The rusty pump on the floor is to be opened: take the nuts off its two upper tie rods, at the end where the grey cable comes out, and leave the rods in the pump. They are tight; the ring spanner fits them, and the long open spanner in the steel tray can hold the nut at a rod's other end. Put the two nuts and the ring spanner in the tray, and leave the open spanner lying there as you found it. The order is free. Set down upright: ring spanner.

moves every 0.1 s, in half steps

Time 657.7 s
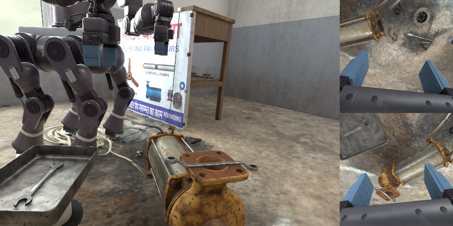C515 R451507393499600500513500599094e370434403 L488495481500600499512501599094e442457555

R500500500500500500460
R505500497500500500460 L500500500500502500500
R512502493499498498460 L500502500500508500500
R525504486499496498500 L499506502500514500500
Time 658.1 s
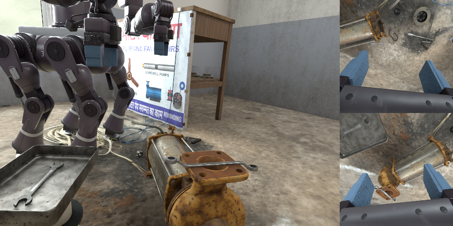C515 R452507392500600500512500599084e371434402 L488495481500600499516501599094e443457555

R535506479497494497460 L499510502500520500500
R548506470497492495460 L499512502500528500500
R558508462496490493466 L499514504500532500500
R568510459494490490500 L498514506500534500500
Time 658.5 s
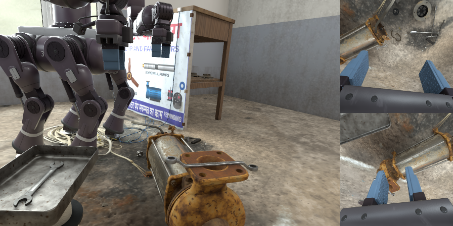C515 R463509385504600497506503600028e378437397 L488498482500600500536501593094e446457559

R571510455494488490500 L499514504500534500500
R573510456494488490500 L499514504500536500500
R573510456494488492500 L499516504500536500500
R573510456494488492500 L499514502500534500500
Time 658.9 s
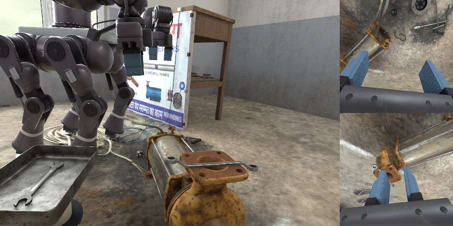C515 R479511376511599494498506600029e391439391 L487501483500600500559500581094e452456562

R573510454494488490500 L499514502500534500500
R573510456494488490500 L497514503500534500500
R573510456494488490500 L499516504500534500500
R573510456494488492500 L499514504500534500500
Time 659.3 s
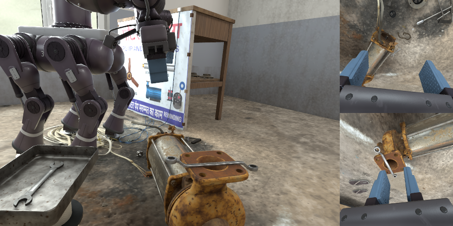C515 R494514366519598491490511599029e404440386 L487504483500600500577500563094e456456565

R571510455496488493500 L499514504500536500500
R570510457496488491500 L499514504500536500500
R568508457494490490500 L499514504502534501500e532492511
R562508463494490492500 L499514504500532500500
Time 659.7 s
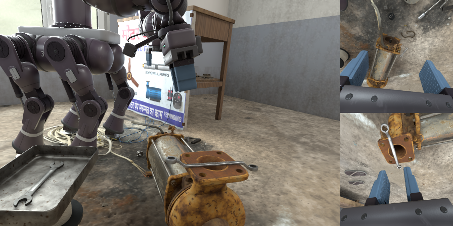C515 R509516357525596490482515597029e418440383 L487507484500600500591500541094e462454568

R552506469495492495500 L499512502500528500500
R538504477497494495500 L498510501500522500500
R527502485 L500506500500516500500
R515502492499498498500 L499504502500510500500
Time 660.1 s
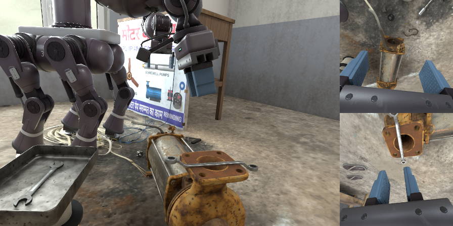C515 R516517353528595489479517596029e427439382 L487509484501600500596499527094e466453569

hold
hold
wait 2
R498506499 L498504499499500502500
R494516500499500502500e499508498 L494512500e498512499
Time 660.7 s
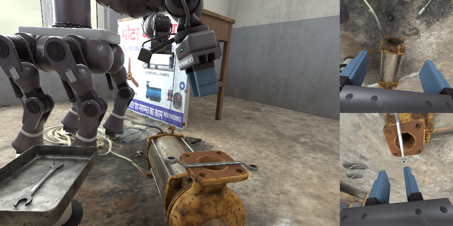C515 R517517353529595489479518596029e428439382 L486509484500600500596500526094e466453569

R493526502e496516491 L494522500501500502500e499526502
R493534502501500502500e496522484 L496530501e499536502
R498532499e499524481 L500532500e503540503
R500532500e499526481 L500532500e503542503
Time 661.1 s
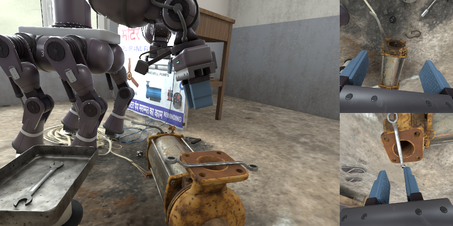C515 R515524353527596489479517596029e427444379 L485515485499600500596501526094e466459569

R504530499e500526484 L502532501e510540503
R506524500e502520484 L506528500e519532505
R506518500e502514484 L506522500e518524503
R506514500499500498500e504508487 L505514497499500498500e508518500
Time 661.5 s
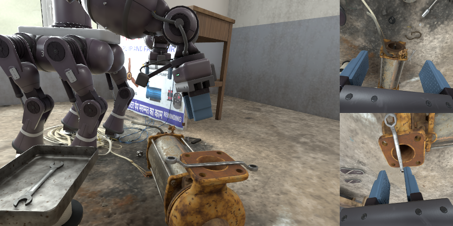C515 R516530353527596489479517596029e427448376 L486521485499600500596501526094e469467570

R507504498e503500490 L504506499
R505498497e502496492 L504500499
Re501498498
hold
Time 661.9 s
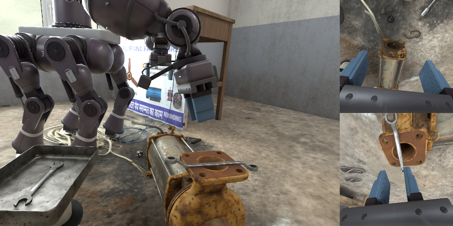C515 R517530353529595489479518596029e428448374 L486522484500600500596500526094e469468570

hold
R504510501502500501500
R510522501 L500502500
R518538501505500504500
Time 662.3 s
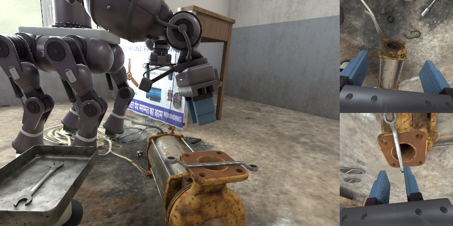C515 R518532353529595490479517596029e430449375 L486522484500600500596500526094e469468570

R521550498507500506500
R528554497505500505500
R525552499505502505500
R520540502505502505500
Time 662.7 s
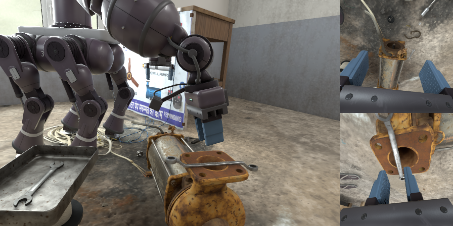C515 R523543352525597494479512597029e443452380 L486522484500600500596500526094e469468570

R513528497
R504514499
hold
R500500500
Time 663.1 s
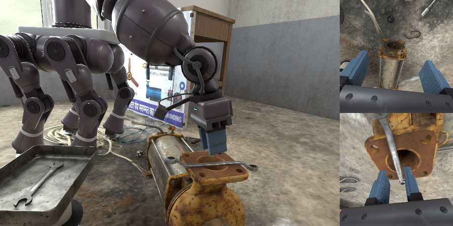C515 R525547352523597495479510597029e448452382 L487522484500600500596500526094e469468570

hold
R500502500
R498508499501500502500
R500516500
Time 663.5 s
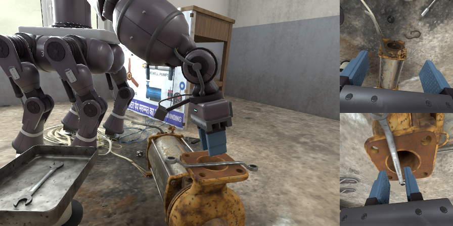C515 R525548352522597495479510597029e449452382 L486522484500600500596500526094e469468570

R502524501502500501500
R499528502
R500528500502500501500
R500524500
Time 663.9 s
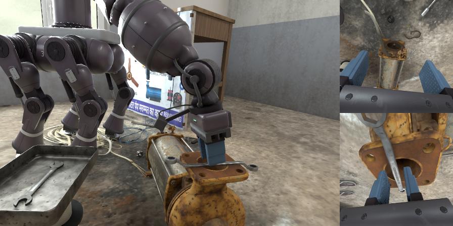C515 R525553352522597496479508597029e455453386 L486522484500600500596500526094e469468570

R500518500
R500510500
R502504501
hold
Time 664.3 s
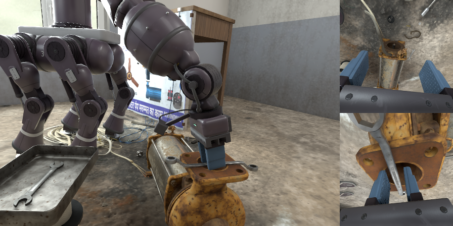C515 R525555352522597496479508597029e459453387 L486522484500600500596500526094e469468570

hold
hold
R498500499500500500472
hold
R500500500
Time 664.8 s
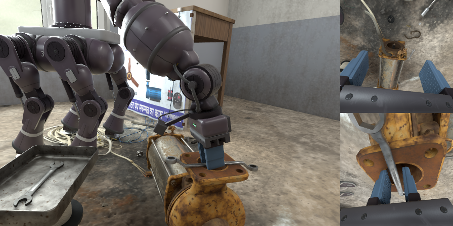C515 R525555352522597496479509597017e459453387 L486522484500600500596500526094e469468570

hold
hold
hold
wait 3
Re505492491
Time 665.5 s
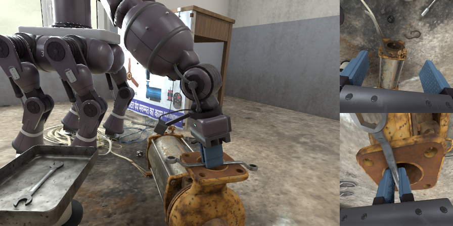C515 R525555352522597496479509597012e459453387 L486522484500600500596500526094e469468570

Re507486483
Re507486483
Re504488485
Re506486485
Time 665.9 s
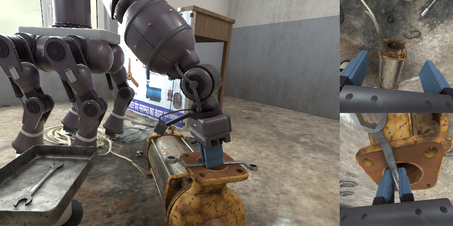C515 R525555352522597496479509597012e460450384 L486522484500600500596500526094e469468570

R499502502e508486486
Re510486486
Re510488488
Re511488489
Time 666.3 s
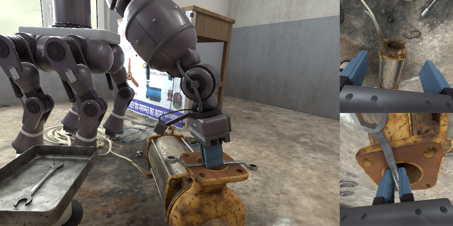C515 R525555352523597496479509597012e461447381 L486522484500600500596500526094e469468570

Re513488491
Re513488491
Re513488491
R500500500e511486489 L500500500500500500460
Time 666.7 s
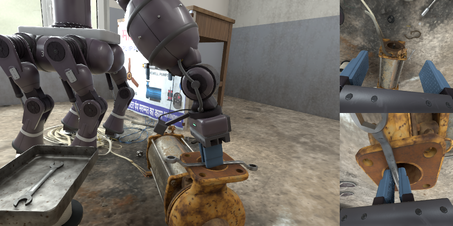C515 R525555352523597496479509597012e464444379 L486522484500600500596500526094e469468570

R500488500e500480477 L503496497496496499460
R500472500e488470461 L506492493492494500460
R501448502502502499500e477452442 L507488490486490498460
R497434510505504497500 L508484486482486499460e500496516
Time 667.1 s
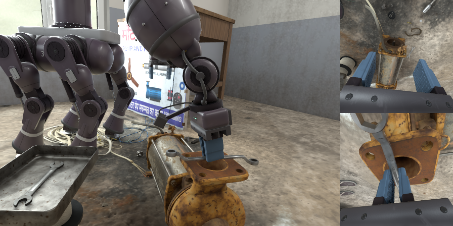C515 R525550352522597496480508598012e462438371 L487521483501600494595501531063e468468571

R494434521507510496500 L510480480475482499468e499496518
R495442534510516494500 L512476479471480500500
R491460547514522494500 L510476478471480500500
R491470554519526491500 L515474477471480500500
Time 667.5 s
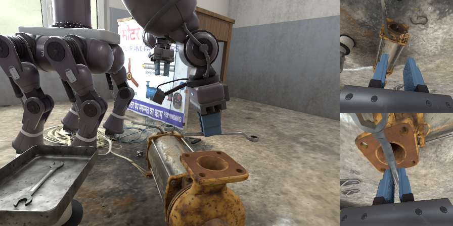C515 R523538359526597500491502600012e455428361 L490516479503597475590508543031e466468574

R491478560520528489500 L515476477470480502500e491498516
R491478560519530491500 L515476477470480504500e493498517
R490480559519530491500 L515474477470482504500e488500513
R490478557519530491500 L512474479470482504500e490498514
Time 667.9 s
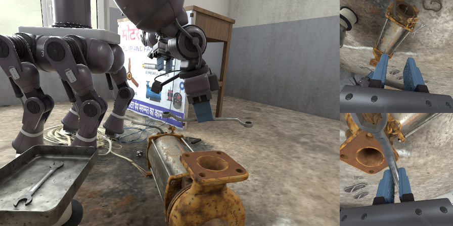C515 R522535370532594506510490599012e448427358 L493511474505591458584519551031e464468577

R490480557521528491500 L512474479471482506500e492498512
R492480558521528491500 L514472479471482508500e489500509
R490484559521528491500 L510476478473484507500e493498509
R490484557523528492500 L511480482476486506500e495498509
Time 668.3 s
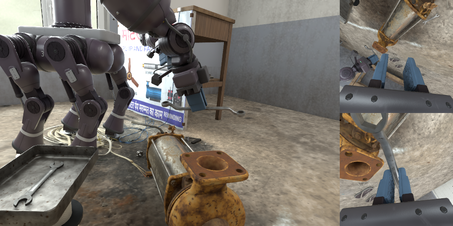C515 R519530384541590513531473591012e439431360 L496505469508579439574536557031e462467579

R490486559524528494500 L508484488482490505500
R490488559524526496500 L504490493489494503500
R490488559524526496500 L501494496494498500500
R490488557526526495500
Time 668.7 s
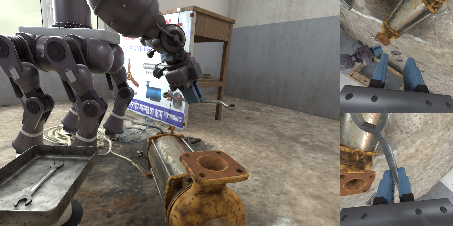C515 R517528396547586519547457577012e429438364 L497502467510573432570543556031e461467580

R490488557526526495500
R490486557524524494500
R490488559524524496500
R490488557526524497500
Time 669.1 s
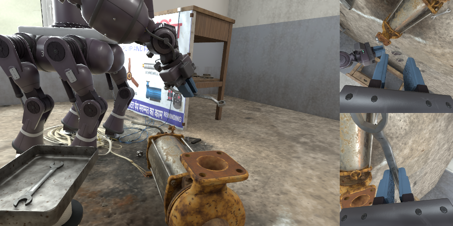C515 R515525409554580525558442558012e419446373 L497503467510573432570543556031e461467580

R490490557528524497500
R488492557528524497500
R490492559528522497500
R490494559529520500500
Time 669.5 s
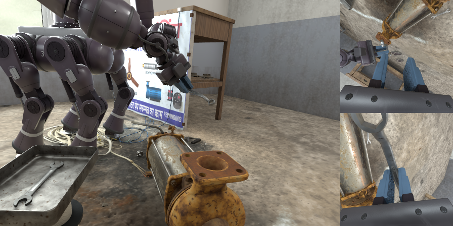C515 R513524421560574531565432534012e411453383 L497503467510573432571543556031e461467580

R490496557531520500500e478522542
R490496559531520500500e477520544
R488496559529520500500e474520549
R490494557529520500500
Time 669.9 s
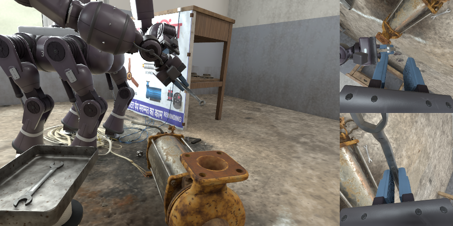C515 R511523434565566537569428508012e406457393 L497502467510573432571543556031e461467580

R490496551527518499500
R491496545523516500500
R493496533518512501500
R498496522513508499500
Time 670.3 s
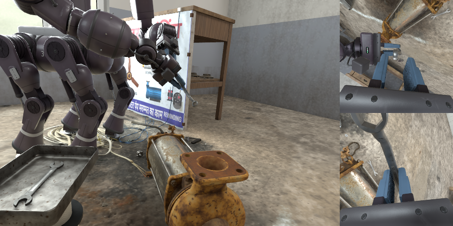C515 R509523443569561539569428489012e401460402 L497503467510573432571543556031e461467580

R499498510
hold
R500498500500500500500
hold
L501500498
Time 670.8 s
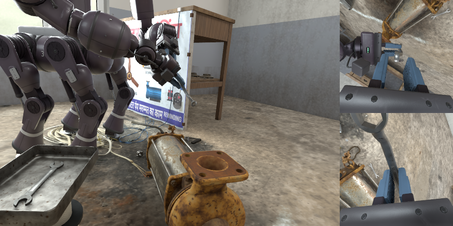C515 R509522445570559540569429484012e401461404 L497503467510573432571543556031e461467580

L502504494
L503510490
L504516485e517500490
L506520479e521500485
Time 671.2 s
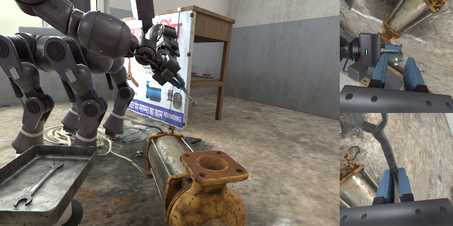C515 R509522445570559540569429485012e401461404 L498505465510573432571543556031e462467578

L506522477
L506522479
L505518483e513502485
L503512488e519498493
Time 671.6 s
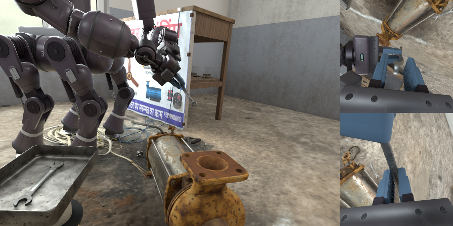C515 R509523445570559540569429485012e401461404 L499509461510573432571543556031e465468574

L502506494e513498497
hold
R498500499
hold
L500500500500500500470
hold
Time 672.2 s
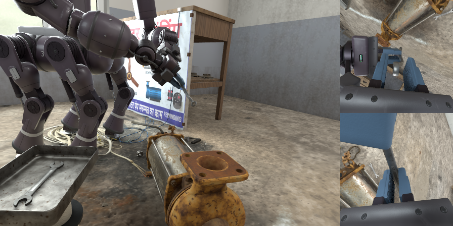C515 R509523445570559540569429485012e401461404 L499510460510573432570543556031e467468574

hold
hold
hold
hold
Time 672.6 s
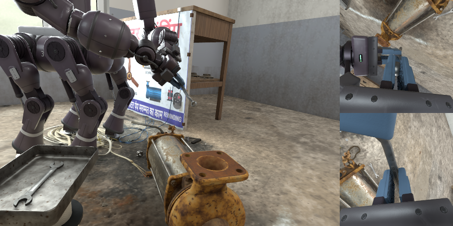C515 R509523444570559540569429485012e401461404 L499510460510573432570543556009e467468574

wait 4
R500500500500500500520
hold
hold
hold
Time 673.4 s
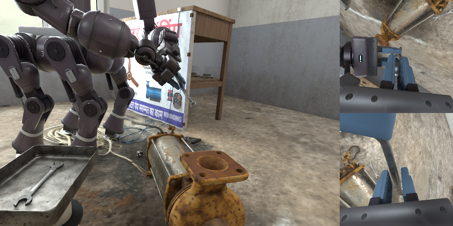C515 R509523445570559540569429485027e401461404 L499510460509573433570543557009e467468574

R500500500
hold
hold
hold
R489492495
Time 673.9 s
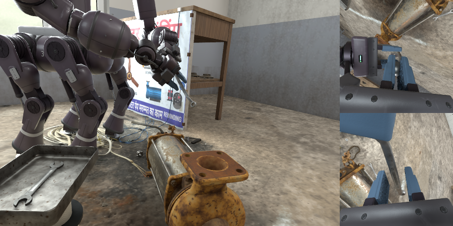C515 R509522444570559540569429485032e401461404 L499510460509573433570543557009e467468574

R477482487
R458470472499502502500
R445466460496502505500
R430470445491502510500
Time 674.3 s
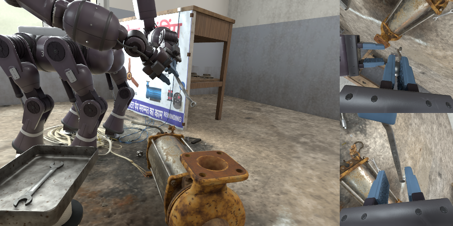C515 R499516438569562538570430486032e392456401 L499510460509573433570543557009e467468574

R426476431484502514500
R423488420478502519500e437452480
R424500414477504523500e445454482
R425512412476504525500e452458485
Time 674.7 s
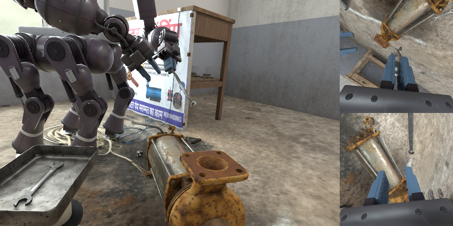C515 R483514421559576526580440494032e379446397 L499510460509573433570543557009e467468574

R423518412474504526500e458460486
R423524412474504526500 L500494500501502496500
R424528414475504524500 L499490502502506492500
R424534414476504525500 L498486501506512487500
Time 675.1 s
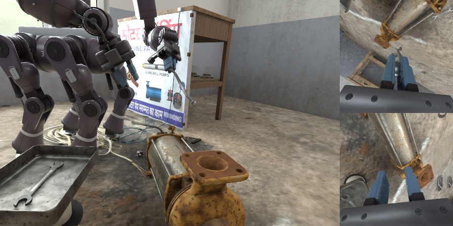C515 R467519402545589509589455502032e371438394 L499509460510574434573540555009e467467574

R426540415476504525500 L498482501509518484500
R428546417478502525500 L498478499514522481500
R429550420478502525500e497490489 L498476501514524479500
R430552422478502525500e503496490 L498474501515524477500
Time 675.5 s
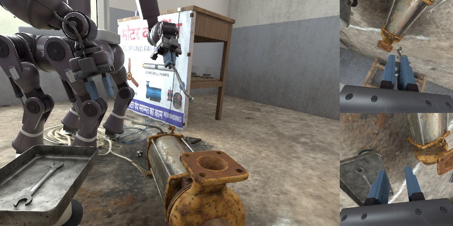C515 R451529385528596494596472506032e369434392 L498505461510580441586523546009e474466573

R432556423478504525500e507504496 L497476503515524477500
R434558425479502523500 L499476502514526479500
R435562428481502522500 L498482501514526481500
R440560433482502520500 L498486501514526481500
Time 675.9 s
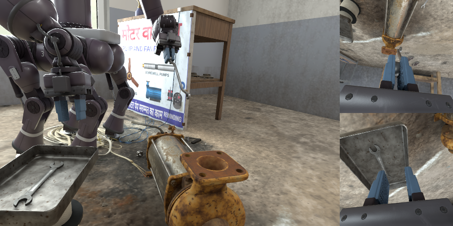C515 R437542369511597480599490507032e371436391 L497501461512585448595505530009e482464572

R450552442484502518500 L496486501514528481500
R462538458487502515500 L498486501516528482500
R477524473493502510500 L498488501516526482500
R487512486 L498490501515526483500
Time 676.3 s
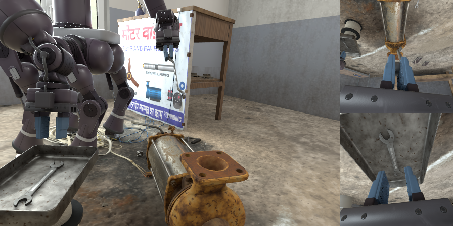C515 R430549361502596473600500506032e375440392 L497498461514589456599490510009e489461569

L498492501515528483500
L498494501514530485500e540480484
L495498503514530485500
L497500503516528486500
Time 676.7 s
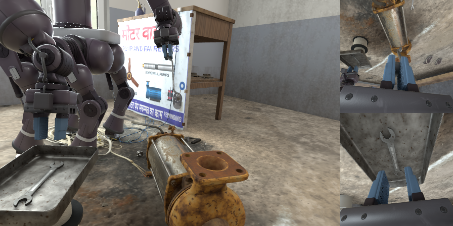C515 R430549361502596473600500506032e375440392 L496498462515592465597479486009e497457566

L496500501516528486500
L498500499516528488500
L496502501515530490500
L497504503515530490500
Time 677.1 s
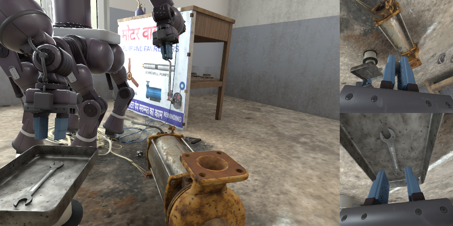C515 R430549361502596473600500506032e375440392 L495499462516595473589475463009e503454561

L498506501515530490500
L496510501517530490500
L496512501517530492500
L497514503517530492500
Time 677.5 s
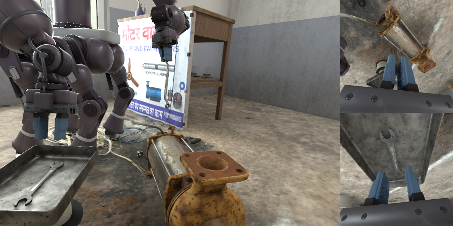C515 R430549361502596473600500506032e375440392 L494501463517597483577476441009e508450556

L497514503517530492500e524480474
L496516501516530494500
L498516501516532496500
L497520503518532497500
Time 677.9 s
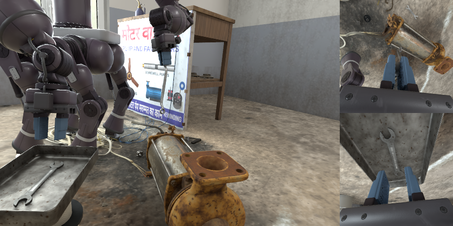C515 R430549361502596473600500506032e375440392 L494505463518598491560482422009e512447550

L497522503518530497500
L496524501518530497500
L495526503517530499500
L498522499517528499500
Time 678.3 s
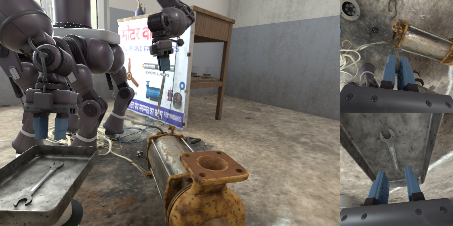C515 R430549361502596473600500506032e375440392 L493511464519598501541493409009e513445544

L498520501515524498500
L498514501511518499500
L498508501506512500500
L500504500502506501500
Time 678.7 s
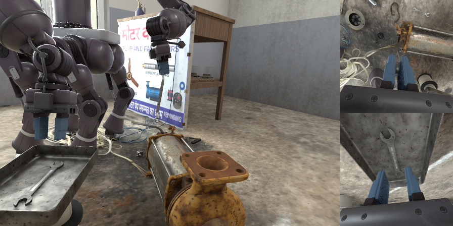C515 R430549361502596473600500506032e375440392 L493514464520598506529500404009e513444540

hold
L500498500500500500500
hold
R500502500
R500510500
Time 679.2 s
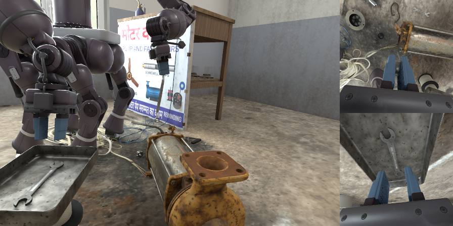C515 R430549361502596473600500506032e375440392 L493514464520598506529500404009e513444539

R499520502
R499534502
R500546500e529526506
R502552501e536530506
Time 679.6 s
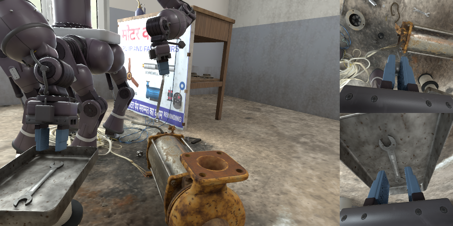C515 R430557361502596473600500506032e379444393 L493514464520598506529500404009e513444539

R500550500e535530508
R500540500e528524510
R500528500e521516506
R499514502
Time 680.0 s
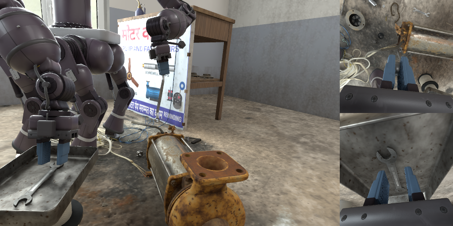C515 R430565361502596473600500506032e385449395 L493514464520598506529500404009e513444539

hold
R500500500
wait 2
R496502499
R493506496
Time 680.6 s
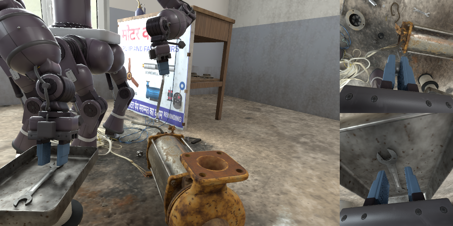C515 R430565361502596473600500506032e386449395 L493514464520598506529500404009e513444539

R493510496500502500500
R493514496
R494514498
R498510499
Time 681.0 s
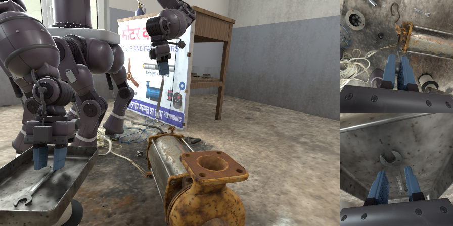C515 R428568360502596473600500505032e387451395 L493514464520598506529500404009e513444539

hold
R500502500
hold
hold
R500502500
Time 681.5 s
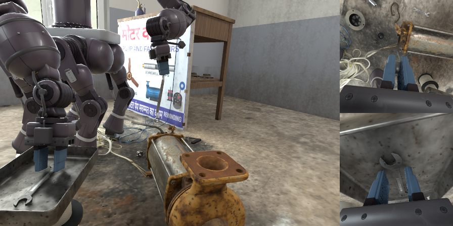C515 R428569360502596473600500505032e388451396 L493514464520598506529500404009e513444539

R500504500
R500504500
hold
hold
R502502501
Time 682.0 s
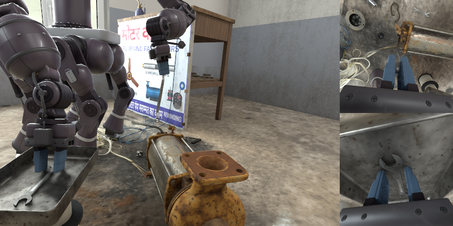C515 R428570360502596473600500505032e388451396 L493514464520598506529500404009e513444539

R500506500
hold
R500504500
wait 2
R500502500
R500500500
R500498500
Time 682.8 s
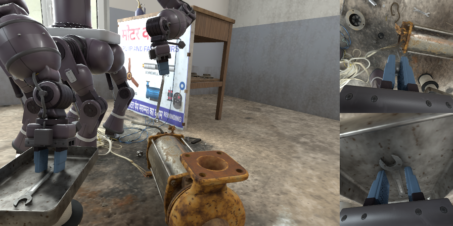C515 R428570360501596473600500505032e389452396 L493514464520598506529500404009e513444539

hold
hold
hold
R500500500500500500468
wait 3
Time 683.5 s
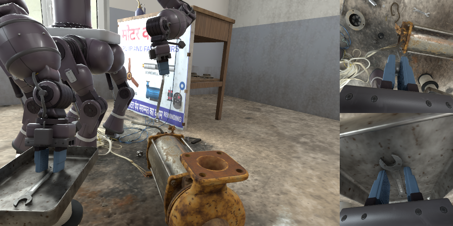C515 R428570360502596473600500505022e388451396 L493514464520598506529500404009e513444539

hold
hold
hold
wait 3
R500492500 L502504501499500504500
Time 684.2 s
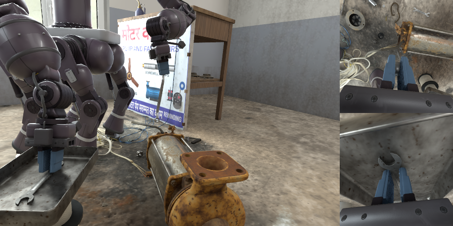C515 R428570360502596473600500505014e388451396 L493514464520598506529500404009e513444539

R500480500 L508510502498500508500
R498466499 L515520504496500513500
R498454499 L519528505493500517500
R500444500498500499500 L526534505492500521500
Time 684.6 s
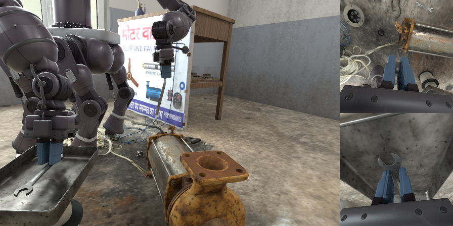C515 R428563360501596473600500505014e383448395 L495519465511599503529500404009e513444542

R502442499498498501500e463466485 L527538506492500523500
R506448500495490503500e472468482 L529540506491500524500
R510458501495484503500e482476484 L525540507492500523500
R514470502493476504500e489484489 L520540503495500519500
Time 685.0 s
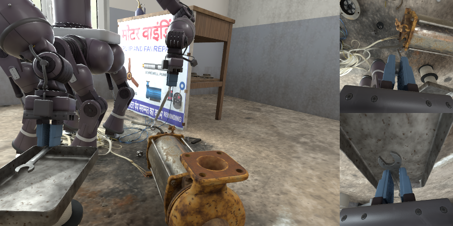C515 R429552360502595470599502512014e377441392 L501527466494600497529499404009e513445546

R518478501490470507500e497490487 L513542499496500515500
R520484502488468507500e501494488 L505540495497500512500
R522484502488466507500 L499534496
R520484503487466509500 L495528496499500502500
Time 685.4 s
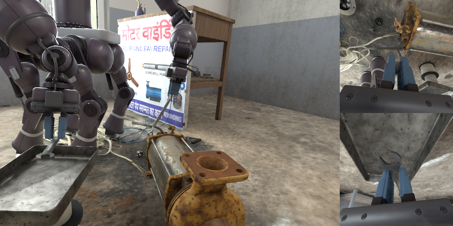C515 R433548361505593463594509534014e376439389 L502536465485599495529499404009e510448544

R524484503487466511500 L496518499
R522486502487468511500 L498508499
R522486502487468511500
R520486503487468511500
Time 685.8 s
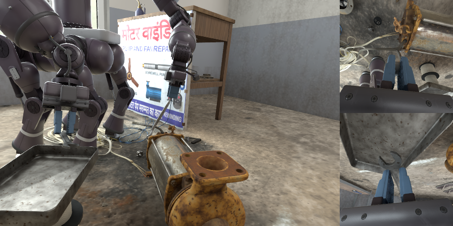C515 R438545361507590456582520554014e378439386 L502538465484599494529499404009e508449543

R522486504487468511500
R522488504486468513500e517494478
R520488502486468515500
R520488502486470515500
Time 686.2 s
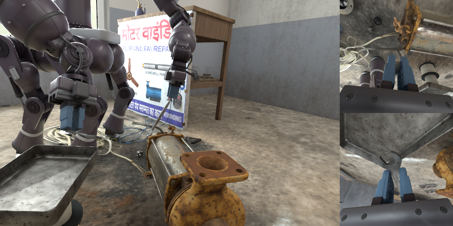C515 R442542362510586449564533569014e381438382 L502538465484599494529499404009e508449543

R522488502486470515500
R522490504486470515500
R522490502486470515500
R522490502486470515500
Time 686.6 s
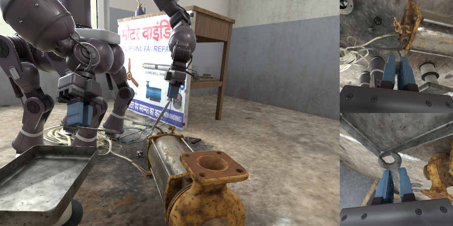C515 R447540362513581443543547577014e385438379 L502538465485599494530499404009e508449543

R522490502485472517500
R520490503483472518500
R522490504483472518500
R522492504484472518500e530500483
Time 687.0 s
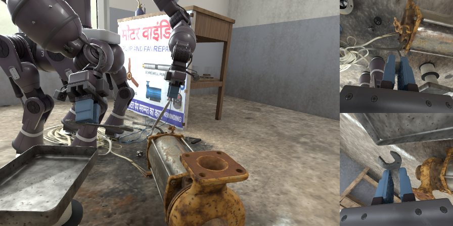C515 R451538363516576437520560577014e390438376 L502538465484599494530499404009e508449543

R522492502484472518500
R522492502484474518500
R520494503482474520500
R522492504482474520500
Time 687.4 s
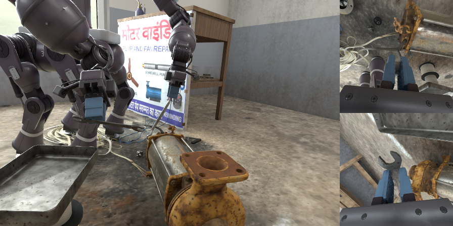C515 R456537363518571432496570571014e396439373 L502538465484599494530499404009e508449543

R520494503482476520500
R522494502484476520500
R522494502481476522500
R522494504481476522500
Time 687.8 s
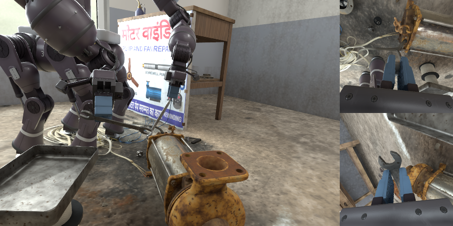C515 R461535364521565427472576559014e401440372 L502538465484599494530499404009e508449543

R519496505481478522500
R520496503481478522500
R522496504481478524500e535506493
R522498502481480524500e535506495
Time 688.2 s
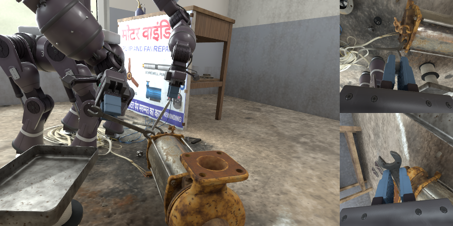C515 R465535365523558422450576542014e408442371 L502538465484599494530499404009e508449543

R522498502481480524500
R522496504483480524500
R522496504480480526500
R522498504480482526500
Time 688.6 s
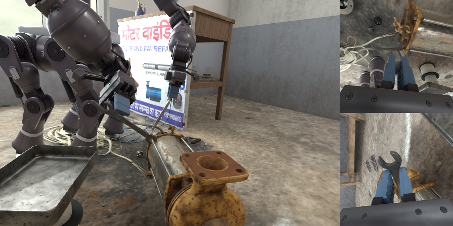C515 R470534365525551418432570523014e414443371 L502538465484599494530499404009e508449543

R519500505480482526500
R520500503480482526500
R522500504480484526500
R522500504480484526500
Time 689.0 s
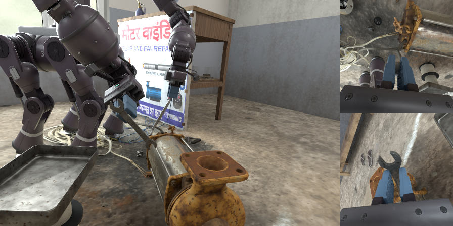C515 R474534366527544414418557504014e420446373 L502538465484599494530499404009e508449543

R522500504480484526500
R522502504480484526500
R522502504478486527500
R520502503478488527500
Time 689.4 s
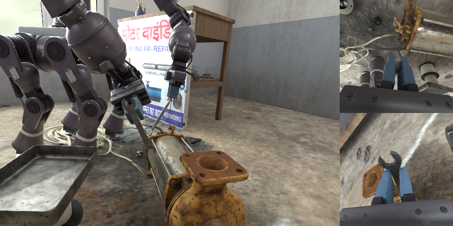C515 R479535367528537411409539487014e426448375 L502538465484599494530499404009e508449543

R522502504480488528500
R520502503482488526500
R518502503483490522500
R512502503487492515500
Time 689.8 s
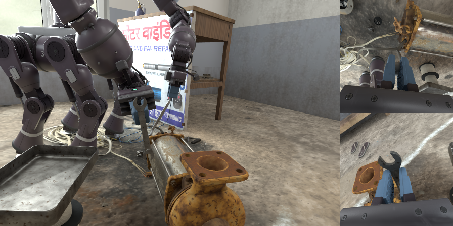C515 R483535368530530409405518475014e431451378 L502538465484599494530499404009e508449543

R508500502491494510500
hold
R502500501
hold
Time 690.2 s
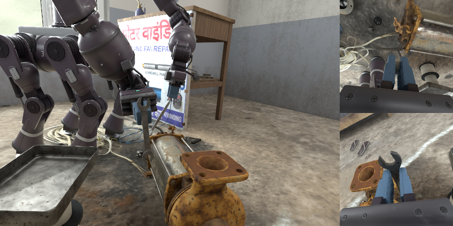C515 R484535368531528409405513472014e433451378 L502538465484599494530499404009e508449543

hold
R511502499
R525506501
R541510501
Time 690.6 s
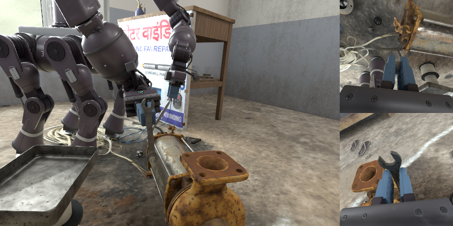C515 R487536368531527409405513472014e434452379 L502538465484599494530499404009e508449543

R551514502
R558514502
R556514501e545512523
R545512502
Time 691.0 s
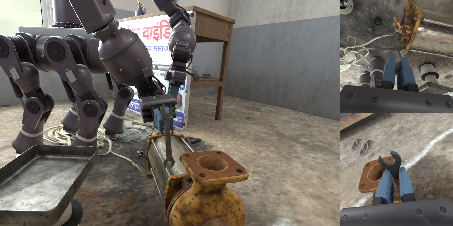C515 R499539368531527409405513472014e442455384 L502538465485599494530499404009e508449543

R533508501
R516504500
hold
hold
hold
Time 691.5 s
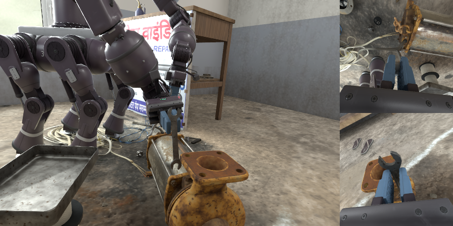C515 R502540368531528409405513472014e446456387 L502538465484599494530499404009e508449543

L509498484510506501500
L516496467518510503500
L514496466515508500500
L508496479
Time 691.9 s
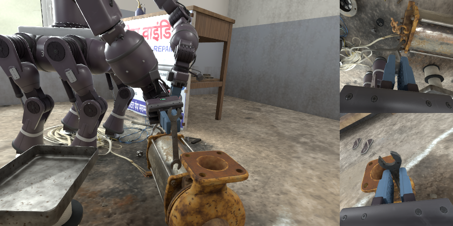C515 R502540368531528409405513472014e446456387 L504538460483598503525507403009e507448533

L503496488
R500500500 L504496487
L501500490
L500502494
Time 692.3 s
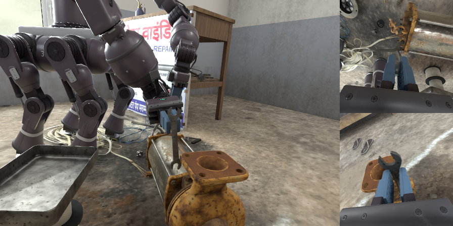C515 R502540368531528409405513472014e446456387 L504538458483598506523510403009e506447530

L495504495
L495504495
L494504500490494499500
L493502510484492498500
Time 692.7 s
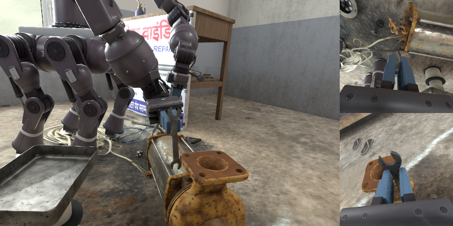C515 R502540368531528409405513472014e446456387 L504540459484599505524509403009e506448530

L492500514482490497500
L492500512482490497500
L497498503488494499500
L502494492
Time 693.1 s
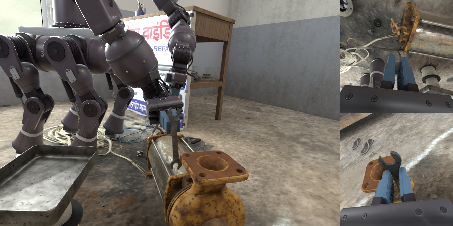C515 R502540368531528409405513472014e446456387 L502540462485599497528501404009e507449538

L503494490496498501500
L504494493
L504496495
hold
hold
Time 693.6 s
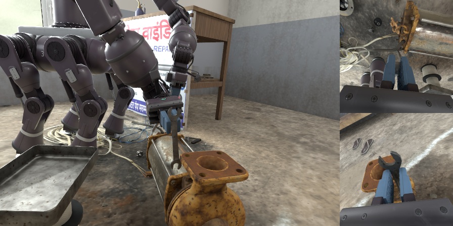C515 R502540368531528409405513472014e446456387 L503539461484599498527503404009e507449537

L510488494502500501500
L515480492508504502500
L513484489508504502500
L507494490
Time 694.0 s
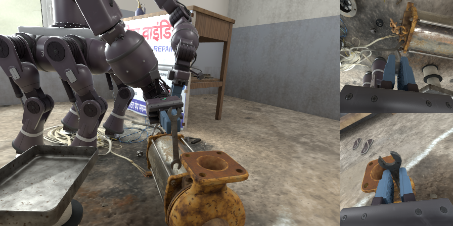C515 R502540368531528409405513472014e446456387 L505537460483599502525507404009e508447534

L505496489e503492482
L503496490e504492487
L500500492e500498492
L497504495
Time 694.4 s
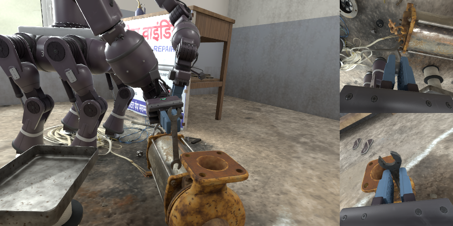C515 R502540368531528409405513472014e446456387 L505537458483598505524509403009e508446530

L497504497
L496504499
L495506505492496498500
L492506514487494496500
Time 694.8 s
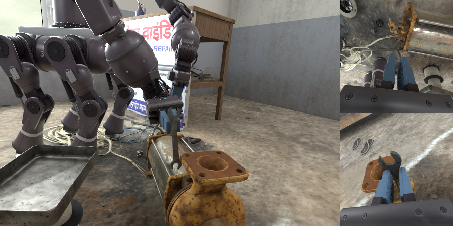C515 R502540368531528409405513472014e446456387 L505537459483598504525508403009e508446531

L491508518485492496500
L491506516485492496500
L495504505490494497500
L500500494496496499500
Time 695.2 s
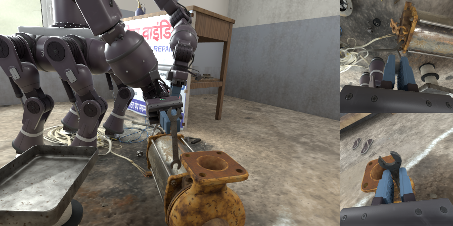C515 R502540368531528409405513472014e446456387 L503538462485599496528500404009e508448539

hold
L504494495
L503496497
hold
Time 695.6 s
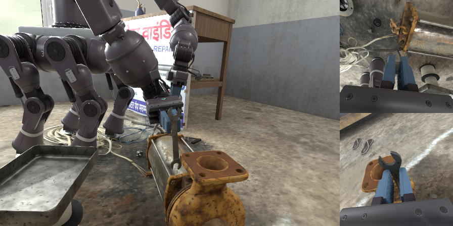C515 R502540368531528409405513472014e446456387 L504538462485599497528502404009e508448538

hold
hold
L506492487504502501500
L508488479509506505500
L507490481507506504500
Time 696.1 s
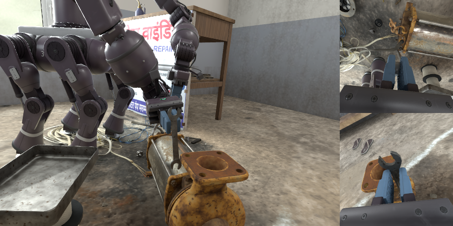C515 R502540368531528409405513472014e446456387 L505537459484599502526506404009e508447533

R500500500 L503496488
L500500494
L497502495
R500498500 L497504497
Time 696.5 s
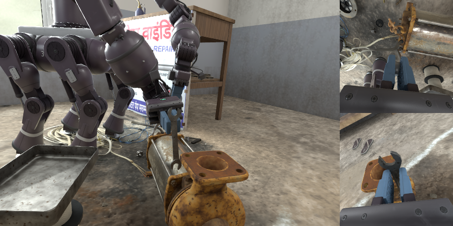C515 R502540368531528409405513472014e446456387 L505537458483598504524508403009e508446531

L496504499
L494504507492496498500
L490504514488492497500
L489506518486490498500
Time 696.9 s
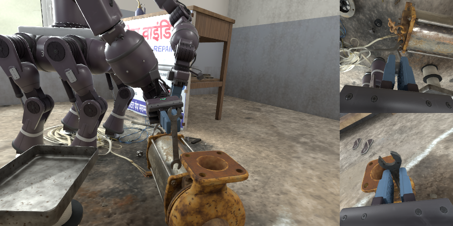C515 R502540368531528409405513472014e446456387 L504537460485599500526504404009e508447534

L491506516488492499500
L493502509
L498500499499500502500
L502498494
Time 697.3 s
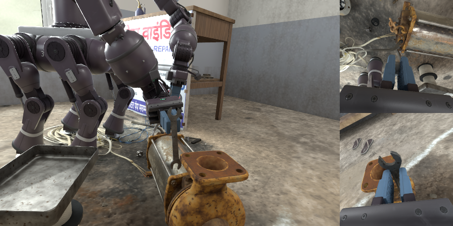C515 R502540368531528409405513472014e446456387 L503538461486599495529499404009e508448539

L501498498
hold
hold
L488490497502500494500
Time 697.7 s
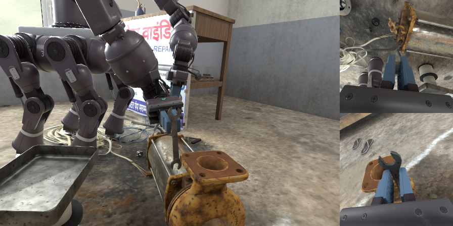C515 R502540368531528409405513472014e446456387 L503538461486599496529500404009e508448538

L476484491504500487500
L468482489505500483500
L458478486506500479500
L453476483506500477500
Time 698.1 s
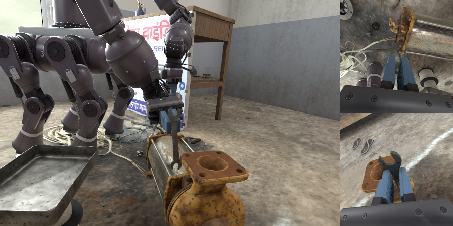C515 R502540368531528409405513472014e446456387 L500536460496600499529500404009e508448537

L451478482506500479500e492500471
L449480482505500481500
L447482481505500481500
L445484480505500481500
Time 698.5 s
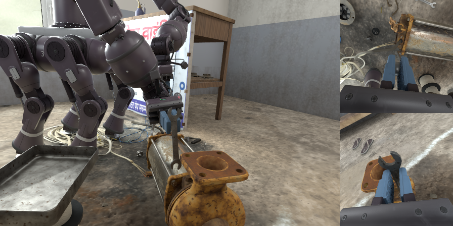C515 R502540368531528409405513472014e446456387 L493533458513599504529500404009e506448533

L445486480505500483500
L443488480503500482500
L445492480502500484500
L455494483
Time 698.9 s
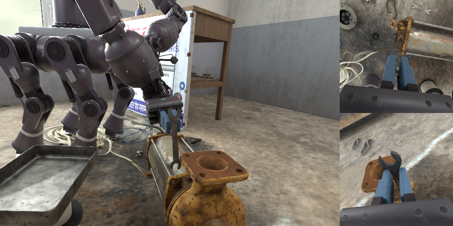C515 R502540368531528409405513472014e446456387 L487531456527596508529500404009e502449527

L468496487498500499500
hold
hold
L489498495
L501500498
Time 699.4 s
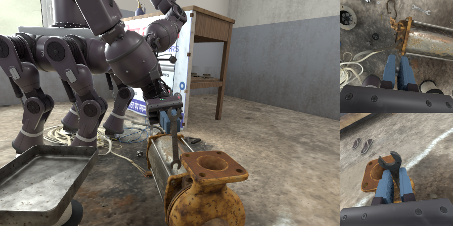C515 R502540368531528409405513472014e446456387 L487531456527596508529500404009e501449526

L501500498
L501500498
hold
hold
R500508500499500502500 L499500498498500501500
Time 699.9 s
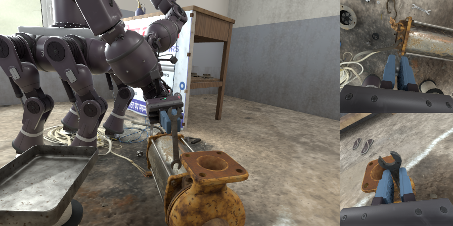C515 R502540368531528409405513472014e446456386 L487531456527596508529500404009e502449527

R502516501
R504528501499500504500
R506534500497500503500
R504530501499500504500
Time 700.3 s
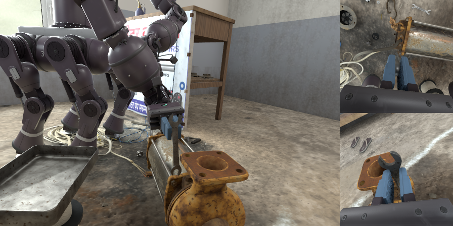C515 R503545368530527409405511472014e449459392 L487531456527596508529500404009e502449526

R504520501
R500510500499500502500
R499504502
hold
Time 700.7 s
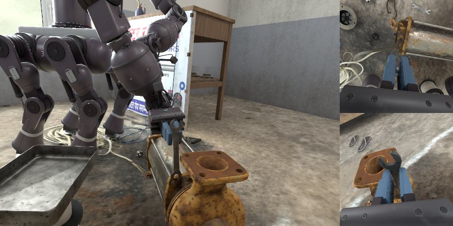C515 R504548368530527408405509472014e450460396 L487531456527596508529500404009e502449526

hold
R500504500
R498510499
R498514501
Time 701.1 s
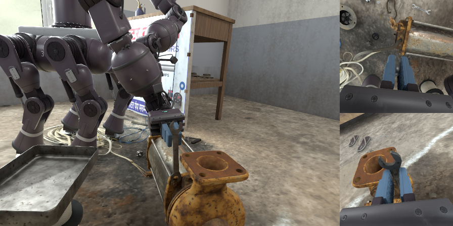C515 R503549368530527408405509472014e451460397 L487531456527596508529500404009e502449526

R498514501
R498516501
R498514499
R498514501
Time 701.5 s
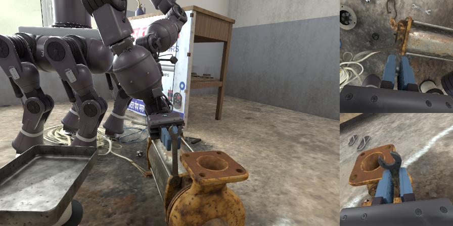C515 R503552368530527408405509472014e452462401 L487531456527596508529500404009e502449526

R498514501
hold
hold
R490514499506498493500
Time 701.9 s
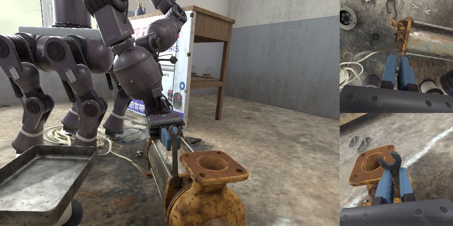C515 R503552368530525408405510472014e453462403 L487531456527596508529500404009e501449526

R484514498510498486500
R480516497511500482500
R482516497511500482500
R482516497510500486500
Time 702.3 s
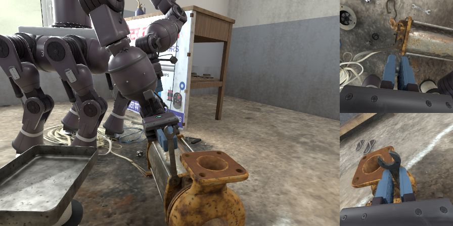C515 R501552368535524409407522470014e451462401 L487531456527596508529500404009e501449526

hold
R485516496
hold
R487516496508502500500
R496512501505502512500
R505506505500504521500
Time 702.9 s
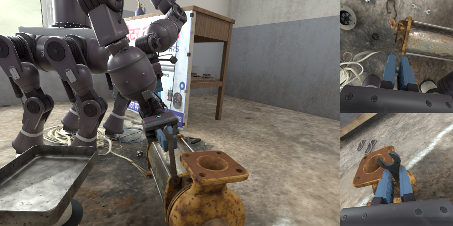C515 R501552368534524409407520470014e450462401 L487531456527596508529500404009e501449526

R509506505501502519500
hold
hold
hold
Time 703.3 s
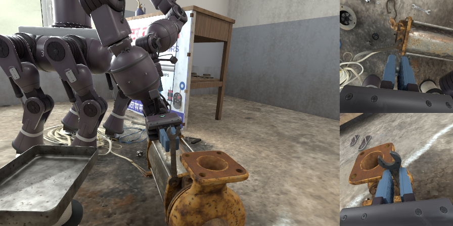C515 R502553368531527409405513471014e451462400 L487531456527596508529500404009e502450527

R498500501500500500536 L499500498500500500535
hold
hold
hold
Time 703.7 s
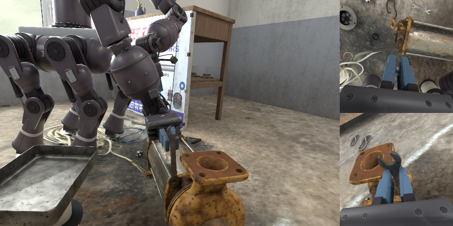C515 R502553369531527409405513471014e451462400 L487531456527596508529500404015e502449526

hold
hold
L499502502
hold
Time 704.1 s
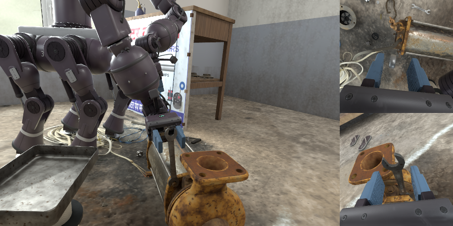C515 R502553369531527409405513471050e451462400 L487531456527596508529500404044e501449526

hold
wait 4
R500500500502500501500 L500502500500506500500
R501498498506500502500 L500502500500516500500
R499498496512498501500 L502500501500526500500
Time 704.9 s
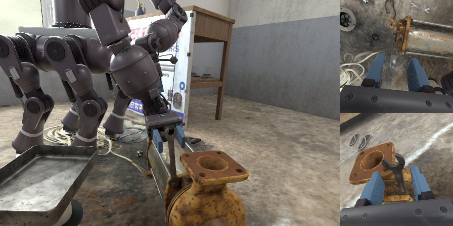C515 R502552368531529410405513472050e450462399 L487532456527596507524500403044e502449526

R499498498516496502500 L502500499502532499500
R499496498518496503500 L502500499502536499500
R501496498520496503500 L499500498502536499500
R501494496522494504500 L500502500502536499500e518482495
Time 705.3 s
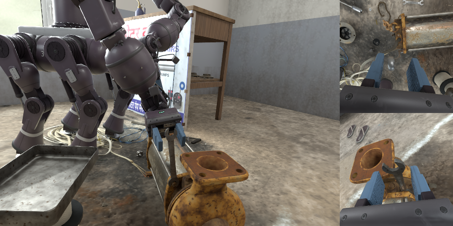C515 R502552368533541415406515471050e447458390 L487532456529596501499501400044e505447526

R499496498522496504500 L501502498502536499500
R499496498522496504500 L502500499502536499500
R499496498522496504500 L500500500502536499500
R499494496522494504500 L500500500503536497500
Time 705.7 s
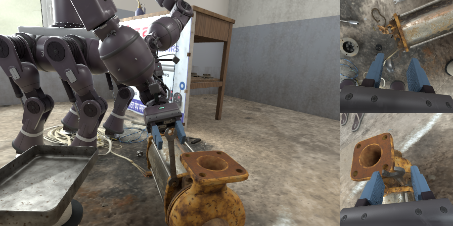C515 R502551367534555424406517471050e443453382 L488532456530595495472503404044e508443525

R501494498522494502500e494474463 L501500498504536495500
R498496499522496504500 L502500501504536495500
R499496498522496504500 L500500500502536494500
R501494498522496504500 L501500498502536494500
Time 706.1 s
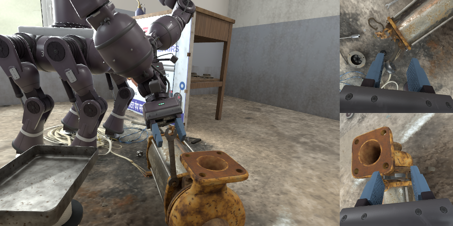C515 R502550367535566433406519470050e441448375 L488532456531594489451506413044e511440523

R501494498522496504500 L499502498504536495500
R500494500522496504500 L502500499504534493500
R499494498520496503500 L502500501504534493500
R499494498522496504500 L500500500504534493500
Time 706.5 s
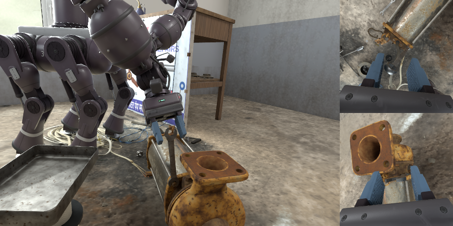C515 R502548367535577447407522471050e440442369 L488532455533593482428512431044e513437521

R499494498522496504500 L501500498505536491500
R500492500522494502500 L500500500503536490500e507480481
R500494500522494502500 L502500501503534490500
R499494498520496503500 L501500498505534491500
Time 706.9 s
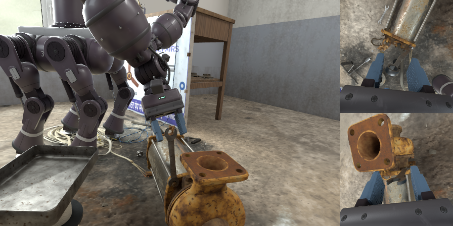C515 R502546367535585461407525471050e440437364 L488532455534591476414519452044e515433518

R498496499517496505500 L499500498505534491500
R500496500513498504500 L501500498502528492500
R500496500508498500500 L502500501502518494500e503502503
L500500500501510496500
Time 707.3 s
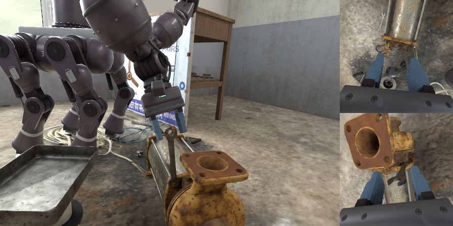C515 R502546367534589471407526472050e440433361 L488532455534590471408525471044e516431516

R500500500502500501500
hold
hold
R498500499500500500460 L504500501
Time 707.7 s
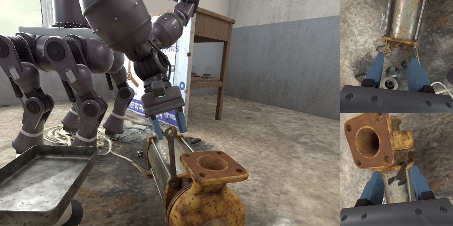C515 R502545367533590472407526472050e440433361 L488532455534589471407526473044e516432516

R498500499500500500460 L506500502
R500500500500500500460 L506500502
hold
R500500500500500500460
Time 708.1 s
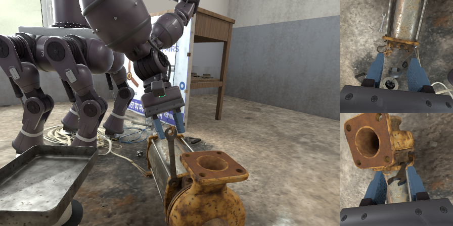C515 R502545367534590472407526472033e440433361 L489532455534589471407526472044e516431517

R500500500500500500467
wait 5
L500500500500500500460
L500500500500500500460
L500500500500500500460
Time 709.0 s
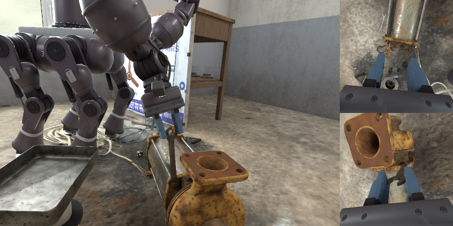C515 R502545367534590472407526472031e440433361 L489532455534589471407526472034e516431517

L500500500500500500460
hold
hold
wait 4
R490504497501500496500 L525514507499500504500
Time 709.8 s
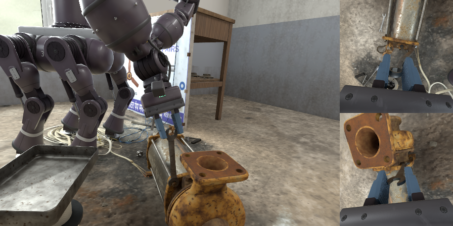C515 R502545367534590472407526472031e440433361 L489532455534589471407526472024e516431517

R481508495503500490500 L550528516498500508500
R475512493503500488500 L571540522498500508500
R468516489504500485500 L591550530500500506500e514512547
R500504500500500500500 L502502501500500500500e500500500
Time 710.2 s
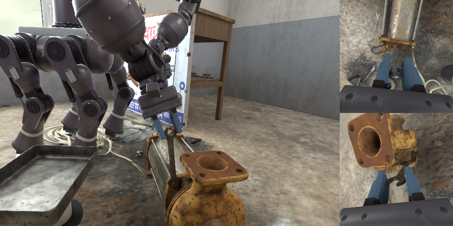C515 R501546367541587474410534472032e436435362 L493533455522592467405513473024e519430522

L494502498501500496500e496498486
hold
L507504504500500500500
hold
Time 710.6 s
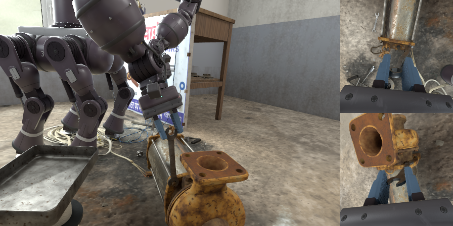C515 R502546367540588473410533472031e437434362 L491532455523591467405514473024e519430520

hold
R487506494499500504500 L519512505
R479510492499500502500 L542526512
R472512490501502498500 L565540520
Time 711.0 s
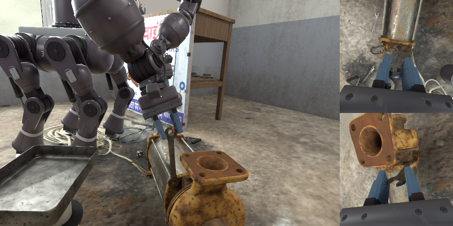C515 R502546367541587474410534472031e436434362 L493533455521592466404512473024e520429521

R464516488501502496500 L581552529
R500504500500500500500 L502504501500500500500
L496502499501500498500
R498504499
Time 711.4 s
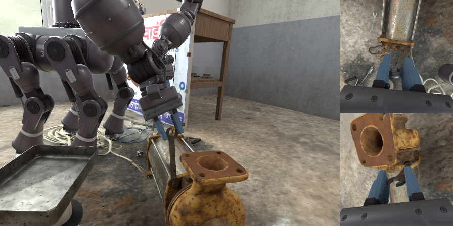C515 R502546367542587474411536473031e436435362 L493533455519592466404510474024e520429522

L504504501500500500500
hold
hold
R485508496499500504500 L523518506501500496500
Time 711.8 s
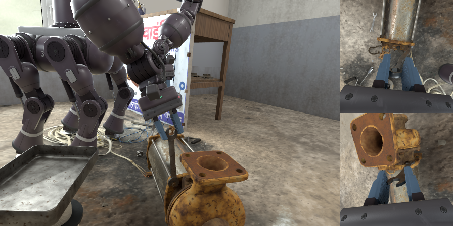C515 R502546367543587474411536472031e436435362 L494533455518592465404509474024e520429522

R474512491498500506500 L544532514502500494500
R464516488 L563544520503498490500
R452520485497500510500 L584556526506498485500
R502504501500500500500 L502504499500500500500
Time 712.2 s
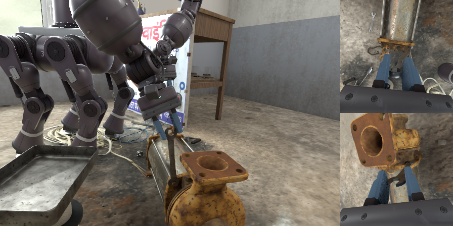C515 R502546367543586475411537473031e435435363 L496534456516592465404507474024e521428523

L492500498500500500500
L493500496
hold
R496504499
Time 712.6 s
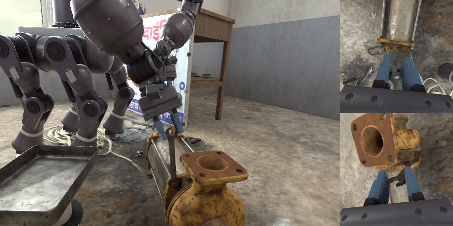C515 R502546367543587474411536472031e435435362 L495534455516592465404507474024e521429523

hold
R492506498 L506508502
R479510494499500502500 L521518506501500496500
R468516489499500504500 L536528512502500492500
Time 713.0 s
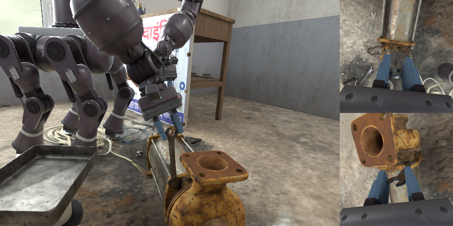C515 R502546367543586474411536472031e435435362 L496534456515592464404506474024e521429523

R454520485498500506500 L550536516503502488500
R449524483498500508500 L556540516506500485500
L556540516
R502504501500500500500 L501504498500500500500
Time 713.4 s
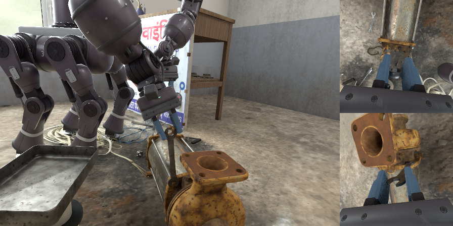C515 R501546367544586475411537473031e435436363 L497534456514592464404505474024e521428524

L502504499
L506506500
hold
R497504497 L506506500
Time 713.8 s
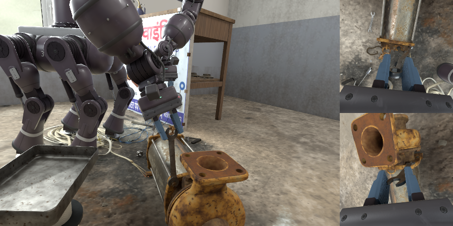C515 R502546367543586474411536472031e435435362 L496534456514592464404504474024e522429524

R492506498 L510508501
R485508496 L521516506501502496500
R475512493 L531522509502502492500
R466514488 L542526512505500489500
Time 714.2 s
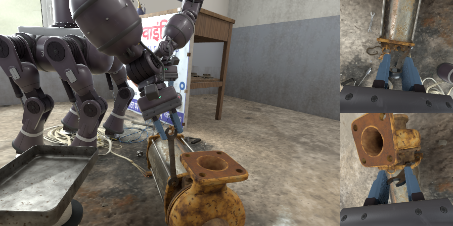C515 R502546367544586475411537473031e435435363 L496534456513592464404504474024e522429524

R460516487 L550530514506500487500
L550530514
hold
R500504500500500500500 L500502500500500500500
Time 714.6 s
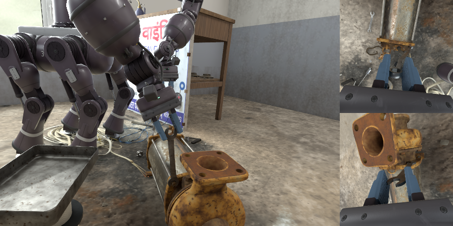C515 R502546367546585475412539473031e433436363 L497534456513592464403503474024e522428524

hold
L504504499
hold
hold
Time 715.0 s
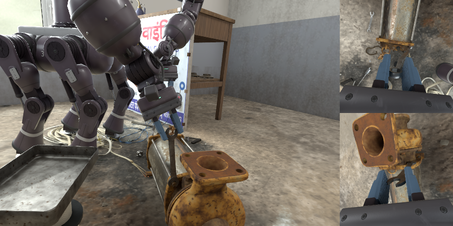C515 R502546367545586475412539472031e434436363 L496534456513592464404503474024e522429524

R487504496501500496500 L489500495503502490500
R477506494502500492500 L472494490505502481500
R468510489503500490500 L458492486508500473500
R458512486503500490500 L456494488509498474500
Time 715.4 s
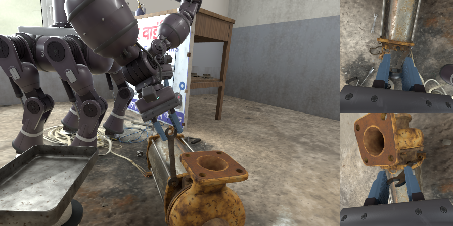C515 R501546367549584476414543473031e431437364 L492533454522591466404514474024e519430521

R452514485502502494500 L450496484509500474500
R452516485500502500500 L449498483507502475500
R460516489 L460500487505502483500
R467514491497502510500
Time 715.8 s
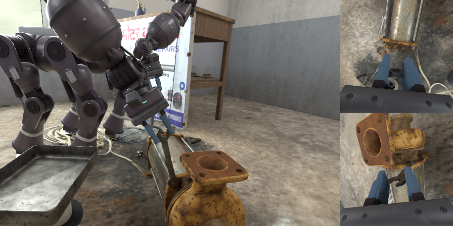C515 R497546365557580479418551474031e421440367 L485531452537588471408530474024e512433514

L483504495
R477512494
R475514493 L490506497499502502500
R471516492 L519514505497502510500
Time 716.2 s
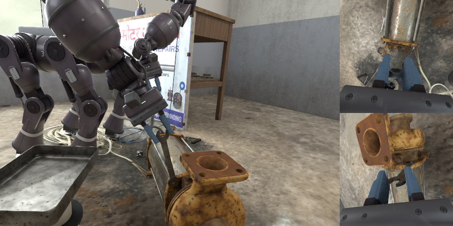C515 R497547365557579479418552474031e421440367 L485532453537588471408530474024e512433514

R466522488498502508500 L554526515495502517500
R460524487 L585536524494502523500
R454528485498500506500 L594548528495502519500
R450530484499500504500 L625564537496500513500
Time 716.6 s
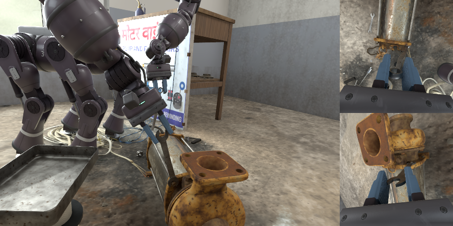C515 R497547365558578479419553474031e420441368 L492533454516592464403507475024e519430521

R501506498499500502500 L501504498500500500500
R502506501
L464492486
R496504499
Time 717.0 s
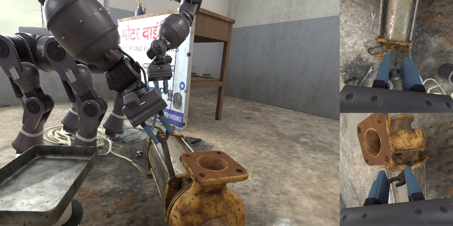C515 R497547365558578479419553474031e419441368 L492533454519592465404510475024e519431522

hold
R494506498 L500504500
R483512495499500504500 L533520509
R471520492498500506500 L567538519
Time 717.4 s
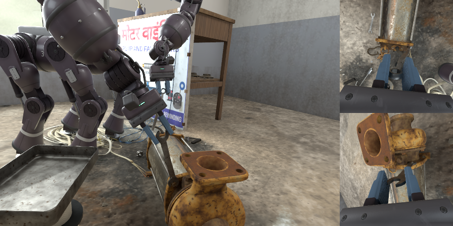C515 R496547365560578480420555474031e419441368 L495534455516592464403507475024e520430523

R460526489497502510500 L592556528
R454530487496502515500 L597568531
R452532486 L595568531
R502506499500500500500 L502506499500500500500
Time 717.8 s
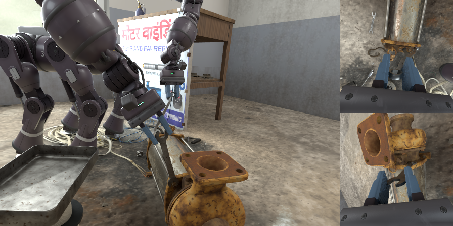C515 R496547365560578480420555475031e418442370 L503538457510592462403501475025e521429526

R502506499 L491498495503500497500
hold
L502504499499500502500
hold
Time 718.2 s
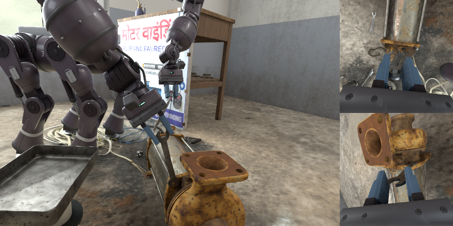C515 R497547365559578480420554474031e419442369 L502537457511592463403502475025e522429525

hold
R488510497501500498500 L487498496502500494500
R477516494502500492500 L469490491503500488500
R466520488503500488500 L456484486505500483500
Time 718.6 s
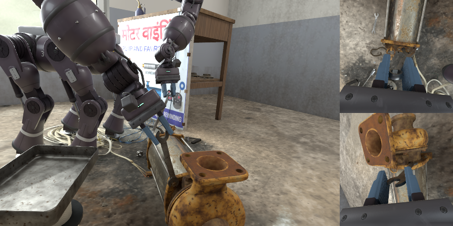C515 R497547365562576481422558475031e417443370 L498536456518592465404510475024e521430524

R456526486503500488500 L450486484505500483500
R452530486502502492500 L445488482504500485500
R452534486501502496500 L441490481504500487500
R452538485500502500500 L436492478505502489500
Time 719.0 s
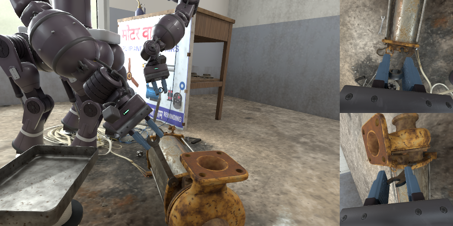C515 R491549363572567484431569477031e403454390 L490533454534589469407527475025e516432518

R452542485499502502500 L434496477505502489500
R460540487499502504500 L445500482504502495500
R473534492
hold
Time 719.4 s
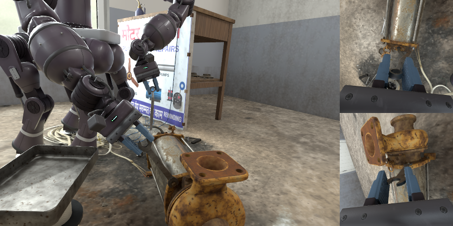C515 R487551362576564485435572477031e402461404 L484532452540587471409534476024e510435513

hold
R485530496498502514500 L508510500498502514500
R483534495 L531514507496502522500
R481536495 L552518515495502526500
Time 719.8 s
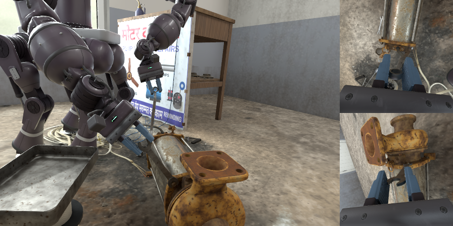C515 R486551362576564485435572478031e402461404 L487532453531590469406525476024e513433515

R479538494 L562520517494502521500
R477540494 L569526519495500517500
R475542493 L587532522498500514500
L585532524
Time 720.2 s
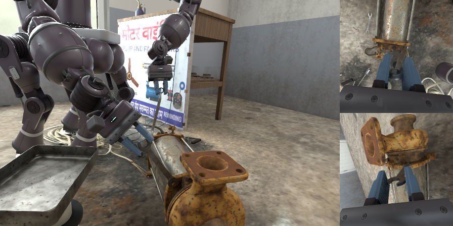C515 R486551361576563485435573478031e403461404 L492534454513592463403504475024e519431523

hold
L553524513504500485500
R474542495
hold
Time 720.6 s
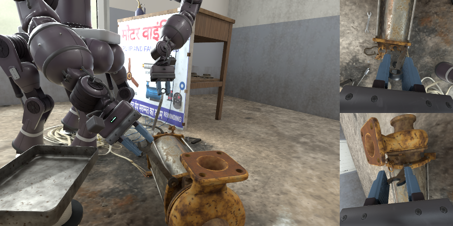C515 R486552361576563485435573478031e403461404 L493534455512592463403503475023e520430524

L554526513504500485500
R473544494496502513500 L569534519502500494500
R471546494 L589546525498500506500
R469548493497502512500 L596556527497500512500
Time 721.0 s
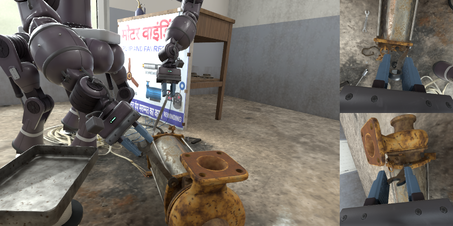C515 R486552361577563485436574479031e404461405 L500537457503592461403493475024e522429526

R467550493497502510500 L584558526497500510500
R471548494 L560548517500500500500
hold
hold
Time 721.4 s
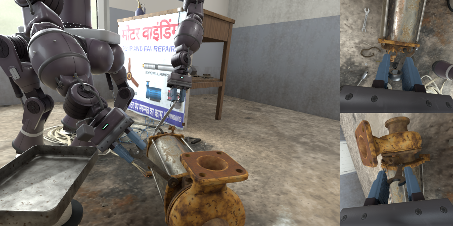C515 R482556360576563484435573479031e405463408 L508541459496591458404485475024e523428526

L512516503503500488500
hold
hold
L493502496507500483500
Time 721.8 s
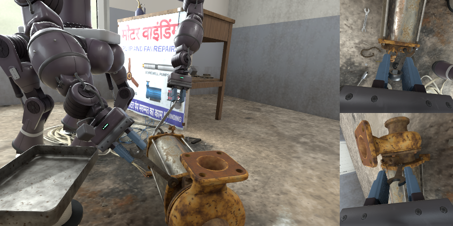C515 R482556360576563484435573478031e404463407 L508541459497591458404485475024e523428526

L476490491508500477500
L464484488506500477500
L458484486505500481500
L452482485504502485500
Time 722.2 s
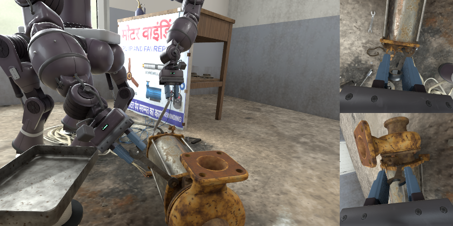C515 R482556360576563484435573479031e405463407 L501537457512592463403502475024e522430526

L450484484503502488500
L464490488
L476496491499502504500
hold
hold
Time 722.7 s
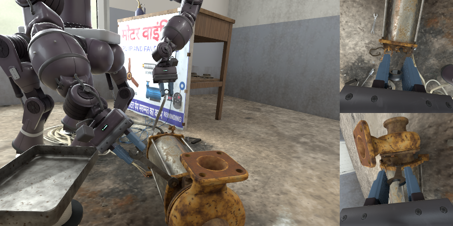C515 R481556360576564484435572478031e405463408 L497535455518592464404509475024e520431524

L488502497498502506520
hold
L488502497
hold
hold
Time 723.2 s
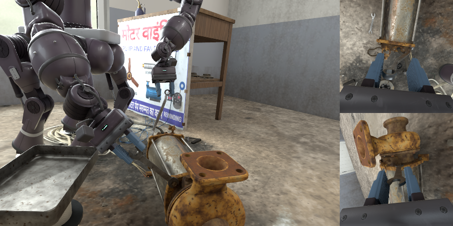C515 R481556360576564484434572478031e405463408 L495535455516592464403507475044e520431524

hold
hold
hold
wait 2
L498502499501498502500
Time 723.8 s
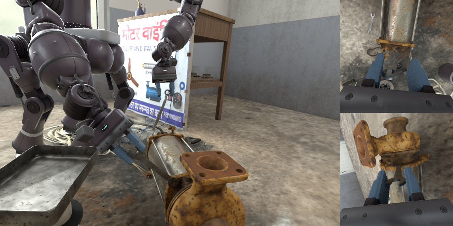C515 R481556360576564484435572478031e405463408 L495535455515592464403506475044e520431524

L498502499501492504500
L500502500502486507500
L501504504504476509500
L501502502503468511500
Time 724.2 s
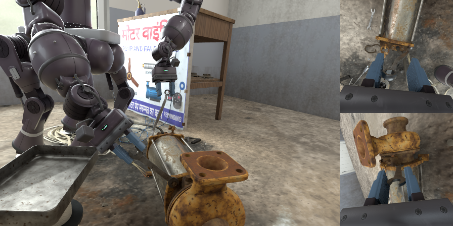C515 R481556360576564484435572478031e405463408 L496535455515593467406502465044e520431525

L501502502503466513500
L501502502504466514500
L501502504504464514500
L499502504503464513500
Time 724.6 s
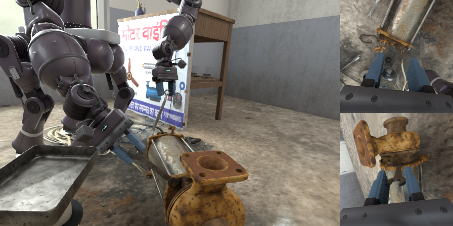C515 R481556360576564484435572478031e405463408 L496535456513595473418495443044e519434527

L499502504503464513500
L501502502505464512500
L501502502505464512500
L501500502504464509500
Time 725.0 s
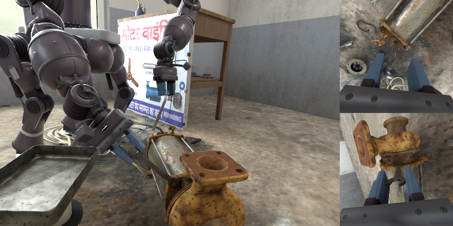C515 R481556360576564484435572478031e405463408 L496535457511597479437491423044e517436529

L503500503504464507500
L503502503506464508500
L501502502506464510500e489506501
L501500502504464509500
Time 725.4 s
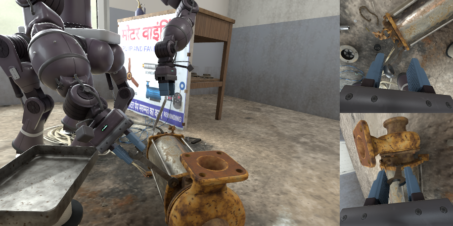C515 R481556360576564484435572478031e405463408 L497535457510598485460490409044e515438531

L501500502504464507500
L501502504506464508500
L503500503507464506500
L503500503505464504500
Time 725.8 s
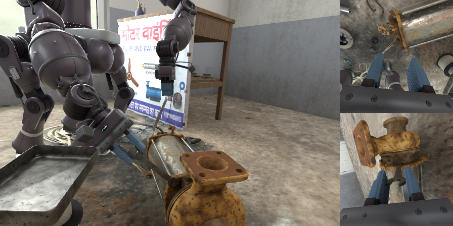C515 R481556360576564484435572478031e405463408 L498535458508599492486493401044e513440532

L501502502505464504500
L501502502507464504500
L503500503507464504500
L503500503505464504500
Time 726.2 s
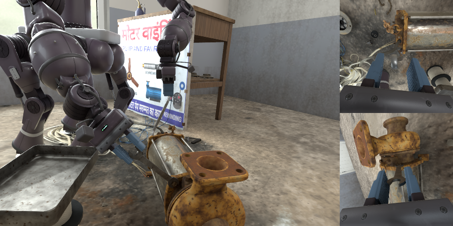C515 R481556360576564484434572478031e405463408 L498535459506600498513497401044e511443532

L503502503505470504500
L501502502503478503500
hold
hold
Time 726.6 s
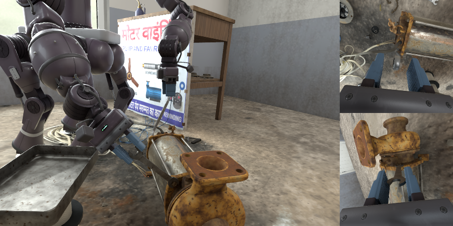C515 R481556360576564484434572478031e405463408 L498535459504600501529500404044e510444532

hold
L512506503497500510486
L519510505495500517500
L517508505
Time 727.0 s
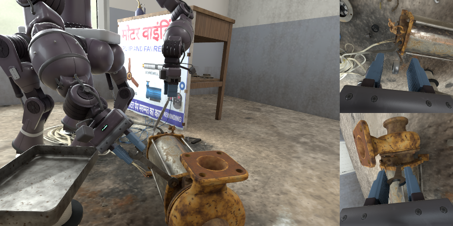C515 R481556360575564484434572478031e405463408 L500536460498600499529500404044e510444534

hold
L501500498499500502500
hold
L500502500500500500500
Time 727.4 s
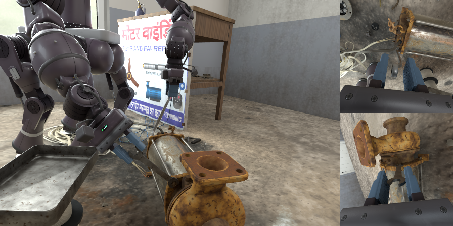C515 R481556360575564484434572478031e405463408 L501536460496600499529500404030e510444534

hold
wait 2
L500500500500500500470
hold
hold
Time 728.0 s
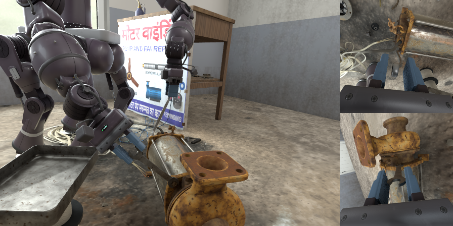C515 R481556360575564484434572478031e405463408 L501536460496600498529500404030e510444534

hold
hold
hold
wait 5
L501502498
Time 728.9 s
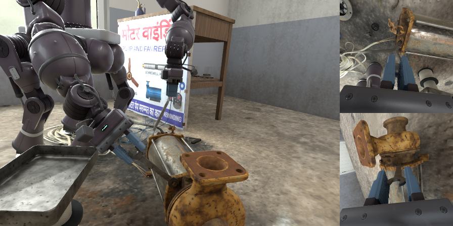C515 R481556360575564484434572478031e405463408 L501536460496600499529500404009e510444534

L501504498
hold
hold
R502514501501500504500 L512510503498500508500
R500518500501500502500 L523518506495500517500
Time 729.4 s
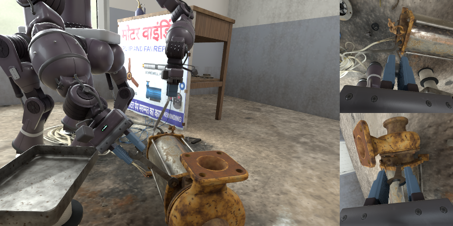C515 R481557360576563484435573479031e406463408 L502536460495600498529500404009e510444534

R500518500502500501500 L531524509494500521500
R498520501500500500500 L529524508494498521500
R498520501500500500500 L526526509494498521500
R498520501500500500500 L524524509495498519500
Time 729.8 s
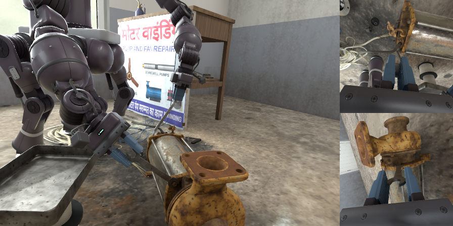C515 R480558360579560485439576480031e409464410 L508541462478597493529500404009e509446536

L513516504497500510500
hold
hold
hold
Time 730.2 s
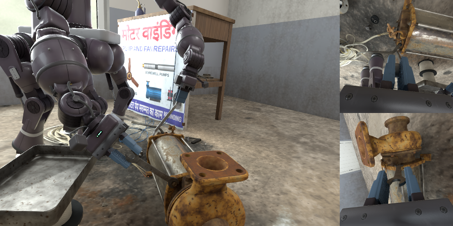C515 R480558359580558486440577480031e410465410 L510542462473596492529500404009e508446535

R498506499
R490498497
R481488495
R476478491 L496502499
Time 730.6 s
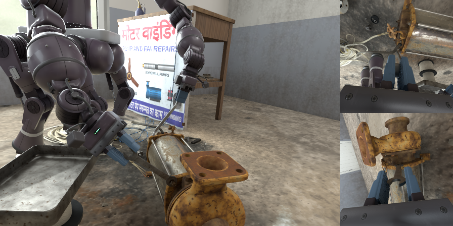C515 R478556359579559486439577480031e407464410 L510542462473596492529500404009e508446535

R477466492 L487494496503500490500e510492501
R485460494 L475484493505500481500
R498466499500500500500 L469480491506500477500
L471484492506498479500
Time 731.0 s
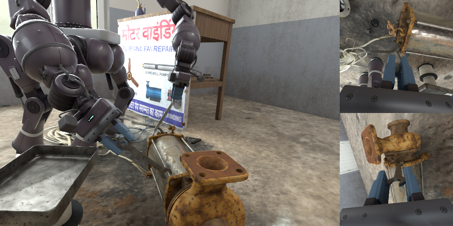C515 R476550358578561485437575480031e396460407 L505539461486599496529500404009e511444535

R500498500 L483492495504498487500
L492498498
hold
hold
L501504502502500501500
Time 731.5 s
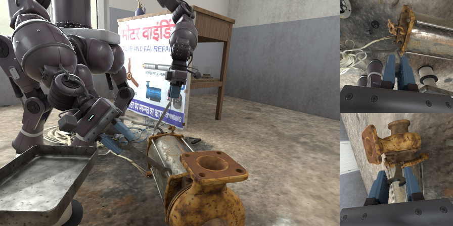C515 R475550358578561485437575480031e396459407 L504538460490599497529500404009e511444535

L503506505503502503500
L502504509503502503500
L499502510506504502500
L497502510508504502500
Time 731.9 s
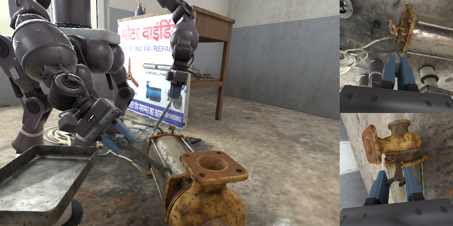C515 R476550358578561485437575480031e396459407 L504538462488599498528501404009e511444535

L496500507506502500500
L485494508504500493500
L479488509502498484500
L483492508501498488500
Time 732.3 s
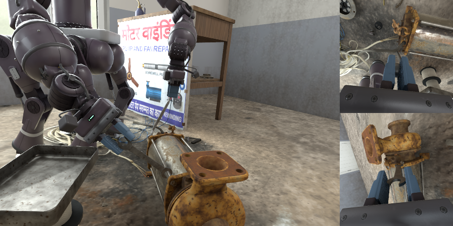C515 R476550358578561485437575480031e396459407 L501537463493600499528501404009e512444536

L495496505501500496500
hold
hold
hold
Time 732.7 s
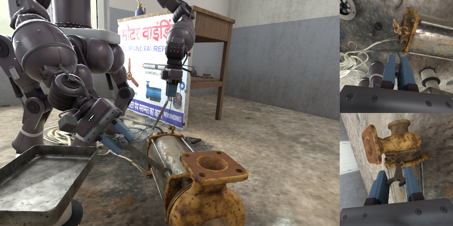C515 R476550358578561485437575480031e396459407 L500537463494600499529501404009e512444537

R505490504499500504500 L500490500
R510480509498500508500 L500482500
R513474514497500512500e472470459 L500476500
R513474514497500512500e477460435 L500476500
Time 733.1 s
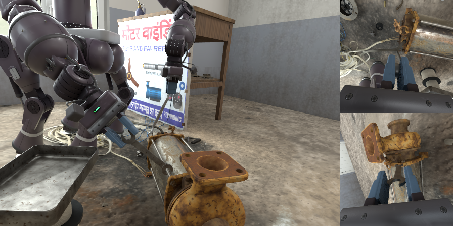C515 R478546360573566484432570478031e392456402 L500533463495600500529502404009e513443537

R518470516497500510500e489444406 L500474500
R516472517497498510500e512428377 L500474500
R518470518497498512500e540418366 L502466499
R515470519496500515500e561420378 L504462499
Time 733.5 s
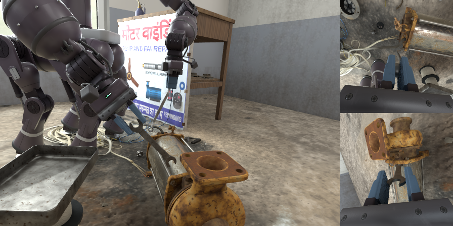C515 R482540363568571482427564476031e394442378 L501527464495600500528502404009e516440539

R521468521495500517500e571430404 L512460503500500500500
R526466520497500518500e573442425 L512458503
R541468524495500524500 L527454508499500502500
R563464528492500529500 L550448516499500504500e539462525
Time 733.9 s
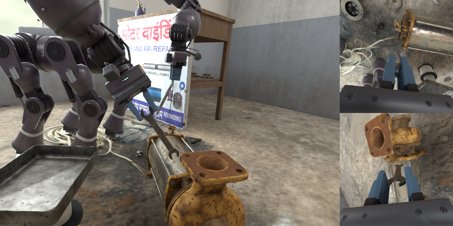C515 R489533368556580478418551474031e411428360 L505518465495600500528502404009e521436542

R583462530491498531500 L575458521497500503500e539458532
R591468530491498533500 L586480526496500505500
R599478532491500533500 L593508530498500508500
R603484531491500531500 L595530531498500506500
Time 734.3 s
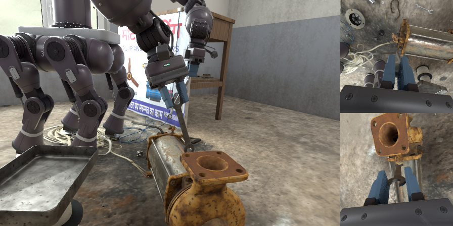C515 R507527374536589472408528471031e437423355 L523516471490599499528502404009e527429548

R603492531492500527500 L582546525497500503500
R600500530493500525500 L566554523
R589510523494500521500 L541554516
R575518513495498517500 L519552507
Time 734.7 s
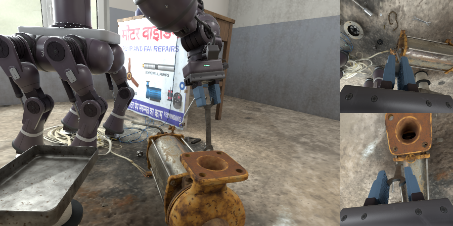C515 R527528379520593468405510470031e457429362 L536527474489599498528501404009e524433547

R554524501497500512500 L502546501
R532524490498500508500 L494540500
R514520485 L494526498
R506514485 L494518500
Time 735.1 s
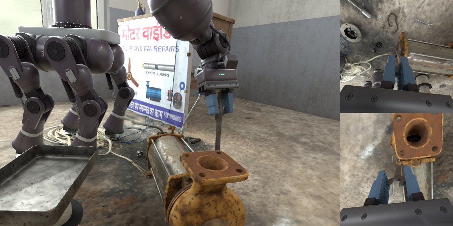C515 R533533377515593467405505469031e465433369 L535535475490599498528501404009e520437543

R502508492 L498508499
L498502499
L501498498499500502500
L498498499
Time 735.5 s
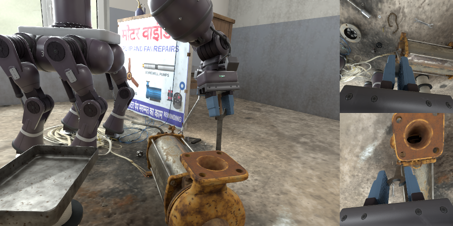C515 R533534376515593467405505469031e465434369 L535536475489599498528501404009e519438542

hold
R498500499
hold
R498500499 L500496500
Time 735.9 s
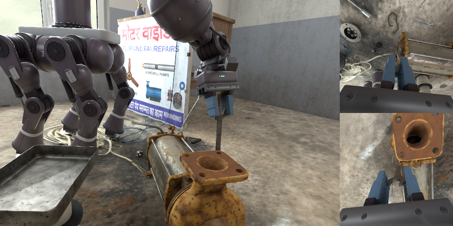C515 R533534376515593467405505469031e465434369 L535536475489599498528501404009e519438542

hold
hold
hold
L505504483505504505500
L510506465509506511500
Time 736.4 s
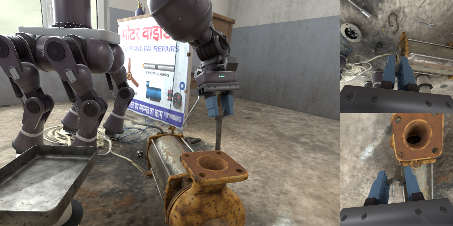C515 R533534376515593467405505470031e465434369 L535537474488599499527503404009e518438539

L508502465
R500500500 L506498479501502502500
L505498489
L503496488
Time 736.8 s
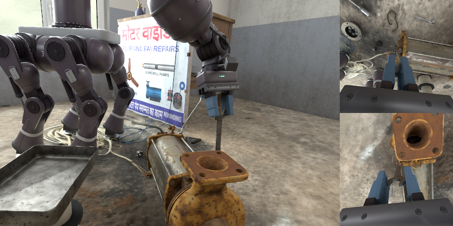C515 R533534376515593467405505469031e465434369 L537537468484599503524507403009e515438529

L500500494
L497502495
L495506496
L496506499
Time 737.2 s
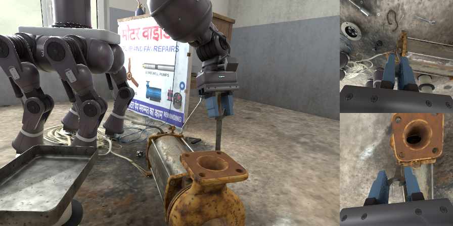C515 R533534376515593467405505469031e465434369 L536538467485599504524507403009e514439528

L496504507492496500500
L492502514488494499500e517500544
L490504520486492498500e518500553
R500498500 L491502518490494499500
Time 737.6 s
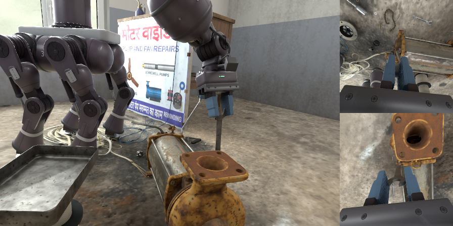C515 R533534376515593467405505469031e465434369 L536538469486599497527501404009e516439535

L495500509
L501496498
L502494494
hold
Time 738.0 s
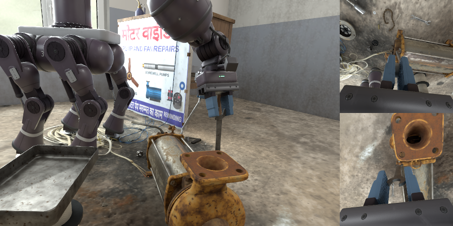C515 R533534376515593467405505469031e465434369 L535538471487599495529499404009e517439537

L502496501499500502500
hold
hold
hold
L487488494502500494500
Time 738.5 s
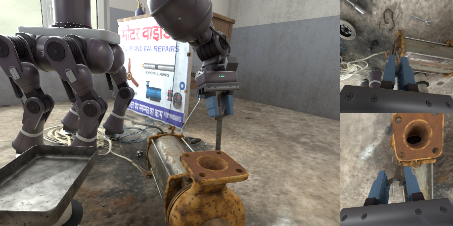C515 R533534376515593467405505469031e465433369 L535538471487599495529499404009e517439537

L474482491504500485500
L466480488505500481500
L460478487504502478500
L447474483503502480500
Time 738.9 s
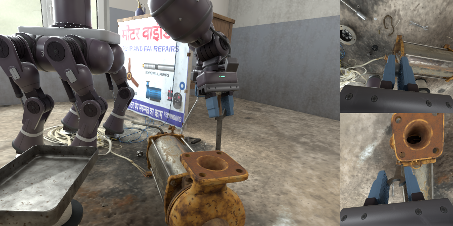C515 R533534376515593467405505469031e465433369 L532536470501600499530499404009e519437538

L445474480505502483500
L445476480504502485500
L443480480504502485500
L441482479504502485500
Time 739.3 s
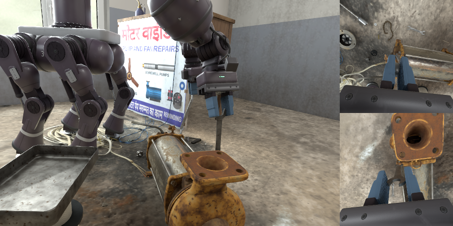C515 R533534376515593467405505469031e465433369 L525533468516599504530499404009e518437537

L438484478504502485500
L438486478504502485500e486506469
R500498500 L436490478504502487500e483508466
L436494478504502487500e478514467
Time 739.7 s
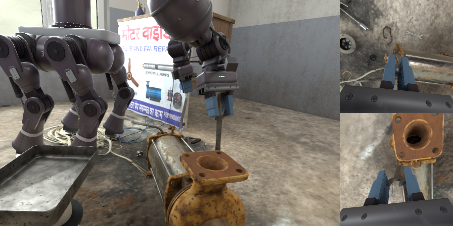C515 R533534376515593467405505469031e465433369 L518531466531595509529499404009e516437532

L434496477504502487500
L434500477504502487500
L434502477503502488500
L433506479503502488500
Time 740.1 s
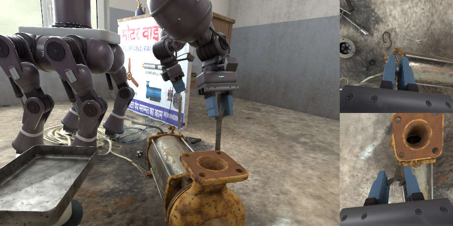C515 R533534376515593467405505469031e465434369 L510531463546588513529499404009e511440525

L436508478503502490500
L449508483501502498500
L462508487
hold
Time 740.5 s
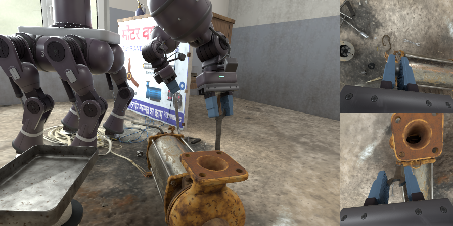C515 R533534376515593467405505469031e465434369 L506531462554583516529499404009e506442521

hold
L483504493
L495502496
L497502497
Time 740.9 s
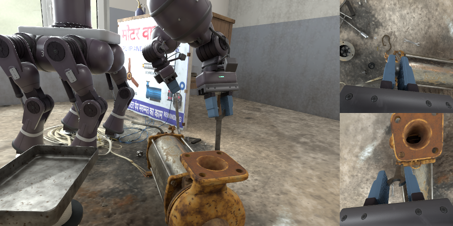C515 R533534376515593467405505469031e465434369 L506531462553583515529499404009e507442521

hold
hold
hold
R490506497502500492500
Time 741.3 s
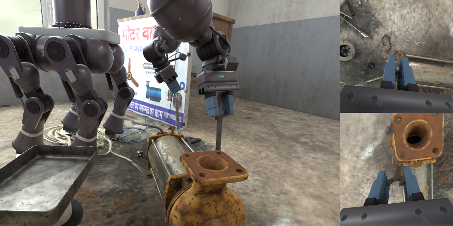C515 R533534376516593467405506470031e465434369 L506531462553584515529499404009e507442522

R481512495502500484500
R468520489505500474500
R464522488509500469500
R461526485509500467500
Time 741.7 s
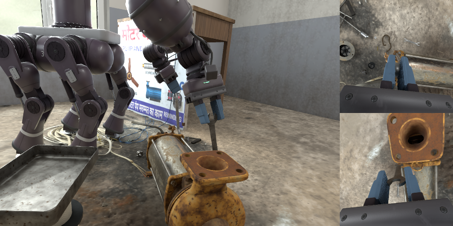C515 R527537374531590470407522470031e456435366 L506531462553584515529499404009e507442522

R468526487508500471500
R477524492505500483500
R491518495502500492500
R499510498
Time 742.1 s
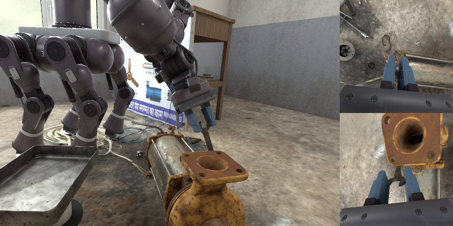C515 R523542372544586474411536471031e447438367 L506531462553584515529499404009e507442522

L492502498
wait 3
R500500500
R502500501
hold
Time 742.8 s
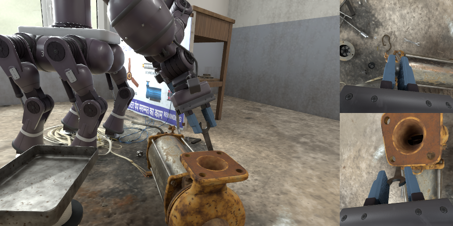C515 R523542372543586473411536471031e447438367 L506531462553584515529499404009e507442522

hold
hold
R500504500
R502510501
R502514501
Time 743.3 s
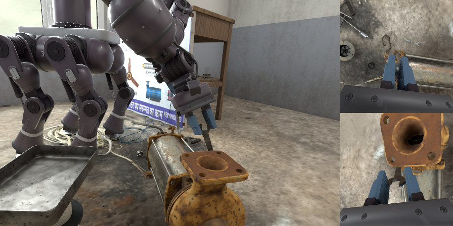C515 R523544372543586473411536471031e448439368 L506531462553584515529499404009e507442522

R502516501
R500516500
R500516500
R499514502
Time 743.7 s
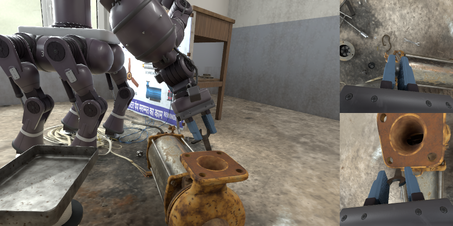C515 R523547372544586473411536471031e449441370 L506531462553584515529499404009e507442522

R499512502
R500506500
hold
R500500500
hold
L492504498498502506535
R499502502
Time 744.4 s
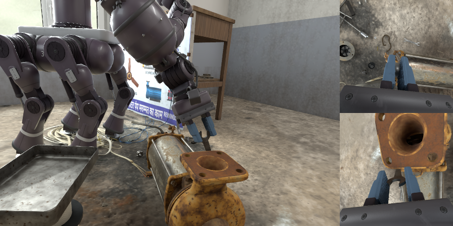C515 R524548372543586473411536471031e449442372 L506531462553583515529499404009e507442522

R499504504
R499504504
R499504504
hold
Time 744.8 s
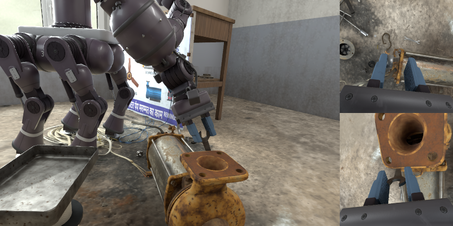C515 R523548372544586473411536471031e449443372 L505531462552585514528499404041e507442522

L502500501
L502500499501506502500
L502500499503514503500
L500500500505524504500
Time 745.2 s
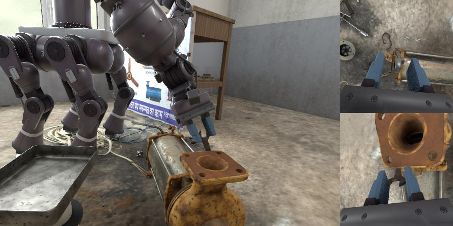C515 R523548373544586473411536471031e449443372 L506531461551585513523500403044e508442522

L500500500509530505500
L500502500509534505500e516482494
L501500498509534505500
L500500500509534505500
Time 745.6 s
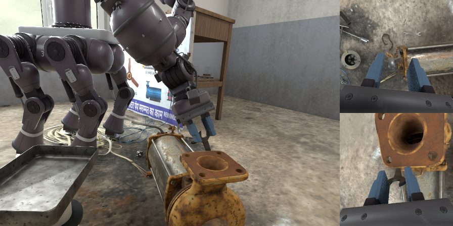C515 R523548373544586473411536471031e449443372 L506531461551586506500507400044e511438521

L500500500509534505500
L502500499509534505500
R499504502 L501500498509534505500
L500500500508536502500
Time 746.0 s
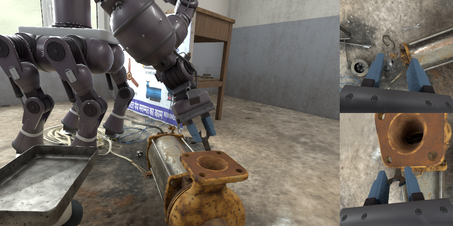C515 R523548373544586473411536471031e449443372 L506531461548588499475513404044e514435521

L502500501508536500500
L501500498508534500500
L501498498508534500500
L498500499508536500500
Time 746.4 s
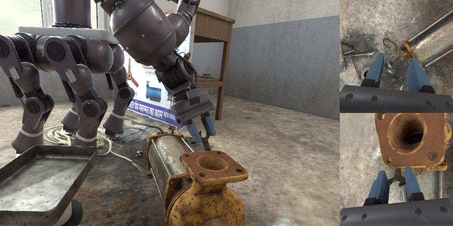C515 R523548373544586473411536471031e449443372 L506531461547588492451519415044e517432520

L501500498508536500500e514478487
L501500498508534500500
L501500498507534498500
L500500500507534498500e507492504
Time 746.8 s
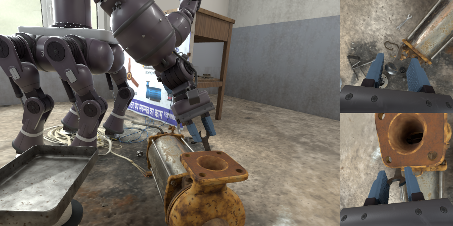C515 R523548373544586473411536471031e449443372 L506531461545588485431523432044e519428518

L500500500507536498500e506500516
L502500501505534495500e506504522
L501500498505534495500e505504518
L501500498505534495500
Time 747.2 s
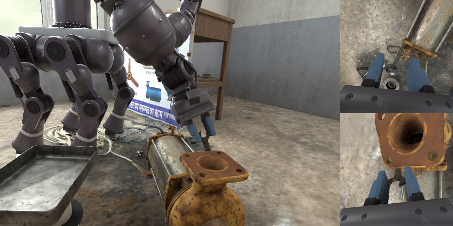C515 R523548373544586473411536471031e449443372 L506531461543588478417528453044e520428522

L501498498505534495500e507496510
L498498499505528497500e506500514
L500500500504520499500
L502502501502510499500e502502507
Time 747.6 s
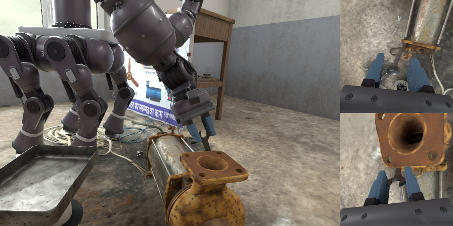C515 R523548373544586473411536471031e449443372 L506531461540588473410532470044e522427523

hold
hold
hold
hold
L502500501
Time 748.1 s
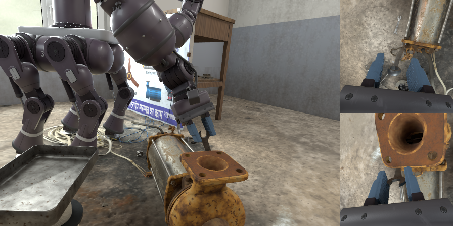C515 R523548373544586473411536471031e449443372 L506531461540588472409532473044e522428524

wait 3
L500500500500500500460
L500500500500500500460
L500500500500500500460
hold
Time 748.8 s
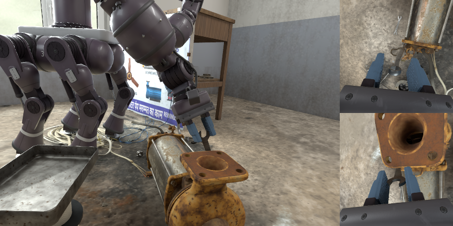C515 R523548373544586473411536471031e449443372 L506531461540588472409532473041e522428524

L500502500500500500460
hold
hold
hold
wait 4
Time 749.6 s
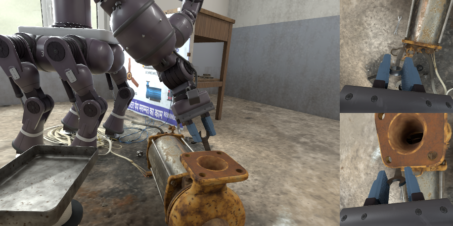C515 R523548373544586473411536471031e449443372 L506531461540587472409533473023e522428524

R492508500 L512508503499500502500
R484512498 L521516506499500504500
R479514494499500502500 L529516508498500506500
R479516494 L529516508
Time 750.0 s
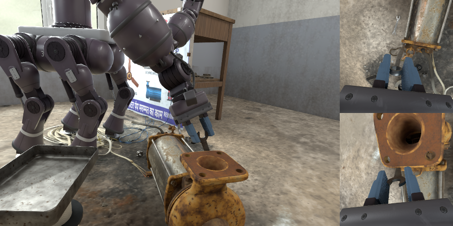C515 R522549372546585473412538472031e448444372 L508531461536589471408528473023e523427525

R479516494 L529516508
L527516508501498496500
hold
hold
R473520492 L567522521501498498500
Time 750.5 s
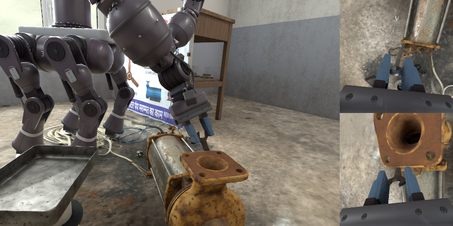C515 R522549373546585473412538472031e447444372 L508531461534589470407527473023e523426526

R467522491 L607528532499498502500
R463526490 L643540544500498500500
R501506498499500502500 L501506498500500500500
R499506498500500500500
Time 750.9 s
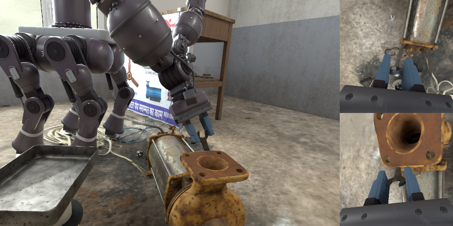C515 R522549373545585473412538472031e448444372 L513531462524591467405515473023e527424530

L469504491
hold
R500504500 L494504500
hold
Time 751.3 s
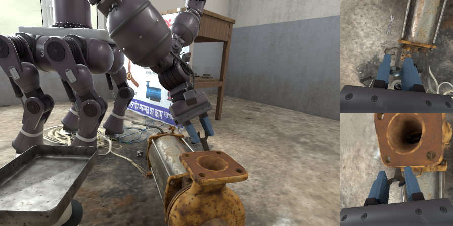C515 R522549373546585473412539472031e447444372 L511531461526591468405517473023e526425529

R494508498 L505508504
R483516495 L543518516504502495500
R471526492 L584530528505500489500
R463532490 L611542535505498483500
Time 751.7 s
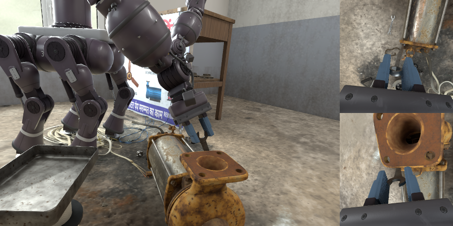C515 R522549372546584473412539472031e447444373 L515531462523591466404515474023e527423530

R458536486 L622552545508498477500
R500506500499500502500 L501506498499500502500
hold
hold
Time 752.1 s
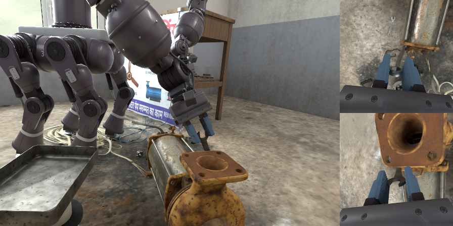C515 R523549373547584473413540471031e446444372 L516531462522591465404513474023e528423531

L494504500502502501500
hold
R496510499 L503506503
R485518496 L538518513502502499500
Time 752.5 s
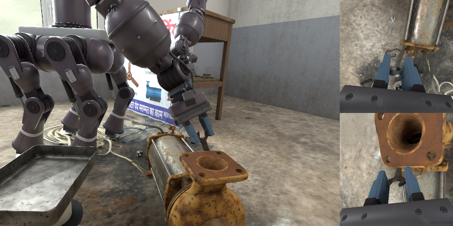C515 R522549373547584473413540471031e446444373 L517531462522591465404513474023e527423531

R472526490 L576534525504502495500
R464532488 L603550533
R456538486 L616562539505500489500
R502508501499500502500 L502508499499500502500
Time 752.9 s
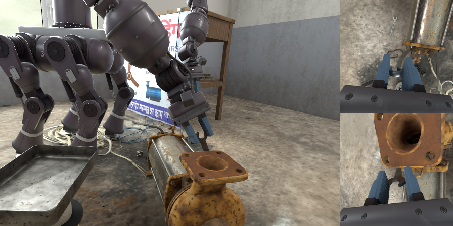C515 R522549372549583474414542472031e445445374 L528534465517592464404508475024e528421531

hold
R501508498 L463492485499502502500
hold
hold
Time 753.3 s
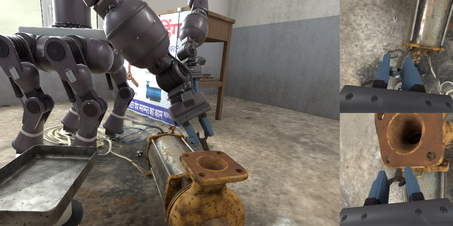C515 R522549372549583474413542472031e445445373 L524533464518592464404509474024e529422532

hold
Le497492482
Le497484474
R498508499 L491502495e498484470
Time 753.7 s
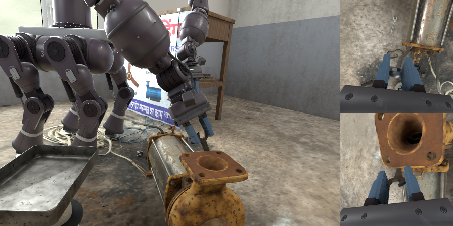C515 R522549372548584474413541472031e446444373 L524533464518592464404509474024e529420530

R490512497 L515516504501502504500e498492479
R479520494 L553534517500502508500e493504488
R471526492 L580554527499502510500e482518482
R467530491 L587570529498500508500e466536467
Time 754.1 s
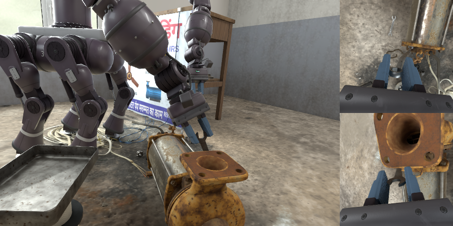C515 R522549372549583474414542472031e445445374 L529535465511592462403501475024e528418526

R464532488 L594574526497498503500
L564560516498500499500
L538546513504500495500e472548503
L526538511e479538509
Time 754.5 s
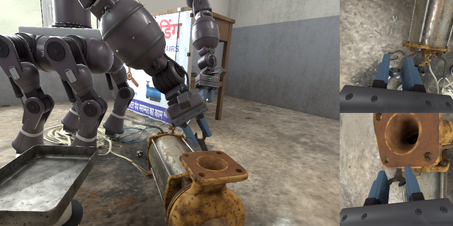C515 R521550372551582474415545472031e443446374 L540542468499591458404488476024e524423522

Le482530505
hold
hold
R487516496499500512500 L503514503505500491500
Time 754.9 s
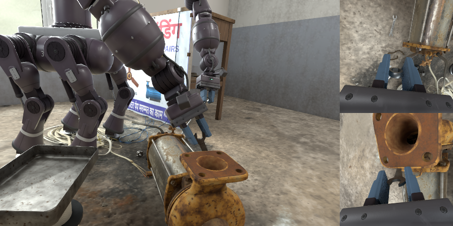C515 R521550372552582474415545472031e443446375 L541542468498591458404487476024e523424524

R502504501 L492502500504500495500
R502498501 L492500500503500497500
R498490499500500508500 L494502500
R496480499
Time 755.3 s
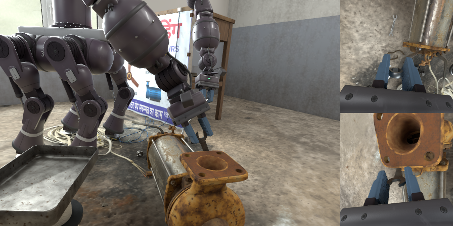C515 R522548372548584474413542472031e445444372 L540542468500591458404488475024e525422524

R499472498498500508500 L494500498
R510474503496500513500 L481492495504500493500
R521476506494500521500 L467482491506500485500
R536478514492500527500 L458476488505500483500
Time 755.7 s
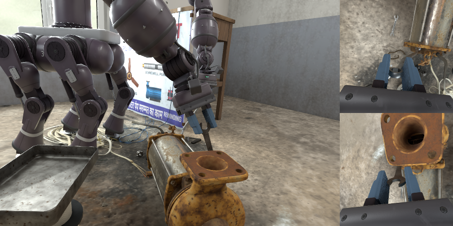C515 R524542373540587472410533471031e450438368 L537539467506592461403495475024e527418522

R539482515491500531500 L454478487504500485500
R541482516491500531500 L449478483504502487500e502480480
R537482515492500529500 L445478482503502488500e501490488
R530486512494500523500 L441482481503502490500e500498494
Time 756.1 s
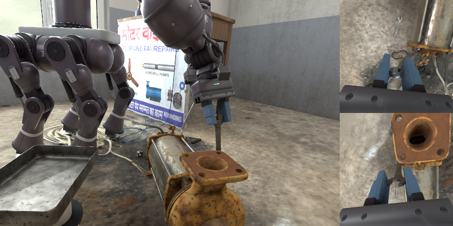C515 R533538376521592466405510470031e464436371 L530535465520591464404511474024e527414518

R518490509495500517500 L437484480505502491500e495506495
R508496502 L435486480505502491500e490512497
L435490482503502490500e488520497
L435494480505502491500e485526496
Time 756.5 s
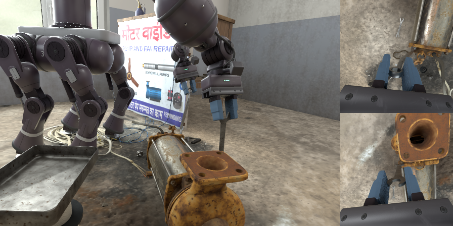C515 R536536377514592464405503470031e468436373 L520532463531589468406524475024e526416517

L433498479505502491500e480532497
L433502479505502491500e474538497
R498502501 L437504480505502491500e471542498
L454506485
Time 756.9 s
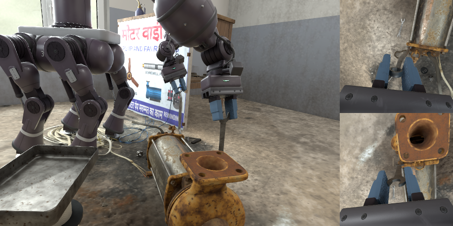C515 R536536377514592464405503470031e468436373 L510531460542586472410536476024e521423517

L474506491
L483506493498502506500
hold
hold
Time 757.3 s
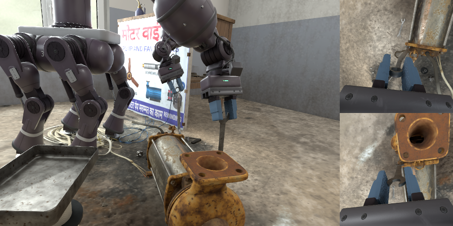C515 R536537377514592464405503470031e468436373 L508531459544585472411538476024e520424516

hold
hold
R499506498 L487506494498502508520
R497512497501500498500
R493520494504500495500
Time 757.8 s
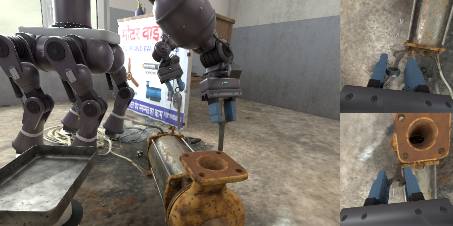C515 R535538376515592465405504470031e468436374 L507532459542586471410536476040e520424516

R491522493504500493500
R491522493502500494500
R494522498501500496500
R496520499 L500502500499494502500e499508510
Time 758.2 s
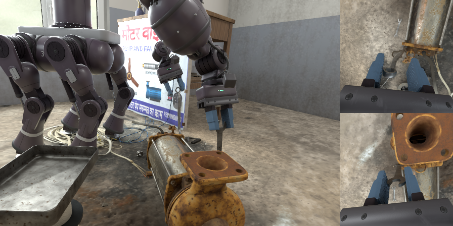C515 R534543375518592467405508470031e466439375 L507532458541586471409535476044e520424516

R496516499 L499502502497486503500e497518520
R496516501 L499502504496476505500e494526529
R494520500 L499502502494468507500
R494522498 L499504502493464509500
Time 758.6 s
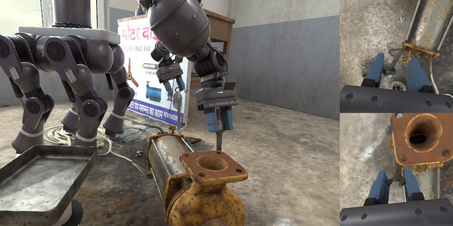C515 R534544375519592466405508469031e467439377 L507532459543587476414531458044e519429521

R494526498 L499504504493464509500
L499504504493464509500
L499504502492464508500
L499504502492464506500
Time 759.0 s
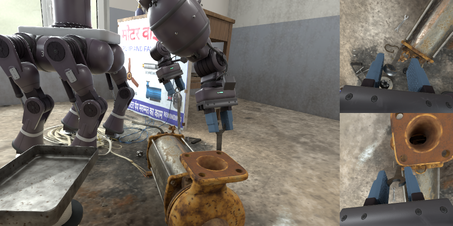C515 R534544375519592466405508469031e467440377 L507532460543588482427523436044e517432524

L499502502493464504500
L499502502493464504500
L499502502493464504500
L502502501493464502500
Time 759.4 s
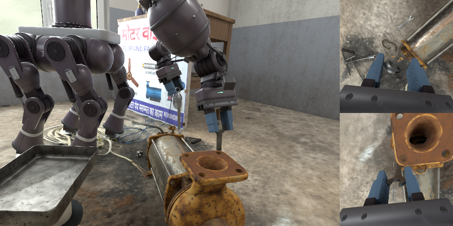C515 R534544375519592466405508469031e467440376 L507532460545589489446518418044e515436527

L504502501493464502500
L504500501491464502500
L503500503491464502500
L501502502493464502500
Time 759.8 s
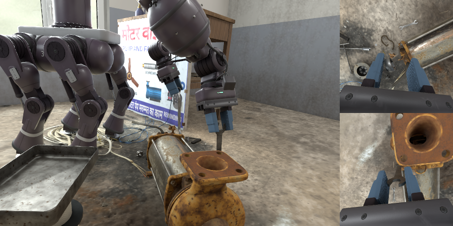C515 R534544375519592466405508469031e467440376 L507532461545589496469512406044e512440528

L502502501494464500500
L500502500492464498500
L501500502492464498500
L503502503492464498500e488510499
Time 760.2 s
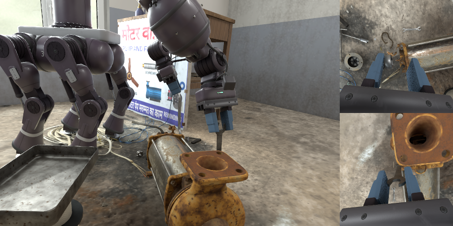C515 R534544375519592466405508469031e467440376 L507532461546589504496506400044e509443529

L502502501493464496500
L502502501493466496500
L499502502492466498500
L501500502494472498500
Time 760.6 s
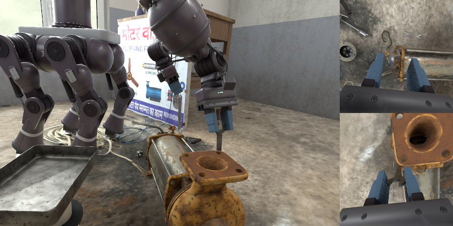C515 R534544375519592466405508469031e467440376 L507532462546588510521501402044e506446529

L500502500496480499500
L502502501498490499500
hold
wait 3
L502504499
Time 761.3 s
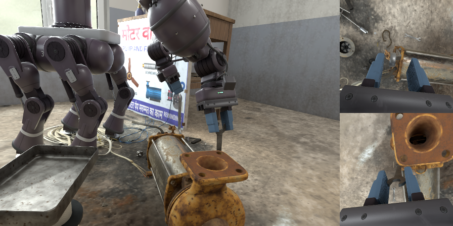C515 R534544375519592466405508469031e467440377 L507532462546588512527499404044e505446529

L502506499
hold
L501504498500500500500
hold
hold
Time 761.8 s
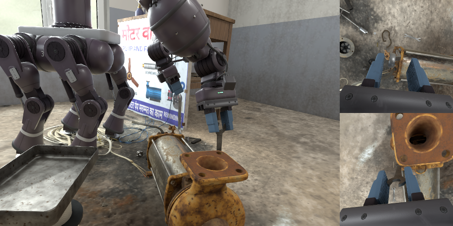C515 R534544375519592466405508469031e467440377 L508532462546588512527499404044e504447528

R498520501501502504500 L511502505498500506486
R503516503500500508500 L520500510497500512460
R507518506499500510500 L519500507497500510460
R505518505497502510500 L504500501499500504460
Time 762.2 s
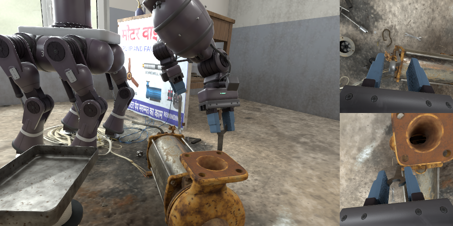C515 R535544375515593465405504470031e469440378 L510532463542590511527499404037e507446531

R499516502 L498502499499500502464
R494518500502500501500
hold
hold
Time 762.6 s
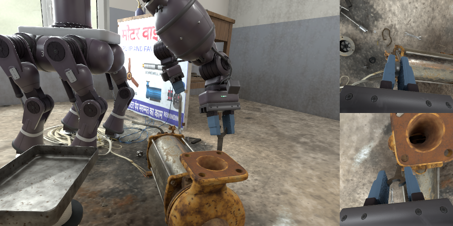C515 R535546376513593465405502470031e470441380 L510532463541591510527499404009e507446532

hold
hold
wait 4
L496504501
hold
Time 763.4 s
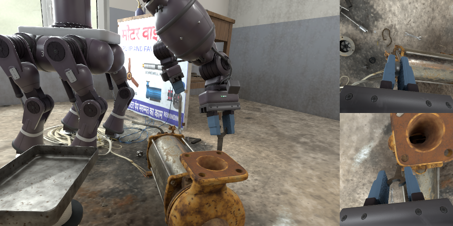C515 R535546376513593465405502470031e470441380 L510532463541590510527499404009e507446532

hold
hold
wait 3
R492508498501500496500 L515504506497500512500
R487510496504500493500 L530504511494500521500
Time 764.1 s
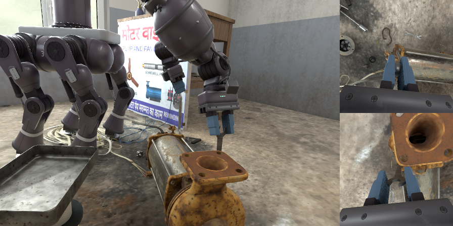C515 R534546376515593465405504470031e470441380 L512532464537592509528498404009e507445533

R483510495505500489500 L540506513493500525500
R479512494504500487500 L540508513495500526500
R473512492506500485500 L555512518493498525500
R469512491506500485500 L561514519494498521500
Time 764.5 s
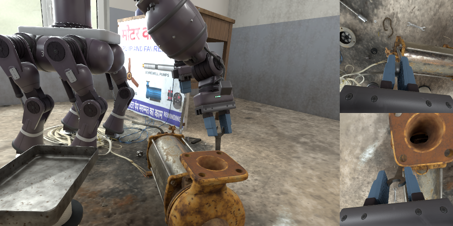C515 R533546375523592467405513470031e466441378 L518532465517598503527498404009e512443538

R467514491506500487500 L557518518495498517500
R469514491505500491500 L553520517496498515500
R471514492504500493500 L551524518496498515500
R475514493504500495500 L543524516496498513500
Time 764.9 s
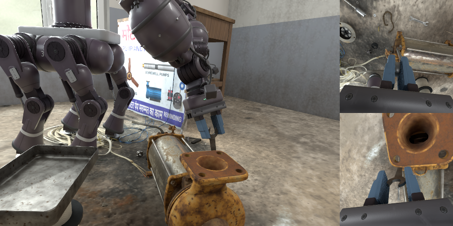C515 R528547374534590471408525471031e458441374 L527535468499600498528498404009e514442541

R483512495 L528518510500498506500
hold
hold
hold
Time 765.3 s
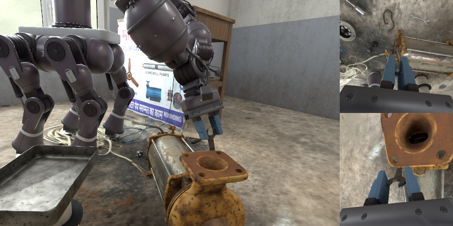C515 R528547374536589472408527471031e456441373 L529536469495600497528498404009e514442541

R487512496500500500500 L513514506502500501500
R479514492502500492500 L520518510500500506500
R477516492503500488500 L522520510499500510500
R479516494503500490500 L521518508500500508500
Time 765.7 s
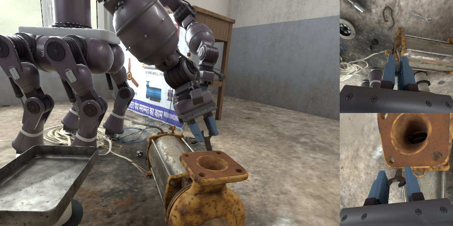C515 R524548373545586474412537472031e450443373 L533538470487599494528498404009e513442540

R487514496501500496500 L513514506501500504500
hold
R496510499
hold
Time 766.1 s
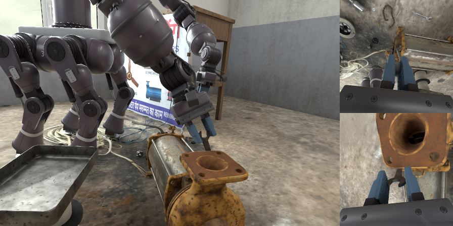C515 R524549372547585475413540472031e448444373 L534538470484599493528498404009e513443538

hold
R498506499 L496508501e503498497
R500502500 L492508500
R500490500
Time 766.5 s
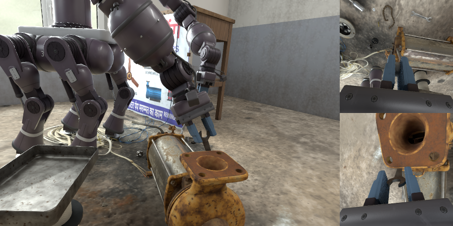C515 R524549372546585475412539472031e448444373 L533538470485599493528498404009e513442539

R500476500
R498460501
R496452505
R496454507
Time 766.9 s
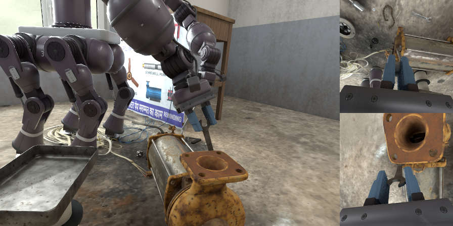C515 R523540373544586474412537472031e446439368 L533538470485599493528498404009e514442539

R498464508
R500480506
R501494502
hold
hold
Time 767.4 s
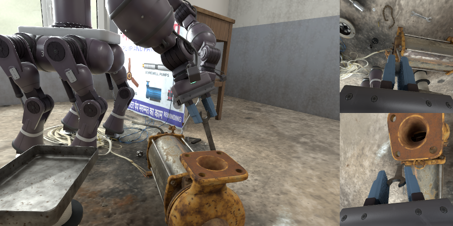C515 R523536374545586474412537472031e445436365 L533538470485599493528498404009e514442539

hold
R496492501
R491478504
R484460506e489468474
R477450508
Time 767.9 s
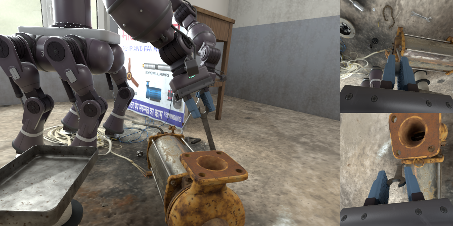C515 R521532375545586474412537472031e444432362 L533538470485599493528498404009e514442539

R472448505497496503500
R468456503495490505500
R466472501490482507500
R465486499484478512500
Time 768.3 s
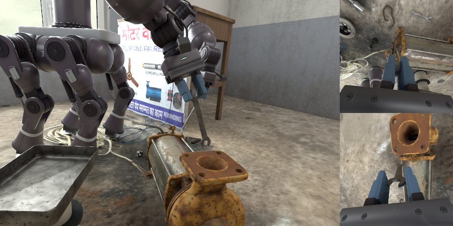C515 R515522376544586474413533464031e441423356 L533538470485599493528498404009e513442539

R463496498482474514500
R464500496482472514500
R462502496481472515500
R464502494481472515500
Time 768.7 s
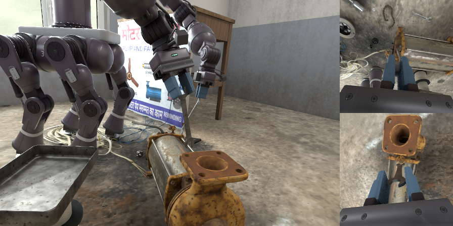C515 R507521375540587470419518444031e441419353 L533538470485599493528498404009e513442539

R464502496481472515500
R464504496481472515500
R464504496483472516500
R464504496483472516500
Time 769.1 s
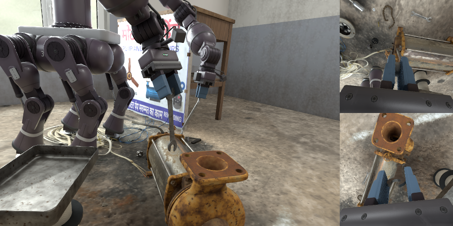C515 R499522374537587467432501427031e441416352 L533538470485599493528498404009e513442539

R462504496483472518500
R462504496483472518500
R464504496485472517500
R464506496485472517500
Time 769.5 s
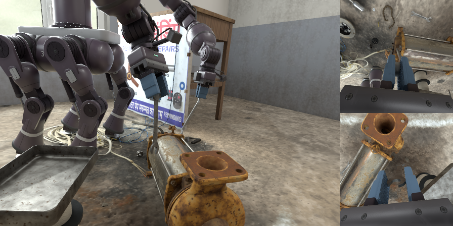C515 R491523373533587463450483415031e441414351 L533538470485599493528498404009e513442539

R464506496484472518500
R464506496484472518500
R464506496484472518500
R462506496484470518500
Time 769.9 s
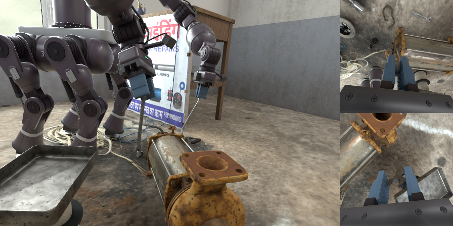C515 R483524373529587460472468410031e442413350 L533538470485599493528498404009e513442539

R462506496484470518500
R464506496486472519500
R464508496486472521500
R464508494486472521500
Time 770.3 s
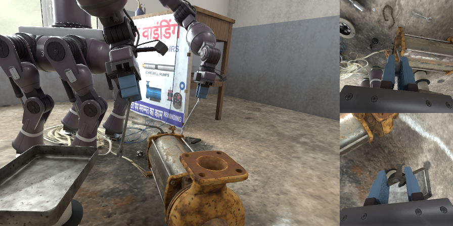C515 R475525372526586457497456410031e442412350 L533538470485599493528498404009e513442539

R464508496488472521500
R464508496488472520500
R462508496488472520500
R462510496488472521500
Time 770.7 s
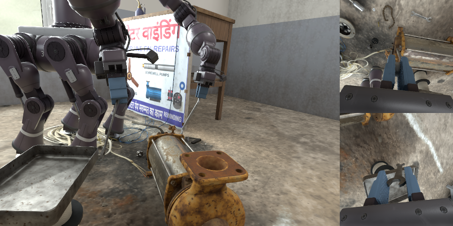C515 R468526371523586455519450415031e442412350 L533538470485599493528498404009e513442539

R464510496488472521500
R464510496488472521500
R462510496488472521500
R463510498490472522500
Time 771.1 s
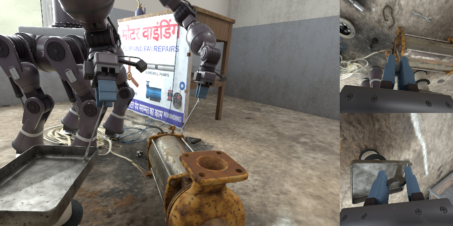C515 R459528370519585451547448428031e442414351 L533538470485599493528498404009e513442539

R463510498490472522500
R464510496490472522500
R462512496491472524500
R464512496491472524500e509510505
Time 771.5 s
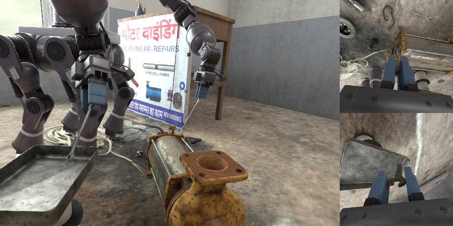C515 R451531369515584449569454444031e442416352 L533538470485599493528498404009e513442539

R464512496491474524500e509512507
R464512496492474523500e507512506
R462512496492472523500
R462512496491472524500
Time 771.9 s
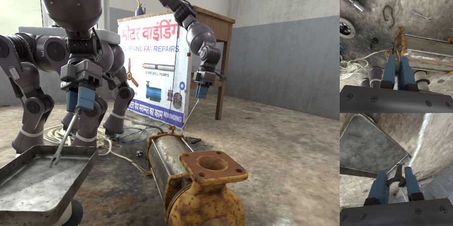C515 R444533368511584446585464462031e444418353 L533538470485599493528498404009e514442539

R464514496491472524500
R464514496493474525500
R462514496495474526500
R464514496493474525500
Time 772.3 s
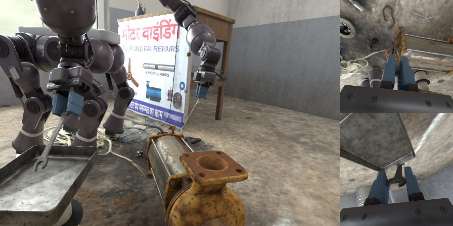C515 R436536367507582444596480482031e444421355 L533538470485599493528498404009e514442539

R463516498494474523500
R468520497495476524500
R472528496497480520500
R479536500496486513500e511534526
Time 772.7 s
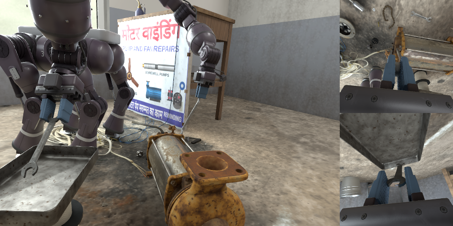C515 R429540367504581442600496500031e444426357 L533538470485599493528498404009e514442539

R485544500498492508500e520540531
R496546499499496504500e524538534
R500536500e517532528
R502524501e514520518
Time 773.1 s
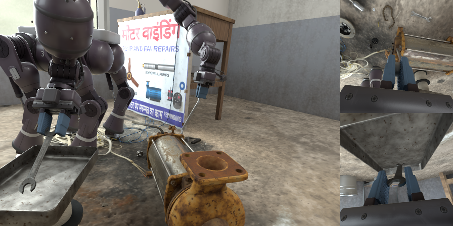C515 R427549366503581441600499504031e448434364 L533538470485599493528498404009e513442539

Re507512510
R500504500
hold
hold
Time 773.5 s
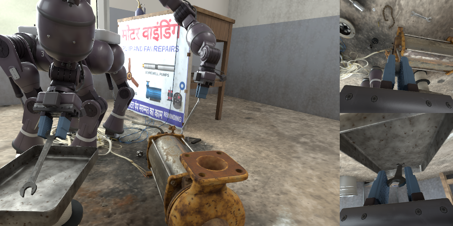C515 R427551367503581441600499504031e449435365 L533538470485599493528498404009e513442539

R500504500500500500507
R500508500
R500516500504500501500
R500522500508500500500
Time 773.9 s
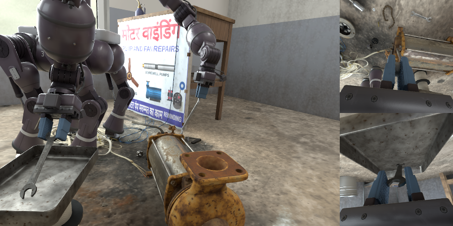C515 R427552367503581442600499504031e449436366 L533538470485599493528498404009e514442539

R500530500516500500500
R501536502523500500500
R501538504529500502507
R499538504531500502500
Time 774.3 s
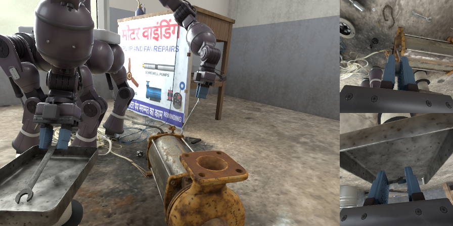C515 R427560367503589454600499504032e448437367 L533538470485599493528498404009e514442539

R499534502529500502500
R499528502527500501500
R501524502527500501500
R499522502527500501500
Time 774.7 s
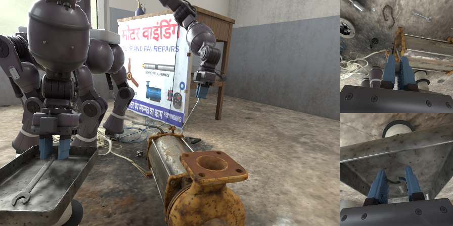C515 R427566367502596472600499504032e445438367 L533538470485599493528498404009e514442539

R499522504525500501500
R499520502521500500500
R499514502516500500500
R500508500510500501500
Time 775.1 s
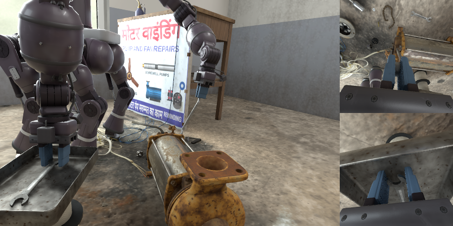C515 R427570368501599487600499503032e441439367 L533538470485599493528498404009e514442539

R500504500506500500500
hold
R500500500
hold
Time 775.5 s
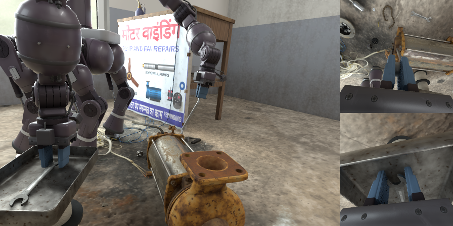C515 R427570368502600490600499503031e439439367 L533538470485599493528498404009e514442539

hold
R500502500
R500504500
R500504500
hold
hold
R500502500
R500500500
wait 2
R500500500498500499513
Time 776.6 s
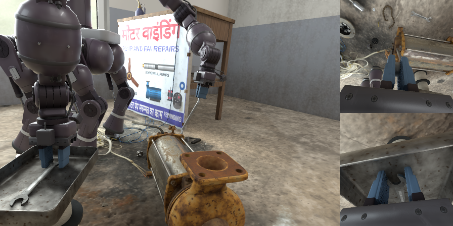C515 R427570368502600490600499503031e439439367 L533538470485599493528498404009e514442539

hold
hold
hold
hold
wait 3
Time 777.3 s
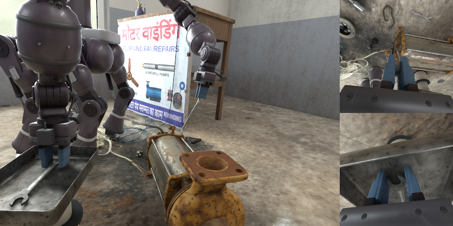C515 R427570368502599489600498503037e440439367 L533538470485599493528498404009e514442539

hold
hold
hold
hold
R500486500
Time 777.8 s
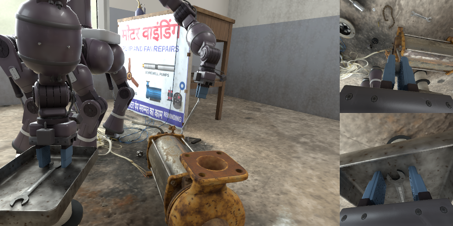C515 R427570368502599489600499503044e440439367 L533538470485599493528498404009e513442539

R500470500
R501450498
R500436500
R500428500
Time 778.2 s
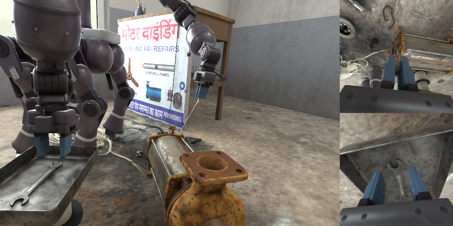C515 R427561368502599489600498504044e443430360 L533538470485599493528498404009e513442539

R498430499
R500446500
R500464500
R502482501
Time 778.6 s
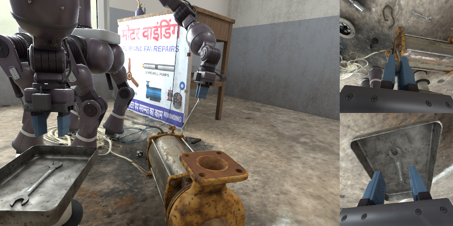C515 R427549368502599489600499503044e445420354 L533538470485599493528498404009e513442539

R502494501
hold
hold
R510500507502504499460
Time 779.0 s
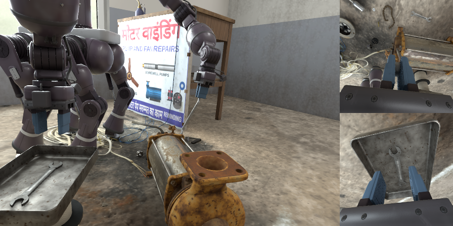C515 R427548368502599489600499503044e445419354 L533538470485599493528498404009e514442539

R524500517503510497460
R543500533504518495460
R556500545505524491460
R570500553507530490500
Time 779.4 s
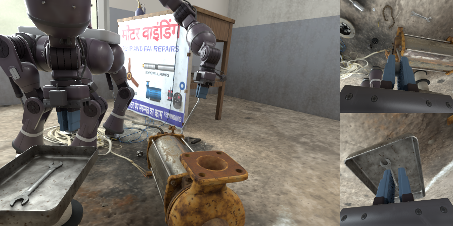C515 R437548376506600492599493489004e447420354 L533538470485599493528498404009e513442539

R577502559508532488500
R582504563508534488500
R580504564510534488500
R582506563511534489500
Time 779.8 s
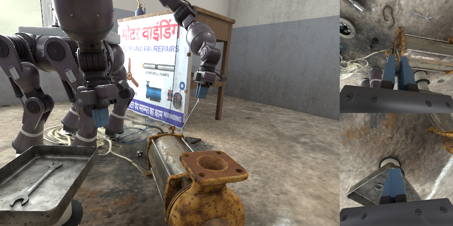C515 R454548389513599496592486464000e451422357 L533538470485599493528498404009e513442539

R581508560511534491500
R580510562511534491500
R581510560511532489500
R580512562513532489500
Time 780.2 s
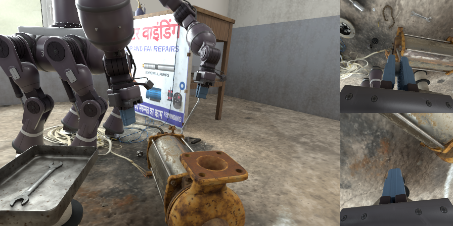C515 R471551402520598500579484441000e454428361 L533538470485599493528498404009e514442539

R580514562513534491500
R580516562513534491500
R580518562515532492500
R582520563515532492500
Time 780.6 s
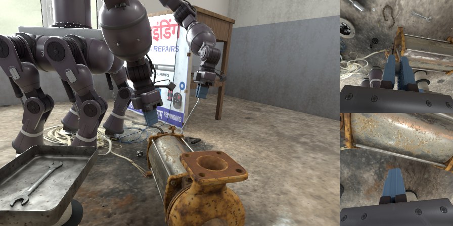C515 R488554415527596504561486422000e458436369 L533538470485599493528498404009e514442539

R582522563515532492500
R580524562517532492500
R577524559517532492500
R572522555517530492500
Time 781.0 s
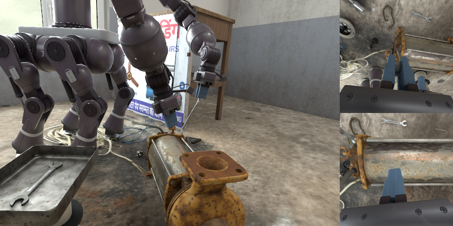C515 R505559428534594508541493409000e462445380 L533538470485599493528498404009e514442539

R563520549514526494500
R550516537509518496500
R532512526507512498500
R515506513
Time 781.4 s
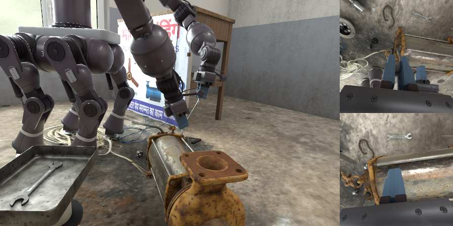C515 R514562435537592510529499404000e464451389 L533538470485599493528498404009e514442539

hold
R500500500500500500500
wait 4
R498502499
hold
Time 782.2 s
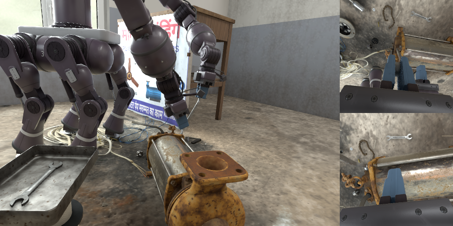C515 R514562435537592510528499404000e464451390 L533538470485599493528498404009e513442539

hold
hold
R508508502
R513516504
R521526506
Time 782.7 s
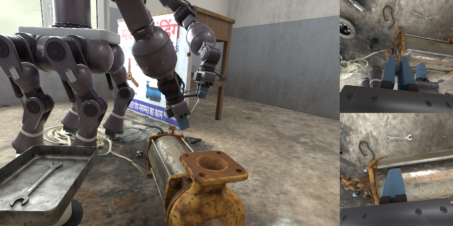C515 R516564435537592510529499404000e465452392 L533538470485599493528498404009e513442539

R527534508
R532536511
R531536509
R523530506
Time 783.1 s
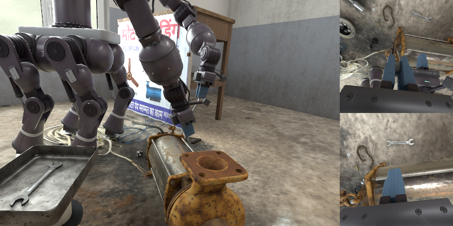C515 R522571437537592510529499404000e470455402 L533538470485599493528498404009e513442539

R517520507
R508510502
hold
hold
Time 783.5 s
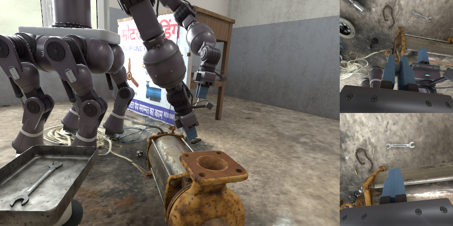C515 R524574438537592510528499404000e472456408 L533538470485599493528498404009e513442539

hold
R501520502
R503536505
R504540507
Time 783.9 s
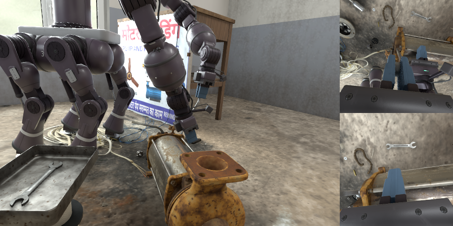C515 R525579438538592510528499404000e472458414 L533538470485599493528498404009e513442539

R503536503
R498526499
R483518493
R476516489 L494510500502500499500
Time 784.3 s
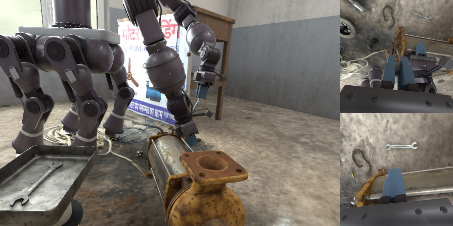C515 R525582439539592511528500404000e473460428 L533538470486599493528498404009e513442539

R474516491
L496510501
hold
hold
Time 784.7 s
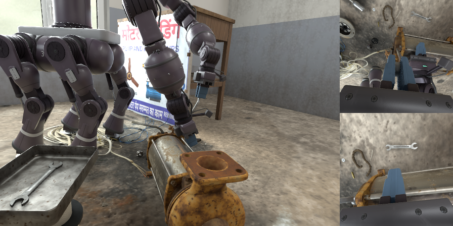C515 R525582439539591511528499404000e472460429 L533538470486599493529497404009e513442539

R463512490
R462500487
R461492485
R463484483
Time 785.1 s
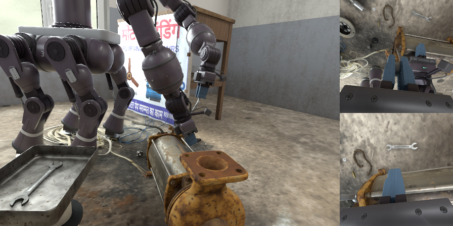C515 R524580439540591511529499404000e470461421 L533538470485599493529497404009e514442539

R482480489
R502486494
R510504501
R513522506
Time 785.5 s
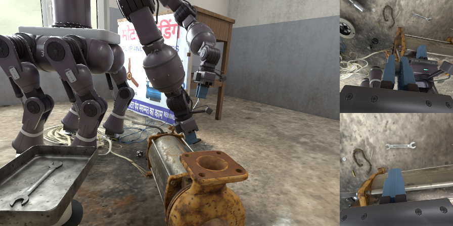C515 R525580438538592510528499404000e471459416 L533538470486599494528498404009e514442539

R510520507
hold
R501500498
L494510500
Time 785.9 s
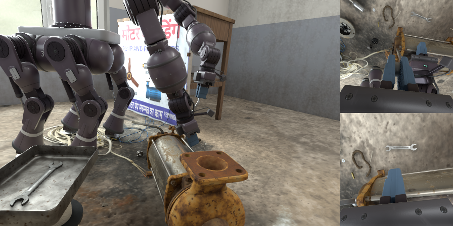C515 R526581439538592510528499404000e474460426 L533538470486599493529498404009e514442539

hold
R485508496
R469516491
R463512492
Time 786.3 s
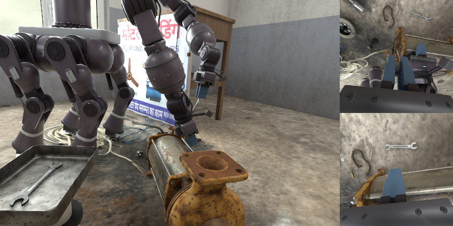C515 R525582438539592511528499404000e472460426 L533538470486599493528498404009e513442539

R463504490
R462496487
R463490485e464502421
R479486488e479498440
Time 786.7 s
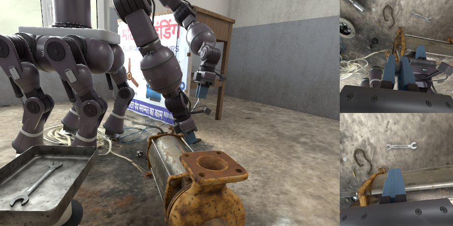C515 R524579438540591511528499404000e468461417 L533538470486599493529498404009e513442539

R499486496e505492468
R510500503e523492508
R512520508
R505528505
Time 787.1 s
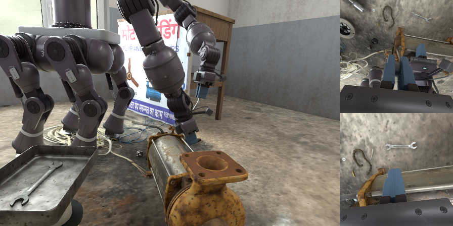C515 R525581439538592510528499404000e471460419 L533538470486599493529498404009e514442539

R485522496
R470514489
R463506490
R462498487
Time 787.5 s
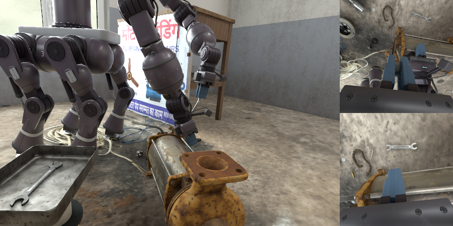C515 R524581438540591511529499404000e470461424 L533538470486599493529498404009e513442539

R463490485
R463490483
R468496483
L494510500
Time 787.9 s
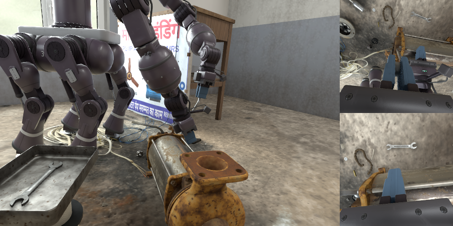C515 R523578438540591512529500404000e467461415 L533538470486599493529498404009e513442539

hold
hold
R490498491
R507494496
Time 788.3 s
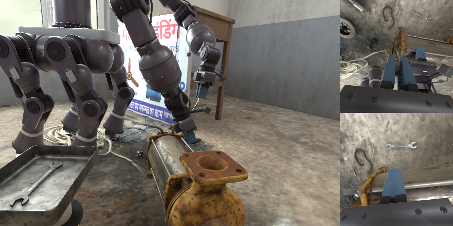C515 R523578438539591511528499404000e467461414 L533538470486599493529497404009e514442539

R512508501
R512524510
R496528507
R479520494
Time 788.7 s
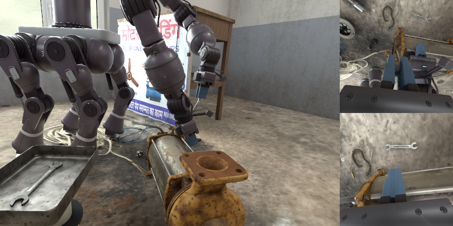C515 R525582438538592510529499404000e472461425 L533538470486599493529498404009e514442539

R466512488
R465502484 L494508500
R464494480
R465490476e459502424
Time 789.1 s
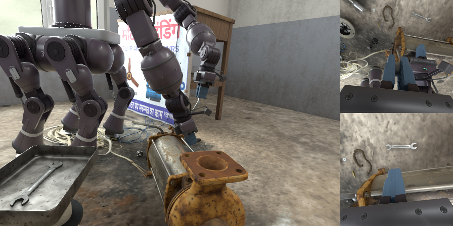C515 R524580438540591512529500404000e469461420 L533538470486599493529498404009e513442539

R480486482
R498484493 L494510500
R509498505
R511520513
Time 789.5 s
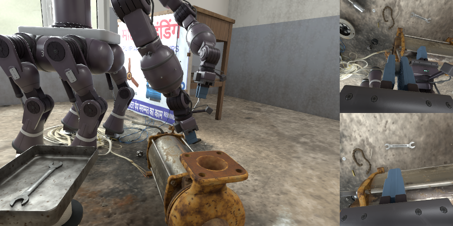C515 R525579438538592510528499404000e468461415 L533538470487599494529498404009e514442539

R504528509
R483524495
R470514489
R464504488
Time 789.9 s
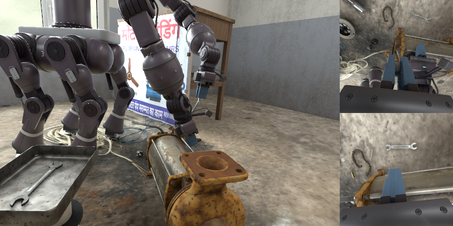C515 R525581438539591511529499404000e470461425 L533538470486599493529498404009e514442539

R464498481
R465490476
R466488474
hold
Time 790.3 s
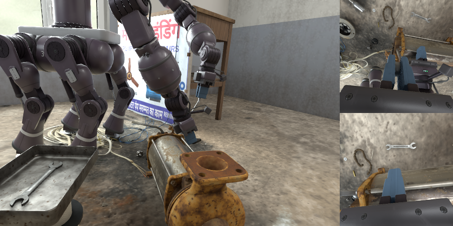C515 R524578437540591512529500404000e466461416 L533538470486599493529498404009e514442539

hold
R472506482
hold
hold
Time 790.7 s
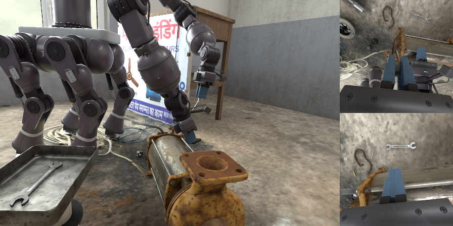C515 R523578437540591512529500404000e465461414 L533538470486599493529498404009e514442539

hold
hold
R491500493
R504492501
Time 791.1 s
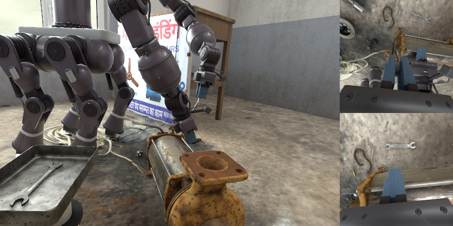C515 R523578437539591511528499404000e466461414 L533538470486599493529497404009e514442539

R501482504e496494478
R496476505e482496468 L493508502504502501500
R491484502e484498477 L491508504
Re494498492 L492508506
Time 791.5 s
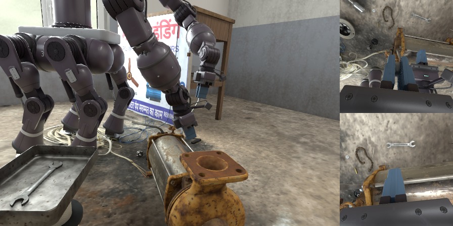C515 R523574438538592510529499404000e463460408 L533538470487599493529497404009e514442539

hold
hold
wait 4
R498504499
hold
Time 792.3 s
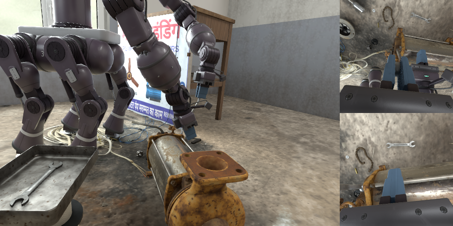C515 R523574438537592510529499404000e463460409 L533538470487599493529497404009e514442540

hold
R498502501
hold
R497502503499500504500
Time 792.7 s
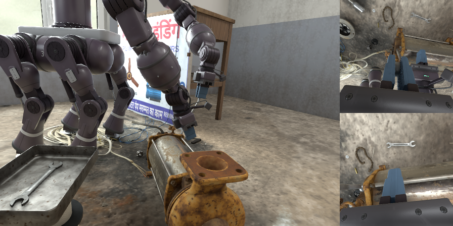C515 R523574438537592510528499404000e463460409 L533538470487599493529497404009e514442540

R494500507497500510500
R490504512495500519500
R487514517492500529500
R488518520491500531500
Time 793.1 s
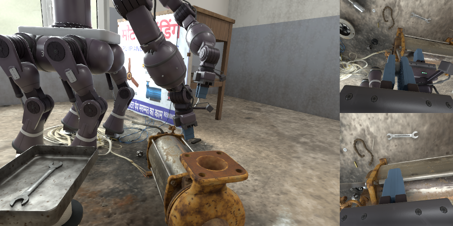C515 R521576441523597506528499404000e469459411 L533538470487599493529497404009e514442540

R489516518492500527500
R490512512495500519500 L493508504
R496506507
hold
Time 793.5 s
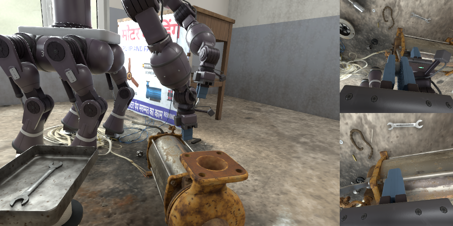C515 R519578443512599503528499404000e474459419 L533538470487599493529497404009e514442540

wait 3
R500500500
R502500501
hold
R500500500
hold
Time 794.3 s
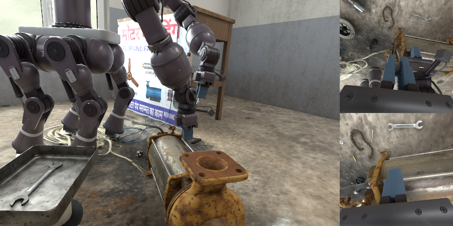C515 R520578443512599503528499404000e474458419 L533538470487599493529497404009e514442540

hold
R502518501
R504530501
R501524502
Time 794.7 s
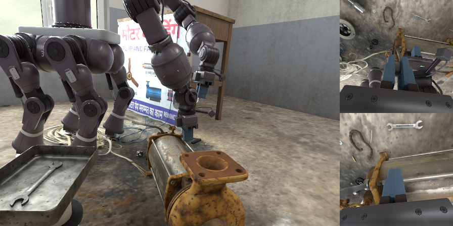C515 R520579443511599502528499404000e475459424 L533538471488599493529497404009e513442540

hold
hold
R500506500500500500510e500500500 L502506501500500500500
R500506500501500498505e498500499
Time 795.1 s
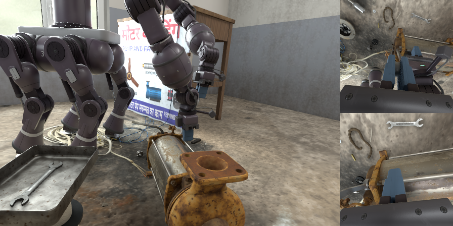C515 R520579443508600502529500404000e476459424 L533538471487599493529497404009e514442540

hold
R502506501501500496500
hold
R501510502501500496500
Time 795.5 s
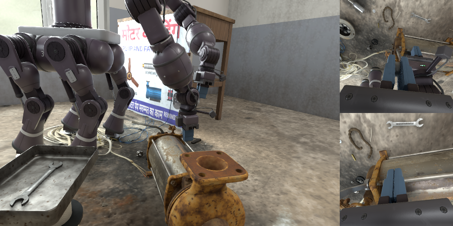C515 R520579443508600502528500404000e476458424 L533538471487599493529497404009e514442540

R501516504502500492500
R497522503505500491500
R489524501
R480526498
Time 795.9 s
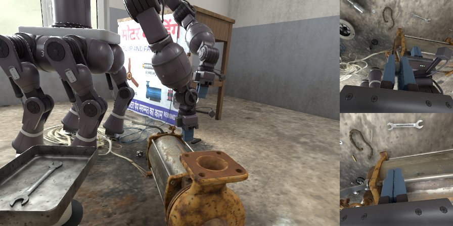C515 R520579443511599503528500404000e475458424 L533538471488599493529497404009e513442540

R472526496
R468518495
R472504496
R484496500499500502500
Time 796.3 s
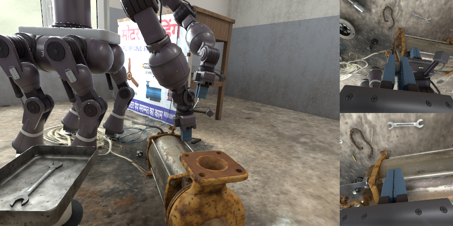C515 R517579442513599504529500404000e473459419 L533538471487599493529497404009e513442540

R515490504
R529498508
R513520504
R499526502
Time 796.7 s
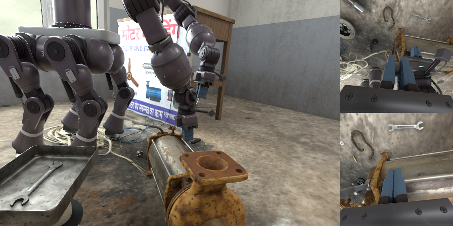C515 R520578443512599504528500404000e474458420 L533538471487599493529497404009e514442540

R499504498 L500500500500500500500
hold
hold
hold
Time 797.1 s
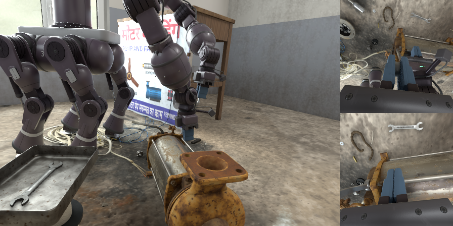C515 R520578443513599504529500404000e474458421 L533538471487599493529497404009e514442540

R498502501
R496500501
R492496500499500502500
R488496499
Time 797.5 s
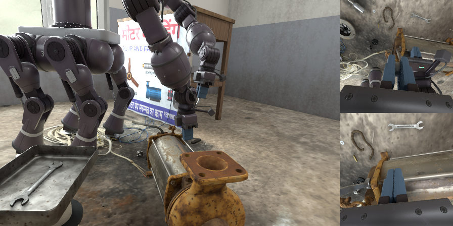C515 R520578443512599503529500404000e474458420 L533538471487599493529497404009e514442540

R490508499499500502500
R492520500
R488516499
R483514495
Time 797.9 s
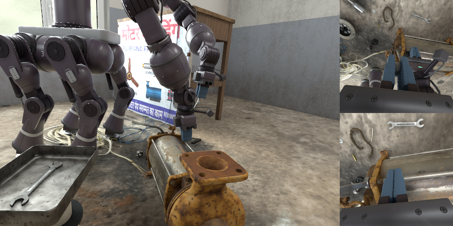C515 R519579443512599503529500404000e474459421 L533538470487599493529497404009e513442540

R477514494
R473510492
R477498494
R493488496
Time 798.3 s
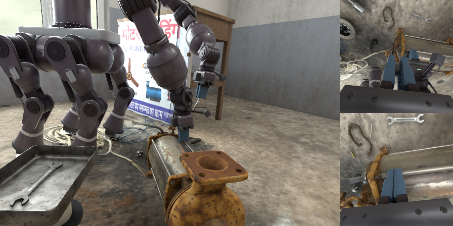C515 R515578442511599503529500404000e472459417 L533538471487599493529497404009e513442540

R515486504
R523496506
R511514505
R498522499
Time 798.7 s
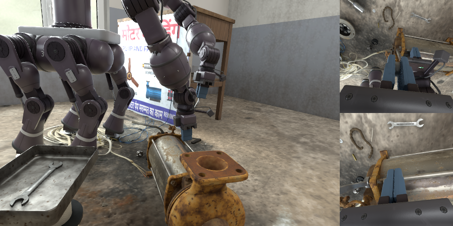C515 R519579443512599503528500404000e474458420 L533538471487599493529497404009e514442540

R490516499
R483514495
R475514493
R473510492
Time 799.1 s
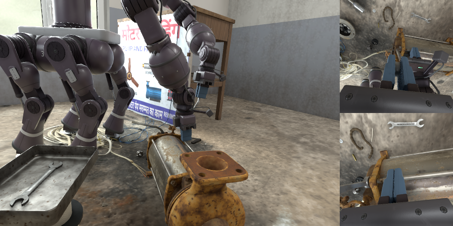C515 R518579443513599503529500404000e473459420 L533538471487599493529497404009e513442540

R477498494
R494488498
R515486504
R523496506
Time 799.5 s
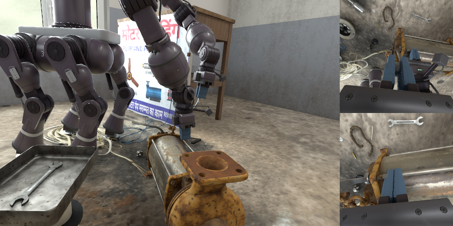C515 R518577443512599503529500404000e473458416 L533538471487599493529497404009e514442540

R511512505
R498520499
R490516497
R483514495
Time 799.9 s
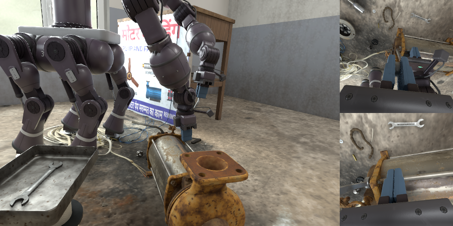C515 R519579443512599503529500404000e474459421 L533538471487599493529497404009e513442540

R476514491
R474510491
R477498494
R494488498
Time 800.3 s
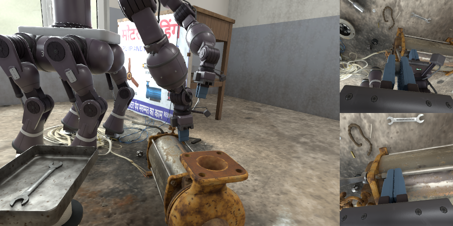C515 R515578442512599503529500404000e472459417 L533538471487599493529497404009e513442540

R515486504
R523492506
R513498506
hold
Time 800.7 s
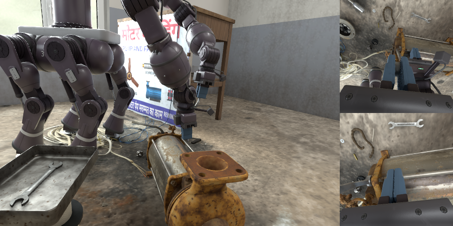C515 R519577443512599503529500404000e474458417 L533538471487599493529497404009e514442540

hold
R498502499
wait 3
L501500502506502502500
L501500502510502503500
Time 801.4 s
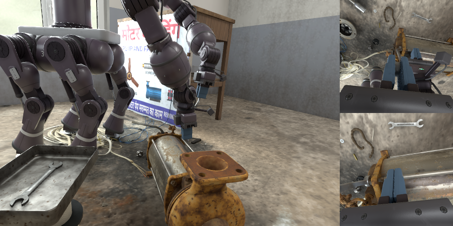C515 R519577443512599503529500404000e474458418 L534538471486599496528500404009e513442539

L501500504510502501500
L498498506506502502500
L499498510
L497498512501502502500
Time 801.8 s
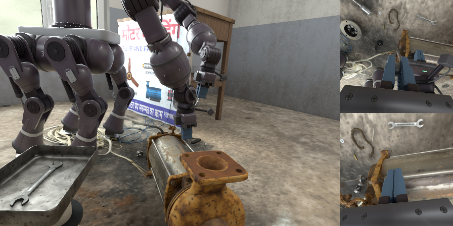C515 R519577443512599503529500404000e474458418 L533538473485599500527504404009e513441538

L494500513500500500500
L494500513496498499500
hold
R500500500 L499498504
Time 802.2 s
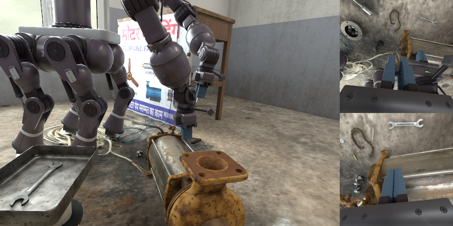C515 R519577443511599503529500404000e474458418 L533538475486599499528503404009e514442541

hold
L498498499
R500498500 L499498502
R498488499 L499496510
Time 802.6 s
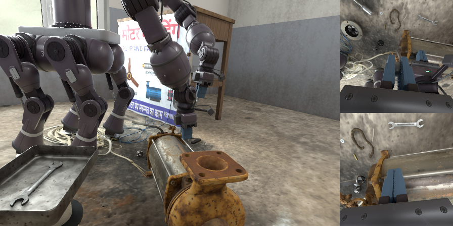C515 R519577443511599503529500404000e474458417 L533538475486599499527503404009e514442542

R498474499 L501492525
R491458502 L500486544
R479448507498500499500 L498482560
R459452511497500497500 L491480568
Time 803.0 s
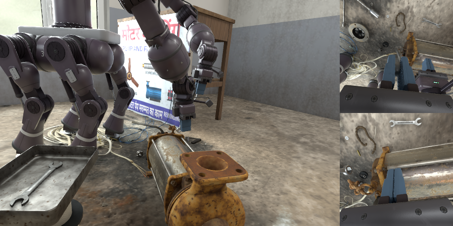C515 R516567444512599502529499404000e472455406 L532535485486599499527503404009e517440552

R443464519495502495500 L485480568
R431474522495502495500 L483480568e511482578
R433478523495500495500 L484482564e509480571
R448484516497500497500 L486486550499500502500e506484554
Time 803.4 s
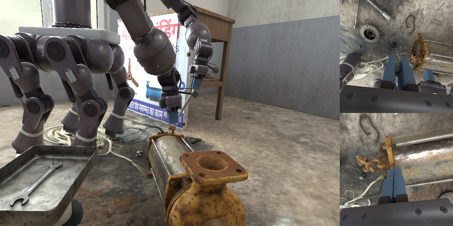C515 R503562448516599499528494404000e464455397 L529532499486599499528503404009e519437568

R463490513497502497500 L490490535
R482496505 L496492515
R493498502500500500500 L498496506
hold
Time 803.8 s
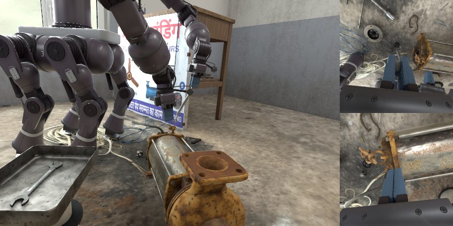C515 R499560449517599498527493404000e461456396 L528531502486599499528503404009e519436573

hold
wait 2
L502498499
L502496499
hold
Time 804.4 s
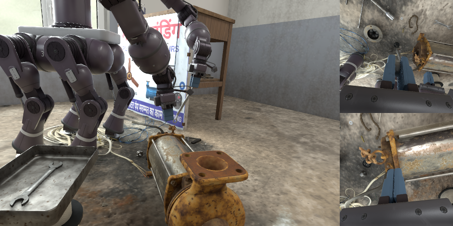C515 R499561449517599498527493404000e461456396 L528530502486599499527503404009e519436573

hold
hold
R490500499
R476500497499500498500
R456498494497500495500
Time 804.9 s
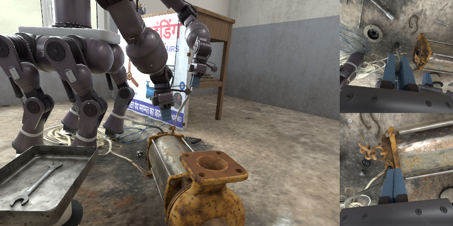C515 R496560449518598497527492404000e459456395 L528530502486599499527503404009e519436573

R440498493495500495500
R429498493495502495500
R427500492495502495500
R438512493495502495500
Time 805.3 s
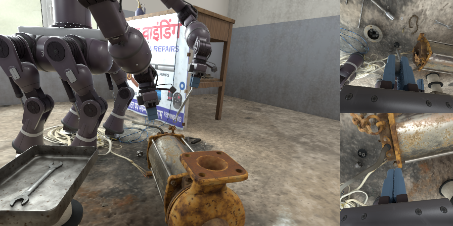C515 R482560447522597493526488404000e449457391 L528530502486599499528503404009e519436573

R452528495497500495500
R471546498
R490552499 L500498500
R499544502
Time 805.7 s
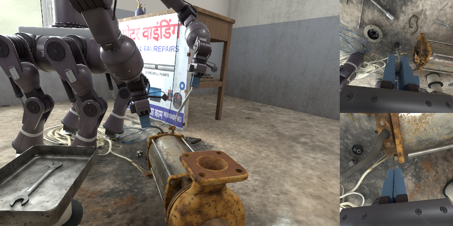C515 R477570447523597493526487404000e445460396 L528530502486599499527503404009e519436573

R502530501
R500516500
hold
hold
hold
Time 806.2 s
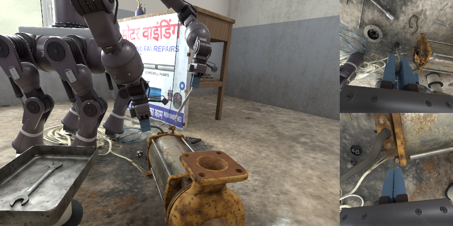C515 R477573447523597493526487404000e445461399 L528530502486599499527503404009e519436573

R506524502
R510548503
R510546507
R511530505
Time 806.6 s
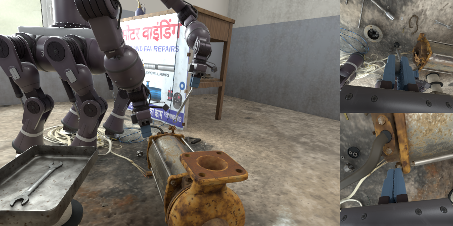C515 R478579448523597492526486404000e446464406 L528530502486599499527503404009e519436573

R515516506500500500500
R524512511
R531510515 L500500500499500502500
R539508517
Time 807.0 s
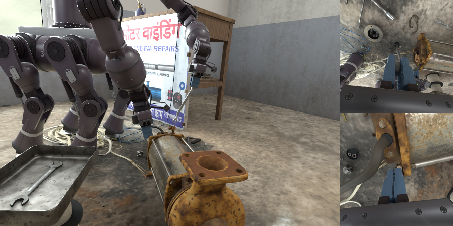C515 R479579448523597491525485404001e447464407 L528530502486599498527502404009e519436573

R543508518
R543504518
R527494514
R509486507
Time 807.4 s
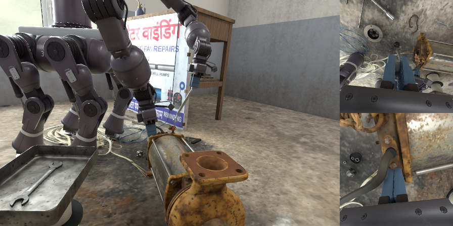C515 R483578450522597491526486404000e450464408 L528531502485599498527503404009e519436573

R501482496
R492486492
R472498490
R464508488
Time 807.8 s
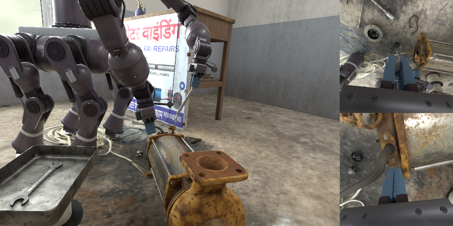C515 R481576448523597492526486404000e448463404 L528530502485599498527503404009e519436573

R475514493
R494518498
R505522504
R510524503
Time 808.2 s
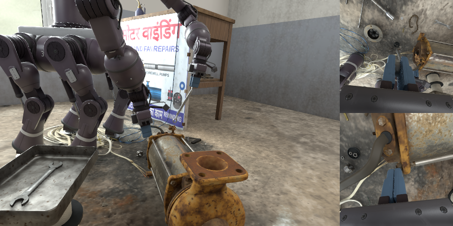C515 R478579448523597492526486404000e446464406 L528530502485599498527503404009e519436573

R513516506
R522512510
R529510514
R538508519
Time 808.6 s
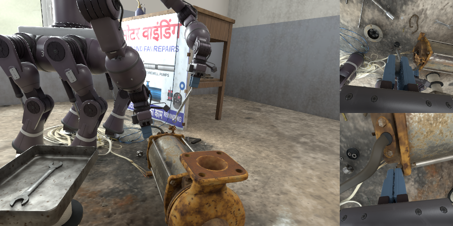C515 R478580448523597491525485404001e447464407 L528530502485599498527503404009e519436573

R546504521 L502498499
R550500522
R534496514
R505488504
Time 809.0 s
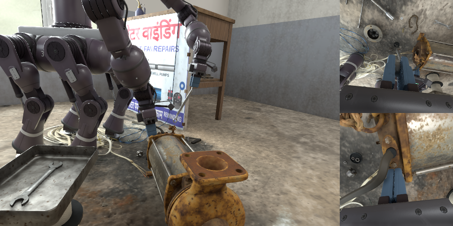C515 R483578450522597491526485404000e450464407 L528530502485599498528503404009e519436573

R498482499
R490486493
R472500488
R466508488
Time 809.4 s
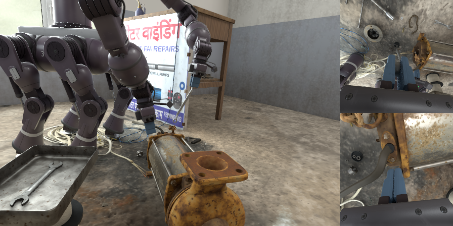C515 R481576448523597492526486404000e448463404 L528530502485599498527503404009e519436573

R477514494
R494518500
R505522504
R508524502
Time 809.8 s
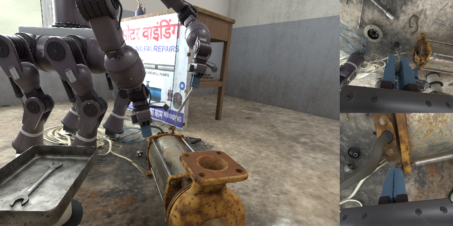C515 R478579448523597492526486404000e446464406 L528530502485599498527503404009e519436573

R513516506
R522514510
R530510512
R539508517
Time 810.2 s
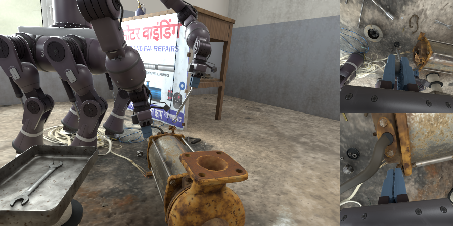C515 R478580448523597491525485404001e447464407 L528530502485599498527503404009e519436573

R547506519
R550500520
R533494516
R503488505
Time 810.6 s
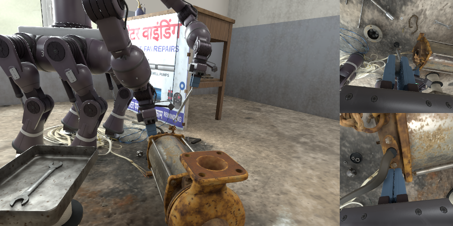C515 R483578450522597491526485404000e450464407 L528530502485599498528503404009e519436573

R496480499
R484478491
R468486487
R462492487e486492475
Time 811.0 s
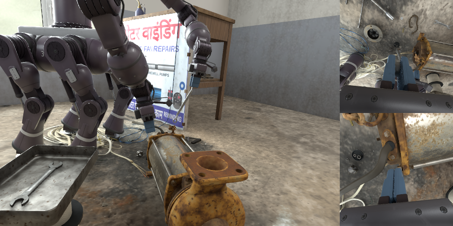C515 R480574449523597492526486404000e447462402 L528530502485599498527503404009e519436573

R473496492e496494484
hold
hold
hold
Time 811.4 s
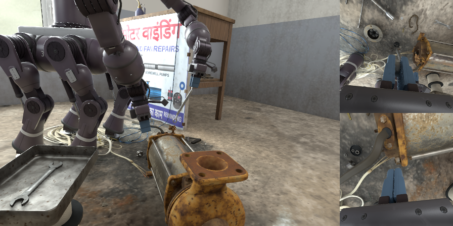C515 R477574448523597492526486404000e447462400 L528530502485599498527503404009e519436573

R506520502
R510538503
R510540503
R510530503
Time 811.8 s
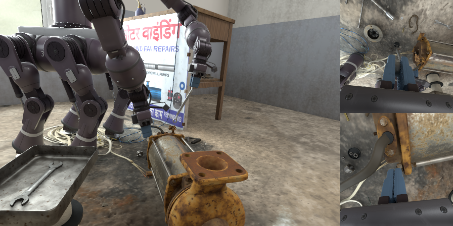C515 R478579448524597492526486404000e448464406 L528530502486599498527502404009e519436573

R513518504
R520516510
R529514514
R536512519
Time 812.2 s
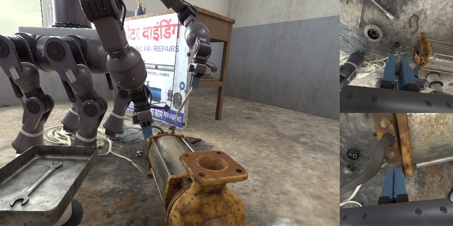C515 R479580448523597490525485404001e449464407 L528530502485599498527502404009e519436573

R544508521
R548502522
R533494516
R505486505
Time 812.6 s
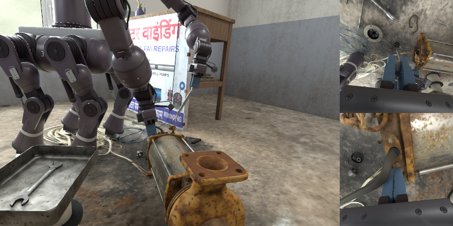C515 R483578450522597491526486404000e451464408 L528531502485599498527503404009e519436573

R500480494
R493486490
R474498489
R464508486
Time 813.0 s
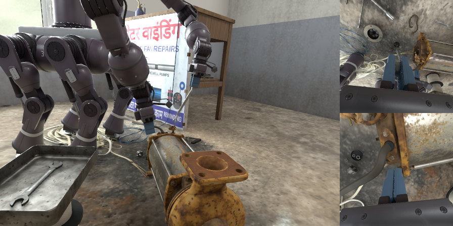C515 R480576448523597492526486404000e450462404 L528530502485599498527503404009e519436573

R475514493
R494520500
R505524504
R508524502
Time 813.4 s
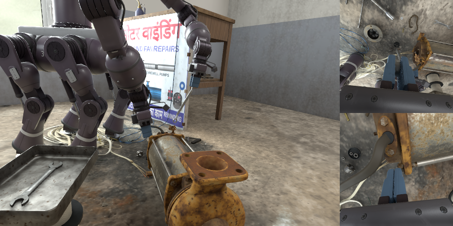C515 R478579448524597492526486404000e448464406 L528530502486599498527502404009e519436573

R513518506
R520516510
R529514514
R536510519
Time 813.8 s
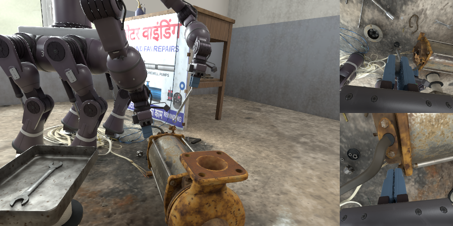C515 R479580448523597490525485404001e449464407 L528530502485599498527502404009e519436573

R544508521
R548502522
R530494512
R509484507
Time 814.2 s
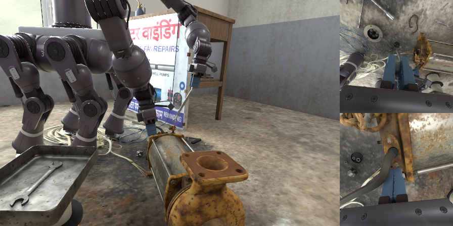C515 R483578450522597491525485404000e452463408 L528530502485599498527503404009e519436573

R499482498
R490486491
R475498487
R464508486
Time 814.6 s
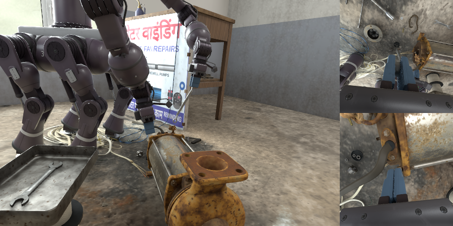C515 R481576449523597492526486404000e450462404 L528530502485599498527503404009e519436573

R475514493
R494518500
R505524504
R508526502 L500498500
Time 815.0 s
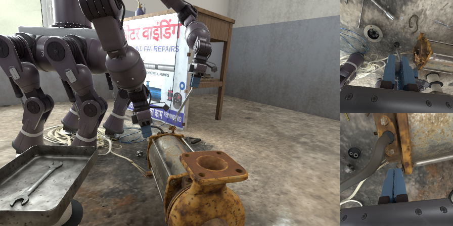C515 R478579448524597492526486404000e448464406 L528530502486599498527502404009e519436573

R513518506
R522516510
R529512514
R536510519
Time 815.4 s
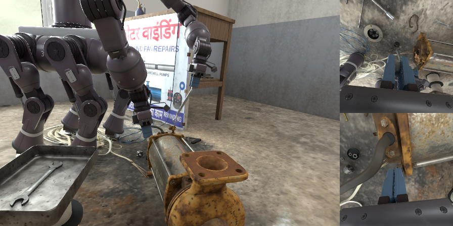C515 R479580448523597490525485404001e449464407 L528530502485599498527503404009e519436573

R544506523
R549502524
R534494518
R503486505
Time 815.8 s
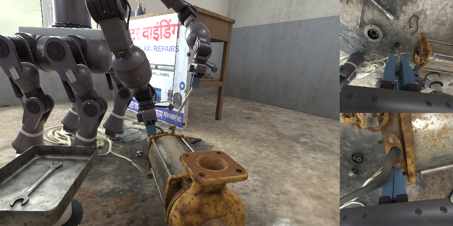C515 R483578451522597491526486404000e452464409 L528531502485599498527503404009e519436573

R499476496
R491484489
R475498487
R464508486
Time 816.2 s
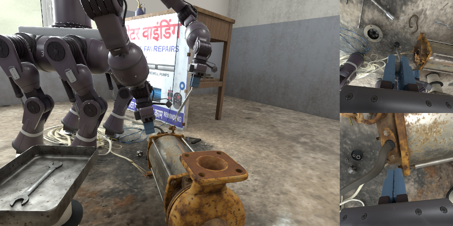C515 R480576449523597492526486404000e450462404 L528530502485599498527503404009e519436573

R474516495
R494520498
R507524504
R510524503
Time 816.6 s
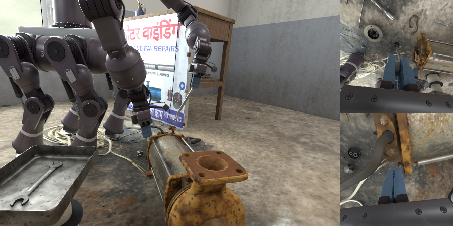C515 R478580448524597492525486404000e448464406 L529530502486599498527502404009e519436573

R514516508
R521514512
R531510517
R538508521
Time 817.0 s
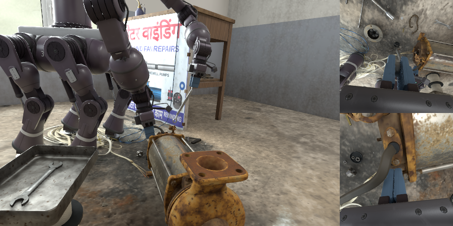C515 R482581450524597492525486404000e450464410 L529531502485599498527503404009e519436573

R524498511
R519490507
R513476504
R504464499
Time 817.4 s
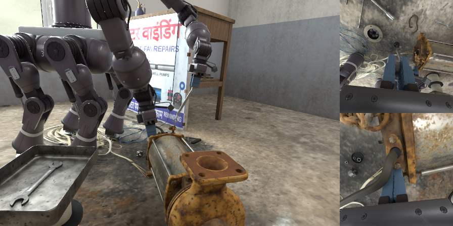C515 R483578451522597492526486404000e452464409 L529530502486599498527503404009e519436573

R499470496
R490486491
R474498489
R464508486
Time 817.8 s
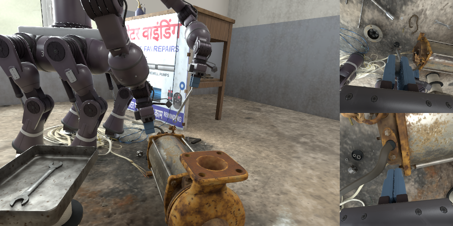C515 R480576449523597492526486404000e450462404 L528530502485599498527503404009e519436573

R475514493
R494518498
R505524504
R508526502
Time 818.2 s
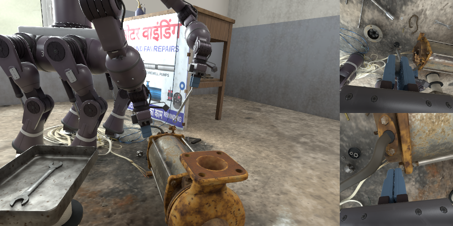C515 R478580448524597492525486404000e448464406 L529530502486599498527502404009e519436573

R514516508
R521512512
R524498511
R520494512
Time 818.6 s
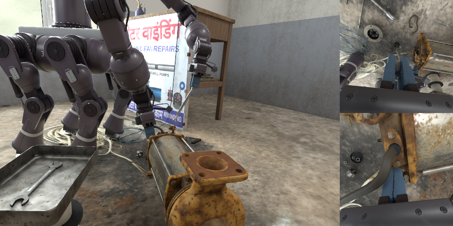C515 R482581451523597492526486404000e450464410 L529530502486599498527503404009e519436573

R520494510
R519492507
R512478501
R504466499
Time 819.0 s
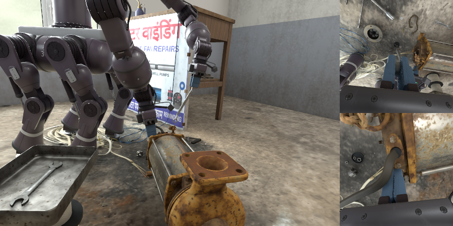C515 R483579451522597492526486404000e452464409 L529530502485599498527503404009e519436573

R495466495
R486476492
R470486487
R463492485
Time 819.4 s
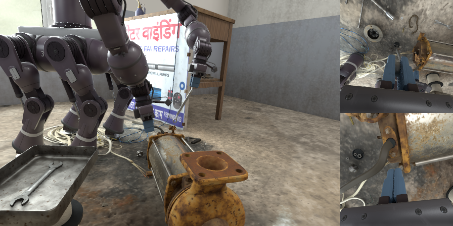C515 R479574449523597492526486404000e450462402 L528530502485599498527503404009e519436573

R471496492
hold
hold
hold
R505520495510498503500
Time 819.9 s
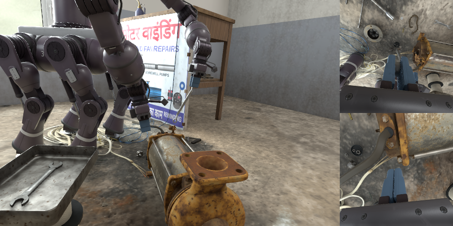C515 R476573448523597492526486404000e447462400 L528530502485599498527503404009e519436573

R512538493517496505500
R514540496
R512528501
R515518504502500501500
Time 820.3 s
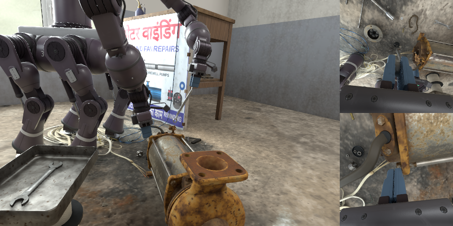C515 R478579447522598500527494404000e449462403 L528530502486599498527502404009e519436573

R523516508
R532512511
R537510515
R540510513
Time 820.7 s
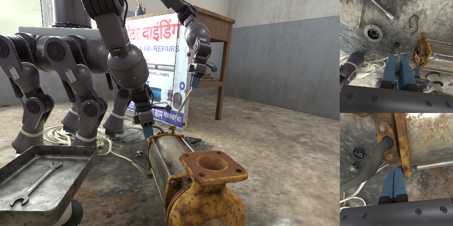C515 R480579448521598500527494404000e451462404 L528530502485599498527502404009e519436573

R538508513
R527494508
R504486499
R499480496
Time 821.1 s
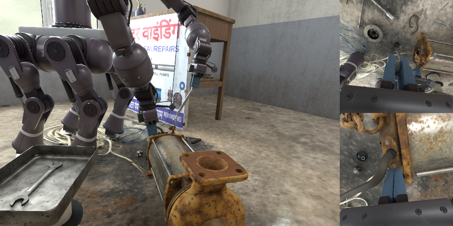C515 R484577449520598500527495404000e453461403 L529531502485599498527503404009e519436573

R488486492
R472500488
R463508490
R475514493
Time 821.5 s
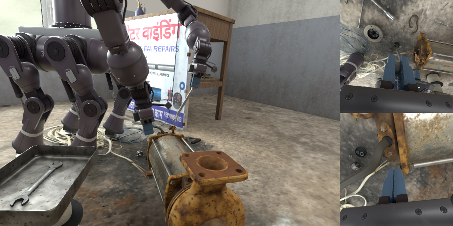C515 R479576448521598501527495404000e450461400 L528530502485599498527503404009e519436573

R494518498
R506524502
R509524505
R512518503
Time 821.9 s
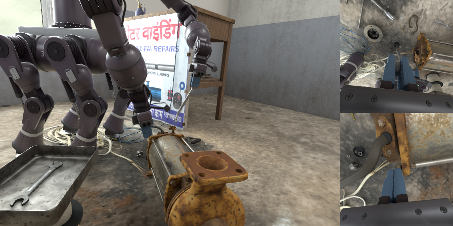C515 R478579448522598501527495404000e449462403 L529530502486599498527502404009e519436573

R521516508
R530514511
R537512515
R547510517
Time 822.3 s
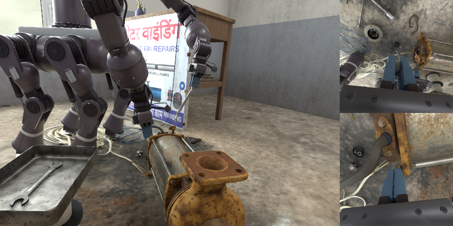C515 R479579448520598499527494404000e451462403 L528530502486599498527502404009e519436573

R551506518
R500502500500500500500
hold
hold
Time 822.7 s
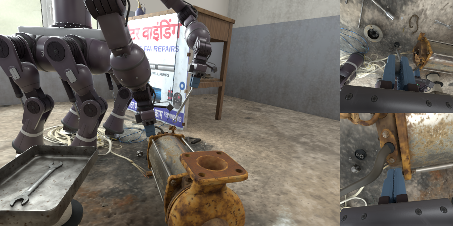C515 R481578449521598500527494404000e452462404 L528531502485599498527503404009e519436573

L502496501
hold
hold
hold
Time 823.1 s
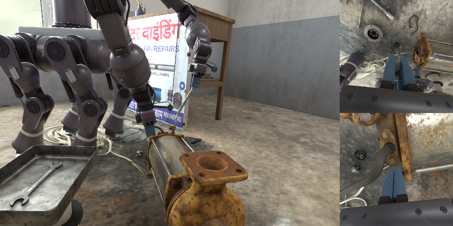C515 R481578449521598500527494404000e452462404 L529530502485599498527503404009e519436573

Re516496500
Re531492500
Re537490502
R498502499e534492503
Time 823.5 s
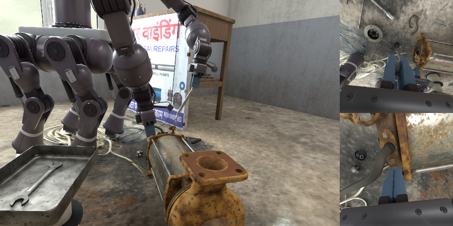C515 R482578449521598500527494404000e457461404 L529530502485599498527503404009e519436573

Re534492505
R493492496503500497500
R488478492505498491500
R479476488506498485500
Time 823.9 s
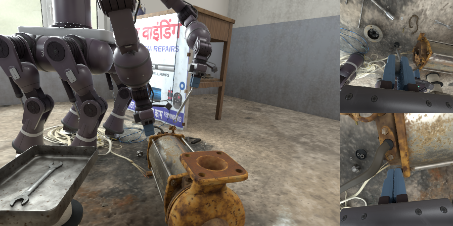C515 R480576448524597501527495404000e459459401 L529530502485599498527503404009e519436573

R472486488507500481500 L500498500
R474498491506500485500
R488500497502500492500
hold
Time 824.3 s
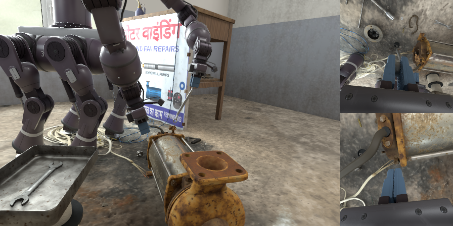C515 R476575446534594505527496404000e451459397 L529530502485599498528503404009e519436573

hold
R506518500502500501500
R514534502504498501500
R515534504
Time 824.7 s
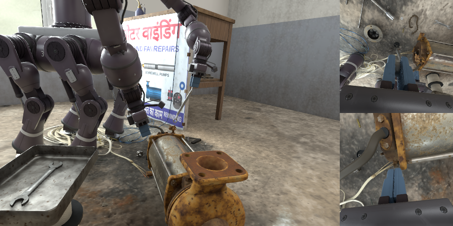C515 R477578446533594506527497404000e451461400 L529530502485599498527503404009e519436573

R500500500500500500500
hold
R498502499
hold
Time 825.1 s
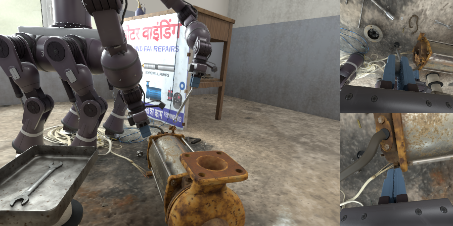C515 R477578447534594506527497404000e451461400 L529530502485599498527503404009e519436573

hold
hold
R501496502498500499500
R501492504
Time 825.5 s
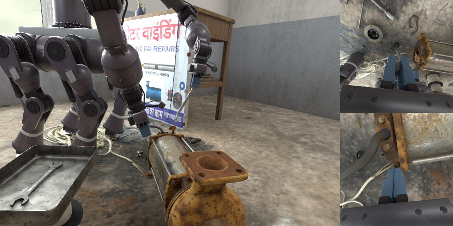C515 R478578447534594505527496404000e451461400 L529530502485599498527503404009e519436573

R501492502498500499500
hold
hold
hold
R501510502
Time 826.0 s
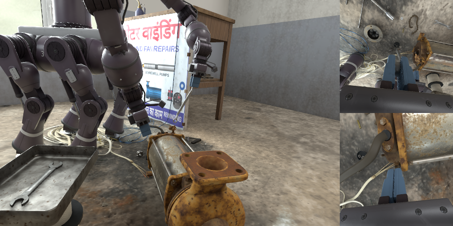C515 R478577447534594505527495404000e452460399 L529530502485599498527503404009e519436573

R505518504
R509520505
R513516504
R519508505
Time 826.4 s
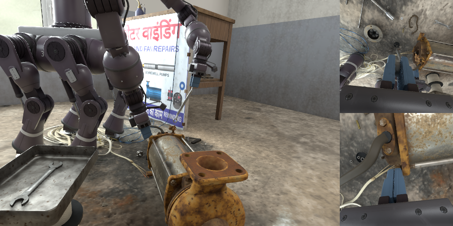C515 R479580447534594505527495404000e452462403 L529530502486599498527502404009e519436573

R529504508
R540500513
R550498516
R551498517
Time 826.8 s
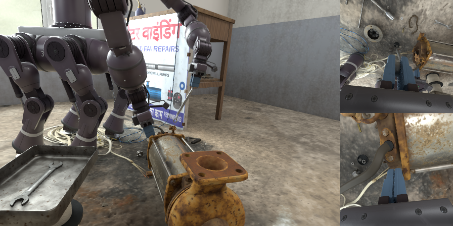C515 R483578449533594504527495404000e455461403 L529530502486599498528502404009e519436573

R532500511
R523492506
R502488501
R483490495
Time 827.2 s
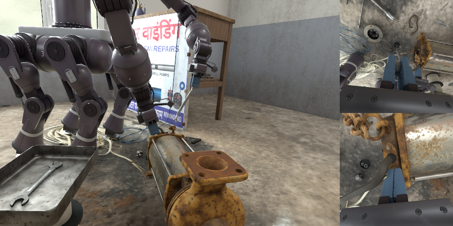C515 R485576449533594505527495404000e457460402 L529530502485599498527503404009e519436573

R471496492
R470506489
R466514488 L500498500
R477518492
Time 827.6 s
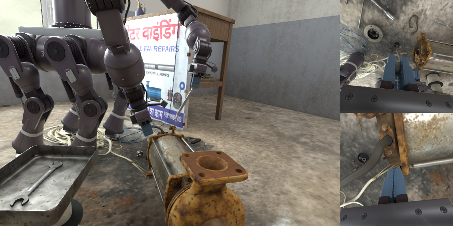C515 R479577447534594505527495404000e452460400 L529530502485599498527503404009e519436573

R498516499
R510516503
R513514506
R519508505
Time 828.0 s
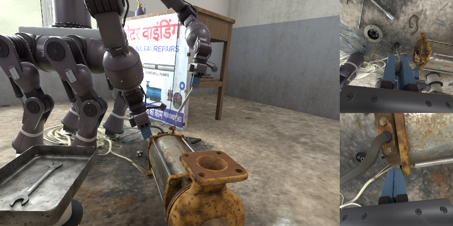C515 R479580447534594505527495404000e452462403 L529530502486599498527502404009e519436573

R529504508
R540500513
R550496516
R551496517
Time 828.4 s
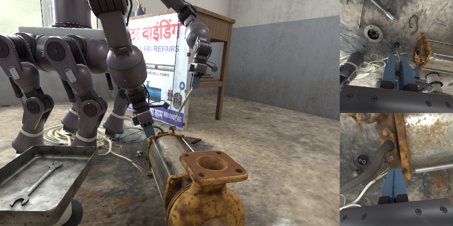C515 R483578449534594504527495404000e455461403 L529530502486599498528502404009e519436573

R532500511
R523492506
R504488501
R481490493
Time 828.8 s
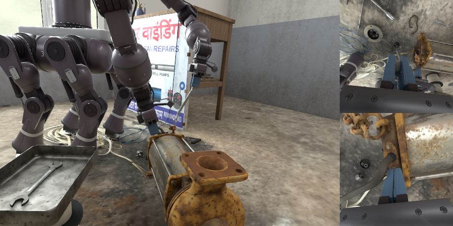C515 R485576450533594505527495404000e457460402 L529530502485599498528503404009e519436573

R474496491
R472506490
R466514488
R477516494
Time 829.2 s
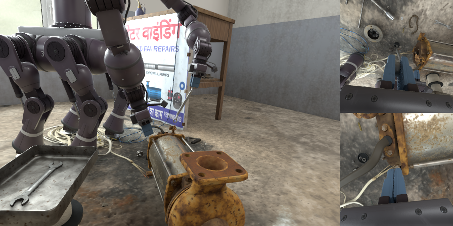C515 R479577447534594505527495404000e452460400 L529530502485599498527503404009e519436573

R496516499
R510516503
R513516506
R519508505
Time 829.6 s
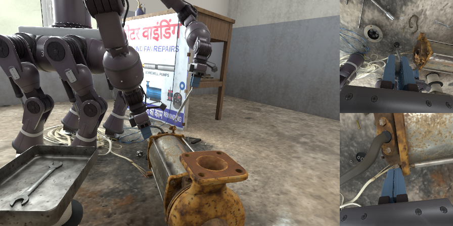C515 R479580447534594505527495404000e452462403 L529530502486599498527502404009e519436573

R528504510
R540500513
R550496516
R551496517
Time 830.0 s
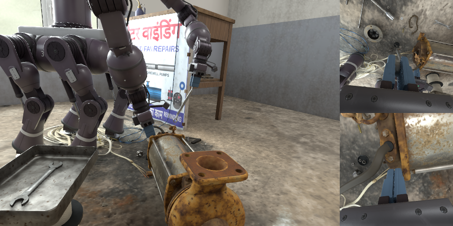C515 R483578449534594504527495404000e455461403 L529530502486599498528502404009e519436573

R530500511
R523490506
R506486502
R477490492
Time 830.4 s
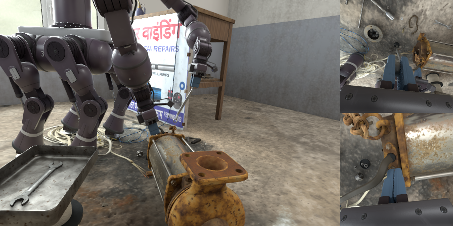C515 R485576449533594505527495404000e457460402 L529530502485599498528503404009e519436573

R470488489
R466492488
R460498487
R473500492
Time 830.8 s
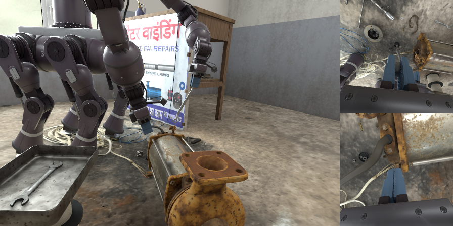C515 R478575447534594505527495404000e452459398 L529530502485599498527503404009e519436573

R490500497
hold
hold
R506518502
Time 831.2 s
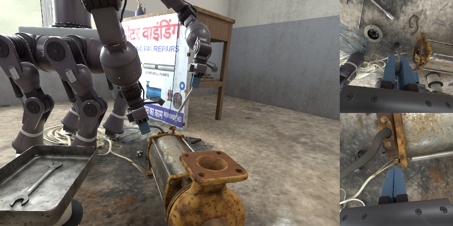C515 R477575447534594505527495404000e451459397 L529530502485599498527503404009e519436573

R513534504
R518536509
R520526512
R527514516
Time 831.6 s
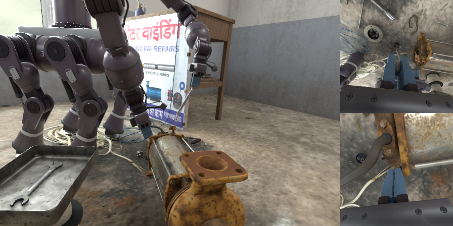C515 R479579448535594504527494404001e452462403 L529530502486599498527502404009e519436573

R538510521
R551502527
R560496529
R550486522
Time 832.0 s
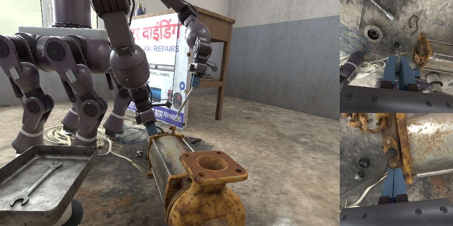C515 R484577450533594503527494404000e456461403 L529530502486599498528502404009e519436573

R489506495499500502500
hold
hold
hold
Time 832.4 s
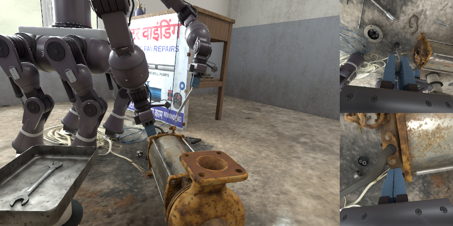C515 R483578449533594503527494404000e455461403 L529530502485599498528502404009e519436573

L500498500
R499500498
R493488496499500510500
R488476492497500520500
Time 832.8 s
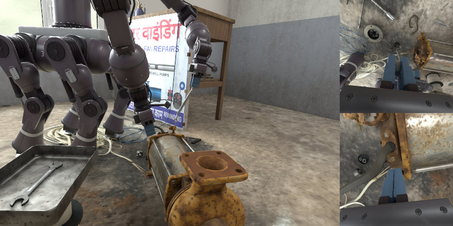C515 R482576449528596503527495404000e456460402 L529530502485599498527503404009e519436573

R482476491495498524500
R472488490497498526500
R481496493499500518500
hold
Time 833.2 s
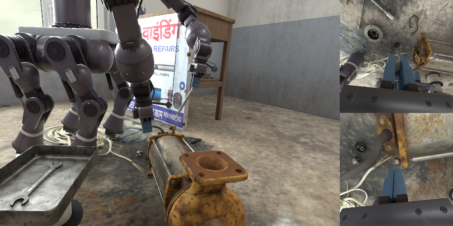C515 R478574447514599501528497404000e462457399 L529530502485599498527503404009e519436573

hold
hold
R504518501
R506536502
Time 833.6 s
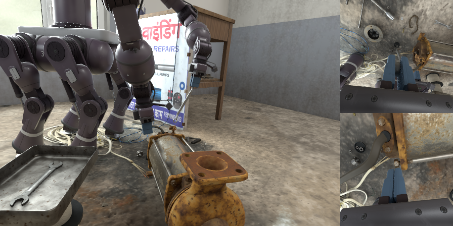C515 R479576447514599501528497404000e463457400 L529530502485599498527503404009e519436573

R505540505
R506530508
R513522512
R519522514
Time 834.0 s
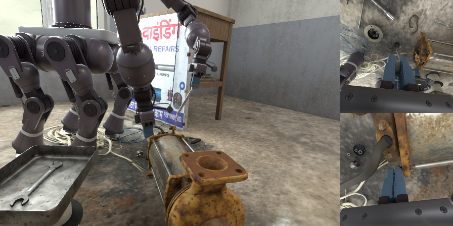C515 R480579448515599500527496404001e462459404 L528530502485599498527502404009e519436573

R524518517
R532518519
R540516522
R544512523
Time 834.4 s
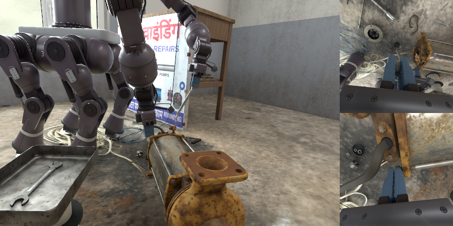C515 R481578448513599499527495404001e464459405 L529530502486599498527502404009e519436573

R538500519
R496502499500500500500
hold
hold
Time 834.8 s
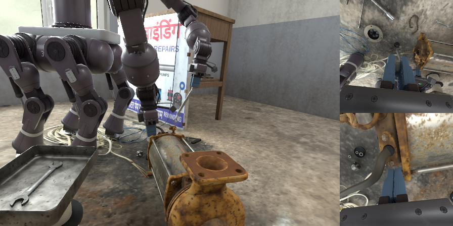C515 R482578449513599499527495404000e465459405 L529530502485599498527503404009e519436573

hold
R500502500
hold
Re515496504
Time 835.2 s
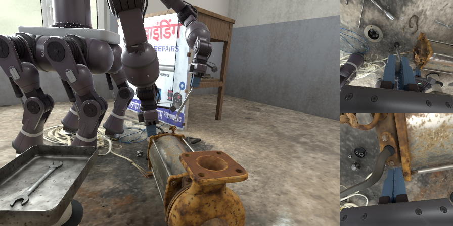C515 R482578449514599499527495404000e465459405 L529530502485599498527503404009e519436573

R498502499e530492511
Re539488515
Re541488518
Re540488520
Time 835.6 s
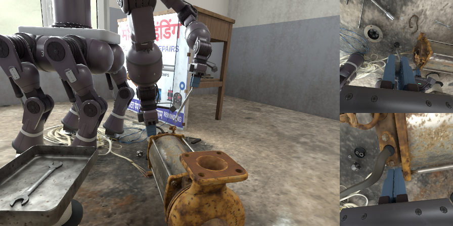C515 R483578449514599499527495404000e472456408 L529530502485599498527503404009e519436573

Re539488523
R498502499e538488527
Re536488529
Re533488530
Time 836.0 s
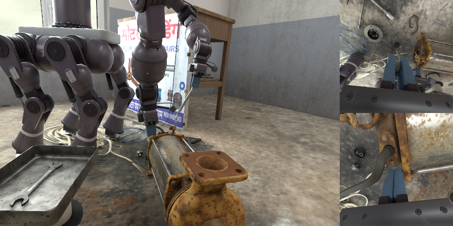C515 R483578449514599499527495404000e480454413 L529530502485599498527503404009e519436573

Re531490531
Re530490533
R496502499499500502500e528490535
Re525490536
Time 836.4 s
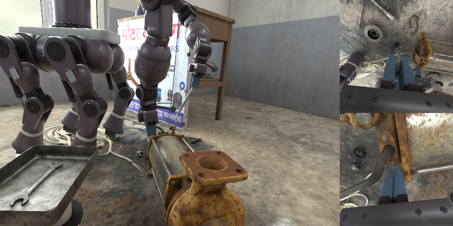C515 R483578449514599499527495404000e486451419 L529530502485599498527503404009e519436573

Re523492538
R495500496500500500523e517492528
R489492495504500495500e507496498
R483484495507502490500
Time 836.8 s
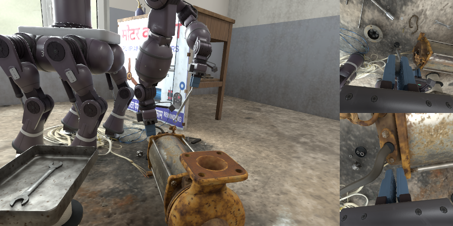C515 R482577450516599501527497404013e490450424 L529530502485599498527503404009e519436573

R481478495509506484500
R485476481509516482500
R491482495514526487500
R496494501513532491500
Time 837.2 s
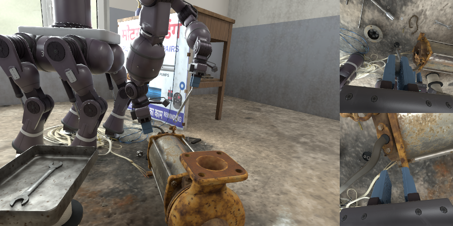C515 R479573448527596506513502401023e486450414 L529530502485599498528503404009e519436573

R499496502515534492500
R499498502515534492500
R500500500514534494500
R499500502516532494500
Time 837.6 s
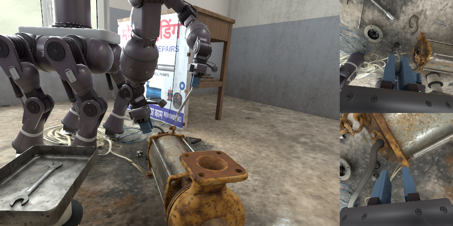C515 R479573449533594508492511401023e479453408 L529530502485599498527503404009e519436573

R500500500516532494500
R499500502518532495500
R501502502518532495500e470510488
R499502502518532495500
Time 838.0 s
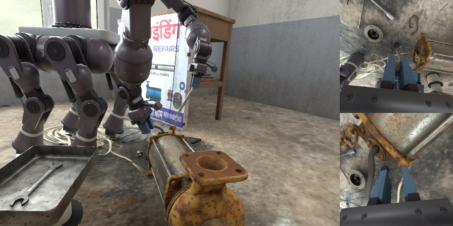C515 R479573449540591511467526409023e472455404 L529530502485599498527503404009e519436574

R499502504518532495500
R498502501518532495500
R501502502520532495500
R501504502520530495500
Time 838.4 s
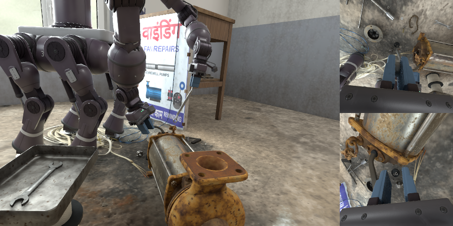C515 R479574449546588513448539424023e465457401 L529530502485599498527503404009e519436573

R500504500520530495500
R498504501522530496500e475510501
R500504500518526497500
R501502502511514499500
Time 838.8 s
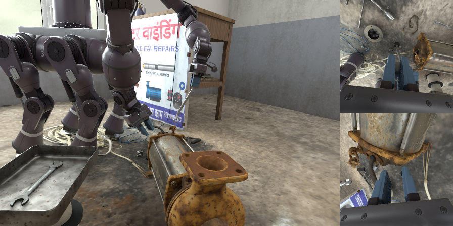C515 R479575449551585515436549441023e459459401 L529530502485599498527503404009e519436573

hold
R500500500500500500500
R498500499
hold
R499500498498498499500
R501500498496494501500e512496501
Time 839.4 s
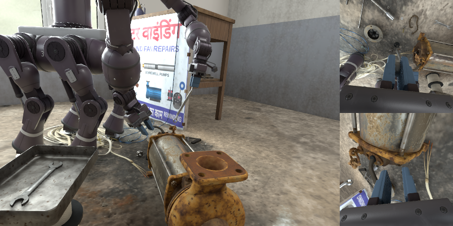C515 R479575449551584515436550441023e459459401 L529530502485599498527503404009e519436573

R502498494491488502500
R505494491487480503500
R501494488485474502500
R503494488483472501500
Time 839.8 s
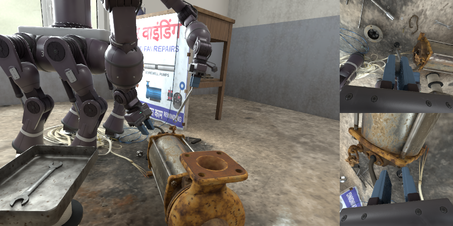C515 R479574448549586515442544432023e463457400 L529530502485599498527503404009e519436573

R503494488481472503500
R504494487482470503500
R504496487482470503500e537484502
R504496487482470503500e538484506
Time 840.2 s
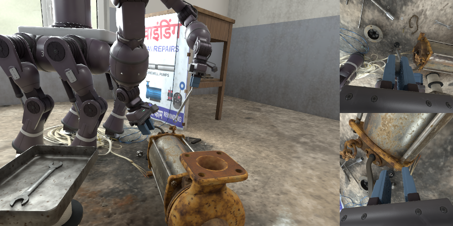C515 R480573445543589513460532414023e470454400 L529530502485599498527503404009e519436573

R505496489484470504511
R504498487484470504500
R502498486484470504525
R503498488484468504500
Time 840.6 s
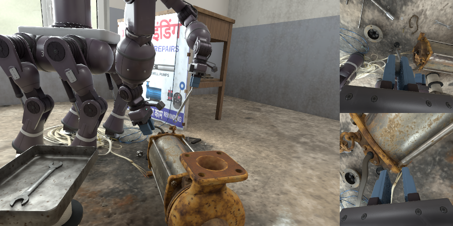C515 R481572442538592512480520404026e476451401 L529530502485599498527503404009e519436573

R504500487484468504536
R503500488486468504500e521490506
R502500486486470506521e513492499
R504500487486470504500e507492496
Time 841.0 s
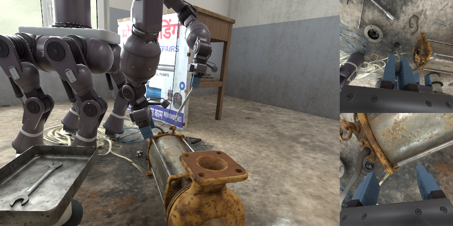C515 R482572439532594510503510401076e481449402 L529530502485599498527503404009e519436573

R503502488486468504514e507494498
R504504487488468505500e507496498
R504506487488468505500e507496498
R503508488488470505500e504498501
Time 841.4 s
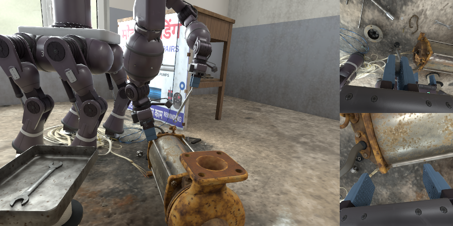C515 R482573437527596508526501403090e482448402 L529530502485599498527503404009e519436573

R503510490491476504500e500502506
R504512495495484503500e499504510
R501512498498490501500
R499508498
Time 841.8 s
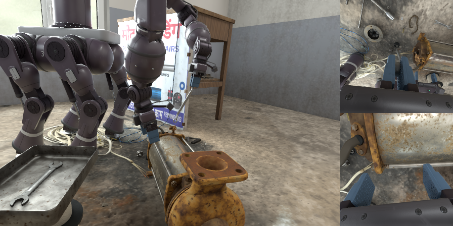C515 R483575435523597507539498408090e482449403 L529530502485599498527503404009e519436573

hold
R501500498
hold
R502504501
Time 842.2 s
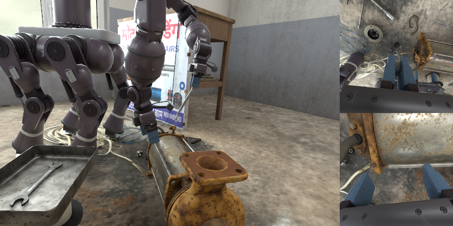C515 R483575435524597507539498408090e482449403 L529530502485599498527503404009e519436573

R504516501
R505526504
R507526504500504500500
R510520503502510501500
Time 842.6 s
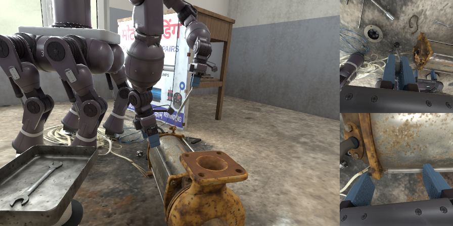C515 R484579436524597508538498407090e479452406 L529530502486599498527502404009e519436573

R516514502504518501500
R522514504503528503500
R528512504505534504500
R536510506506534502500
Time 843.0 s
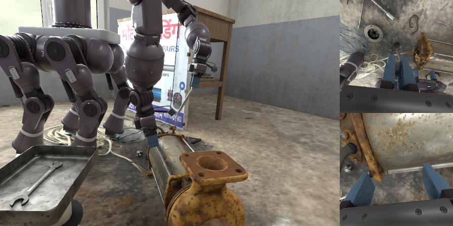C515 R484579436522597509524503403090e479452405 L528530502485599498527502404009e519436573

R540508505504534499500
R526506503502526499500
R509496498499510498500
R501486496495496496500
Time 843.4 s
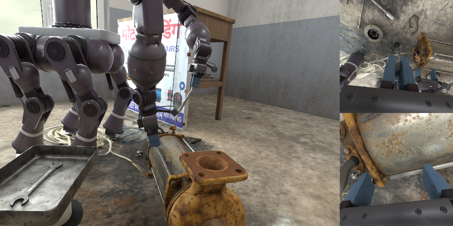C515 R487578437522597508515504401090e479451404 L529530502485599498527503404009e519436573

R493484494493482496500
R481492495493472496500
R481502495493468496500
R487506496492472498500
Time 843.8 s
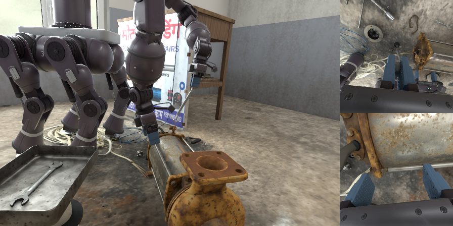C515 R484576436523597507535499406090e481450403 L529530502485599498527503404009e519436573

R495512496496484499500
R502518501
R505522504502504501500
R511518505502510501500
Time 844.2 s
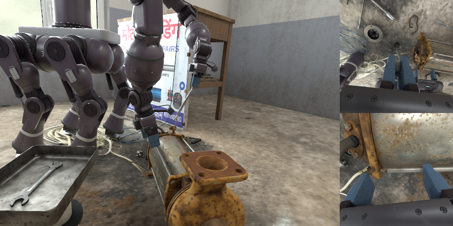C515 R483579436523597508538499408089e479452406 L529530502486599498527502404009e519436573

R518516503502520501500
R524514505504528501500
R526512503506530502500
R531512502504534501500
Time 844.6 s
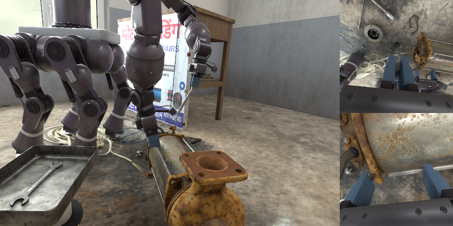C515 R485579437523597508524503403090e478452405 L529530502485599498527502404009e519436573

R529510502504532501500
R525506501502524501500
R511494497499508498500
R502486494495494496500
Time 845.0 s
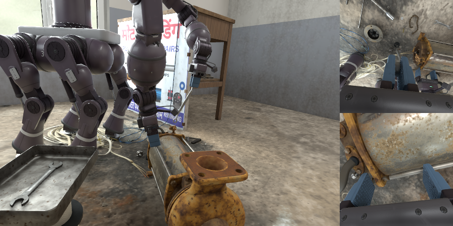C515 R487578436523597508515504401090e478451403 L529530502485599498527503404009e519436573

R491484493493482496500e516488496
R481490495493474496500e514492502
R478496496493468496500e511496505
R483496495492472498500e508496502
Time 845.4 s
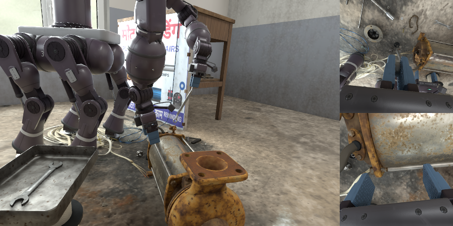C515 R483575435524597507535499406090e481449403 L529530502485599498527503404009e519436573

R491498495496484499500e504498501
R499500498e502500501
hold
hold
hold
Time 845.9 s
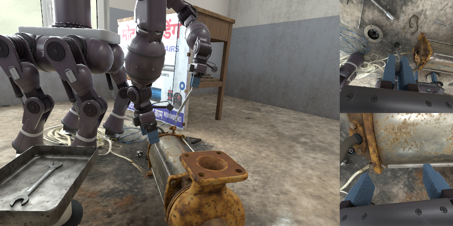C515 R483575435524597507539498408090e482449403 L529530502485599498527503404009e519436573

R504512501497500503500e493508509
R507524504496500507500e489514518
R509528505498502506500
R509524505501508502500
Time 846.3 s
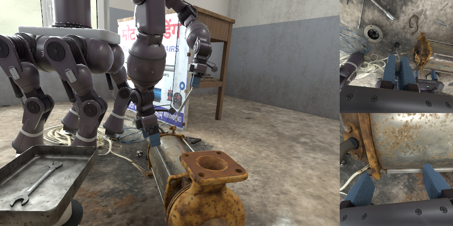C515 R484579436520598506539498408090e480451406 L529530502485599498527502404009e519436573

R512518501504516501500
R520516503502524501500
R524514503501530502500
R530512504504532501500
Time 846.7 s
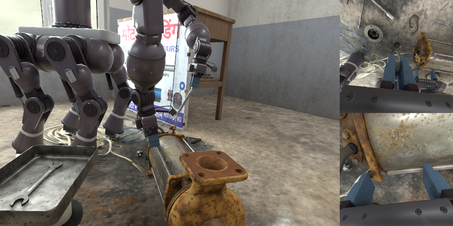C515 R484579436519598507528502404090e479452405 L528530502485599498527503404009e519436573

R536510504504534499500
R528508504502528501500
R520498502499516498500
R507488498497500497500
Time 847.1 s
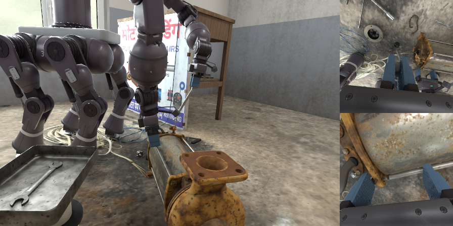C515 R486578437518598507514505401090e479451404 L529531502485599498527503404009e519436574

R499482498495486495500
R488486497495474495500
R479500494492468498500
R483506495492468498500
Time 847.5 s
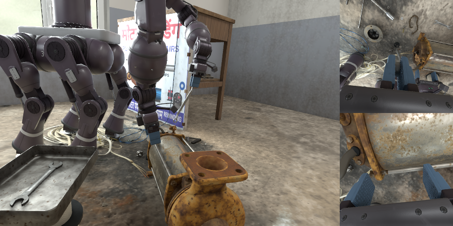C515 R485576436520598506531500405090e481449403 L529530502485599498528503404009e519436574

R490510497496480499500
R499516498
R506520502500504500500
R507522504502508501500
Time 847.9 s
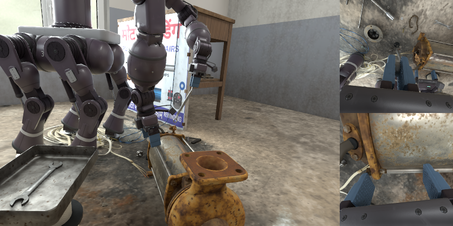C515 R484579436520598506538498408089e480451406 L529530502485599498527502404009e519436573

R513516504502516501500
R522514504502526501500
R529512506504532501500
R536512506504536499500
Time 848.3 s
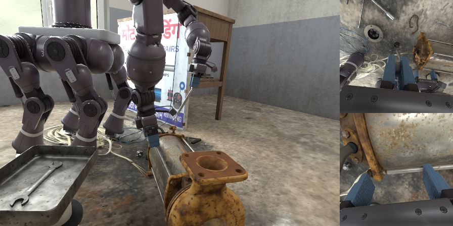C515 R484579436519598508530502405090e479451405 L528530502485599498527503404009e519436573

R527512506504532501500
R520510502502528501500
R516498502501516498500
R506486500497500495500
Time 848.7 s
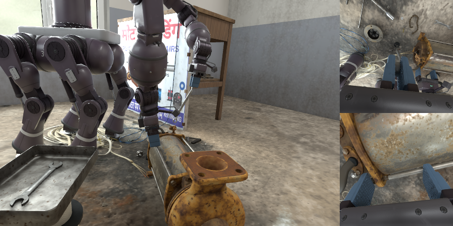C515 R487578437518598507514505401090e479451404 L529530502485599498527503404009e519436573

R499482498495486495500
R488486497495476496500
R481500495493470496500
R483506495493468496500
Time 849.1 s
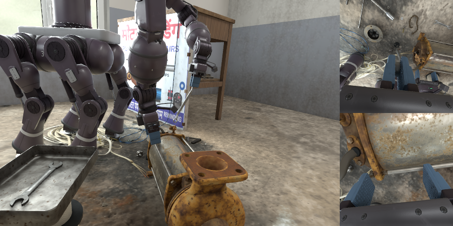C515 R485576436520598506530500405090e481449403 L529530502485599498527503404009e519436573

R490510497496480499500
R500516500
R504522501500502500500
R507522504502508501500
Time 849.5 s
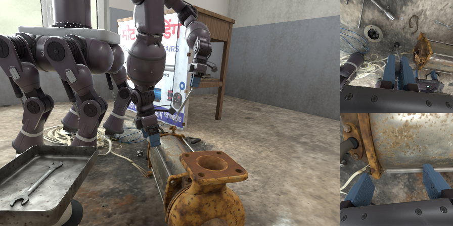C515 R484579436520598506539498408090e480451405 L529530502485599498527503404009e519436573

R516516502502516501500
R524514505502526501500
R529512506504532501500
R530512504504534501500
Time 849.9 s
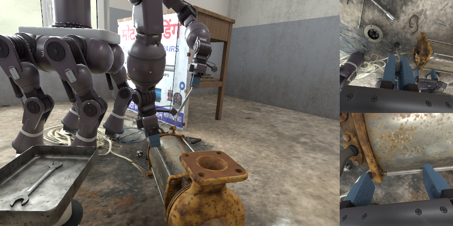C515 R485579436519598508528502404089e479451404 L529530502485599498527502404009e519436573

R530512504504534501500
R524508503502528501500
R515498500499514498500
R507486498497500497500
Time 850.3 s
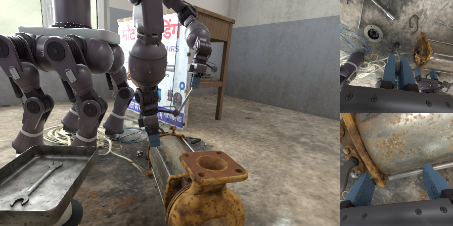C515 R486578437519598507514504401090e479451404 L529531502485599498527503404009e519436573

R499482496495486496500
R489486495495476496500
R479500494495470496500e507496504
R483506495495468496500e507500512
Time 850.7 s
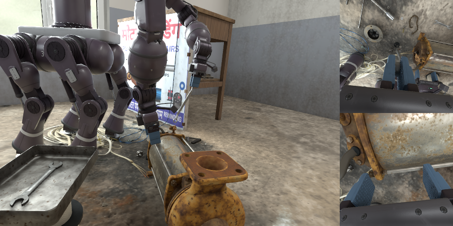C515 R485576436520598506530500405090e481449403 L529530502485599498527503404009e519436573

R492510498496480499500e500506515
R500516500
R504520501500502500500
R505522504500508500500
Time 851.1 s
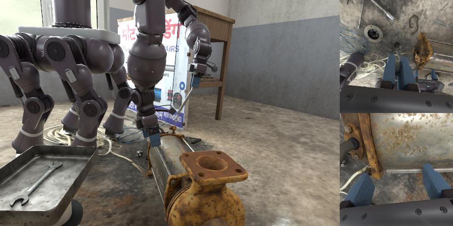C515 R484579436520598507538498408089e480451406 L529530502485599498527503404009e519436573

R514516502502516501500
R522514504502524501500
R527512506504532501500
R532512505504534501500
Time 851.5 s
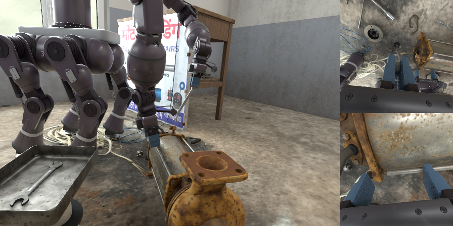C515 R485579437519598507527502404089e479451405 L528530502485599498527502404009e519436573

R532512505504532501500
R496502501500500500500 L500500500
R502500501
hold
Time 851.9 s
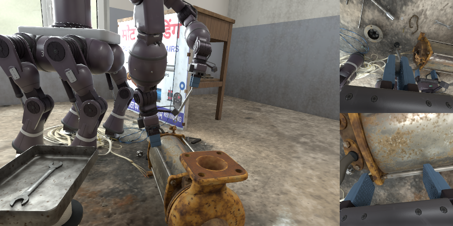C515 R486578437519598507525502403090e479451405 L528531502485599498527503404009e519436573

hold
hold
hold
R500500500
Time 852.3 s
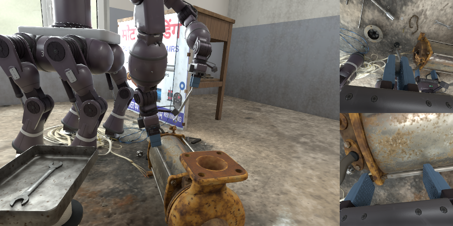C515 R486578437519598508525503403090e479451405 L529530502485599498527503404009e519436573

R498490499498500499500
R494482498496496499500
R487484496494484498500
R483492495494474498500
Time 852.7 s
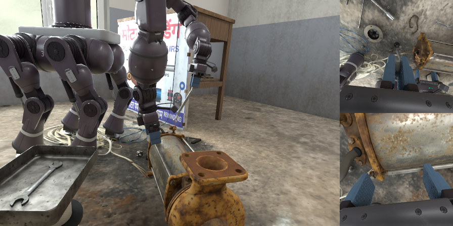C515 R485576436520598506530500405090e481449403 L529530502485599498527503404009e519436573

R488498497496480499500
hold
R500500500500498500500
hold
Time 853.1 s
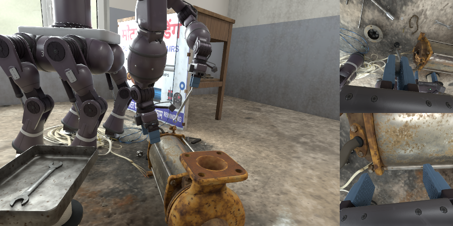C515 R484575436520598507539498408090e482449403 L529530502485599498527503404009e519436573

R500502500
R500512500
R501520502
R503522503502502501500
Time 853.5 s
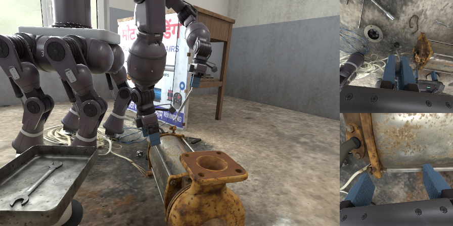C515 R484578436520598507538499408090e481450405 L529531502485599498527503404009e519436573

R507520504502508501500
R512512503504516501500
R515510504505524504500
R522510504505530504500
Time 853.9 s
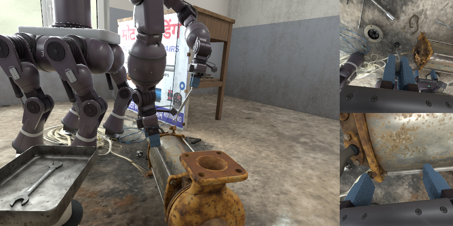C515 R485579437519598507529501404090e479451405 L528531502485599498527503404009e519436573

R526508505506532502500
R529508506506532500500
R528506504504528499500
R512498501501516498500
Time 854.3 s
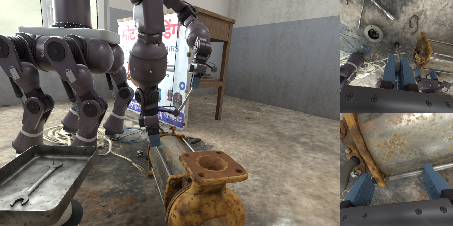C515 R486578437518598508514505401090e479451404 L528530502485599498527502404009e519436573

R509488498499504496500
R501486496495488495500
R491486495495476496500
R479498494494468498500
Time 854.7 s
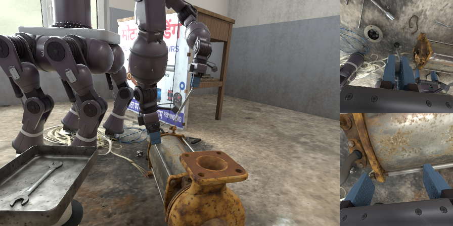C515 R485576437519598507527502404090e481449403 L529530502485599498528503404009e519436573

R483506495495468496500
R490510497495480496500
R496514499
R504518501500502500500
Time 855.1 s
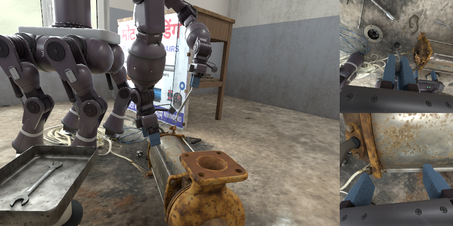C515 R484578436520598507539498408090e480451405 L529531502485599498527503404009e519436573

R507518504501508502500
R512512503503516503500
R519510505504524501500
R521510506506530502500
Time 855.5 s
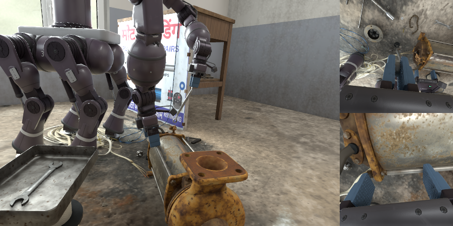C515 R485578437519598508529502404090e479451405 L528531502485599498527503404009e519436573

R527508508504534501500
R523508508506530502500
R527504508506526500500
R520496503502514499500
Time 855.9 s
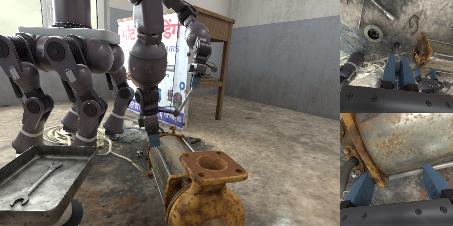C515 R486578437518598507513505401090e479451404 L529531502485599498527502404009e519436573

R510488501499500496500
R502484499497486495500
R490486497495476495500
R479498494495468496500
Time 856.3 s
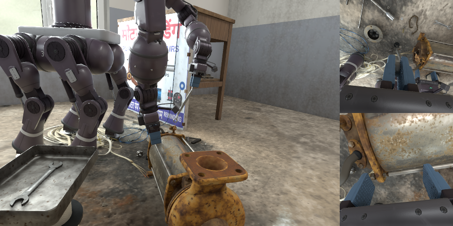C515 R485576437519598507527501404090e480450403 L529530502485599498528503404009e519436573

R481506495495468496500 L498500499
R493510496497480497500
R498514499498492499500
R503516503499502502500
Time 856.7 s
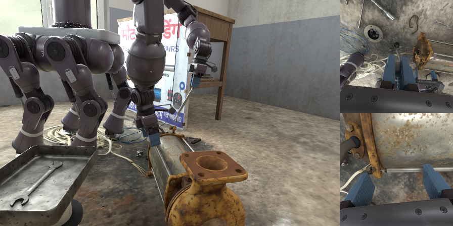C515 R484578436519598507539499408090e480451405 L529530502485599498527503404009e519436573

R507516504502508501500
R512510503504518501500
R517510505504526501500
R523508506506530502500
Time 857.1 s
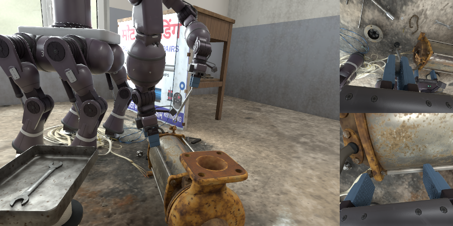C515 R484579437519598507531501405090e479452405 L528530502485599498527502404009e519436573

R529508506506532500500
R534506505504534499500
R524506505504528501500
R512498501502514501500
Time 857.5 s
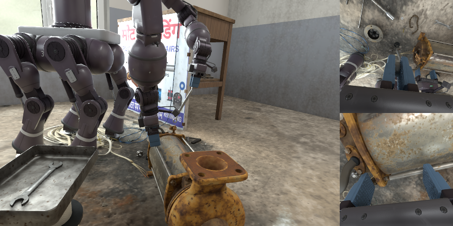C515 R486578437518598507513505401090e478452404 L528531502485599498527503404009e519436573

R509488498499500498500e513490497
R501484496495486495500
R491486495495476495500
R477494494494470498500
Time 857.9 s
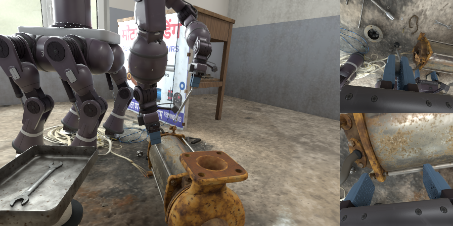C515 R485576437520598507527501404090e480449403 L529530502485599498527503404009e519436573

R481496495492470498500
R489496495494480498500
hold
R500500500
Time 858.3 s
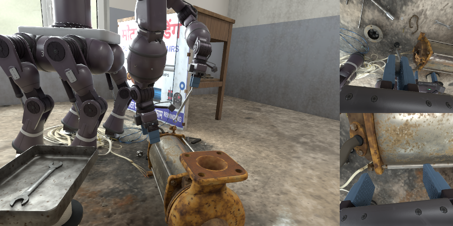C515 R483575436519598506539498408090e482449403 L529530502485599498527503404009e519436573

hold
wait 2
R502512501
R506522502
R508528502500502500500
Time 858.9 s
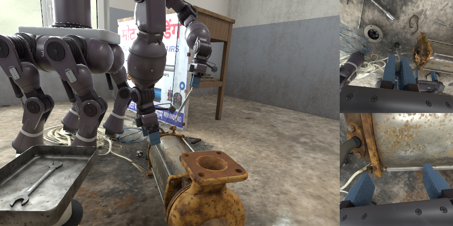C515 R484578436519598506538498408090e481450405 L529530502485599498527503404009e519436573

R512524503500508500500
R517516505502518501500
R527514508504528501500
R535514510504534499500
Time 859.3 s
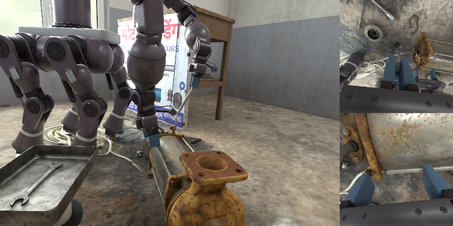C515 R484579436518598507532501405089e479451405 L528531502485599498527503404009e519436573

R541512509502536499500
R534514505502530499500
R526510503501524498500
R500502500500500500500
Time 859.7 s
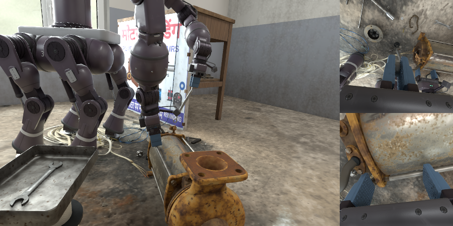C515 R487578437518598507519504402089e479451405 L528530502485599498527502404009e519436573

hold
hold
hold
hold
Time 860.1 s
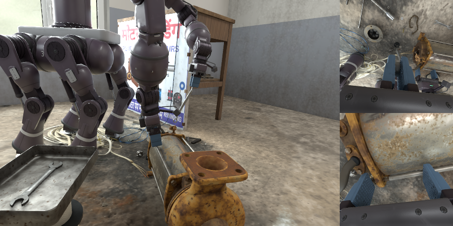C515 R487578437518598507519503402090e480451405 L529530502485599498528503404009e519436573

R498492499501502498500
R496482499499500496500
R491482495497490495500 L500498500
R485490496495480496500
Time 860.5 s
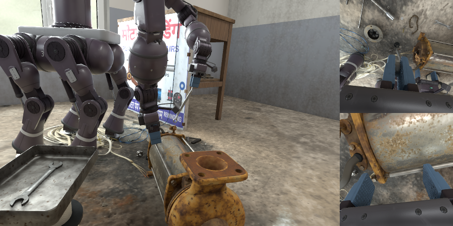C515 R486576437520598506522502402090e480449402 L529530502485599498527502404009e519436573

R483498495494474498500
R484500498494474498500
R490500497496482499500
hold
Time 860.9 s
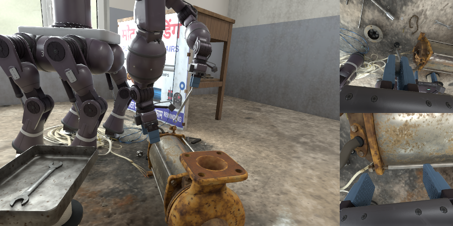C515 R483575436520598506538498407090e481449403 L529530502485599498527503404009e519436573

hold
hold
R500510500
R502520501
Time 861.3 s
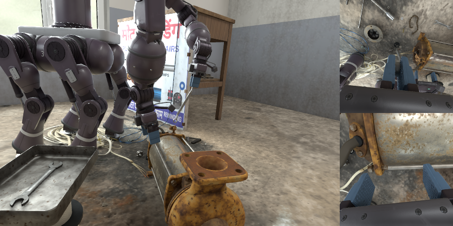C515 R483577436520598506538498408090e481449403 L529530502485599498527503404009e519436573

R506526502500502500500
R512524503500506500500
R515514506502516501500
R521512506504526501500
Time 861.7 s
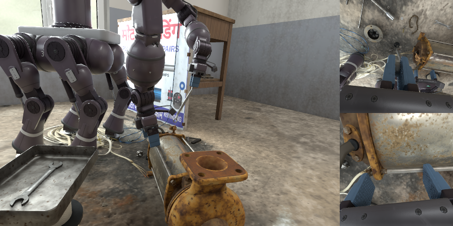C515 R484579436519598507533500406089e478452405 L528530502485599498527502404009e519436573

R529510506504532501500
R535510508504536501500
R538510506502534499500
R528512504501526498500
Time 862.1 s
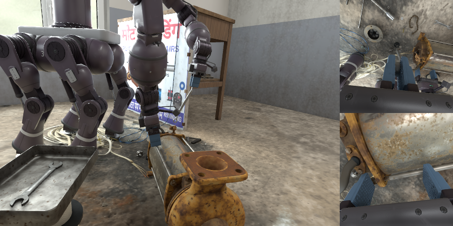C515 R487578438518598507515505401089e478451404 L529530502485599498528502404009e519436573

R520512502
R521508500
R513496497497502495500
R503484497495492495500
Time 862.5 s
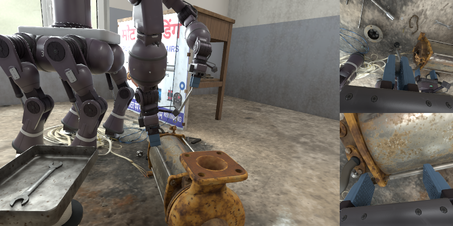C515 R487578437519598507516504401090e478451404 L529531502485599498527503404009e519436573

R495482495493484496500
R485490496492478498500
R481508495494474498500
R487516496495474496500
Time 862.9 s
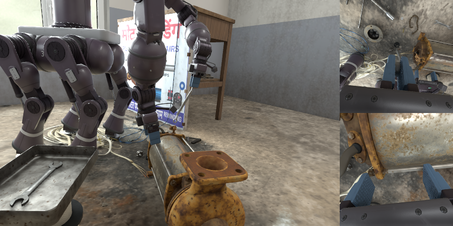C515 R484577436520598506533499406090e480450403 L529531502485599498527503404009e519436573

R497522497
R505524504500500500500
R513516504504514501500
R523512506504526501500
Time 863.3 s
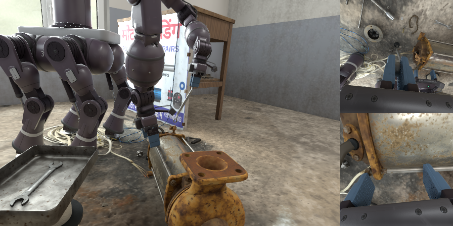C515 R484579436520598507533500406090e478452405 L528530502486599498527502404009e519436573

R531510509504534501500
R537508508504536501500
R538508506502534499500
R528512504501526498500
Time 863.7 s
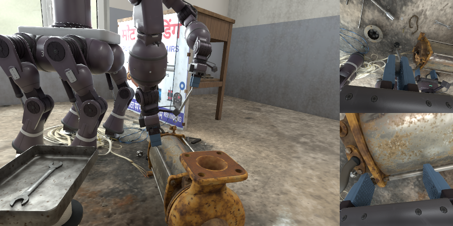C515 R487578437519598507518503402090e478451404 L529530502485599498528502404009e519436573

R502502501500500500500 L500498500
hold
hold
L500498500
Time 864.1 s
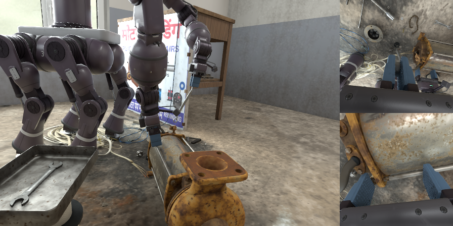C515 R487578437519598507519504402090e479451405 L529530502485599498527502404009e519436574

hold
R500500500
R498492499
R497484497499500498500
R491484495497490497500
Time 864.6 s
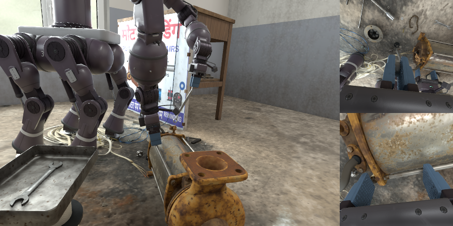C515 R487577437519598507518503402090e479450403 L529530502485599498527503404009e519436573

R485490494495480496500
R483496495494472498500
R483500495494472498500
R490500497496482499500
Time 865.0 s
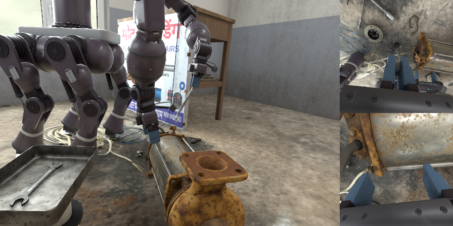C515 R484575436520598506535499406090e480449402 L529530502485599498527503404009e519436573

hold
hold
hold
R503510503498492501500
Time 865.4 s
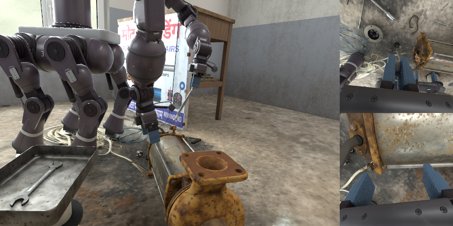C515 R483575436520598506538498408090e480449402 L529530502485599498527503404009e519436573

R509520505497488503500
R513526506
R510526503500504500500
R510518503502520501500
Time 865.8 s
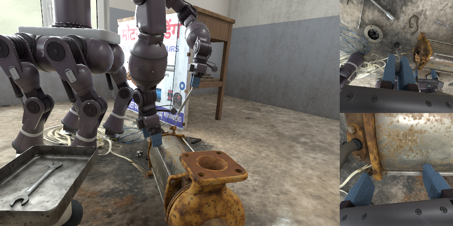C515 R485579437518598507543498410090e480451407 L529530502486599498527502404009e519435573

R515518506504534501500
R523516506506542502500
R531514509506548502500
R531514507506548502500
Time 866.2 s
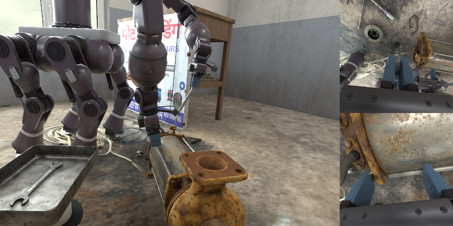C515 R487578438518598507521503402090e479451405 L529530503486599498527502404009e519436573

R520514502504542501500
R516502500501524498500
R515490498497504495500
R511482497495486495500
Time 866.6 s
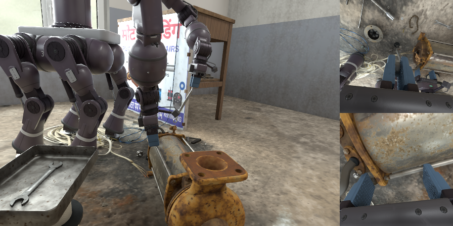C515 R486578438517598506511505401090e478451403 L529530502485599498527503404009e519436574

R503480497493478494500
R493488496495472496500
R485502496494468498500
R490508497494468498500
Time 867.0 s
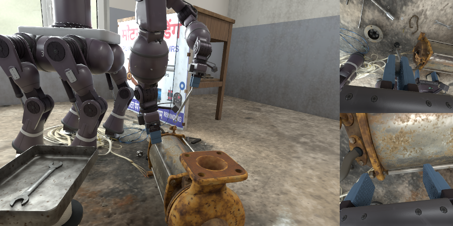C515 R486576437518598506532500405090e481449403 L529530502485599498527503404009e519436573

R492516498494472498500
R500524500
R505528504500502500500
R508518502504520501500
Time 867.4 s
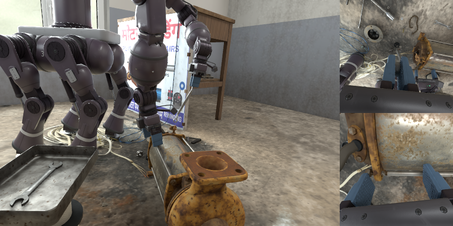C515 R485579437518598506543498410089e480451407 L529530503486599498528502404009e519435573

R511518505506534502500
R519516505506544502500
R527514508508548502500 L502496499
R534514505506550502500
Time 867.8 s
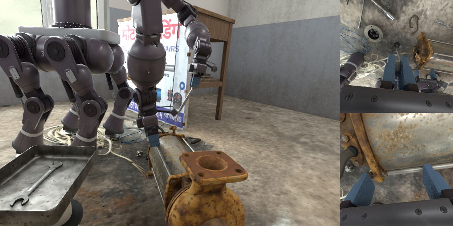C515 R485579437517598507523503403089e478452404 L529530503485599498527502404009e519436573

R538512504504546501500
R494504498500498500500
hold
R496504499500500500500
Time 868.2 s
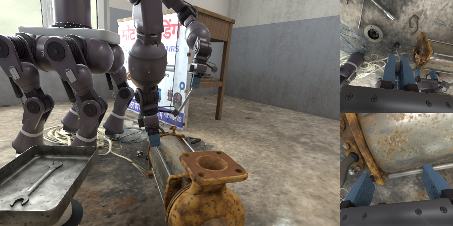C515 R486578437517598507519504402090e478451404 L529531502485599498527503404009e519436573

hold
hold
R499492498498502499500
R497484497496500499500
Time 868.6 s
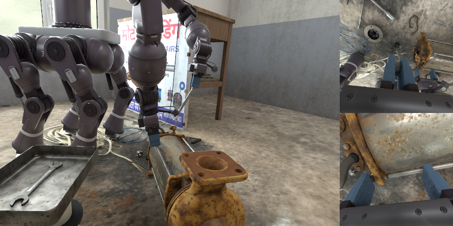C515 R486578437518598507518503402090e478451403 L529530502485599498528503404009e519436573

R495484496495490496500
R490490497494478498500
R487496496496472499500
R490498497496472499500
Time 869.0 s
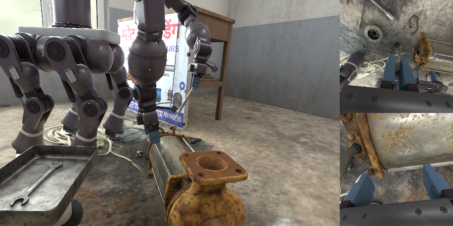C515 R484575436518598505531499405090e480449402 L529530502485599498527503404009e519436573

R492500498496482499500
hold
hold
hold
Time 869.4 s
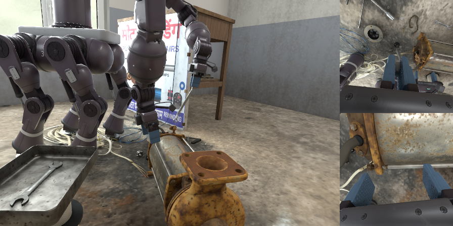C515 R483575436518598505539498408090e481449403 L529530502485599498527503404009e519436573

R498494501503504497460
R493488502505510495460
R490486506510520494460
R493486510514526496500
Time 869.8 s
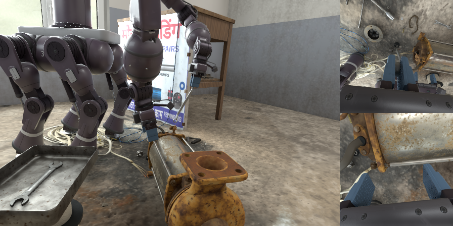C515 R482573437522597508529501404084e478449399 L529530502485599498528503404009e519436573

R495492511517530499500
R499496510516532500460
R497498512518532503461
R497496512518532503500
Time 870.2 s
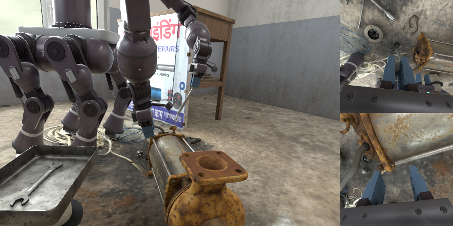C515 R481572439524596515506514401040e471450394 L529530502485599498527503404009e519436573

R497496512518532503500
R498498514518532503500
R497500512517532505500
R497500512519532505500
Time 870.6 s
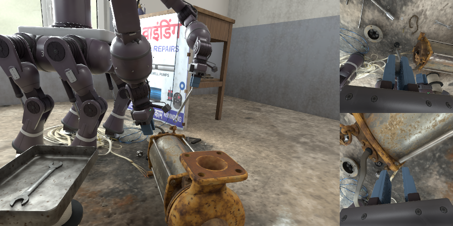C515 R481572442525594521482526405023e464452391 L529530502485599498527503404009e519436573

R497500512519532505500
R497500512517532505500
R499500512517530507500
R497500512519530507500
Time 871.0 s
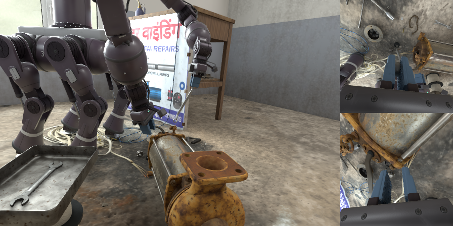C515 R480572445527592527460536416023e456454390 L529530502485599498527503404009e519436573

R499500510519530507500
R497502512518530509500
R498502514520530510500
R496502513520530510500
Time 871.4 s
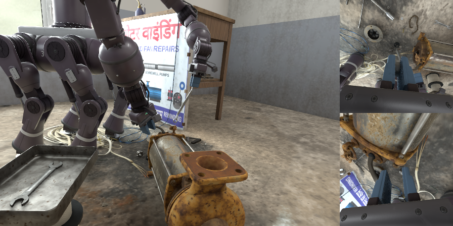C515 R480572447527590534440544433023e450456390 L529530502485599498527503404009e519436573

R497502512518530509500
R499502512518530511500
R495504511520530512500
R499502512520530512500
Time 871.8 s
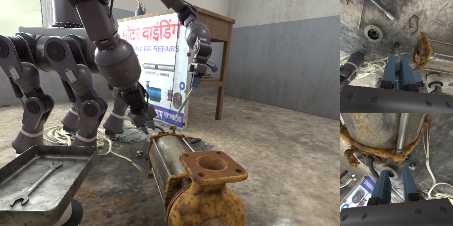C515 R479573450529587540423546455023e444458392 L529530502485599498527503404009e519436573

R497506512518528511500
R501506511516526511500
R500510508512518510500
R504510507509512505500
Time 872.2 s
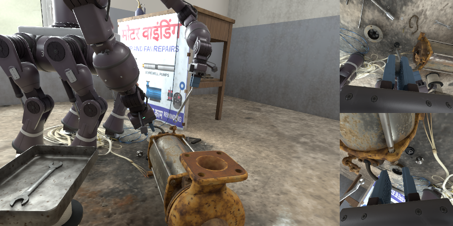C515 R479574452529585544414544473023e441460395 L529530502485599498527503404009e519436573

R505508504
hold
hold
hold
R502504501
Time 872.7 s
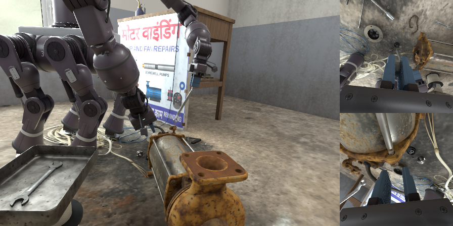C515 R480575452530584545414544475023e441461397 L529530502485599498527503404009e519436573

R504508501
R507514504
R510518503
R508516502
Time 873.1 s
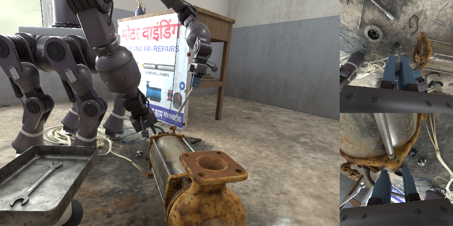C515 R481578452530584545414544475023e442462400 L529530502485599498527503404009e519436573

R506512502
hold
R502502501
hold
hold
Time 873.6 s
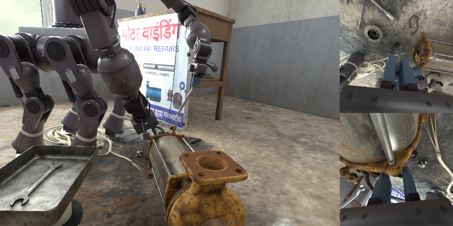C515 R482580452530584545414544475023e443463402 L529530502485599498527503404009e519436573

R500500500499500502477
hold
R500500500500500500500
hold
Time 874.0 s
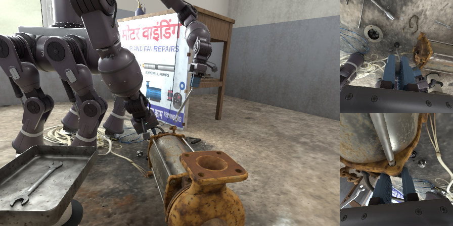C515 R482580452529585545414544474014e444463402 L529530502485599498527503404009e519436573

hold
hold
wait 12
Re507498498
hold
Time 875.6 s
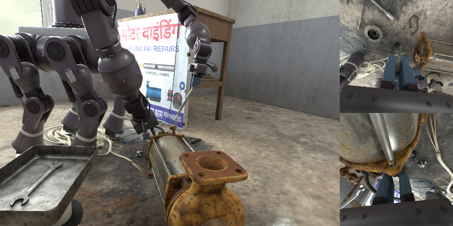C515 R482580452529585545414543475013e444463402 L529530502485599498527503404009e519436573

Re509498498
Re509498498
Re509498496
Re511498497
Re513496497
Re516496496
Re518496497
Re522494496
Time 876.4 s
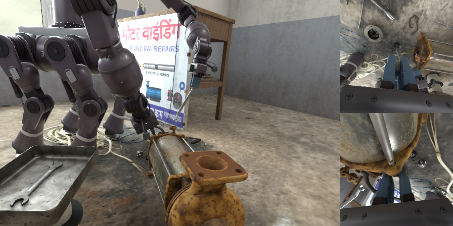C515 R482580452529585545414543474013e444463402 L529530502485599498527503404009e519436573

hold
Re528494495
hold
Re537492496
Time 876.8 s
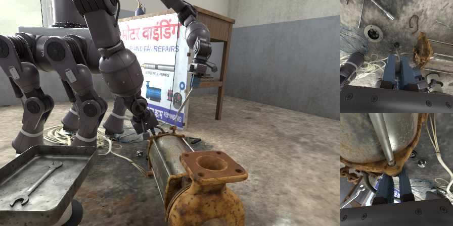C515 R482580452530584545414544475013e446462402 L529530502485599498527503404009e519436573

Re545490496
Re548488499
R499500502e549488501
Re545490504
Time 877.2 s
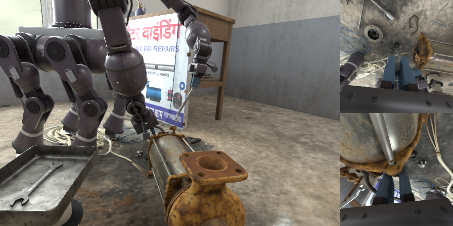C515 R482580452530584544414544475013e454460402 L529530502485599498527503404009e519436573

Re537492508
R499500502e539492511
Re540492513
R498500501e537492515
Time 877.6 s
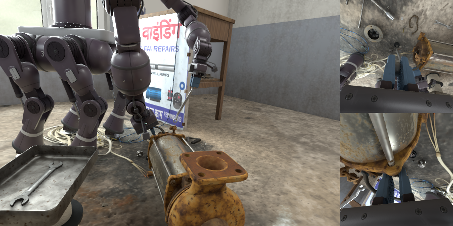C515 R482580452530584544414544475013e462459403 L529530502485599498527503404009e519436573

Re536492519
Re535492522
Re531494523
R500500500503500490500
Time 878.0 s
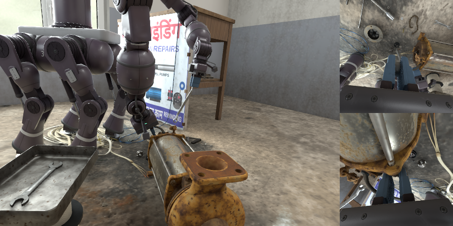C515 R482579452531584545414545475013e470457407 L529530502485599498527503404009e519436573

R498500499508500479500
R498502499509500474500
R499500502508500471500
R499500502509502474500
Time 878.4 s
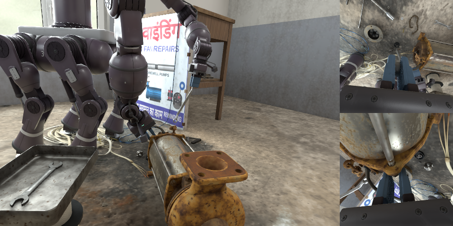C515 R482580452546574549425562477013e464460410 L529530502485599498528503404009e519436573

R498502501509500476500 L500498500
R491506510506500485500
R484510518501500496500
R484510520497500518500e515498506
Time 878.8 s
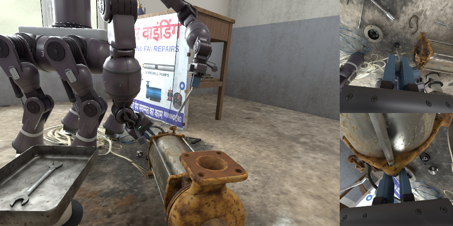C515 R482580452554568550431570479013e458463414 L529530502486599498527502404009e519435573

R484510520494500536500e541486489
R484510520492498543500e548482484
R484510520491498545500e544484492
R484510520491498547500e541484503
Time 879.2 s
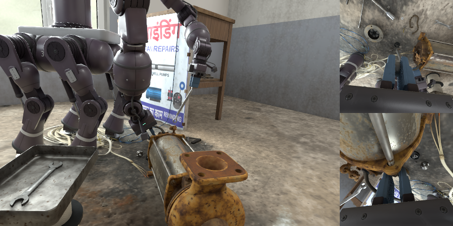C515 R482580453534583544415547475013e468458409 L528531503485599498527503404009e519436573

R484510520491498545500e540486513
R484510518491498545500
R485508517492498543500
R491504510496498530500
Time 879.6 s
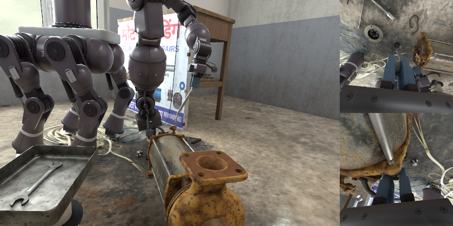C515 R482580453509592537406520473013e478454411 L528531503485599498527503404009e519436573

R498500501501498511500
R498500499505498489500
R500500500508498471500
R500500500512500464500e442520477
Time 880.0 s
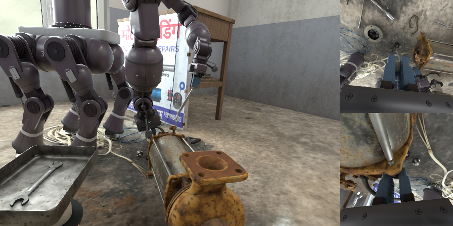C515 R482580453519589541409532474013e476455408 L529530503485599498528502404009e519436574

R498500499513500462500
R498500499511498461500
R499500504511498461500
R499500502513500462500
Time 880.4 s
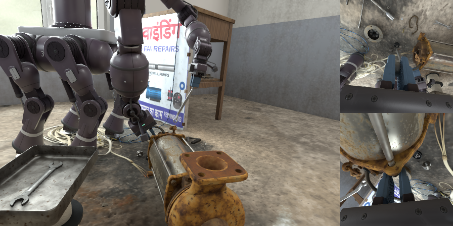C515 R482580452543577548422558477013e464460407 L529530502486599498527502404009e519436574

R497502503512500464500
R490506512508498477500
R484510518504498495500
R484510520498498516500
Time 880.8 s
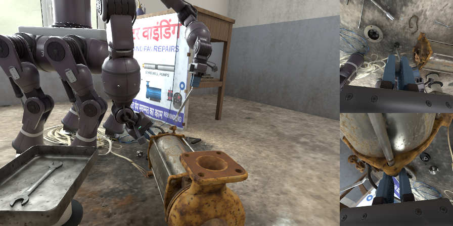C515 R482580452554568550431570479013e457463412 L529530502486599498527502404009e519436574

R484510520492498535500
R484510518491498545500e544482485
R484510518491498545500e545482496
R484510518491498545500
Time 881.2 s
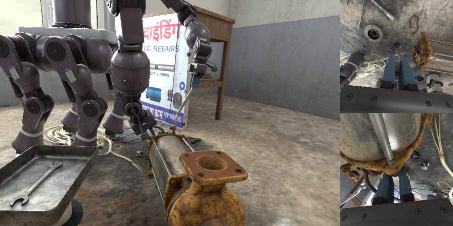C515 R482580453534583544416547475013e465459407 L529530503485599498527502404009e519436573

R484510518491498545500
R484510518491498547500
R484508518492498543500
R489504518496498530500
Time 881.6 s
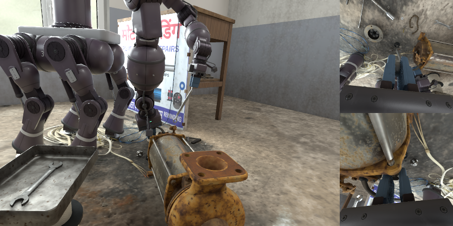C515 R482580453510592537406521473013e477454410 L528531503485599498527503404009e519436573

R494500515
hold
R494500515
hold
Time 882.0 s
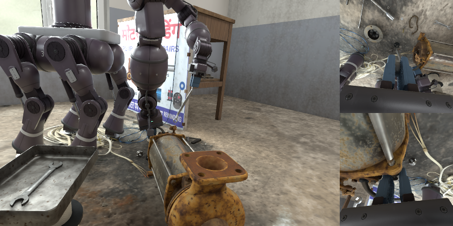C515 R482580453507593537405518473013e479454410 L529530502486599498528502404009e519436574

hold
R496500507
R498500501502498501500
R498500499506498487500
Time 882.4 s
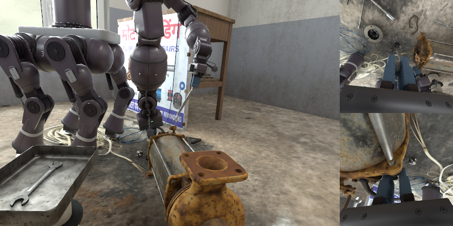C515 R482579453508592538406519473013e478454409 L529530502486599498527502404009e519436574

R500500500510498472500
R500500500510498463500
R500500500511500461500
R499500502513500462500
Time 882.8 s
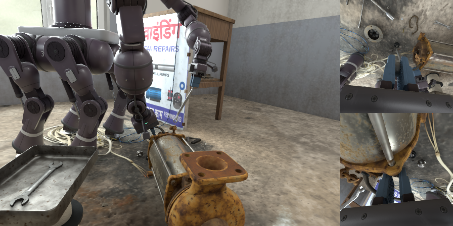C515 R482580452532584544414545476013e465458405 L529530503485599498528503404009e519436574

R499500502513498462500
R499500502513498462500
R499502504512498464500
R498506514508498477500
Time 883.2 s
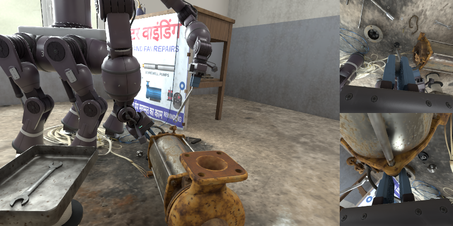C515 R482580452552569551430568480013e457463409 L529530502486599498527502404009e519436574

R497510524504498495500
R497512526498498516500
R497512526493498533500
R497510526492496543500e545486488
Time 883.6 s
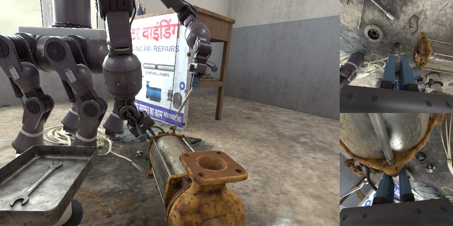C515 R482580453545577546422559477013e457462408 L529530503485599498527502404009e519436573

R497510524492496543500e546486498
R497510524492496543500e543490508
R497510526492496543500e550490520
R495510526492496543500
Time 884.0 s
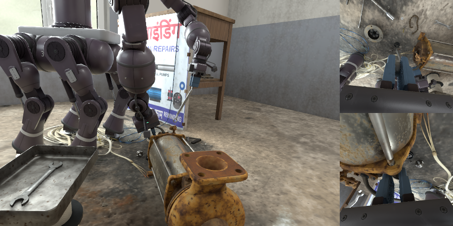C515 R482580453521590539409532474013e467457405 L528530503486599498528502404009e519436573

R495510524492496542500
R497504512497496526500
R498500501
R498500499508498488500
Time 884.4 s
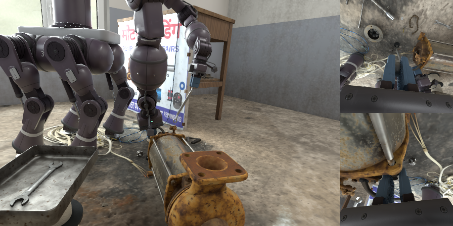C515 R482580453508592538406519473013e478454409 L529530502485599498527503404009e519436574

R499500502510498472500
R500500500512498464500
R500500500512500464500e416524481
R500500500512500464500
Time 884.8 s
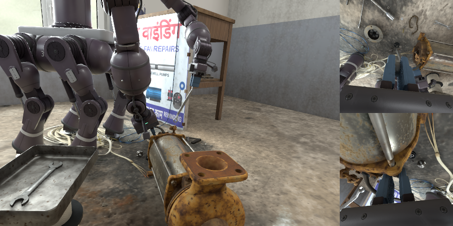C515 R482580452531584544414545475013e462459403 L529530503486599498528502404009e519436574

R501500504512498464500
R499500504512498464500
R498500506512498464500
R498504514509498476500
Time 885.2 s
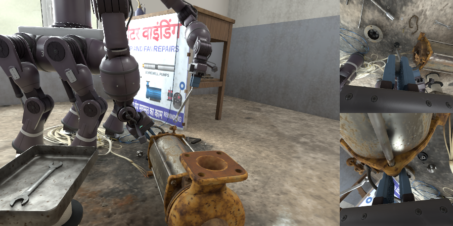C515 R482580453552569550429568479013e454463408 L529530502486599498527502404009e519436574

R497510526
R497512526499498512500
R497510526496498530500
R497510524493496542500
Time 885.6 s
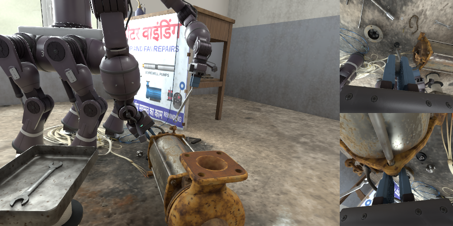C515 R482580453546576547423560478013e454463407 L529530503485599498527502404009e519436573

R497510524492496543500e545488496
R497510524493498542500e547490509
R497510526493496540500e555490520
R495510526495496540500e575486536
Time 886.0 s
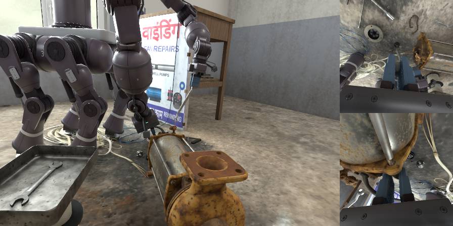C515 R482580453524589540410535474013e463458404 L528530503486599498527502404009e519436573

R495510526494496542500
R497508518495496534500
R498502506499496518500
R498500499504498499500
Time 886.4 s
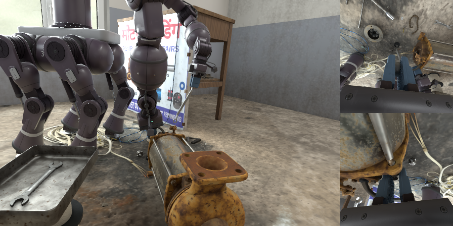C515 R482580453507593537405518473013e478454410 L529531502485599498527503404009e519436573

R498500501508498477500
R499500502511498468500
R500500500512498466500
R500500500509498467500
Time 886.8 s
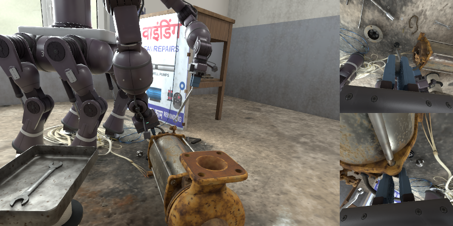C515 R482580453527586543412541475013e463458403 L529530503486599498528502404009e519436574

R500500500510500465500
R501500502512498464500
R499500504513498462500
R498502506512498466500
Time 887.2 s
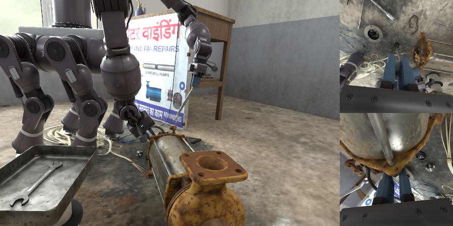C515 R482580452549572550427564479013e454462406 L529530502486599498527502404009e519436573

R497506518508498479500
R497510526503498497500
R497512526497498518500
R497510526493498533500e534490489
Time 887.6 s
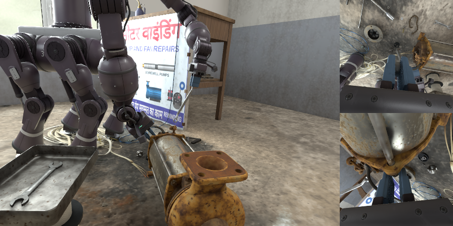C515 R482580453549573548426564478013e452463409 L529530502486599498527502404009e519436573

R497510524492496543500e541488489
R497510524492496543500e540490497
R497510524493496540500e543492510
R497510526494496536500e560490523
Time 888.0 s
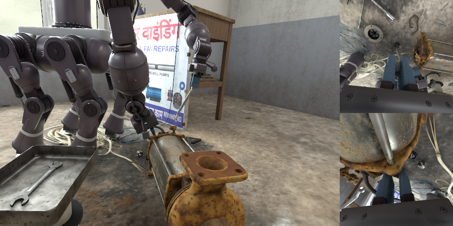C515 R482580453528587541412540475013e459460403 L529530503486599498528502404009e519436573

R495510526496496538500e580486539
R495510526494496542500e581484552
R495506524495496534500e553490542
R495502519e516498517
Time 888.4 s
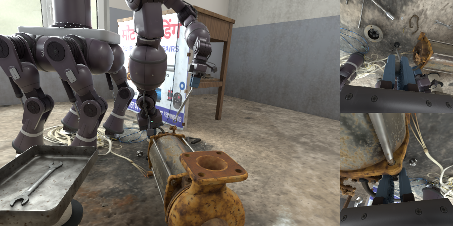C515 R482580453507593536405518473013e478454410 L528531502485599498527503404009e519436573

R494500515
hold
R494500515 L500498500
hold
hold
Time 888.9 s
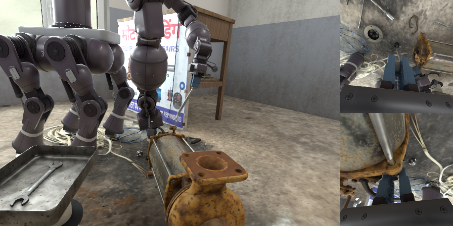C515 R482580453507593537405518473013e478454410 L529530502486599498528502404009e519436574

R495500511
R498500501
R498500499504498493500
R498500499508498477500
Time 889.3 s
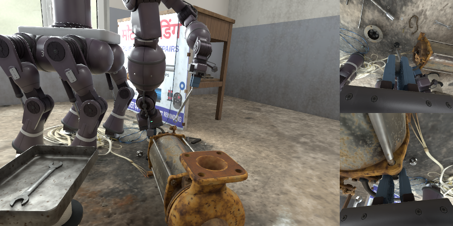C515 R482580453511592539406522473013e476455408 L529530502485599498527502404009e519436574

R500500500511498468500e420524465
R500500500511498461500e428522482
R500500500511498460500
R500500500514498458500
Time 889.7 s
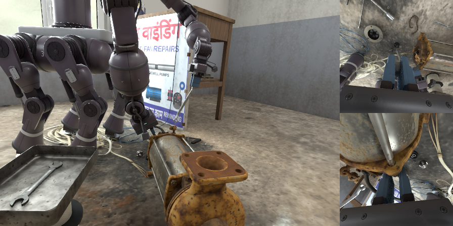C515 R482580452536582545417550476013e461459404 L529530502485599498527502404009e519436574

R499502502515498454500
R500502508514498458500
R497508520508498477500
R497512526501498502500
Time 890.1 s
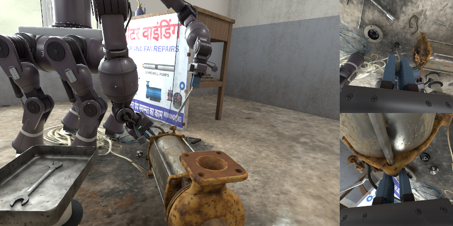C515 R482580453554568550431570480013e453464410 L529530502486599498528502404009e519436573

R497512524494498529500
R497512524491496547500e543484481
R497510524490496549500e550484491
R497510524491496547500e554488509
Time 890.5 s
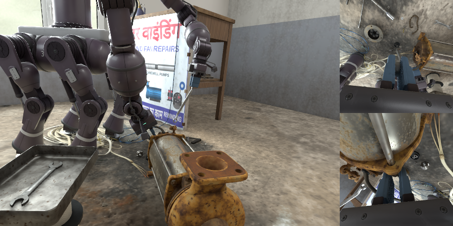C515 R482580453533584543415546475013e458460404 L529530503485599498527502404009e519436573

R497510526491496545500e569486528
R495510526494496544500e583484544
R495510524495496540500e568486546
R497504512497496526500e533494524
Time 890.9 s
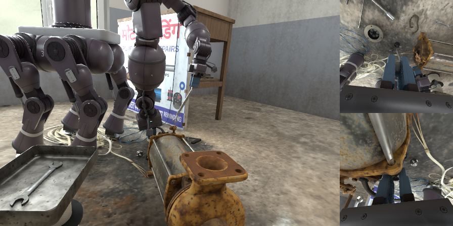C515 R482580453508593536405519473013e477454410 L528531502485599498527503404009e519436573

R498500501504496509500e496500493
R498500499508496488500e458512474
R498500501510498472500
R500500500510498463500
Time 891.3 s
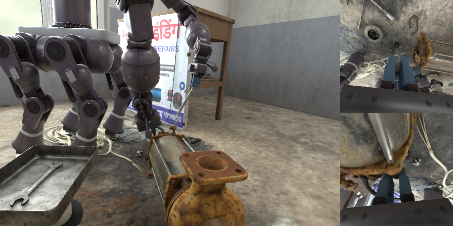C515 R482580453519589541409532474013e471456405 L529530503486599498528502404009e519436574

R500500500510498463500e418524481
R500500500512498464500
R500500500513498462500
R499502502514498456500
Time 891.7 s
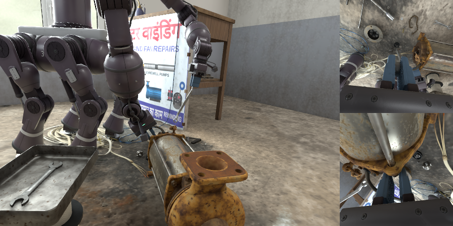C515 R482580452543577548422558478013e457461404 L529530502486599498527502404009e519436574

R499502510513498462500
R496508522508498479500
R497512526499498504500
R497512524493496531500
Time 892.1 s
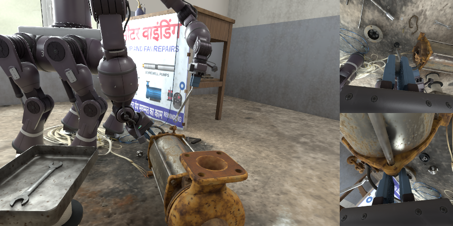C515 R482580453551571548428566479013e452464410 L529530502486599498527502404009e519436573

R497510524491496545500e544484483
R497510524491496545500e547486495
R497510524493496542500e545490509
R497510526493496540500e561490521
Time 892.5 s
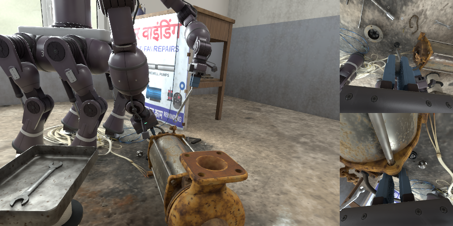C515 R482580453528586541412541475013e459460404 L529530503486599498527502404009e519436573

R495510526493496540500e581486537
R495510526495496540500e578484549
R495506517497496532500e546492538
R496502505499496518500e514496510
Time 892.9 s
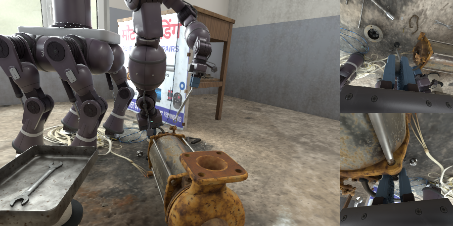C515 R482580453508593537405518473013e477454410 L529531502485599498527503404009e519436573

R498500499504496499500
R498500499508498479500e443516467
R498500499511498468500e422522468
R500500500510498463500
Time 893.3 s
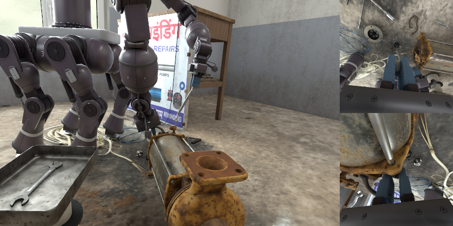C515 R482580453522588542410535474013e468457405 L529530503486599498528502404009e519436574

R500500500510498463500
R500500500513498462500
R499502502514498456500
R498502506515498454500
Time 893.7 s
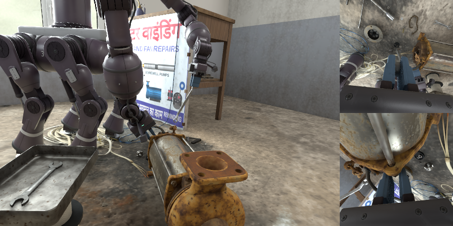C515 R482580452544576548422559478013e457461406 L529530502486599498527502404009e519436574

R497506518510498472500
R496510528504498493500
R497512524496498522500
R497512524490496543500
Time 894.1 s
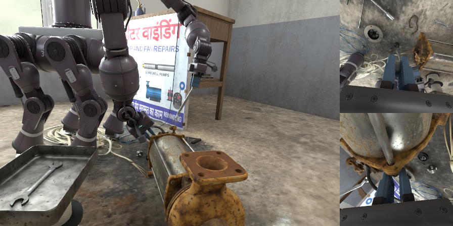C515 R482580453548574547425562478013e453463409 L529530502486599498527502404009e519436573

R497510524490496549500e546484486
R497510524491496545500e551488502
R497510526493496542500e559488519
R495510526493496542500e575486536
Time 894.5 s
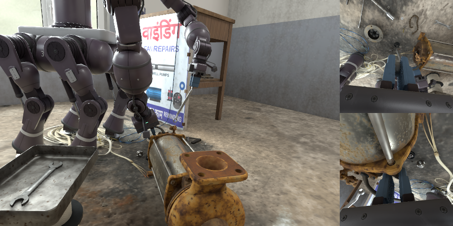C515 R482580453524589540410536475013e463459404 L529530503486599498527502404009e519436573

R495510526495496540500e578486547
R495508519497496534500e553490540
R498502508498496520500e520496516
R498500501503496503500e485504487
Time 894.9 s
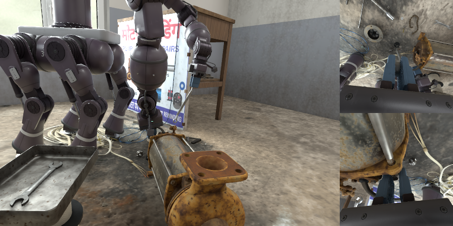C515 R482580453507593537405518473013e478454410 L529531502485599498527503404009e519436573

R498500501509496482500e447516468
R498500501511498470500e415524462
R500500500510498465500
R500500500510498465500e421524484
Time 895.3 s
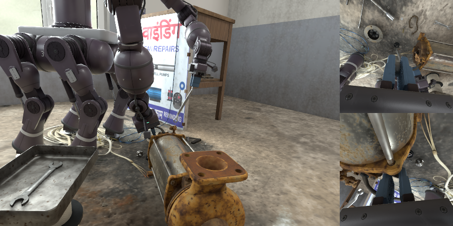C515 R482580453526586543412539475013e464458403 L529530503486599498528502404009e519436574

R500500500509498467500
R499500502512498466500
R499500502514498458500
R498502508513498460500
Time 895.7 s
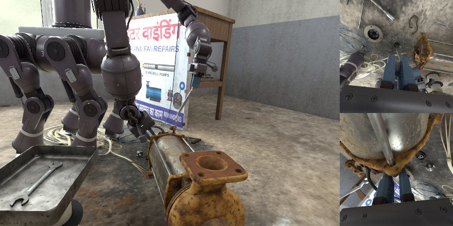C515 R482580452549572550426564479013e455462406 L529530502486599498527502404009e519436574

R497508520508498477500
R497510526500498500500
R497512524494498527500
R497510524490496545500
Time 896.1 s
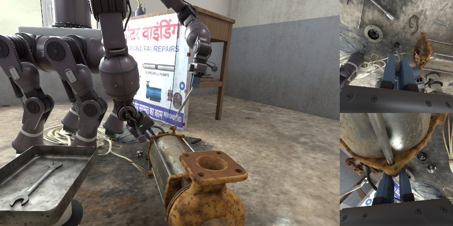C515 R482580453546575547424561478013e453463408 L529530502486599498527502404009e519436573

R497510524490496545500e541486493
R497510524494496538500e540492507
R497510526494496536500e547492517
R495510526494496536500e569488530
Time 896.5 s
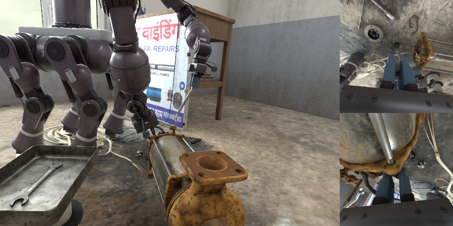C515 R482580453526588540411537475013e460459404 L528530503486599498527502404009e519436573

R495510526496496538500
R495510526496496538500
R494506521497496526500
R493500517
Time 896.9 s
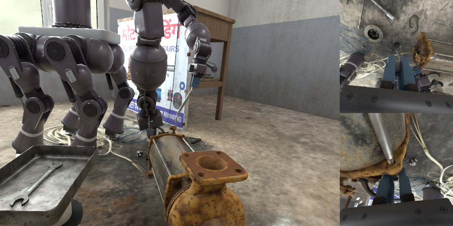C515 R482580453507593536405518473013e478454410 L529531502485599498527503404009e519436573

hold
R492500514
hold
R494500515
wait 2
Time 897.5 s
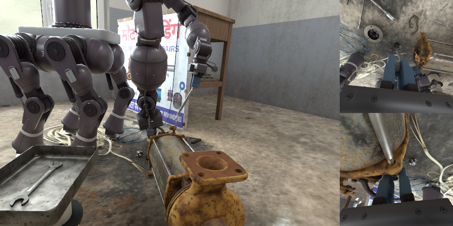C515 R482580453507593537405518473013e478454410 L529530502486599498527502404009e519436574

hold
hold
R496500507e503500505
R498500499502496499500
R498500499506496487500
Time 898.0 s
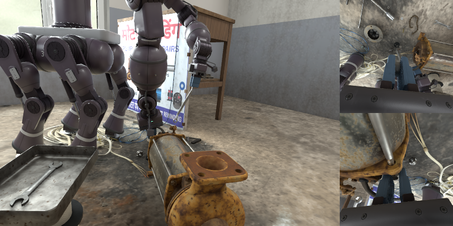C515 R482580453508592538406520473013e478454410 L529530502485599498527502404009e519436574

R498500499510498472500
R498500499512498464500
R500500500511498461500
R500500500513498462500
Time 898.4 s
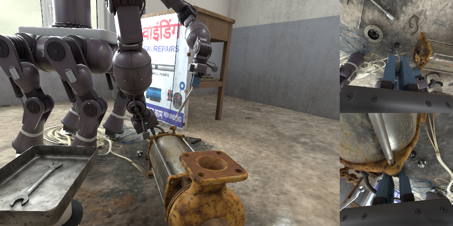C515 R482580453532584544414546476013e464458404 L529530503485599498528502404009e519436574

R499500502513498462500
R499500502513498462500
R498502506512498464500
R498506516508498477500
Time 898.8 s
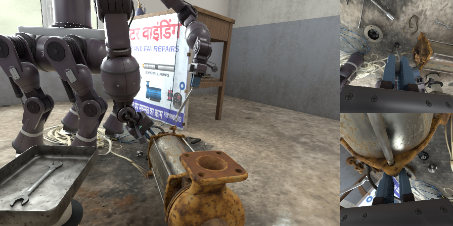C515 R482580453553568551430569480013e455463409 L529530502486599498527502404009e519436574

R497510526504498495500
R497512526498498516500
R497510524493498533500
R497510524492496543500
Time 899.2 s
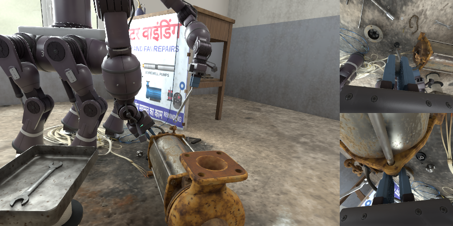C515 R482580453545576546422559478013e456462408 L529530503485599498527503404009e519436573

R497510524492496543500e546486498
R497510524492496543500e551488512
R495510526492496543500e560488523
R495510526492496543500
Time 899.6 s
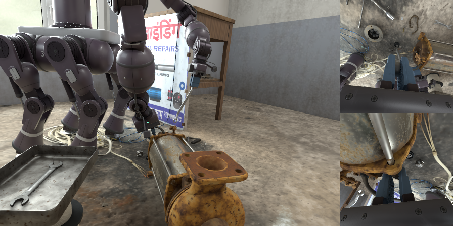C515 R482580453521590539409532474013e466458405 L528530503485599498527502404009e519436573

R495510524492496542500
R497504512497496526500
R498500501502496509500
R498500499508498488500
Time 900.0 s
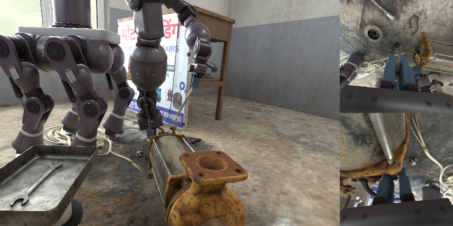C515 R482580453508592538406519473013e478454409 L529530502485599498527503404009e519436574

R498500501510498472500
R500500500512498466500
R500500500511498470500
R500500500509498469500
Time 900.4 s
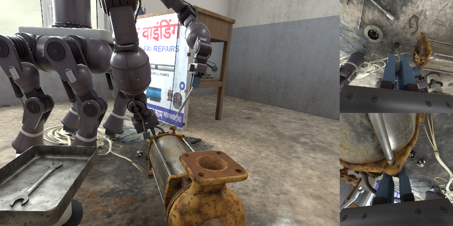C515 R482580453529585544413543475013e461459403 L529530503486599498528502404009e519436574

R500500500512498466500
R499500504512498464500
R499500504513498462500
R497502510511498470500
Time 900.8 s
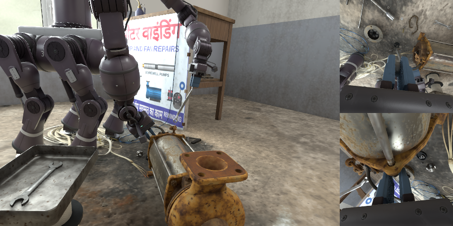C515 R482580453550570550428566479013e453463407 L529530502486599498527502404009e519436574

R497508520506498485500
R497510524501498502500
R497510526495498524500e524494503
R497510524494498538500e537488487
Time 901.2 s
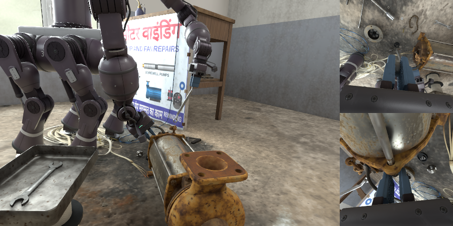C515 R482580453548574547425562478013e452463408 L529530502486599498527502404009e519436573

R497510524492496543500e538488490
R497510524493496542500e535492500
R497510524494496538500e544492512
R497510526495496534500e563490526
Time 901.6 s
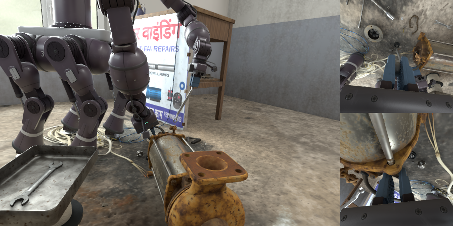C515 R482580453527587541412540475013e459460404 L528530503486599498527502404009e519436573

R495510526496496538500e584484540
R495510526494496542500
R496506515497496532500
R497500503
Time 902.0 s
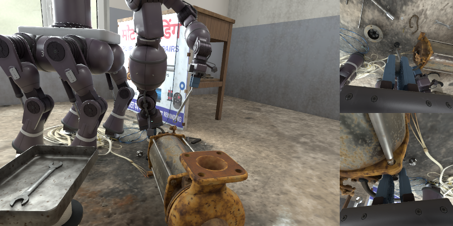C515 R482580453507593537405518473013e477454410 L529531502485599498527503404009e519436573

R498500499506498493500
R498500501509498476500
R498500501511498470500
R500500500510498472500
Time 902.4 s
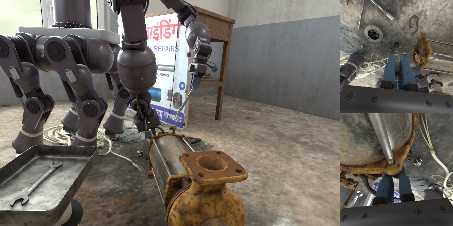C515 R482580453522588542410535474013e466457404 L529530502486599498528502404009e519436574

R500500500507498475500e431520487
R500500500508500473500
R499500502511498470500
R499500502512498464500
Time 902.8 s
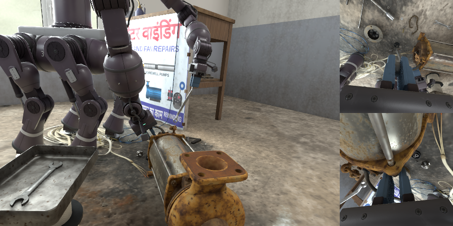C515 R482580452540579547420555477013e455461403 L529530502486599498527502404009e519436574

R499500502513500462500
R497502510511498470500
R496508522504498485500
R497510524499500504500
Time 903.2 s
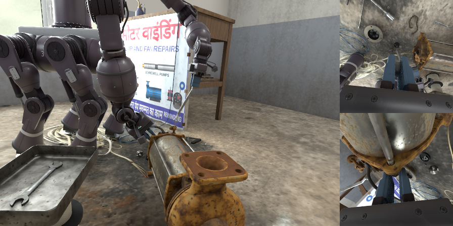C515 R482580453554568549431570479013e451464410 L529530503486599498528502404009e519436574

R497510526497498524500
R497510524494496538500e534488489
R497510524492498543500e536490491
R497510524493498540500e527494499
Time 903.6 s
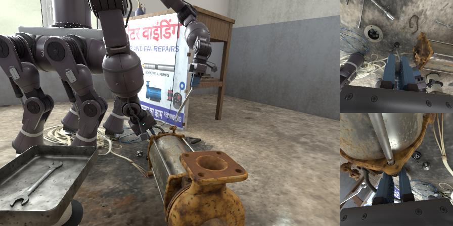C515 R482580453536582544417550476013e454461404 L529530503486599498527502404009e519436573

R497510524495496532500e524498509
R497510526496496528500
R497510526499496527500
R494510527497496532500
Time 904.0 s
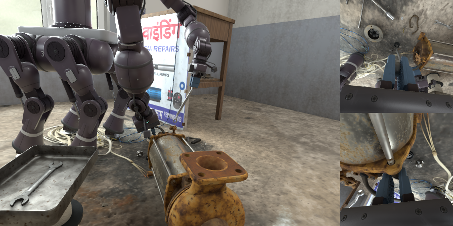C515 R482580453522589540410534474013e464458404 L528531503485599498527503404009e518436573

R495510526496496538500
R494506523497496532500
R493502517
R494500515
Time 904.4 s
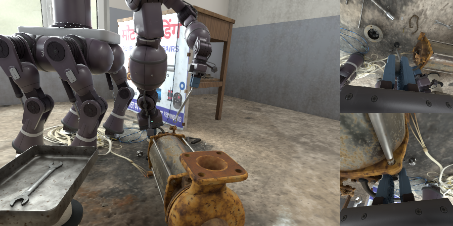C515 R482580453507593537405518473013e477454410 L529531502485599498527503404009e519436573

hold
R494500515501498502500
hold
hold
hold
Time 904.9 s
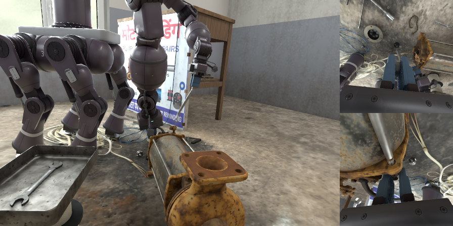C515 R482580453507593537405517473013e477454409 L529530502486599498528502404009e519436574

R496500507
R498500499502496499500
R498500499506498487500
R498500501509498474500
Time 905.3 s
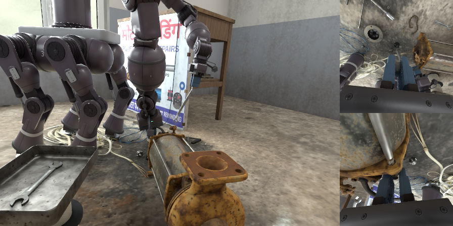C515 R482580453510592539406521473013e474455407 L529530502486599498527502404009e519436574

R500500500509498469500e412526465
R500500500508498471500e425522479
R500500500508498471500e452516495
R500500500509498467500
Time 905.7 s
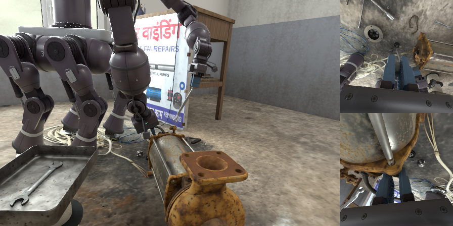C515 R482580453530585544413543475013e459460402 L529530502486599498528502404009e519436574

R499500502512498466500
R499500502512498464500
R499500504512498464500
R498506514509498476500
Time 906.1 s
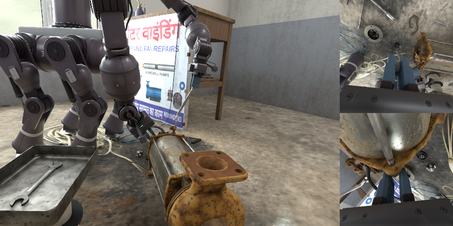C515 R482580453548573549426563479013e453463408 L529530502486599498527502404009e519436574

R497510526502498492500
R497512526498498514500
R497510524495498532500
R497510524491496541500e535488487
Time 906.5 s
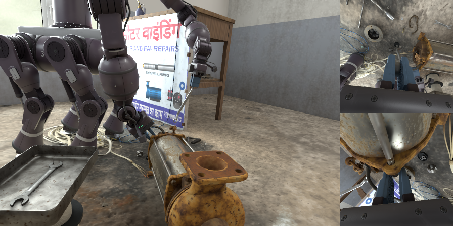C515 R482580453548574548425563478013e453463407 L529530502486599498527502404009e519436573

R497510524490496543500e533490495
R497510524494498538500e528494504
R497510526495496532500e537496515
R497510526496496530500e561492526
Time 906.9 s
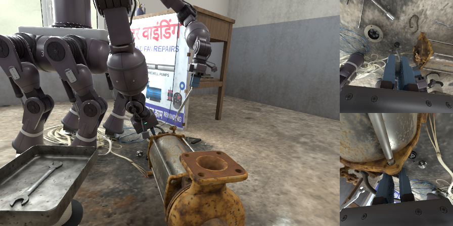C515 R482580453528587541412541475013e459460403 L528530503486599498527502404009e519436573

R494510527497496534500e580486539
R495510526495496540500e579484553
R496506515495496532500
R497500503
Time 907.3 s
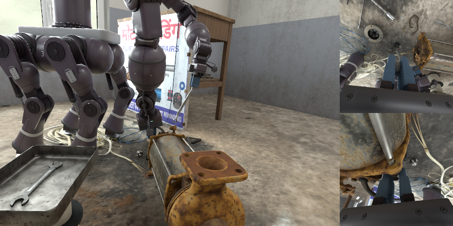C515 R482580453508593536405518473013e477454410 L529531502485599498527503404009e519436573

R498500499506496493500
R498500499509498476500
R498500499511498468500e409526462
R500500500509498467500
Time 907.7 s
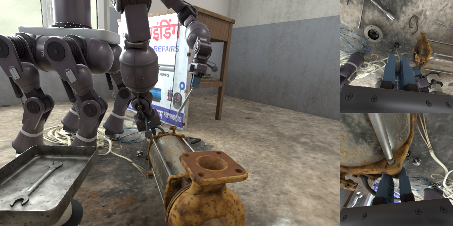C515 R482580453520589542409532474013e466457404 L529530503485599498528502404009e519436574

R500500500509498469500
R500500500511498468500
R499500502512498464500
R499500502513498462500
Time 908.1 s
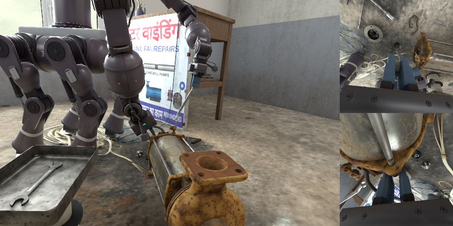C515 R482580453538580547418552477013e455461404 L529530502486599498527502404009e519436574

R498502506512498466500
R498506516506498479500
R497510526502498494500
R497510526498498516500e517500513
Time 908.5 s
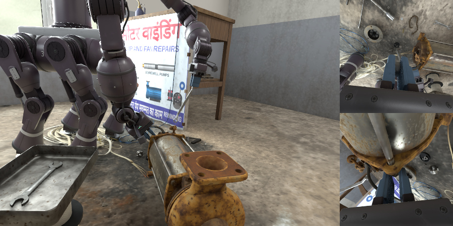C515 R482580453554568550431569479013e451464410 L529530502486599498528502404009e519436574

R497510524495498534500e533490493
R497510524493496542500e537488487
R497510524493496542500e537490496
R497510524493496540500e538492506
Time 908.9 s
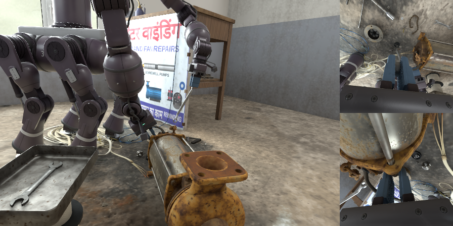C515 R482580453536582544417550476013e456461404 L528530503485599498527502404009e519436573

R497510526494496536500e553492519
R495510526495496534500e576488534
R495510526496496538500e583484546
R496508522496496536500
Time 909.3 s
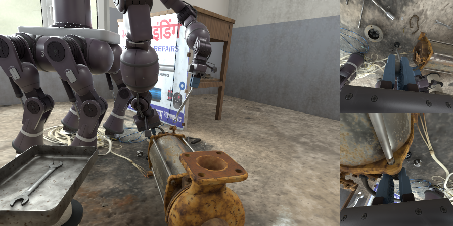C515 R482580453516591538407527474013e473456407 L528531503485599498527503404009e519436573

R497504510497496524500
R498500499503496505500
R498500499508496486500
R498500501510498472500
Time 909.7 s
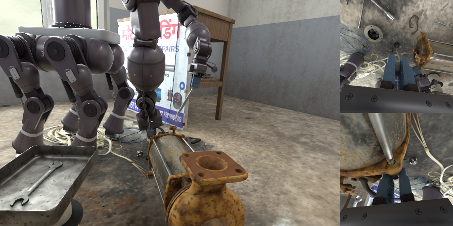C515 R482580453511591539406523473013e473455407 L529530502485599498528502404009e519436574

R499500502509498469500
R500500500508498473500
R500500500506498477500e444516493
R501500498508498473500
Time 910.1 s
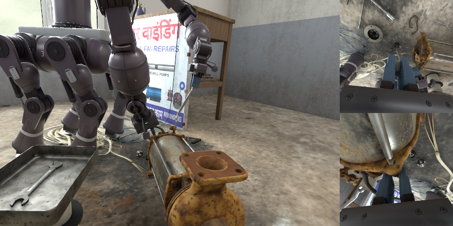C515 R482580453529585544413543475013e457460402 L529530502486599498528502404009e519436574

R499500502512498466500
R499500502513498462500
R499500504512498464500
R498504514509498476500
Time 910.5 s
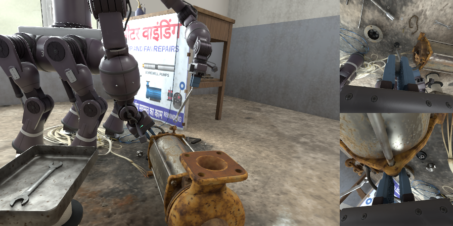C515 R482580453550571550427566479013e452463407 L529530502486599498527502404009e519436574

R495510526e498514545
R497512524497498512500e517502519
R497510524494496529500e529492494
R497510524493496542500e533488484
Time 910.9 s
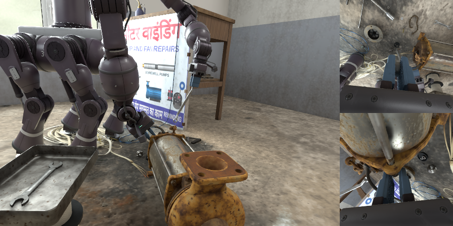C515 R482580453548574548425563478013e453463407 L529530502486599498527502404009e519436573

R497510524492496543500e535490493
R497510524493496540500e538492504
R497510526494496536500e551492518
R495510526494496536500e574486531
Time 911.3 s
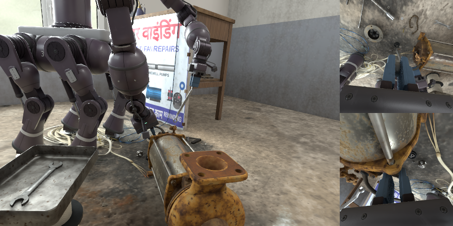C515 R482580453528587541412540475013e460459404 L528530503486599498527502404009e519436573

R495510526495496540500e587482545
R495508524496496538500e569486551
R495504519497496524500e534494533
R493500517
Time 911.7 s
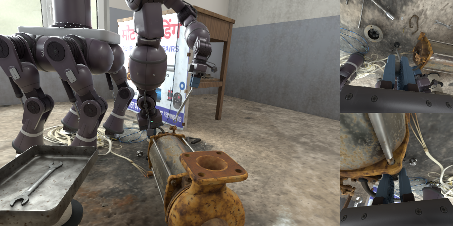C515 R482580453507593536405518473013e478454410 L529531502485599498527503404009e519436573

R492498514
hold
hold
R492500514
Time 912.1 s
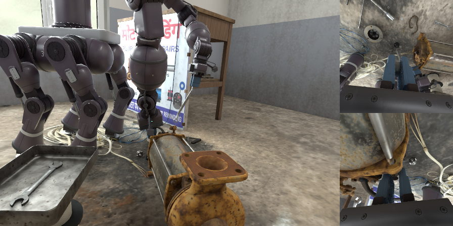C515 R482579453507593537405518473013e478454410 L529530503486599498528502404009e519436574

R492500512
R495500505
R498500499502496499500
R498500501506498485500
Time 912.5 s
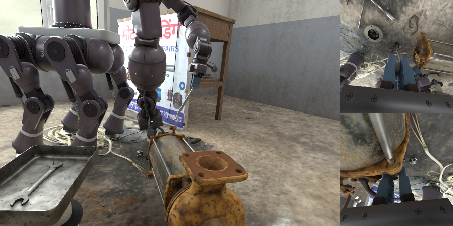C515 R482579453508592538406520473013e476454409 L529530502485599498527502404009e519436574

R498500501510498472500
R499500502509498467500
R500500500508498471500e422522480
R500500500508498473500
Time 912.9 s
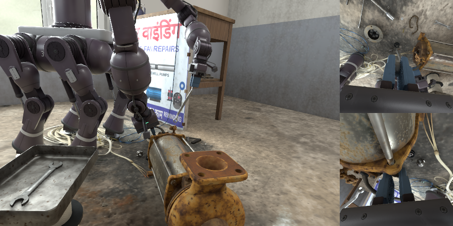C515 R482580453528585544413542475013e460459402 L529530503485599498528503404009e519436574

R500500500508498471500
R499500502512498466500
R499500502513498462500
R499502504512498464500
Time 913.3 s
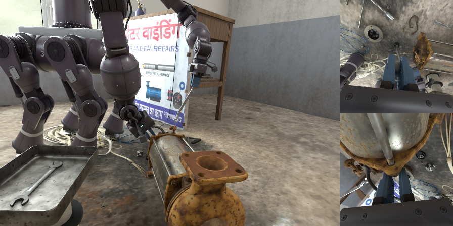C515 R482580453549572550426564479013e454462406 L529530502485599498527502404009e519436574

R498506516508498477500
R497510526503498497500
R497512526497498518500e518498509
R497510524493498533500e534490491
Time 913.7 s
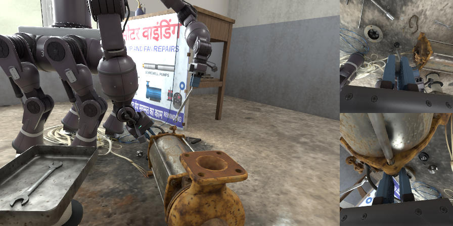C515 R482580453550572548427565479013e452464409 L529530502486599498527502404009e519436573

R497510524493496542500e535488487
R497510524493496542500e529492494
R497510524494496538500e524496505
R497510526495496532500e537496515
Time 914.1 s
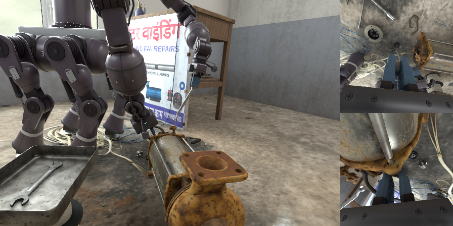C515 R482580453530586542413542475013e456461403 L529530503486599498527502404009e519436573

R497510526496496528500e561492526
R494510527497496532500e579486537
R495510526496496538500
R495506517497496532500
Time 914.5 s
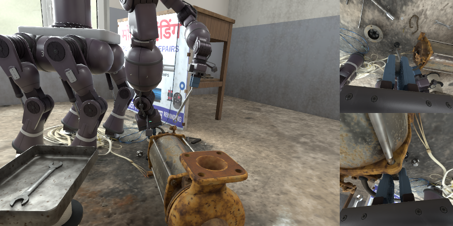C515 R482580455510592537406522473013e474455408 L529531502485599498527503404009e519436573

R497500503
R499494483503500497500
R503492490506500477500
R498502499509500469500e414526467
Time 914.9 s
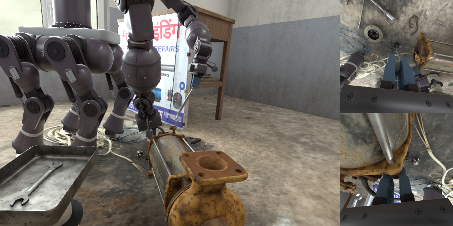C515 R482580453516590540408528474013e471456406 L529530503485599498528502404009e519436574

R498498499509498467500e421522478
R500498500509498469500e444516493
R500498500509498467500
R498500501512498464500
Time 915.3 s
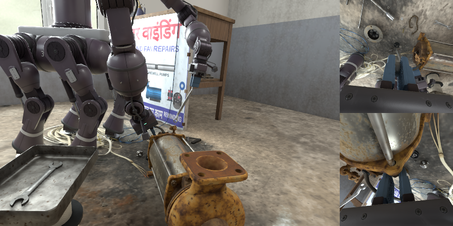C515 R482580453536581546417551476013e458460403 L529530502485599498527503404009e519436573

R498500501513498462500
R496500505511498461500
R496504513508498473500
R495508524
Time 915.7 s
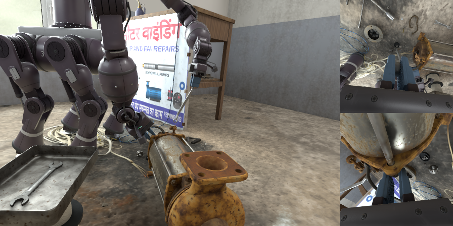C515 R482580453554568550431570480013e452464410 L529530502486599498527502404009e519436574

R495510526499498512500
R495510526495496532500e530490490
R495508524493496542500e538486482
R506500500487498540500e533482472
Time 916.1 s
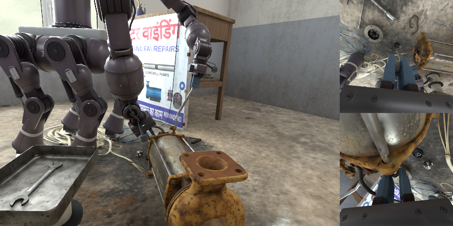C515 R481581456538580547419553476013e456463409 L529530503485599498528503404009e519436574

R501498498488500536500
R498500501491500531500e534488491
R497500503494500529500
R500498500491498533500
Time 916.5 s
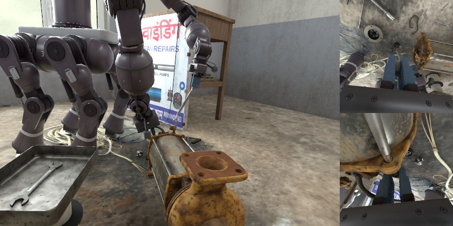C515 R481581457521588542410534474013e463460406 L529530502485599498527503404009e519436574

R499498498488498534500
R502496492491500524500
R501492490
R501492490
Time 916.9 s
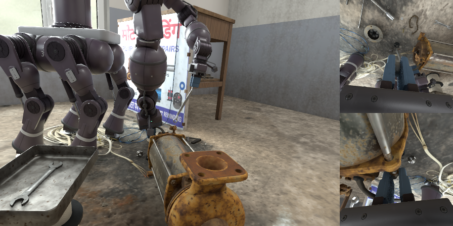C515 R481580455506593538405517472013e477455411 L529530502485599498527503404009e519436574

hold
hold
R500500500
R500498500
R499490502
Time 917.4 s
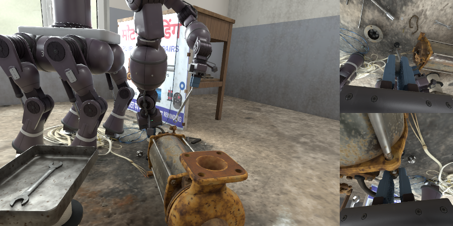C515 R481579455506593538405517472013e478454410 L529530502485599498527503404009e519436574

R496480499
R492464498
R490450493
R486444477499500502500
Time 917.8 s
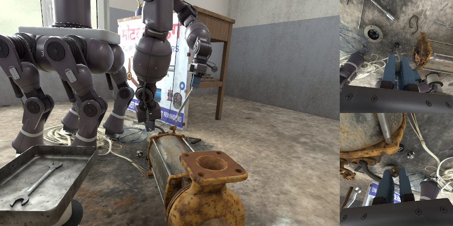C515 R480571454506593537405517472013e486448409 L529530502485599498527503404009e519436574

R482446462497502503500
R482454439497502503500
R483466420497502503500
R481476403497504503500
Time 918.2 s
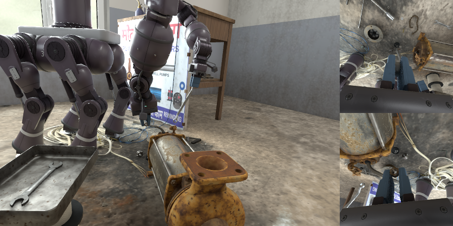C515 R476562440505594535405515473013e492439398 L529530502485599498527503404009e519436574

R481480397495504505500e470470421
R480480393495504505500
R482480393495504505500
R475484397495504505500
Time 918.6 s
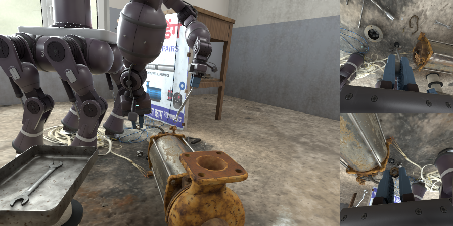C515 R472558418502595531403510476013e485432382 L529530502485599498527503404009e519436574

R470486400495504505500
R456486405495504505500
R446488410495506505500
R434492417495506505500e428484446
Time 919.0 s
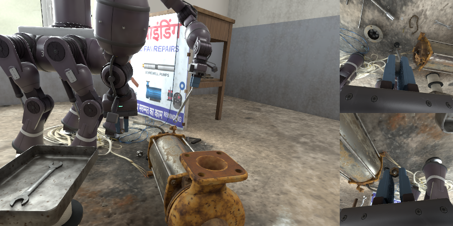C515 R462555398500596527402506479013e474426369 L529530502485599498527503404009e519436573

R427496419493506504500e422486451
R425496421493504504500e417488454
R425496425495504505500e410488458
R439502435495504503500
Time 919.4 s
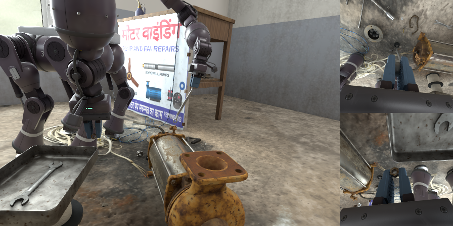C515 R446554381497597523402501482013e456424359 L529530502485599498527503404009e519436574

R453508447496504501500
R463518461498502501500
R474528468498502501500
R484536477
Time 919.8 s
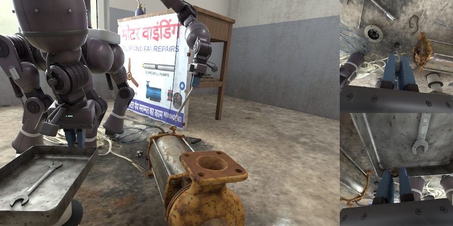C515 R439557374496598521401500483013e436426357 L529530502485599498528503404009e519436574

R492540485
R494538490
R500528494
R499518496
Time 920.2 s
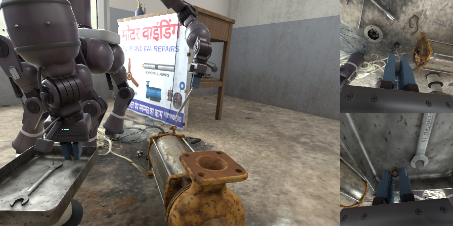C515 R437565371496598521401500484013e426434362 L529530502485599498527503404009e519436574

hold
hold
hold
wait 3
R501498502
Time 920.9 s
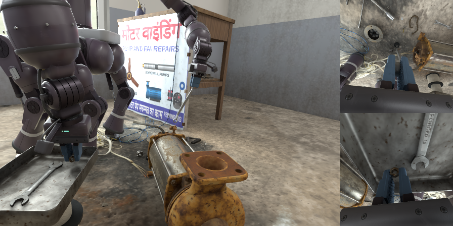C515 R438566371497598521401500484013e426435363 L529530502485599498527503404009e519436574

hold
hold
hold
R500508500
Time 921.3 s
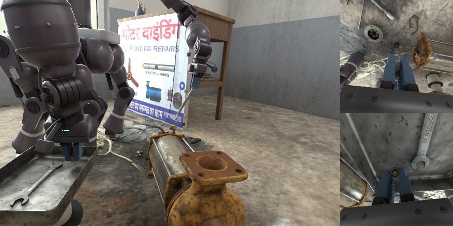C515 R438565372497598521401500484013e426435363 L529530502485599498527503404009e519436574

R500514500
R500516500
R502514499
hold
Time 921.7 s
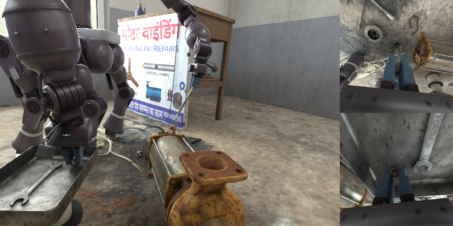C515 R438568372497598521401500484013e425438366 L529530502485599498527503404009e519436574

hold
R501500498
hold
hold
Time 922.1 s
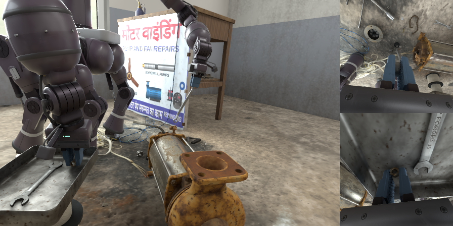C515 R438569371497598521401500484013e425438366 L529530502485599498527503404009e519436574

R500502500
R502504501
hold
R500502500
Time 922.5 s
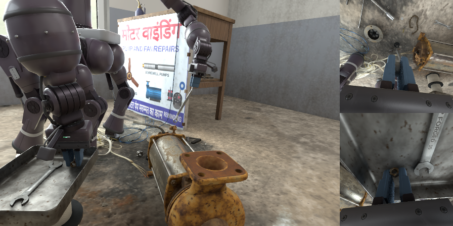C515 R438569371497598521401500484013e425439366 L529530502485599498527503404009e519436574

hold
hold
R500504500
R500506500
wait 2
R500502500
R500500500
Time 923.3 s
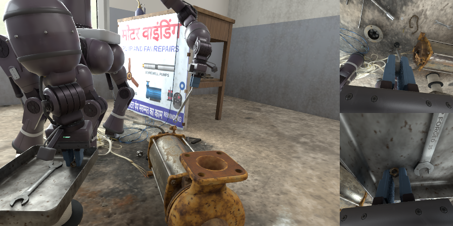C515 R438569371497598521401500484013e425439366 L529531502485599498527503404009e519436574

hold
hold
hold
R500498500500500500510
R500498500500500500509
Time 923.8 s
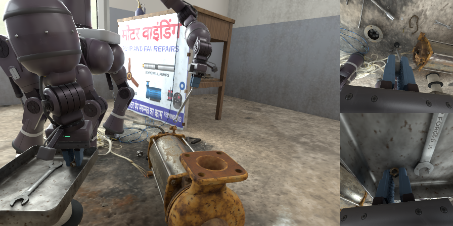C515 R438569371497598521401500484013e425439366 L529530502485599498527503404009e519436574

R500500500
hold
hold
hold
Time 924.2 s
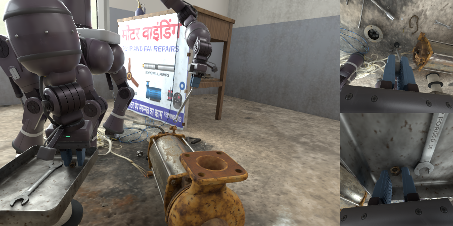C515 R438569372497598521401500484022e425439366 L529530502485599498527503404009e519436574

hold
hold
R500490500
R500476500e515472475
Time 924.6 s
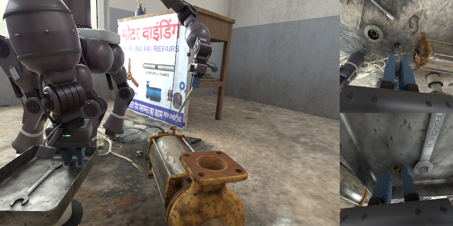C515 R438568372497598521401500484022e425438366 L529530502485599498527503404009e519436574

R502458501
R501448502500498500500
R506452508500494500500
R511464513498490499500
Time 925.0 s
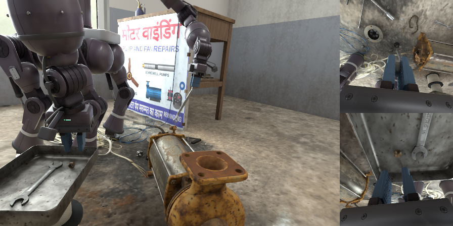C515 R439558373496598520402500481022e432428358 L529530503485599498528503404009e519436574

R515472514499490498500
R508482508501494498500
R499492504e503494497
Re480500498
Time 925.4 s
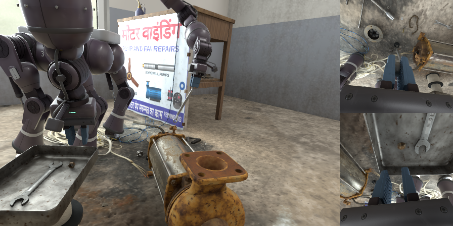C515 R440555374497598520403501477022e441424356 L529530502485599498527503404009e519436574

Re469502498
Re465504499
Re467504499
R502500501e465504500
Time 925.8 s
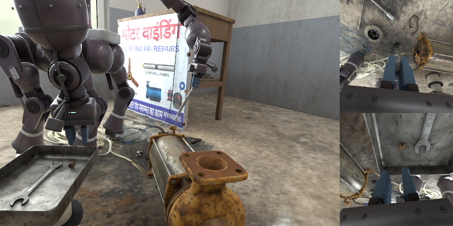C515 R440555374496598520403501477022e435424356 L529530502485599498527503404009e519436574

Re462506502
Re462506504
R504500501498498499505e468506503
R518498517497486497500e486506504
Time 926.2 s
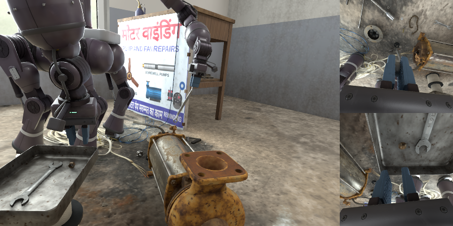C515 R441555375496598519403501476022e427425356 L529530502485599498528503404009e519436574

R533498536497474495500
R547498546496468493500
R547502548496466493500
R549502549496464493500
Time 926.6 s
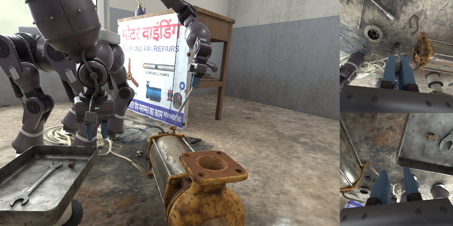C515 R450555384497599515412504453027e428428358 L529530502485599498527503404009e519436573

R549504549496464493500
R549504549494464492500
R546504550496464493500
R548502551496464493500
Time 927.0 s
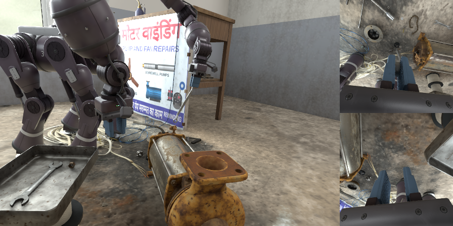C515 R459556393498599512425507434027e432433361 L529530502485599498527503404009e519436573

R548502551496464493500
R544504552496464493500
R540506551496464493500
R534508555496464493500
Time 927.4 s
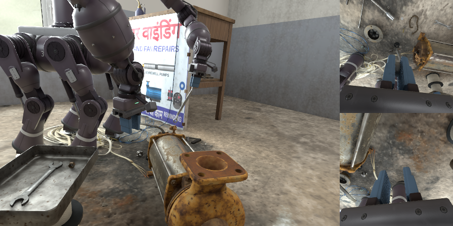C515 R470557406501600508449508414027e439438366 L529530502485599498527503404009e519436573

R528510556494464492500
R523512558494464492500
R523514560496464493500
R523514560496464493500
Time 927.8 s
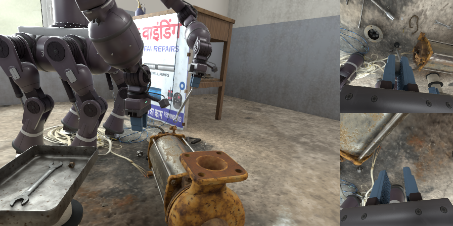C515 R475560418505600506474507404027e444443372 L529530502485599498527503404009e519436573

R523512560496464493500
R521512560496464493500
R521512560496464493500
R521512560496464493500
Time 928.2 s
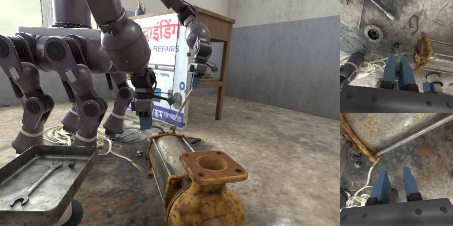C515 R479563431509600504501504400027e450449380 L529530502485599498527503404009e519436573

R521512560496466493500
R520516555496468493500
R517522550496470493500
R514526537497478495500
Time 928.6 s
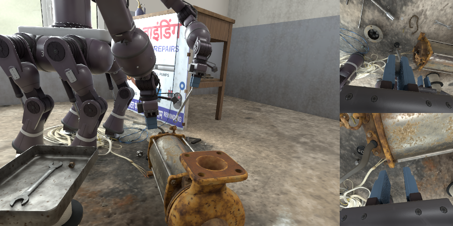C515 R483567442513599504524501403027e455454389 L529530502485599498527503404009e519436573

R509528526499486498500
R505526512498492499500
R501522504
R502512501
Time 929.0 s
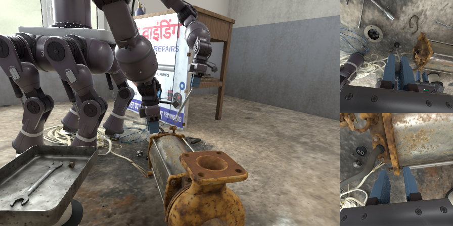C515 R484572445513599504529500404027e457457395 L529530502485599498527503404009e519436573

hold
hold
hold
R498506499
R498512499
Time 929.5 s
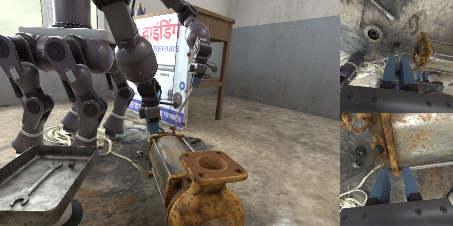C515 R484573444513599504528500404027e457457396 L529530502485599498527503404009e519436573

R498520501
R499524502
R499522502
R499516502
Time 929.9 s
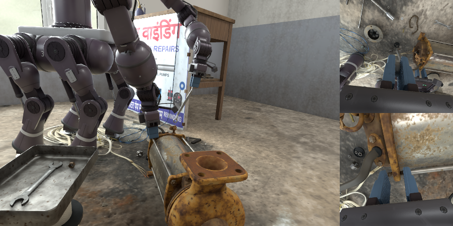C515 R484578445513599504528500404027e457459400 L529530502485599498527503404009e519436573

R500508500
hold
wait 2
R500500500500500500473
hold
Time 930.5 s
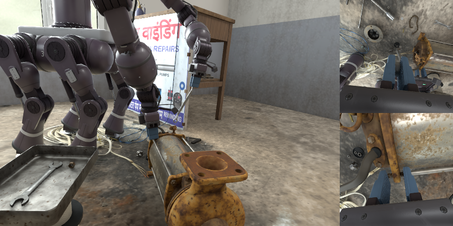C515 R484578445513599504528500404026e457459401 L529530502485599498527503404009e519436573

hold
hold
hold
hold
hold
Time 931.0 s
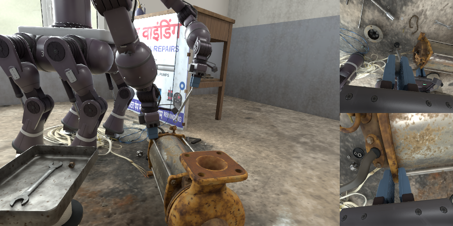C515 R484578445513599504527500404012e457459401 L529530502485599498527503404009e519436573

hold
R490494497501494498500
R481490493501490498500
R472490488500488500500e482494474
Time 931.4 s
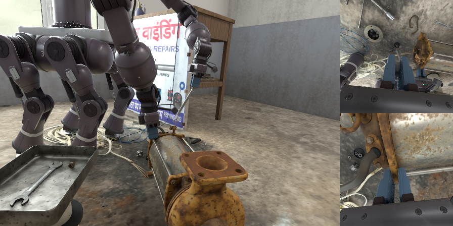C515 R484578445514599505527501404012e456459401 L529531502485599498527503404009e519436573

R463490483498484501500
R454490479498482501500
R445490472495482503500
R438490468495482505500
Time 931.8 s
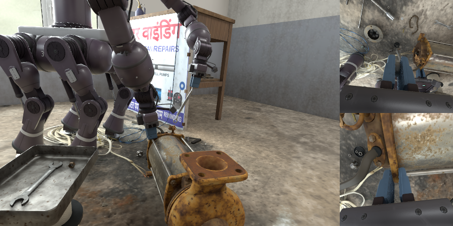C515 R483578444516598507531502405012e454459400 L529531502485599499527503404009e519436573

R435490465494482507500
R502498501500502500500
R507498504500502500500
hold
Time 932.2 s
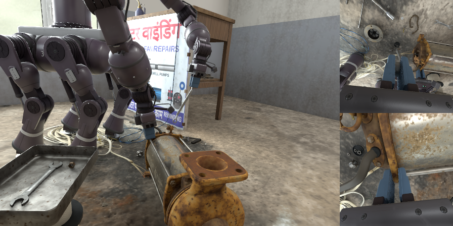C515 R481578443517598507530501405012e453460398 L529531502485599498527503404009e519436573

L502496499
R511498505
hold
L500500500
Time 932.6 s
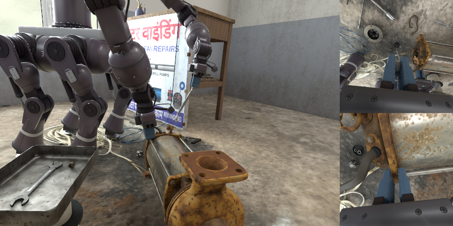C515 R481578443516598507530502405012e453460398 L529530502486599498528502404009e519436574

hold
hold
hold
hold
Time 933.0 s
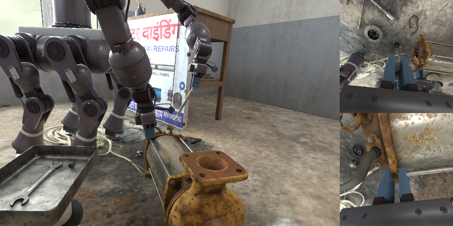C515 R481578443516598507530502405012e453459398 L529530502485599498528502404009e519436573

hold
hold
hold
hold
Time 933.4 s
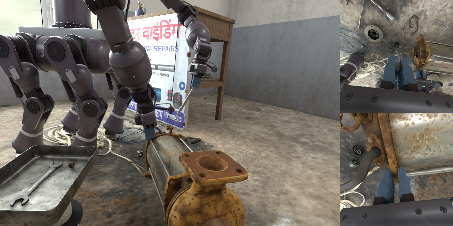C515 R481578443516598507530502405012e453459398 L529530502485599498528503404009e519436573

hold
hold
hold
hold
hold
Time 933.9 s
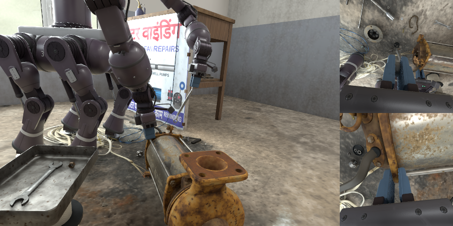C515 R481578443516598507530502405012e453460399 L529530502485599498528503404009e519436573

hold
hold
hold
hold
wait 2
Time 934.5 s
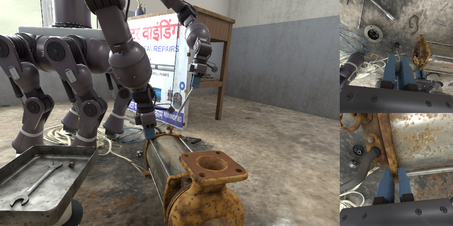C515 R481578443516598507530502405012e453459398 L529530502485599498527503404009e519436573

hold
hold
hold
hold
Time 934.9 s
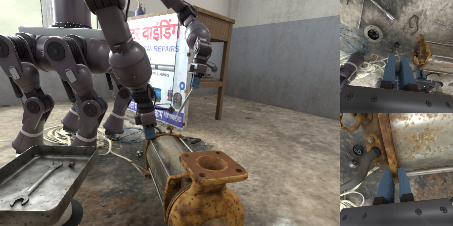C515 R481578443516598507530502405012e453459398 L529530502485599498527503404009e519436573

hold
hold
hold
hold
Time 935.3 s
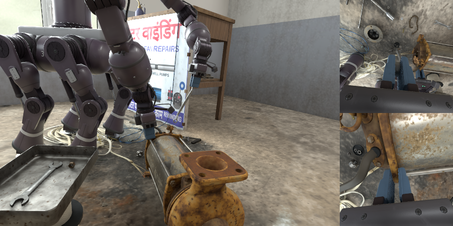C515 R481578443516598507530502405012e453460399 L529530502485599498527503404009e519436573

hold
hold
hold
hold
hold
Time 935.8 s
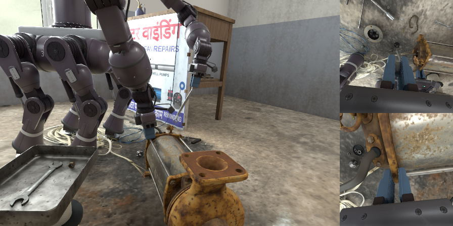C515 R481578443516598507530502405012e453459398 L529530502485599498527503404009e519436573

hold
hold
hold
hold
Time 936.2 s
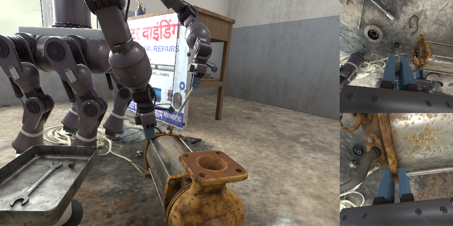C515 R481578443516598507530502405012e453459398 L529530502485599498527503404009e519436573

hold
hold
hold
hold
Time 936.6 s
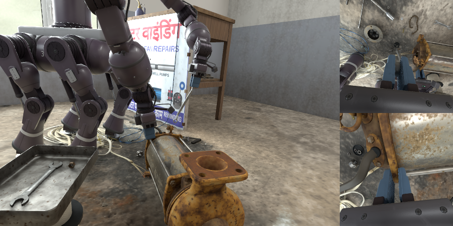C515 R481578443516598507530502405012e453459399 L529530502485599498527503404009e519436573

R499488502499488502500
R488480497497482503500
R481478493497480503500
R476480491
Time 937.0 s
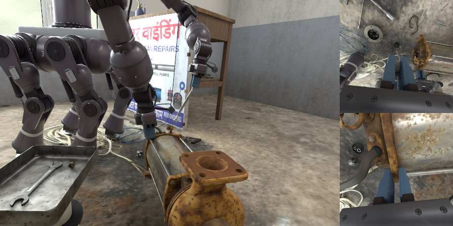C515 R481578443515599507534502406012e454459398 L529531502485599499528503404009e519436573

R470480487498484501500
R465480484497482503500
R460480480495482503500 L498496501
R456480477495484503500
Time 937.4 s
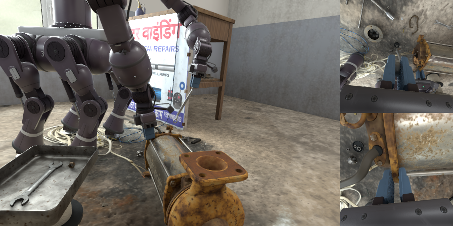C515 R480578443516598509537502407013e454459397 L529531502485599499527503404009e519436573

R453480476495484505500
R449480473495484505500
R453480474495484505500
R456480477495486505500
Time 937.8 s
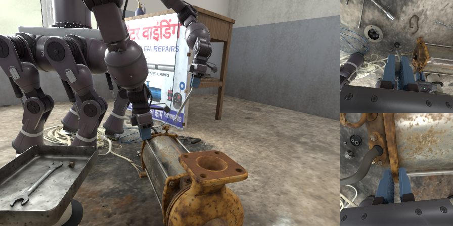C515 R477578441516598509541502409013e452458395 L529531502485599499527503404009e519436574

R459480476495486505500
R455480475495484505500
R456480473495484505500
R456480473495484505500
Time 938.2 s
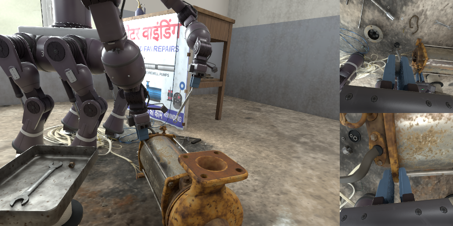C515 R474578439515598510543502410013e451458394 L529531503485599499527503404009e519436574

R456480473495484505500
R458480474495484505500
R458480474495484505500
R461480475495486505500
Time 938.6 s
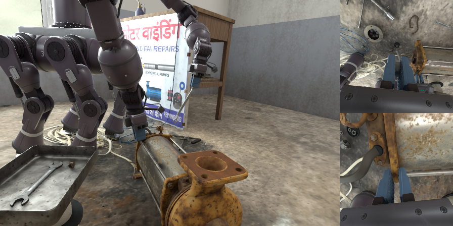C515 R471578437515598510547502412013e450457392 L529531502485599499527503404009e519436574

R458480472495484505500
R462480473495484505500
R471478479
R486480490499490502500
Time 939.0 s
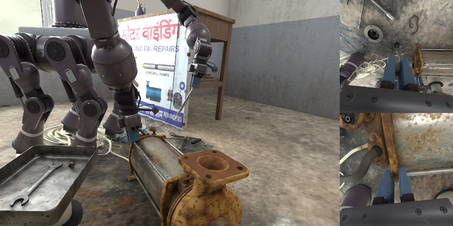C515 R466578434513599509551501414012e448456390 L529531502485599499527503404009e519436574

R500490500499494502500
R508498508499498502500 L498498499
R512500510
hold
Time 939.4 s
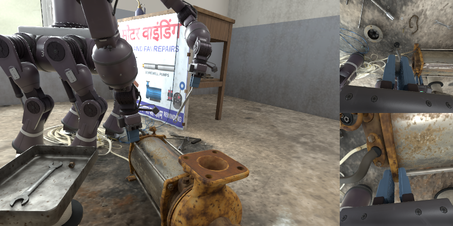C515 R466578434512599508549500413012e448456390 L529531502485599498527503404009e519436573

hold
hold
R512500510502494501515
hold
hold
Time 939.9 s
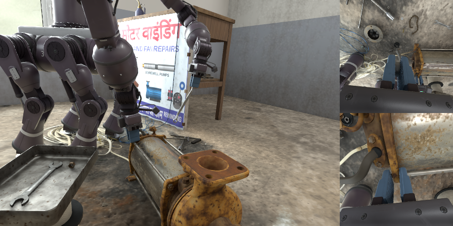C515 R467578435513599508549501413021e448456390 L529530502485599498527503404009e519436573

hold
hold
R498502499
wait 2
R499496498
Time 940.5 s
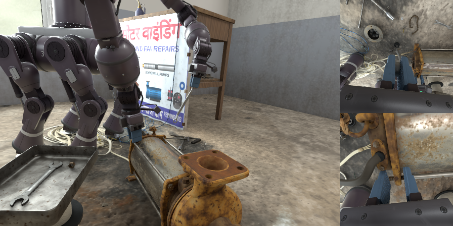C515 R468578435512599509551501414027e450456391 L529531502485599498527503404009e519436573

R499484498
R501464496
R503444497
R515438500498500501540
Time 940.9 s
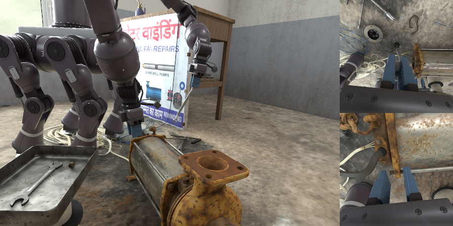C515 R468571435512599509551501414027e451452385 L529531502485599498527503404009e519436573

R531446507496498505540
R556466514495498511540e558482502
R579490520492496514540
R594504528489494518540
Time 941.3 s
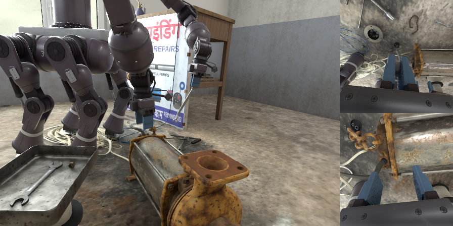C515 R478563437505600505553501415064e462448385 L529530502485599498527503404009e519436573

R600512530488494520500
R591516525491496518500
R569522519492496514500
R544524512493498509500
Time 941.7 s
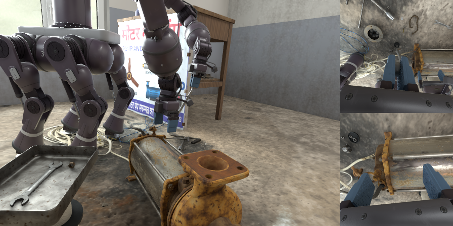C515 R497567442493600498556502417090e478449400 L529531502485599498527503404009e519436573

R521522508
R506514502
R500506500500500500500
R500502500
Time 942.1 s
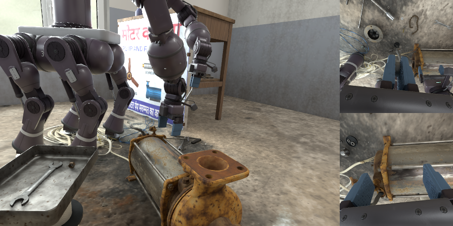C515 R500570443491600497556502417090e479451405 L529531502485599498528503404009e519436573

hold
hold
hold
R500526494500502500500
R499550487500504500500
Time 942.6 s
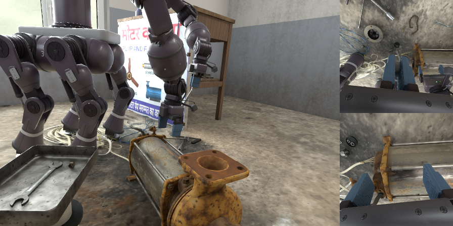C515 R500572443491600497555502417090e479452407 L529530502485599498527503404009e519436573

R498552491500506500500
R505538497500510500500
R510522503498520499500
R513520504497528497500
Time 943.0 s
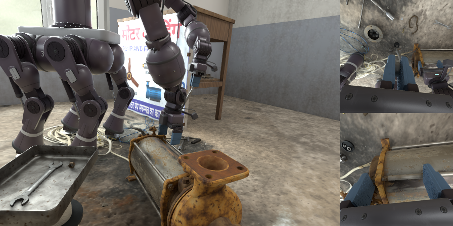C515 R500579442489599497549503413090e476456416 L529530502486599498527502404009e518436573

R521520508495534495500
R521518508496534493500
R512504508498518493500
R498488501499498496500
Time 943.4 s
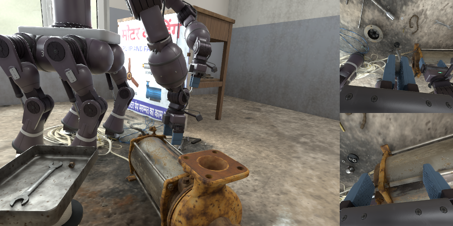C515 R503579443490599496533499406090e476457418 L528531502485599498527503404009e518436573

R492478498504484499500
R488480492504474499500
R483496493504472501500
R485510494502476501500
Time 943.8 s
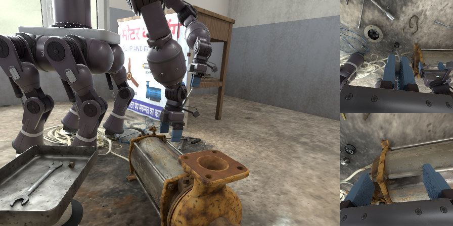C515 R501576442491600497548502412090e477455411 L529530502485599498528503404009e519436573

R493520496
R498528499500502500500
R509522505500518500500
R514520508497528497500
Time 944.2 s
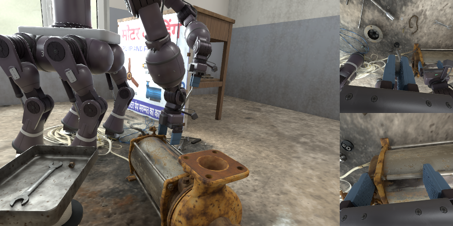C515 R500579442489599498550503413090e476456415 L529530502486599498527502404009e518436573

R520522510495536495500
R516518511497534495500
R510504507496518493500
R496486505501498496500
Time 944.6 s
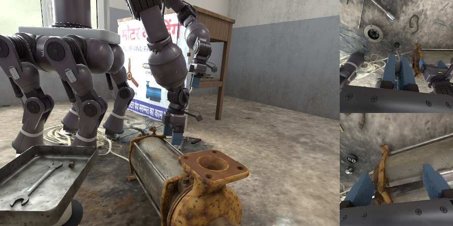C515 R503579443491599495534498406090e476457418 L528531502485599498527503404009e518436573

R492478498506484500500
R489482495506474500500
R483498493504472501500
R485508494502476501500
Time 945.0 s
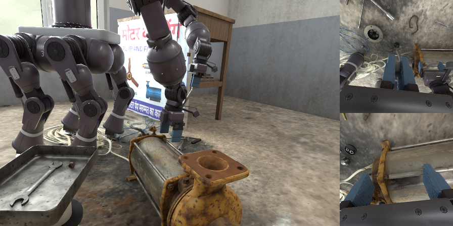C515 R501576442491600497548501412090e477455412 L529530502485599498528503404009e519436573

R493520496
R498528499500502500500
R507522504500518500500
R509520507496528499500
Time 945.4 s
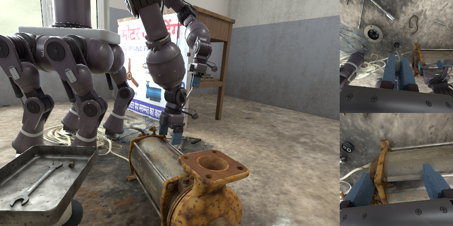C515 R500579442490600498549503413090e476456415 L529530502486599498527502404009e518436573

R514520508495534496500
R520518512495534495500
R518504511496522493500e508500515
R498488501499500496500
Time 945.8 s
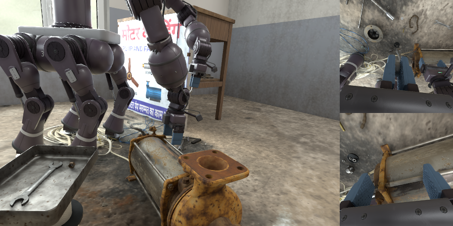C515 R503579443490599496533499406090e476457418 L529531503485599498528503404009e518436573

R492478498505484497500
R490478493504474499500
R487474494502472501500
R489464495502476501500
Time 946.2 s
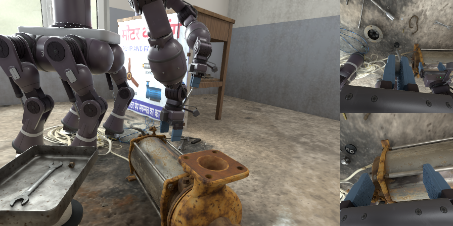C515 R501575442491600497548501412090e478453410 L529531502485599498528503404009e519436573

R495472496502486501500
hold
hold
R499500502
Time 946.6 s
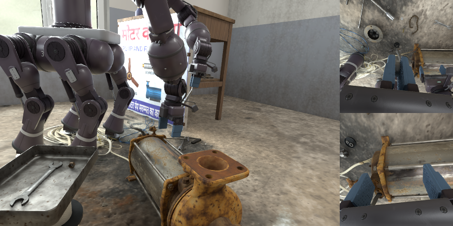C515 R500571442491600497554502416090e480451405 L529531502485599498527503404009e519436573

R499504502
R498524501
R494546500
R496548501500502500500
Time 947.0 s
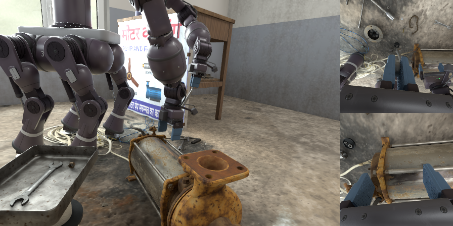C515 R499576442491600497554502416090e478454411 L529530502485599498527503404009e519436573

R501538502500508500500
R509522505498518499500
R513520506497528497500
R518522509495536495500
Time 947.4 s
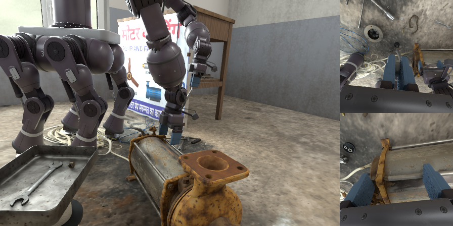C515 R500579443489599498546503411090e476456416 L529530502485599498527502404009e518436573

R518520509495534495500
R507504504497518495500
R496486501501498496500
R490478497505484497500
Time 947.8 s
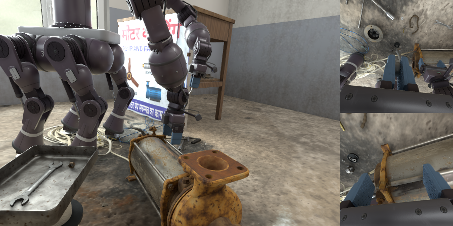C515 R502579444490599496535499406090e477456416 L529531502485599499528503404009e519436573

R489480495504474499500
R483498493504472501500
R485510494504476501500
R491520495
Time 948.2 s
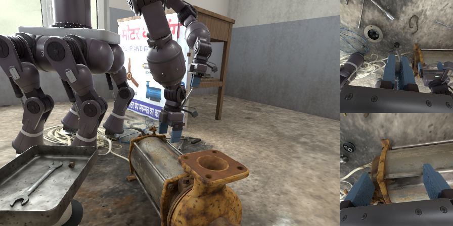C515 R500577442491600497552502414090e477455412 L529530502485599498527503404009e519436573

R498528499500502500500
R507522506498518499500
R512522508496528499500
R514522508495532496500
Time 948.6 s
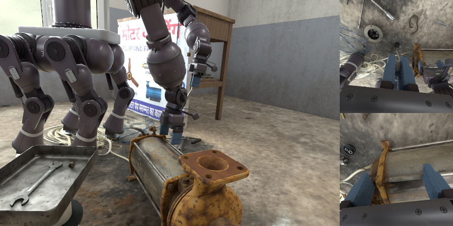C515 R501579443489599497545503411090e476456416 L529530502486599498527502404009e518436573

R516518509495532495500
R506504508497518495500e507500506
R494486500501500498500
R488478497504484499500
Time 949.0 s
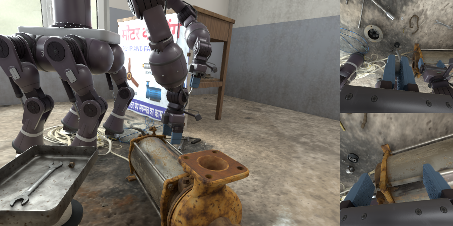C515 R502579444491599496535499406090e478456417 L529531502485599498528503404009e519436573

R490480493504474499500
R483498495504472501500
R485510494504476501500
R490522497
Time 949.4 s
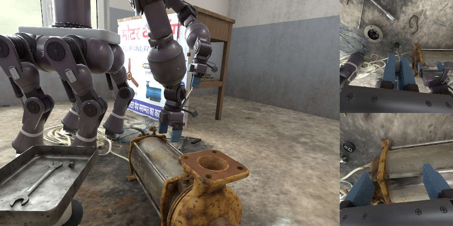C515 R500577443491600497552502414090e478454412 L529530502485599498528502404009e519436573

R498528499500502500500
R507520506498518499500
R512520508497528497500
R520522512495536495500
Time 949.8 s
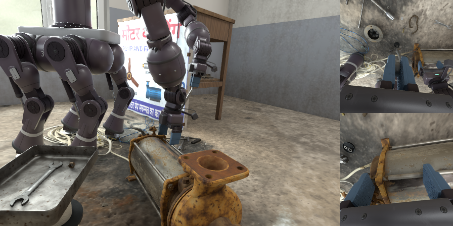C515 R500579442489599498545503411090e477456416 L529530502486599498527502404009e518436573

R521520512495534495500
R512504508497518495500
R501500498502500501500 L500498500
L500500500
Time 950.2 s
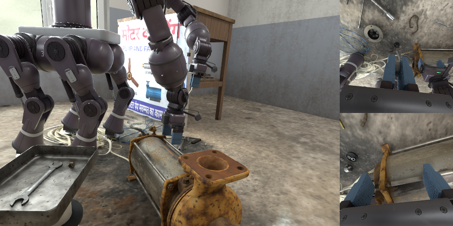C515 R502579444490599496537500407090e477456418 L529531502485599498528503404009e519436573

hold
hold
hold
R499492502499500498500
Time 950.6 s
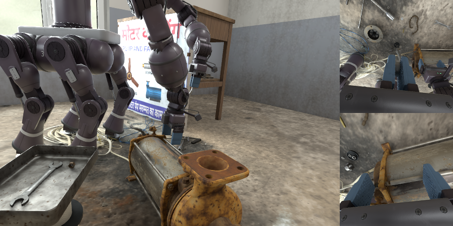C515 R502579443489599497537501407090e477456417 L529531503485599498528503404009e519436574

R498484501497498497500
R492484498499490498500
R485486494500482500500
R481476493502480501500
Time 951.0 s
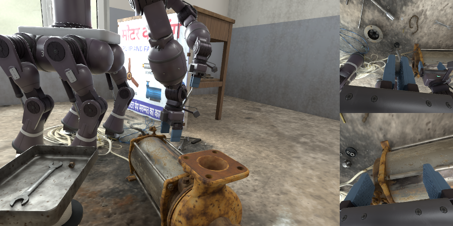C515 R500576443491600495544500410090e479454412 L529531503485599498528503404009e519436574

R485466494502480501500
R489476495
hold
hold
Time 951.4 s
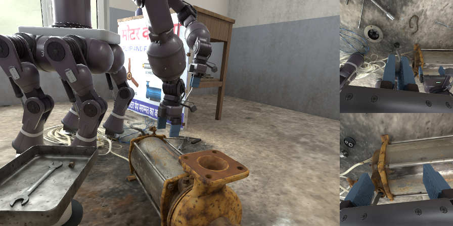C515 R498571442491600495551500414090e480451405 L529531503485599498527503404009e518436574

hold
R500524500500496506500
R500548500500492508500
R499550502498496506500
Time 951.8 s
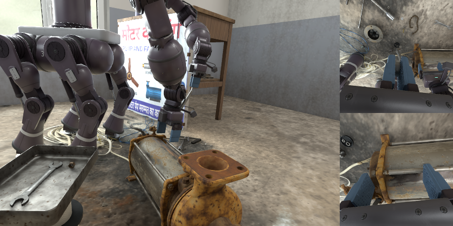C515 R498578442488599495554503416090e479454412 L529531503485599498527503404009e518436573

R502536501498506501500
R501502496500500500500
R495506505500500500500
hold
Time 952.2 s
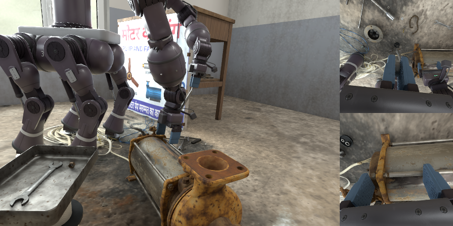C515 R498578442487599495554503416090e478455415 L529531503485599498528503404009e518436574

hold
hold
R502494499498500499500
R503488497496500499500
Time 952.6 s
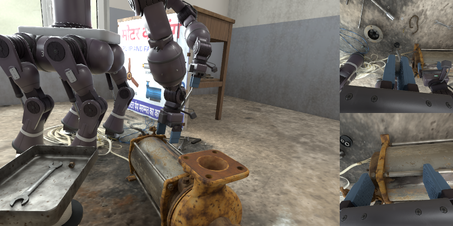C515 R499577442488599494554502416090e478455414 L529531503485599498527503404009e518436574

R502486499
R499486502498502499500
R502478501
R504470501500504500500
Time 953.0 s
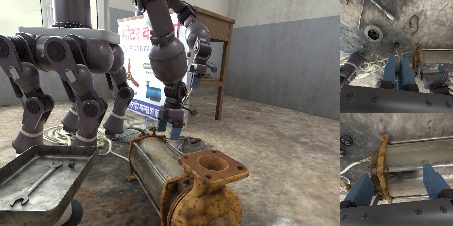C515 R499573442488599493553501415090e480453410 L529531503485599498527503404009e518436573

R502476501
hold
hold
hold
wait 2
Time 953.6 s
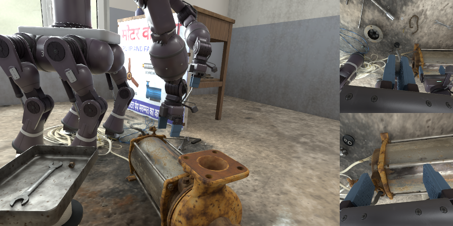C515 R499571442488599494552501415090e481451407 L529531503485599498527503404009e518436573

R500518500501498498500
R501534498
R496532499502498499500
R501522498
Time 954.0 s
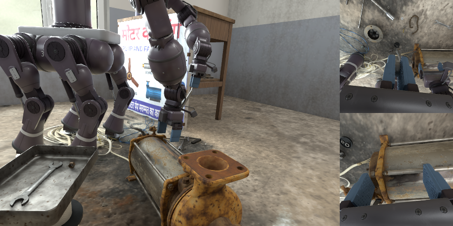C515 R499576442489599495553501415090e479454412 L529531502485599498527503404009e518436573

R500522500500502500500
R501526502500508500500
R507520504498518499500
R511520505497526497500
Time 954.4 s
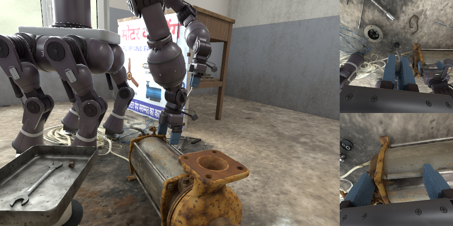C515 R499579442487599496549503413090e477456416 L528530503486599498527502404009e518436573

R518520509495530495500
R522518510494528492500
R505504504
R502500499502500501500 L500498500
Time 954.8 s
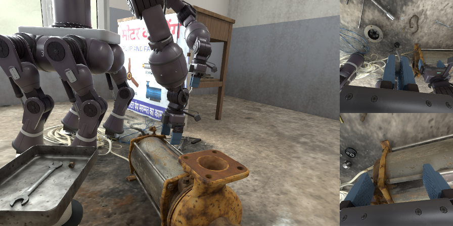C515 R501579443487599496539501408090e477456419 L528531503485599498528502404009e518436573

L500500500
hold
hold
hold
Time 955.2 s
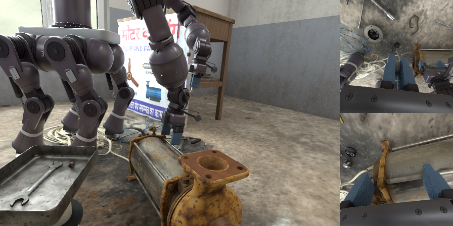C515 R501579443486599496539502408090e477456418 L529531503485599498528503404009e518436574

R501494502499500496500
R499486504498498493500
R494482500499490496500
R488484497501484498500
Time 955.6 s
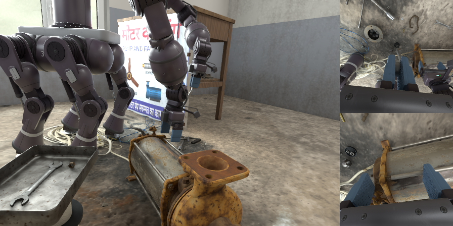C515 R501576443490599494543499410090e479455414 L529531503485599498527502404009e518436574

R488476492502482501500
R489468495504482501500
R493476496502488501500
hold
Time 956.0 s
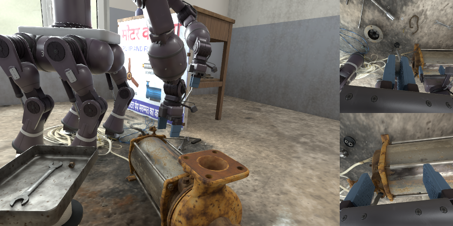C515 R499571442490599495553501415090e480451407 L528531503485599498527502404009e518436574

R500498500
hold
hold
R500520500
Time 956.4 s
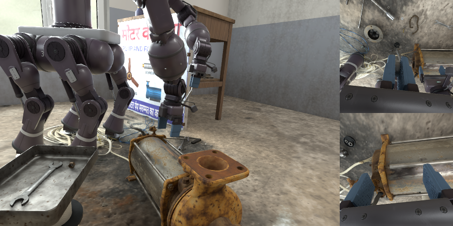C515 R499571442490599495552501415090e480451406 L529531503485599498527503404009e518436574

R501534498500498500500
R498532499
R499522498502498501500
R500524500502502501500
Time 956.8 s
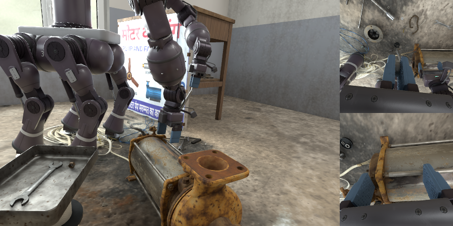C515 R499578442490599496553502415090e478454413 L528531503485599498527503404009e518436573

R502526501500510500500
R505518505498516499500
R510518507495524496500
R514518508495528495500
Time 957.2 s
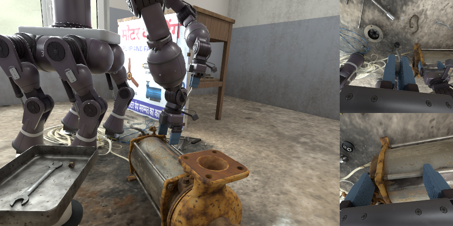C515 R500579442487599497544503410090e477456416 L528531503485599498527502404009e518436573

R518516509495528495500
R509504507495518495500 L502498499
R501490502497506495500
R496484499499490498500
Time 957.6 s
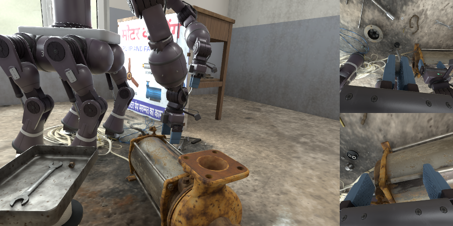C515 R501578443489599496536500407090e477456416 L528531502485599498528503404009e518436573

R493484494501476498500
R485498494502472501500
R485510494504476501500
R492518498
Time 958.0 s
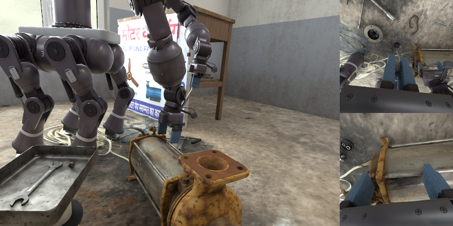C515 R499577442490599495551501414090e478455413 L529531502485599498527502404009e518436573

R500522500500504500500
R505520504498516499500
R510520507497524497500
R516518509493526494500
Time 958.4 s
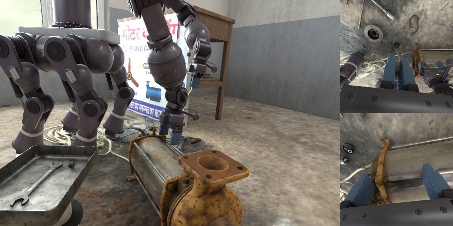C515 R500579442488599496543502410090e477456416 L528531503485599498527502404009e518436573

R510516507495524495500
R509504505495518495500e507500512
R505490504497508495500
R501486502499492496500
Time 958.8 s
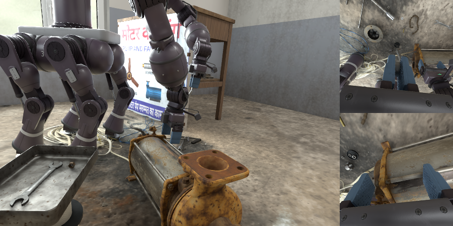C515 R502578443489599496537500407090e478455416 L529531503485599498528503404009e518436573

R491486495501478498500
R486498492502474501500
R486508492502476501500
R492520498
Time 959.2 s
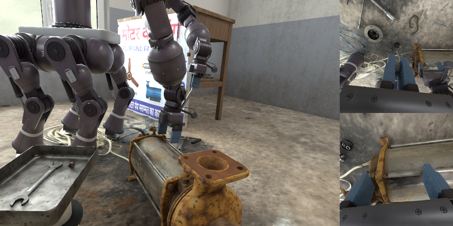C515 R499578442490599495552501415090e479454414 L529531503485599498527503404009e518436573

R499524502500502500500
R505518504498516499500
R510518507497524497500
R516518509495528495500
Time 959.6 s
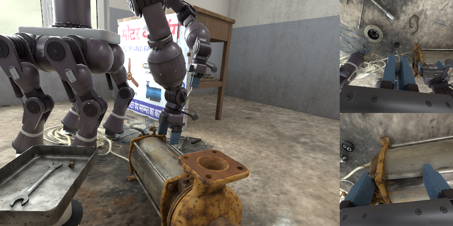C515 R500579442487599497545503411090e478455416 L528531502485599498527502404009e518436573

R518516509494528492500
R509504507495520495500
R501490502497508497500
R498484501499490498500
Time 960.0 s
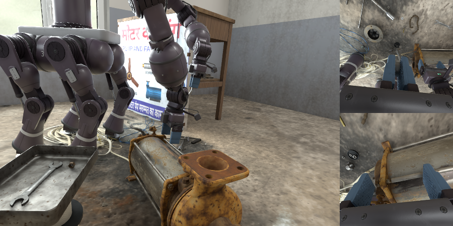C515 R501578444488599496536500407090e478456417 L528531503485599498528503404009e518436573

R493486494501476498500
R486498492502472499500
R486510492502476501500
R493520496
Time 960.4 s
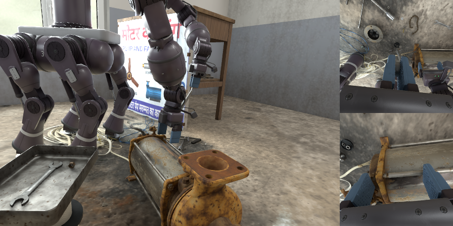C515 R499578442490599495552501415090e478454414 L529531503485599498528503404009e518436573

R499524502500504500500
R505520504499516498500
R510520507497524497500
R516518511495528495500
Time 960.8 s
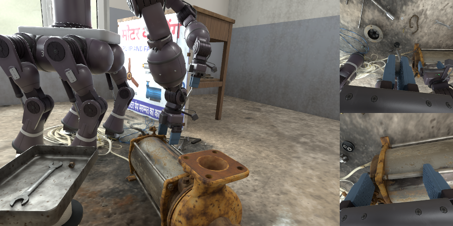C515 R500579442487599496544502410090e477456416 L528531503485599498527502404009e518436573

R520516510494528492500
R514504508496520493500
R510492507495508495500
R499486498499492498500e514486479
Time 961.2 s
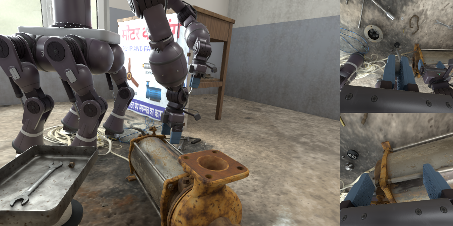C515 R501578444489599495537500407090e478456417 L528531503485599498528503404009e518436573

R491486493501478498500
R484498491502474501500
R485508494502476501500
R495518496502488501500
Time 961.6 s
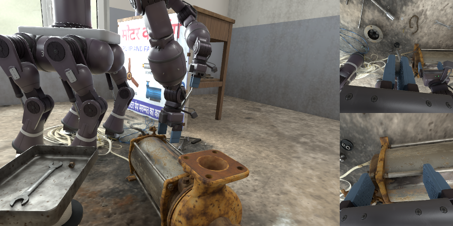C515 R499578442490599495552501415090e479454414 L529531503485599498528503404009e518436573

R499524502500502500500
R505520504498516499500
R509520505497524497500
R509516505495526496500
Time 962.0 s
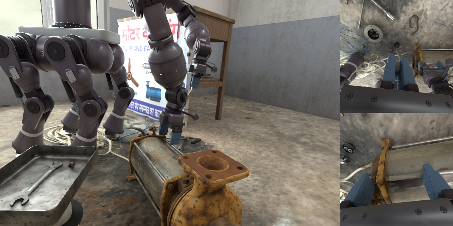C515 R500579443487599496544502410090e478455417 L528531503485599498527502404009e518436573

R512514508495526495500
R514504508496520493500
R509492507496510493500
R498486499499492496500
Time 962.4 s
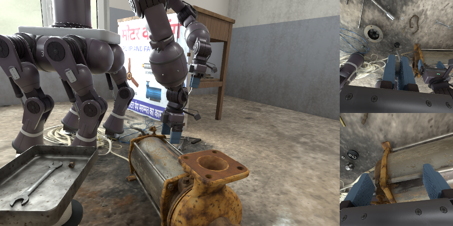C515 R501578444489599496536500407090e479455417 L529531503485599498528503404009e518436573

R493486494501478498500
R486498492502472501500
R486508492502476501500
R491518495
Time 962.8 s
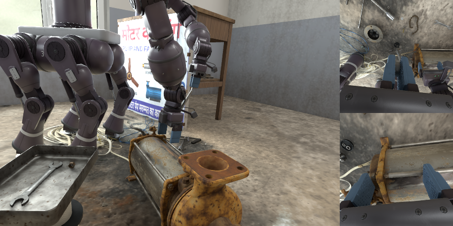C515 R499578442490599495552501415090e479454414 L529531502485599498527503404009e518436573

R499524502500504500500
R505520505498516499500
R510520507497524497500
R512518508495526496500
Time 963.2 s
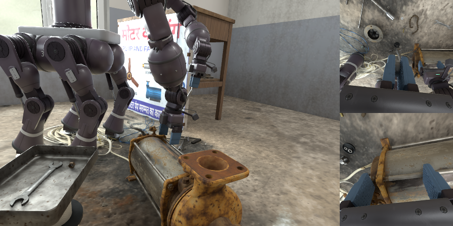C515 R500579442488599496545502411090e478455417 L528531502485599498527502404009e518436573

R512516510495526495500
R507504506
R507492506e513490491
R501486502499492498500
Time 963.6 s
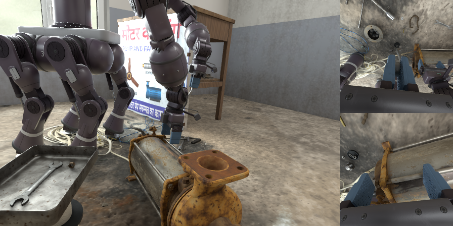C515 R502578444489599496536500407090e479455417 L529531503485599498528503404009e518436573

R493480494501478498500
R486474492502474501500
R490464493500478500500
R493472496500486500500
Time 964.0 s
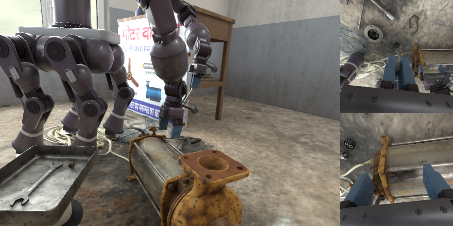C515 R499572443490599495552500414090e482451409 L529531503486599498528502404009e518436573

R494490498
hold
hold
R500518500
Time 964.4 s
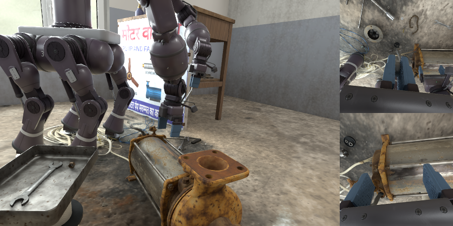C515 R499571442490599495553501415090e483450408 L529531502485599498527503404009e518436573

R498534499
R496532501502498501500
R498522499502498501500
R500524500500502500500
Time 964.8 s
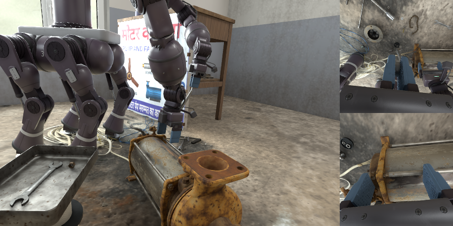C515 R499578442490599496553502415090e480454414 L529531502485599498527502404009e518436573

R499528502500508500500
R505520504498516499500
R510522507497524497500
R516522511495532495500
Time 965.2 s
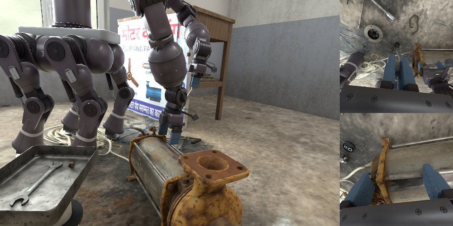C515 R500579443488599497544502410090e478455417 L528531503485599498527502404009e518436573

R518520509493534494500
R510506507495522495500
R499490502499506496500
R494482498503490497500
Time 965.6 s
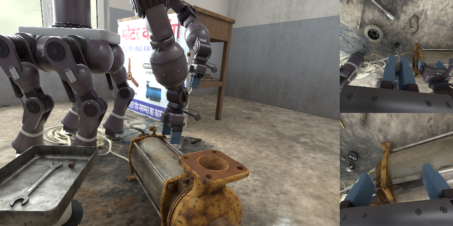C515 R502578444489599495535500406090e479456418 L528531503485599498528503404009e518436573

R491482493502476499500
R483496493504470501500
R483508493503472503500
R490520497
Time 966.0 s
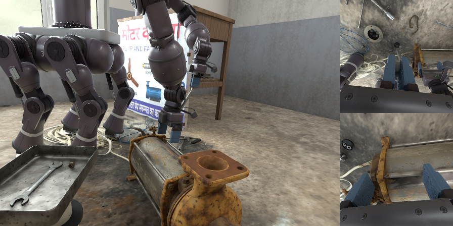C515 R499578443489599496552502415090e480454414 L529531503485599498528503404009e518436573

R499526502500502500500
R504522501498516499500
R505520504497524497500
R509520505495530496500
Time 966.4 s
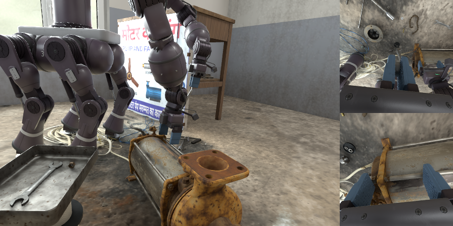C515 R500579443488599497544503410090e478455417 L528531503485599498527502404009e518436573

R512518508495532495500
R507506506495522495500e505500512
R505492504497510495500
R496484501499492498500
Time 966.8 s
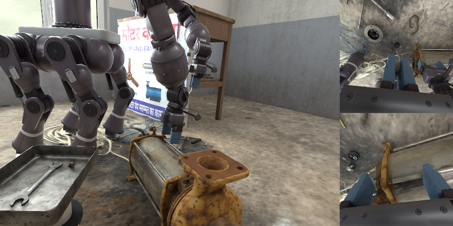C515 R501578444488599496535500406090e480455418 L528531503485599498528503404009e518436573

R491484495501476498500
R485498494504470501500
R484510491504472501500
R489520495502486501500
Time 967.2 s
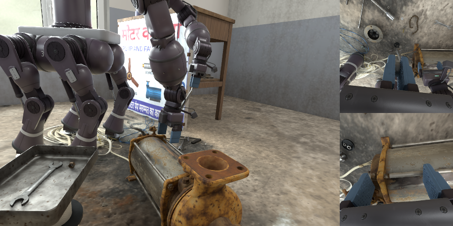C515 R499578443489599496553502415090e480454415 L529531502485599498527503404009e518436573

R498526499500502500500
R507520504498516499500
R511522505495526496500
R516522509495532495500
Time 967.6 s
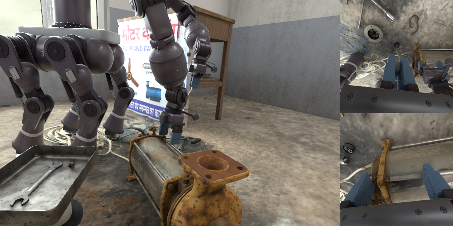C515 R500579443487599496544502410090e479455418 L528531503486599498527502404009e518436573

R510518507495532495500
R511506505
R503492503497508495500
R496484499499490496500
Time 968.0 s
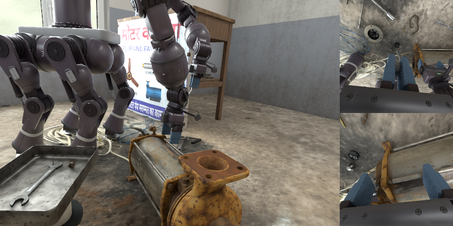C515 R501578444488599496535500406090e480455418 L529531503485599498528503404009e518436573

R491484493501476498500
R485498494504470501500
R485508494504472501500
R491520495502486501500
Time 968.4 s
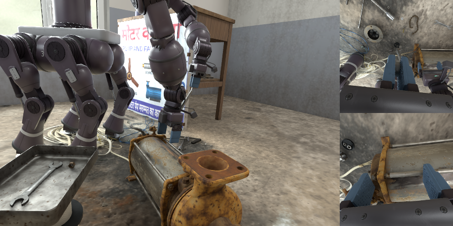C515 R499578443489599496553502415090e480454415 L529531502485599498528503404009e518436573

R498526499500502500500
R503522503498516499500
R505520505496526499500
R510520507495532496500
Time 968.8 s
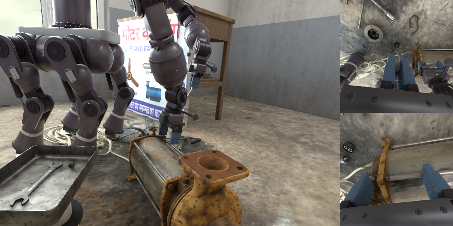C515 R500579443487599496545502411090e479455418 L528531502485599498527502404009e518436573

R514518508495534495500
R512506508496524493500e506500514
R503492505497510495500e516490488
R494484500499490498500
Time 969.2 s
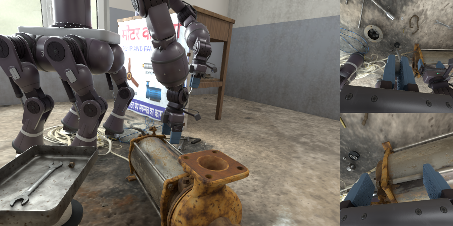C515 R501578444489599496535500406090e480455418 L528531503485599498528503404009e518436573

R491484493501476498500
R486496492504470501500
R484508491504472501500
R490520497502486501500
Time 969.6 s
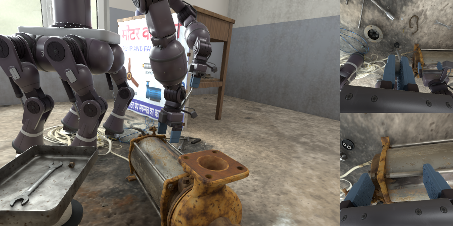C515 R499578443490599496553502415090e481453415 L529531502485599498528503404009e518436573

R498528501500502500500
R505522504498516499500
R510522507497526497500
R514522508495532495500
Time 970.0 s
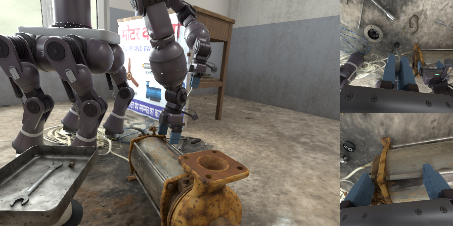C515 R500579443488599497544502410090e480455417 L528531503485599498527502404009e518436573

R516520509493534494500
R510506507495524495500
R503492505497508495500
R496484501501490496500
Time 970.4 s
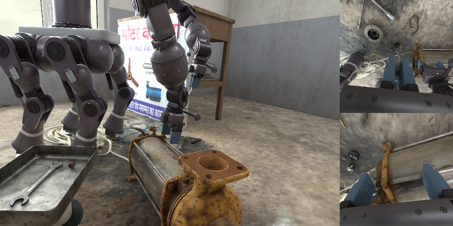C515 R501578445489599495535500406090e480455418 L528531503485599498528503404009e518436573

R491484493502476499500
R484498491504470501500
R485508494502472501500
R491518495
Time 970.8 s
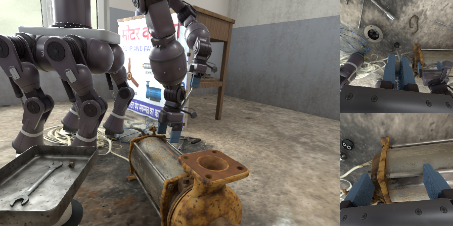C515 R499578443490599495553501415090e481453415 L529531503485599498528503404009e518436573

R498526501500502500500
R503522503498516499500
R505520504496526499500
R510520507495532496500
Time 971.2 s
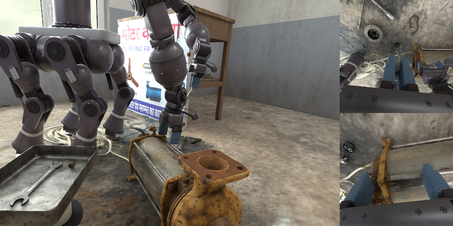C515 R499579443487599496544502410090e479455418 L528531503485599498527502404009e518436573

R516518509495532495500
R514506508496524493500e505502518
R505492504497510495500e515488490
R496484501499490496500
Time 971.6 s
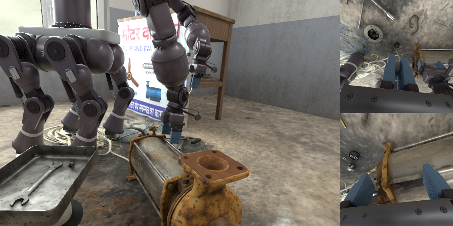C515 R501578445489599496535500406090e481454418 L528531503485599498528503404009e518436573

R489482495501476498500
R488474492502472501500
R490464493500474500500
R493472496500484500500
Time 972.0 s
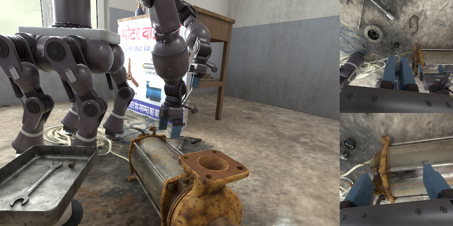C515 R499572443490599494552500415090e485450411 L529531502486599498528502404009e518436573

hold
hold
hold
hold
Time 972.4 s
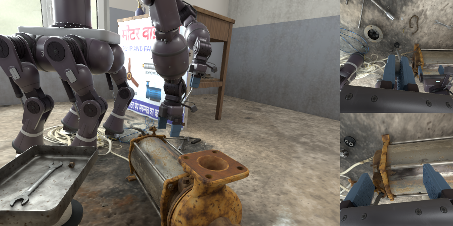C515 R499571443490599495553501415090e485449409 L529531502485599498527503404009e518436573

hold
R498500499
R496502499
R498502499
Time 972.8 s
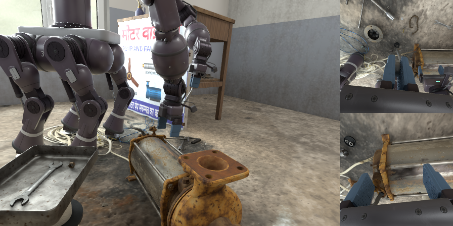C515 R499571443490599495553501415090e485449409 L529531503485599498527503404009e518436573

hold
hold
hold
R499518502500502500500
R499534502
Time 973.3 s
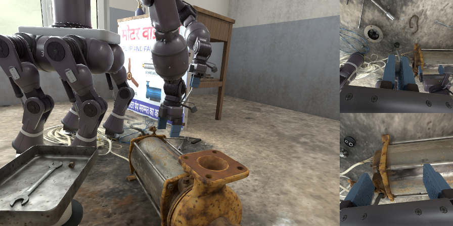C515 R499573443490599495552501415090e484450411 L529531503485599498528503404009e518436573

R498532501
R499522498502500501500
R498524499502502501500
R499528502500506500500
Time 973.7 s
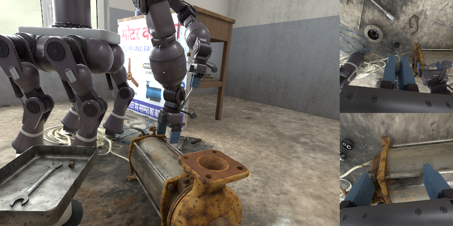C515 R499579443489599496551502414090e481454417 L529531502485599498527502404009e518436573

R505522504498514499500
R509522507497524497500
R512522508495532495500
R514520508495532495500
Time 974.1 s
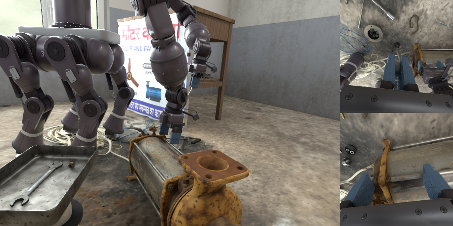C515 R500579444488599496541501409089e480455419 L528531503485599498527502404009e518436573

R507508504497520495500
R501492502497506495500
R494484498502490499500
R491484495504478499500e515482477
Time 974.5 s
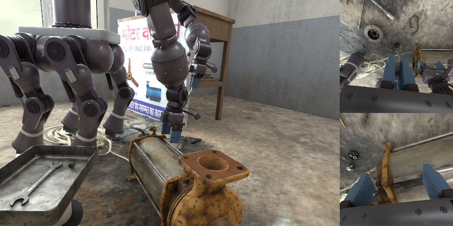C515 R501577444489599495537500407090e481454417 L529531503485599498528503404009e518436574

R485496494504472501500
R487508494502474501500
R489520495
R496526499500502500500
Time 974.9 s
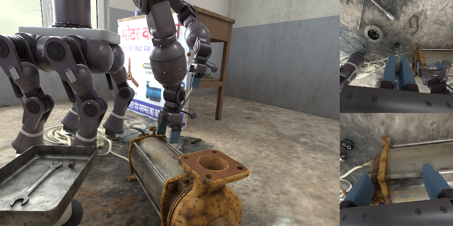C515 R499578443490599496551502414090e482453417 L529531502486599498527502404009e518436573

R503524503498514499500
R505522504496522499500
R509522505495530496500
R513520506495532495500
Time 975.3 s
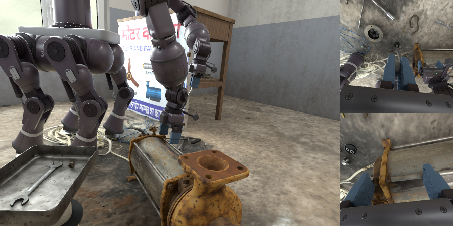C515 R501579444488599496542502409090e481455420 L528531503485599498527502404009e518436573

R505506505497522495500
R501492502497510495500
R496484501499492496500
R491484495501478498500
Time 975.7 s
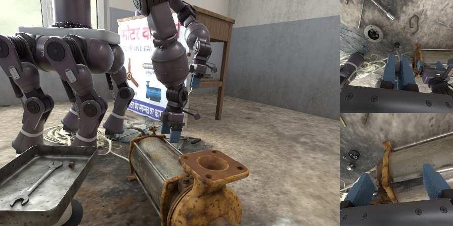C515 R501577445489599495537500407090e482453417 L529531503485599498528503404009e518436574

R486498492504472501500
R486510492504474501500
R491520495
R498526501500502500500
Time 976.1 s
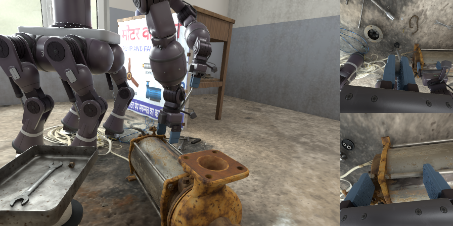C515 R498578443489599496552502414090e481454417 L529531503486599498528502404009e518436573

R505522504498516499500
R510522507497524497500
R514522508495532495500
R512520508493532494500
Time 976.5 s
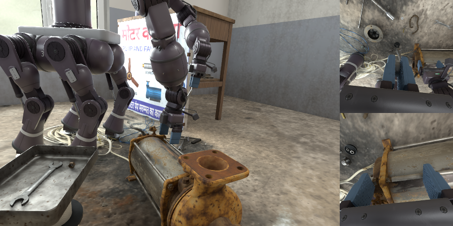C515 R500579444488599496544502410090e480454419 L528531503485599498527502404009e518436573

R501502498500500500500
L500500500
hold
hold
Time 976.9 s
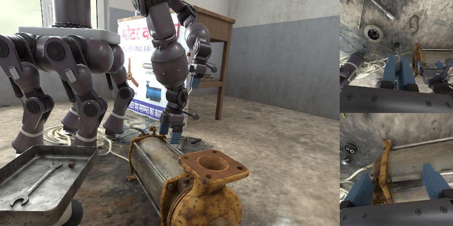C515 R500579444487599497545503411090e481454418 L528531503485599498528502404009e518436573

hold
R500494500497502497500
R500488500493500494500
R499486498495496495500
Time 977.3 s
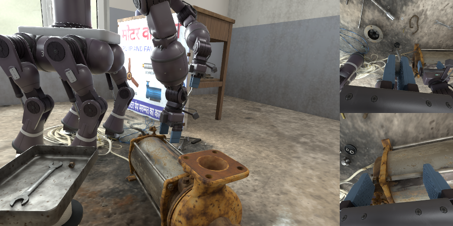C515 R500577444489599495545500410090e482453417 L528531503485599498528503404009e518436573

R494484498501492498500
R495474496502490501500
R495466496501490502500
R497474497
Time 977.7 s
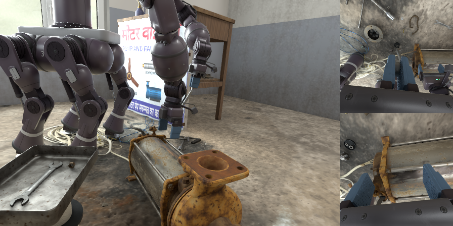C515 R499572443490599494550500414090e485449411 L528531503485599498527502404009e518436573

R498490499500498500500
hold
hold
R498520501
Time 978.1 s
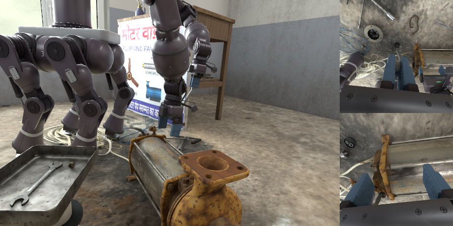C515 R499571443490599494551500414090e486448409 L528531503485599498527503404009e518436573

R496538501
R494536500
R499522498502500501500
R501522498502502501500
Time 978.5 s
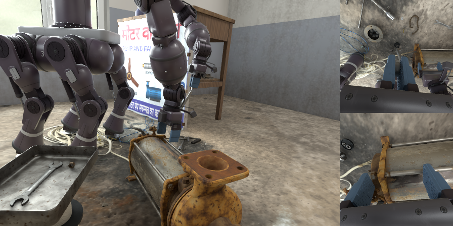C515 R499577443490599495551501414090e482453415 L528531503485599498527503404009e518436573

R500526500500506500500
R505522504498516499500
R511522505497524497500
R514522508493528494500
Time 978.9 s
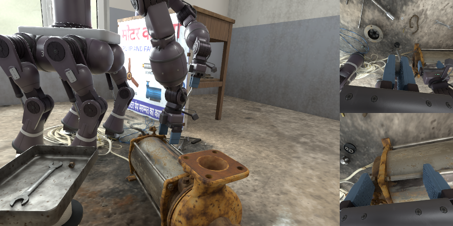C515 R500579443488599496544502410090e480454418 L528531503486599498527502404009e518436573

R511518505493528494500
R505506504495520495500 L502498499
R507492504497510495500
R503486503499494496500e518484488
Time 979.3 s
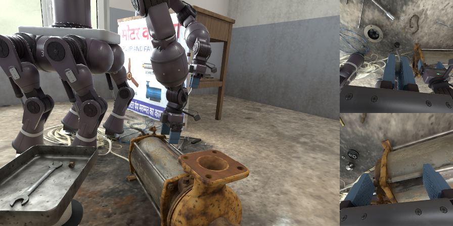C515 R501578444488599496534500406090e481454418 L528531502485599498527503404009e518436573

R493488496501478496500
R487498494502472499500
R484510491502474501500
R491520495500488500500
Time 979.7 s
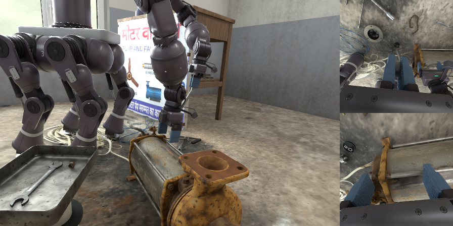C515 R499578443489599495550501413090e482453416 L528531502485599498527503404009e518436573

R498524499500502500500
R503520503498514499500
R509522507497524497500
R514522508495530495500
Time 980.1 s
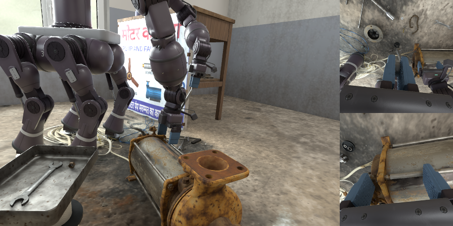C515 R499579443487599496545502411090e480454418 L528531502486599498527502404009e518436573

R518520509493532494500
R510506507495522495500
R503492505497508495500
R494484498499490496500
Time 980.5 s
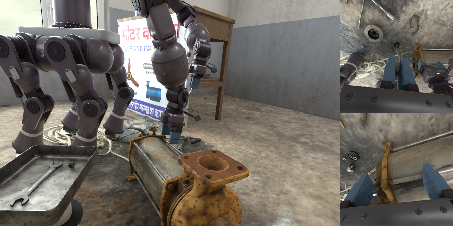C515 R501579444488599496533500406090e481454419 L528531503485599499528503404009e518436573

R491480493501476498500
R488472492502472501500
R491460495502476501500e530466459
R495470496500486500500
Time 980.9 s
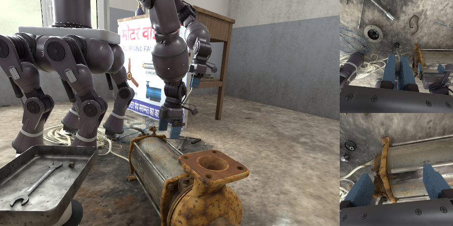C515 R499572443490599494549500413090e486449411 L529531502485599498528503404009e518436573

hold
R496500501
hold
hold
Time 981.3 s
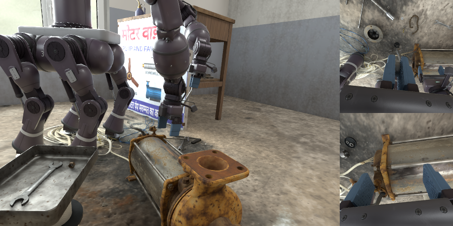C515 R499571443490599494551500414090e487448410 L528531502485599498527503404009e518436573

R503496503500504500460e512502487 Le506508508
R507490506500508500460e514500485
R506490508498518501460e507500490
R508488508496528501500
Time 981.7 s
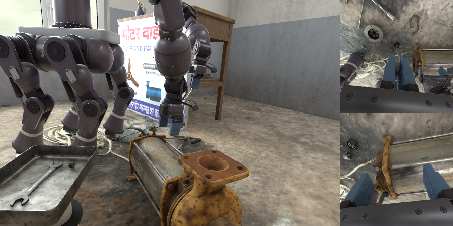C515 R500569444490599494545499411089e489447408 L529531502485599498527502404009e519437574

R497496512496534501460
R495500511494536500460
R495500509494536498461
R497500510494536498500
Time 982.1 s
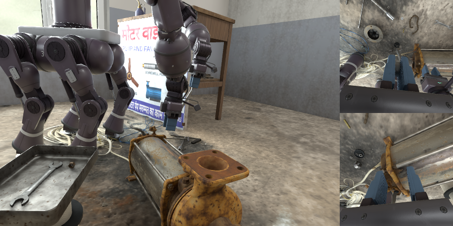C515 R500568446488599493521495402031e487449408 L528531502485599498527502404009e519437574

R495500509494538500500
R497500510494538500500
R495500509494536500500
R495500509494536498500
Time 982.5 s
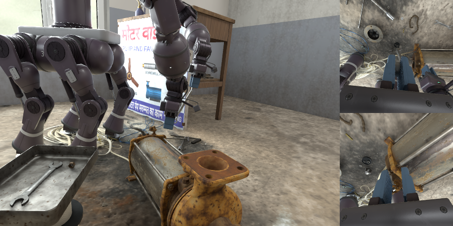C515 R499568448486599492494491401021e485451409 L528531502485599498527503404009e519437574

R497500510494536498500
R497500510494536498500
R495502509492536500500
R495502509492536500500e497506510
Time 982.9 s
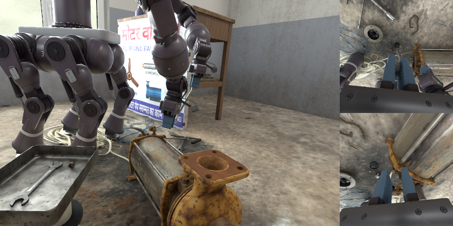C515 R498569450484598491467486407021e483452410 L528531503485599498527503404009e519437574

R497502510494536500500e497504510
R498500508494536498500
R495500509492536498500
R497502512492536498500
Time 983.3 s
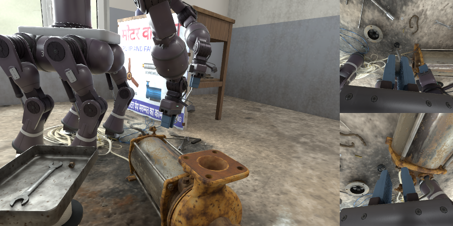C515 R498569452483598490444482419021e482453412 L528531502485599498528503404009e519437574

R497504510492536500500
R496502507492536500500
R495502509492536498500
R497502510492536498500
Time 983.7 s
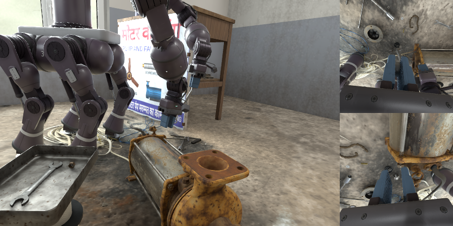C515 R497569454480597489424478439021e480455414 L528531503485599498527503404009e519437574

R497504510492536498500
R497504510490536497500
R495504509490536497500
R497502510492536498500
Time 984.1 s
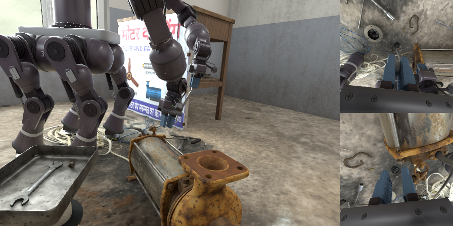C515 R496570456479597488411476462021e477457416 L528531502485599498527503404009e519437574

R496504507492534500500e498504514
R494508507492532500500
R491518504494524498500
R486526498496516499500
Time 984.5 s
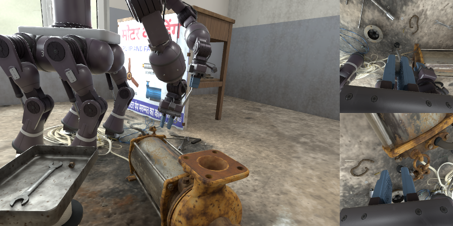C515 R495572457477596487404475485021e476459419 L528531502485599498527503404009e519437574

R487526496
R491520495
R495512496
hold
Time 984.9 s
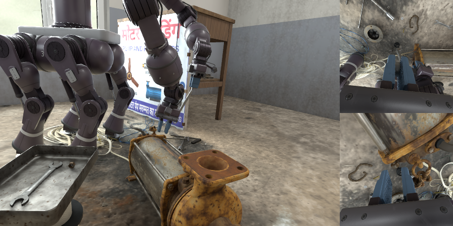C515 R493576457477596487404475488021e474461423 L528531502485599498527503404009e519437574

hold
hold
R498506499
R496512499
R494518498
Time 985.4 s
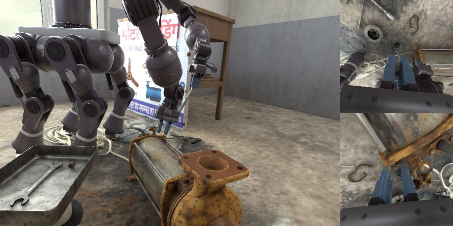C515 R492578456477596487404475488021e473461425 L528531503485599498527503404009e519437574

R494520498
R494518498
R496512499
R499506498
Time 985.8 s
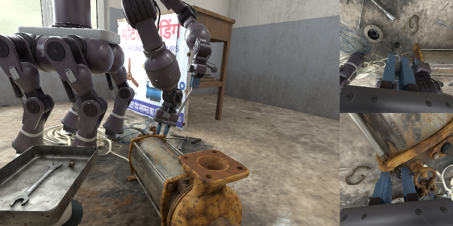C515 R491581456477596488404475488021e472462429 L528531502485599498527503404009e519437574

hold
hold
R498502499500500500479
hold
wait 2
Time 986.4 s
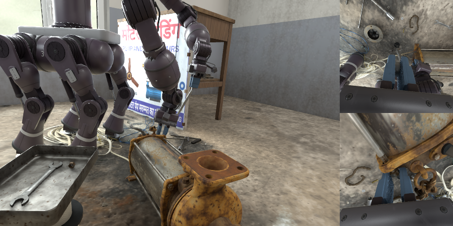C515 R491582456477596487404475488015e472462430 L528531503485599498527503404009e519437574

hold
hold
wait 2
R500500500504500493500
R500500500508500486500
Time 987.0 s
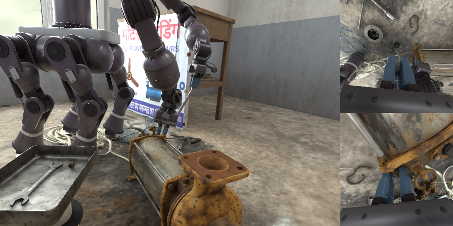C515 R491582456480597489403479487014e471462428 L528531502485599498527503404009e519437574

R500500500509500482500
R499498504509500484500
R496496513507500490500
R495492524501502498500
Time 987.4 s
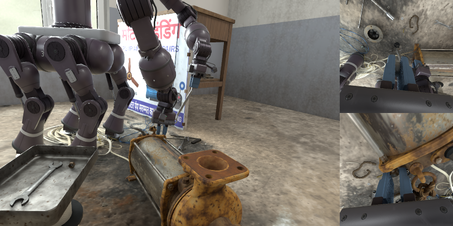C515 R491581456490599493402489487014e470462421 L528531502485599498527503404009e519437574

R495494526495502511500
R493496525490500522500
R494496523488500530500
R492496521488502530500
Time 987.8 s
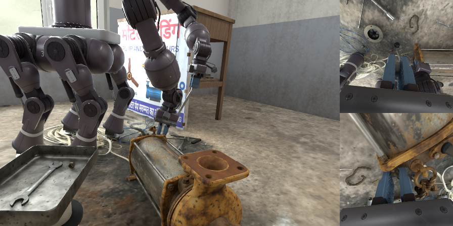C515 R491581456474595485405472488014e472462430 L528531502485599498527503404009e519437574

R495500511493502519500
R498504501
R498504499507500490500
R500500500513500477500
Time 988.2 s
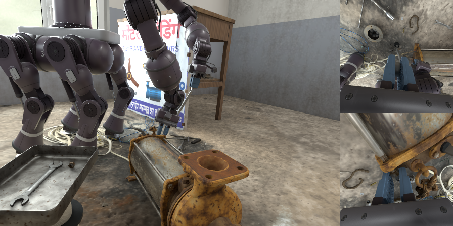C515 R491582456475596485405473488014e472462435 L528531503485599498528502404009e519437574

R498500499518502472500
R499498502518502474500e493496436
R496496513511500484500
R495492524
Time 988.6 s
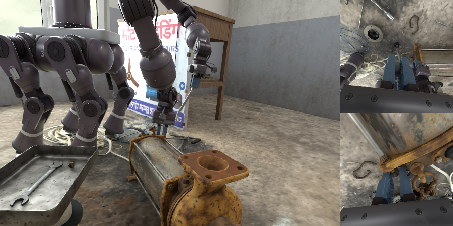C515 R492581456490599493402489487014e471462422 L528531502485599498528503404009e519437574

R495494526497502512500
R493496525489502524500
R492496523488500530500
R492496521488500530500
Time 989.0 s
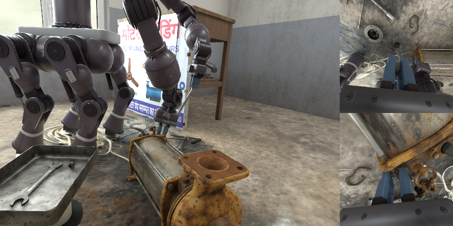C515 R491581456475596485404473488014e472462430 L528531502485599498527503404009e519437574

R495500511493502519500
R498504501
R498504499507500490500
R500500500514500479500
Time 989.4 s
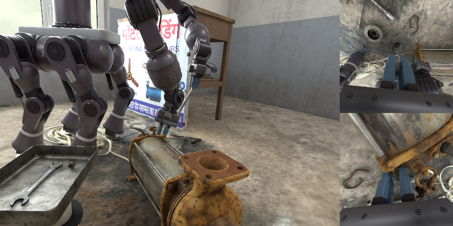C515 R491582456475596485404473488014e472462436 L528531503485599498528502404009e519437574

R498500499518502472500
R499500502516502473500
R498496514511500482500
R495492524505500497500
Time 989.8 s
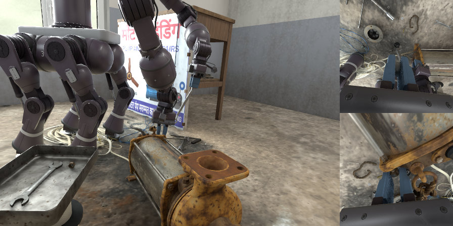C515 R492581456490599493401489487014e470462422 L528531502485599498527503404009e519437574

R493492525497502512500
R493496525489502524500
R494496523488500530500
R492496523488500530500
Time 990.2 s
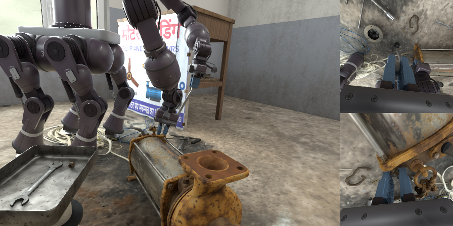C515 R491581456475595484405473488014e472462430 L528531502485599498527503404009e519437574

R493498519493502519500
R493500517
R494502515
hold
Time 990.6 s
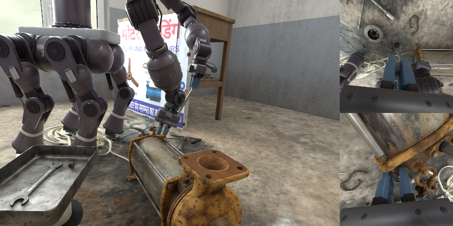C515 R491582456470594482406468489014e473462439 L528531503485599498528503404009e519437574

hold
R495498517
R496498515504502501500
R498500508509502490500
R498500499514502479500e500498417
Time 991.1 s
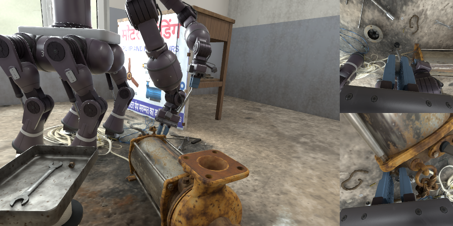C515 R491582456473595483405471489014e472462436 L528531502485599498527502404009e519437574

R498500499518500472500
R498500501518500474500
R496494513513502485500
R495492524505502497500
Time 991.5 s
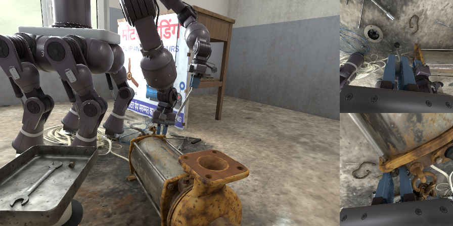C515 R491581456490599493402489487014e472461421 L528531502485599498527503404009e519437574

R495494526496502513500
R494496523489500526500
R494496523484500533500
R492496523484502533500
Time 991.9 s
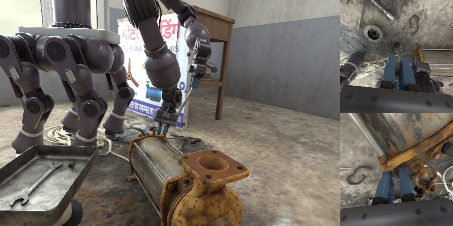C515 R491581456476596485404474488014e473462431 L528531502485599498527503404009e519437574

R494498513492502523500
R498502501
R501506498505502495500
R501502498509502484500
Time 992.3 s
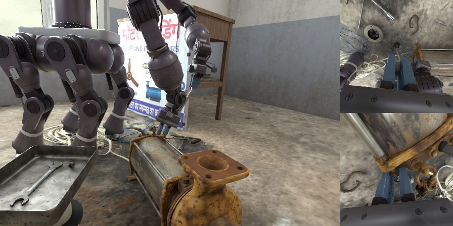C515 R491582456468593482406466490014e473462441 L528531503485599498527502404009e519437574

R499500498515500477500
R498500499518500472500
R499498504518502472500e496494432
R496494515513502483500
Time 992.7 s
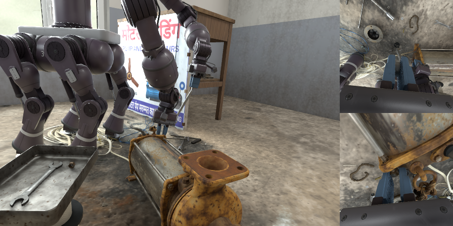C515 R491581456488599492402486487014e472461423 L528531503485599498528503404009e519437574

R495492524505502497500
R493494525494502515500
R494496523488500528500
R494496523486500534500
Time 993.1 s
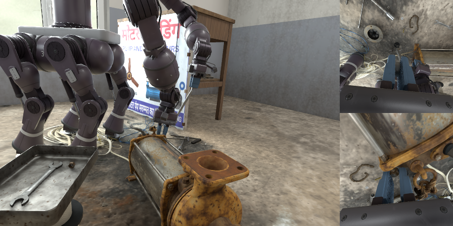C515 R492581456481597488403479487014e473461427 L528531502485599498527503404009e519437574

R494496521487502532500
R494498513492502523500
R498504501498502508500
R501504498506502493500
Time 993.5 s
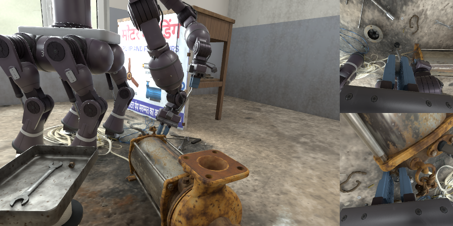C515 R491581456467592481407465490014e473462443 L528531502485599498527503404009e519437574

R499502498511500482500
R499500498515500477500
R498500499516502471500
R499498504516502473500e499494435
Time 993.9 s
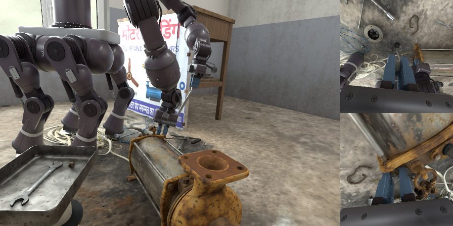C515 R491582456483598489403481487014e473461426 L528531503485599498528502404009e519437574

R496494515513502485500
R495492524502502499500
R495494526493502517500
R494496523487502530500
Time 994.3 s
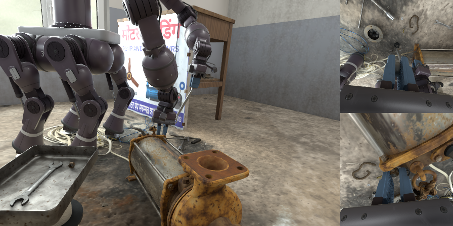C515 R492581456486598490402485487014e474461424 L528531502485599498527503404009e519437574

R494496523484500533500
R492496521488500530500
R495500511493502519500
R498504501
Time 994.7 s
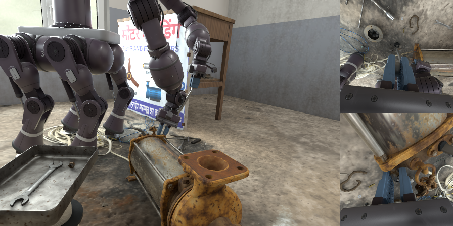C515 R491581456467593481407465490014e474462441 L528531502485599498527503404009e519437574

R499504498506502493500
R501502498511502482500
R499500498515500475500
R498500501518500472500 L500498500
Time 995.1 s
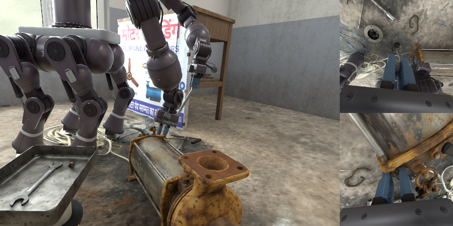C515 R492582456478597486404476488014e474461430 L528531503485599498528502404009e519437574

R496498505518502474500e500492442
R497494518
R495492524501502502500
R494494523493502519500
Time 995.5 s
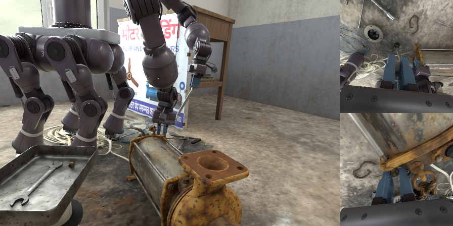C515 R492581456489599492402488487014e475460423 L528531503485599498528503404009e519437574

R492496523488500528500
R494496523484500533500
R492496521488502530500
R495500509493502519500
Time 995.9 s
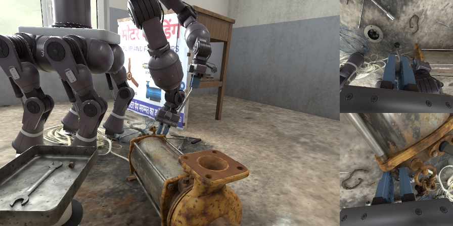C515 R491581456469593482406467489014e475461439 L528531503485599498527503404009e519437574

R498504499498502506500
R499504498507502491500
R501502498512502480500
R499500498515500475500
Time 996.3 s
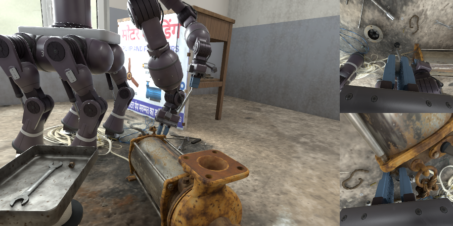C515 R492582456474595484405472488014e475461434 L528531503485599498528503404009e519437574

R498500501518500472500
R496498507515502475500
R495494517510502486500e506494473
R495492524501502502500
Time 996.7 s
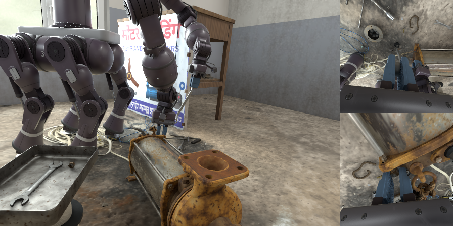C515 R492581456490599493401489486014e475460422 L528531503485599498527503404009e519437574

R493496525492502521500
R494496523487502532500
R494496523484502533500
R492496521488502528500
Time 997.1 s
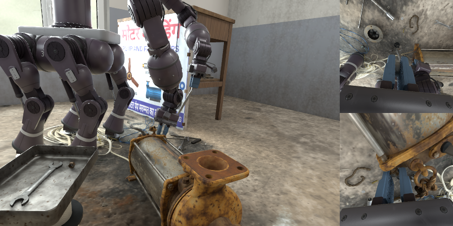C515 R491581456473595484405471489014e476461434 L528531503485599498527503404009e519437574

R495500509495502517500
R498504499501502504500
R499504498507502491500
R501502498511502482500
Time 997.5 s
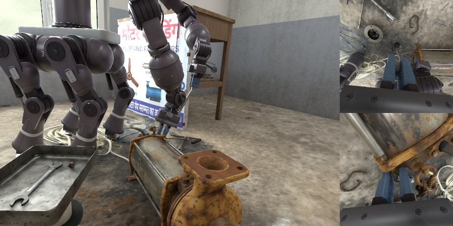C515 R491582456470594482406468489014e475461439 L528531503485599498528502404009e519437574

R499500498515502475500
R498500499518502472500
R498498506515502475500
R495494517510502488500e505494476
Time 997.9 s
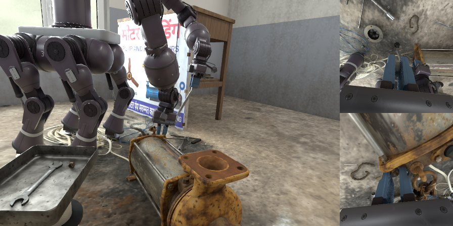C515 R491581456488599492402487487014e475460423 L528531503485599498528503404009e519437574

R495492524501502502500
R494494523493502519500
R494496523488502530500
R494496523484502533500
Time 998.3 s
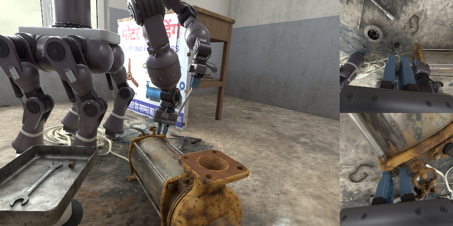C515 R492581456479597487403478488014e477460429 L528531502485599498527503404009e519437574

R492496523488502530500
R493500519493502517500
R493502517
R494502515501502502500
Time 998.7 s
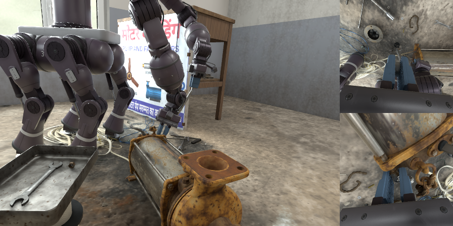C515 R491581456467592480407465490014e474461443 L528531503485599498527503404009e519437574

hold
hold
hold
R496500507
R499500502
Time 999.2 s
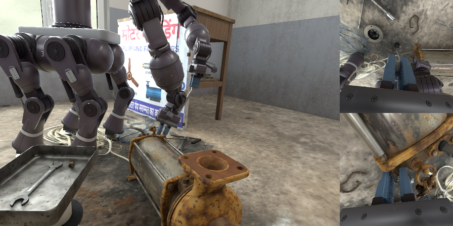C515 R491582456467592480407465490014e474461444 L528531503485599498528503404009e519437574

R500502500507502491500
R500502500511500482500
R501500498515500477500
R500500500518502474500
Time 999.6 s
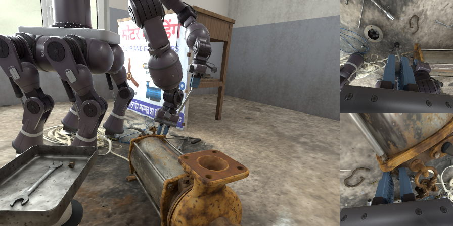C515 R491582456475596485404473488014e476460431 L528531503485599498527503404009e519437574

R499498504518502474500e507490440
R496494513511502482500
R495492524503502497500
R494494523496500515500
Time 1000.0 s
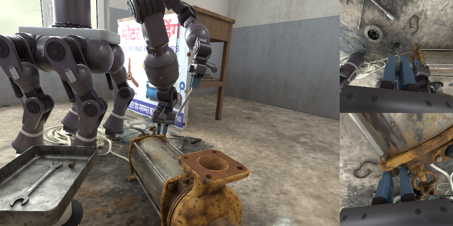C515 R492581456490599492402489487014e477459423 L528531503485599498527503404009e519437574

R494496523488500528500
R494496523485502531500
R494496523485502531500
R494498513492502523500
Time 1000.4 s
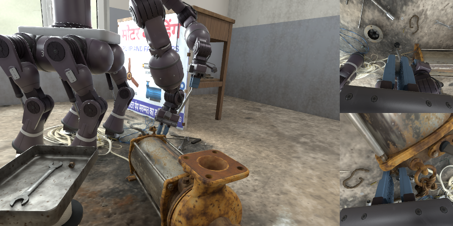C515 R491581456470594482406468489014e476461438 L528531503485599499527503404009e519437574

R497502503
R501506498504500493500
R501504498509502484500
R500500500515502477500
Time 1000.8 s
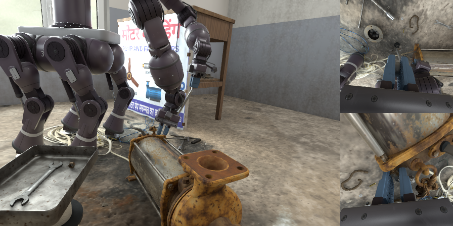C515 R491582456472595483405470489014e476461437 L528531503485599498528503404009e519437574

R500500500518500474500e515488423
R499500502518500472500
R496496513513502483500
R494492523505502497500
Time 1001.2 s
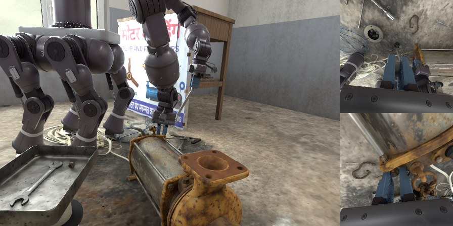C515 R492581456490599493402489486014e478459424 L528531503485599498528503404009e519437574

R495494526496502513500
R494496523489502526500
R494496523485500531500
R494496523487500532500
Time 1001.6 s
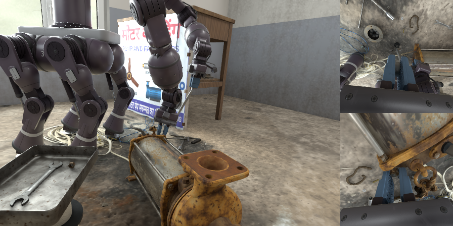C515 R491581456476596485404474488014e478460433 L528531503485599498527503404009e519437574

R494498515492502523500
R497502503
R501504498503502497500
R501504498508502486500
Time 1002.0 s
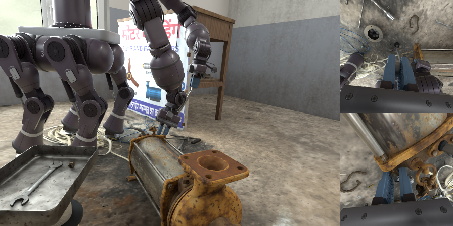C515 R491582456468593481407466489014e475461442 L528531503485599498527502404009e519437574

R500500500514502479500
R500500500518500474500e520486421
R499500502518500472500
R497496512514502481500
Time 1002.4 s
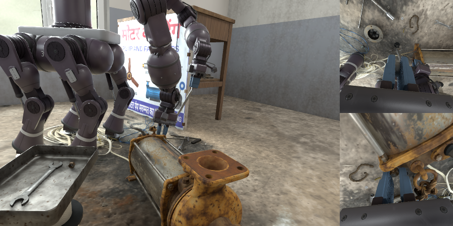C515 R492581456486599491402485487014e479458426 L528531503485599498527503404009e519437574

R494492521
R494494523497502512500
R494496523489502526500
R494496523487500532500
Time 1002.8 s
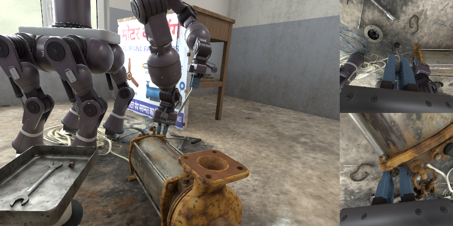C515 R492581456482598488403480488014e479459429 L528531502485599498527503404009e519437574

R494496523487500532500
R494498515491502524500
R496502505497502512500
R500504500503502497500
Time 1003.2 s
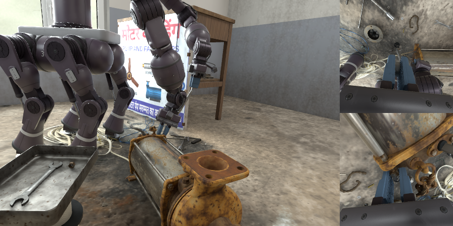C515 R491581456467592481407464489014e475461443 L528531503485599498527503404009e519437574

R501504498508502486500
R501500498514500479500
R500500500518500474500e520486429
R500500500518502472500
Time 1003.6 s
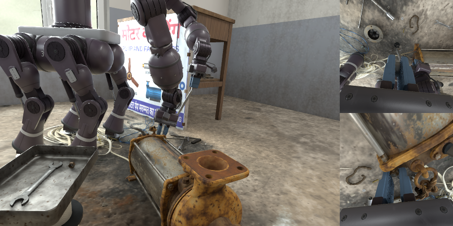C515 R492581456481597488403479487014e479459430 L528531503485599498528503404009e519437574

R497496512514502481500
R494492521
R495492526497502510500
R494496523489502524500
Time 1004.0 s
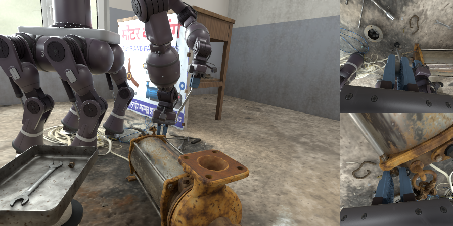C515 R492581456488599491402486487014e480458426 L528531503485599498527503404009e519437574

R494496523487502532500
R494496523487500532500
R493498517489500524500
R496502505496502513500
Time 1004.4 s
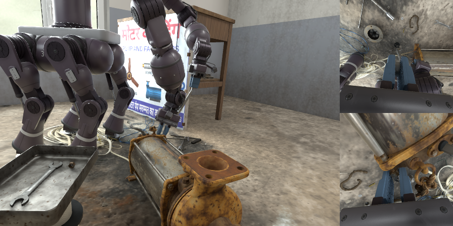C515 R491581456468593481407466489014e476460441 L528531503485599498527503404009e519437574

R500506500502502499500
R501504498508502488500
R501500498514502479500
R500500500518500474500e528484421
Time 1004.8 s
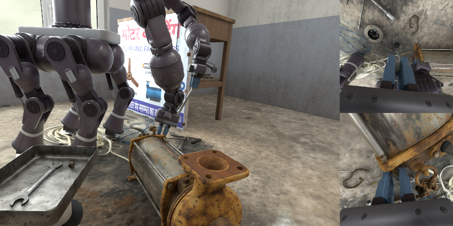C515 R492582456475596485404473488014e478459434 L528531503485599498528503404009e519437574

R500500500518502472500
R497496510514502479500
R494492521
R494492523498502508500
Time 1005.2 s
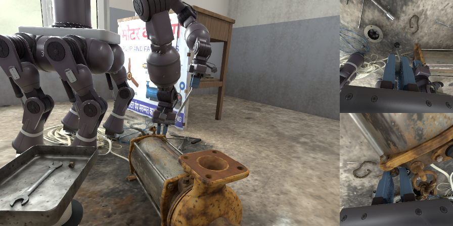C515 R492581456490599493401489487014e481457425 L528531503485599498527503404009e519437574

R494496523489502524500
R494496523485500531500
R494496523487500532500
R493498517491502526500
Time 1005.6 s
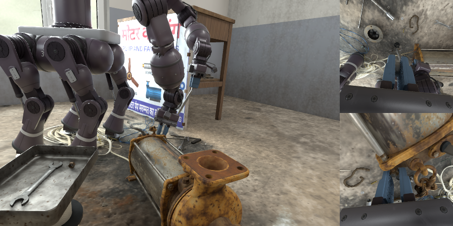C515 R491581456472594483405470489014e478459437 L528531503485599498527503404009e519437574

R496502507
R500504500502502501500
R501504498508502488500
R501502498512502480500
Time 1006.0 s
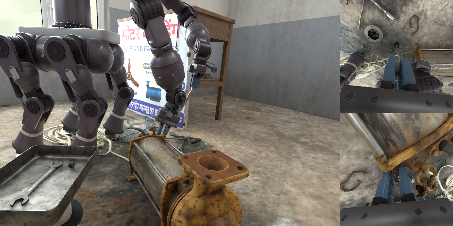C515 R491582456471594482406468489014e477460440 L528531503485599498528502404009e519437574

R500500500515500475500e532482424
R500500500519500470500
R498498508517502478500
R495492519509502490500
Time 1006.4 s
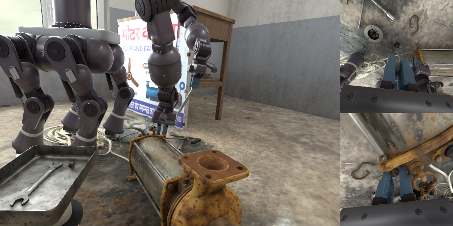C515 R492581456489599493402488486014e482457426 L528531503485599498527503404009e519437574

R495492524498502506500
R494496523492502523500
R494496523487502532500
R494496523485500531500
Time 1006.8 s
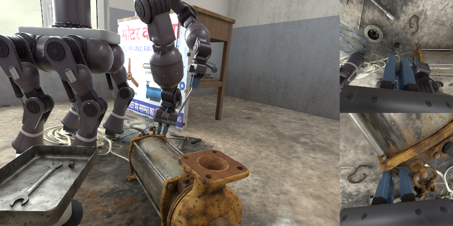C515 R492581456478597486404476488014e481458432 L528531502485599498527503404009e519437574

R494498523489500526500
R495500519496502515500
R493502517
R494500515501502502500
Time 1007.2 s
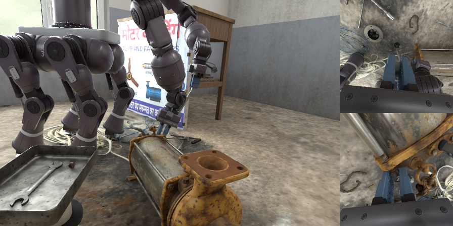C515 R491581456467592480407465490014e476460444 L528531503485599498527503404009e519437574

hold
hold
hold
R496500507
R499502502504502501500
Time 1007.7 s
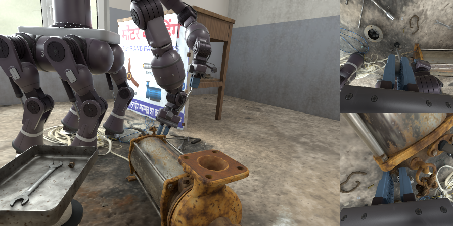C515 R491582456467592480407464490014e476460445 L528531503485599498527503404009e519437574

R500502500506502493500
R500500500511502484500
R500500500514502479500e532482430
R500500500514502479500
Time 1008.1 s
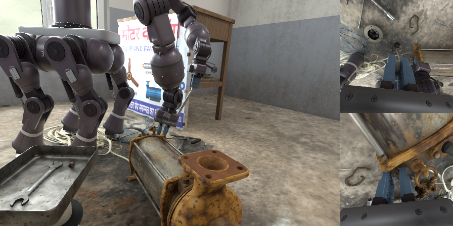C515 R492581456478597487404477488014e480458434 L528531503485599498528502404009e519437574

R500500500514502481500
R500500500511500484500
R499500504510500488500
R496496515506502493500
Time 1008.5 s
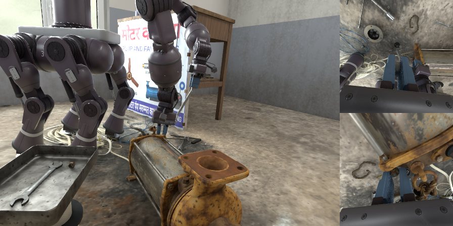C515 R492581457490599493402489486014e483456428 L528531503485599498527503404009e519437574

R495494524502502501500
R495496526493502517500
R495498526487502532500
R495498526486500536500
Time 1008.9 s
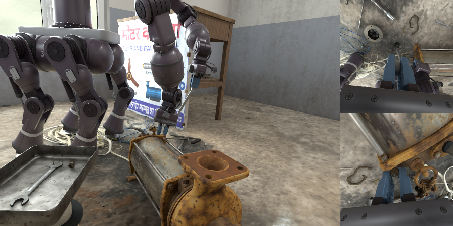C515 R492581457476596485404474489014e481457433 L528531503485599498527503404009e519437574

R495496526491500526500
R495498519496502515500
R496500507500502508500
R500502500502500499500
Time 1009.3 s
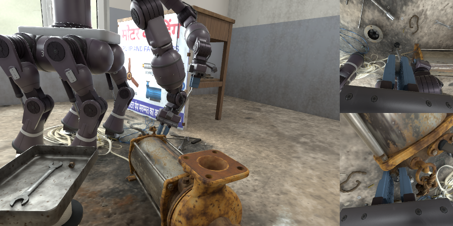C515 R491581456467592481407465490014e476460445 L528531503485599498527502404009e519437574

R500502500507500490500
R500500500511502482500
R500500500514502479500
R500500500514502479500e524484453
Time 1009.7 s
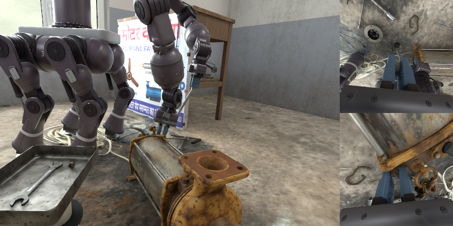C515 R492581456480597488403478488014e481458433 L528531503485599498528503404009e519437574

R500500500511502482500
R500500500511502484500
R498498508509500490500
R495496519
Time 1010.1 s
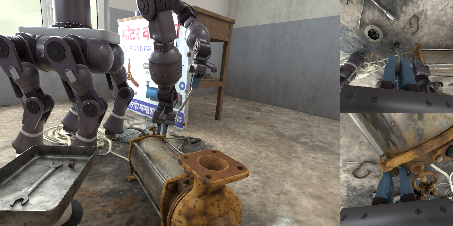C515 R492581457490599493402489486014e484456428 L528531503485599498527503404009e519437574

R495496526498502508500
R495498526489502524500
R495498526484500535500
R495498526487500532500
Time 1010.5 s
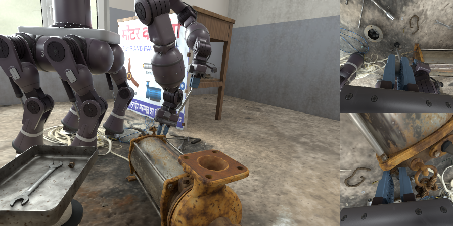C515 R492581457473595483405471489014e481458436 L528531503485599498527503404009e519437574

R495496526494502521500
R496498515499502512500
R497502503
R500504500505500495500
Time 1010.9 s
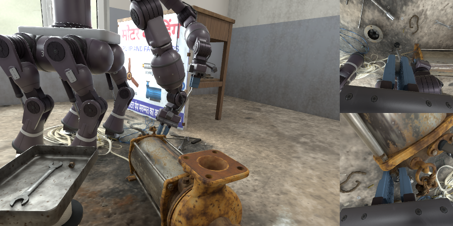C515 R491582456467592481407465490014e475460447 L528531503485599498527502404009e519437574

R500502500510502486500
R500500500514502481500
R500500500514502479500e533482443
R500500500514502481500
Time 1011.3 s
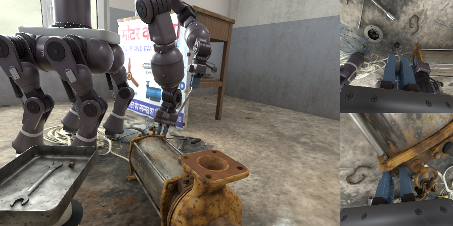C515 R492581457481597488403479487014e482457434 L528531503485599498528503404009e519437574

R500500500511502482500
R500500500511500484500
R497498512
R495496524
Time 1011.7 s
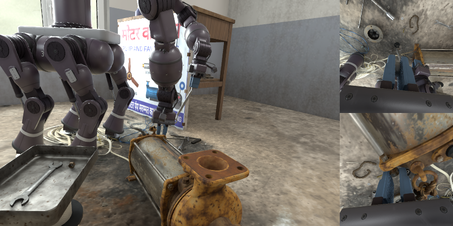C515 R492581457490599492402489486014e485455429 L528531503485599498527503404009e519437574

R495496526496502513500
R495498526488502528500
R495498526484500535500
R495498526490500528500
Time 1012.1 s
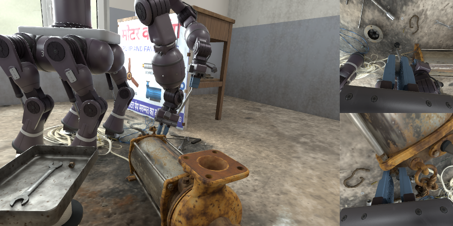C515 R492581457472594482405470489014e481458437 L528531503485599498527503404009e519437574

R494496523495502519500
R495500511
R499502502
R500504500506502493500
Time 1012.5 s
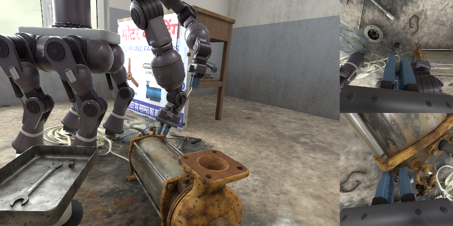C515 R491582456467592481407465490014e475460446 L528531503485599498528502404009e519437574

R500502500511502484500
R500500500514500479500
R500500500514500479500e531482448
R500500500514502481500
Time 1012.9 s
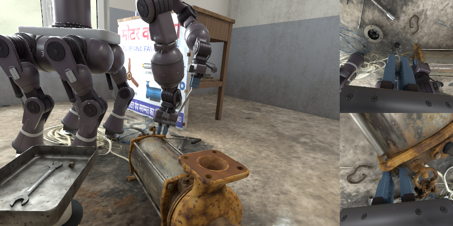C515 R492581457482598488403481487014e483457434 L528531503485599498528503404009e519437574

R500500500511502484500
R499500502510502488500
R496498513508502494500
R495496524502502501500
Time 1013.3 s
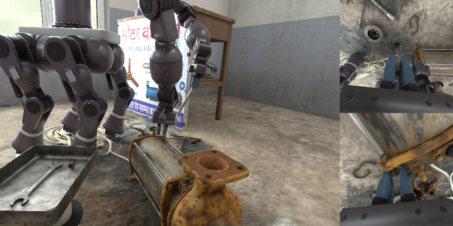C515 R492581457490599492402489487014e485455430 L528531503485599498527503404009e519437574

R495496526494500515500
R495498526488500530500
R495498526486502536500
R495498526491502526500
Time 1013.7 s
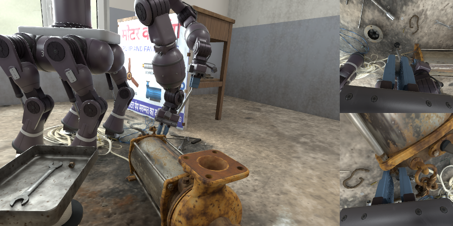C515 R492581457471594482406469489014e481458439 L528531503485599498527503404009e519437574

R494498521496500515500
R496500507500502508500
R500504500504502501500
R501504498507500491500
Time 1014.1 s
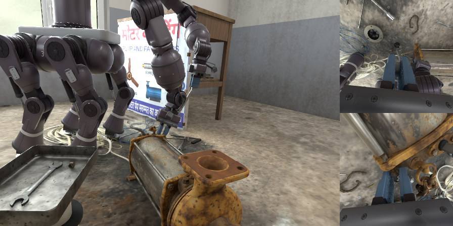C515 R491582456468593481407466490014e476460446 L528531503486599498528502404009e519437574

R500502500511502482500
R500500500514502481500e543480437
R500500500514500481500
R500502500512502480500
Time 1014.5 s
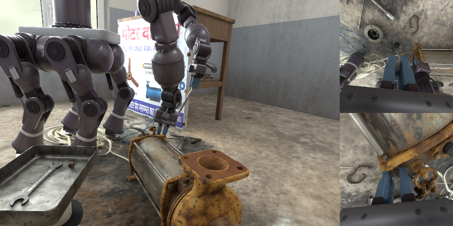C515 R492581457482598489403481487014e484456434 L528531503485599498527503404009e519437574

R500502500511502482500
R499500504510502488500
R496498515506502493500e498502485
R495496524501502502500e492506500
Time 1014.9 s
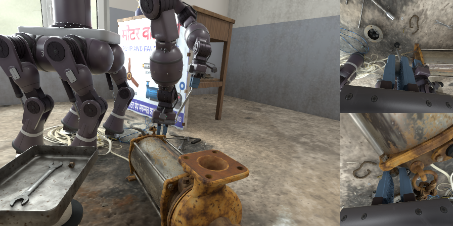C515 R492581457490599492401489487014e486455430 L528531503485599498527503404009e519437574

R495496526493502517500
R495498524487500532500
R495498526486500534500
R495498526491502526500
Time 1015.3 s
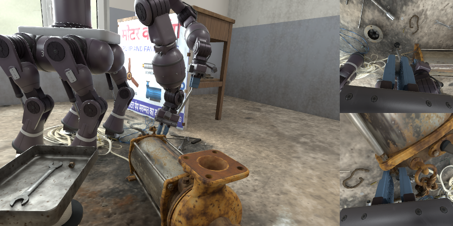C515 R492581457471594482406469489014e481458438 L528531503485599498527503404009e519437574

R495498524496502515500
R495500519500502508500
R496500515
hold
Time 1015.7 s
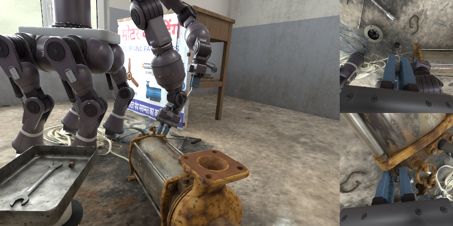C515 R491581457466592480407464490014e475460448 L528531503485599498528503404009e519437574

hold
hold
R499502510507500491500
R501502502511500484500
R502500501516502482500
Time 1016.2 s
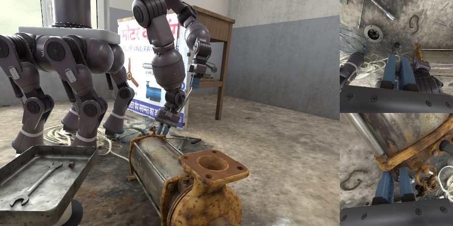C515 R491582457472594483405469489014e479459440 L528531503485599498527503404009e519437574

R502500501514502479500
R502502501515502477500
R502500501514502479500
R500498508510502486500e517488484
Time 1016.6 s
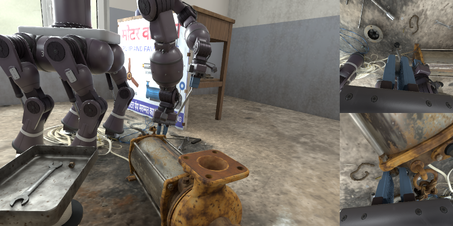C515 R492581457487599492402486487014e485455430 L528531503485599498527503404009e519437574

R496494522e514492502
R495492524498500508500e503498519
R495496524492500523500e488508536
R495496524488502530500e476518556
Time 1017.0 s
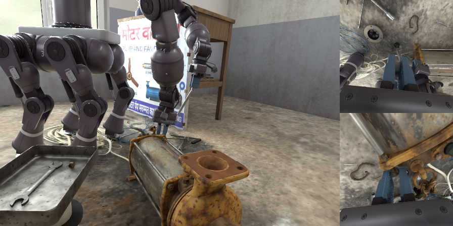C515 R492581457483598489403482487014e485455432 L529531502485599498527502404009e519437574

R497496524485502531500
R496498515492500523500
R499502504
R502504499505502495500
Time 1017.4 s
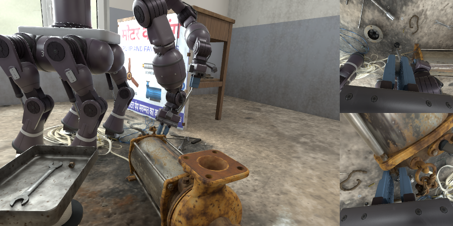C515 R491581457468593482407466489014e478459443 L529531503485599498527503404009e519437574

R502502499511502482500
R502502499515500475500
R502500499518500472500
R500498508517502476500
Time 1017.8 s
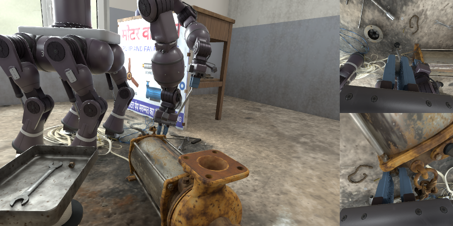C515 R492581456484598490402483487014e485455432 L528531503485599498528502404009e519437574

R497494520e508494479
R497492524501502502500
R495496524493500517500
R495496524488500528500
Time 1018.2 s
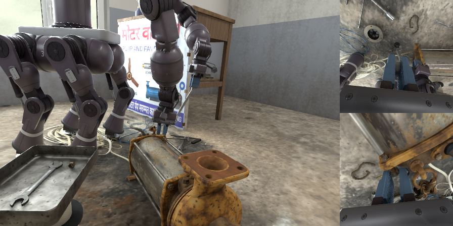C515 R492581457485598489402484487014e485455431 L528531502485599498527503404009e519437574

R497496524487502532500
R497498518489502526500
R498500506496500515500
R500504500502500501500
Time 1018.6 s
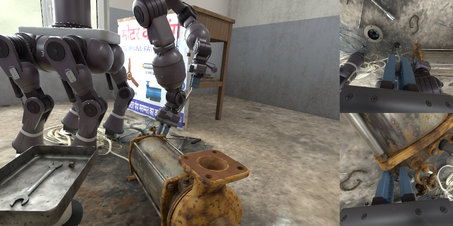C515 R491581457468593482407466489014e478459443 L528531503485599498527502404009e519437574

R502504499508502486500
R504502499515502477500
R502500499518500472500
R501500502518500472500
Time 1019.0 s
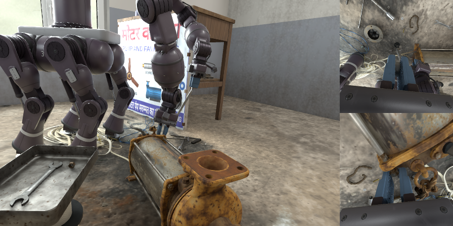C515 R492581456482598489403481487014e484456432 L528531503485599498528502404009e519437574

R498496514513502483500
R497492524505502497500
R497494524494502513500
R495496524489500524500
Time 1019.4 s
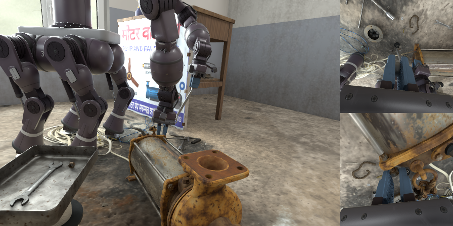C515 R492581457486599490402485487014e485455430 L528531502485599498527503404009e519437574

R495496524488500530500
R496496522488502530500
R497498512492502521500
R500502500
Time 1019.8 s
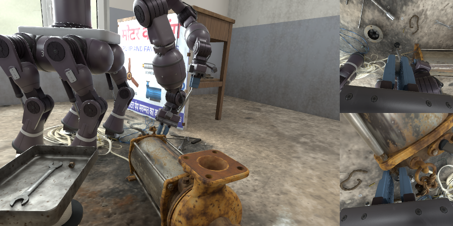C515 R491581457468593482406466489014e479459442 L528531503485599498527503404009e519437574

R502504499507500491500
R502502499512500479500
R504502499516502473500
R502500501518502472500
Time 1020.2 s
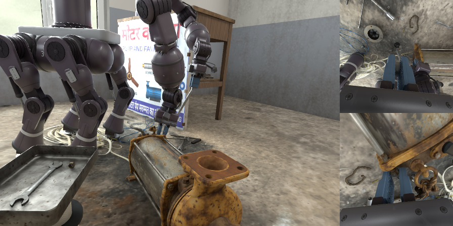C515 R492581456480597487403478488014e483457433 L528531503485599498528502404009e519437574

R499498510515500477500
R496494522
R497492524498502506500
R495494524492502521500
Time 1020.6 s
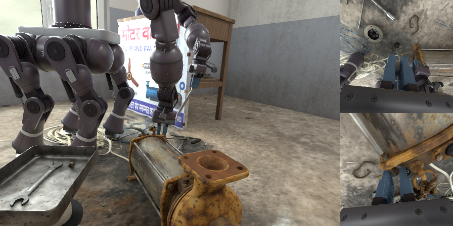C515 R492581457488599491402487487014e485455430 L528531502485599498527503404009e519437574

R495496524488500530500
R497496524485500531500
R498498516489502524500
R499502504497502512500
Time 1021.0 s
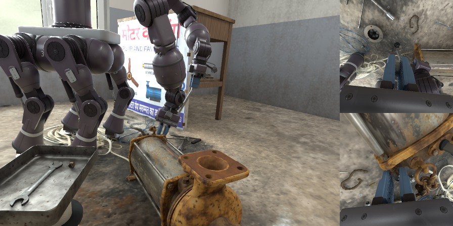C515 R492581457469593482406467489014e479459442 L528531503485599498527503404009e519437574

R502504499503500497500
R502504499511500484500
R504500499515502475500e541478437
R502500499518502472500
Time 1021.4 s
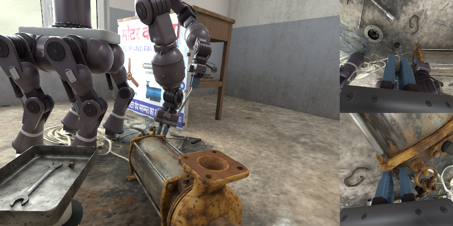C515 R492581457478597486404476488014e483457435 L528531503485599498528503404009e519437574

R501500504518500474500
R498496516e509494476
R497492526502502501500e499500496
R497494524494502515500e492506523
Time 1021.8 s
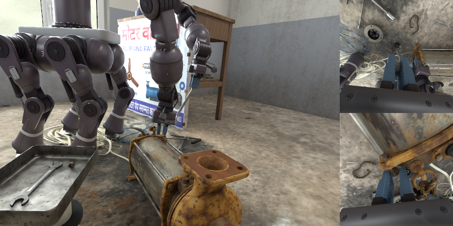C515 R492581457489599492402488487014e485455429 L528531503485599499527503404009e519438574

R495496524489500526500e484512550
R497496524487500532500e472518569
R497496520488502528500e464520577
R497500510495502517500e468514555
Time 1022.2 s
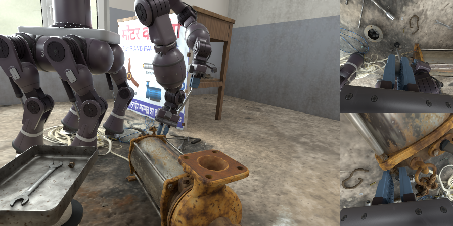C515 R492581457470594482406468489014e480459441 L528531503485599498527503404009e519437574

R500504500501500502500e487506517
R502504499508500488500e516492465
R504502499512502479500
R504500499516502473500
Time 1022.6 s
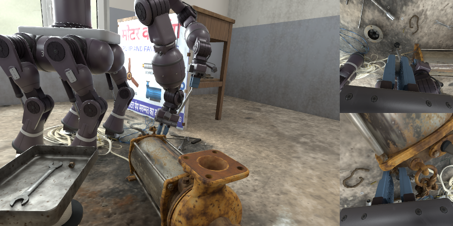C515 R492581457476596485404474488014e482457437 L528531503485599498528502404009e519437574

R502500501518500472500
R499496512514500479500
R496494522
R497494524497502510500
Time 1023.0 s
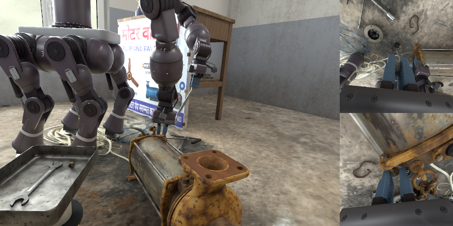C515 R492581457490599493401489486014e486454430 L528531503485599498527503404009e519437574

R495496524489502524500
R495496524488500530500
R495496524487500532500
R497498520492502523500
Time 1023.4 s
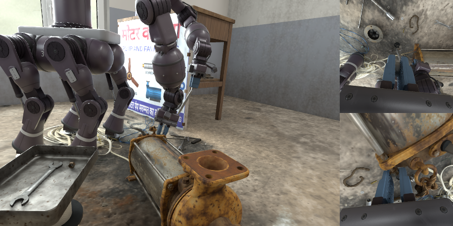C515 R492581457472594483405469489014e480458440 L528531503485599498527503404009e519437574

R497500518
R498502516
hold
hold
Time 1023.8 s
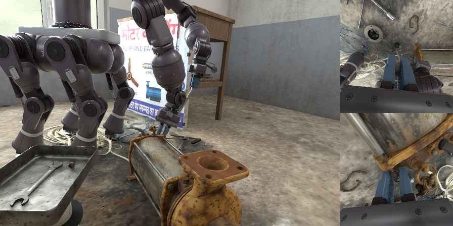C515 R491582457468593481407465490014e477460445 L528531503485599498528503404009e519437574

hold
R500500508
R502502501
R504502501507500490500
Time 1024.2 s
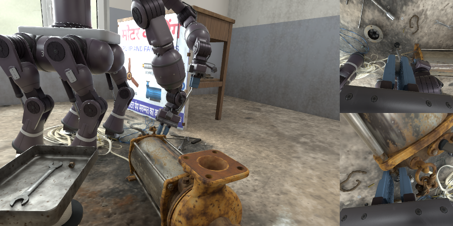C515 R491582457468593481407466490014e477460445 L528531503485599498527502404009e519437574

R504502501512500479500
R504502499518502474500e544476438
R504502499518502472500
R500498506515500475500e519486462
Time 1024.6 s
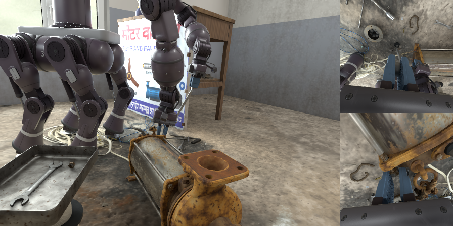C515 R492581457487599491402486487014e485455433 L528531503485599498527502404009e519437574

R497494520
R497494524501502502500
R497494524493502519500
R495496524488500528500
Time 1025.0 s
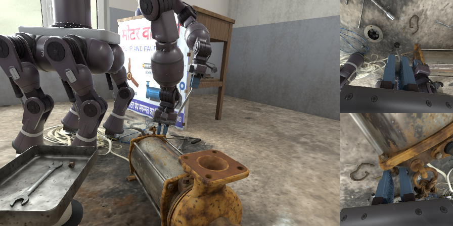C515 R492581457482598488403481488014e485455432 L528531502485599498527503404009e519437574

R497496524485500531500
R497496520488502528500
R498500508496502515500
R502504501502500501500
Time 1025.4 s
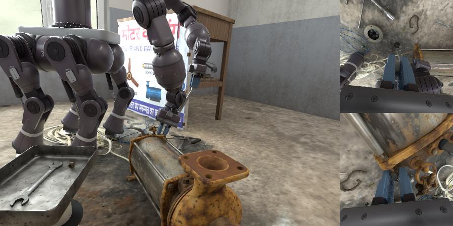C515 R491581457468593481407466489014e478459443 L528531503486599498527502404009e519437574

R502504499508500488500
R504502501514502479500
R504502501518502472500
R502500501519500470500
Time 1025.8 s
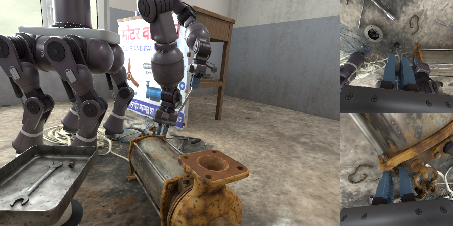C515 R492581457484598489402483487014e483456434 L528531503485599498528502404009e519437574

R499496512516500480500
R498494522e505496489
R497494524497502510500e494504513
R497496524489502524500
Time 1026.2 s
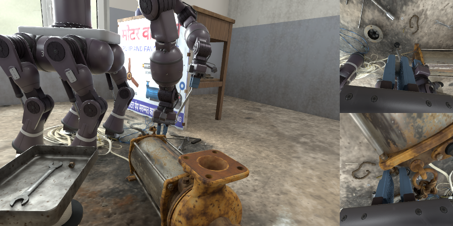C515 R492581457486598490402485487014e485455430 L528531502485599498527503404009e519437574

R497496524487500532500
R497496524487500532500
R498498516492502523500
R499502504
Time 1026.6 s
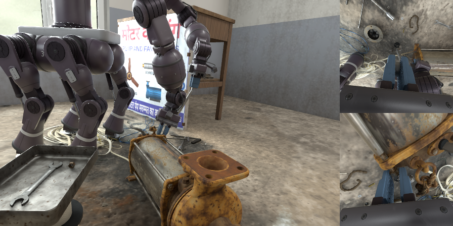C515 R491581457468593481407466490014e478459443 L528531503485599498527503404009e519437574

R502504499505500495500
R504504499511500482500
R504502499515502475500
R504502501519502470500
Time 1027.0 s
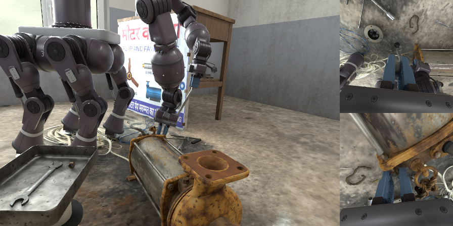C515 R492581457481597488403479488014e482457435 L528531503485599498528502404009e519437574

R501500504518500474500
R500496516513500485500
R497494524504502499500
R497494524494502515500
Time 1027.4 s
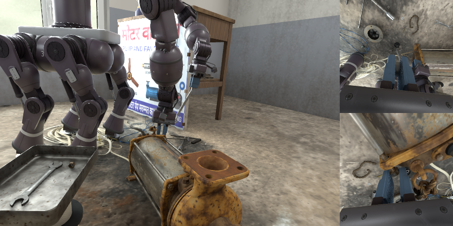C515 R492581457489599492402488487014e485455429 L528531502485599498527503404009e519437574

R497496524489500526500
R497496524487500532500
R496496522488502530500
R499500510493502519500
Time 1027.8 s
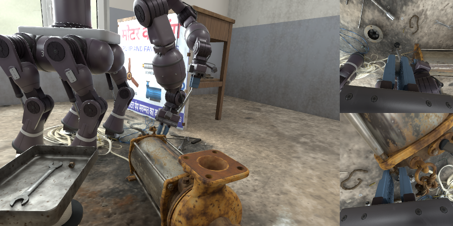C515 R491581457469593482406466490014e479459441 L528531503485599498527503404009e519437574

R502504501501500504500
R502504499508500488500
R504502499512502479500
R504502501518502474500
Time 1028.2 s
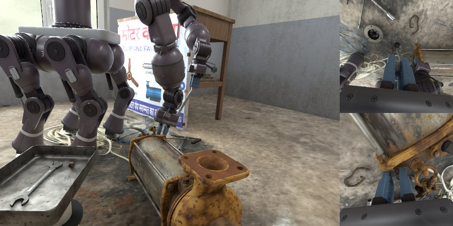C515 R492582457475596485404473488014e481458437 L528531503485599498528503404009e519437574

R504500501519500470500
R499498510517500478500
R498494522509502490500
R497494524498502506500
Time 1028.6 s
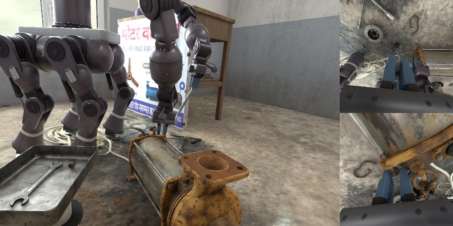C515 R492581457490599493401489487014e485455429 L528531503485599498527503404009e519437574

R497496524492500521500
R495496524488500530500
R497496524485500531500
R497498518489502526500
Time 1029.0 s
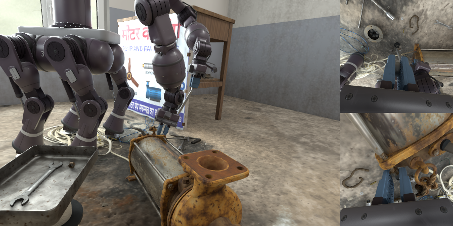C515 R491581457471594482406468489014e481458438 L528531503485599498527503404009e519437574

R498502506
R502504501505500497500
R504504499511500484500
R504502499515502477500e543478437
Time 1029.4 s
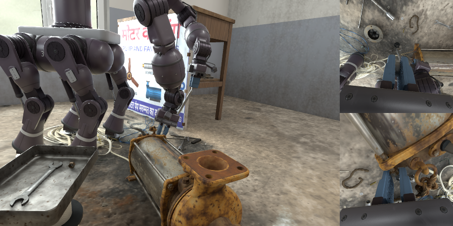C515 R492582457475595484404473488014e480459439 L528531503485599498528502404009e519437574

R504502499518502472500
R501500502518500472500
R498496514514500481500e509492469
R497494524505502495500
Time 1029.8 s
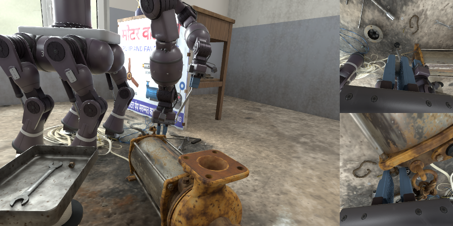C515 R492581457491599493401490486014e486455430 L528531503485599498527503404009e519437574

R497494524496502513500
R497496524489502526500
R497496524487500532500
R498496522488500530500
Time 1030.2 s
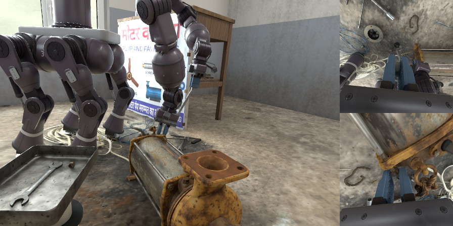C515 R492581457473595484405471489014e482457436 L528531503485599498527503404009e519437574

R499498512492502521500
R501502502500502506500
R502504499507500491500
R504504499512500480500
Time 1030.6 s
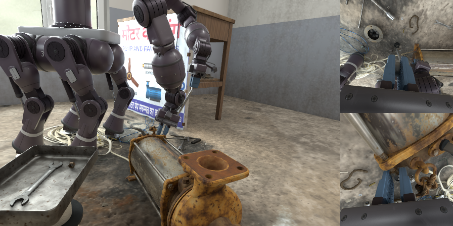C515 R491582457472595483405470489014e479459441 L528531503485599498528502404009e519437574

R504502499516502473500
R504502501519502470500
R500498506517500476500
R498494520
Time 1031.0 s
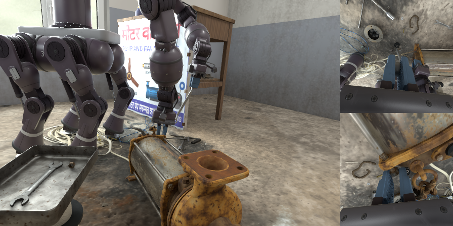C515 R492581457490599493402490486014e485455430 L528531503485599498527503404009e519437574

R497494524501502502500
R497496524493502519500
R497496524488500528500
R497496524487500532500
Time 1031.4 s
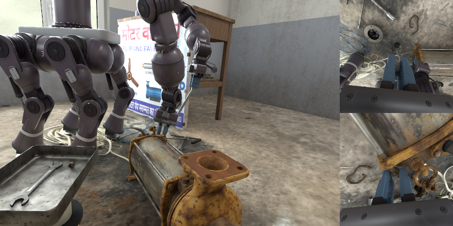C515 R492581457477596485404475488014e483456434 L528531503485599498527503404009e519437574

R498496522489502526500
R497500520496502515500
R498502516
hold
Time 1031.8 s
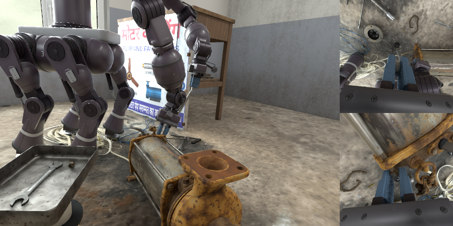C515 R491581457468593481407465490014e477460445 L528531503485599498528502404009e519437574

hold
hold
hold
R502500509
R503502503504500499500
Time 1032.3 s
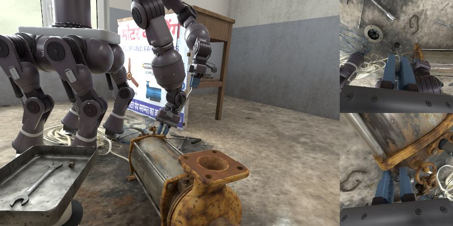C515 R491582457467593481407465490014e477460445 L528531503485599498527503404009e519437574

R506502502507500490500
R506502502512502480510
R504502501513502485507
hold
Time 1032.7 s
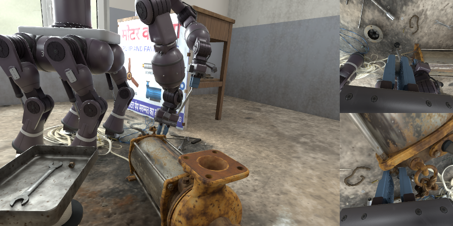C515 R492581457476596486404475488016e482457436 L528531503485599498528502404009e519437574

R501502502
R498502499502500501500
hold
hold
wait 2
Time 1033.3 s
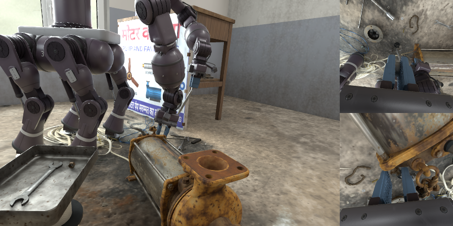C515 R492582457477596487404475488021e481458436 L528531503485599498527503404009e519437574

R501498498
R502500494
R502500494
hold
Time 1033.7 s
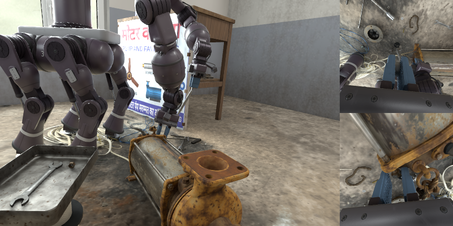C515 R492582456476596487404475488021e482458435 L528531503485599498527503404009e519437574

hold
R500500500500500500479
hold
hold
hold
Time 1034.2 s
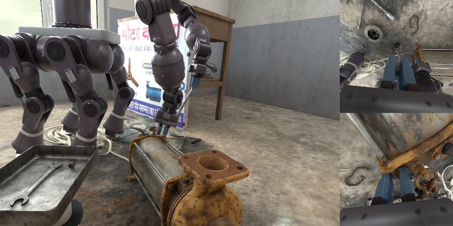C515 R492582456476596487404475488015e482458435 L528531503485599498527503404009e519437574

R504500499501500498500
hold
hold
hold
R504500501503500490500
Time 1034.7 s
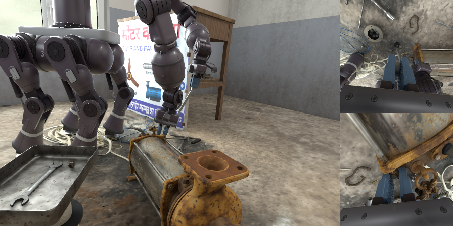C515 R492582456476596487404475488014e482457435 L528531503485599498527503404009e519437574

R504500501507500483500
R504500501510500480500
R503498503509500482500
R500496515507500490500
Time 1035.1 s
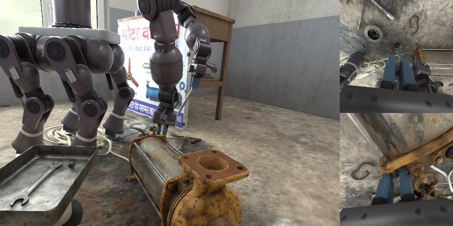C515 R492582456489599493402488487014e485455429 L528531503485599498528503404009e519437574

R500492523
R499494525493500510500
R500494523487500523500
R500494523485500531500
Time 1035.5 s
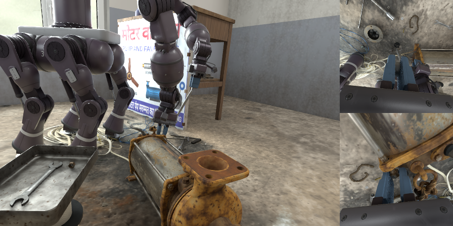C515 R492581456482598488403480487014e484456432 L528531502485599498527503404009e519437574

R500496523486502529500
R501498513493502519500
R503502503
R504504499505500491500
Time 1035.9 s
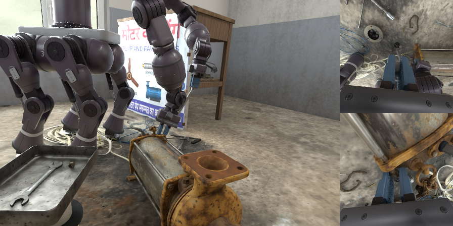C515 R491582456468593482407465489014e477460444 L529531503486599498527503404009e519437574

R506502500510500480500
R506500500515502475500e545476436
R506500500519502470500
R502498507518502474500e522484458
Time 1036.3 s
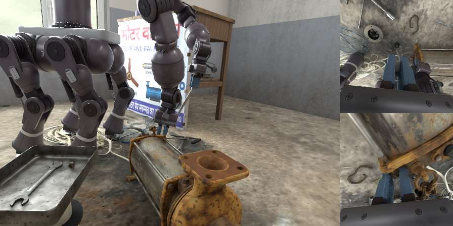C515 R492582456484598490402483487014e485456432 L528531503485599498527502404009e519437574

R499494518510502486500
R499492527502502501500
R499494525494502515500
R500494523489500526500
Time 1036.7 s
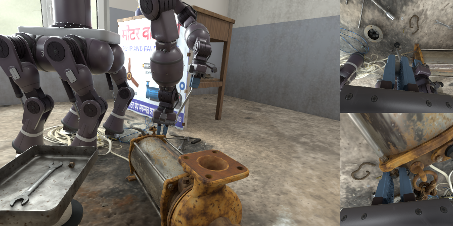C515 R492581456485598490402484487014e485455431 L528531502485599498527503404009e519437574

R500494523485500531500
R500496521488502528500
R502500509494502515500
R504502501499500502500
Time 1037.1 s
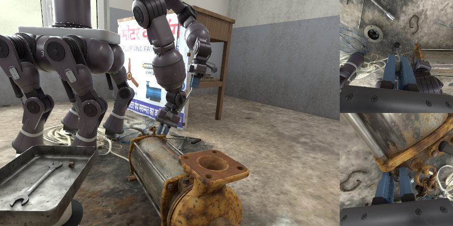C515 R491582456468593482407466489014e478460443 L528531503485599498527503404009e519437574

R506502500508500488500
R506502500512502479500
R506500500516502473500
R506500502519502470500
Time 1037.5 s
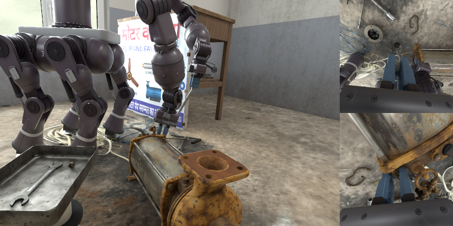C515 R492582456480597487403478487014e483457434 L528531503485599498528502404009e519437574

R501496511517502476500
R500492523e507494483
R499492525498502506500
R499494525490502520500
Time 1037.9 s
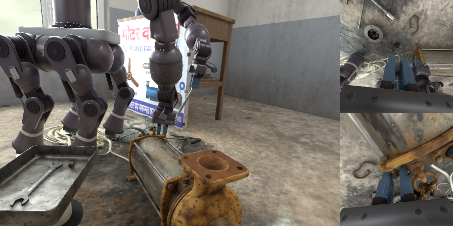C515 R492581456488599492402487487014e485455429 L528531503485599499527503404009e519437574

R500494523486500529500
R500494523485500531500
R500496516489502524500
R502500507497502512500
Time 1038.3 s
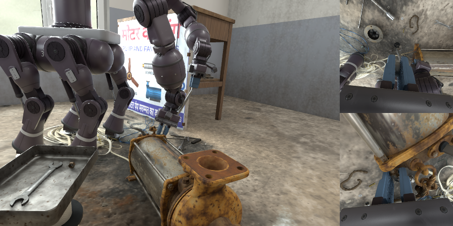C515 R491581456469593482406466489014e478459442 L528531503485599498527503404009e519437574

R506504500503502497500
R506502500509502484500
R506502500513500477500
R506500502518502472500
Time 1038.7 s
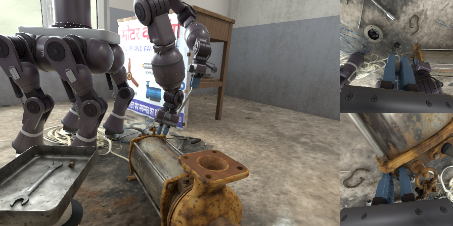C515 R492582456476596485404475488014e481458436 L528531503485599498528503404009e519437574

R505500504519502470500e532480453
R500496515514502481500
R499492525
R499492525497502510500
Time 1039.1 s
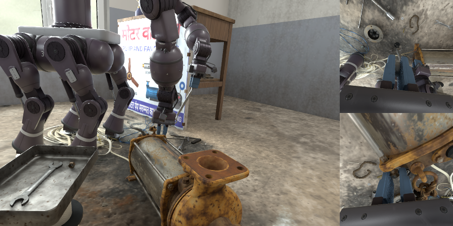C515 R492581456490599493402489487014e486455429 L528531503485599498527503404009e519438574

R500494523490500522500
R500494523486500529500
R500496523486502529500
R500498515492502521500
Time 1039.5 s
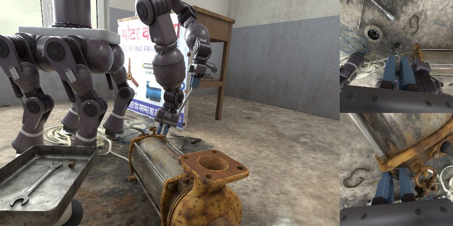C515 R492582456471594483405469489014e480458439 L528531503485599498527503404009e519438574

R501502502
R506504500504502493500
R506502500509500482500
R506500500515500475500
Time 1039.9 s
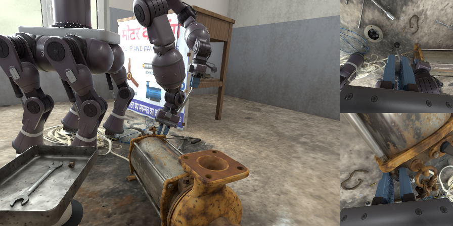C515 R491582456473595484405471488014e481458438 L528531503485599498528502404009e519438574

R506500500519502470500
R503498505518502472500
R501494519
R499492527502502499500
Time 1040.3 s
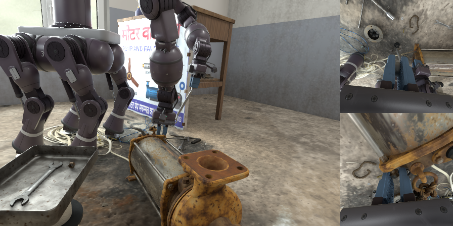C515 R492581456490599493401489487014e486455429 L528531503485599498528503404009e519438574

R499494525494502515500
R500494523489502526500
R500494523485500531500
R500496521488500528500
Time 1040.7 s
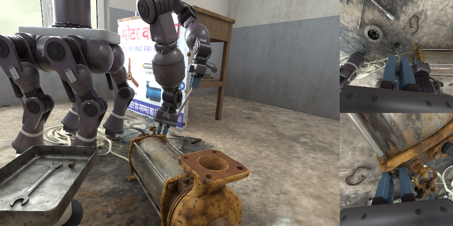C515 R491581456475595484405473488014e482458436 L528531503485599498527503404009e519438574

R501498511493502517500
R504502501499502502500
R506504500507502490500
R506502500512502480500
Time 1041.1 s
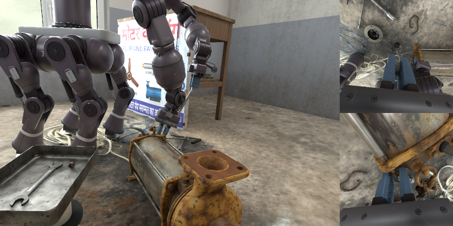C515 R491582456470594483406468489014e479459441 L528531503485599498528502404009e519437574

R506500500516500473500
R506500502519500470500
R504498509517502476500
R500492523510502488500e507494483
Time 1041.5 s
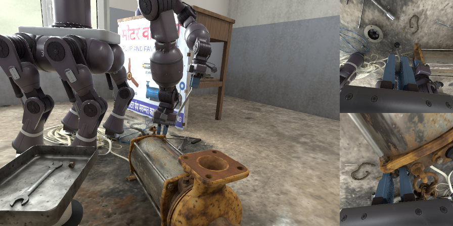C515 R492582456489599492402488486014e485455430 L528531503485599498527503404009e519438574

R499492525501502502500e498500506
R499494525493502519500
R500494523486502527500
R502496523485500531500
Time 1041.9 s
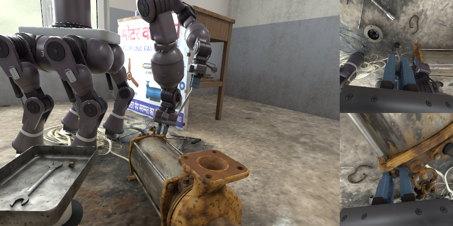C515 R492581456479597486403477488014e483457434 L528531503485599498527503404009e519437574

R500496523489500524500
R501498519496502513500
R501500517
hold
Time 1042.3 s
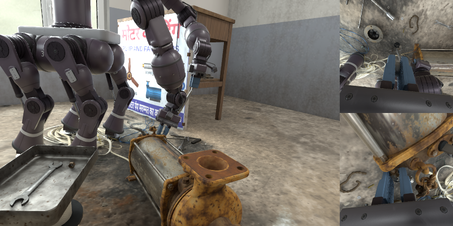C515 R491582456467592481407465490014e476460446 L528531503485599498527502404009e519437574

hold
hold
R502502509
R506502502503502497500
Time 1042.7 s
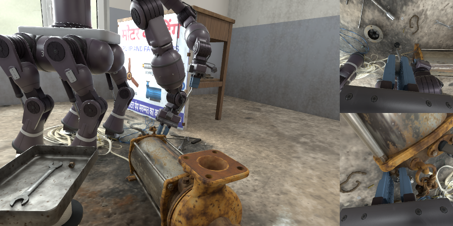C515 R491582456467592481407465490014e476460446 L528531503485599498528503404009e518437574

R506502502508500488500
R508502500512500479500
R508500500516502473500
R506500502518502472500
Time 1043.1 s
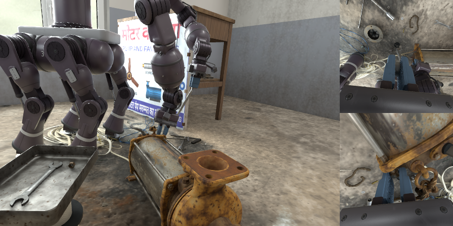C515 R492582456479597487403477488014e482457434 L528531503485599498527502404009e518437574

R504498507518502474500e529480464
R501494519
R499492527502502501500
R499494525494500515500
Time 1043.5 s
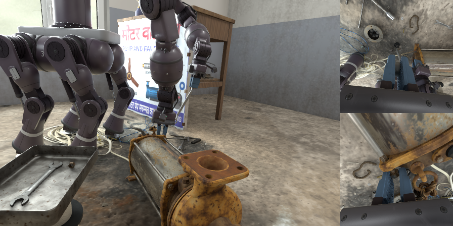C515 R492581456490599493402489487014e486455430 L528531503485599498527503404009e519438574

R499494525489500526500
R499494525485502531500
R500496521488502528500
R501498511496502515500
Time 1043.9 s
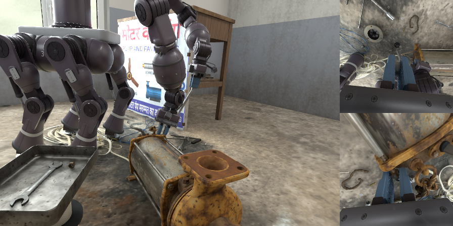C515 R491582456469594482406467489014e479459441 L528531503485599498527503404009e519437574

R504502501501500502500
R506504500508500488500
R506502500512502479500
R506500500516502473500e544476440
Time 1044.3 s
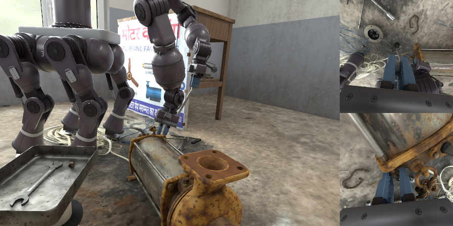C515 R492582456475596485404473488014e481458437 L528531503485599498528503404009e518437574

R506500502519502470500
R503496511517502476500e519486464
R500492523e505496481
R499492525498502506500
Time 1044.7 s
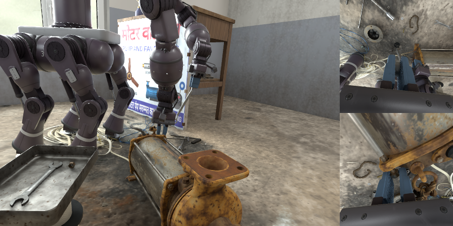C515 R492581456490599493401490487014e486455429 L528531503485599498527503404009e519437574

R499494525490502520500
R499494525488502528500
R501496525488500530500
R501496519489500524500
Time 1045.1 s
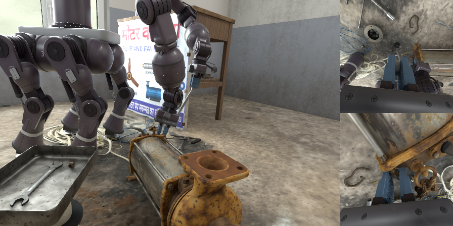C515 R491582456473595484405471489014e481458438 L528531503485599498527503404009e519437574

R502500509497502512500
R506504502502502499500
R506504500508500486500
R506502500513500477500
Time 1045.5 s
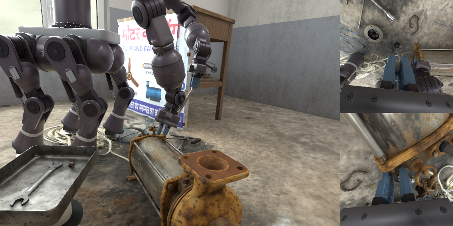C515 R491582456471594483406469489014e479459441 L528531503485599498528502404009e519437574

R506500500518502472500
R505500504519502470500
R503496513514502479500
R499492525
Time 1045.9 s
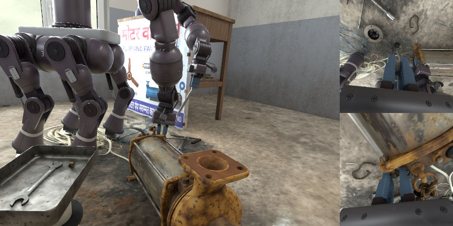C515 R492581457490599493402489487014e485455430 L528531503485599498528503404009e518437574

R499492525498502508500
R499494525490500522500
R499494525486500529500
R501494525486502529500
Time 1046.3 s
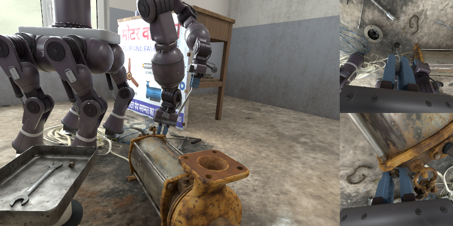C515 R492581456477596485404475488014e482457435 L528531503485599498527503404009e519437574

R501496517492502523500
R503500505
R506504500504502495500
R506504500509502482500
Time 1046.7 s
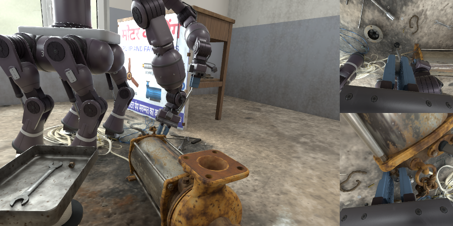C515 R491582456468593482407465489014e477460443 L529531503486599498527502404009e519437574

R508500502515502475500
R506500502518500472500
R505500505518500472500
R502496515514502481500
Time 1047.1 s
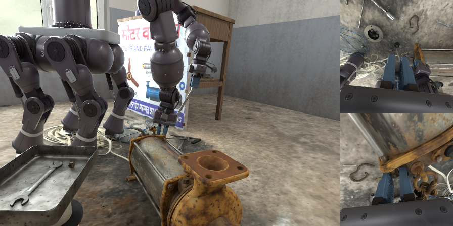C515 R492582456488599491402486486014e485455430 L528531503485599498528503404009e518437574

R499492525505502495500
R499492525497502512500
R499494525489502524500
R499494525486500529500
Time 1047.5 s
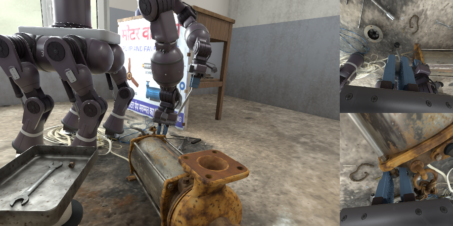C515 R492581457482598488403480488014e484456433 L528531502485599498527503404009e519437574

R500494523488500530500
R500498515492502521500
R503502503
R506504500504502493500
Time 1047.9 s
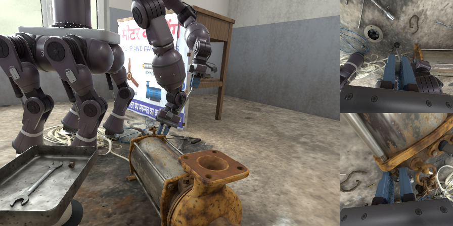C515 R491582456467593481407465489014e477460445 L528531503485599498527502404009e519437574

R506502500512502480500e538482444
R508500500516500473500
R506500502519500470500
R504498507518502474500e523486455
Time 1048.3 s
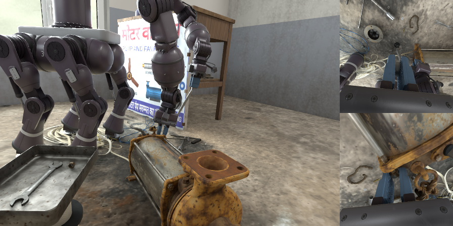C515 R492582456484598489402482487014e485455433 L528531503485599498528502404009e518437574

R501494519513502485500
R499492527502502499500
R499494525494502515500
R499494525489502526500
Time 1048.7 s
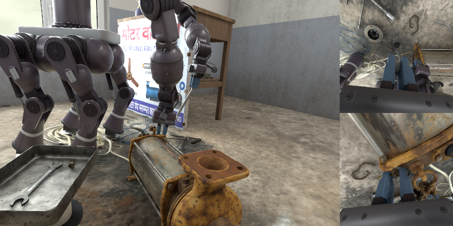C515 R492581457486598490402484487014e485455432 L528531502485599498527503404009e519437574

R499494525488500530500
R499494525488500528500
R500498521493502517500
R501500519
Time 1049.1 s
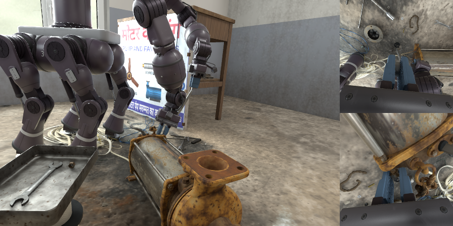C515 R491581456468593481407466489014e478459444 L528531503485599498527503404009e519437574

R501500517
hold
hold
hold
R504502509
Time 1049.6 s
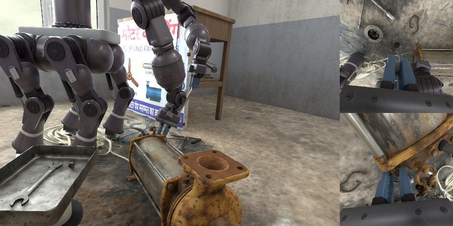C515 R491582456467592481407465490014e476460446 L528531503485599498528503404009e518437574

R506502502
R508502502507500490500
R508502502512500479500
R508500500516502473500
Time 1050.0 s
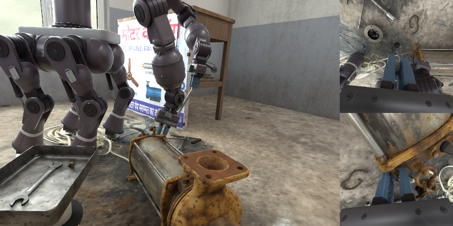C515 R491582456474595484405472488014e480458439 L528531503485599498527502404009e519437574

R508500502518502472500
R505498505518502474500
R501494517513502483500e511492476
R501492527503502497500e502498499
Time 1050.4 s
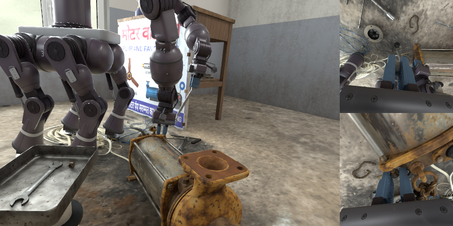C515 R492581457490599493401489487014e486455430 L528531503485599498527503404009e518437574

R499494525494502515500
R499494525489500526500
R501494525488500530500
R500494523488502528500
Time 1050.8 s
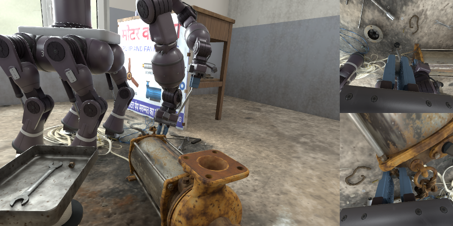C515 R491582456475596485404473488014e482458436 L528531503485599498527503404009e519437574

R501498513493502517500
R505502504
R506504500507500491500
R508502500512500480500
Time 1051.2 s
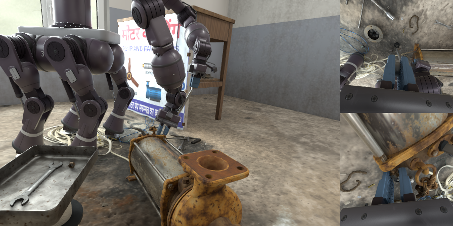C515 R491582456470594482406467489014e478459442 L528531503485599498528502404009e519437574

R508500500516502473500
R508500502519502470500
R504498507518502474500
R500494521
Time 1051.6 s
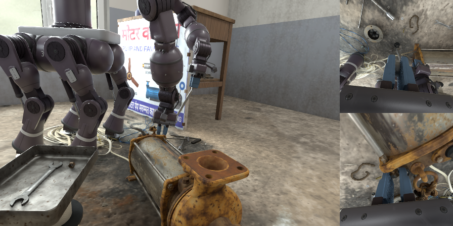C515 R492582456489599492402488487014e485455430 L528531503485599498527503404009e519438574

R501492527502502501500
R499494525494500515500
R499494525489500526500
R501494525488502530500
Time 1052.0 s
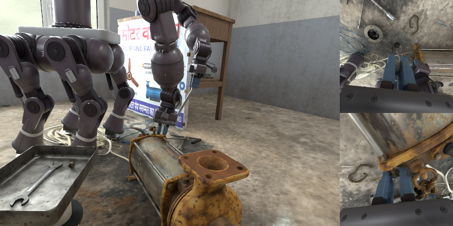C515 R492581457480597487403478488014e483457434 L528531502485599498527503404009e519437574

R500496523489502526500
R501498511494500515500
R506502502501500502500
R506504500507502490500
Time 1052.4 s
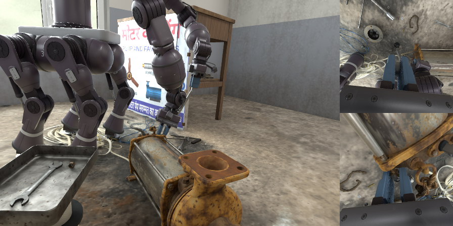C515 R491582456468593482407466489014e477460443 L528531503486599498527502404009e519437574

R508502500512502480500
R508500502515500475500
R508500502517500469500
R504498509518502474500
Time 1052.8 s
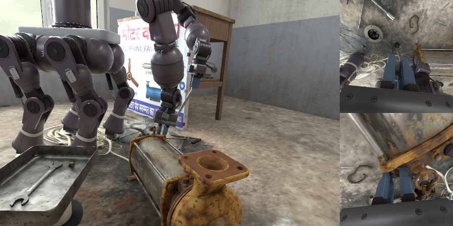C515 R492582456484598489402483487014e484456431 L528531503485599498528502404009e519438574

R500494521512502487500e517486490
R501492525501502502500
R501494525493502517500
R499494525489500526500
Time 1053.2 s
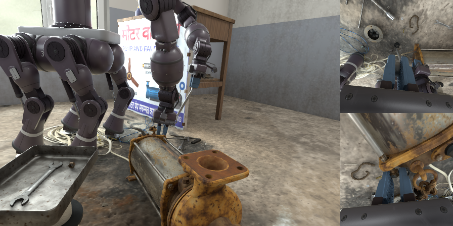C515 R492581457485598490402483487014e485455432 L528531502485599498527503404009e518437574

R501494525486500529500
R500496521489502526500
R501498511496502515500
R506502502501500502500
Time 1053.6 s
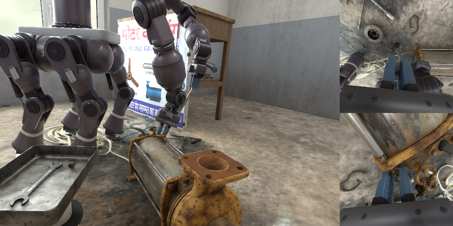C515 R491582456468593482407466490014e477459444 L528531503485599498527503404009e519437574

R506504500508500488500
R508502500512502479500
R508500502516502473500
R506500502519502470500
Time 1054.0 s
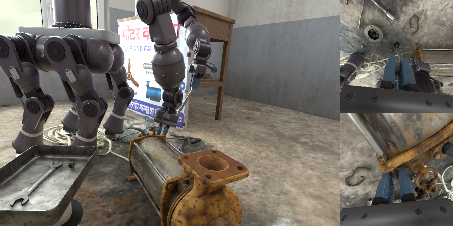C515 R492582456479597487403478488014e483457434 L528531503485599498528502404009e518437574

R504498509517502476500
R500494523510502488500
R501492527499502504500
R499494525493502519500
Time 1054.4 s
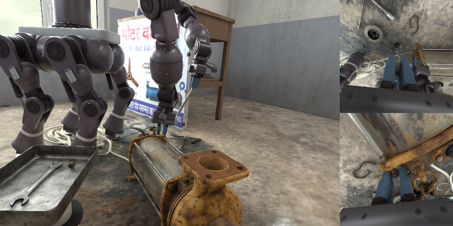C515 R492581457488599492402487487014e485455430 L528531503485599498527503404009e518438574

R499494525488500528500
R501494525486500529500
R500496521489502524500
R502500509496502513500
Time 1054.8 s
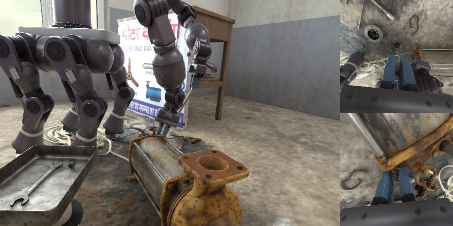C515 R491582457469593482406467489014e479459442 L528531503485599498527503404009e519437574

R506502502502500501500
R508504500508500488500
R508502500512502479500
R508500502518502472500
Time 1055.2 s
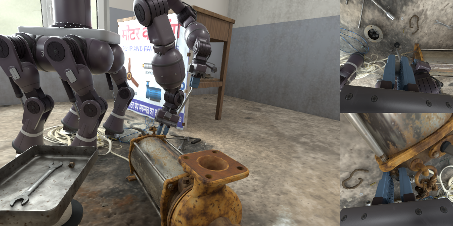C515 R491582456475595484404473488014e481458438 L528531503485599498528502404009e518437574

R506500502519502468500
R503496511517502478500
R500492523509502490500e507496483
R501492525498502506500
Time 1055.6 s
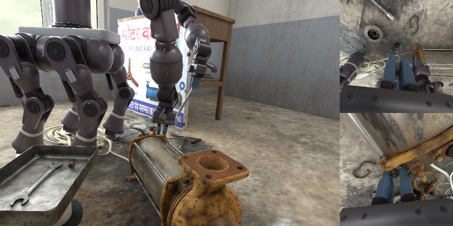C515 R492581457490599493401489487014e485455429 L528531503485599498527503404009e518438574

R499494525492502521500
R499494525488500528500
R501496525486500527500
R501496519489502524500
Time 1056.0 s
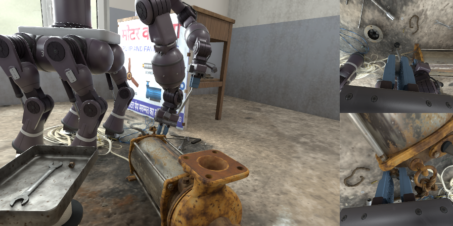C515 R491582457473595483405471489014e480458438 L528531503485599498527503404009e519437574

R502500509
R506504502502500499500
R506504500508500486500
R508502500514502479500
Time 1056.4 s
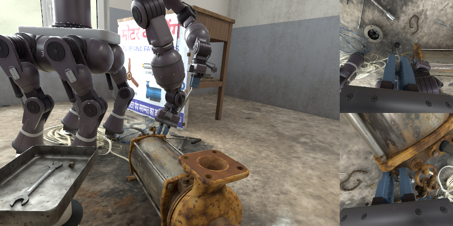C515 R491582456471594482406469489014e479459441 L528531503485599498528502404009e518437574

R508500502518502472500
R508500502519500468500e532478451
R503496513517502478500e526482474
R501492525
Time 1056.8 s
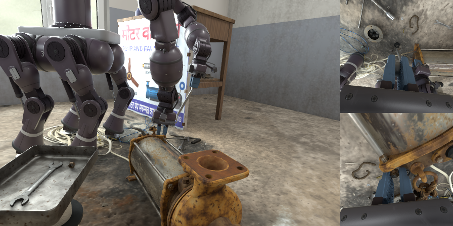C515 R492581457490599493402489487014e485455430 L528531503485599498528503404009e518437574

R501494525498502508500
R499494525490500520500
R499494525488500528500
R501494525488502530500
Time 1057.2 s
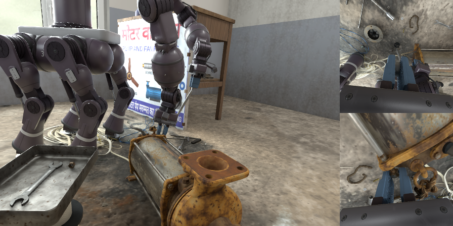C515 R492581457478596486404476488014e483457435 L528531503485599498527503404009e519437574

R500496523491502524500
R501498519
R501500517
hold
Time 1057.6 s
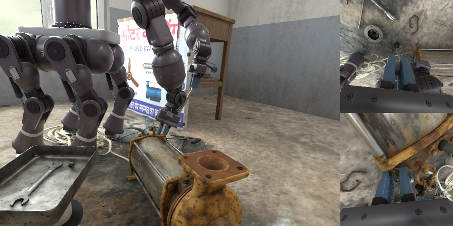C515 R491582457467593481407465490014e477460445 L528531503485599498528502404009e518437574

hold
hold
hold
R504502509
R506502502
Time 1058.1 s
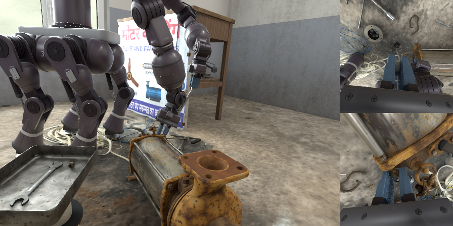C515 R491582457467593481407465490014e476460446 L528531503485599498527503404009e518438574

R508502502507500490500
R508502502512500480500
R508500502516502473500
R508500502519502470500
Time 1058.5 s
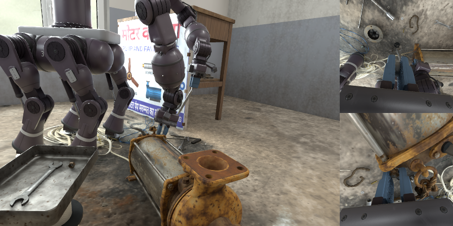C515 R492582456478597486404476488014e482457435 L528531503485599498527502404009e518437574

R505498505518502472500
R503494518513502485500
R501492525504502499500
R501494525494500515500
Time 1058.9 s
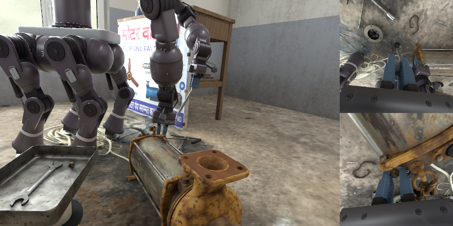C515 R492581457489599492402488487014e486455430 L528531503485599498527503404009e518438574

R501494525489500526500
R501494525488502530500
R502494523489502526500
R503498513493500517500
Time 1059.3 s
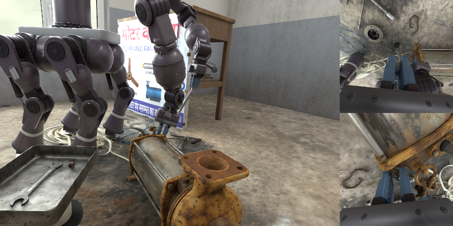C515 R491582457470594482406468489014e479459441 L528531503485599498527503404009e519437574

R505502504499500504500
R508504500507502490500
R508502500512502480500
R508500502515500475500
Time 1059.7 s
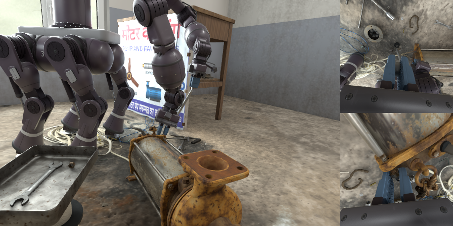C515 R492582456474595484405472489014e480458438 L528531503485599498528503404009e518437574

R508500502519500470500
R504498507518502474500
R503494519513502485500
R501492527502502499500
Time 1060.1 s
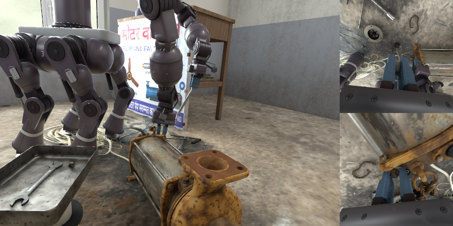C515 R492581457490599493402489487014e486455430 L528531503485599498527503404009e518438574

R501494525494502515500
R501494525488500528500
R501494525488500530500
R500494523489502526500
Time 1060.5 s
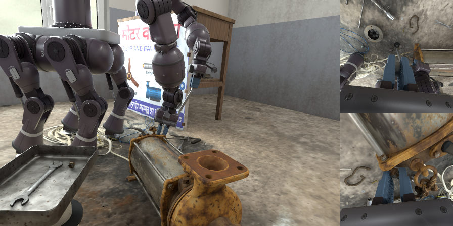C515 R491581457474595484405472488014e481458437 L528531503485599498527503404009e518437574

R503498511494502515500
R506504485497500503500
R501510482505500491500
R502504494512500480500
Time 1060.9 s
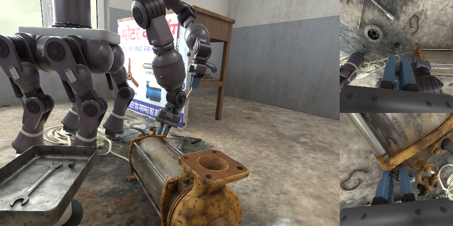C515 R492582457471594483406469490014e478459442 L528531503485599498527503404009e518438574

R502498499513500475500
R500498500516500471500
R498496508515500475500
R495492517
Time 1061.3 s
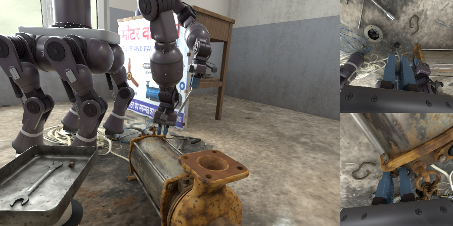C515 R492582457489599493402489487014e485455430 L528531503485599498528503404009e518438574

R496490522499500504500
R499496512489500518500
R501500502484500527500
R499502502483500531500
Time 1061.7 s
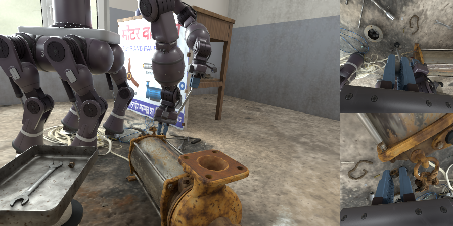C515 R492581460480597488403478488014e484456435 L528531503485599498527503404009e518438574

R498500499486500527500
R497502497491500516500
R500506492
R500506494
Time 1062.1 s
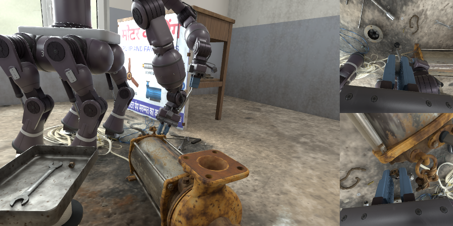C515 R491581459467593482407465490014e476460447 L528531503485599498527503404009e518438574

hold
hold
R503494503
R503484503
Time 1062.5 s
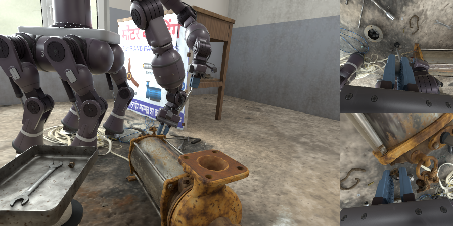C515 R492581459467593482407465490014e476460447 L528531503485599498527503404009e518438574

R508472502
R508462502e563464445
R512452503e565458452
R510446501502500501500e561454453
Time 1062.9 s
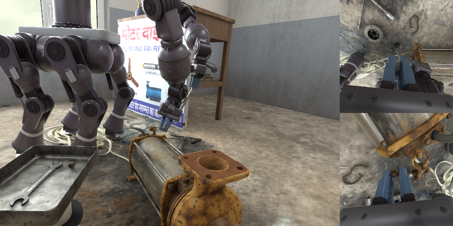C515 R493574460468593482407466490014e489453436 L528531503485599498527503404009e518438574

R505442491502500499500e559450444
R496440476505500497500e556444433
R483442456507500496500
R474442439510502494500
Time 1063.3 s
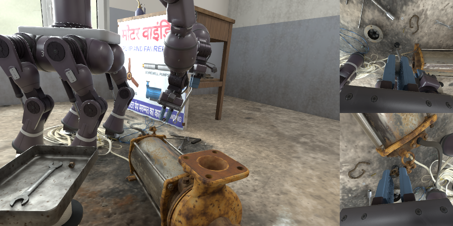C515 R493561455471594485406469488014e501441422 L528531503485599498527503404009e518438574

R461454425512502493500e507454392
R457468415515500492500e481466383
R451480407515500490500
R452484405515500490500
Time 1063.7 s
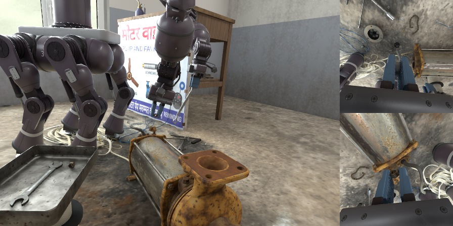C515 R484554438477597494404476486014e499433398 L528531503485599498528503404009e518438574

R448488404513500491500
R448490402513500491500
R448492402513500491500
R450496405511502491500
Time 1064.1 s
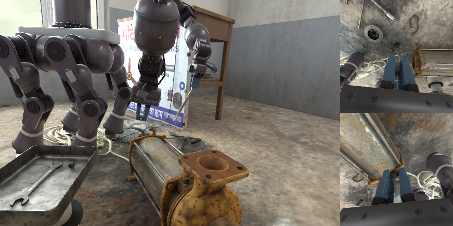C515 R474551417483599504403484484014e487427378 L528531503485599498527503404009e518438574

R450500405508502492500
R448504402508500494500
R448504402507500496500
R447504402507500496500
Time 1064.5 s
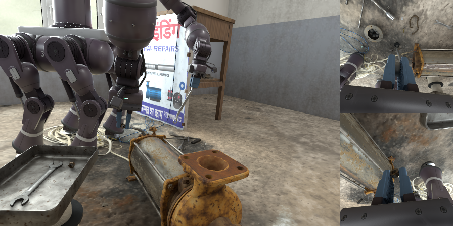C515 R462552397488599510402490484014e473423365 L528531503485599498527503404009e518438574

R448504402506500493500
R447506402506500493500
R448504402506500493500
R448504404507500496500
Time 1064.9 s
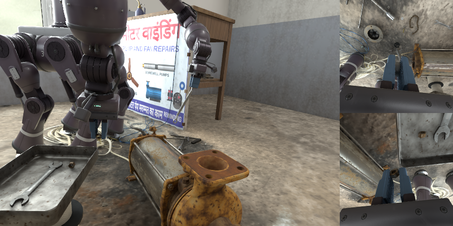C515 R451552376492599515401495484014e459421358 L528531503485599498528503404009e518438574

R449506407507500496500
R454510412505500495500
R462516429504502495500
R470524450503502497500
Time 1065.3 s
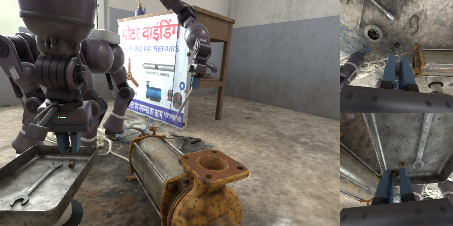C515 R442554358495598519401499484014e448423356 L528531503485599498527503404009e518438574

R483534472
R495540488
R499540498
R500536500
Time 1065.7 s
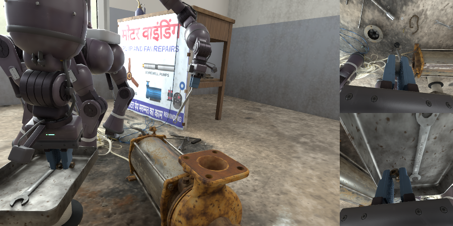C515 R439562354496598520401499484014e446432361 L528531503485599498527503404009e518438574

R500526500
R500518500
hold
hold
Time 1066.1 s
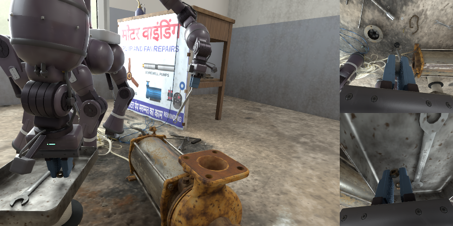C515 R439566354496598520401499484014e445437365 L528531503485599498527503404009e518438574

R502500501
hold
hold
R500506500
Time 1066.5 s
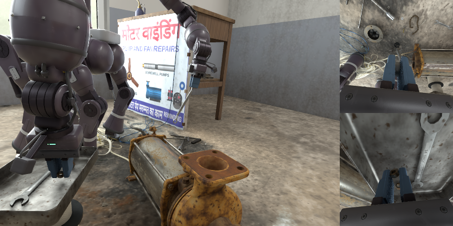C515 R439566354496598520401499484014e445437365 L528531503485599498527503404009e518438574

R500510500
R498514501
R498512499
R500508500
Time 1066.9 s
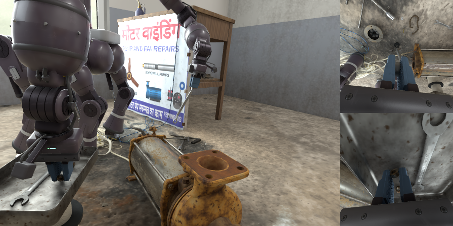C515 R439569354496598520401499484014e445440367 L528531503485599498527503404009e518438574

hold
hold
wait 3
R501498498
hold
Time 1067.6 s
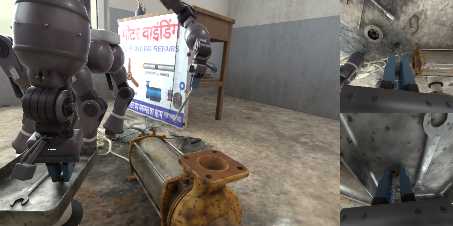C515 R439569354496598520401499484014e445440368 L528531503485599498527503404009e518438574

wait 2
R500502500
R500504500
hold
R500502500
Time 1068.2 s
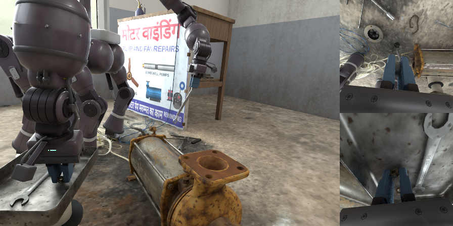C515 R440569354496598520401499484014e445441368 L528531503485599498527503404009e518438574

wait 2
R500502500
R500504500
hold
R500506500
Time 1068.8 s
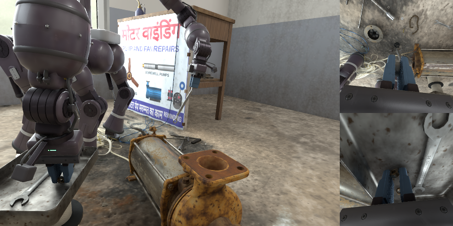C515 R440569354496598520401499484014e445441368 L528531503485599498527502404009e518438574

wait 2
R500502500
R500500500
hold
R500498500
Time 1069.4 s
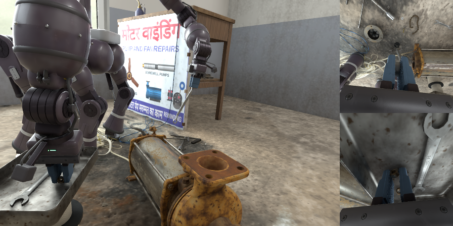C515 R440569354496598520401499484014e445441368 L528531503485599498527503404009e518438574

hold
R500500500
R499500502500500500510
R500500500500500500509
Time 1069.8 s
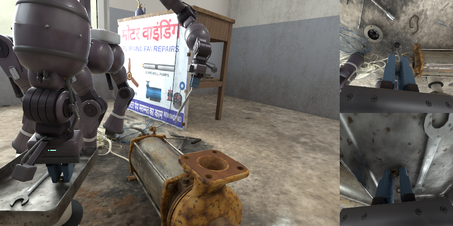C515 R439569354496598520401499484014e445441368 L528531503485599498527503404009e518438574

hold
R500500500
hold
hold
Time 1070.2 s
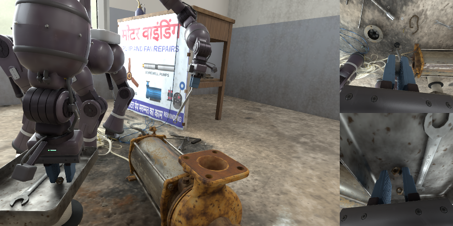C515 R440569354496598520401499484023e445441368 L528531503485599498527503404009e518438574

hold
hold
R498484499
R498464499
R501440498
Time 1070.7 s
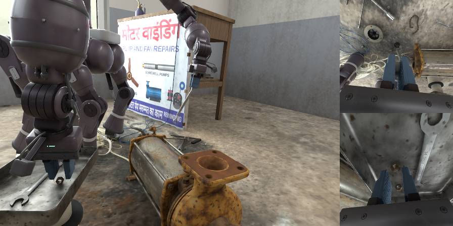C515 R439567354496598520401499484023e445436364 L528531503485599498527503404009e518438574

R502428501
R502434501
R499452502
R499476502
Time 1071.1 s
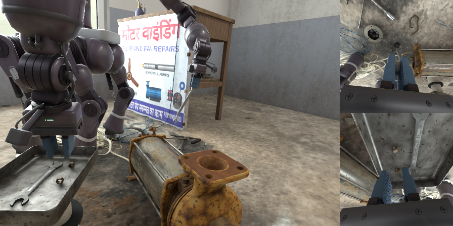C515 R439553354496598519401499484023e446422355 L528531503485599498527503404009e518438574

hold
hold
hold
R503500505501494498507
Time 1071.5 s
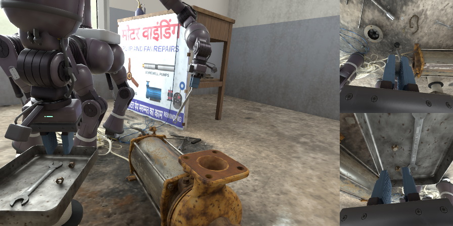C515 R440552354496598520401499484023e446421354 L528531503485599498527503404009e518438574

R505498512501488498500
R508496523499482496500
R514494533497476495500
R515494542495470495500
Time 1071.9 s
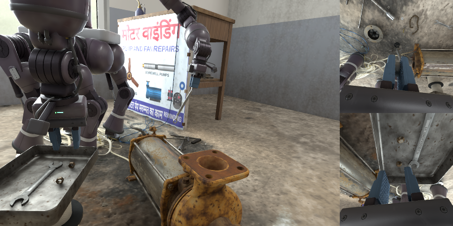C515 R442551359496598518405502469030e446419353 L528531503485599498527503404009e518438574

R521494545496466493500
R518494547498464493500
R520494547498464493500
R520494547496464493500
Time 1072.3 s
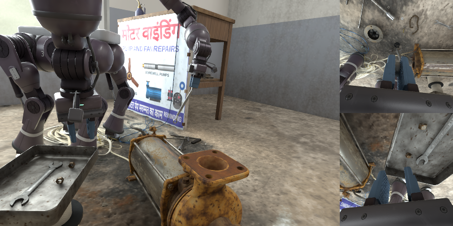C515 R446550369497599515416505445030e449418353 L528531503485599498527503404009e518438574

R518494547496466493500
R518492547498466493500
R518494549498464493500
R519498551496464493500
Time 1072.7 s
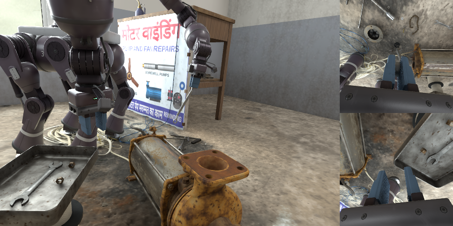C515 R450549379499599511434508425030e453418354 L528531503485599498527503404009e518438574

R518502553496464493500
R520506555498464493500
R519508557498466493500
R518510561496466493500
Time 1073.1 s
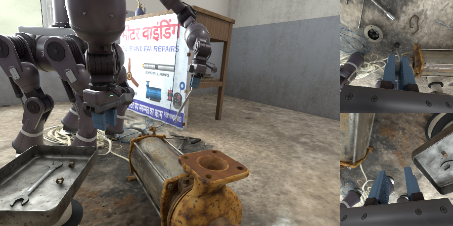C515 R454550391501600509456509411030e460422358 L528531503485599498527503404009e518438574

R518510561496464493500
R519512559496464493500
R519512559498464493500
R518512561498464493500
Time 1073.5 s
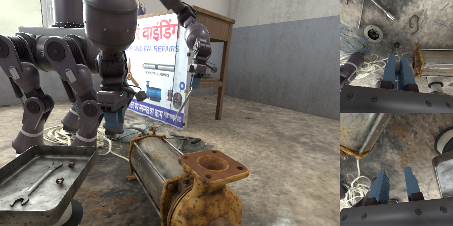C515 R458553404504600507481508402030e467427365 L528531503485599498527503404009e518438574

R521510560496466493500
R516510561496466493500
R519512559496464493500
R519512559496464493500
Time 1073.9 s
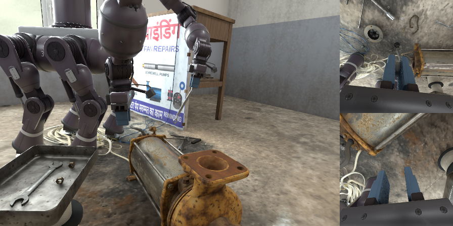C515 R462555417508600506508506400030e475433373 L528531503485599498527503404009e518438574

R519512559496464493500e543524554
R518512561498466493500
R519512559498466493500
R514518547497470495500
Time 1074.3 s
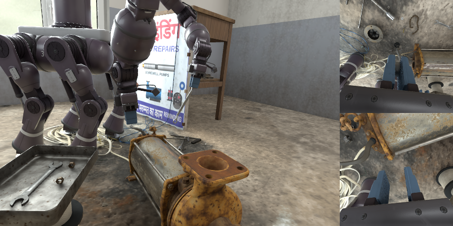C515 R466558429511599507533503406030e483438384 L528531503485599498527503404009e519438574

R512526539497476495500e507526541
R506538524497482497500e486532529
R503544513499488498500
R501546504501492498500
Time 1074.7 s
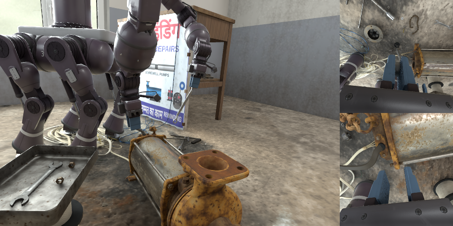C515 R467566434513599507544500410030e482444392 L528531503485599498528503404009e518438574

R502542501501494498500
R500530500
R499520502500498500500
R500510500
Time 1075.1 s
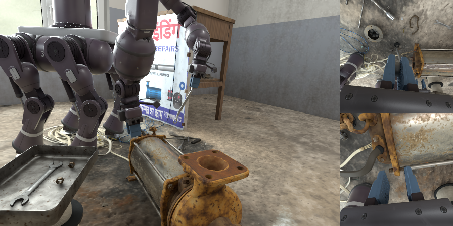C515 R467572434513599507546500411030e479448396 L528531503485599498527503404009e518438574

hold
hold
hold
R500504500
R500508500
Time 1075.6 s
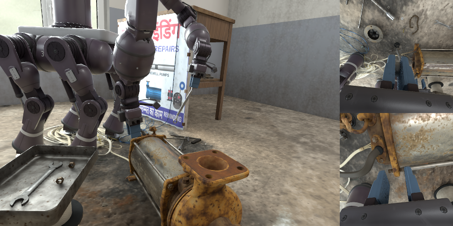C515 R467573434513599507546500411030e478449396 L528531503485599498527503404009e518438574

R500514500
R500516500
R498518499
R501518498
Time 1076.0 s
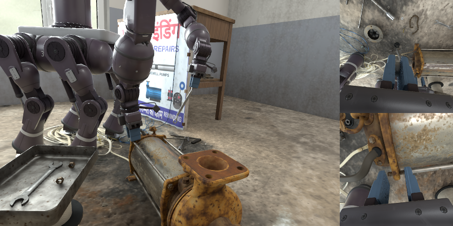C515 R467576434513599507546500411030e477451398 L528531503485599498527503404009e518438574

R500516500
R500510500
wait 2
R500500500
hold
R500500500500500500470
hold
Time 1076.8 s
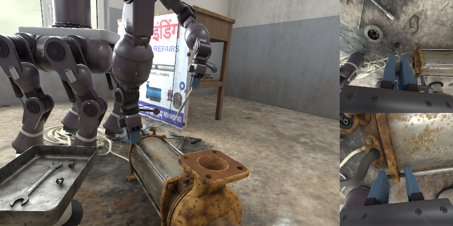C515 R467578434513599507546500411030e475452400 L528531503485599498527503404009e518438574

hold
hold
hold
R501500498498500499500
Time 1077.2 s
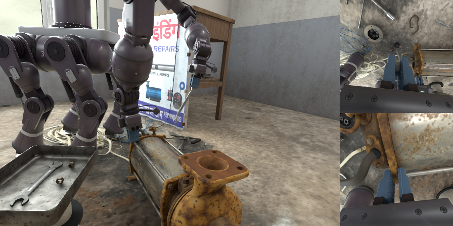C515 R467578434513599507546500411012e475453400 L528531503485599498527503404009e518438574

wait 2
R501496498
R501490498
R501486498
R501480498
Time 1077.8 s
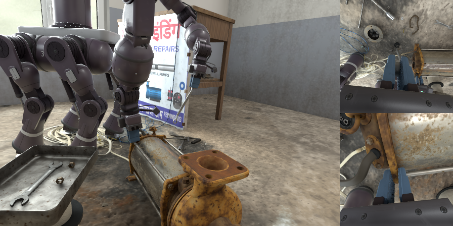C515 R467578434513599507546500411012e475453400 L529531503485599499527503404009e519438574

R502480499
R506480502500500500500
R509480505500502500500
R514480508500504500500
R520480512500506500500
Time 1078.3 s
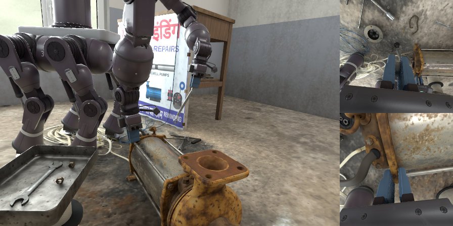C515 R467578434513599507546500411012e475452400 L529531502485599498527503404009e519437574

R526480518501508498500
R531480521501510498500
R535480522501510498500
R532480519501508496500
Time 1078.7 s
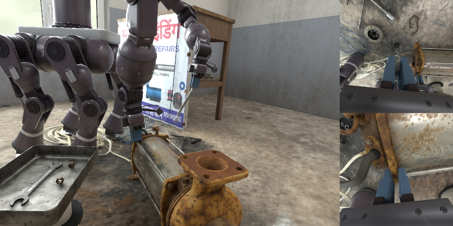C515 R470578436512599505541500409012e477452402 L529531503485599498528503404009e519437575

R527480516501506496500
R531480517501506496500
R536480520501508496500
R538480521501508496500
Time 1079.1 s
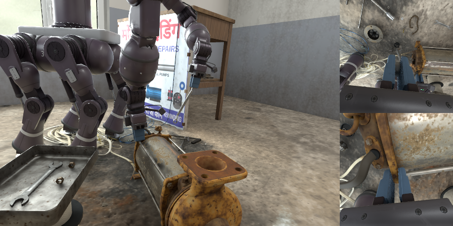C515 R472578438511599504538500408012e479452404 L529531502485599498527503404009e519437574

R533480516501506496500
R529480514502504494500
R533480516502506494500
R538480519502508494500
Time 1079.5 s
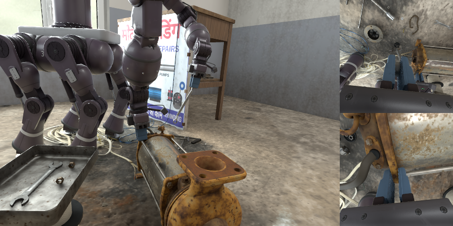C515 R474578439511599504536500407012e480452405 L529531502485599499527503404009e519438574

R544480521502508494500
R537480515502506494500
R532480511502504494500
R532480511502504494500
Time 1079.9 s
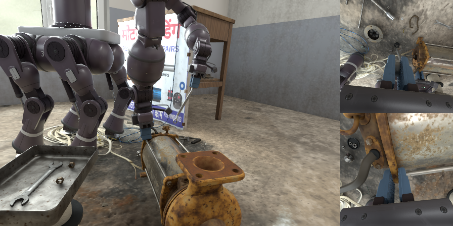C515 R478578442512599503531500405012e481452407 L529531503485599498527503404009e519438574

R539478515502506494500
R541480516
R536480512502504494500
R523484506
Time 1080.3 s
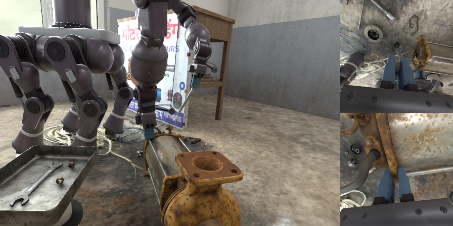C515 R481578444512599503527500404012e482452409 L529531503485599498528503404009e519437574

R522490504 L498498499
R522494504
R522498504
hold
hold
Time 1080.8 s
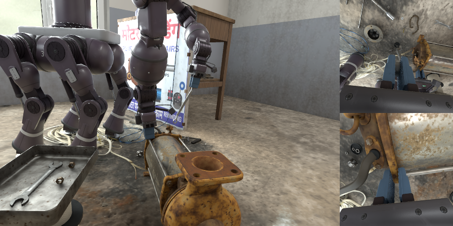C515 R481578444512599503527500404012e482452409 L528531503485599498528503404009e518438574

R513500504
R508500502501498496518 L500494500
L501484498
L501474498500498500500
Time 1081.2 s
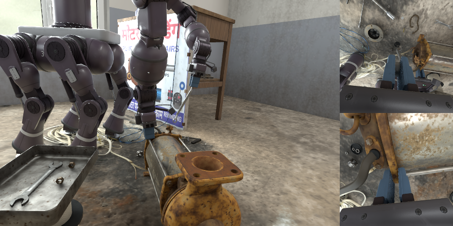C515 R481578444512599503527500404012e482452409 L528530502485599499528503404009e519437575

L500464494498492501500
L494460490496484501500
R501486502 L488462482494476500500
R502468501501500498500 L485468479494470500500e498496514
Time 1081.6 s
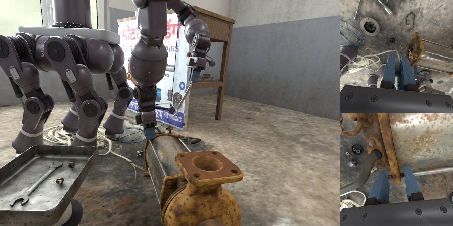C515 R481577444513599504527500404030e482452408 L526522500486599493540500409009e519436578

R504446499501500498500 L486474475492468500500e495502509
R502430499501498496500 L484478475492466500500e491508510
R504420499502492494500 L482482476492466500500
R507420498502486492510 L482482474491466502500
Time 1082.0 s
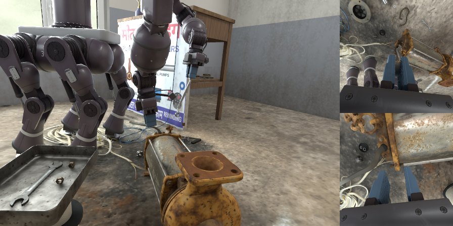C515 R482562444516599505531500405030e487444399 L523519495489598485562495422009e517437580

R511426497501478488500 L484482475491466502500
R512434495502474484500 L482484474491466504500
R514440496503472480500e515462469 L482486474491466504500
R514444494503470480500e514462471 L482486474488466505500
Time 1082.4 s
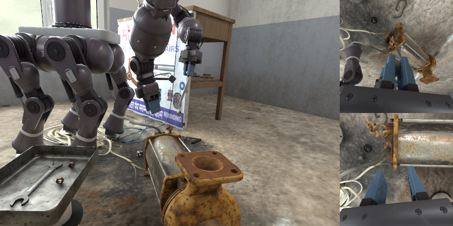C515 R484548443526596511548497412040e491435390 L519516489492597477580492440009e513441581

R514446496502470480500 L484484475488466505500
R514448496500470479500 L484486477490466506500
R514450496500472479500e495474467 L482486474490466506500
R514452496500472479500e484476460 L482488474488466507500
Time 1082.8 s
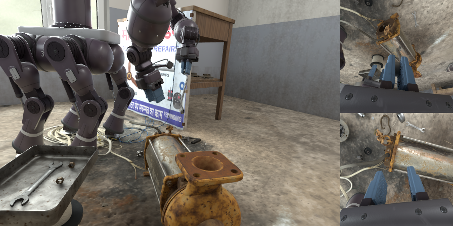C515 R487538442537591518564488424040e492428384 L515514484496595468593492463009e507446582

R512456493498472479500e487478465 L482490474488466507500
R514456496498472477500 L484490477487468509500
R514458496496474476500 L484490477487468509500
R514460496496474476500e490480476 L482490474487468509500
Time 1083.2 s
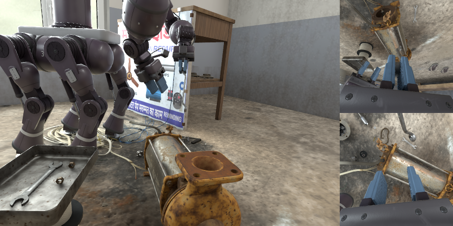C515 R490528441547585524575475439040e491424378 L512512479499591459599496488009e500451582

R514464496496474476500e481484472 L482492474487468509500
R512466493494476476500e482486474 L482492474487468511500
R514466496492476475500e491486481 L482492476486468513500
R514468496492476475500e487488480 L482492474486470513500
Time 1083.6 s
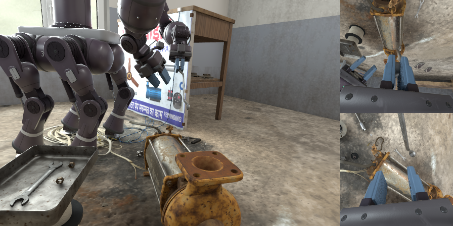C515 R493521440557577530580459455040e488420373 L508511474502588452599504512009e492457581

R514472496493476473500e477492477 L482494474486470513500
R512474493493478473500 L482496476486470513500
R512474495491480473500 L484496477486470513500
R512476495491480474500 L482496476484470512500
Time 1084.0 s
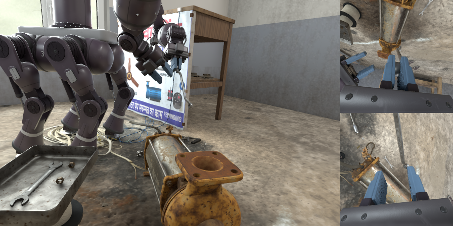C515 R496516439565567536576442471040e484419370 L505510468505583445593516532009e482462578

R511480497492482475500 L482496474484470514500
R509482496493484479500 L482498476483472516500
R507488496494488484500 L482498474485472517500
R507492498495492488500 L482500476485472517500e454516485
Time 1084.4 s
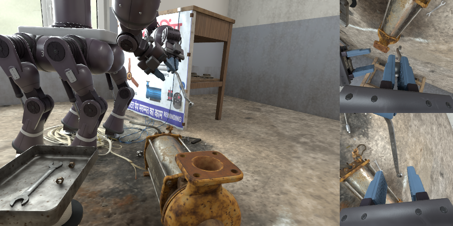C515 R498513438570559540569430482040e484417368 L501510463508578438582531549009e471466575

L486498477486474515500e470510489
R500498500 L486498482486478513500e485504496
L489496487490484507500e494500498
L492498492493490504500e498500501
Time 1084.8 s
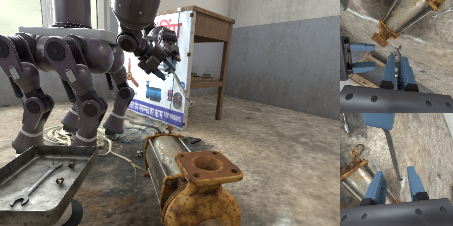C515 R498512438570559540569429483040e484417368 L498510460512574433571541558009e466468573

L497500495
hold
L500498500496500499500
hold
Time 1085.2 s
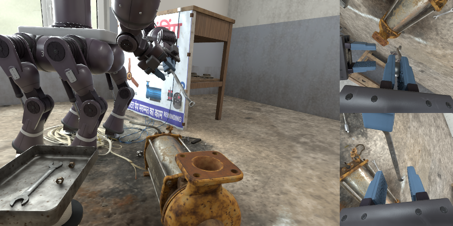C515 R498512438570559540569429483040e484417368 L498510459512572432570543558009e466468573

hold
R506506502500500500492
R511510505
R518518511
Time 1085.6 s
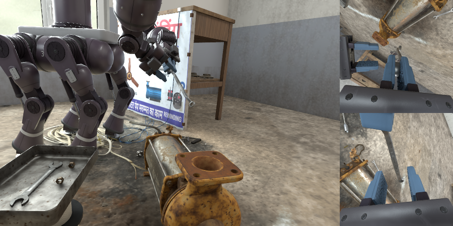C515 R499514438570559540569429483040e485418369 L498510459512573432570542558009e466468573

R523522515
R527524516
R529524516
R527526516
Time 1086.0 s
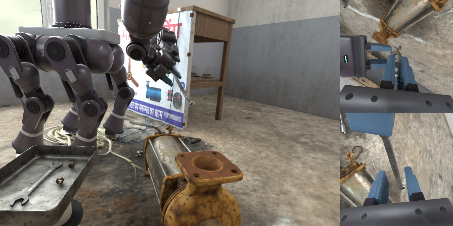C515 R505519442570559540569429483032e487422373 L498510459512573432570542558009e466468573

R525524515e516516525
R520518512
R516512509
hold
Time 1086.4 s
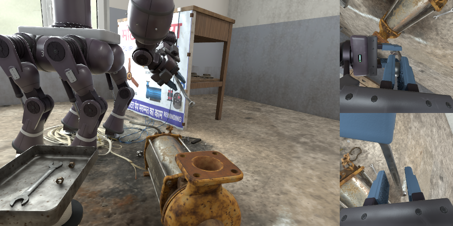C515 R509523444570559540569429483032e489424377 L498510459512573432570542558009e466468573

R502502501
hold
hold
R499502502500500500468
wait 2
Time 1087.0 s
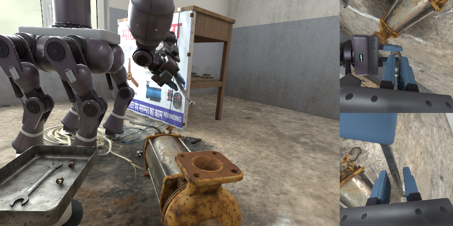C515 R509523444570559540569429483019e489425378 L498510459512573432570542558009e466468573

hold
hold
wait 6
L500498500500500500521
hold
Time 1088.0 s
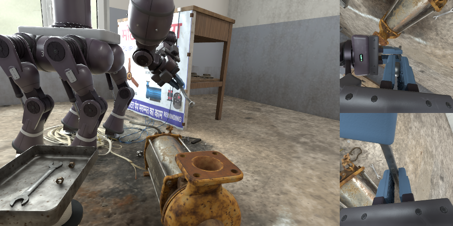C515 R509523444570559540569430483012e489425378 L498510459512573433570542558012e466468573

hold
hold
hold
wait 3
L498492508
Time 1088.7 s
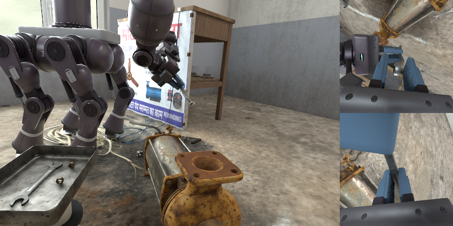C515 R509523444570559540569429483012e489425378 L498510459512573432570543558030e466468573

L497480520
L495464534
R499498498 L492452543
R490496491498500501500 L490444549
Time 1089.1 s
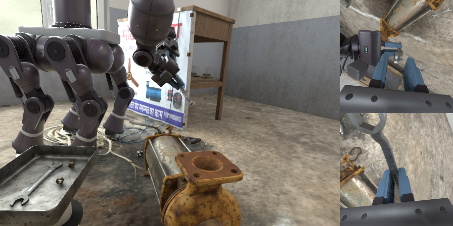C515 R509523444570559540569429483012e489425378 L497503466512572432570542558030e465467580

R479494479497500503500 L490446549
R463492463493500509500 L494458538
R446494448488502513500 L495474524
R432494433483502516500e462472452 L497488512e506494514
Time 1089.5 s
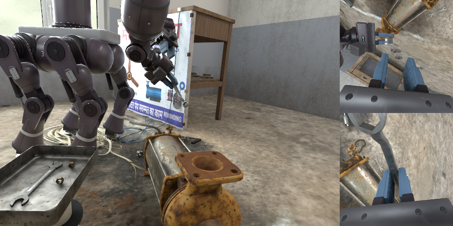C515 R501522437567565536573433486012e486421373 L495494474512573432570542558030e464464588

R426498423482502520500e456470450 L499496504
R423504418481502522500e451470451
R423508420479502521500e452474455
R421510418479504521500
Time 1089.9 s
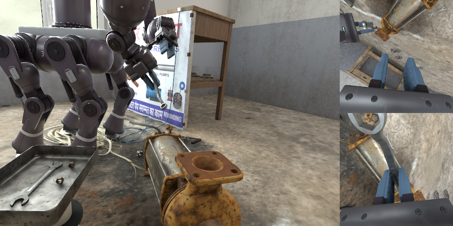C515 R485523420556579525582443494012e477415362 L495494474512573432570542558030e465464589

R423512418481504522500e459476468
R423516418481502522500e456480471
R423520418479502521500e465486478
R425522421479502523500e466490480
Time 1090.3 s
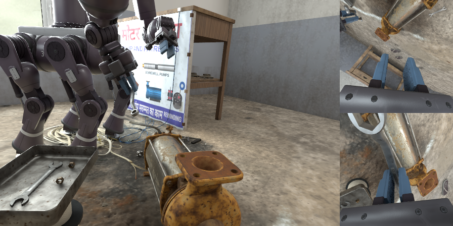C515 R469526403543589512590457500012e468411356 L495494474512573432570542558030e465464589

R425524421481502524500e464492481
R423528420483502522500
R425530421481502522500
R425532421481502522500
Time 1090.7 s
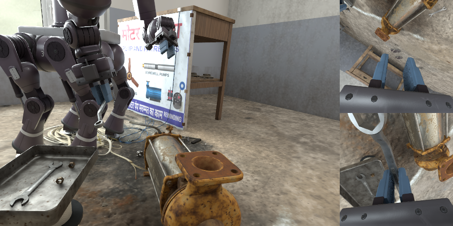C515 R454531388529596501596471503012e462411354 L495494474512573432570542558030e465464589

R424534423481502522500
R426538423481502522500e475522501
R427540426483502522500
R425540425483502522500
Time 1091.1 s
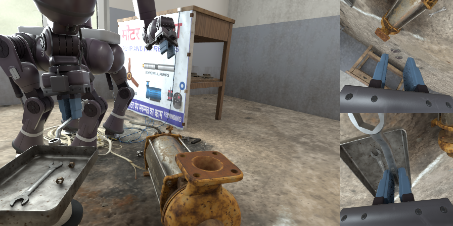C515 R437540370512598486599489504012e458415354 L495494474512573432570542558030e465464589

R429542428483500522500
R435544434484500520500
R444544441487502517500
R458542457490502512500
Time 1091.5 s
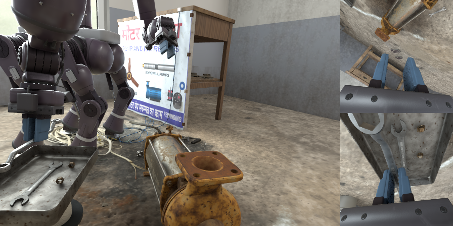C515 R423550355497597476600504504012e455424358 L495494474512573432570542558030e465464589

R471540471493500509500
R487540486496500505500
R497538497
R501534502
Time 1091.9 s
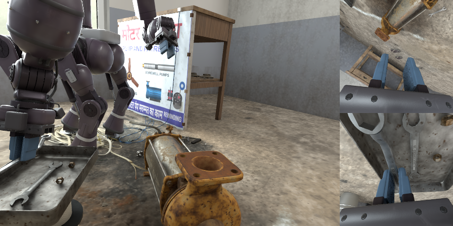C515 R419559351493596473600508503012e453433364 L495494474512573432570542558030e465464589

R500528500
R500520500
R500512500
R500506500
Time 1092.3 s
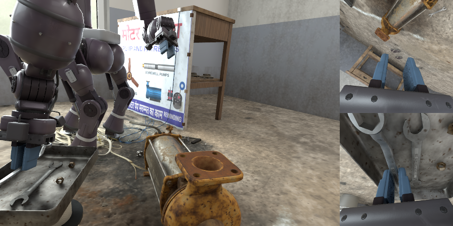C515 R419564351493596473600508503012e451437367 L495494474512573432570542558030e465464589

hold
hold
hold
R500500500
R500504500
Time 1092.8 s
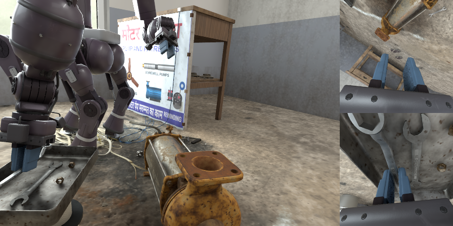C515 R419564352493596473600508503012e451438367 L495494474512573432570542558030e465464589

R500510500
R500512500
R500512500
R500508500
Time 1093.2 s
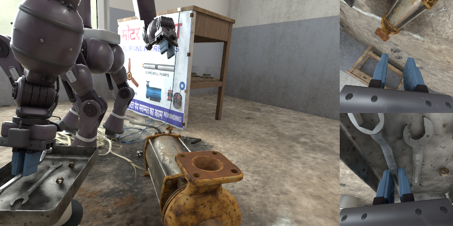C515 R419567352493596473600508503012e450440369 L495494474512573432570542558030e465464589

hold
hold
hold
R500500500
R500502500
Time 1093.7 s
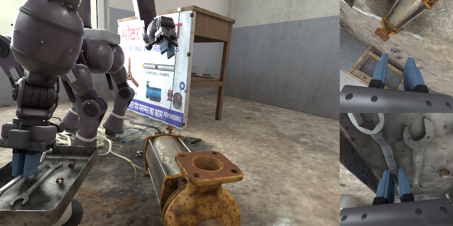C515 R419568351493596473600508503012e449441369 L495494474512573432570542558030e465464589

R499502502
R500500500
hold
hold
R500502500
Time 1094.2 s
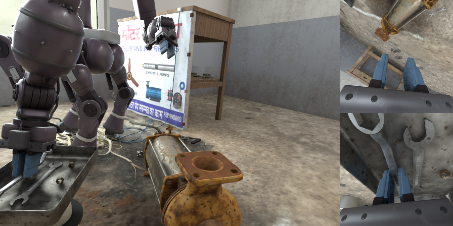C515 R419568351493596473600508503012e449441370 L495494474512573432570542558030e465464589

R500504500
hold
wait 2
R499502502
R499504502
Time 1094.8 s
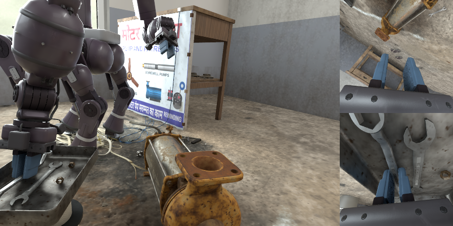C515 R419569351493596472600508503012e449442370 L495494474512573432570542558030e465464589

R499504502
R499502502502500501500
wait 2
R502504501
hold
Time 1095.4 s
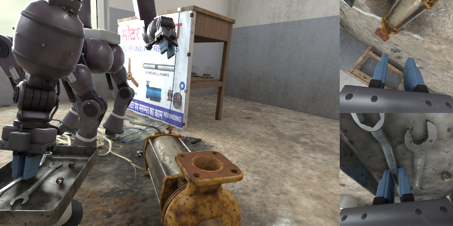C515 R419569351493596472600508503012e449443371 L495494474512572432570543558030e465464589

R502506501
hold
hold
R502502501
R502498501
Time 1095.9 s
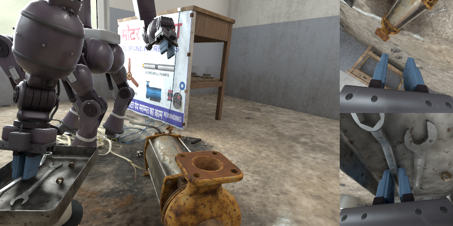C515 R419569352493596472600508503012e449442371 L495494474512573432570543558030e465464589

hold
hold
hold
R500500500500500500514
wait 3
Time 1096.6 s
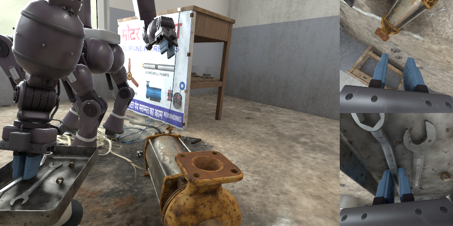C515 R419569352493596472600508503018e449442371 L495494474512573432570542558030e465464589

hold
hold
hold
hold
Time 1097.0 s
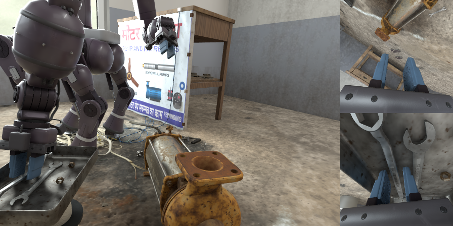C515 R419569352493596472600508503026e449442370 L495494474512573432570542558030e465464589

R500492500
R498482499
R500466500
R500454500
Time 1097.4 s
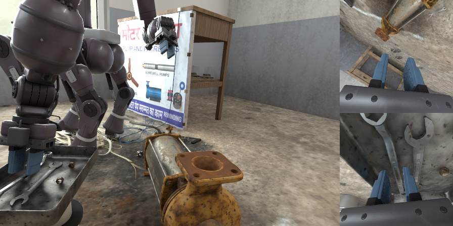C515 R418566352493596472600508503026e451439368 L495494474512573432570542558030e465464589

R507446506
R510442515500502500534
R522440533500506500500
R532442548500510500500
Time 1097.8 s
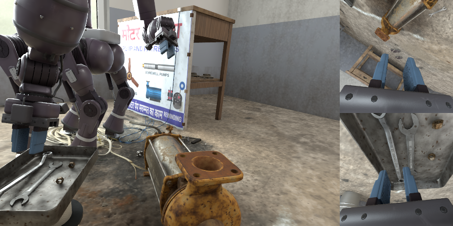C515 R421553355493596472600508501026e457428362 L495494474512573432570542558030e465464589

R542444566500512500500
R549444576500514500500
R552444581500514500500
R552446581500514500500
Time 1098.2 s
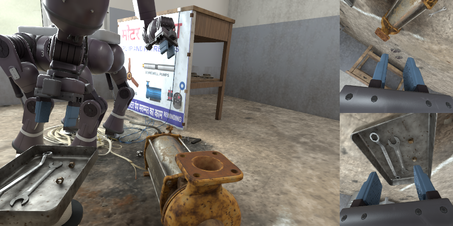C515 R431541370490596473599508492060e467419360 L495494474512572432570542558030e465464589

R547450576502514501500
R544456566502512501500
R532468550500508500500
R522480533500504500500
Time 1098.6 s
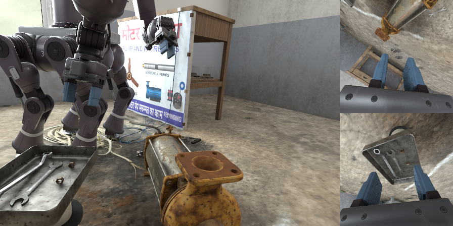C515 R439532383488596475598508484060e475414360 L495494474512573432570542558030e465464589

R510492517500502500500
R505498505
hold
hold
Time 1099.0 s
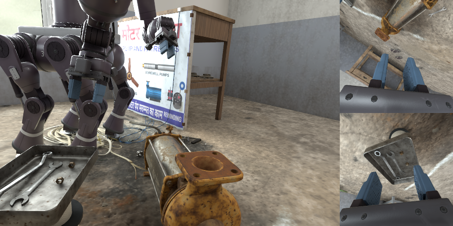C515 R441530386488596475598508483060e476413361 L495494474512573432570542558030e465464589

hold
hold
hold
hold
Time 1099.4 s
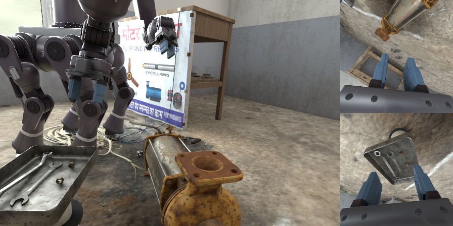C515 R441530386488596475598508483060e476413361 L495494474512573432570542558030e465464589

hold
hold
hold
hold
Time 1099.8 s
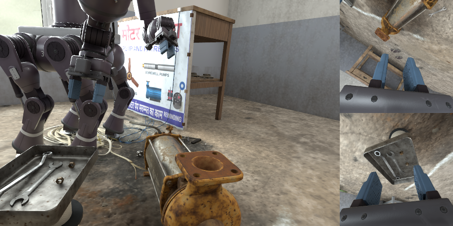C515 R441530386488596475598508483060e476413361 L495494474512573432570542558030e465464589

done
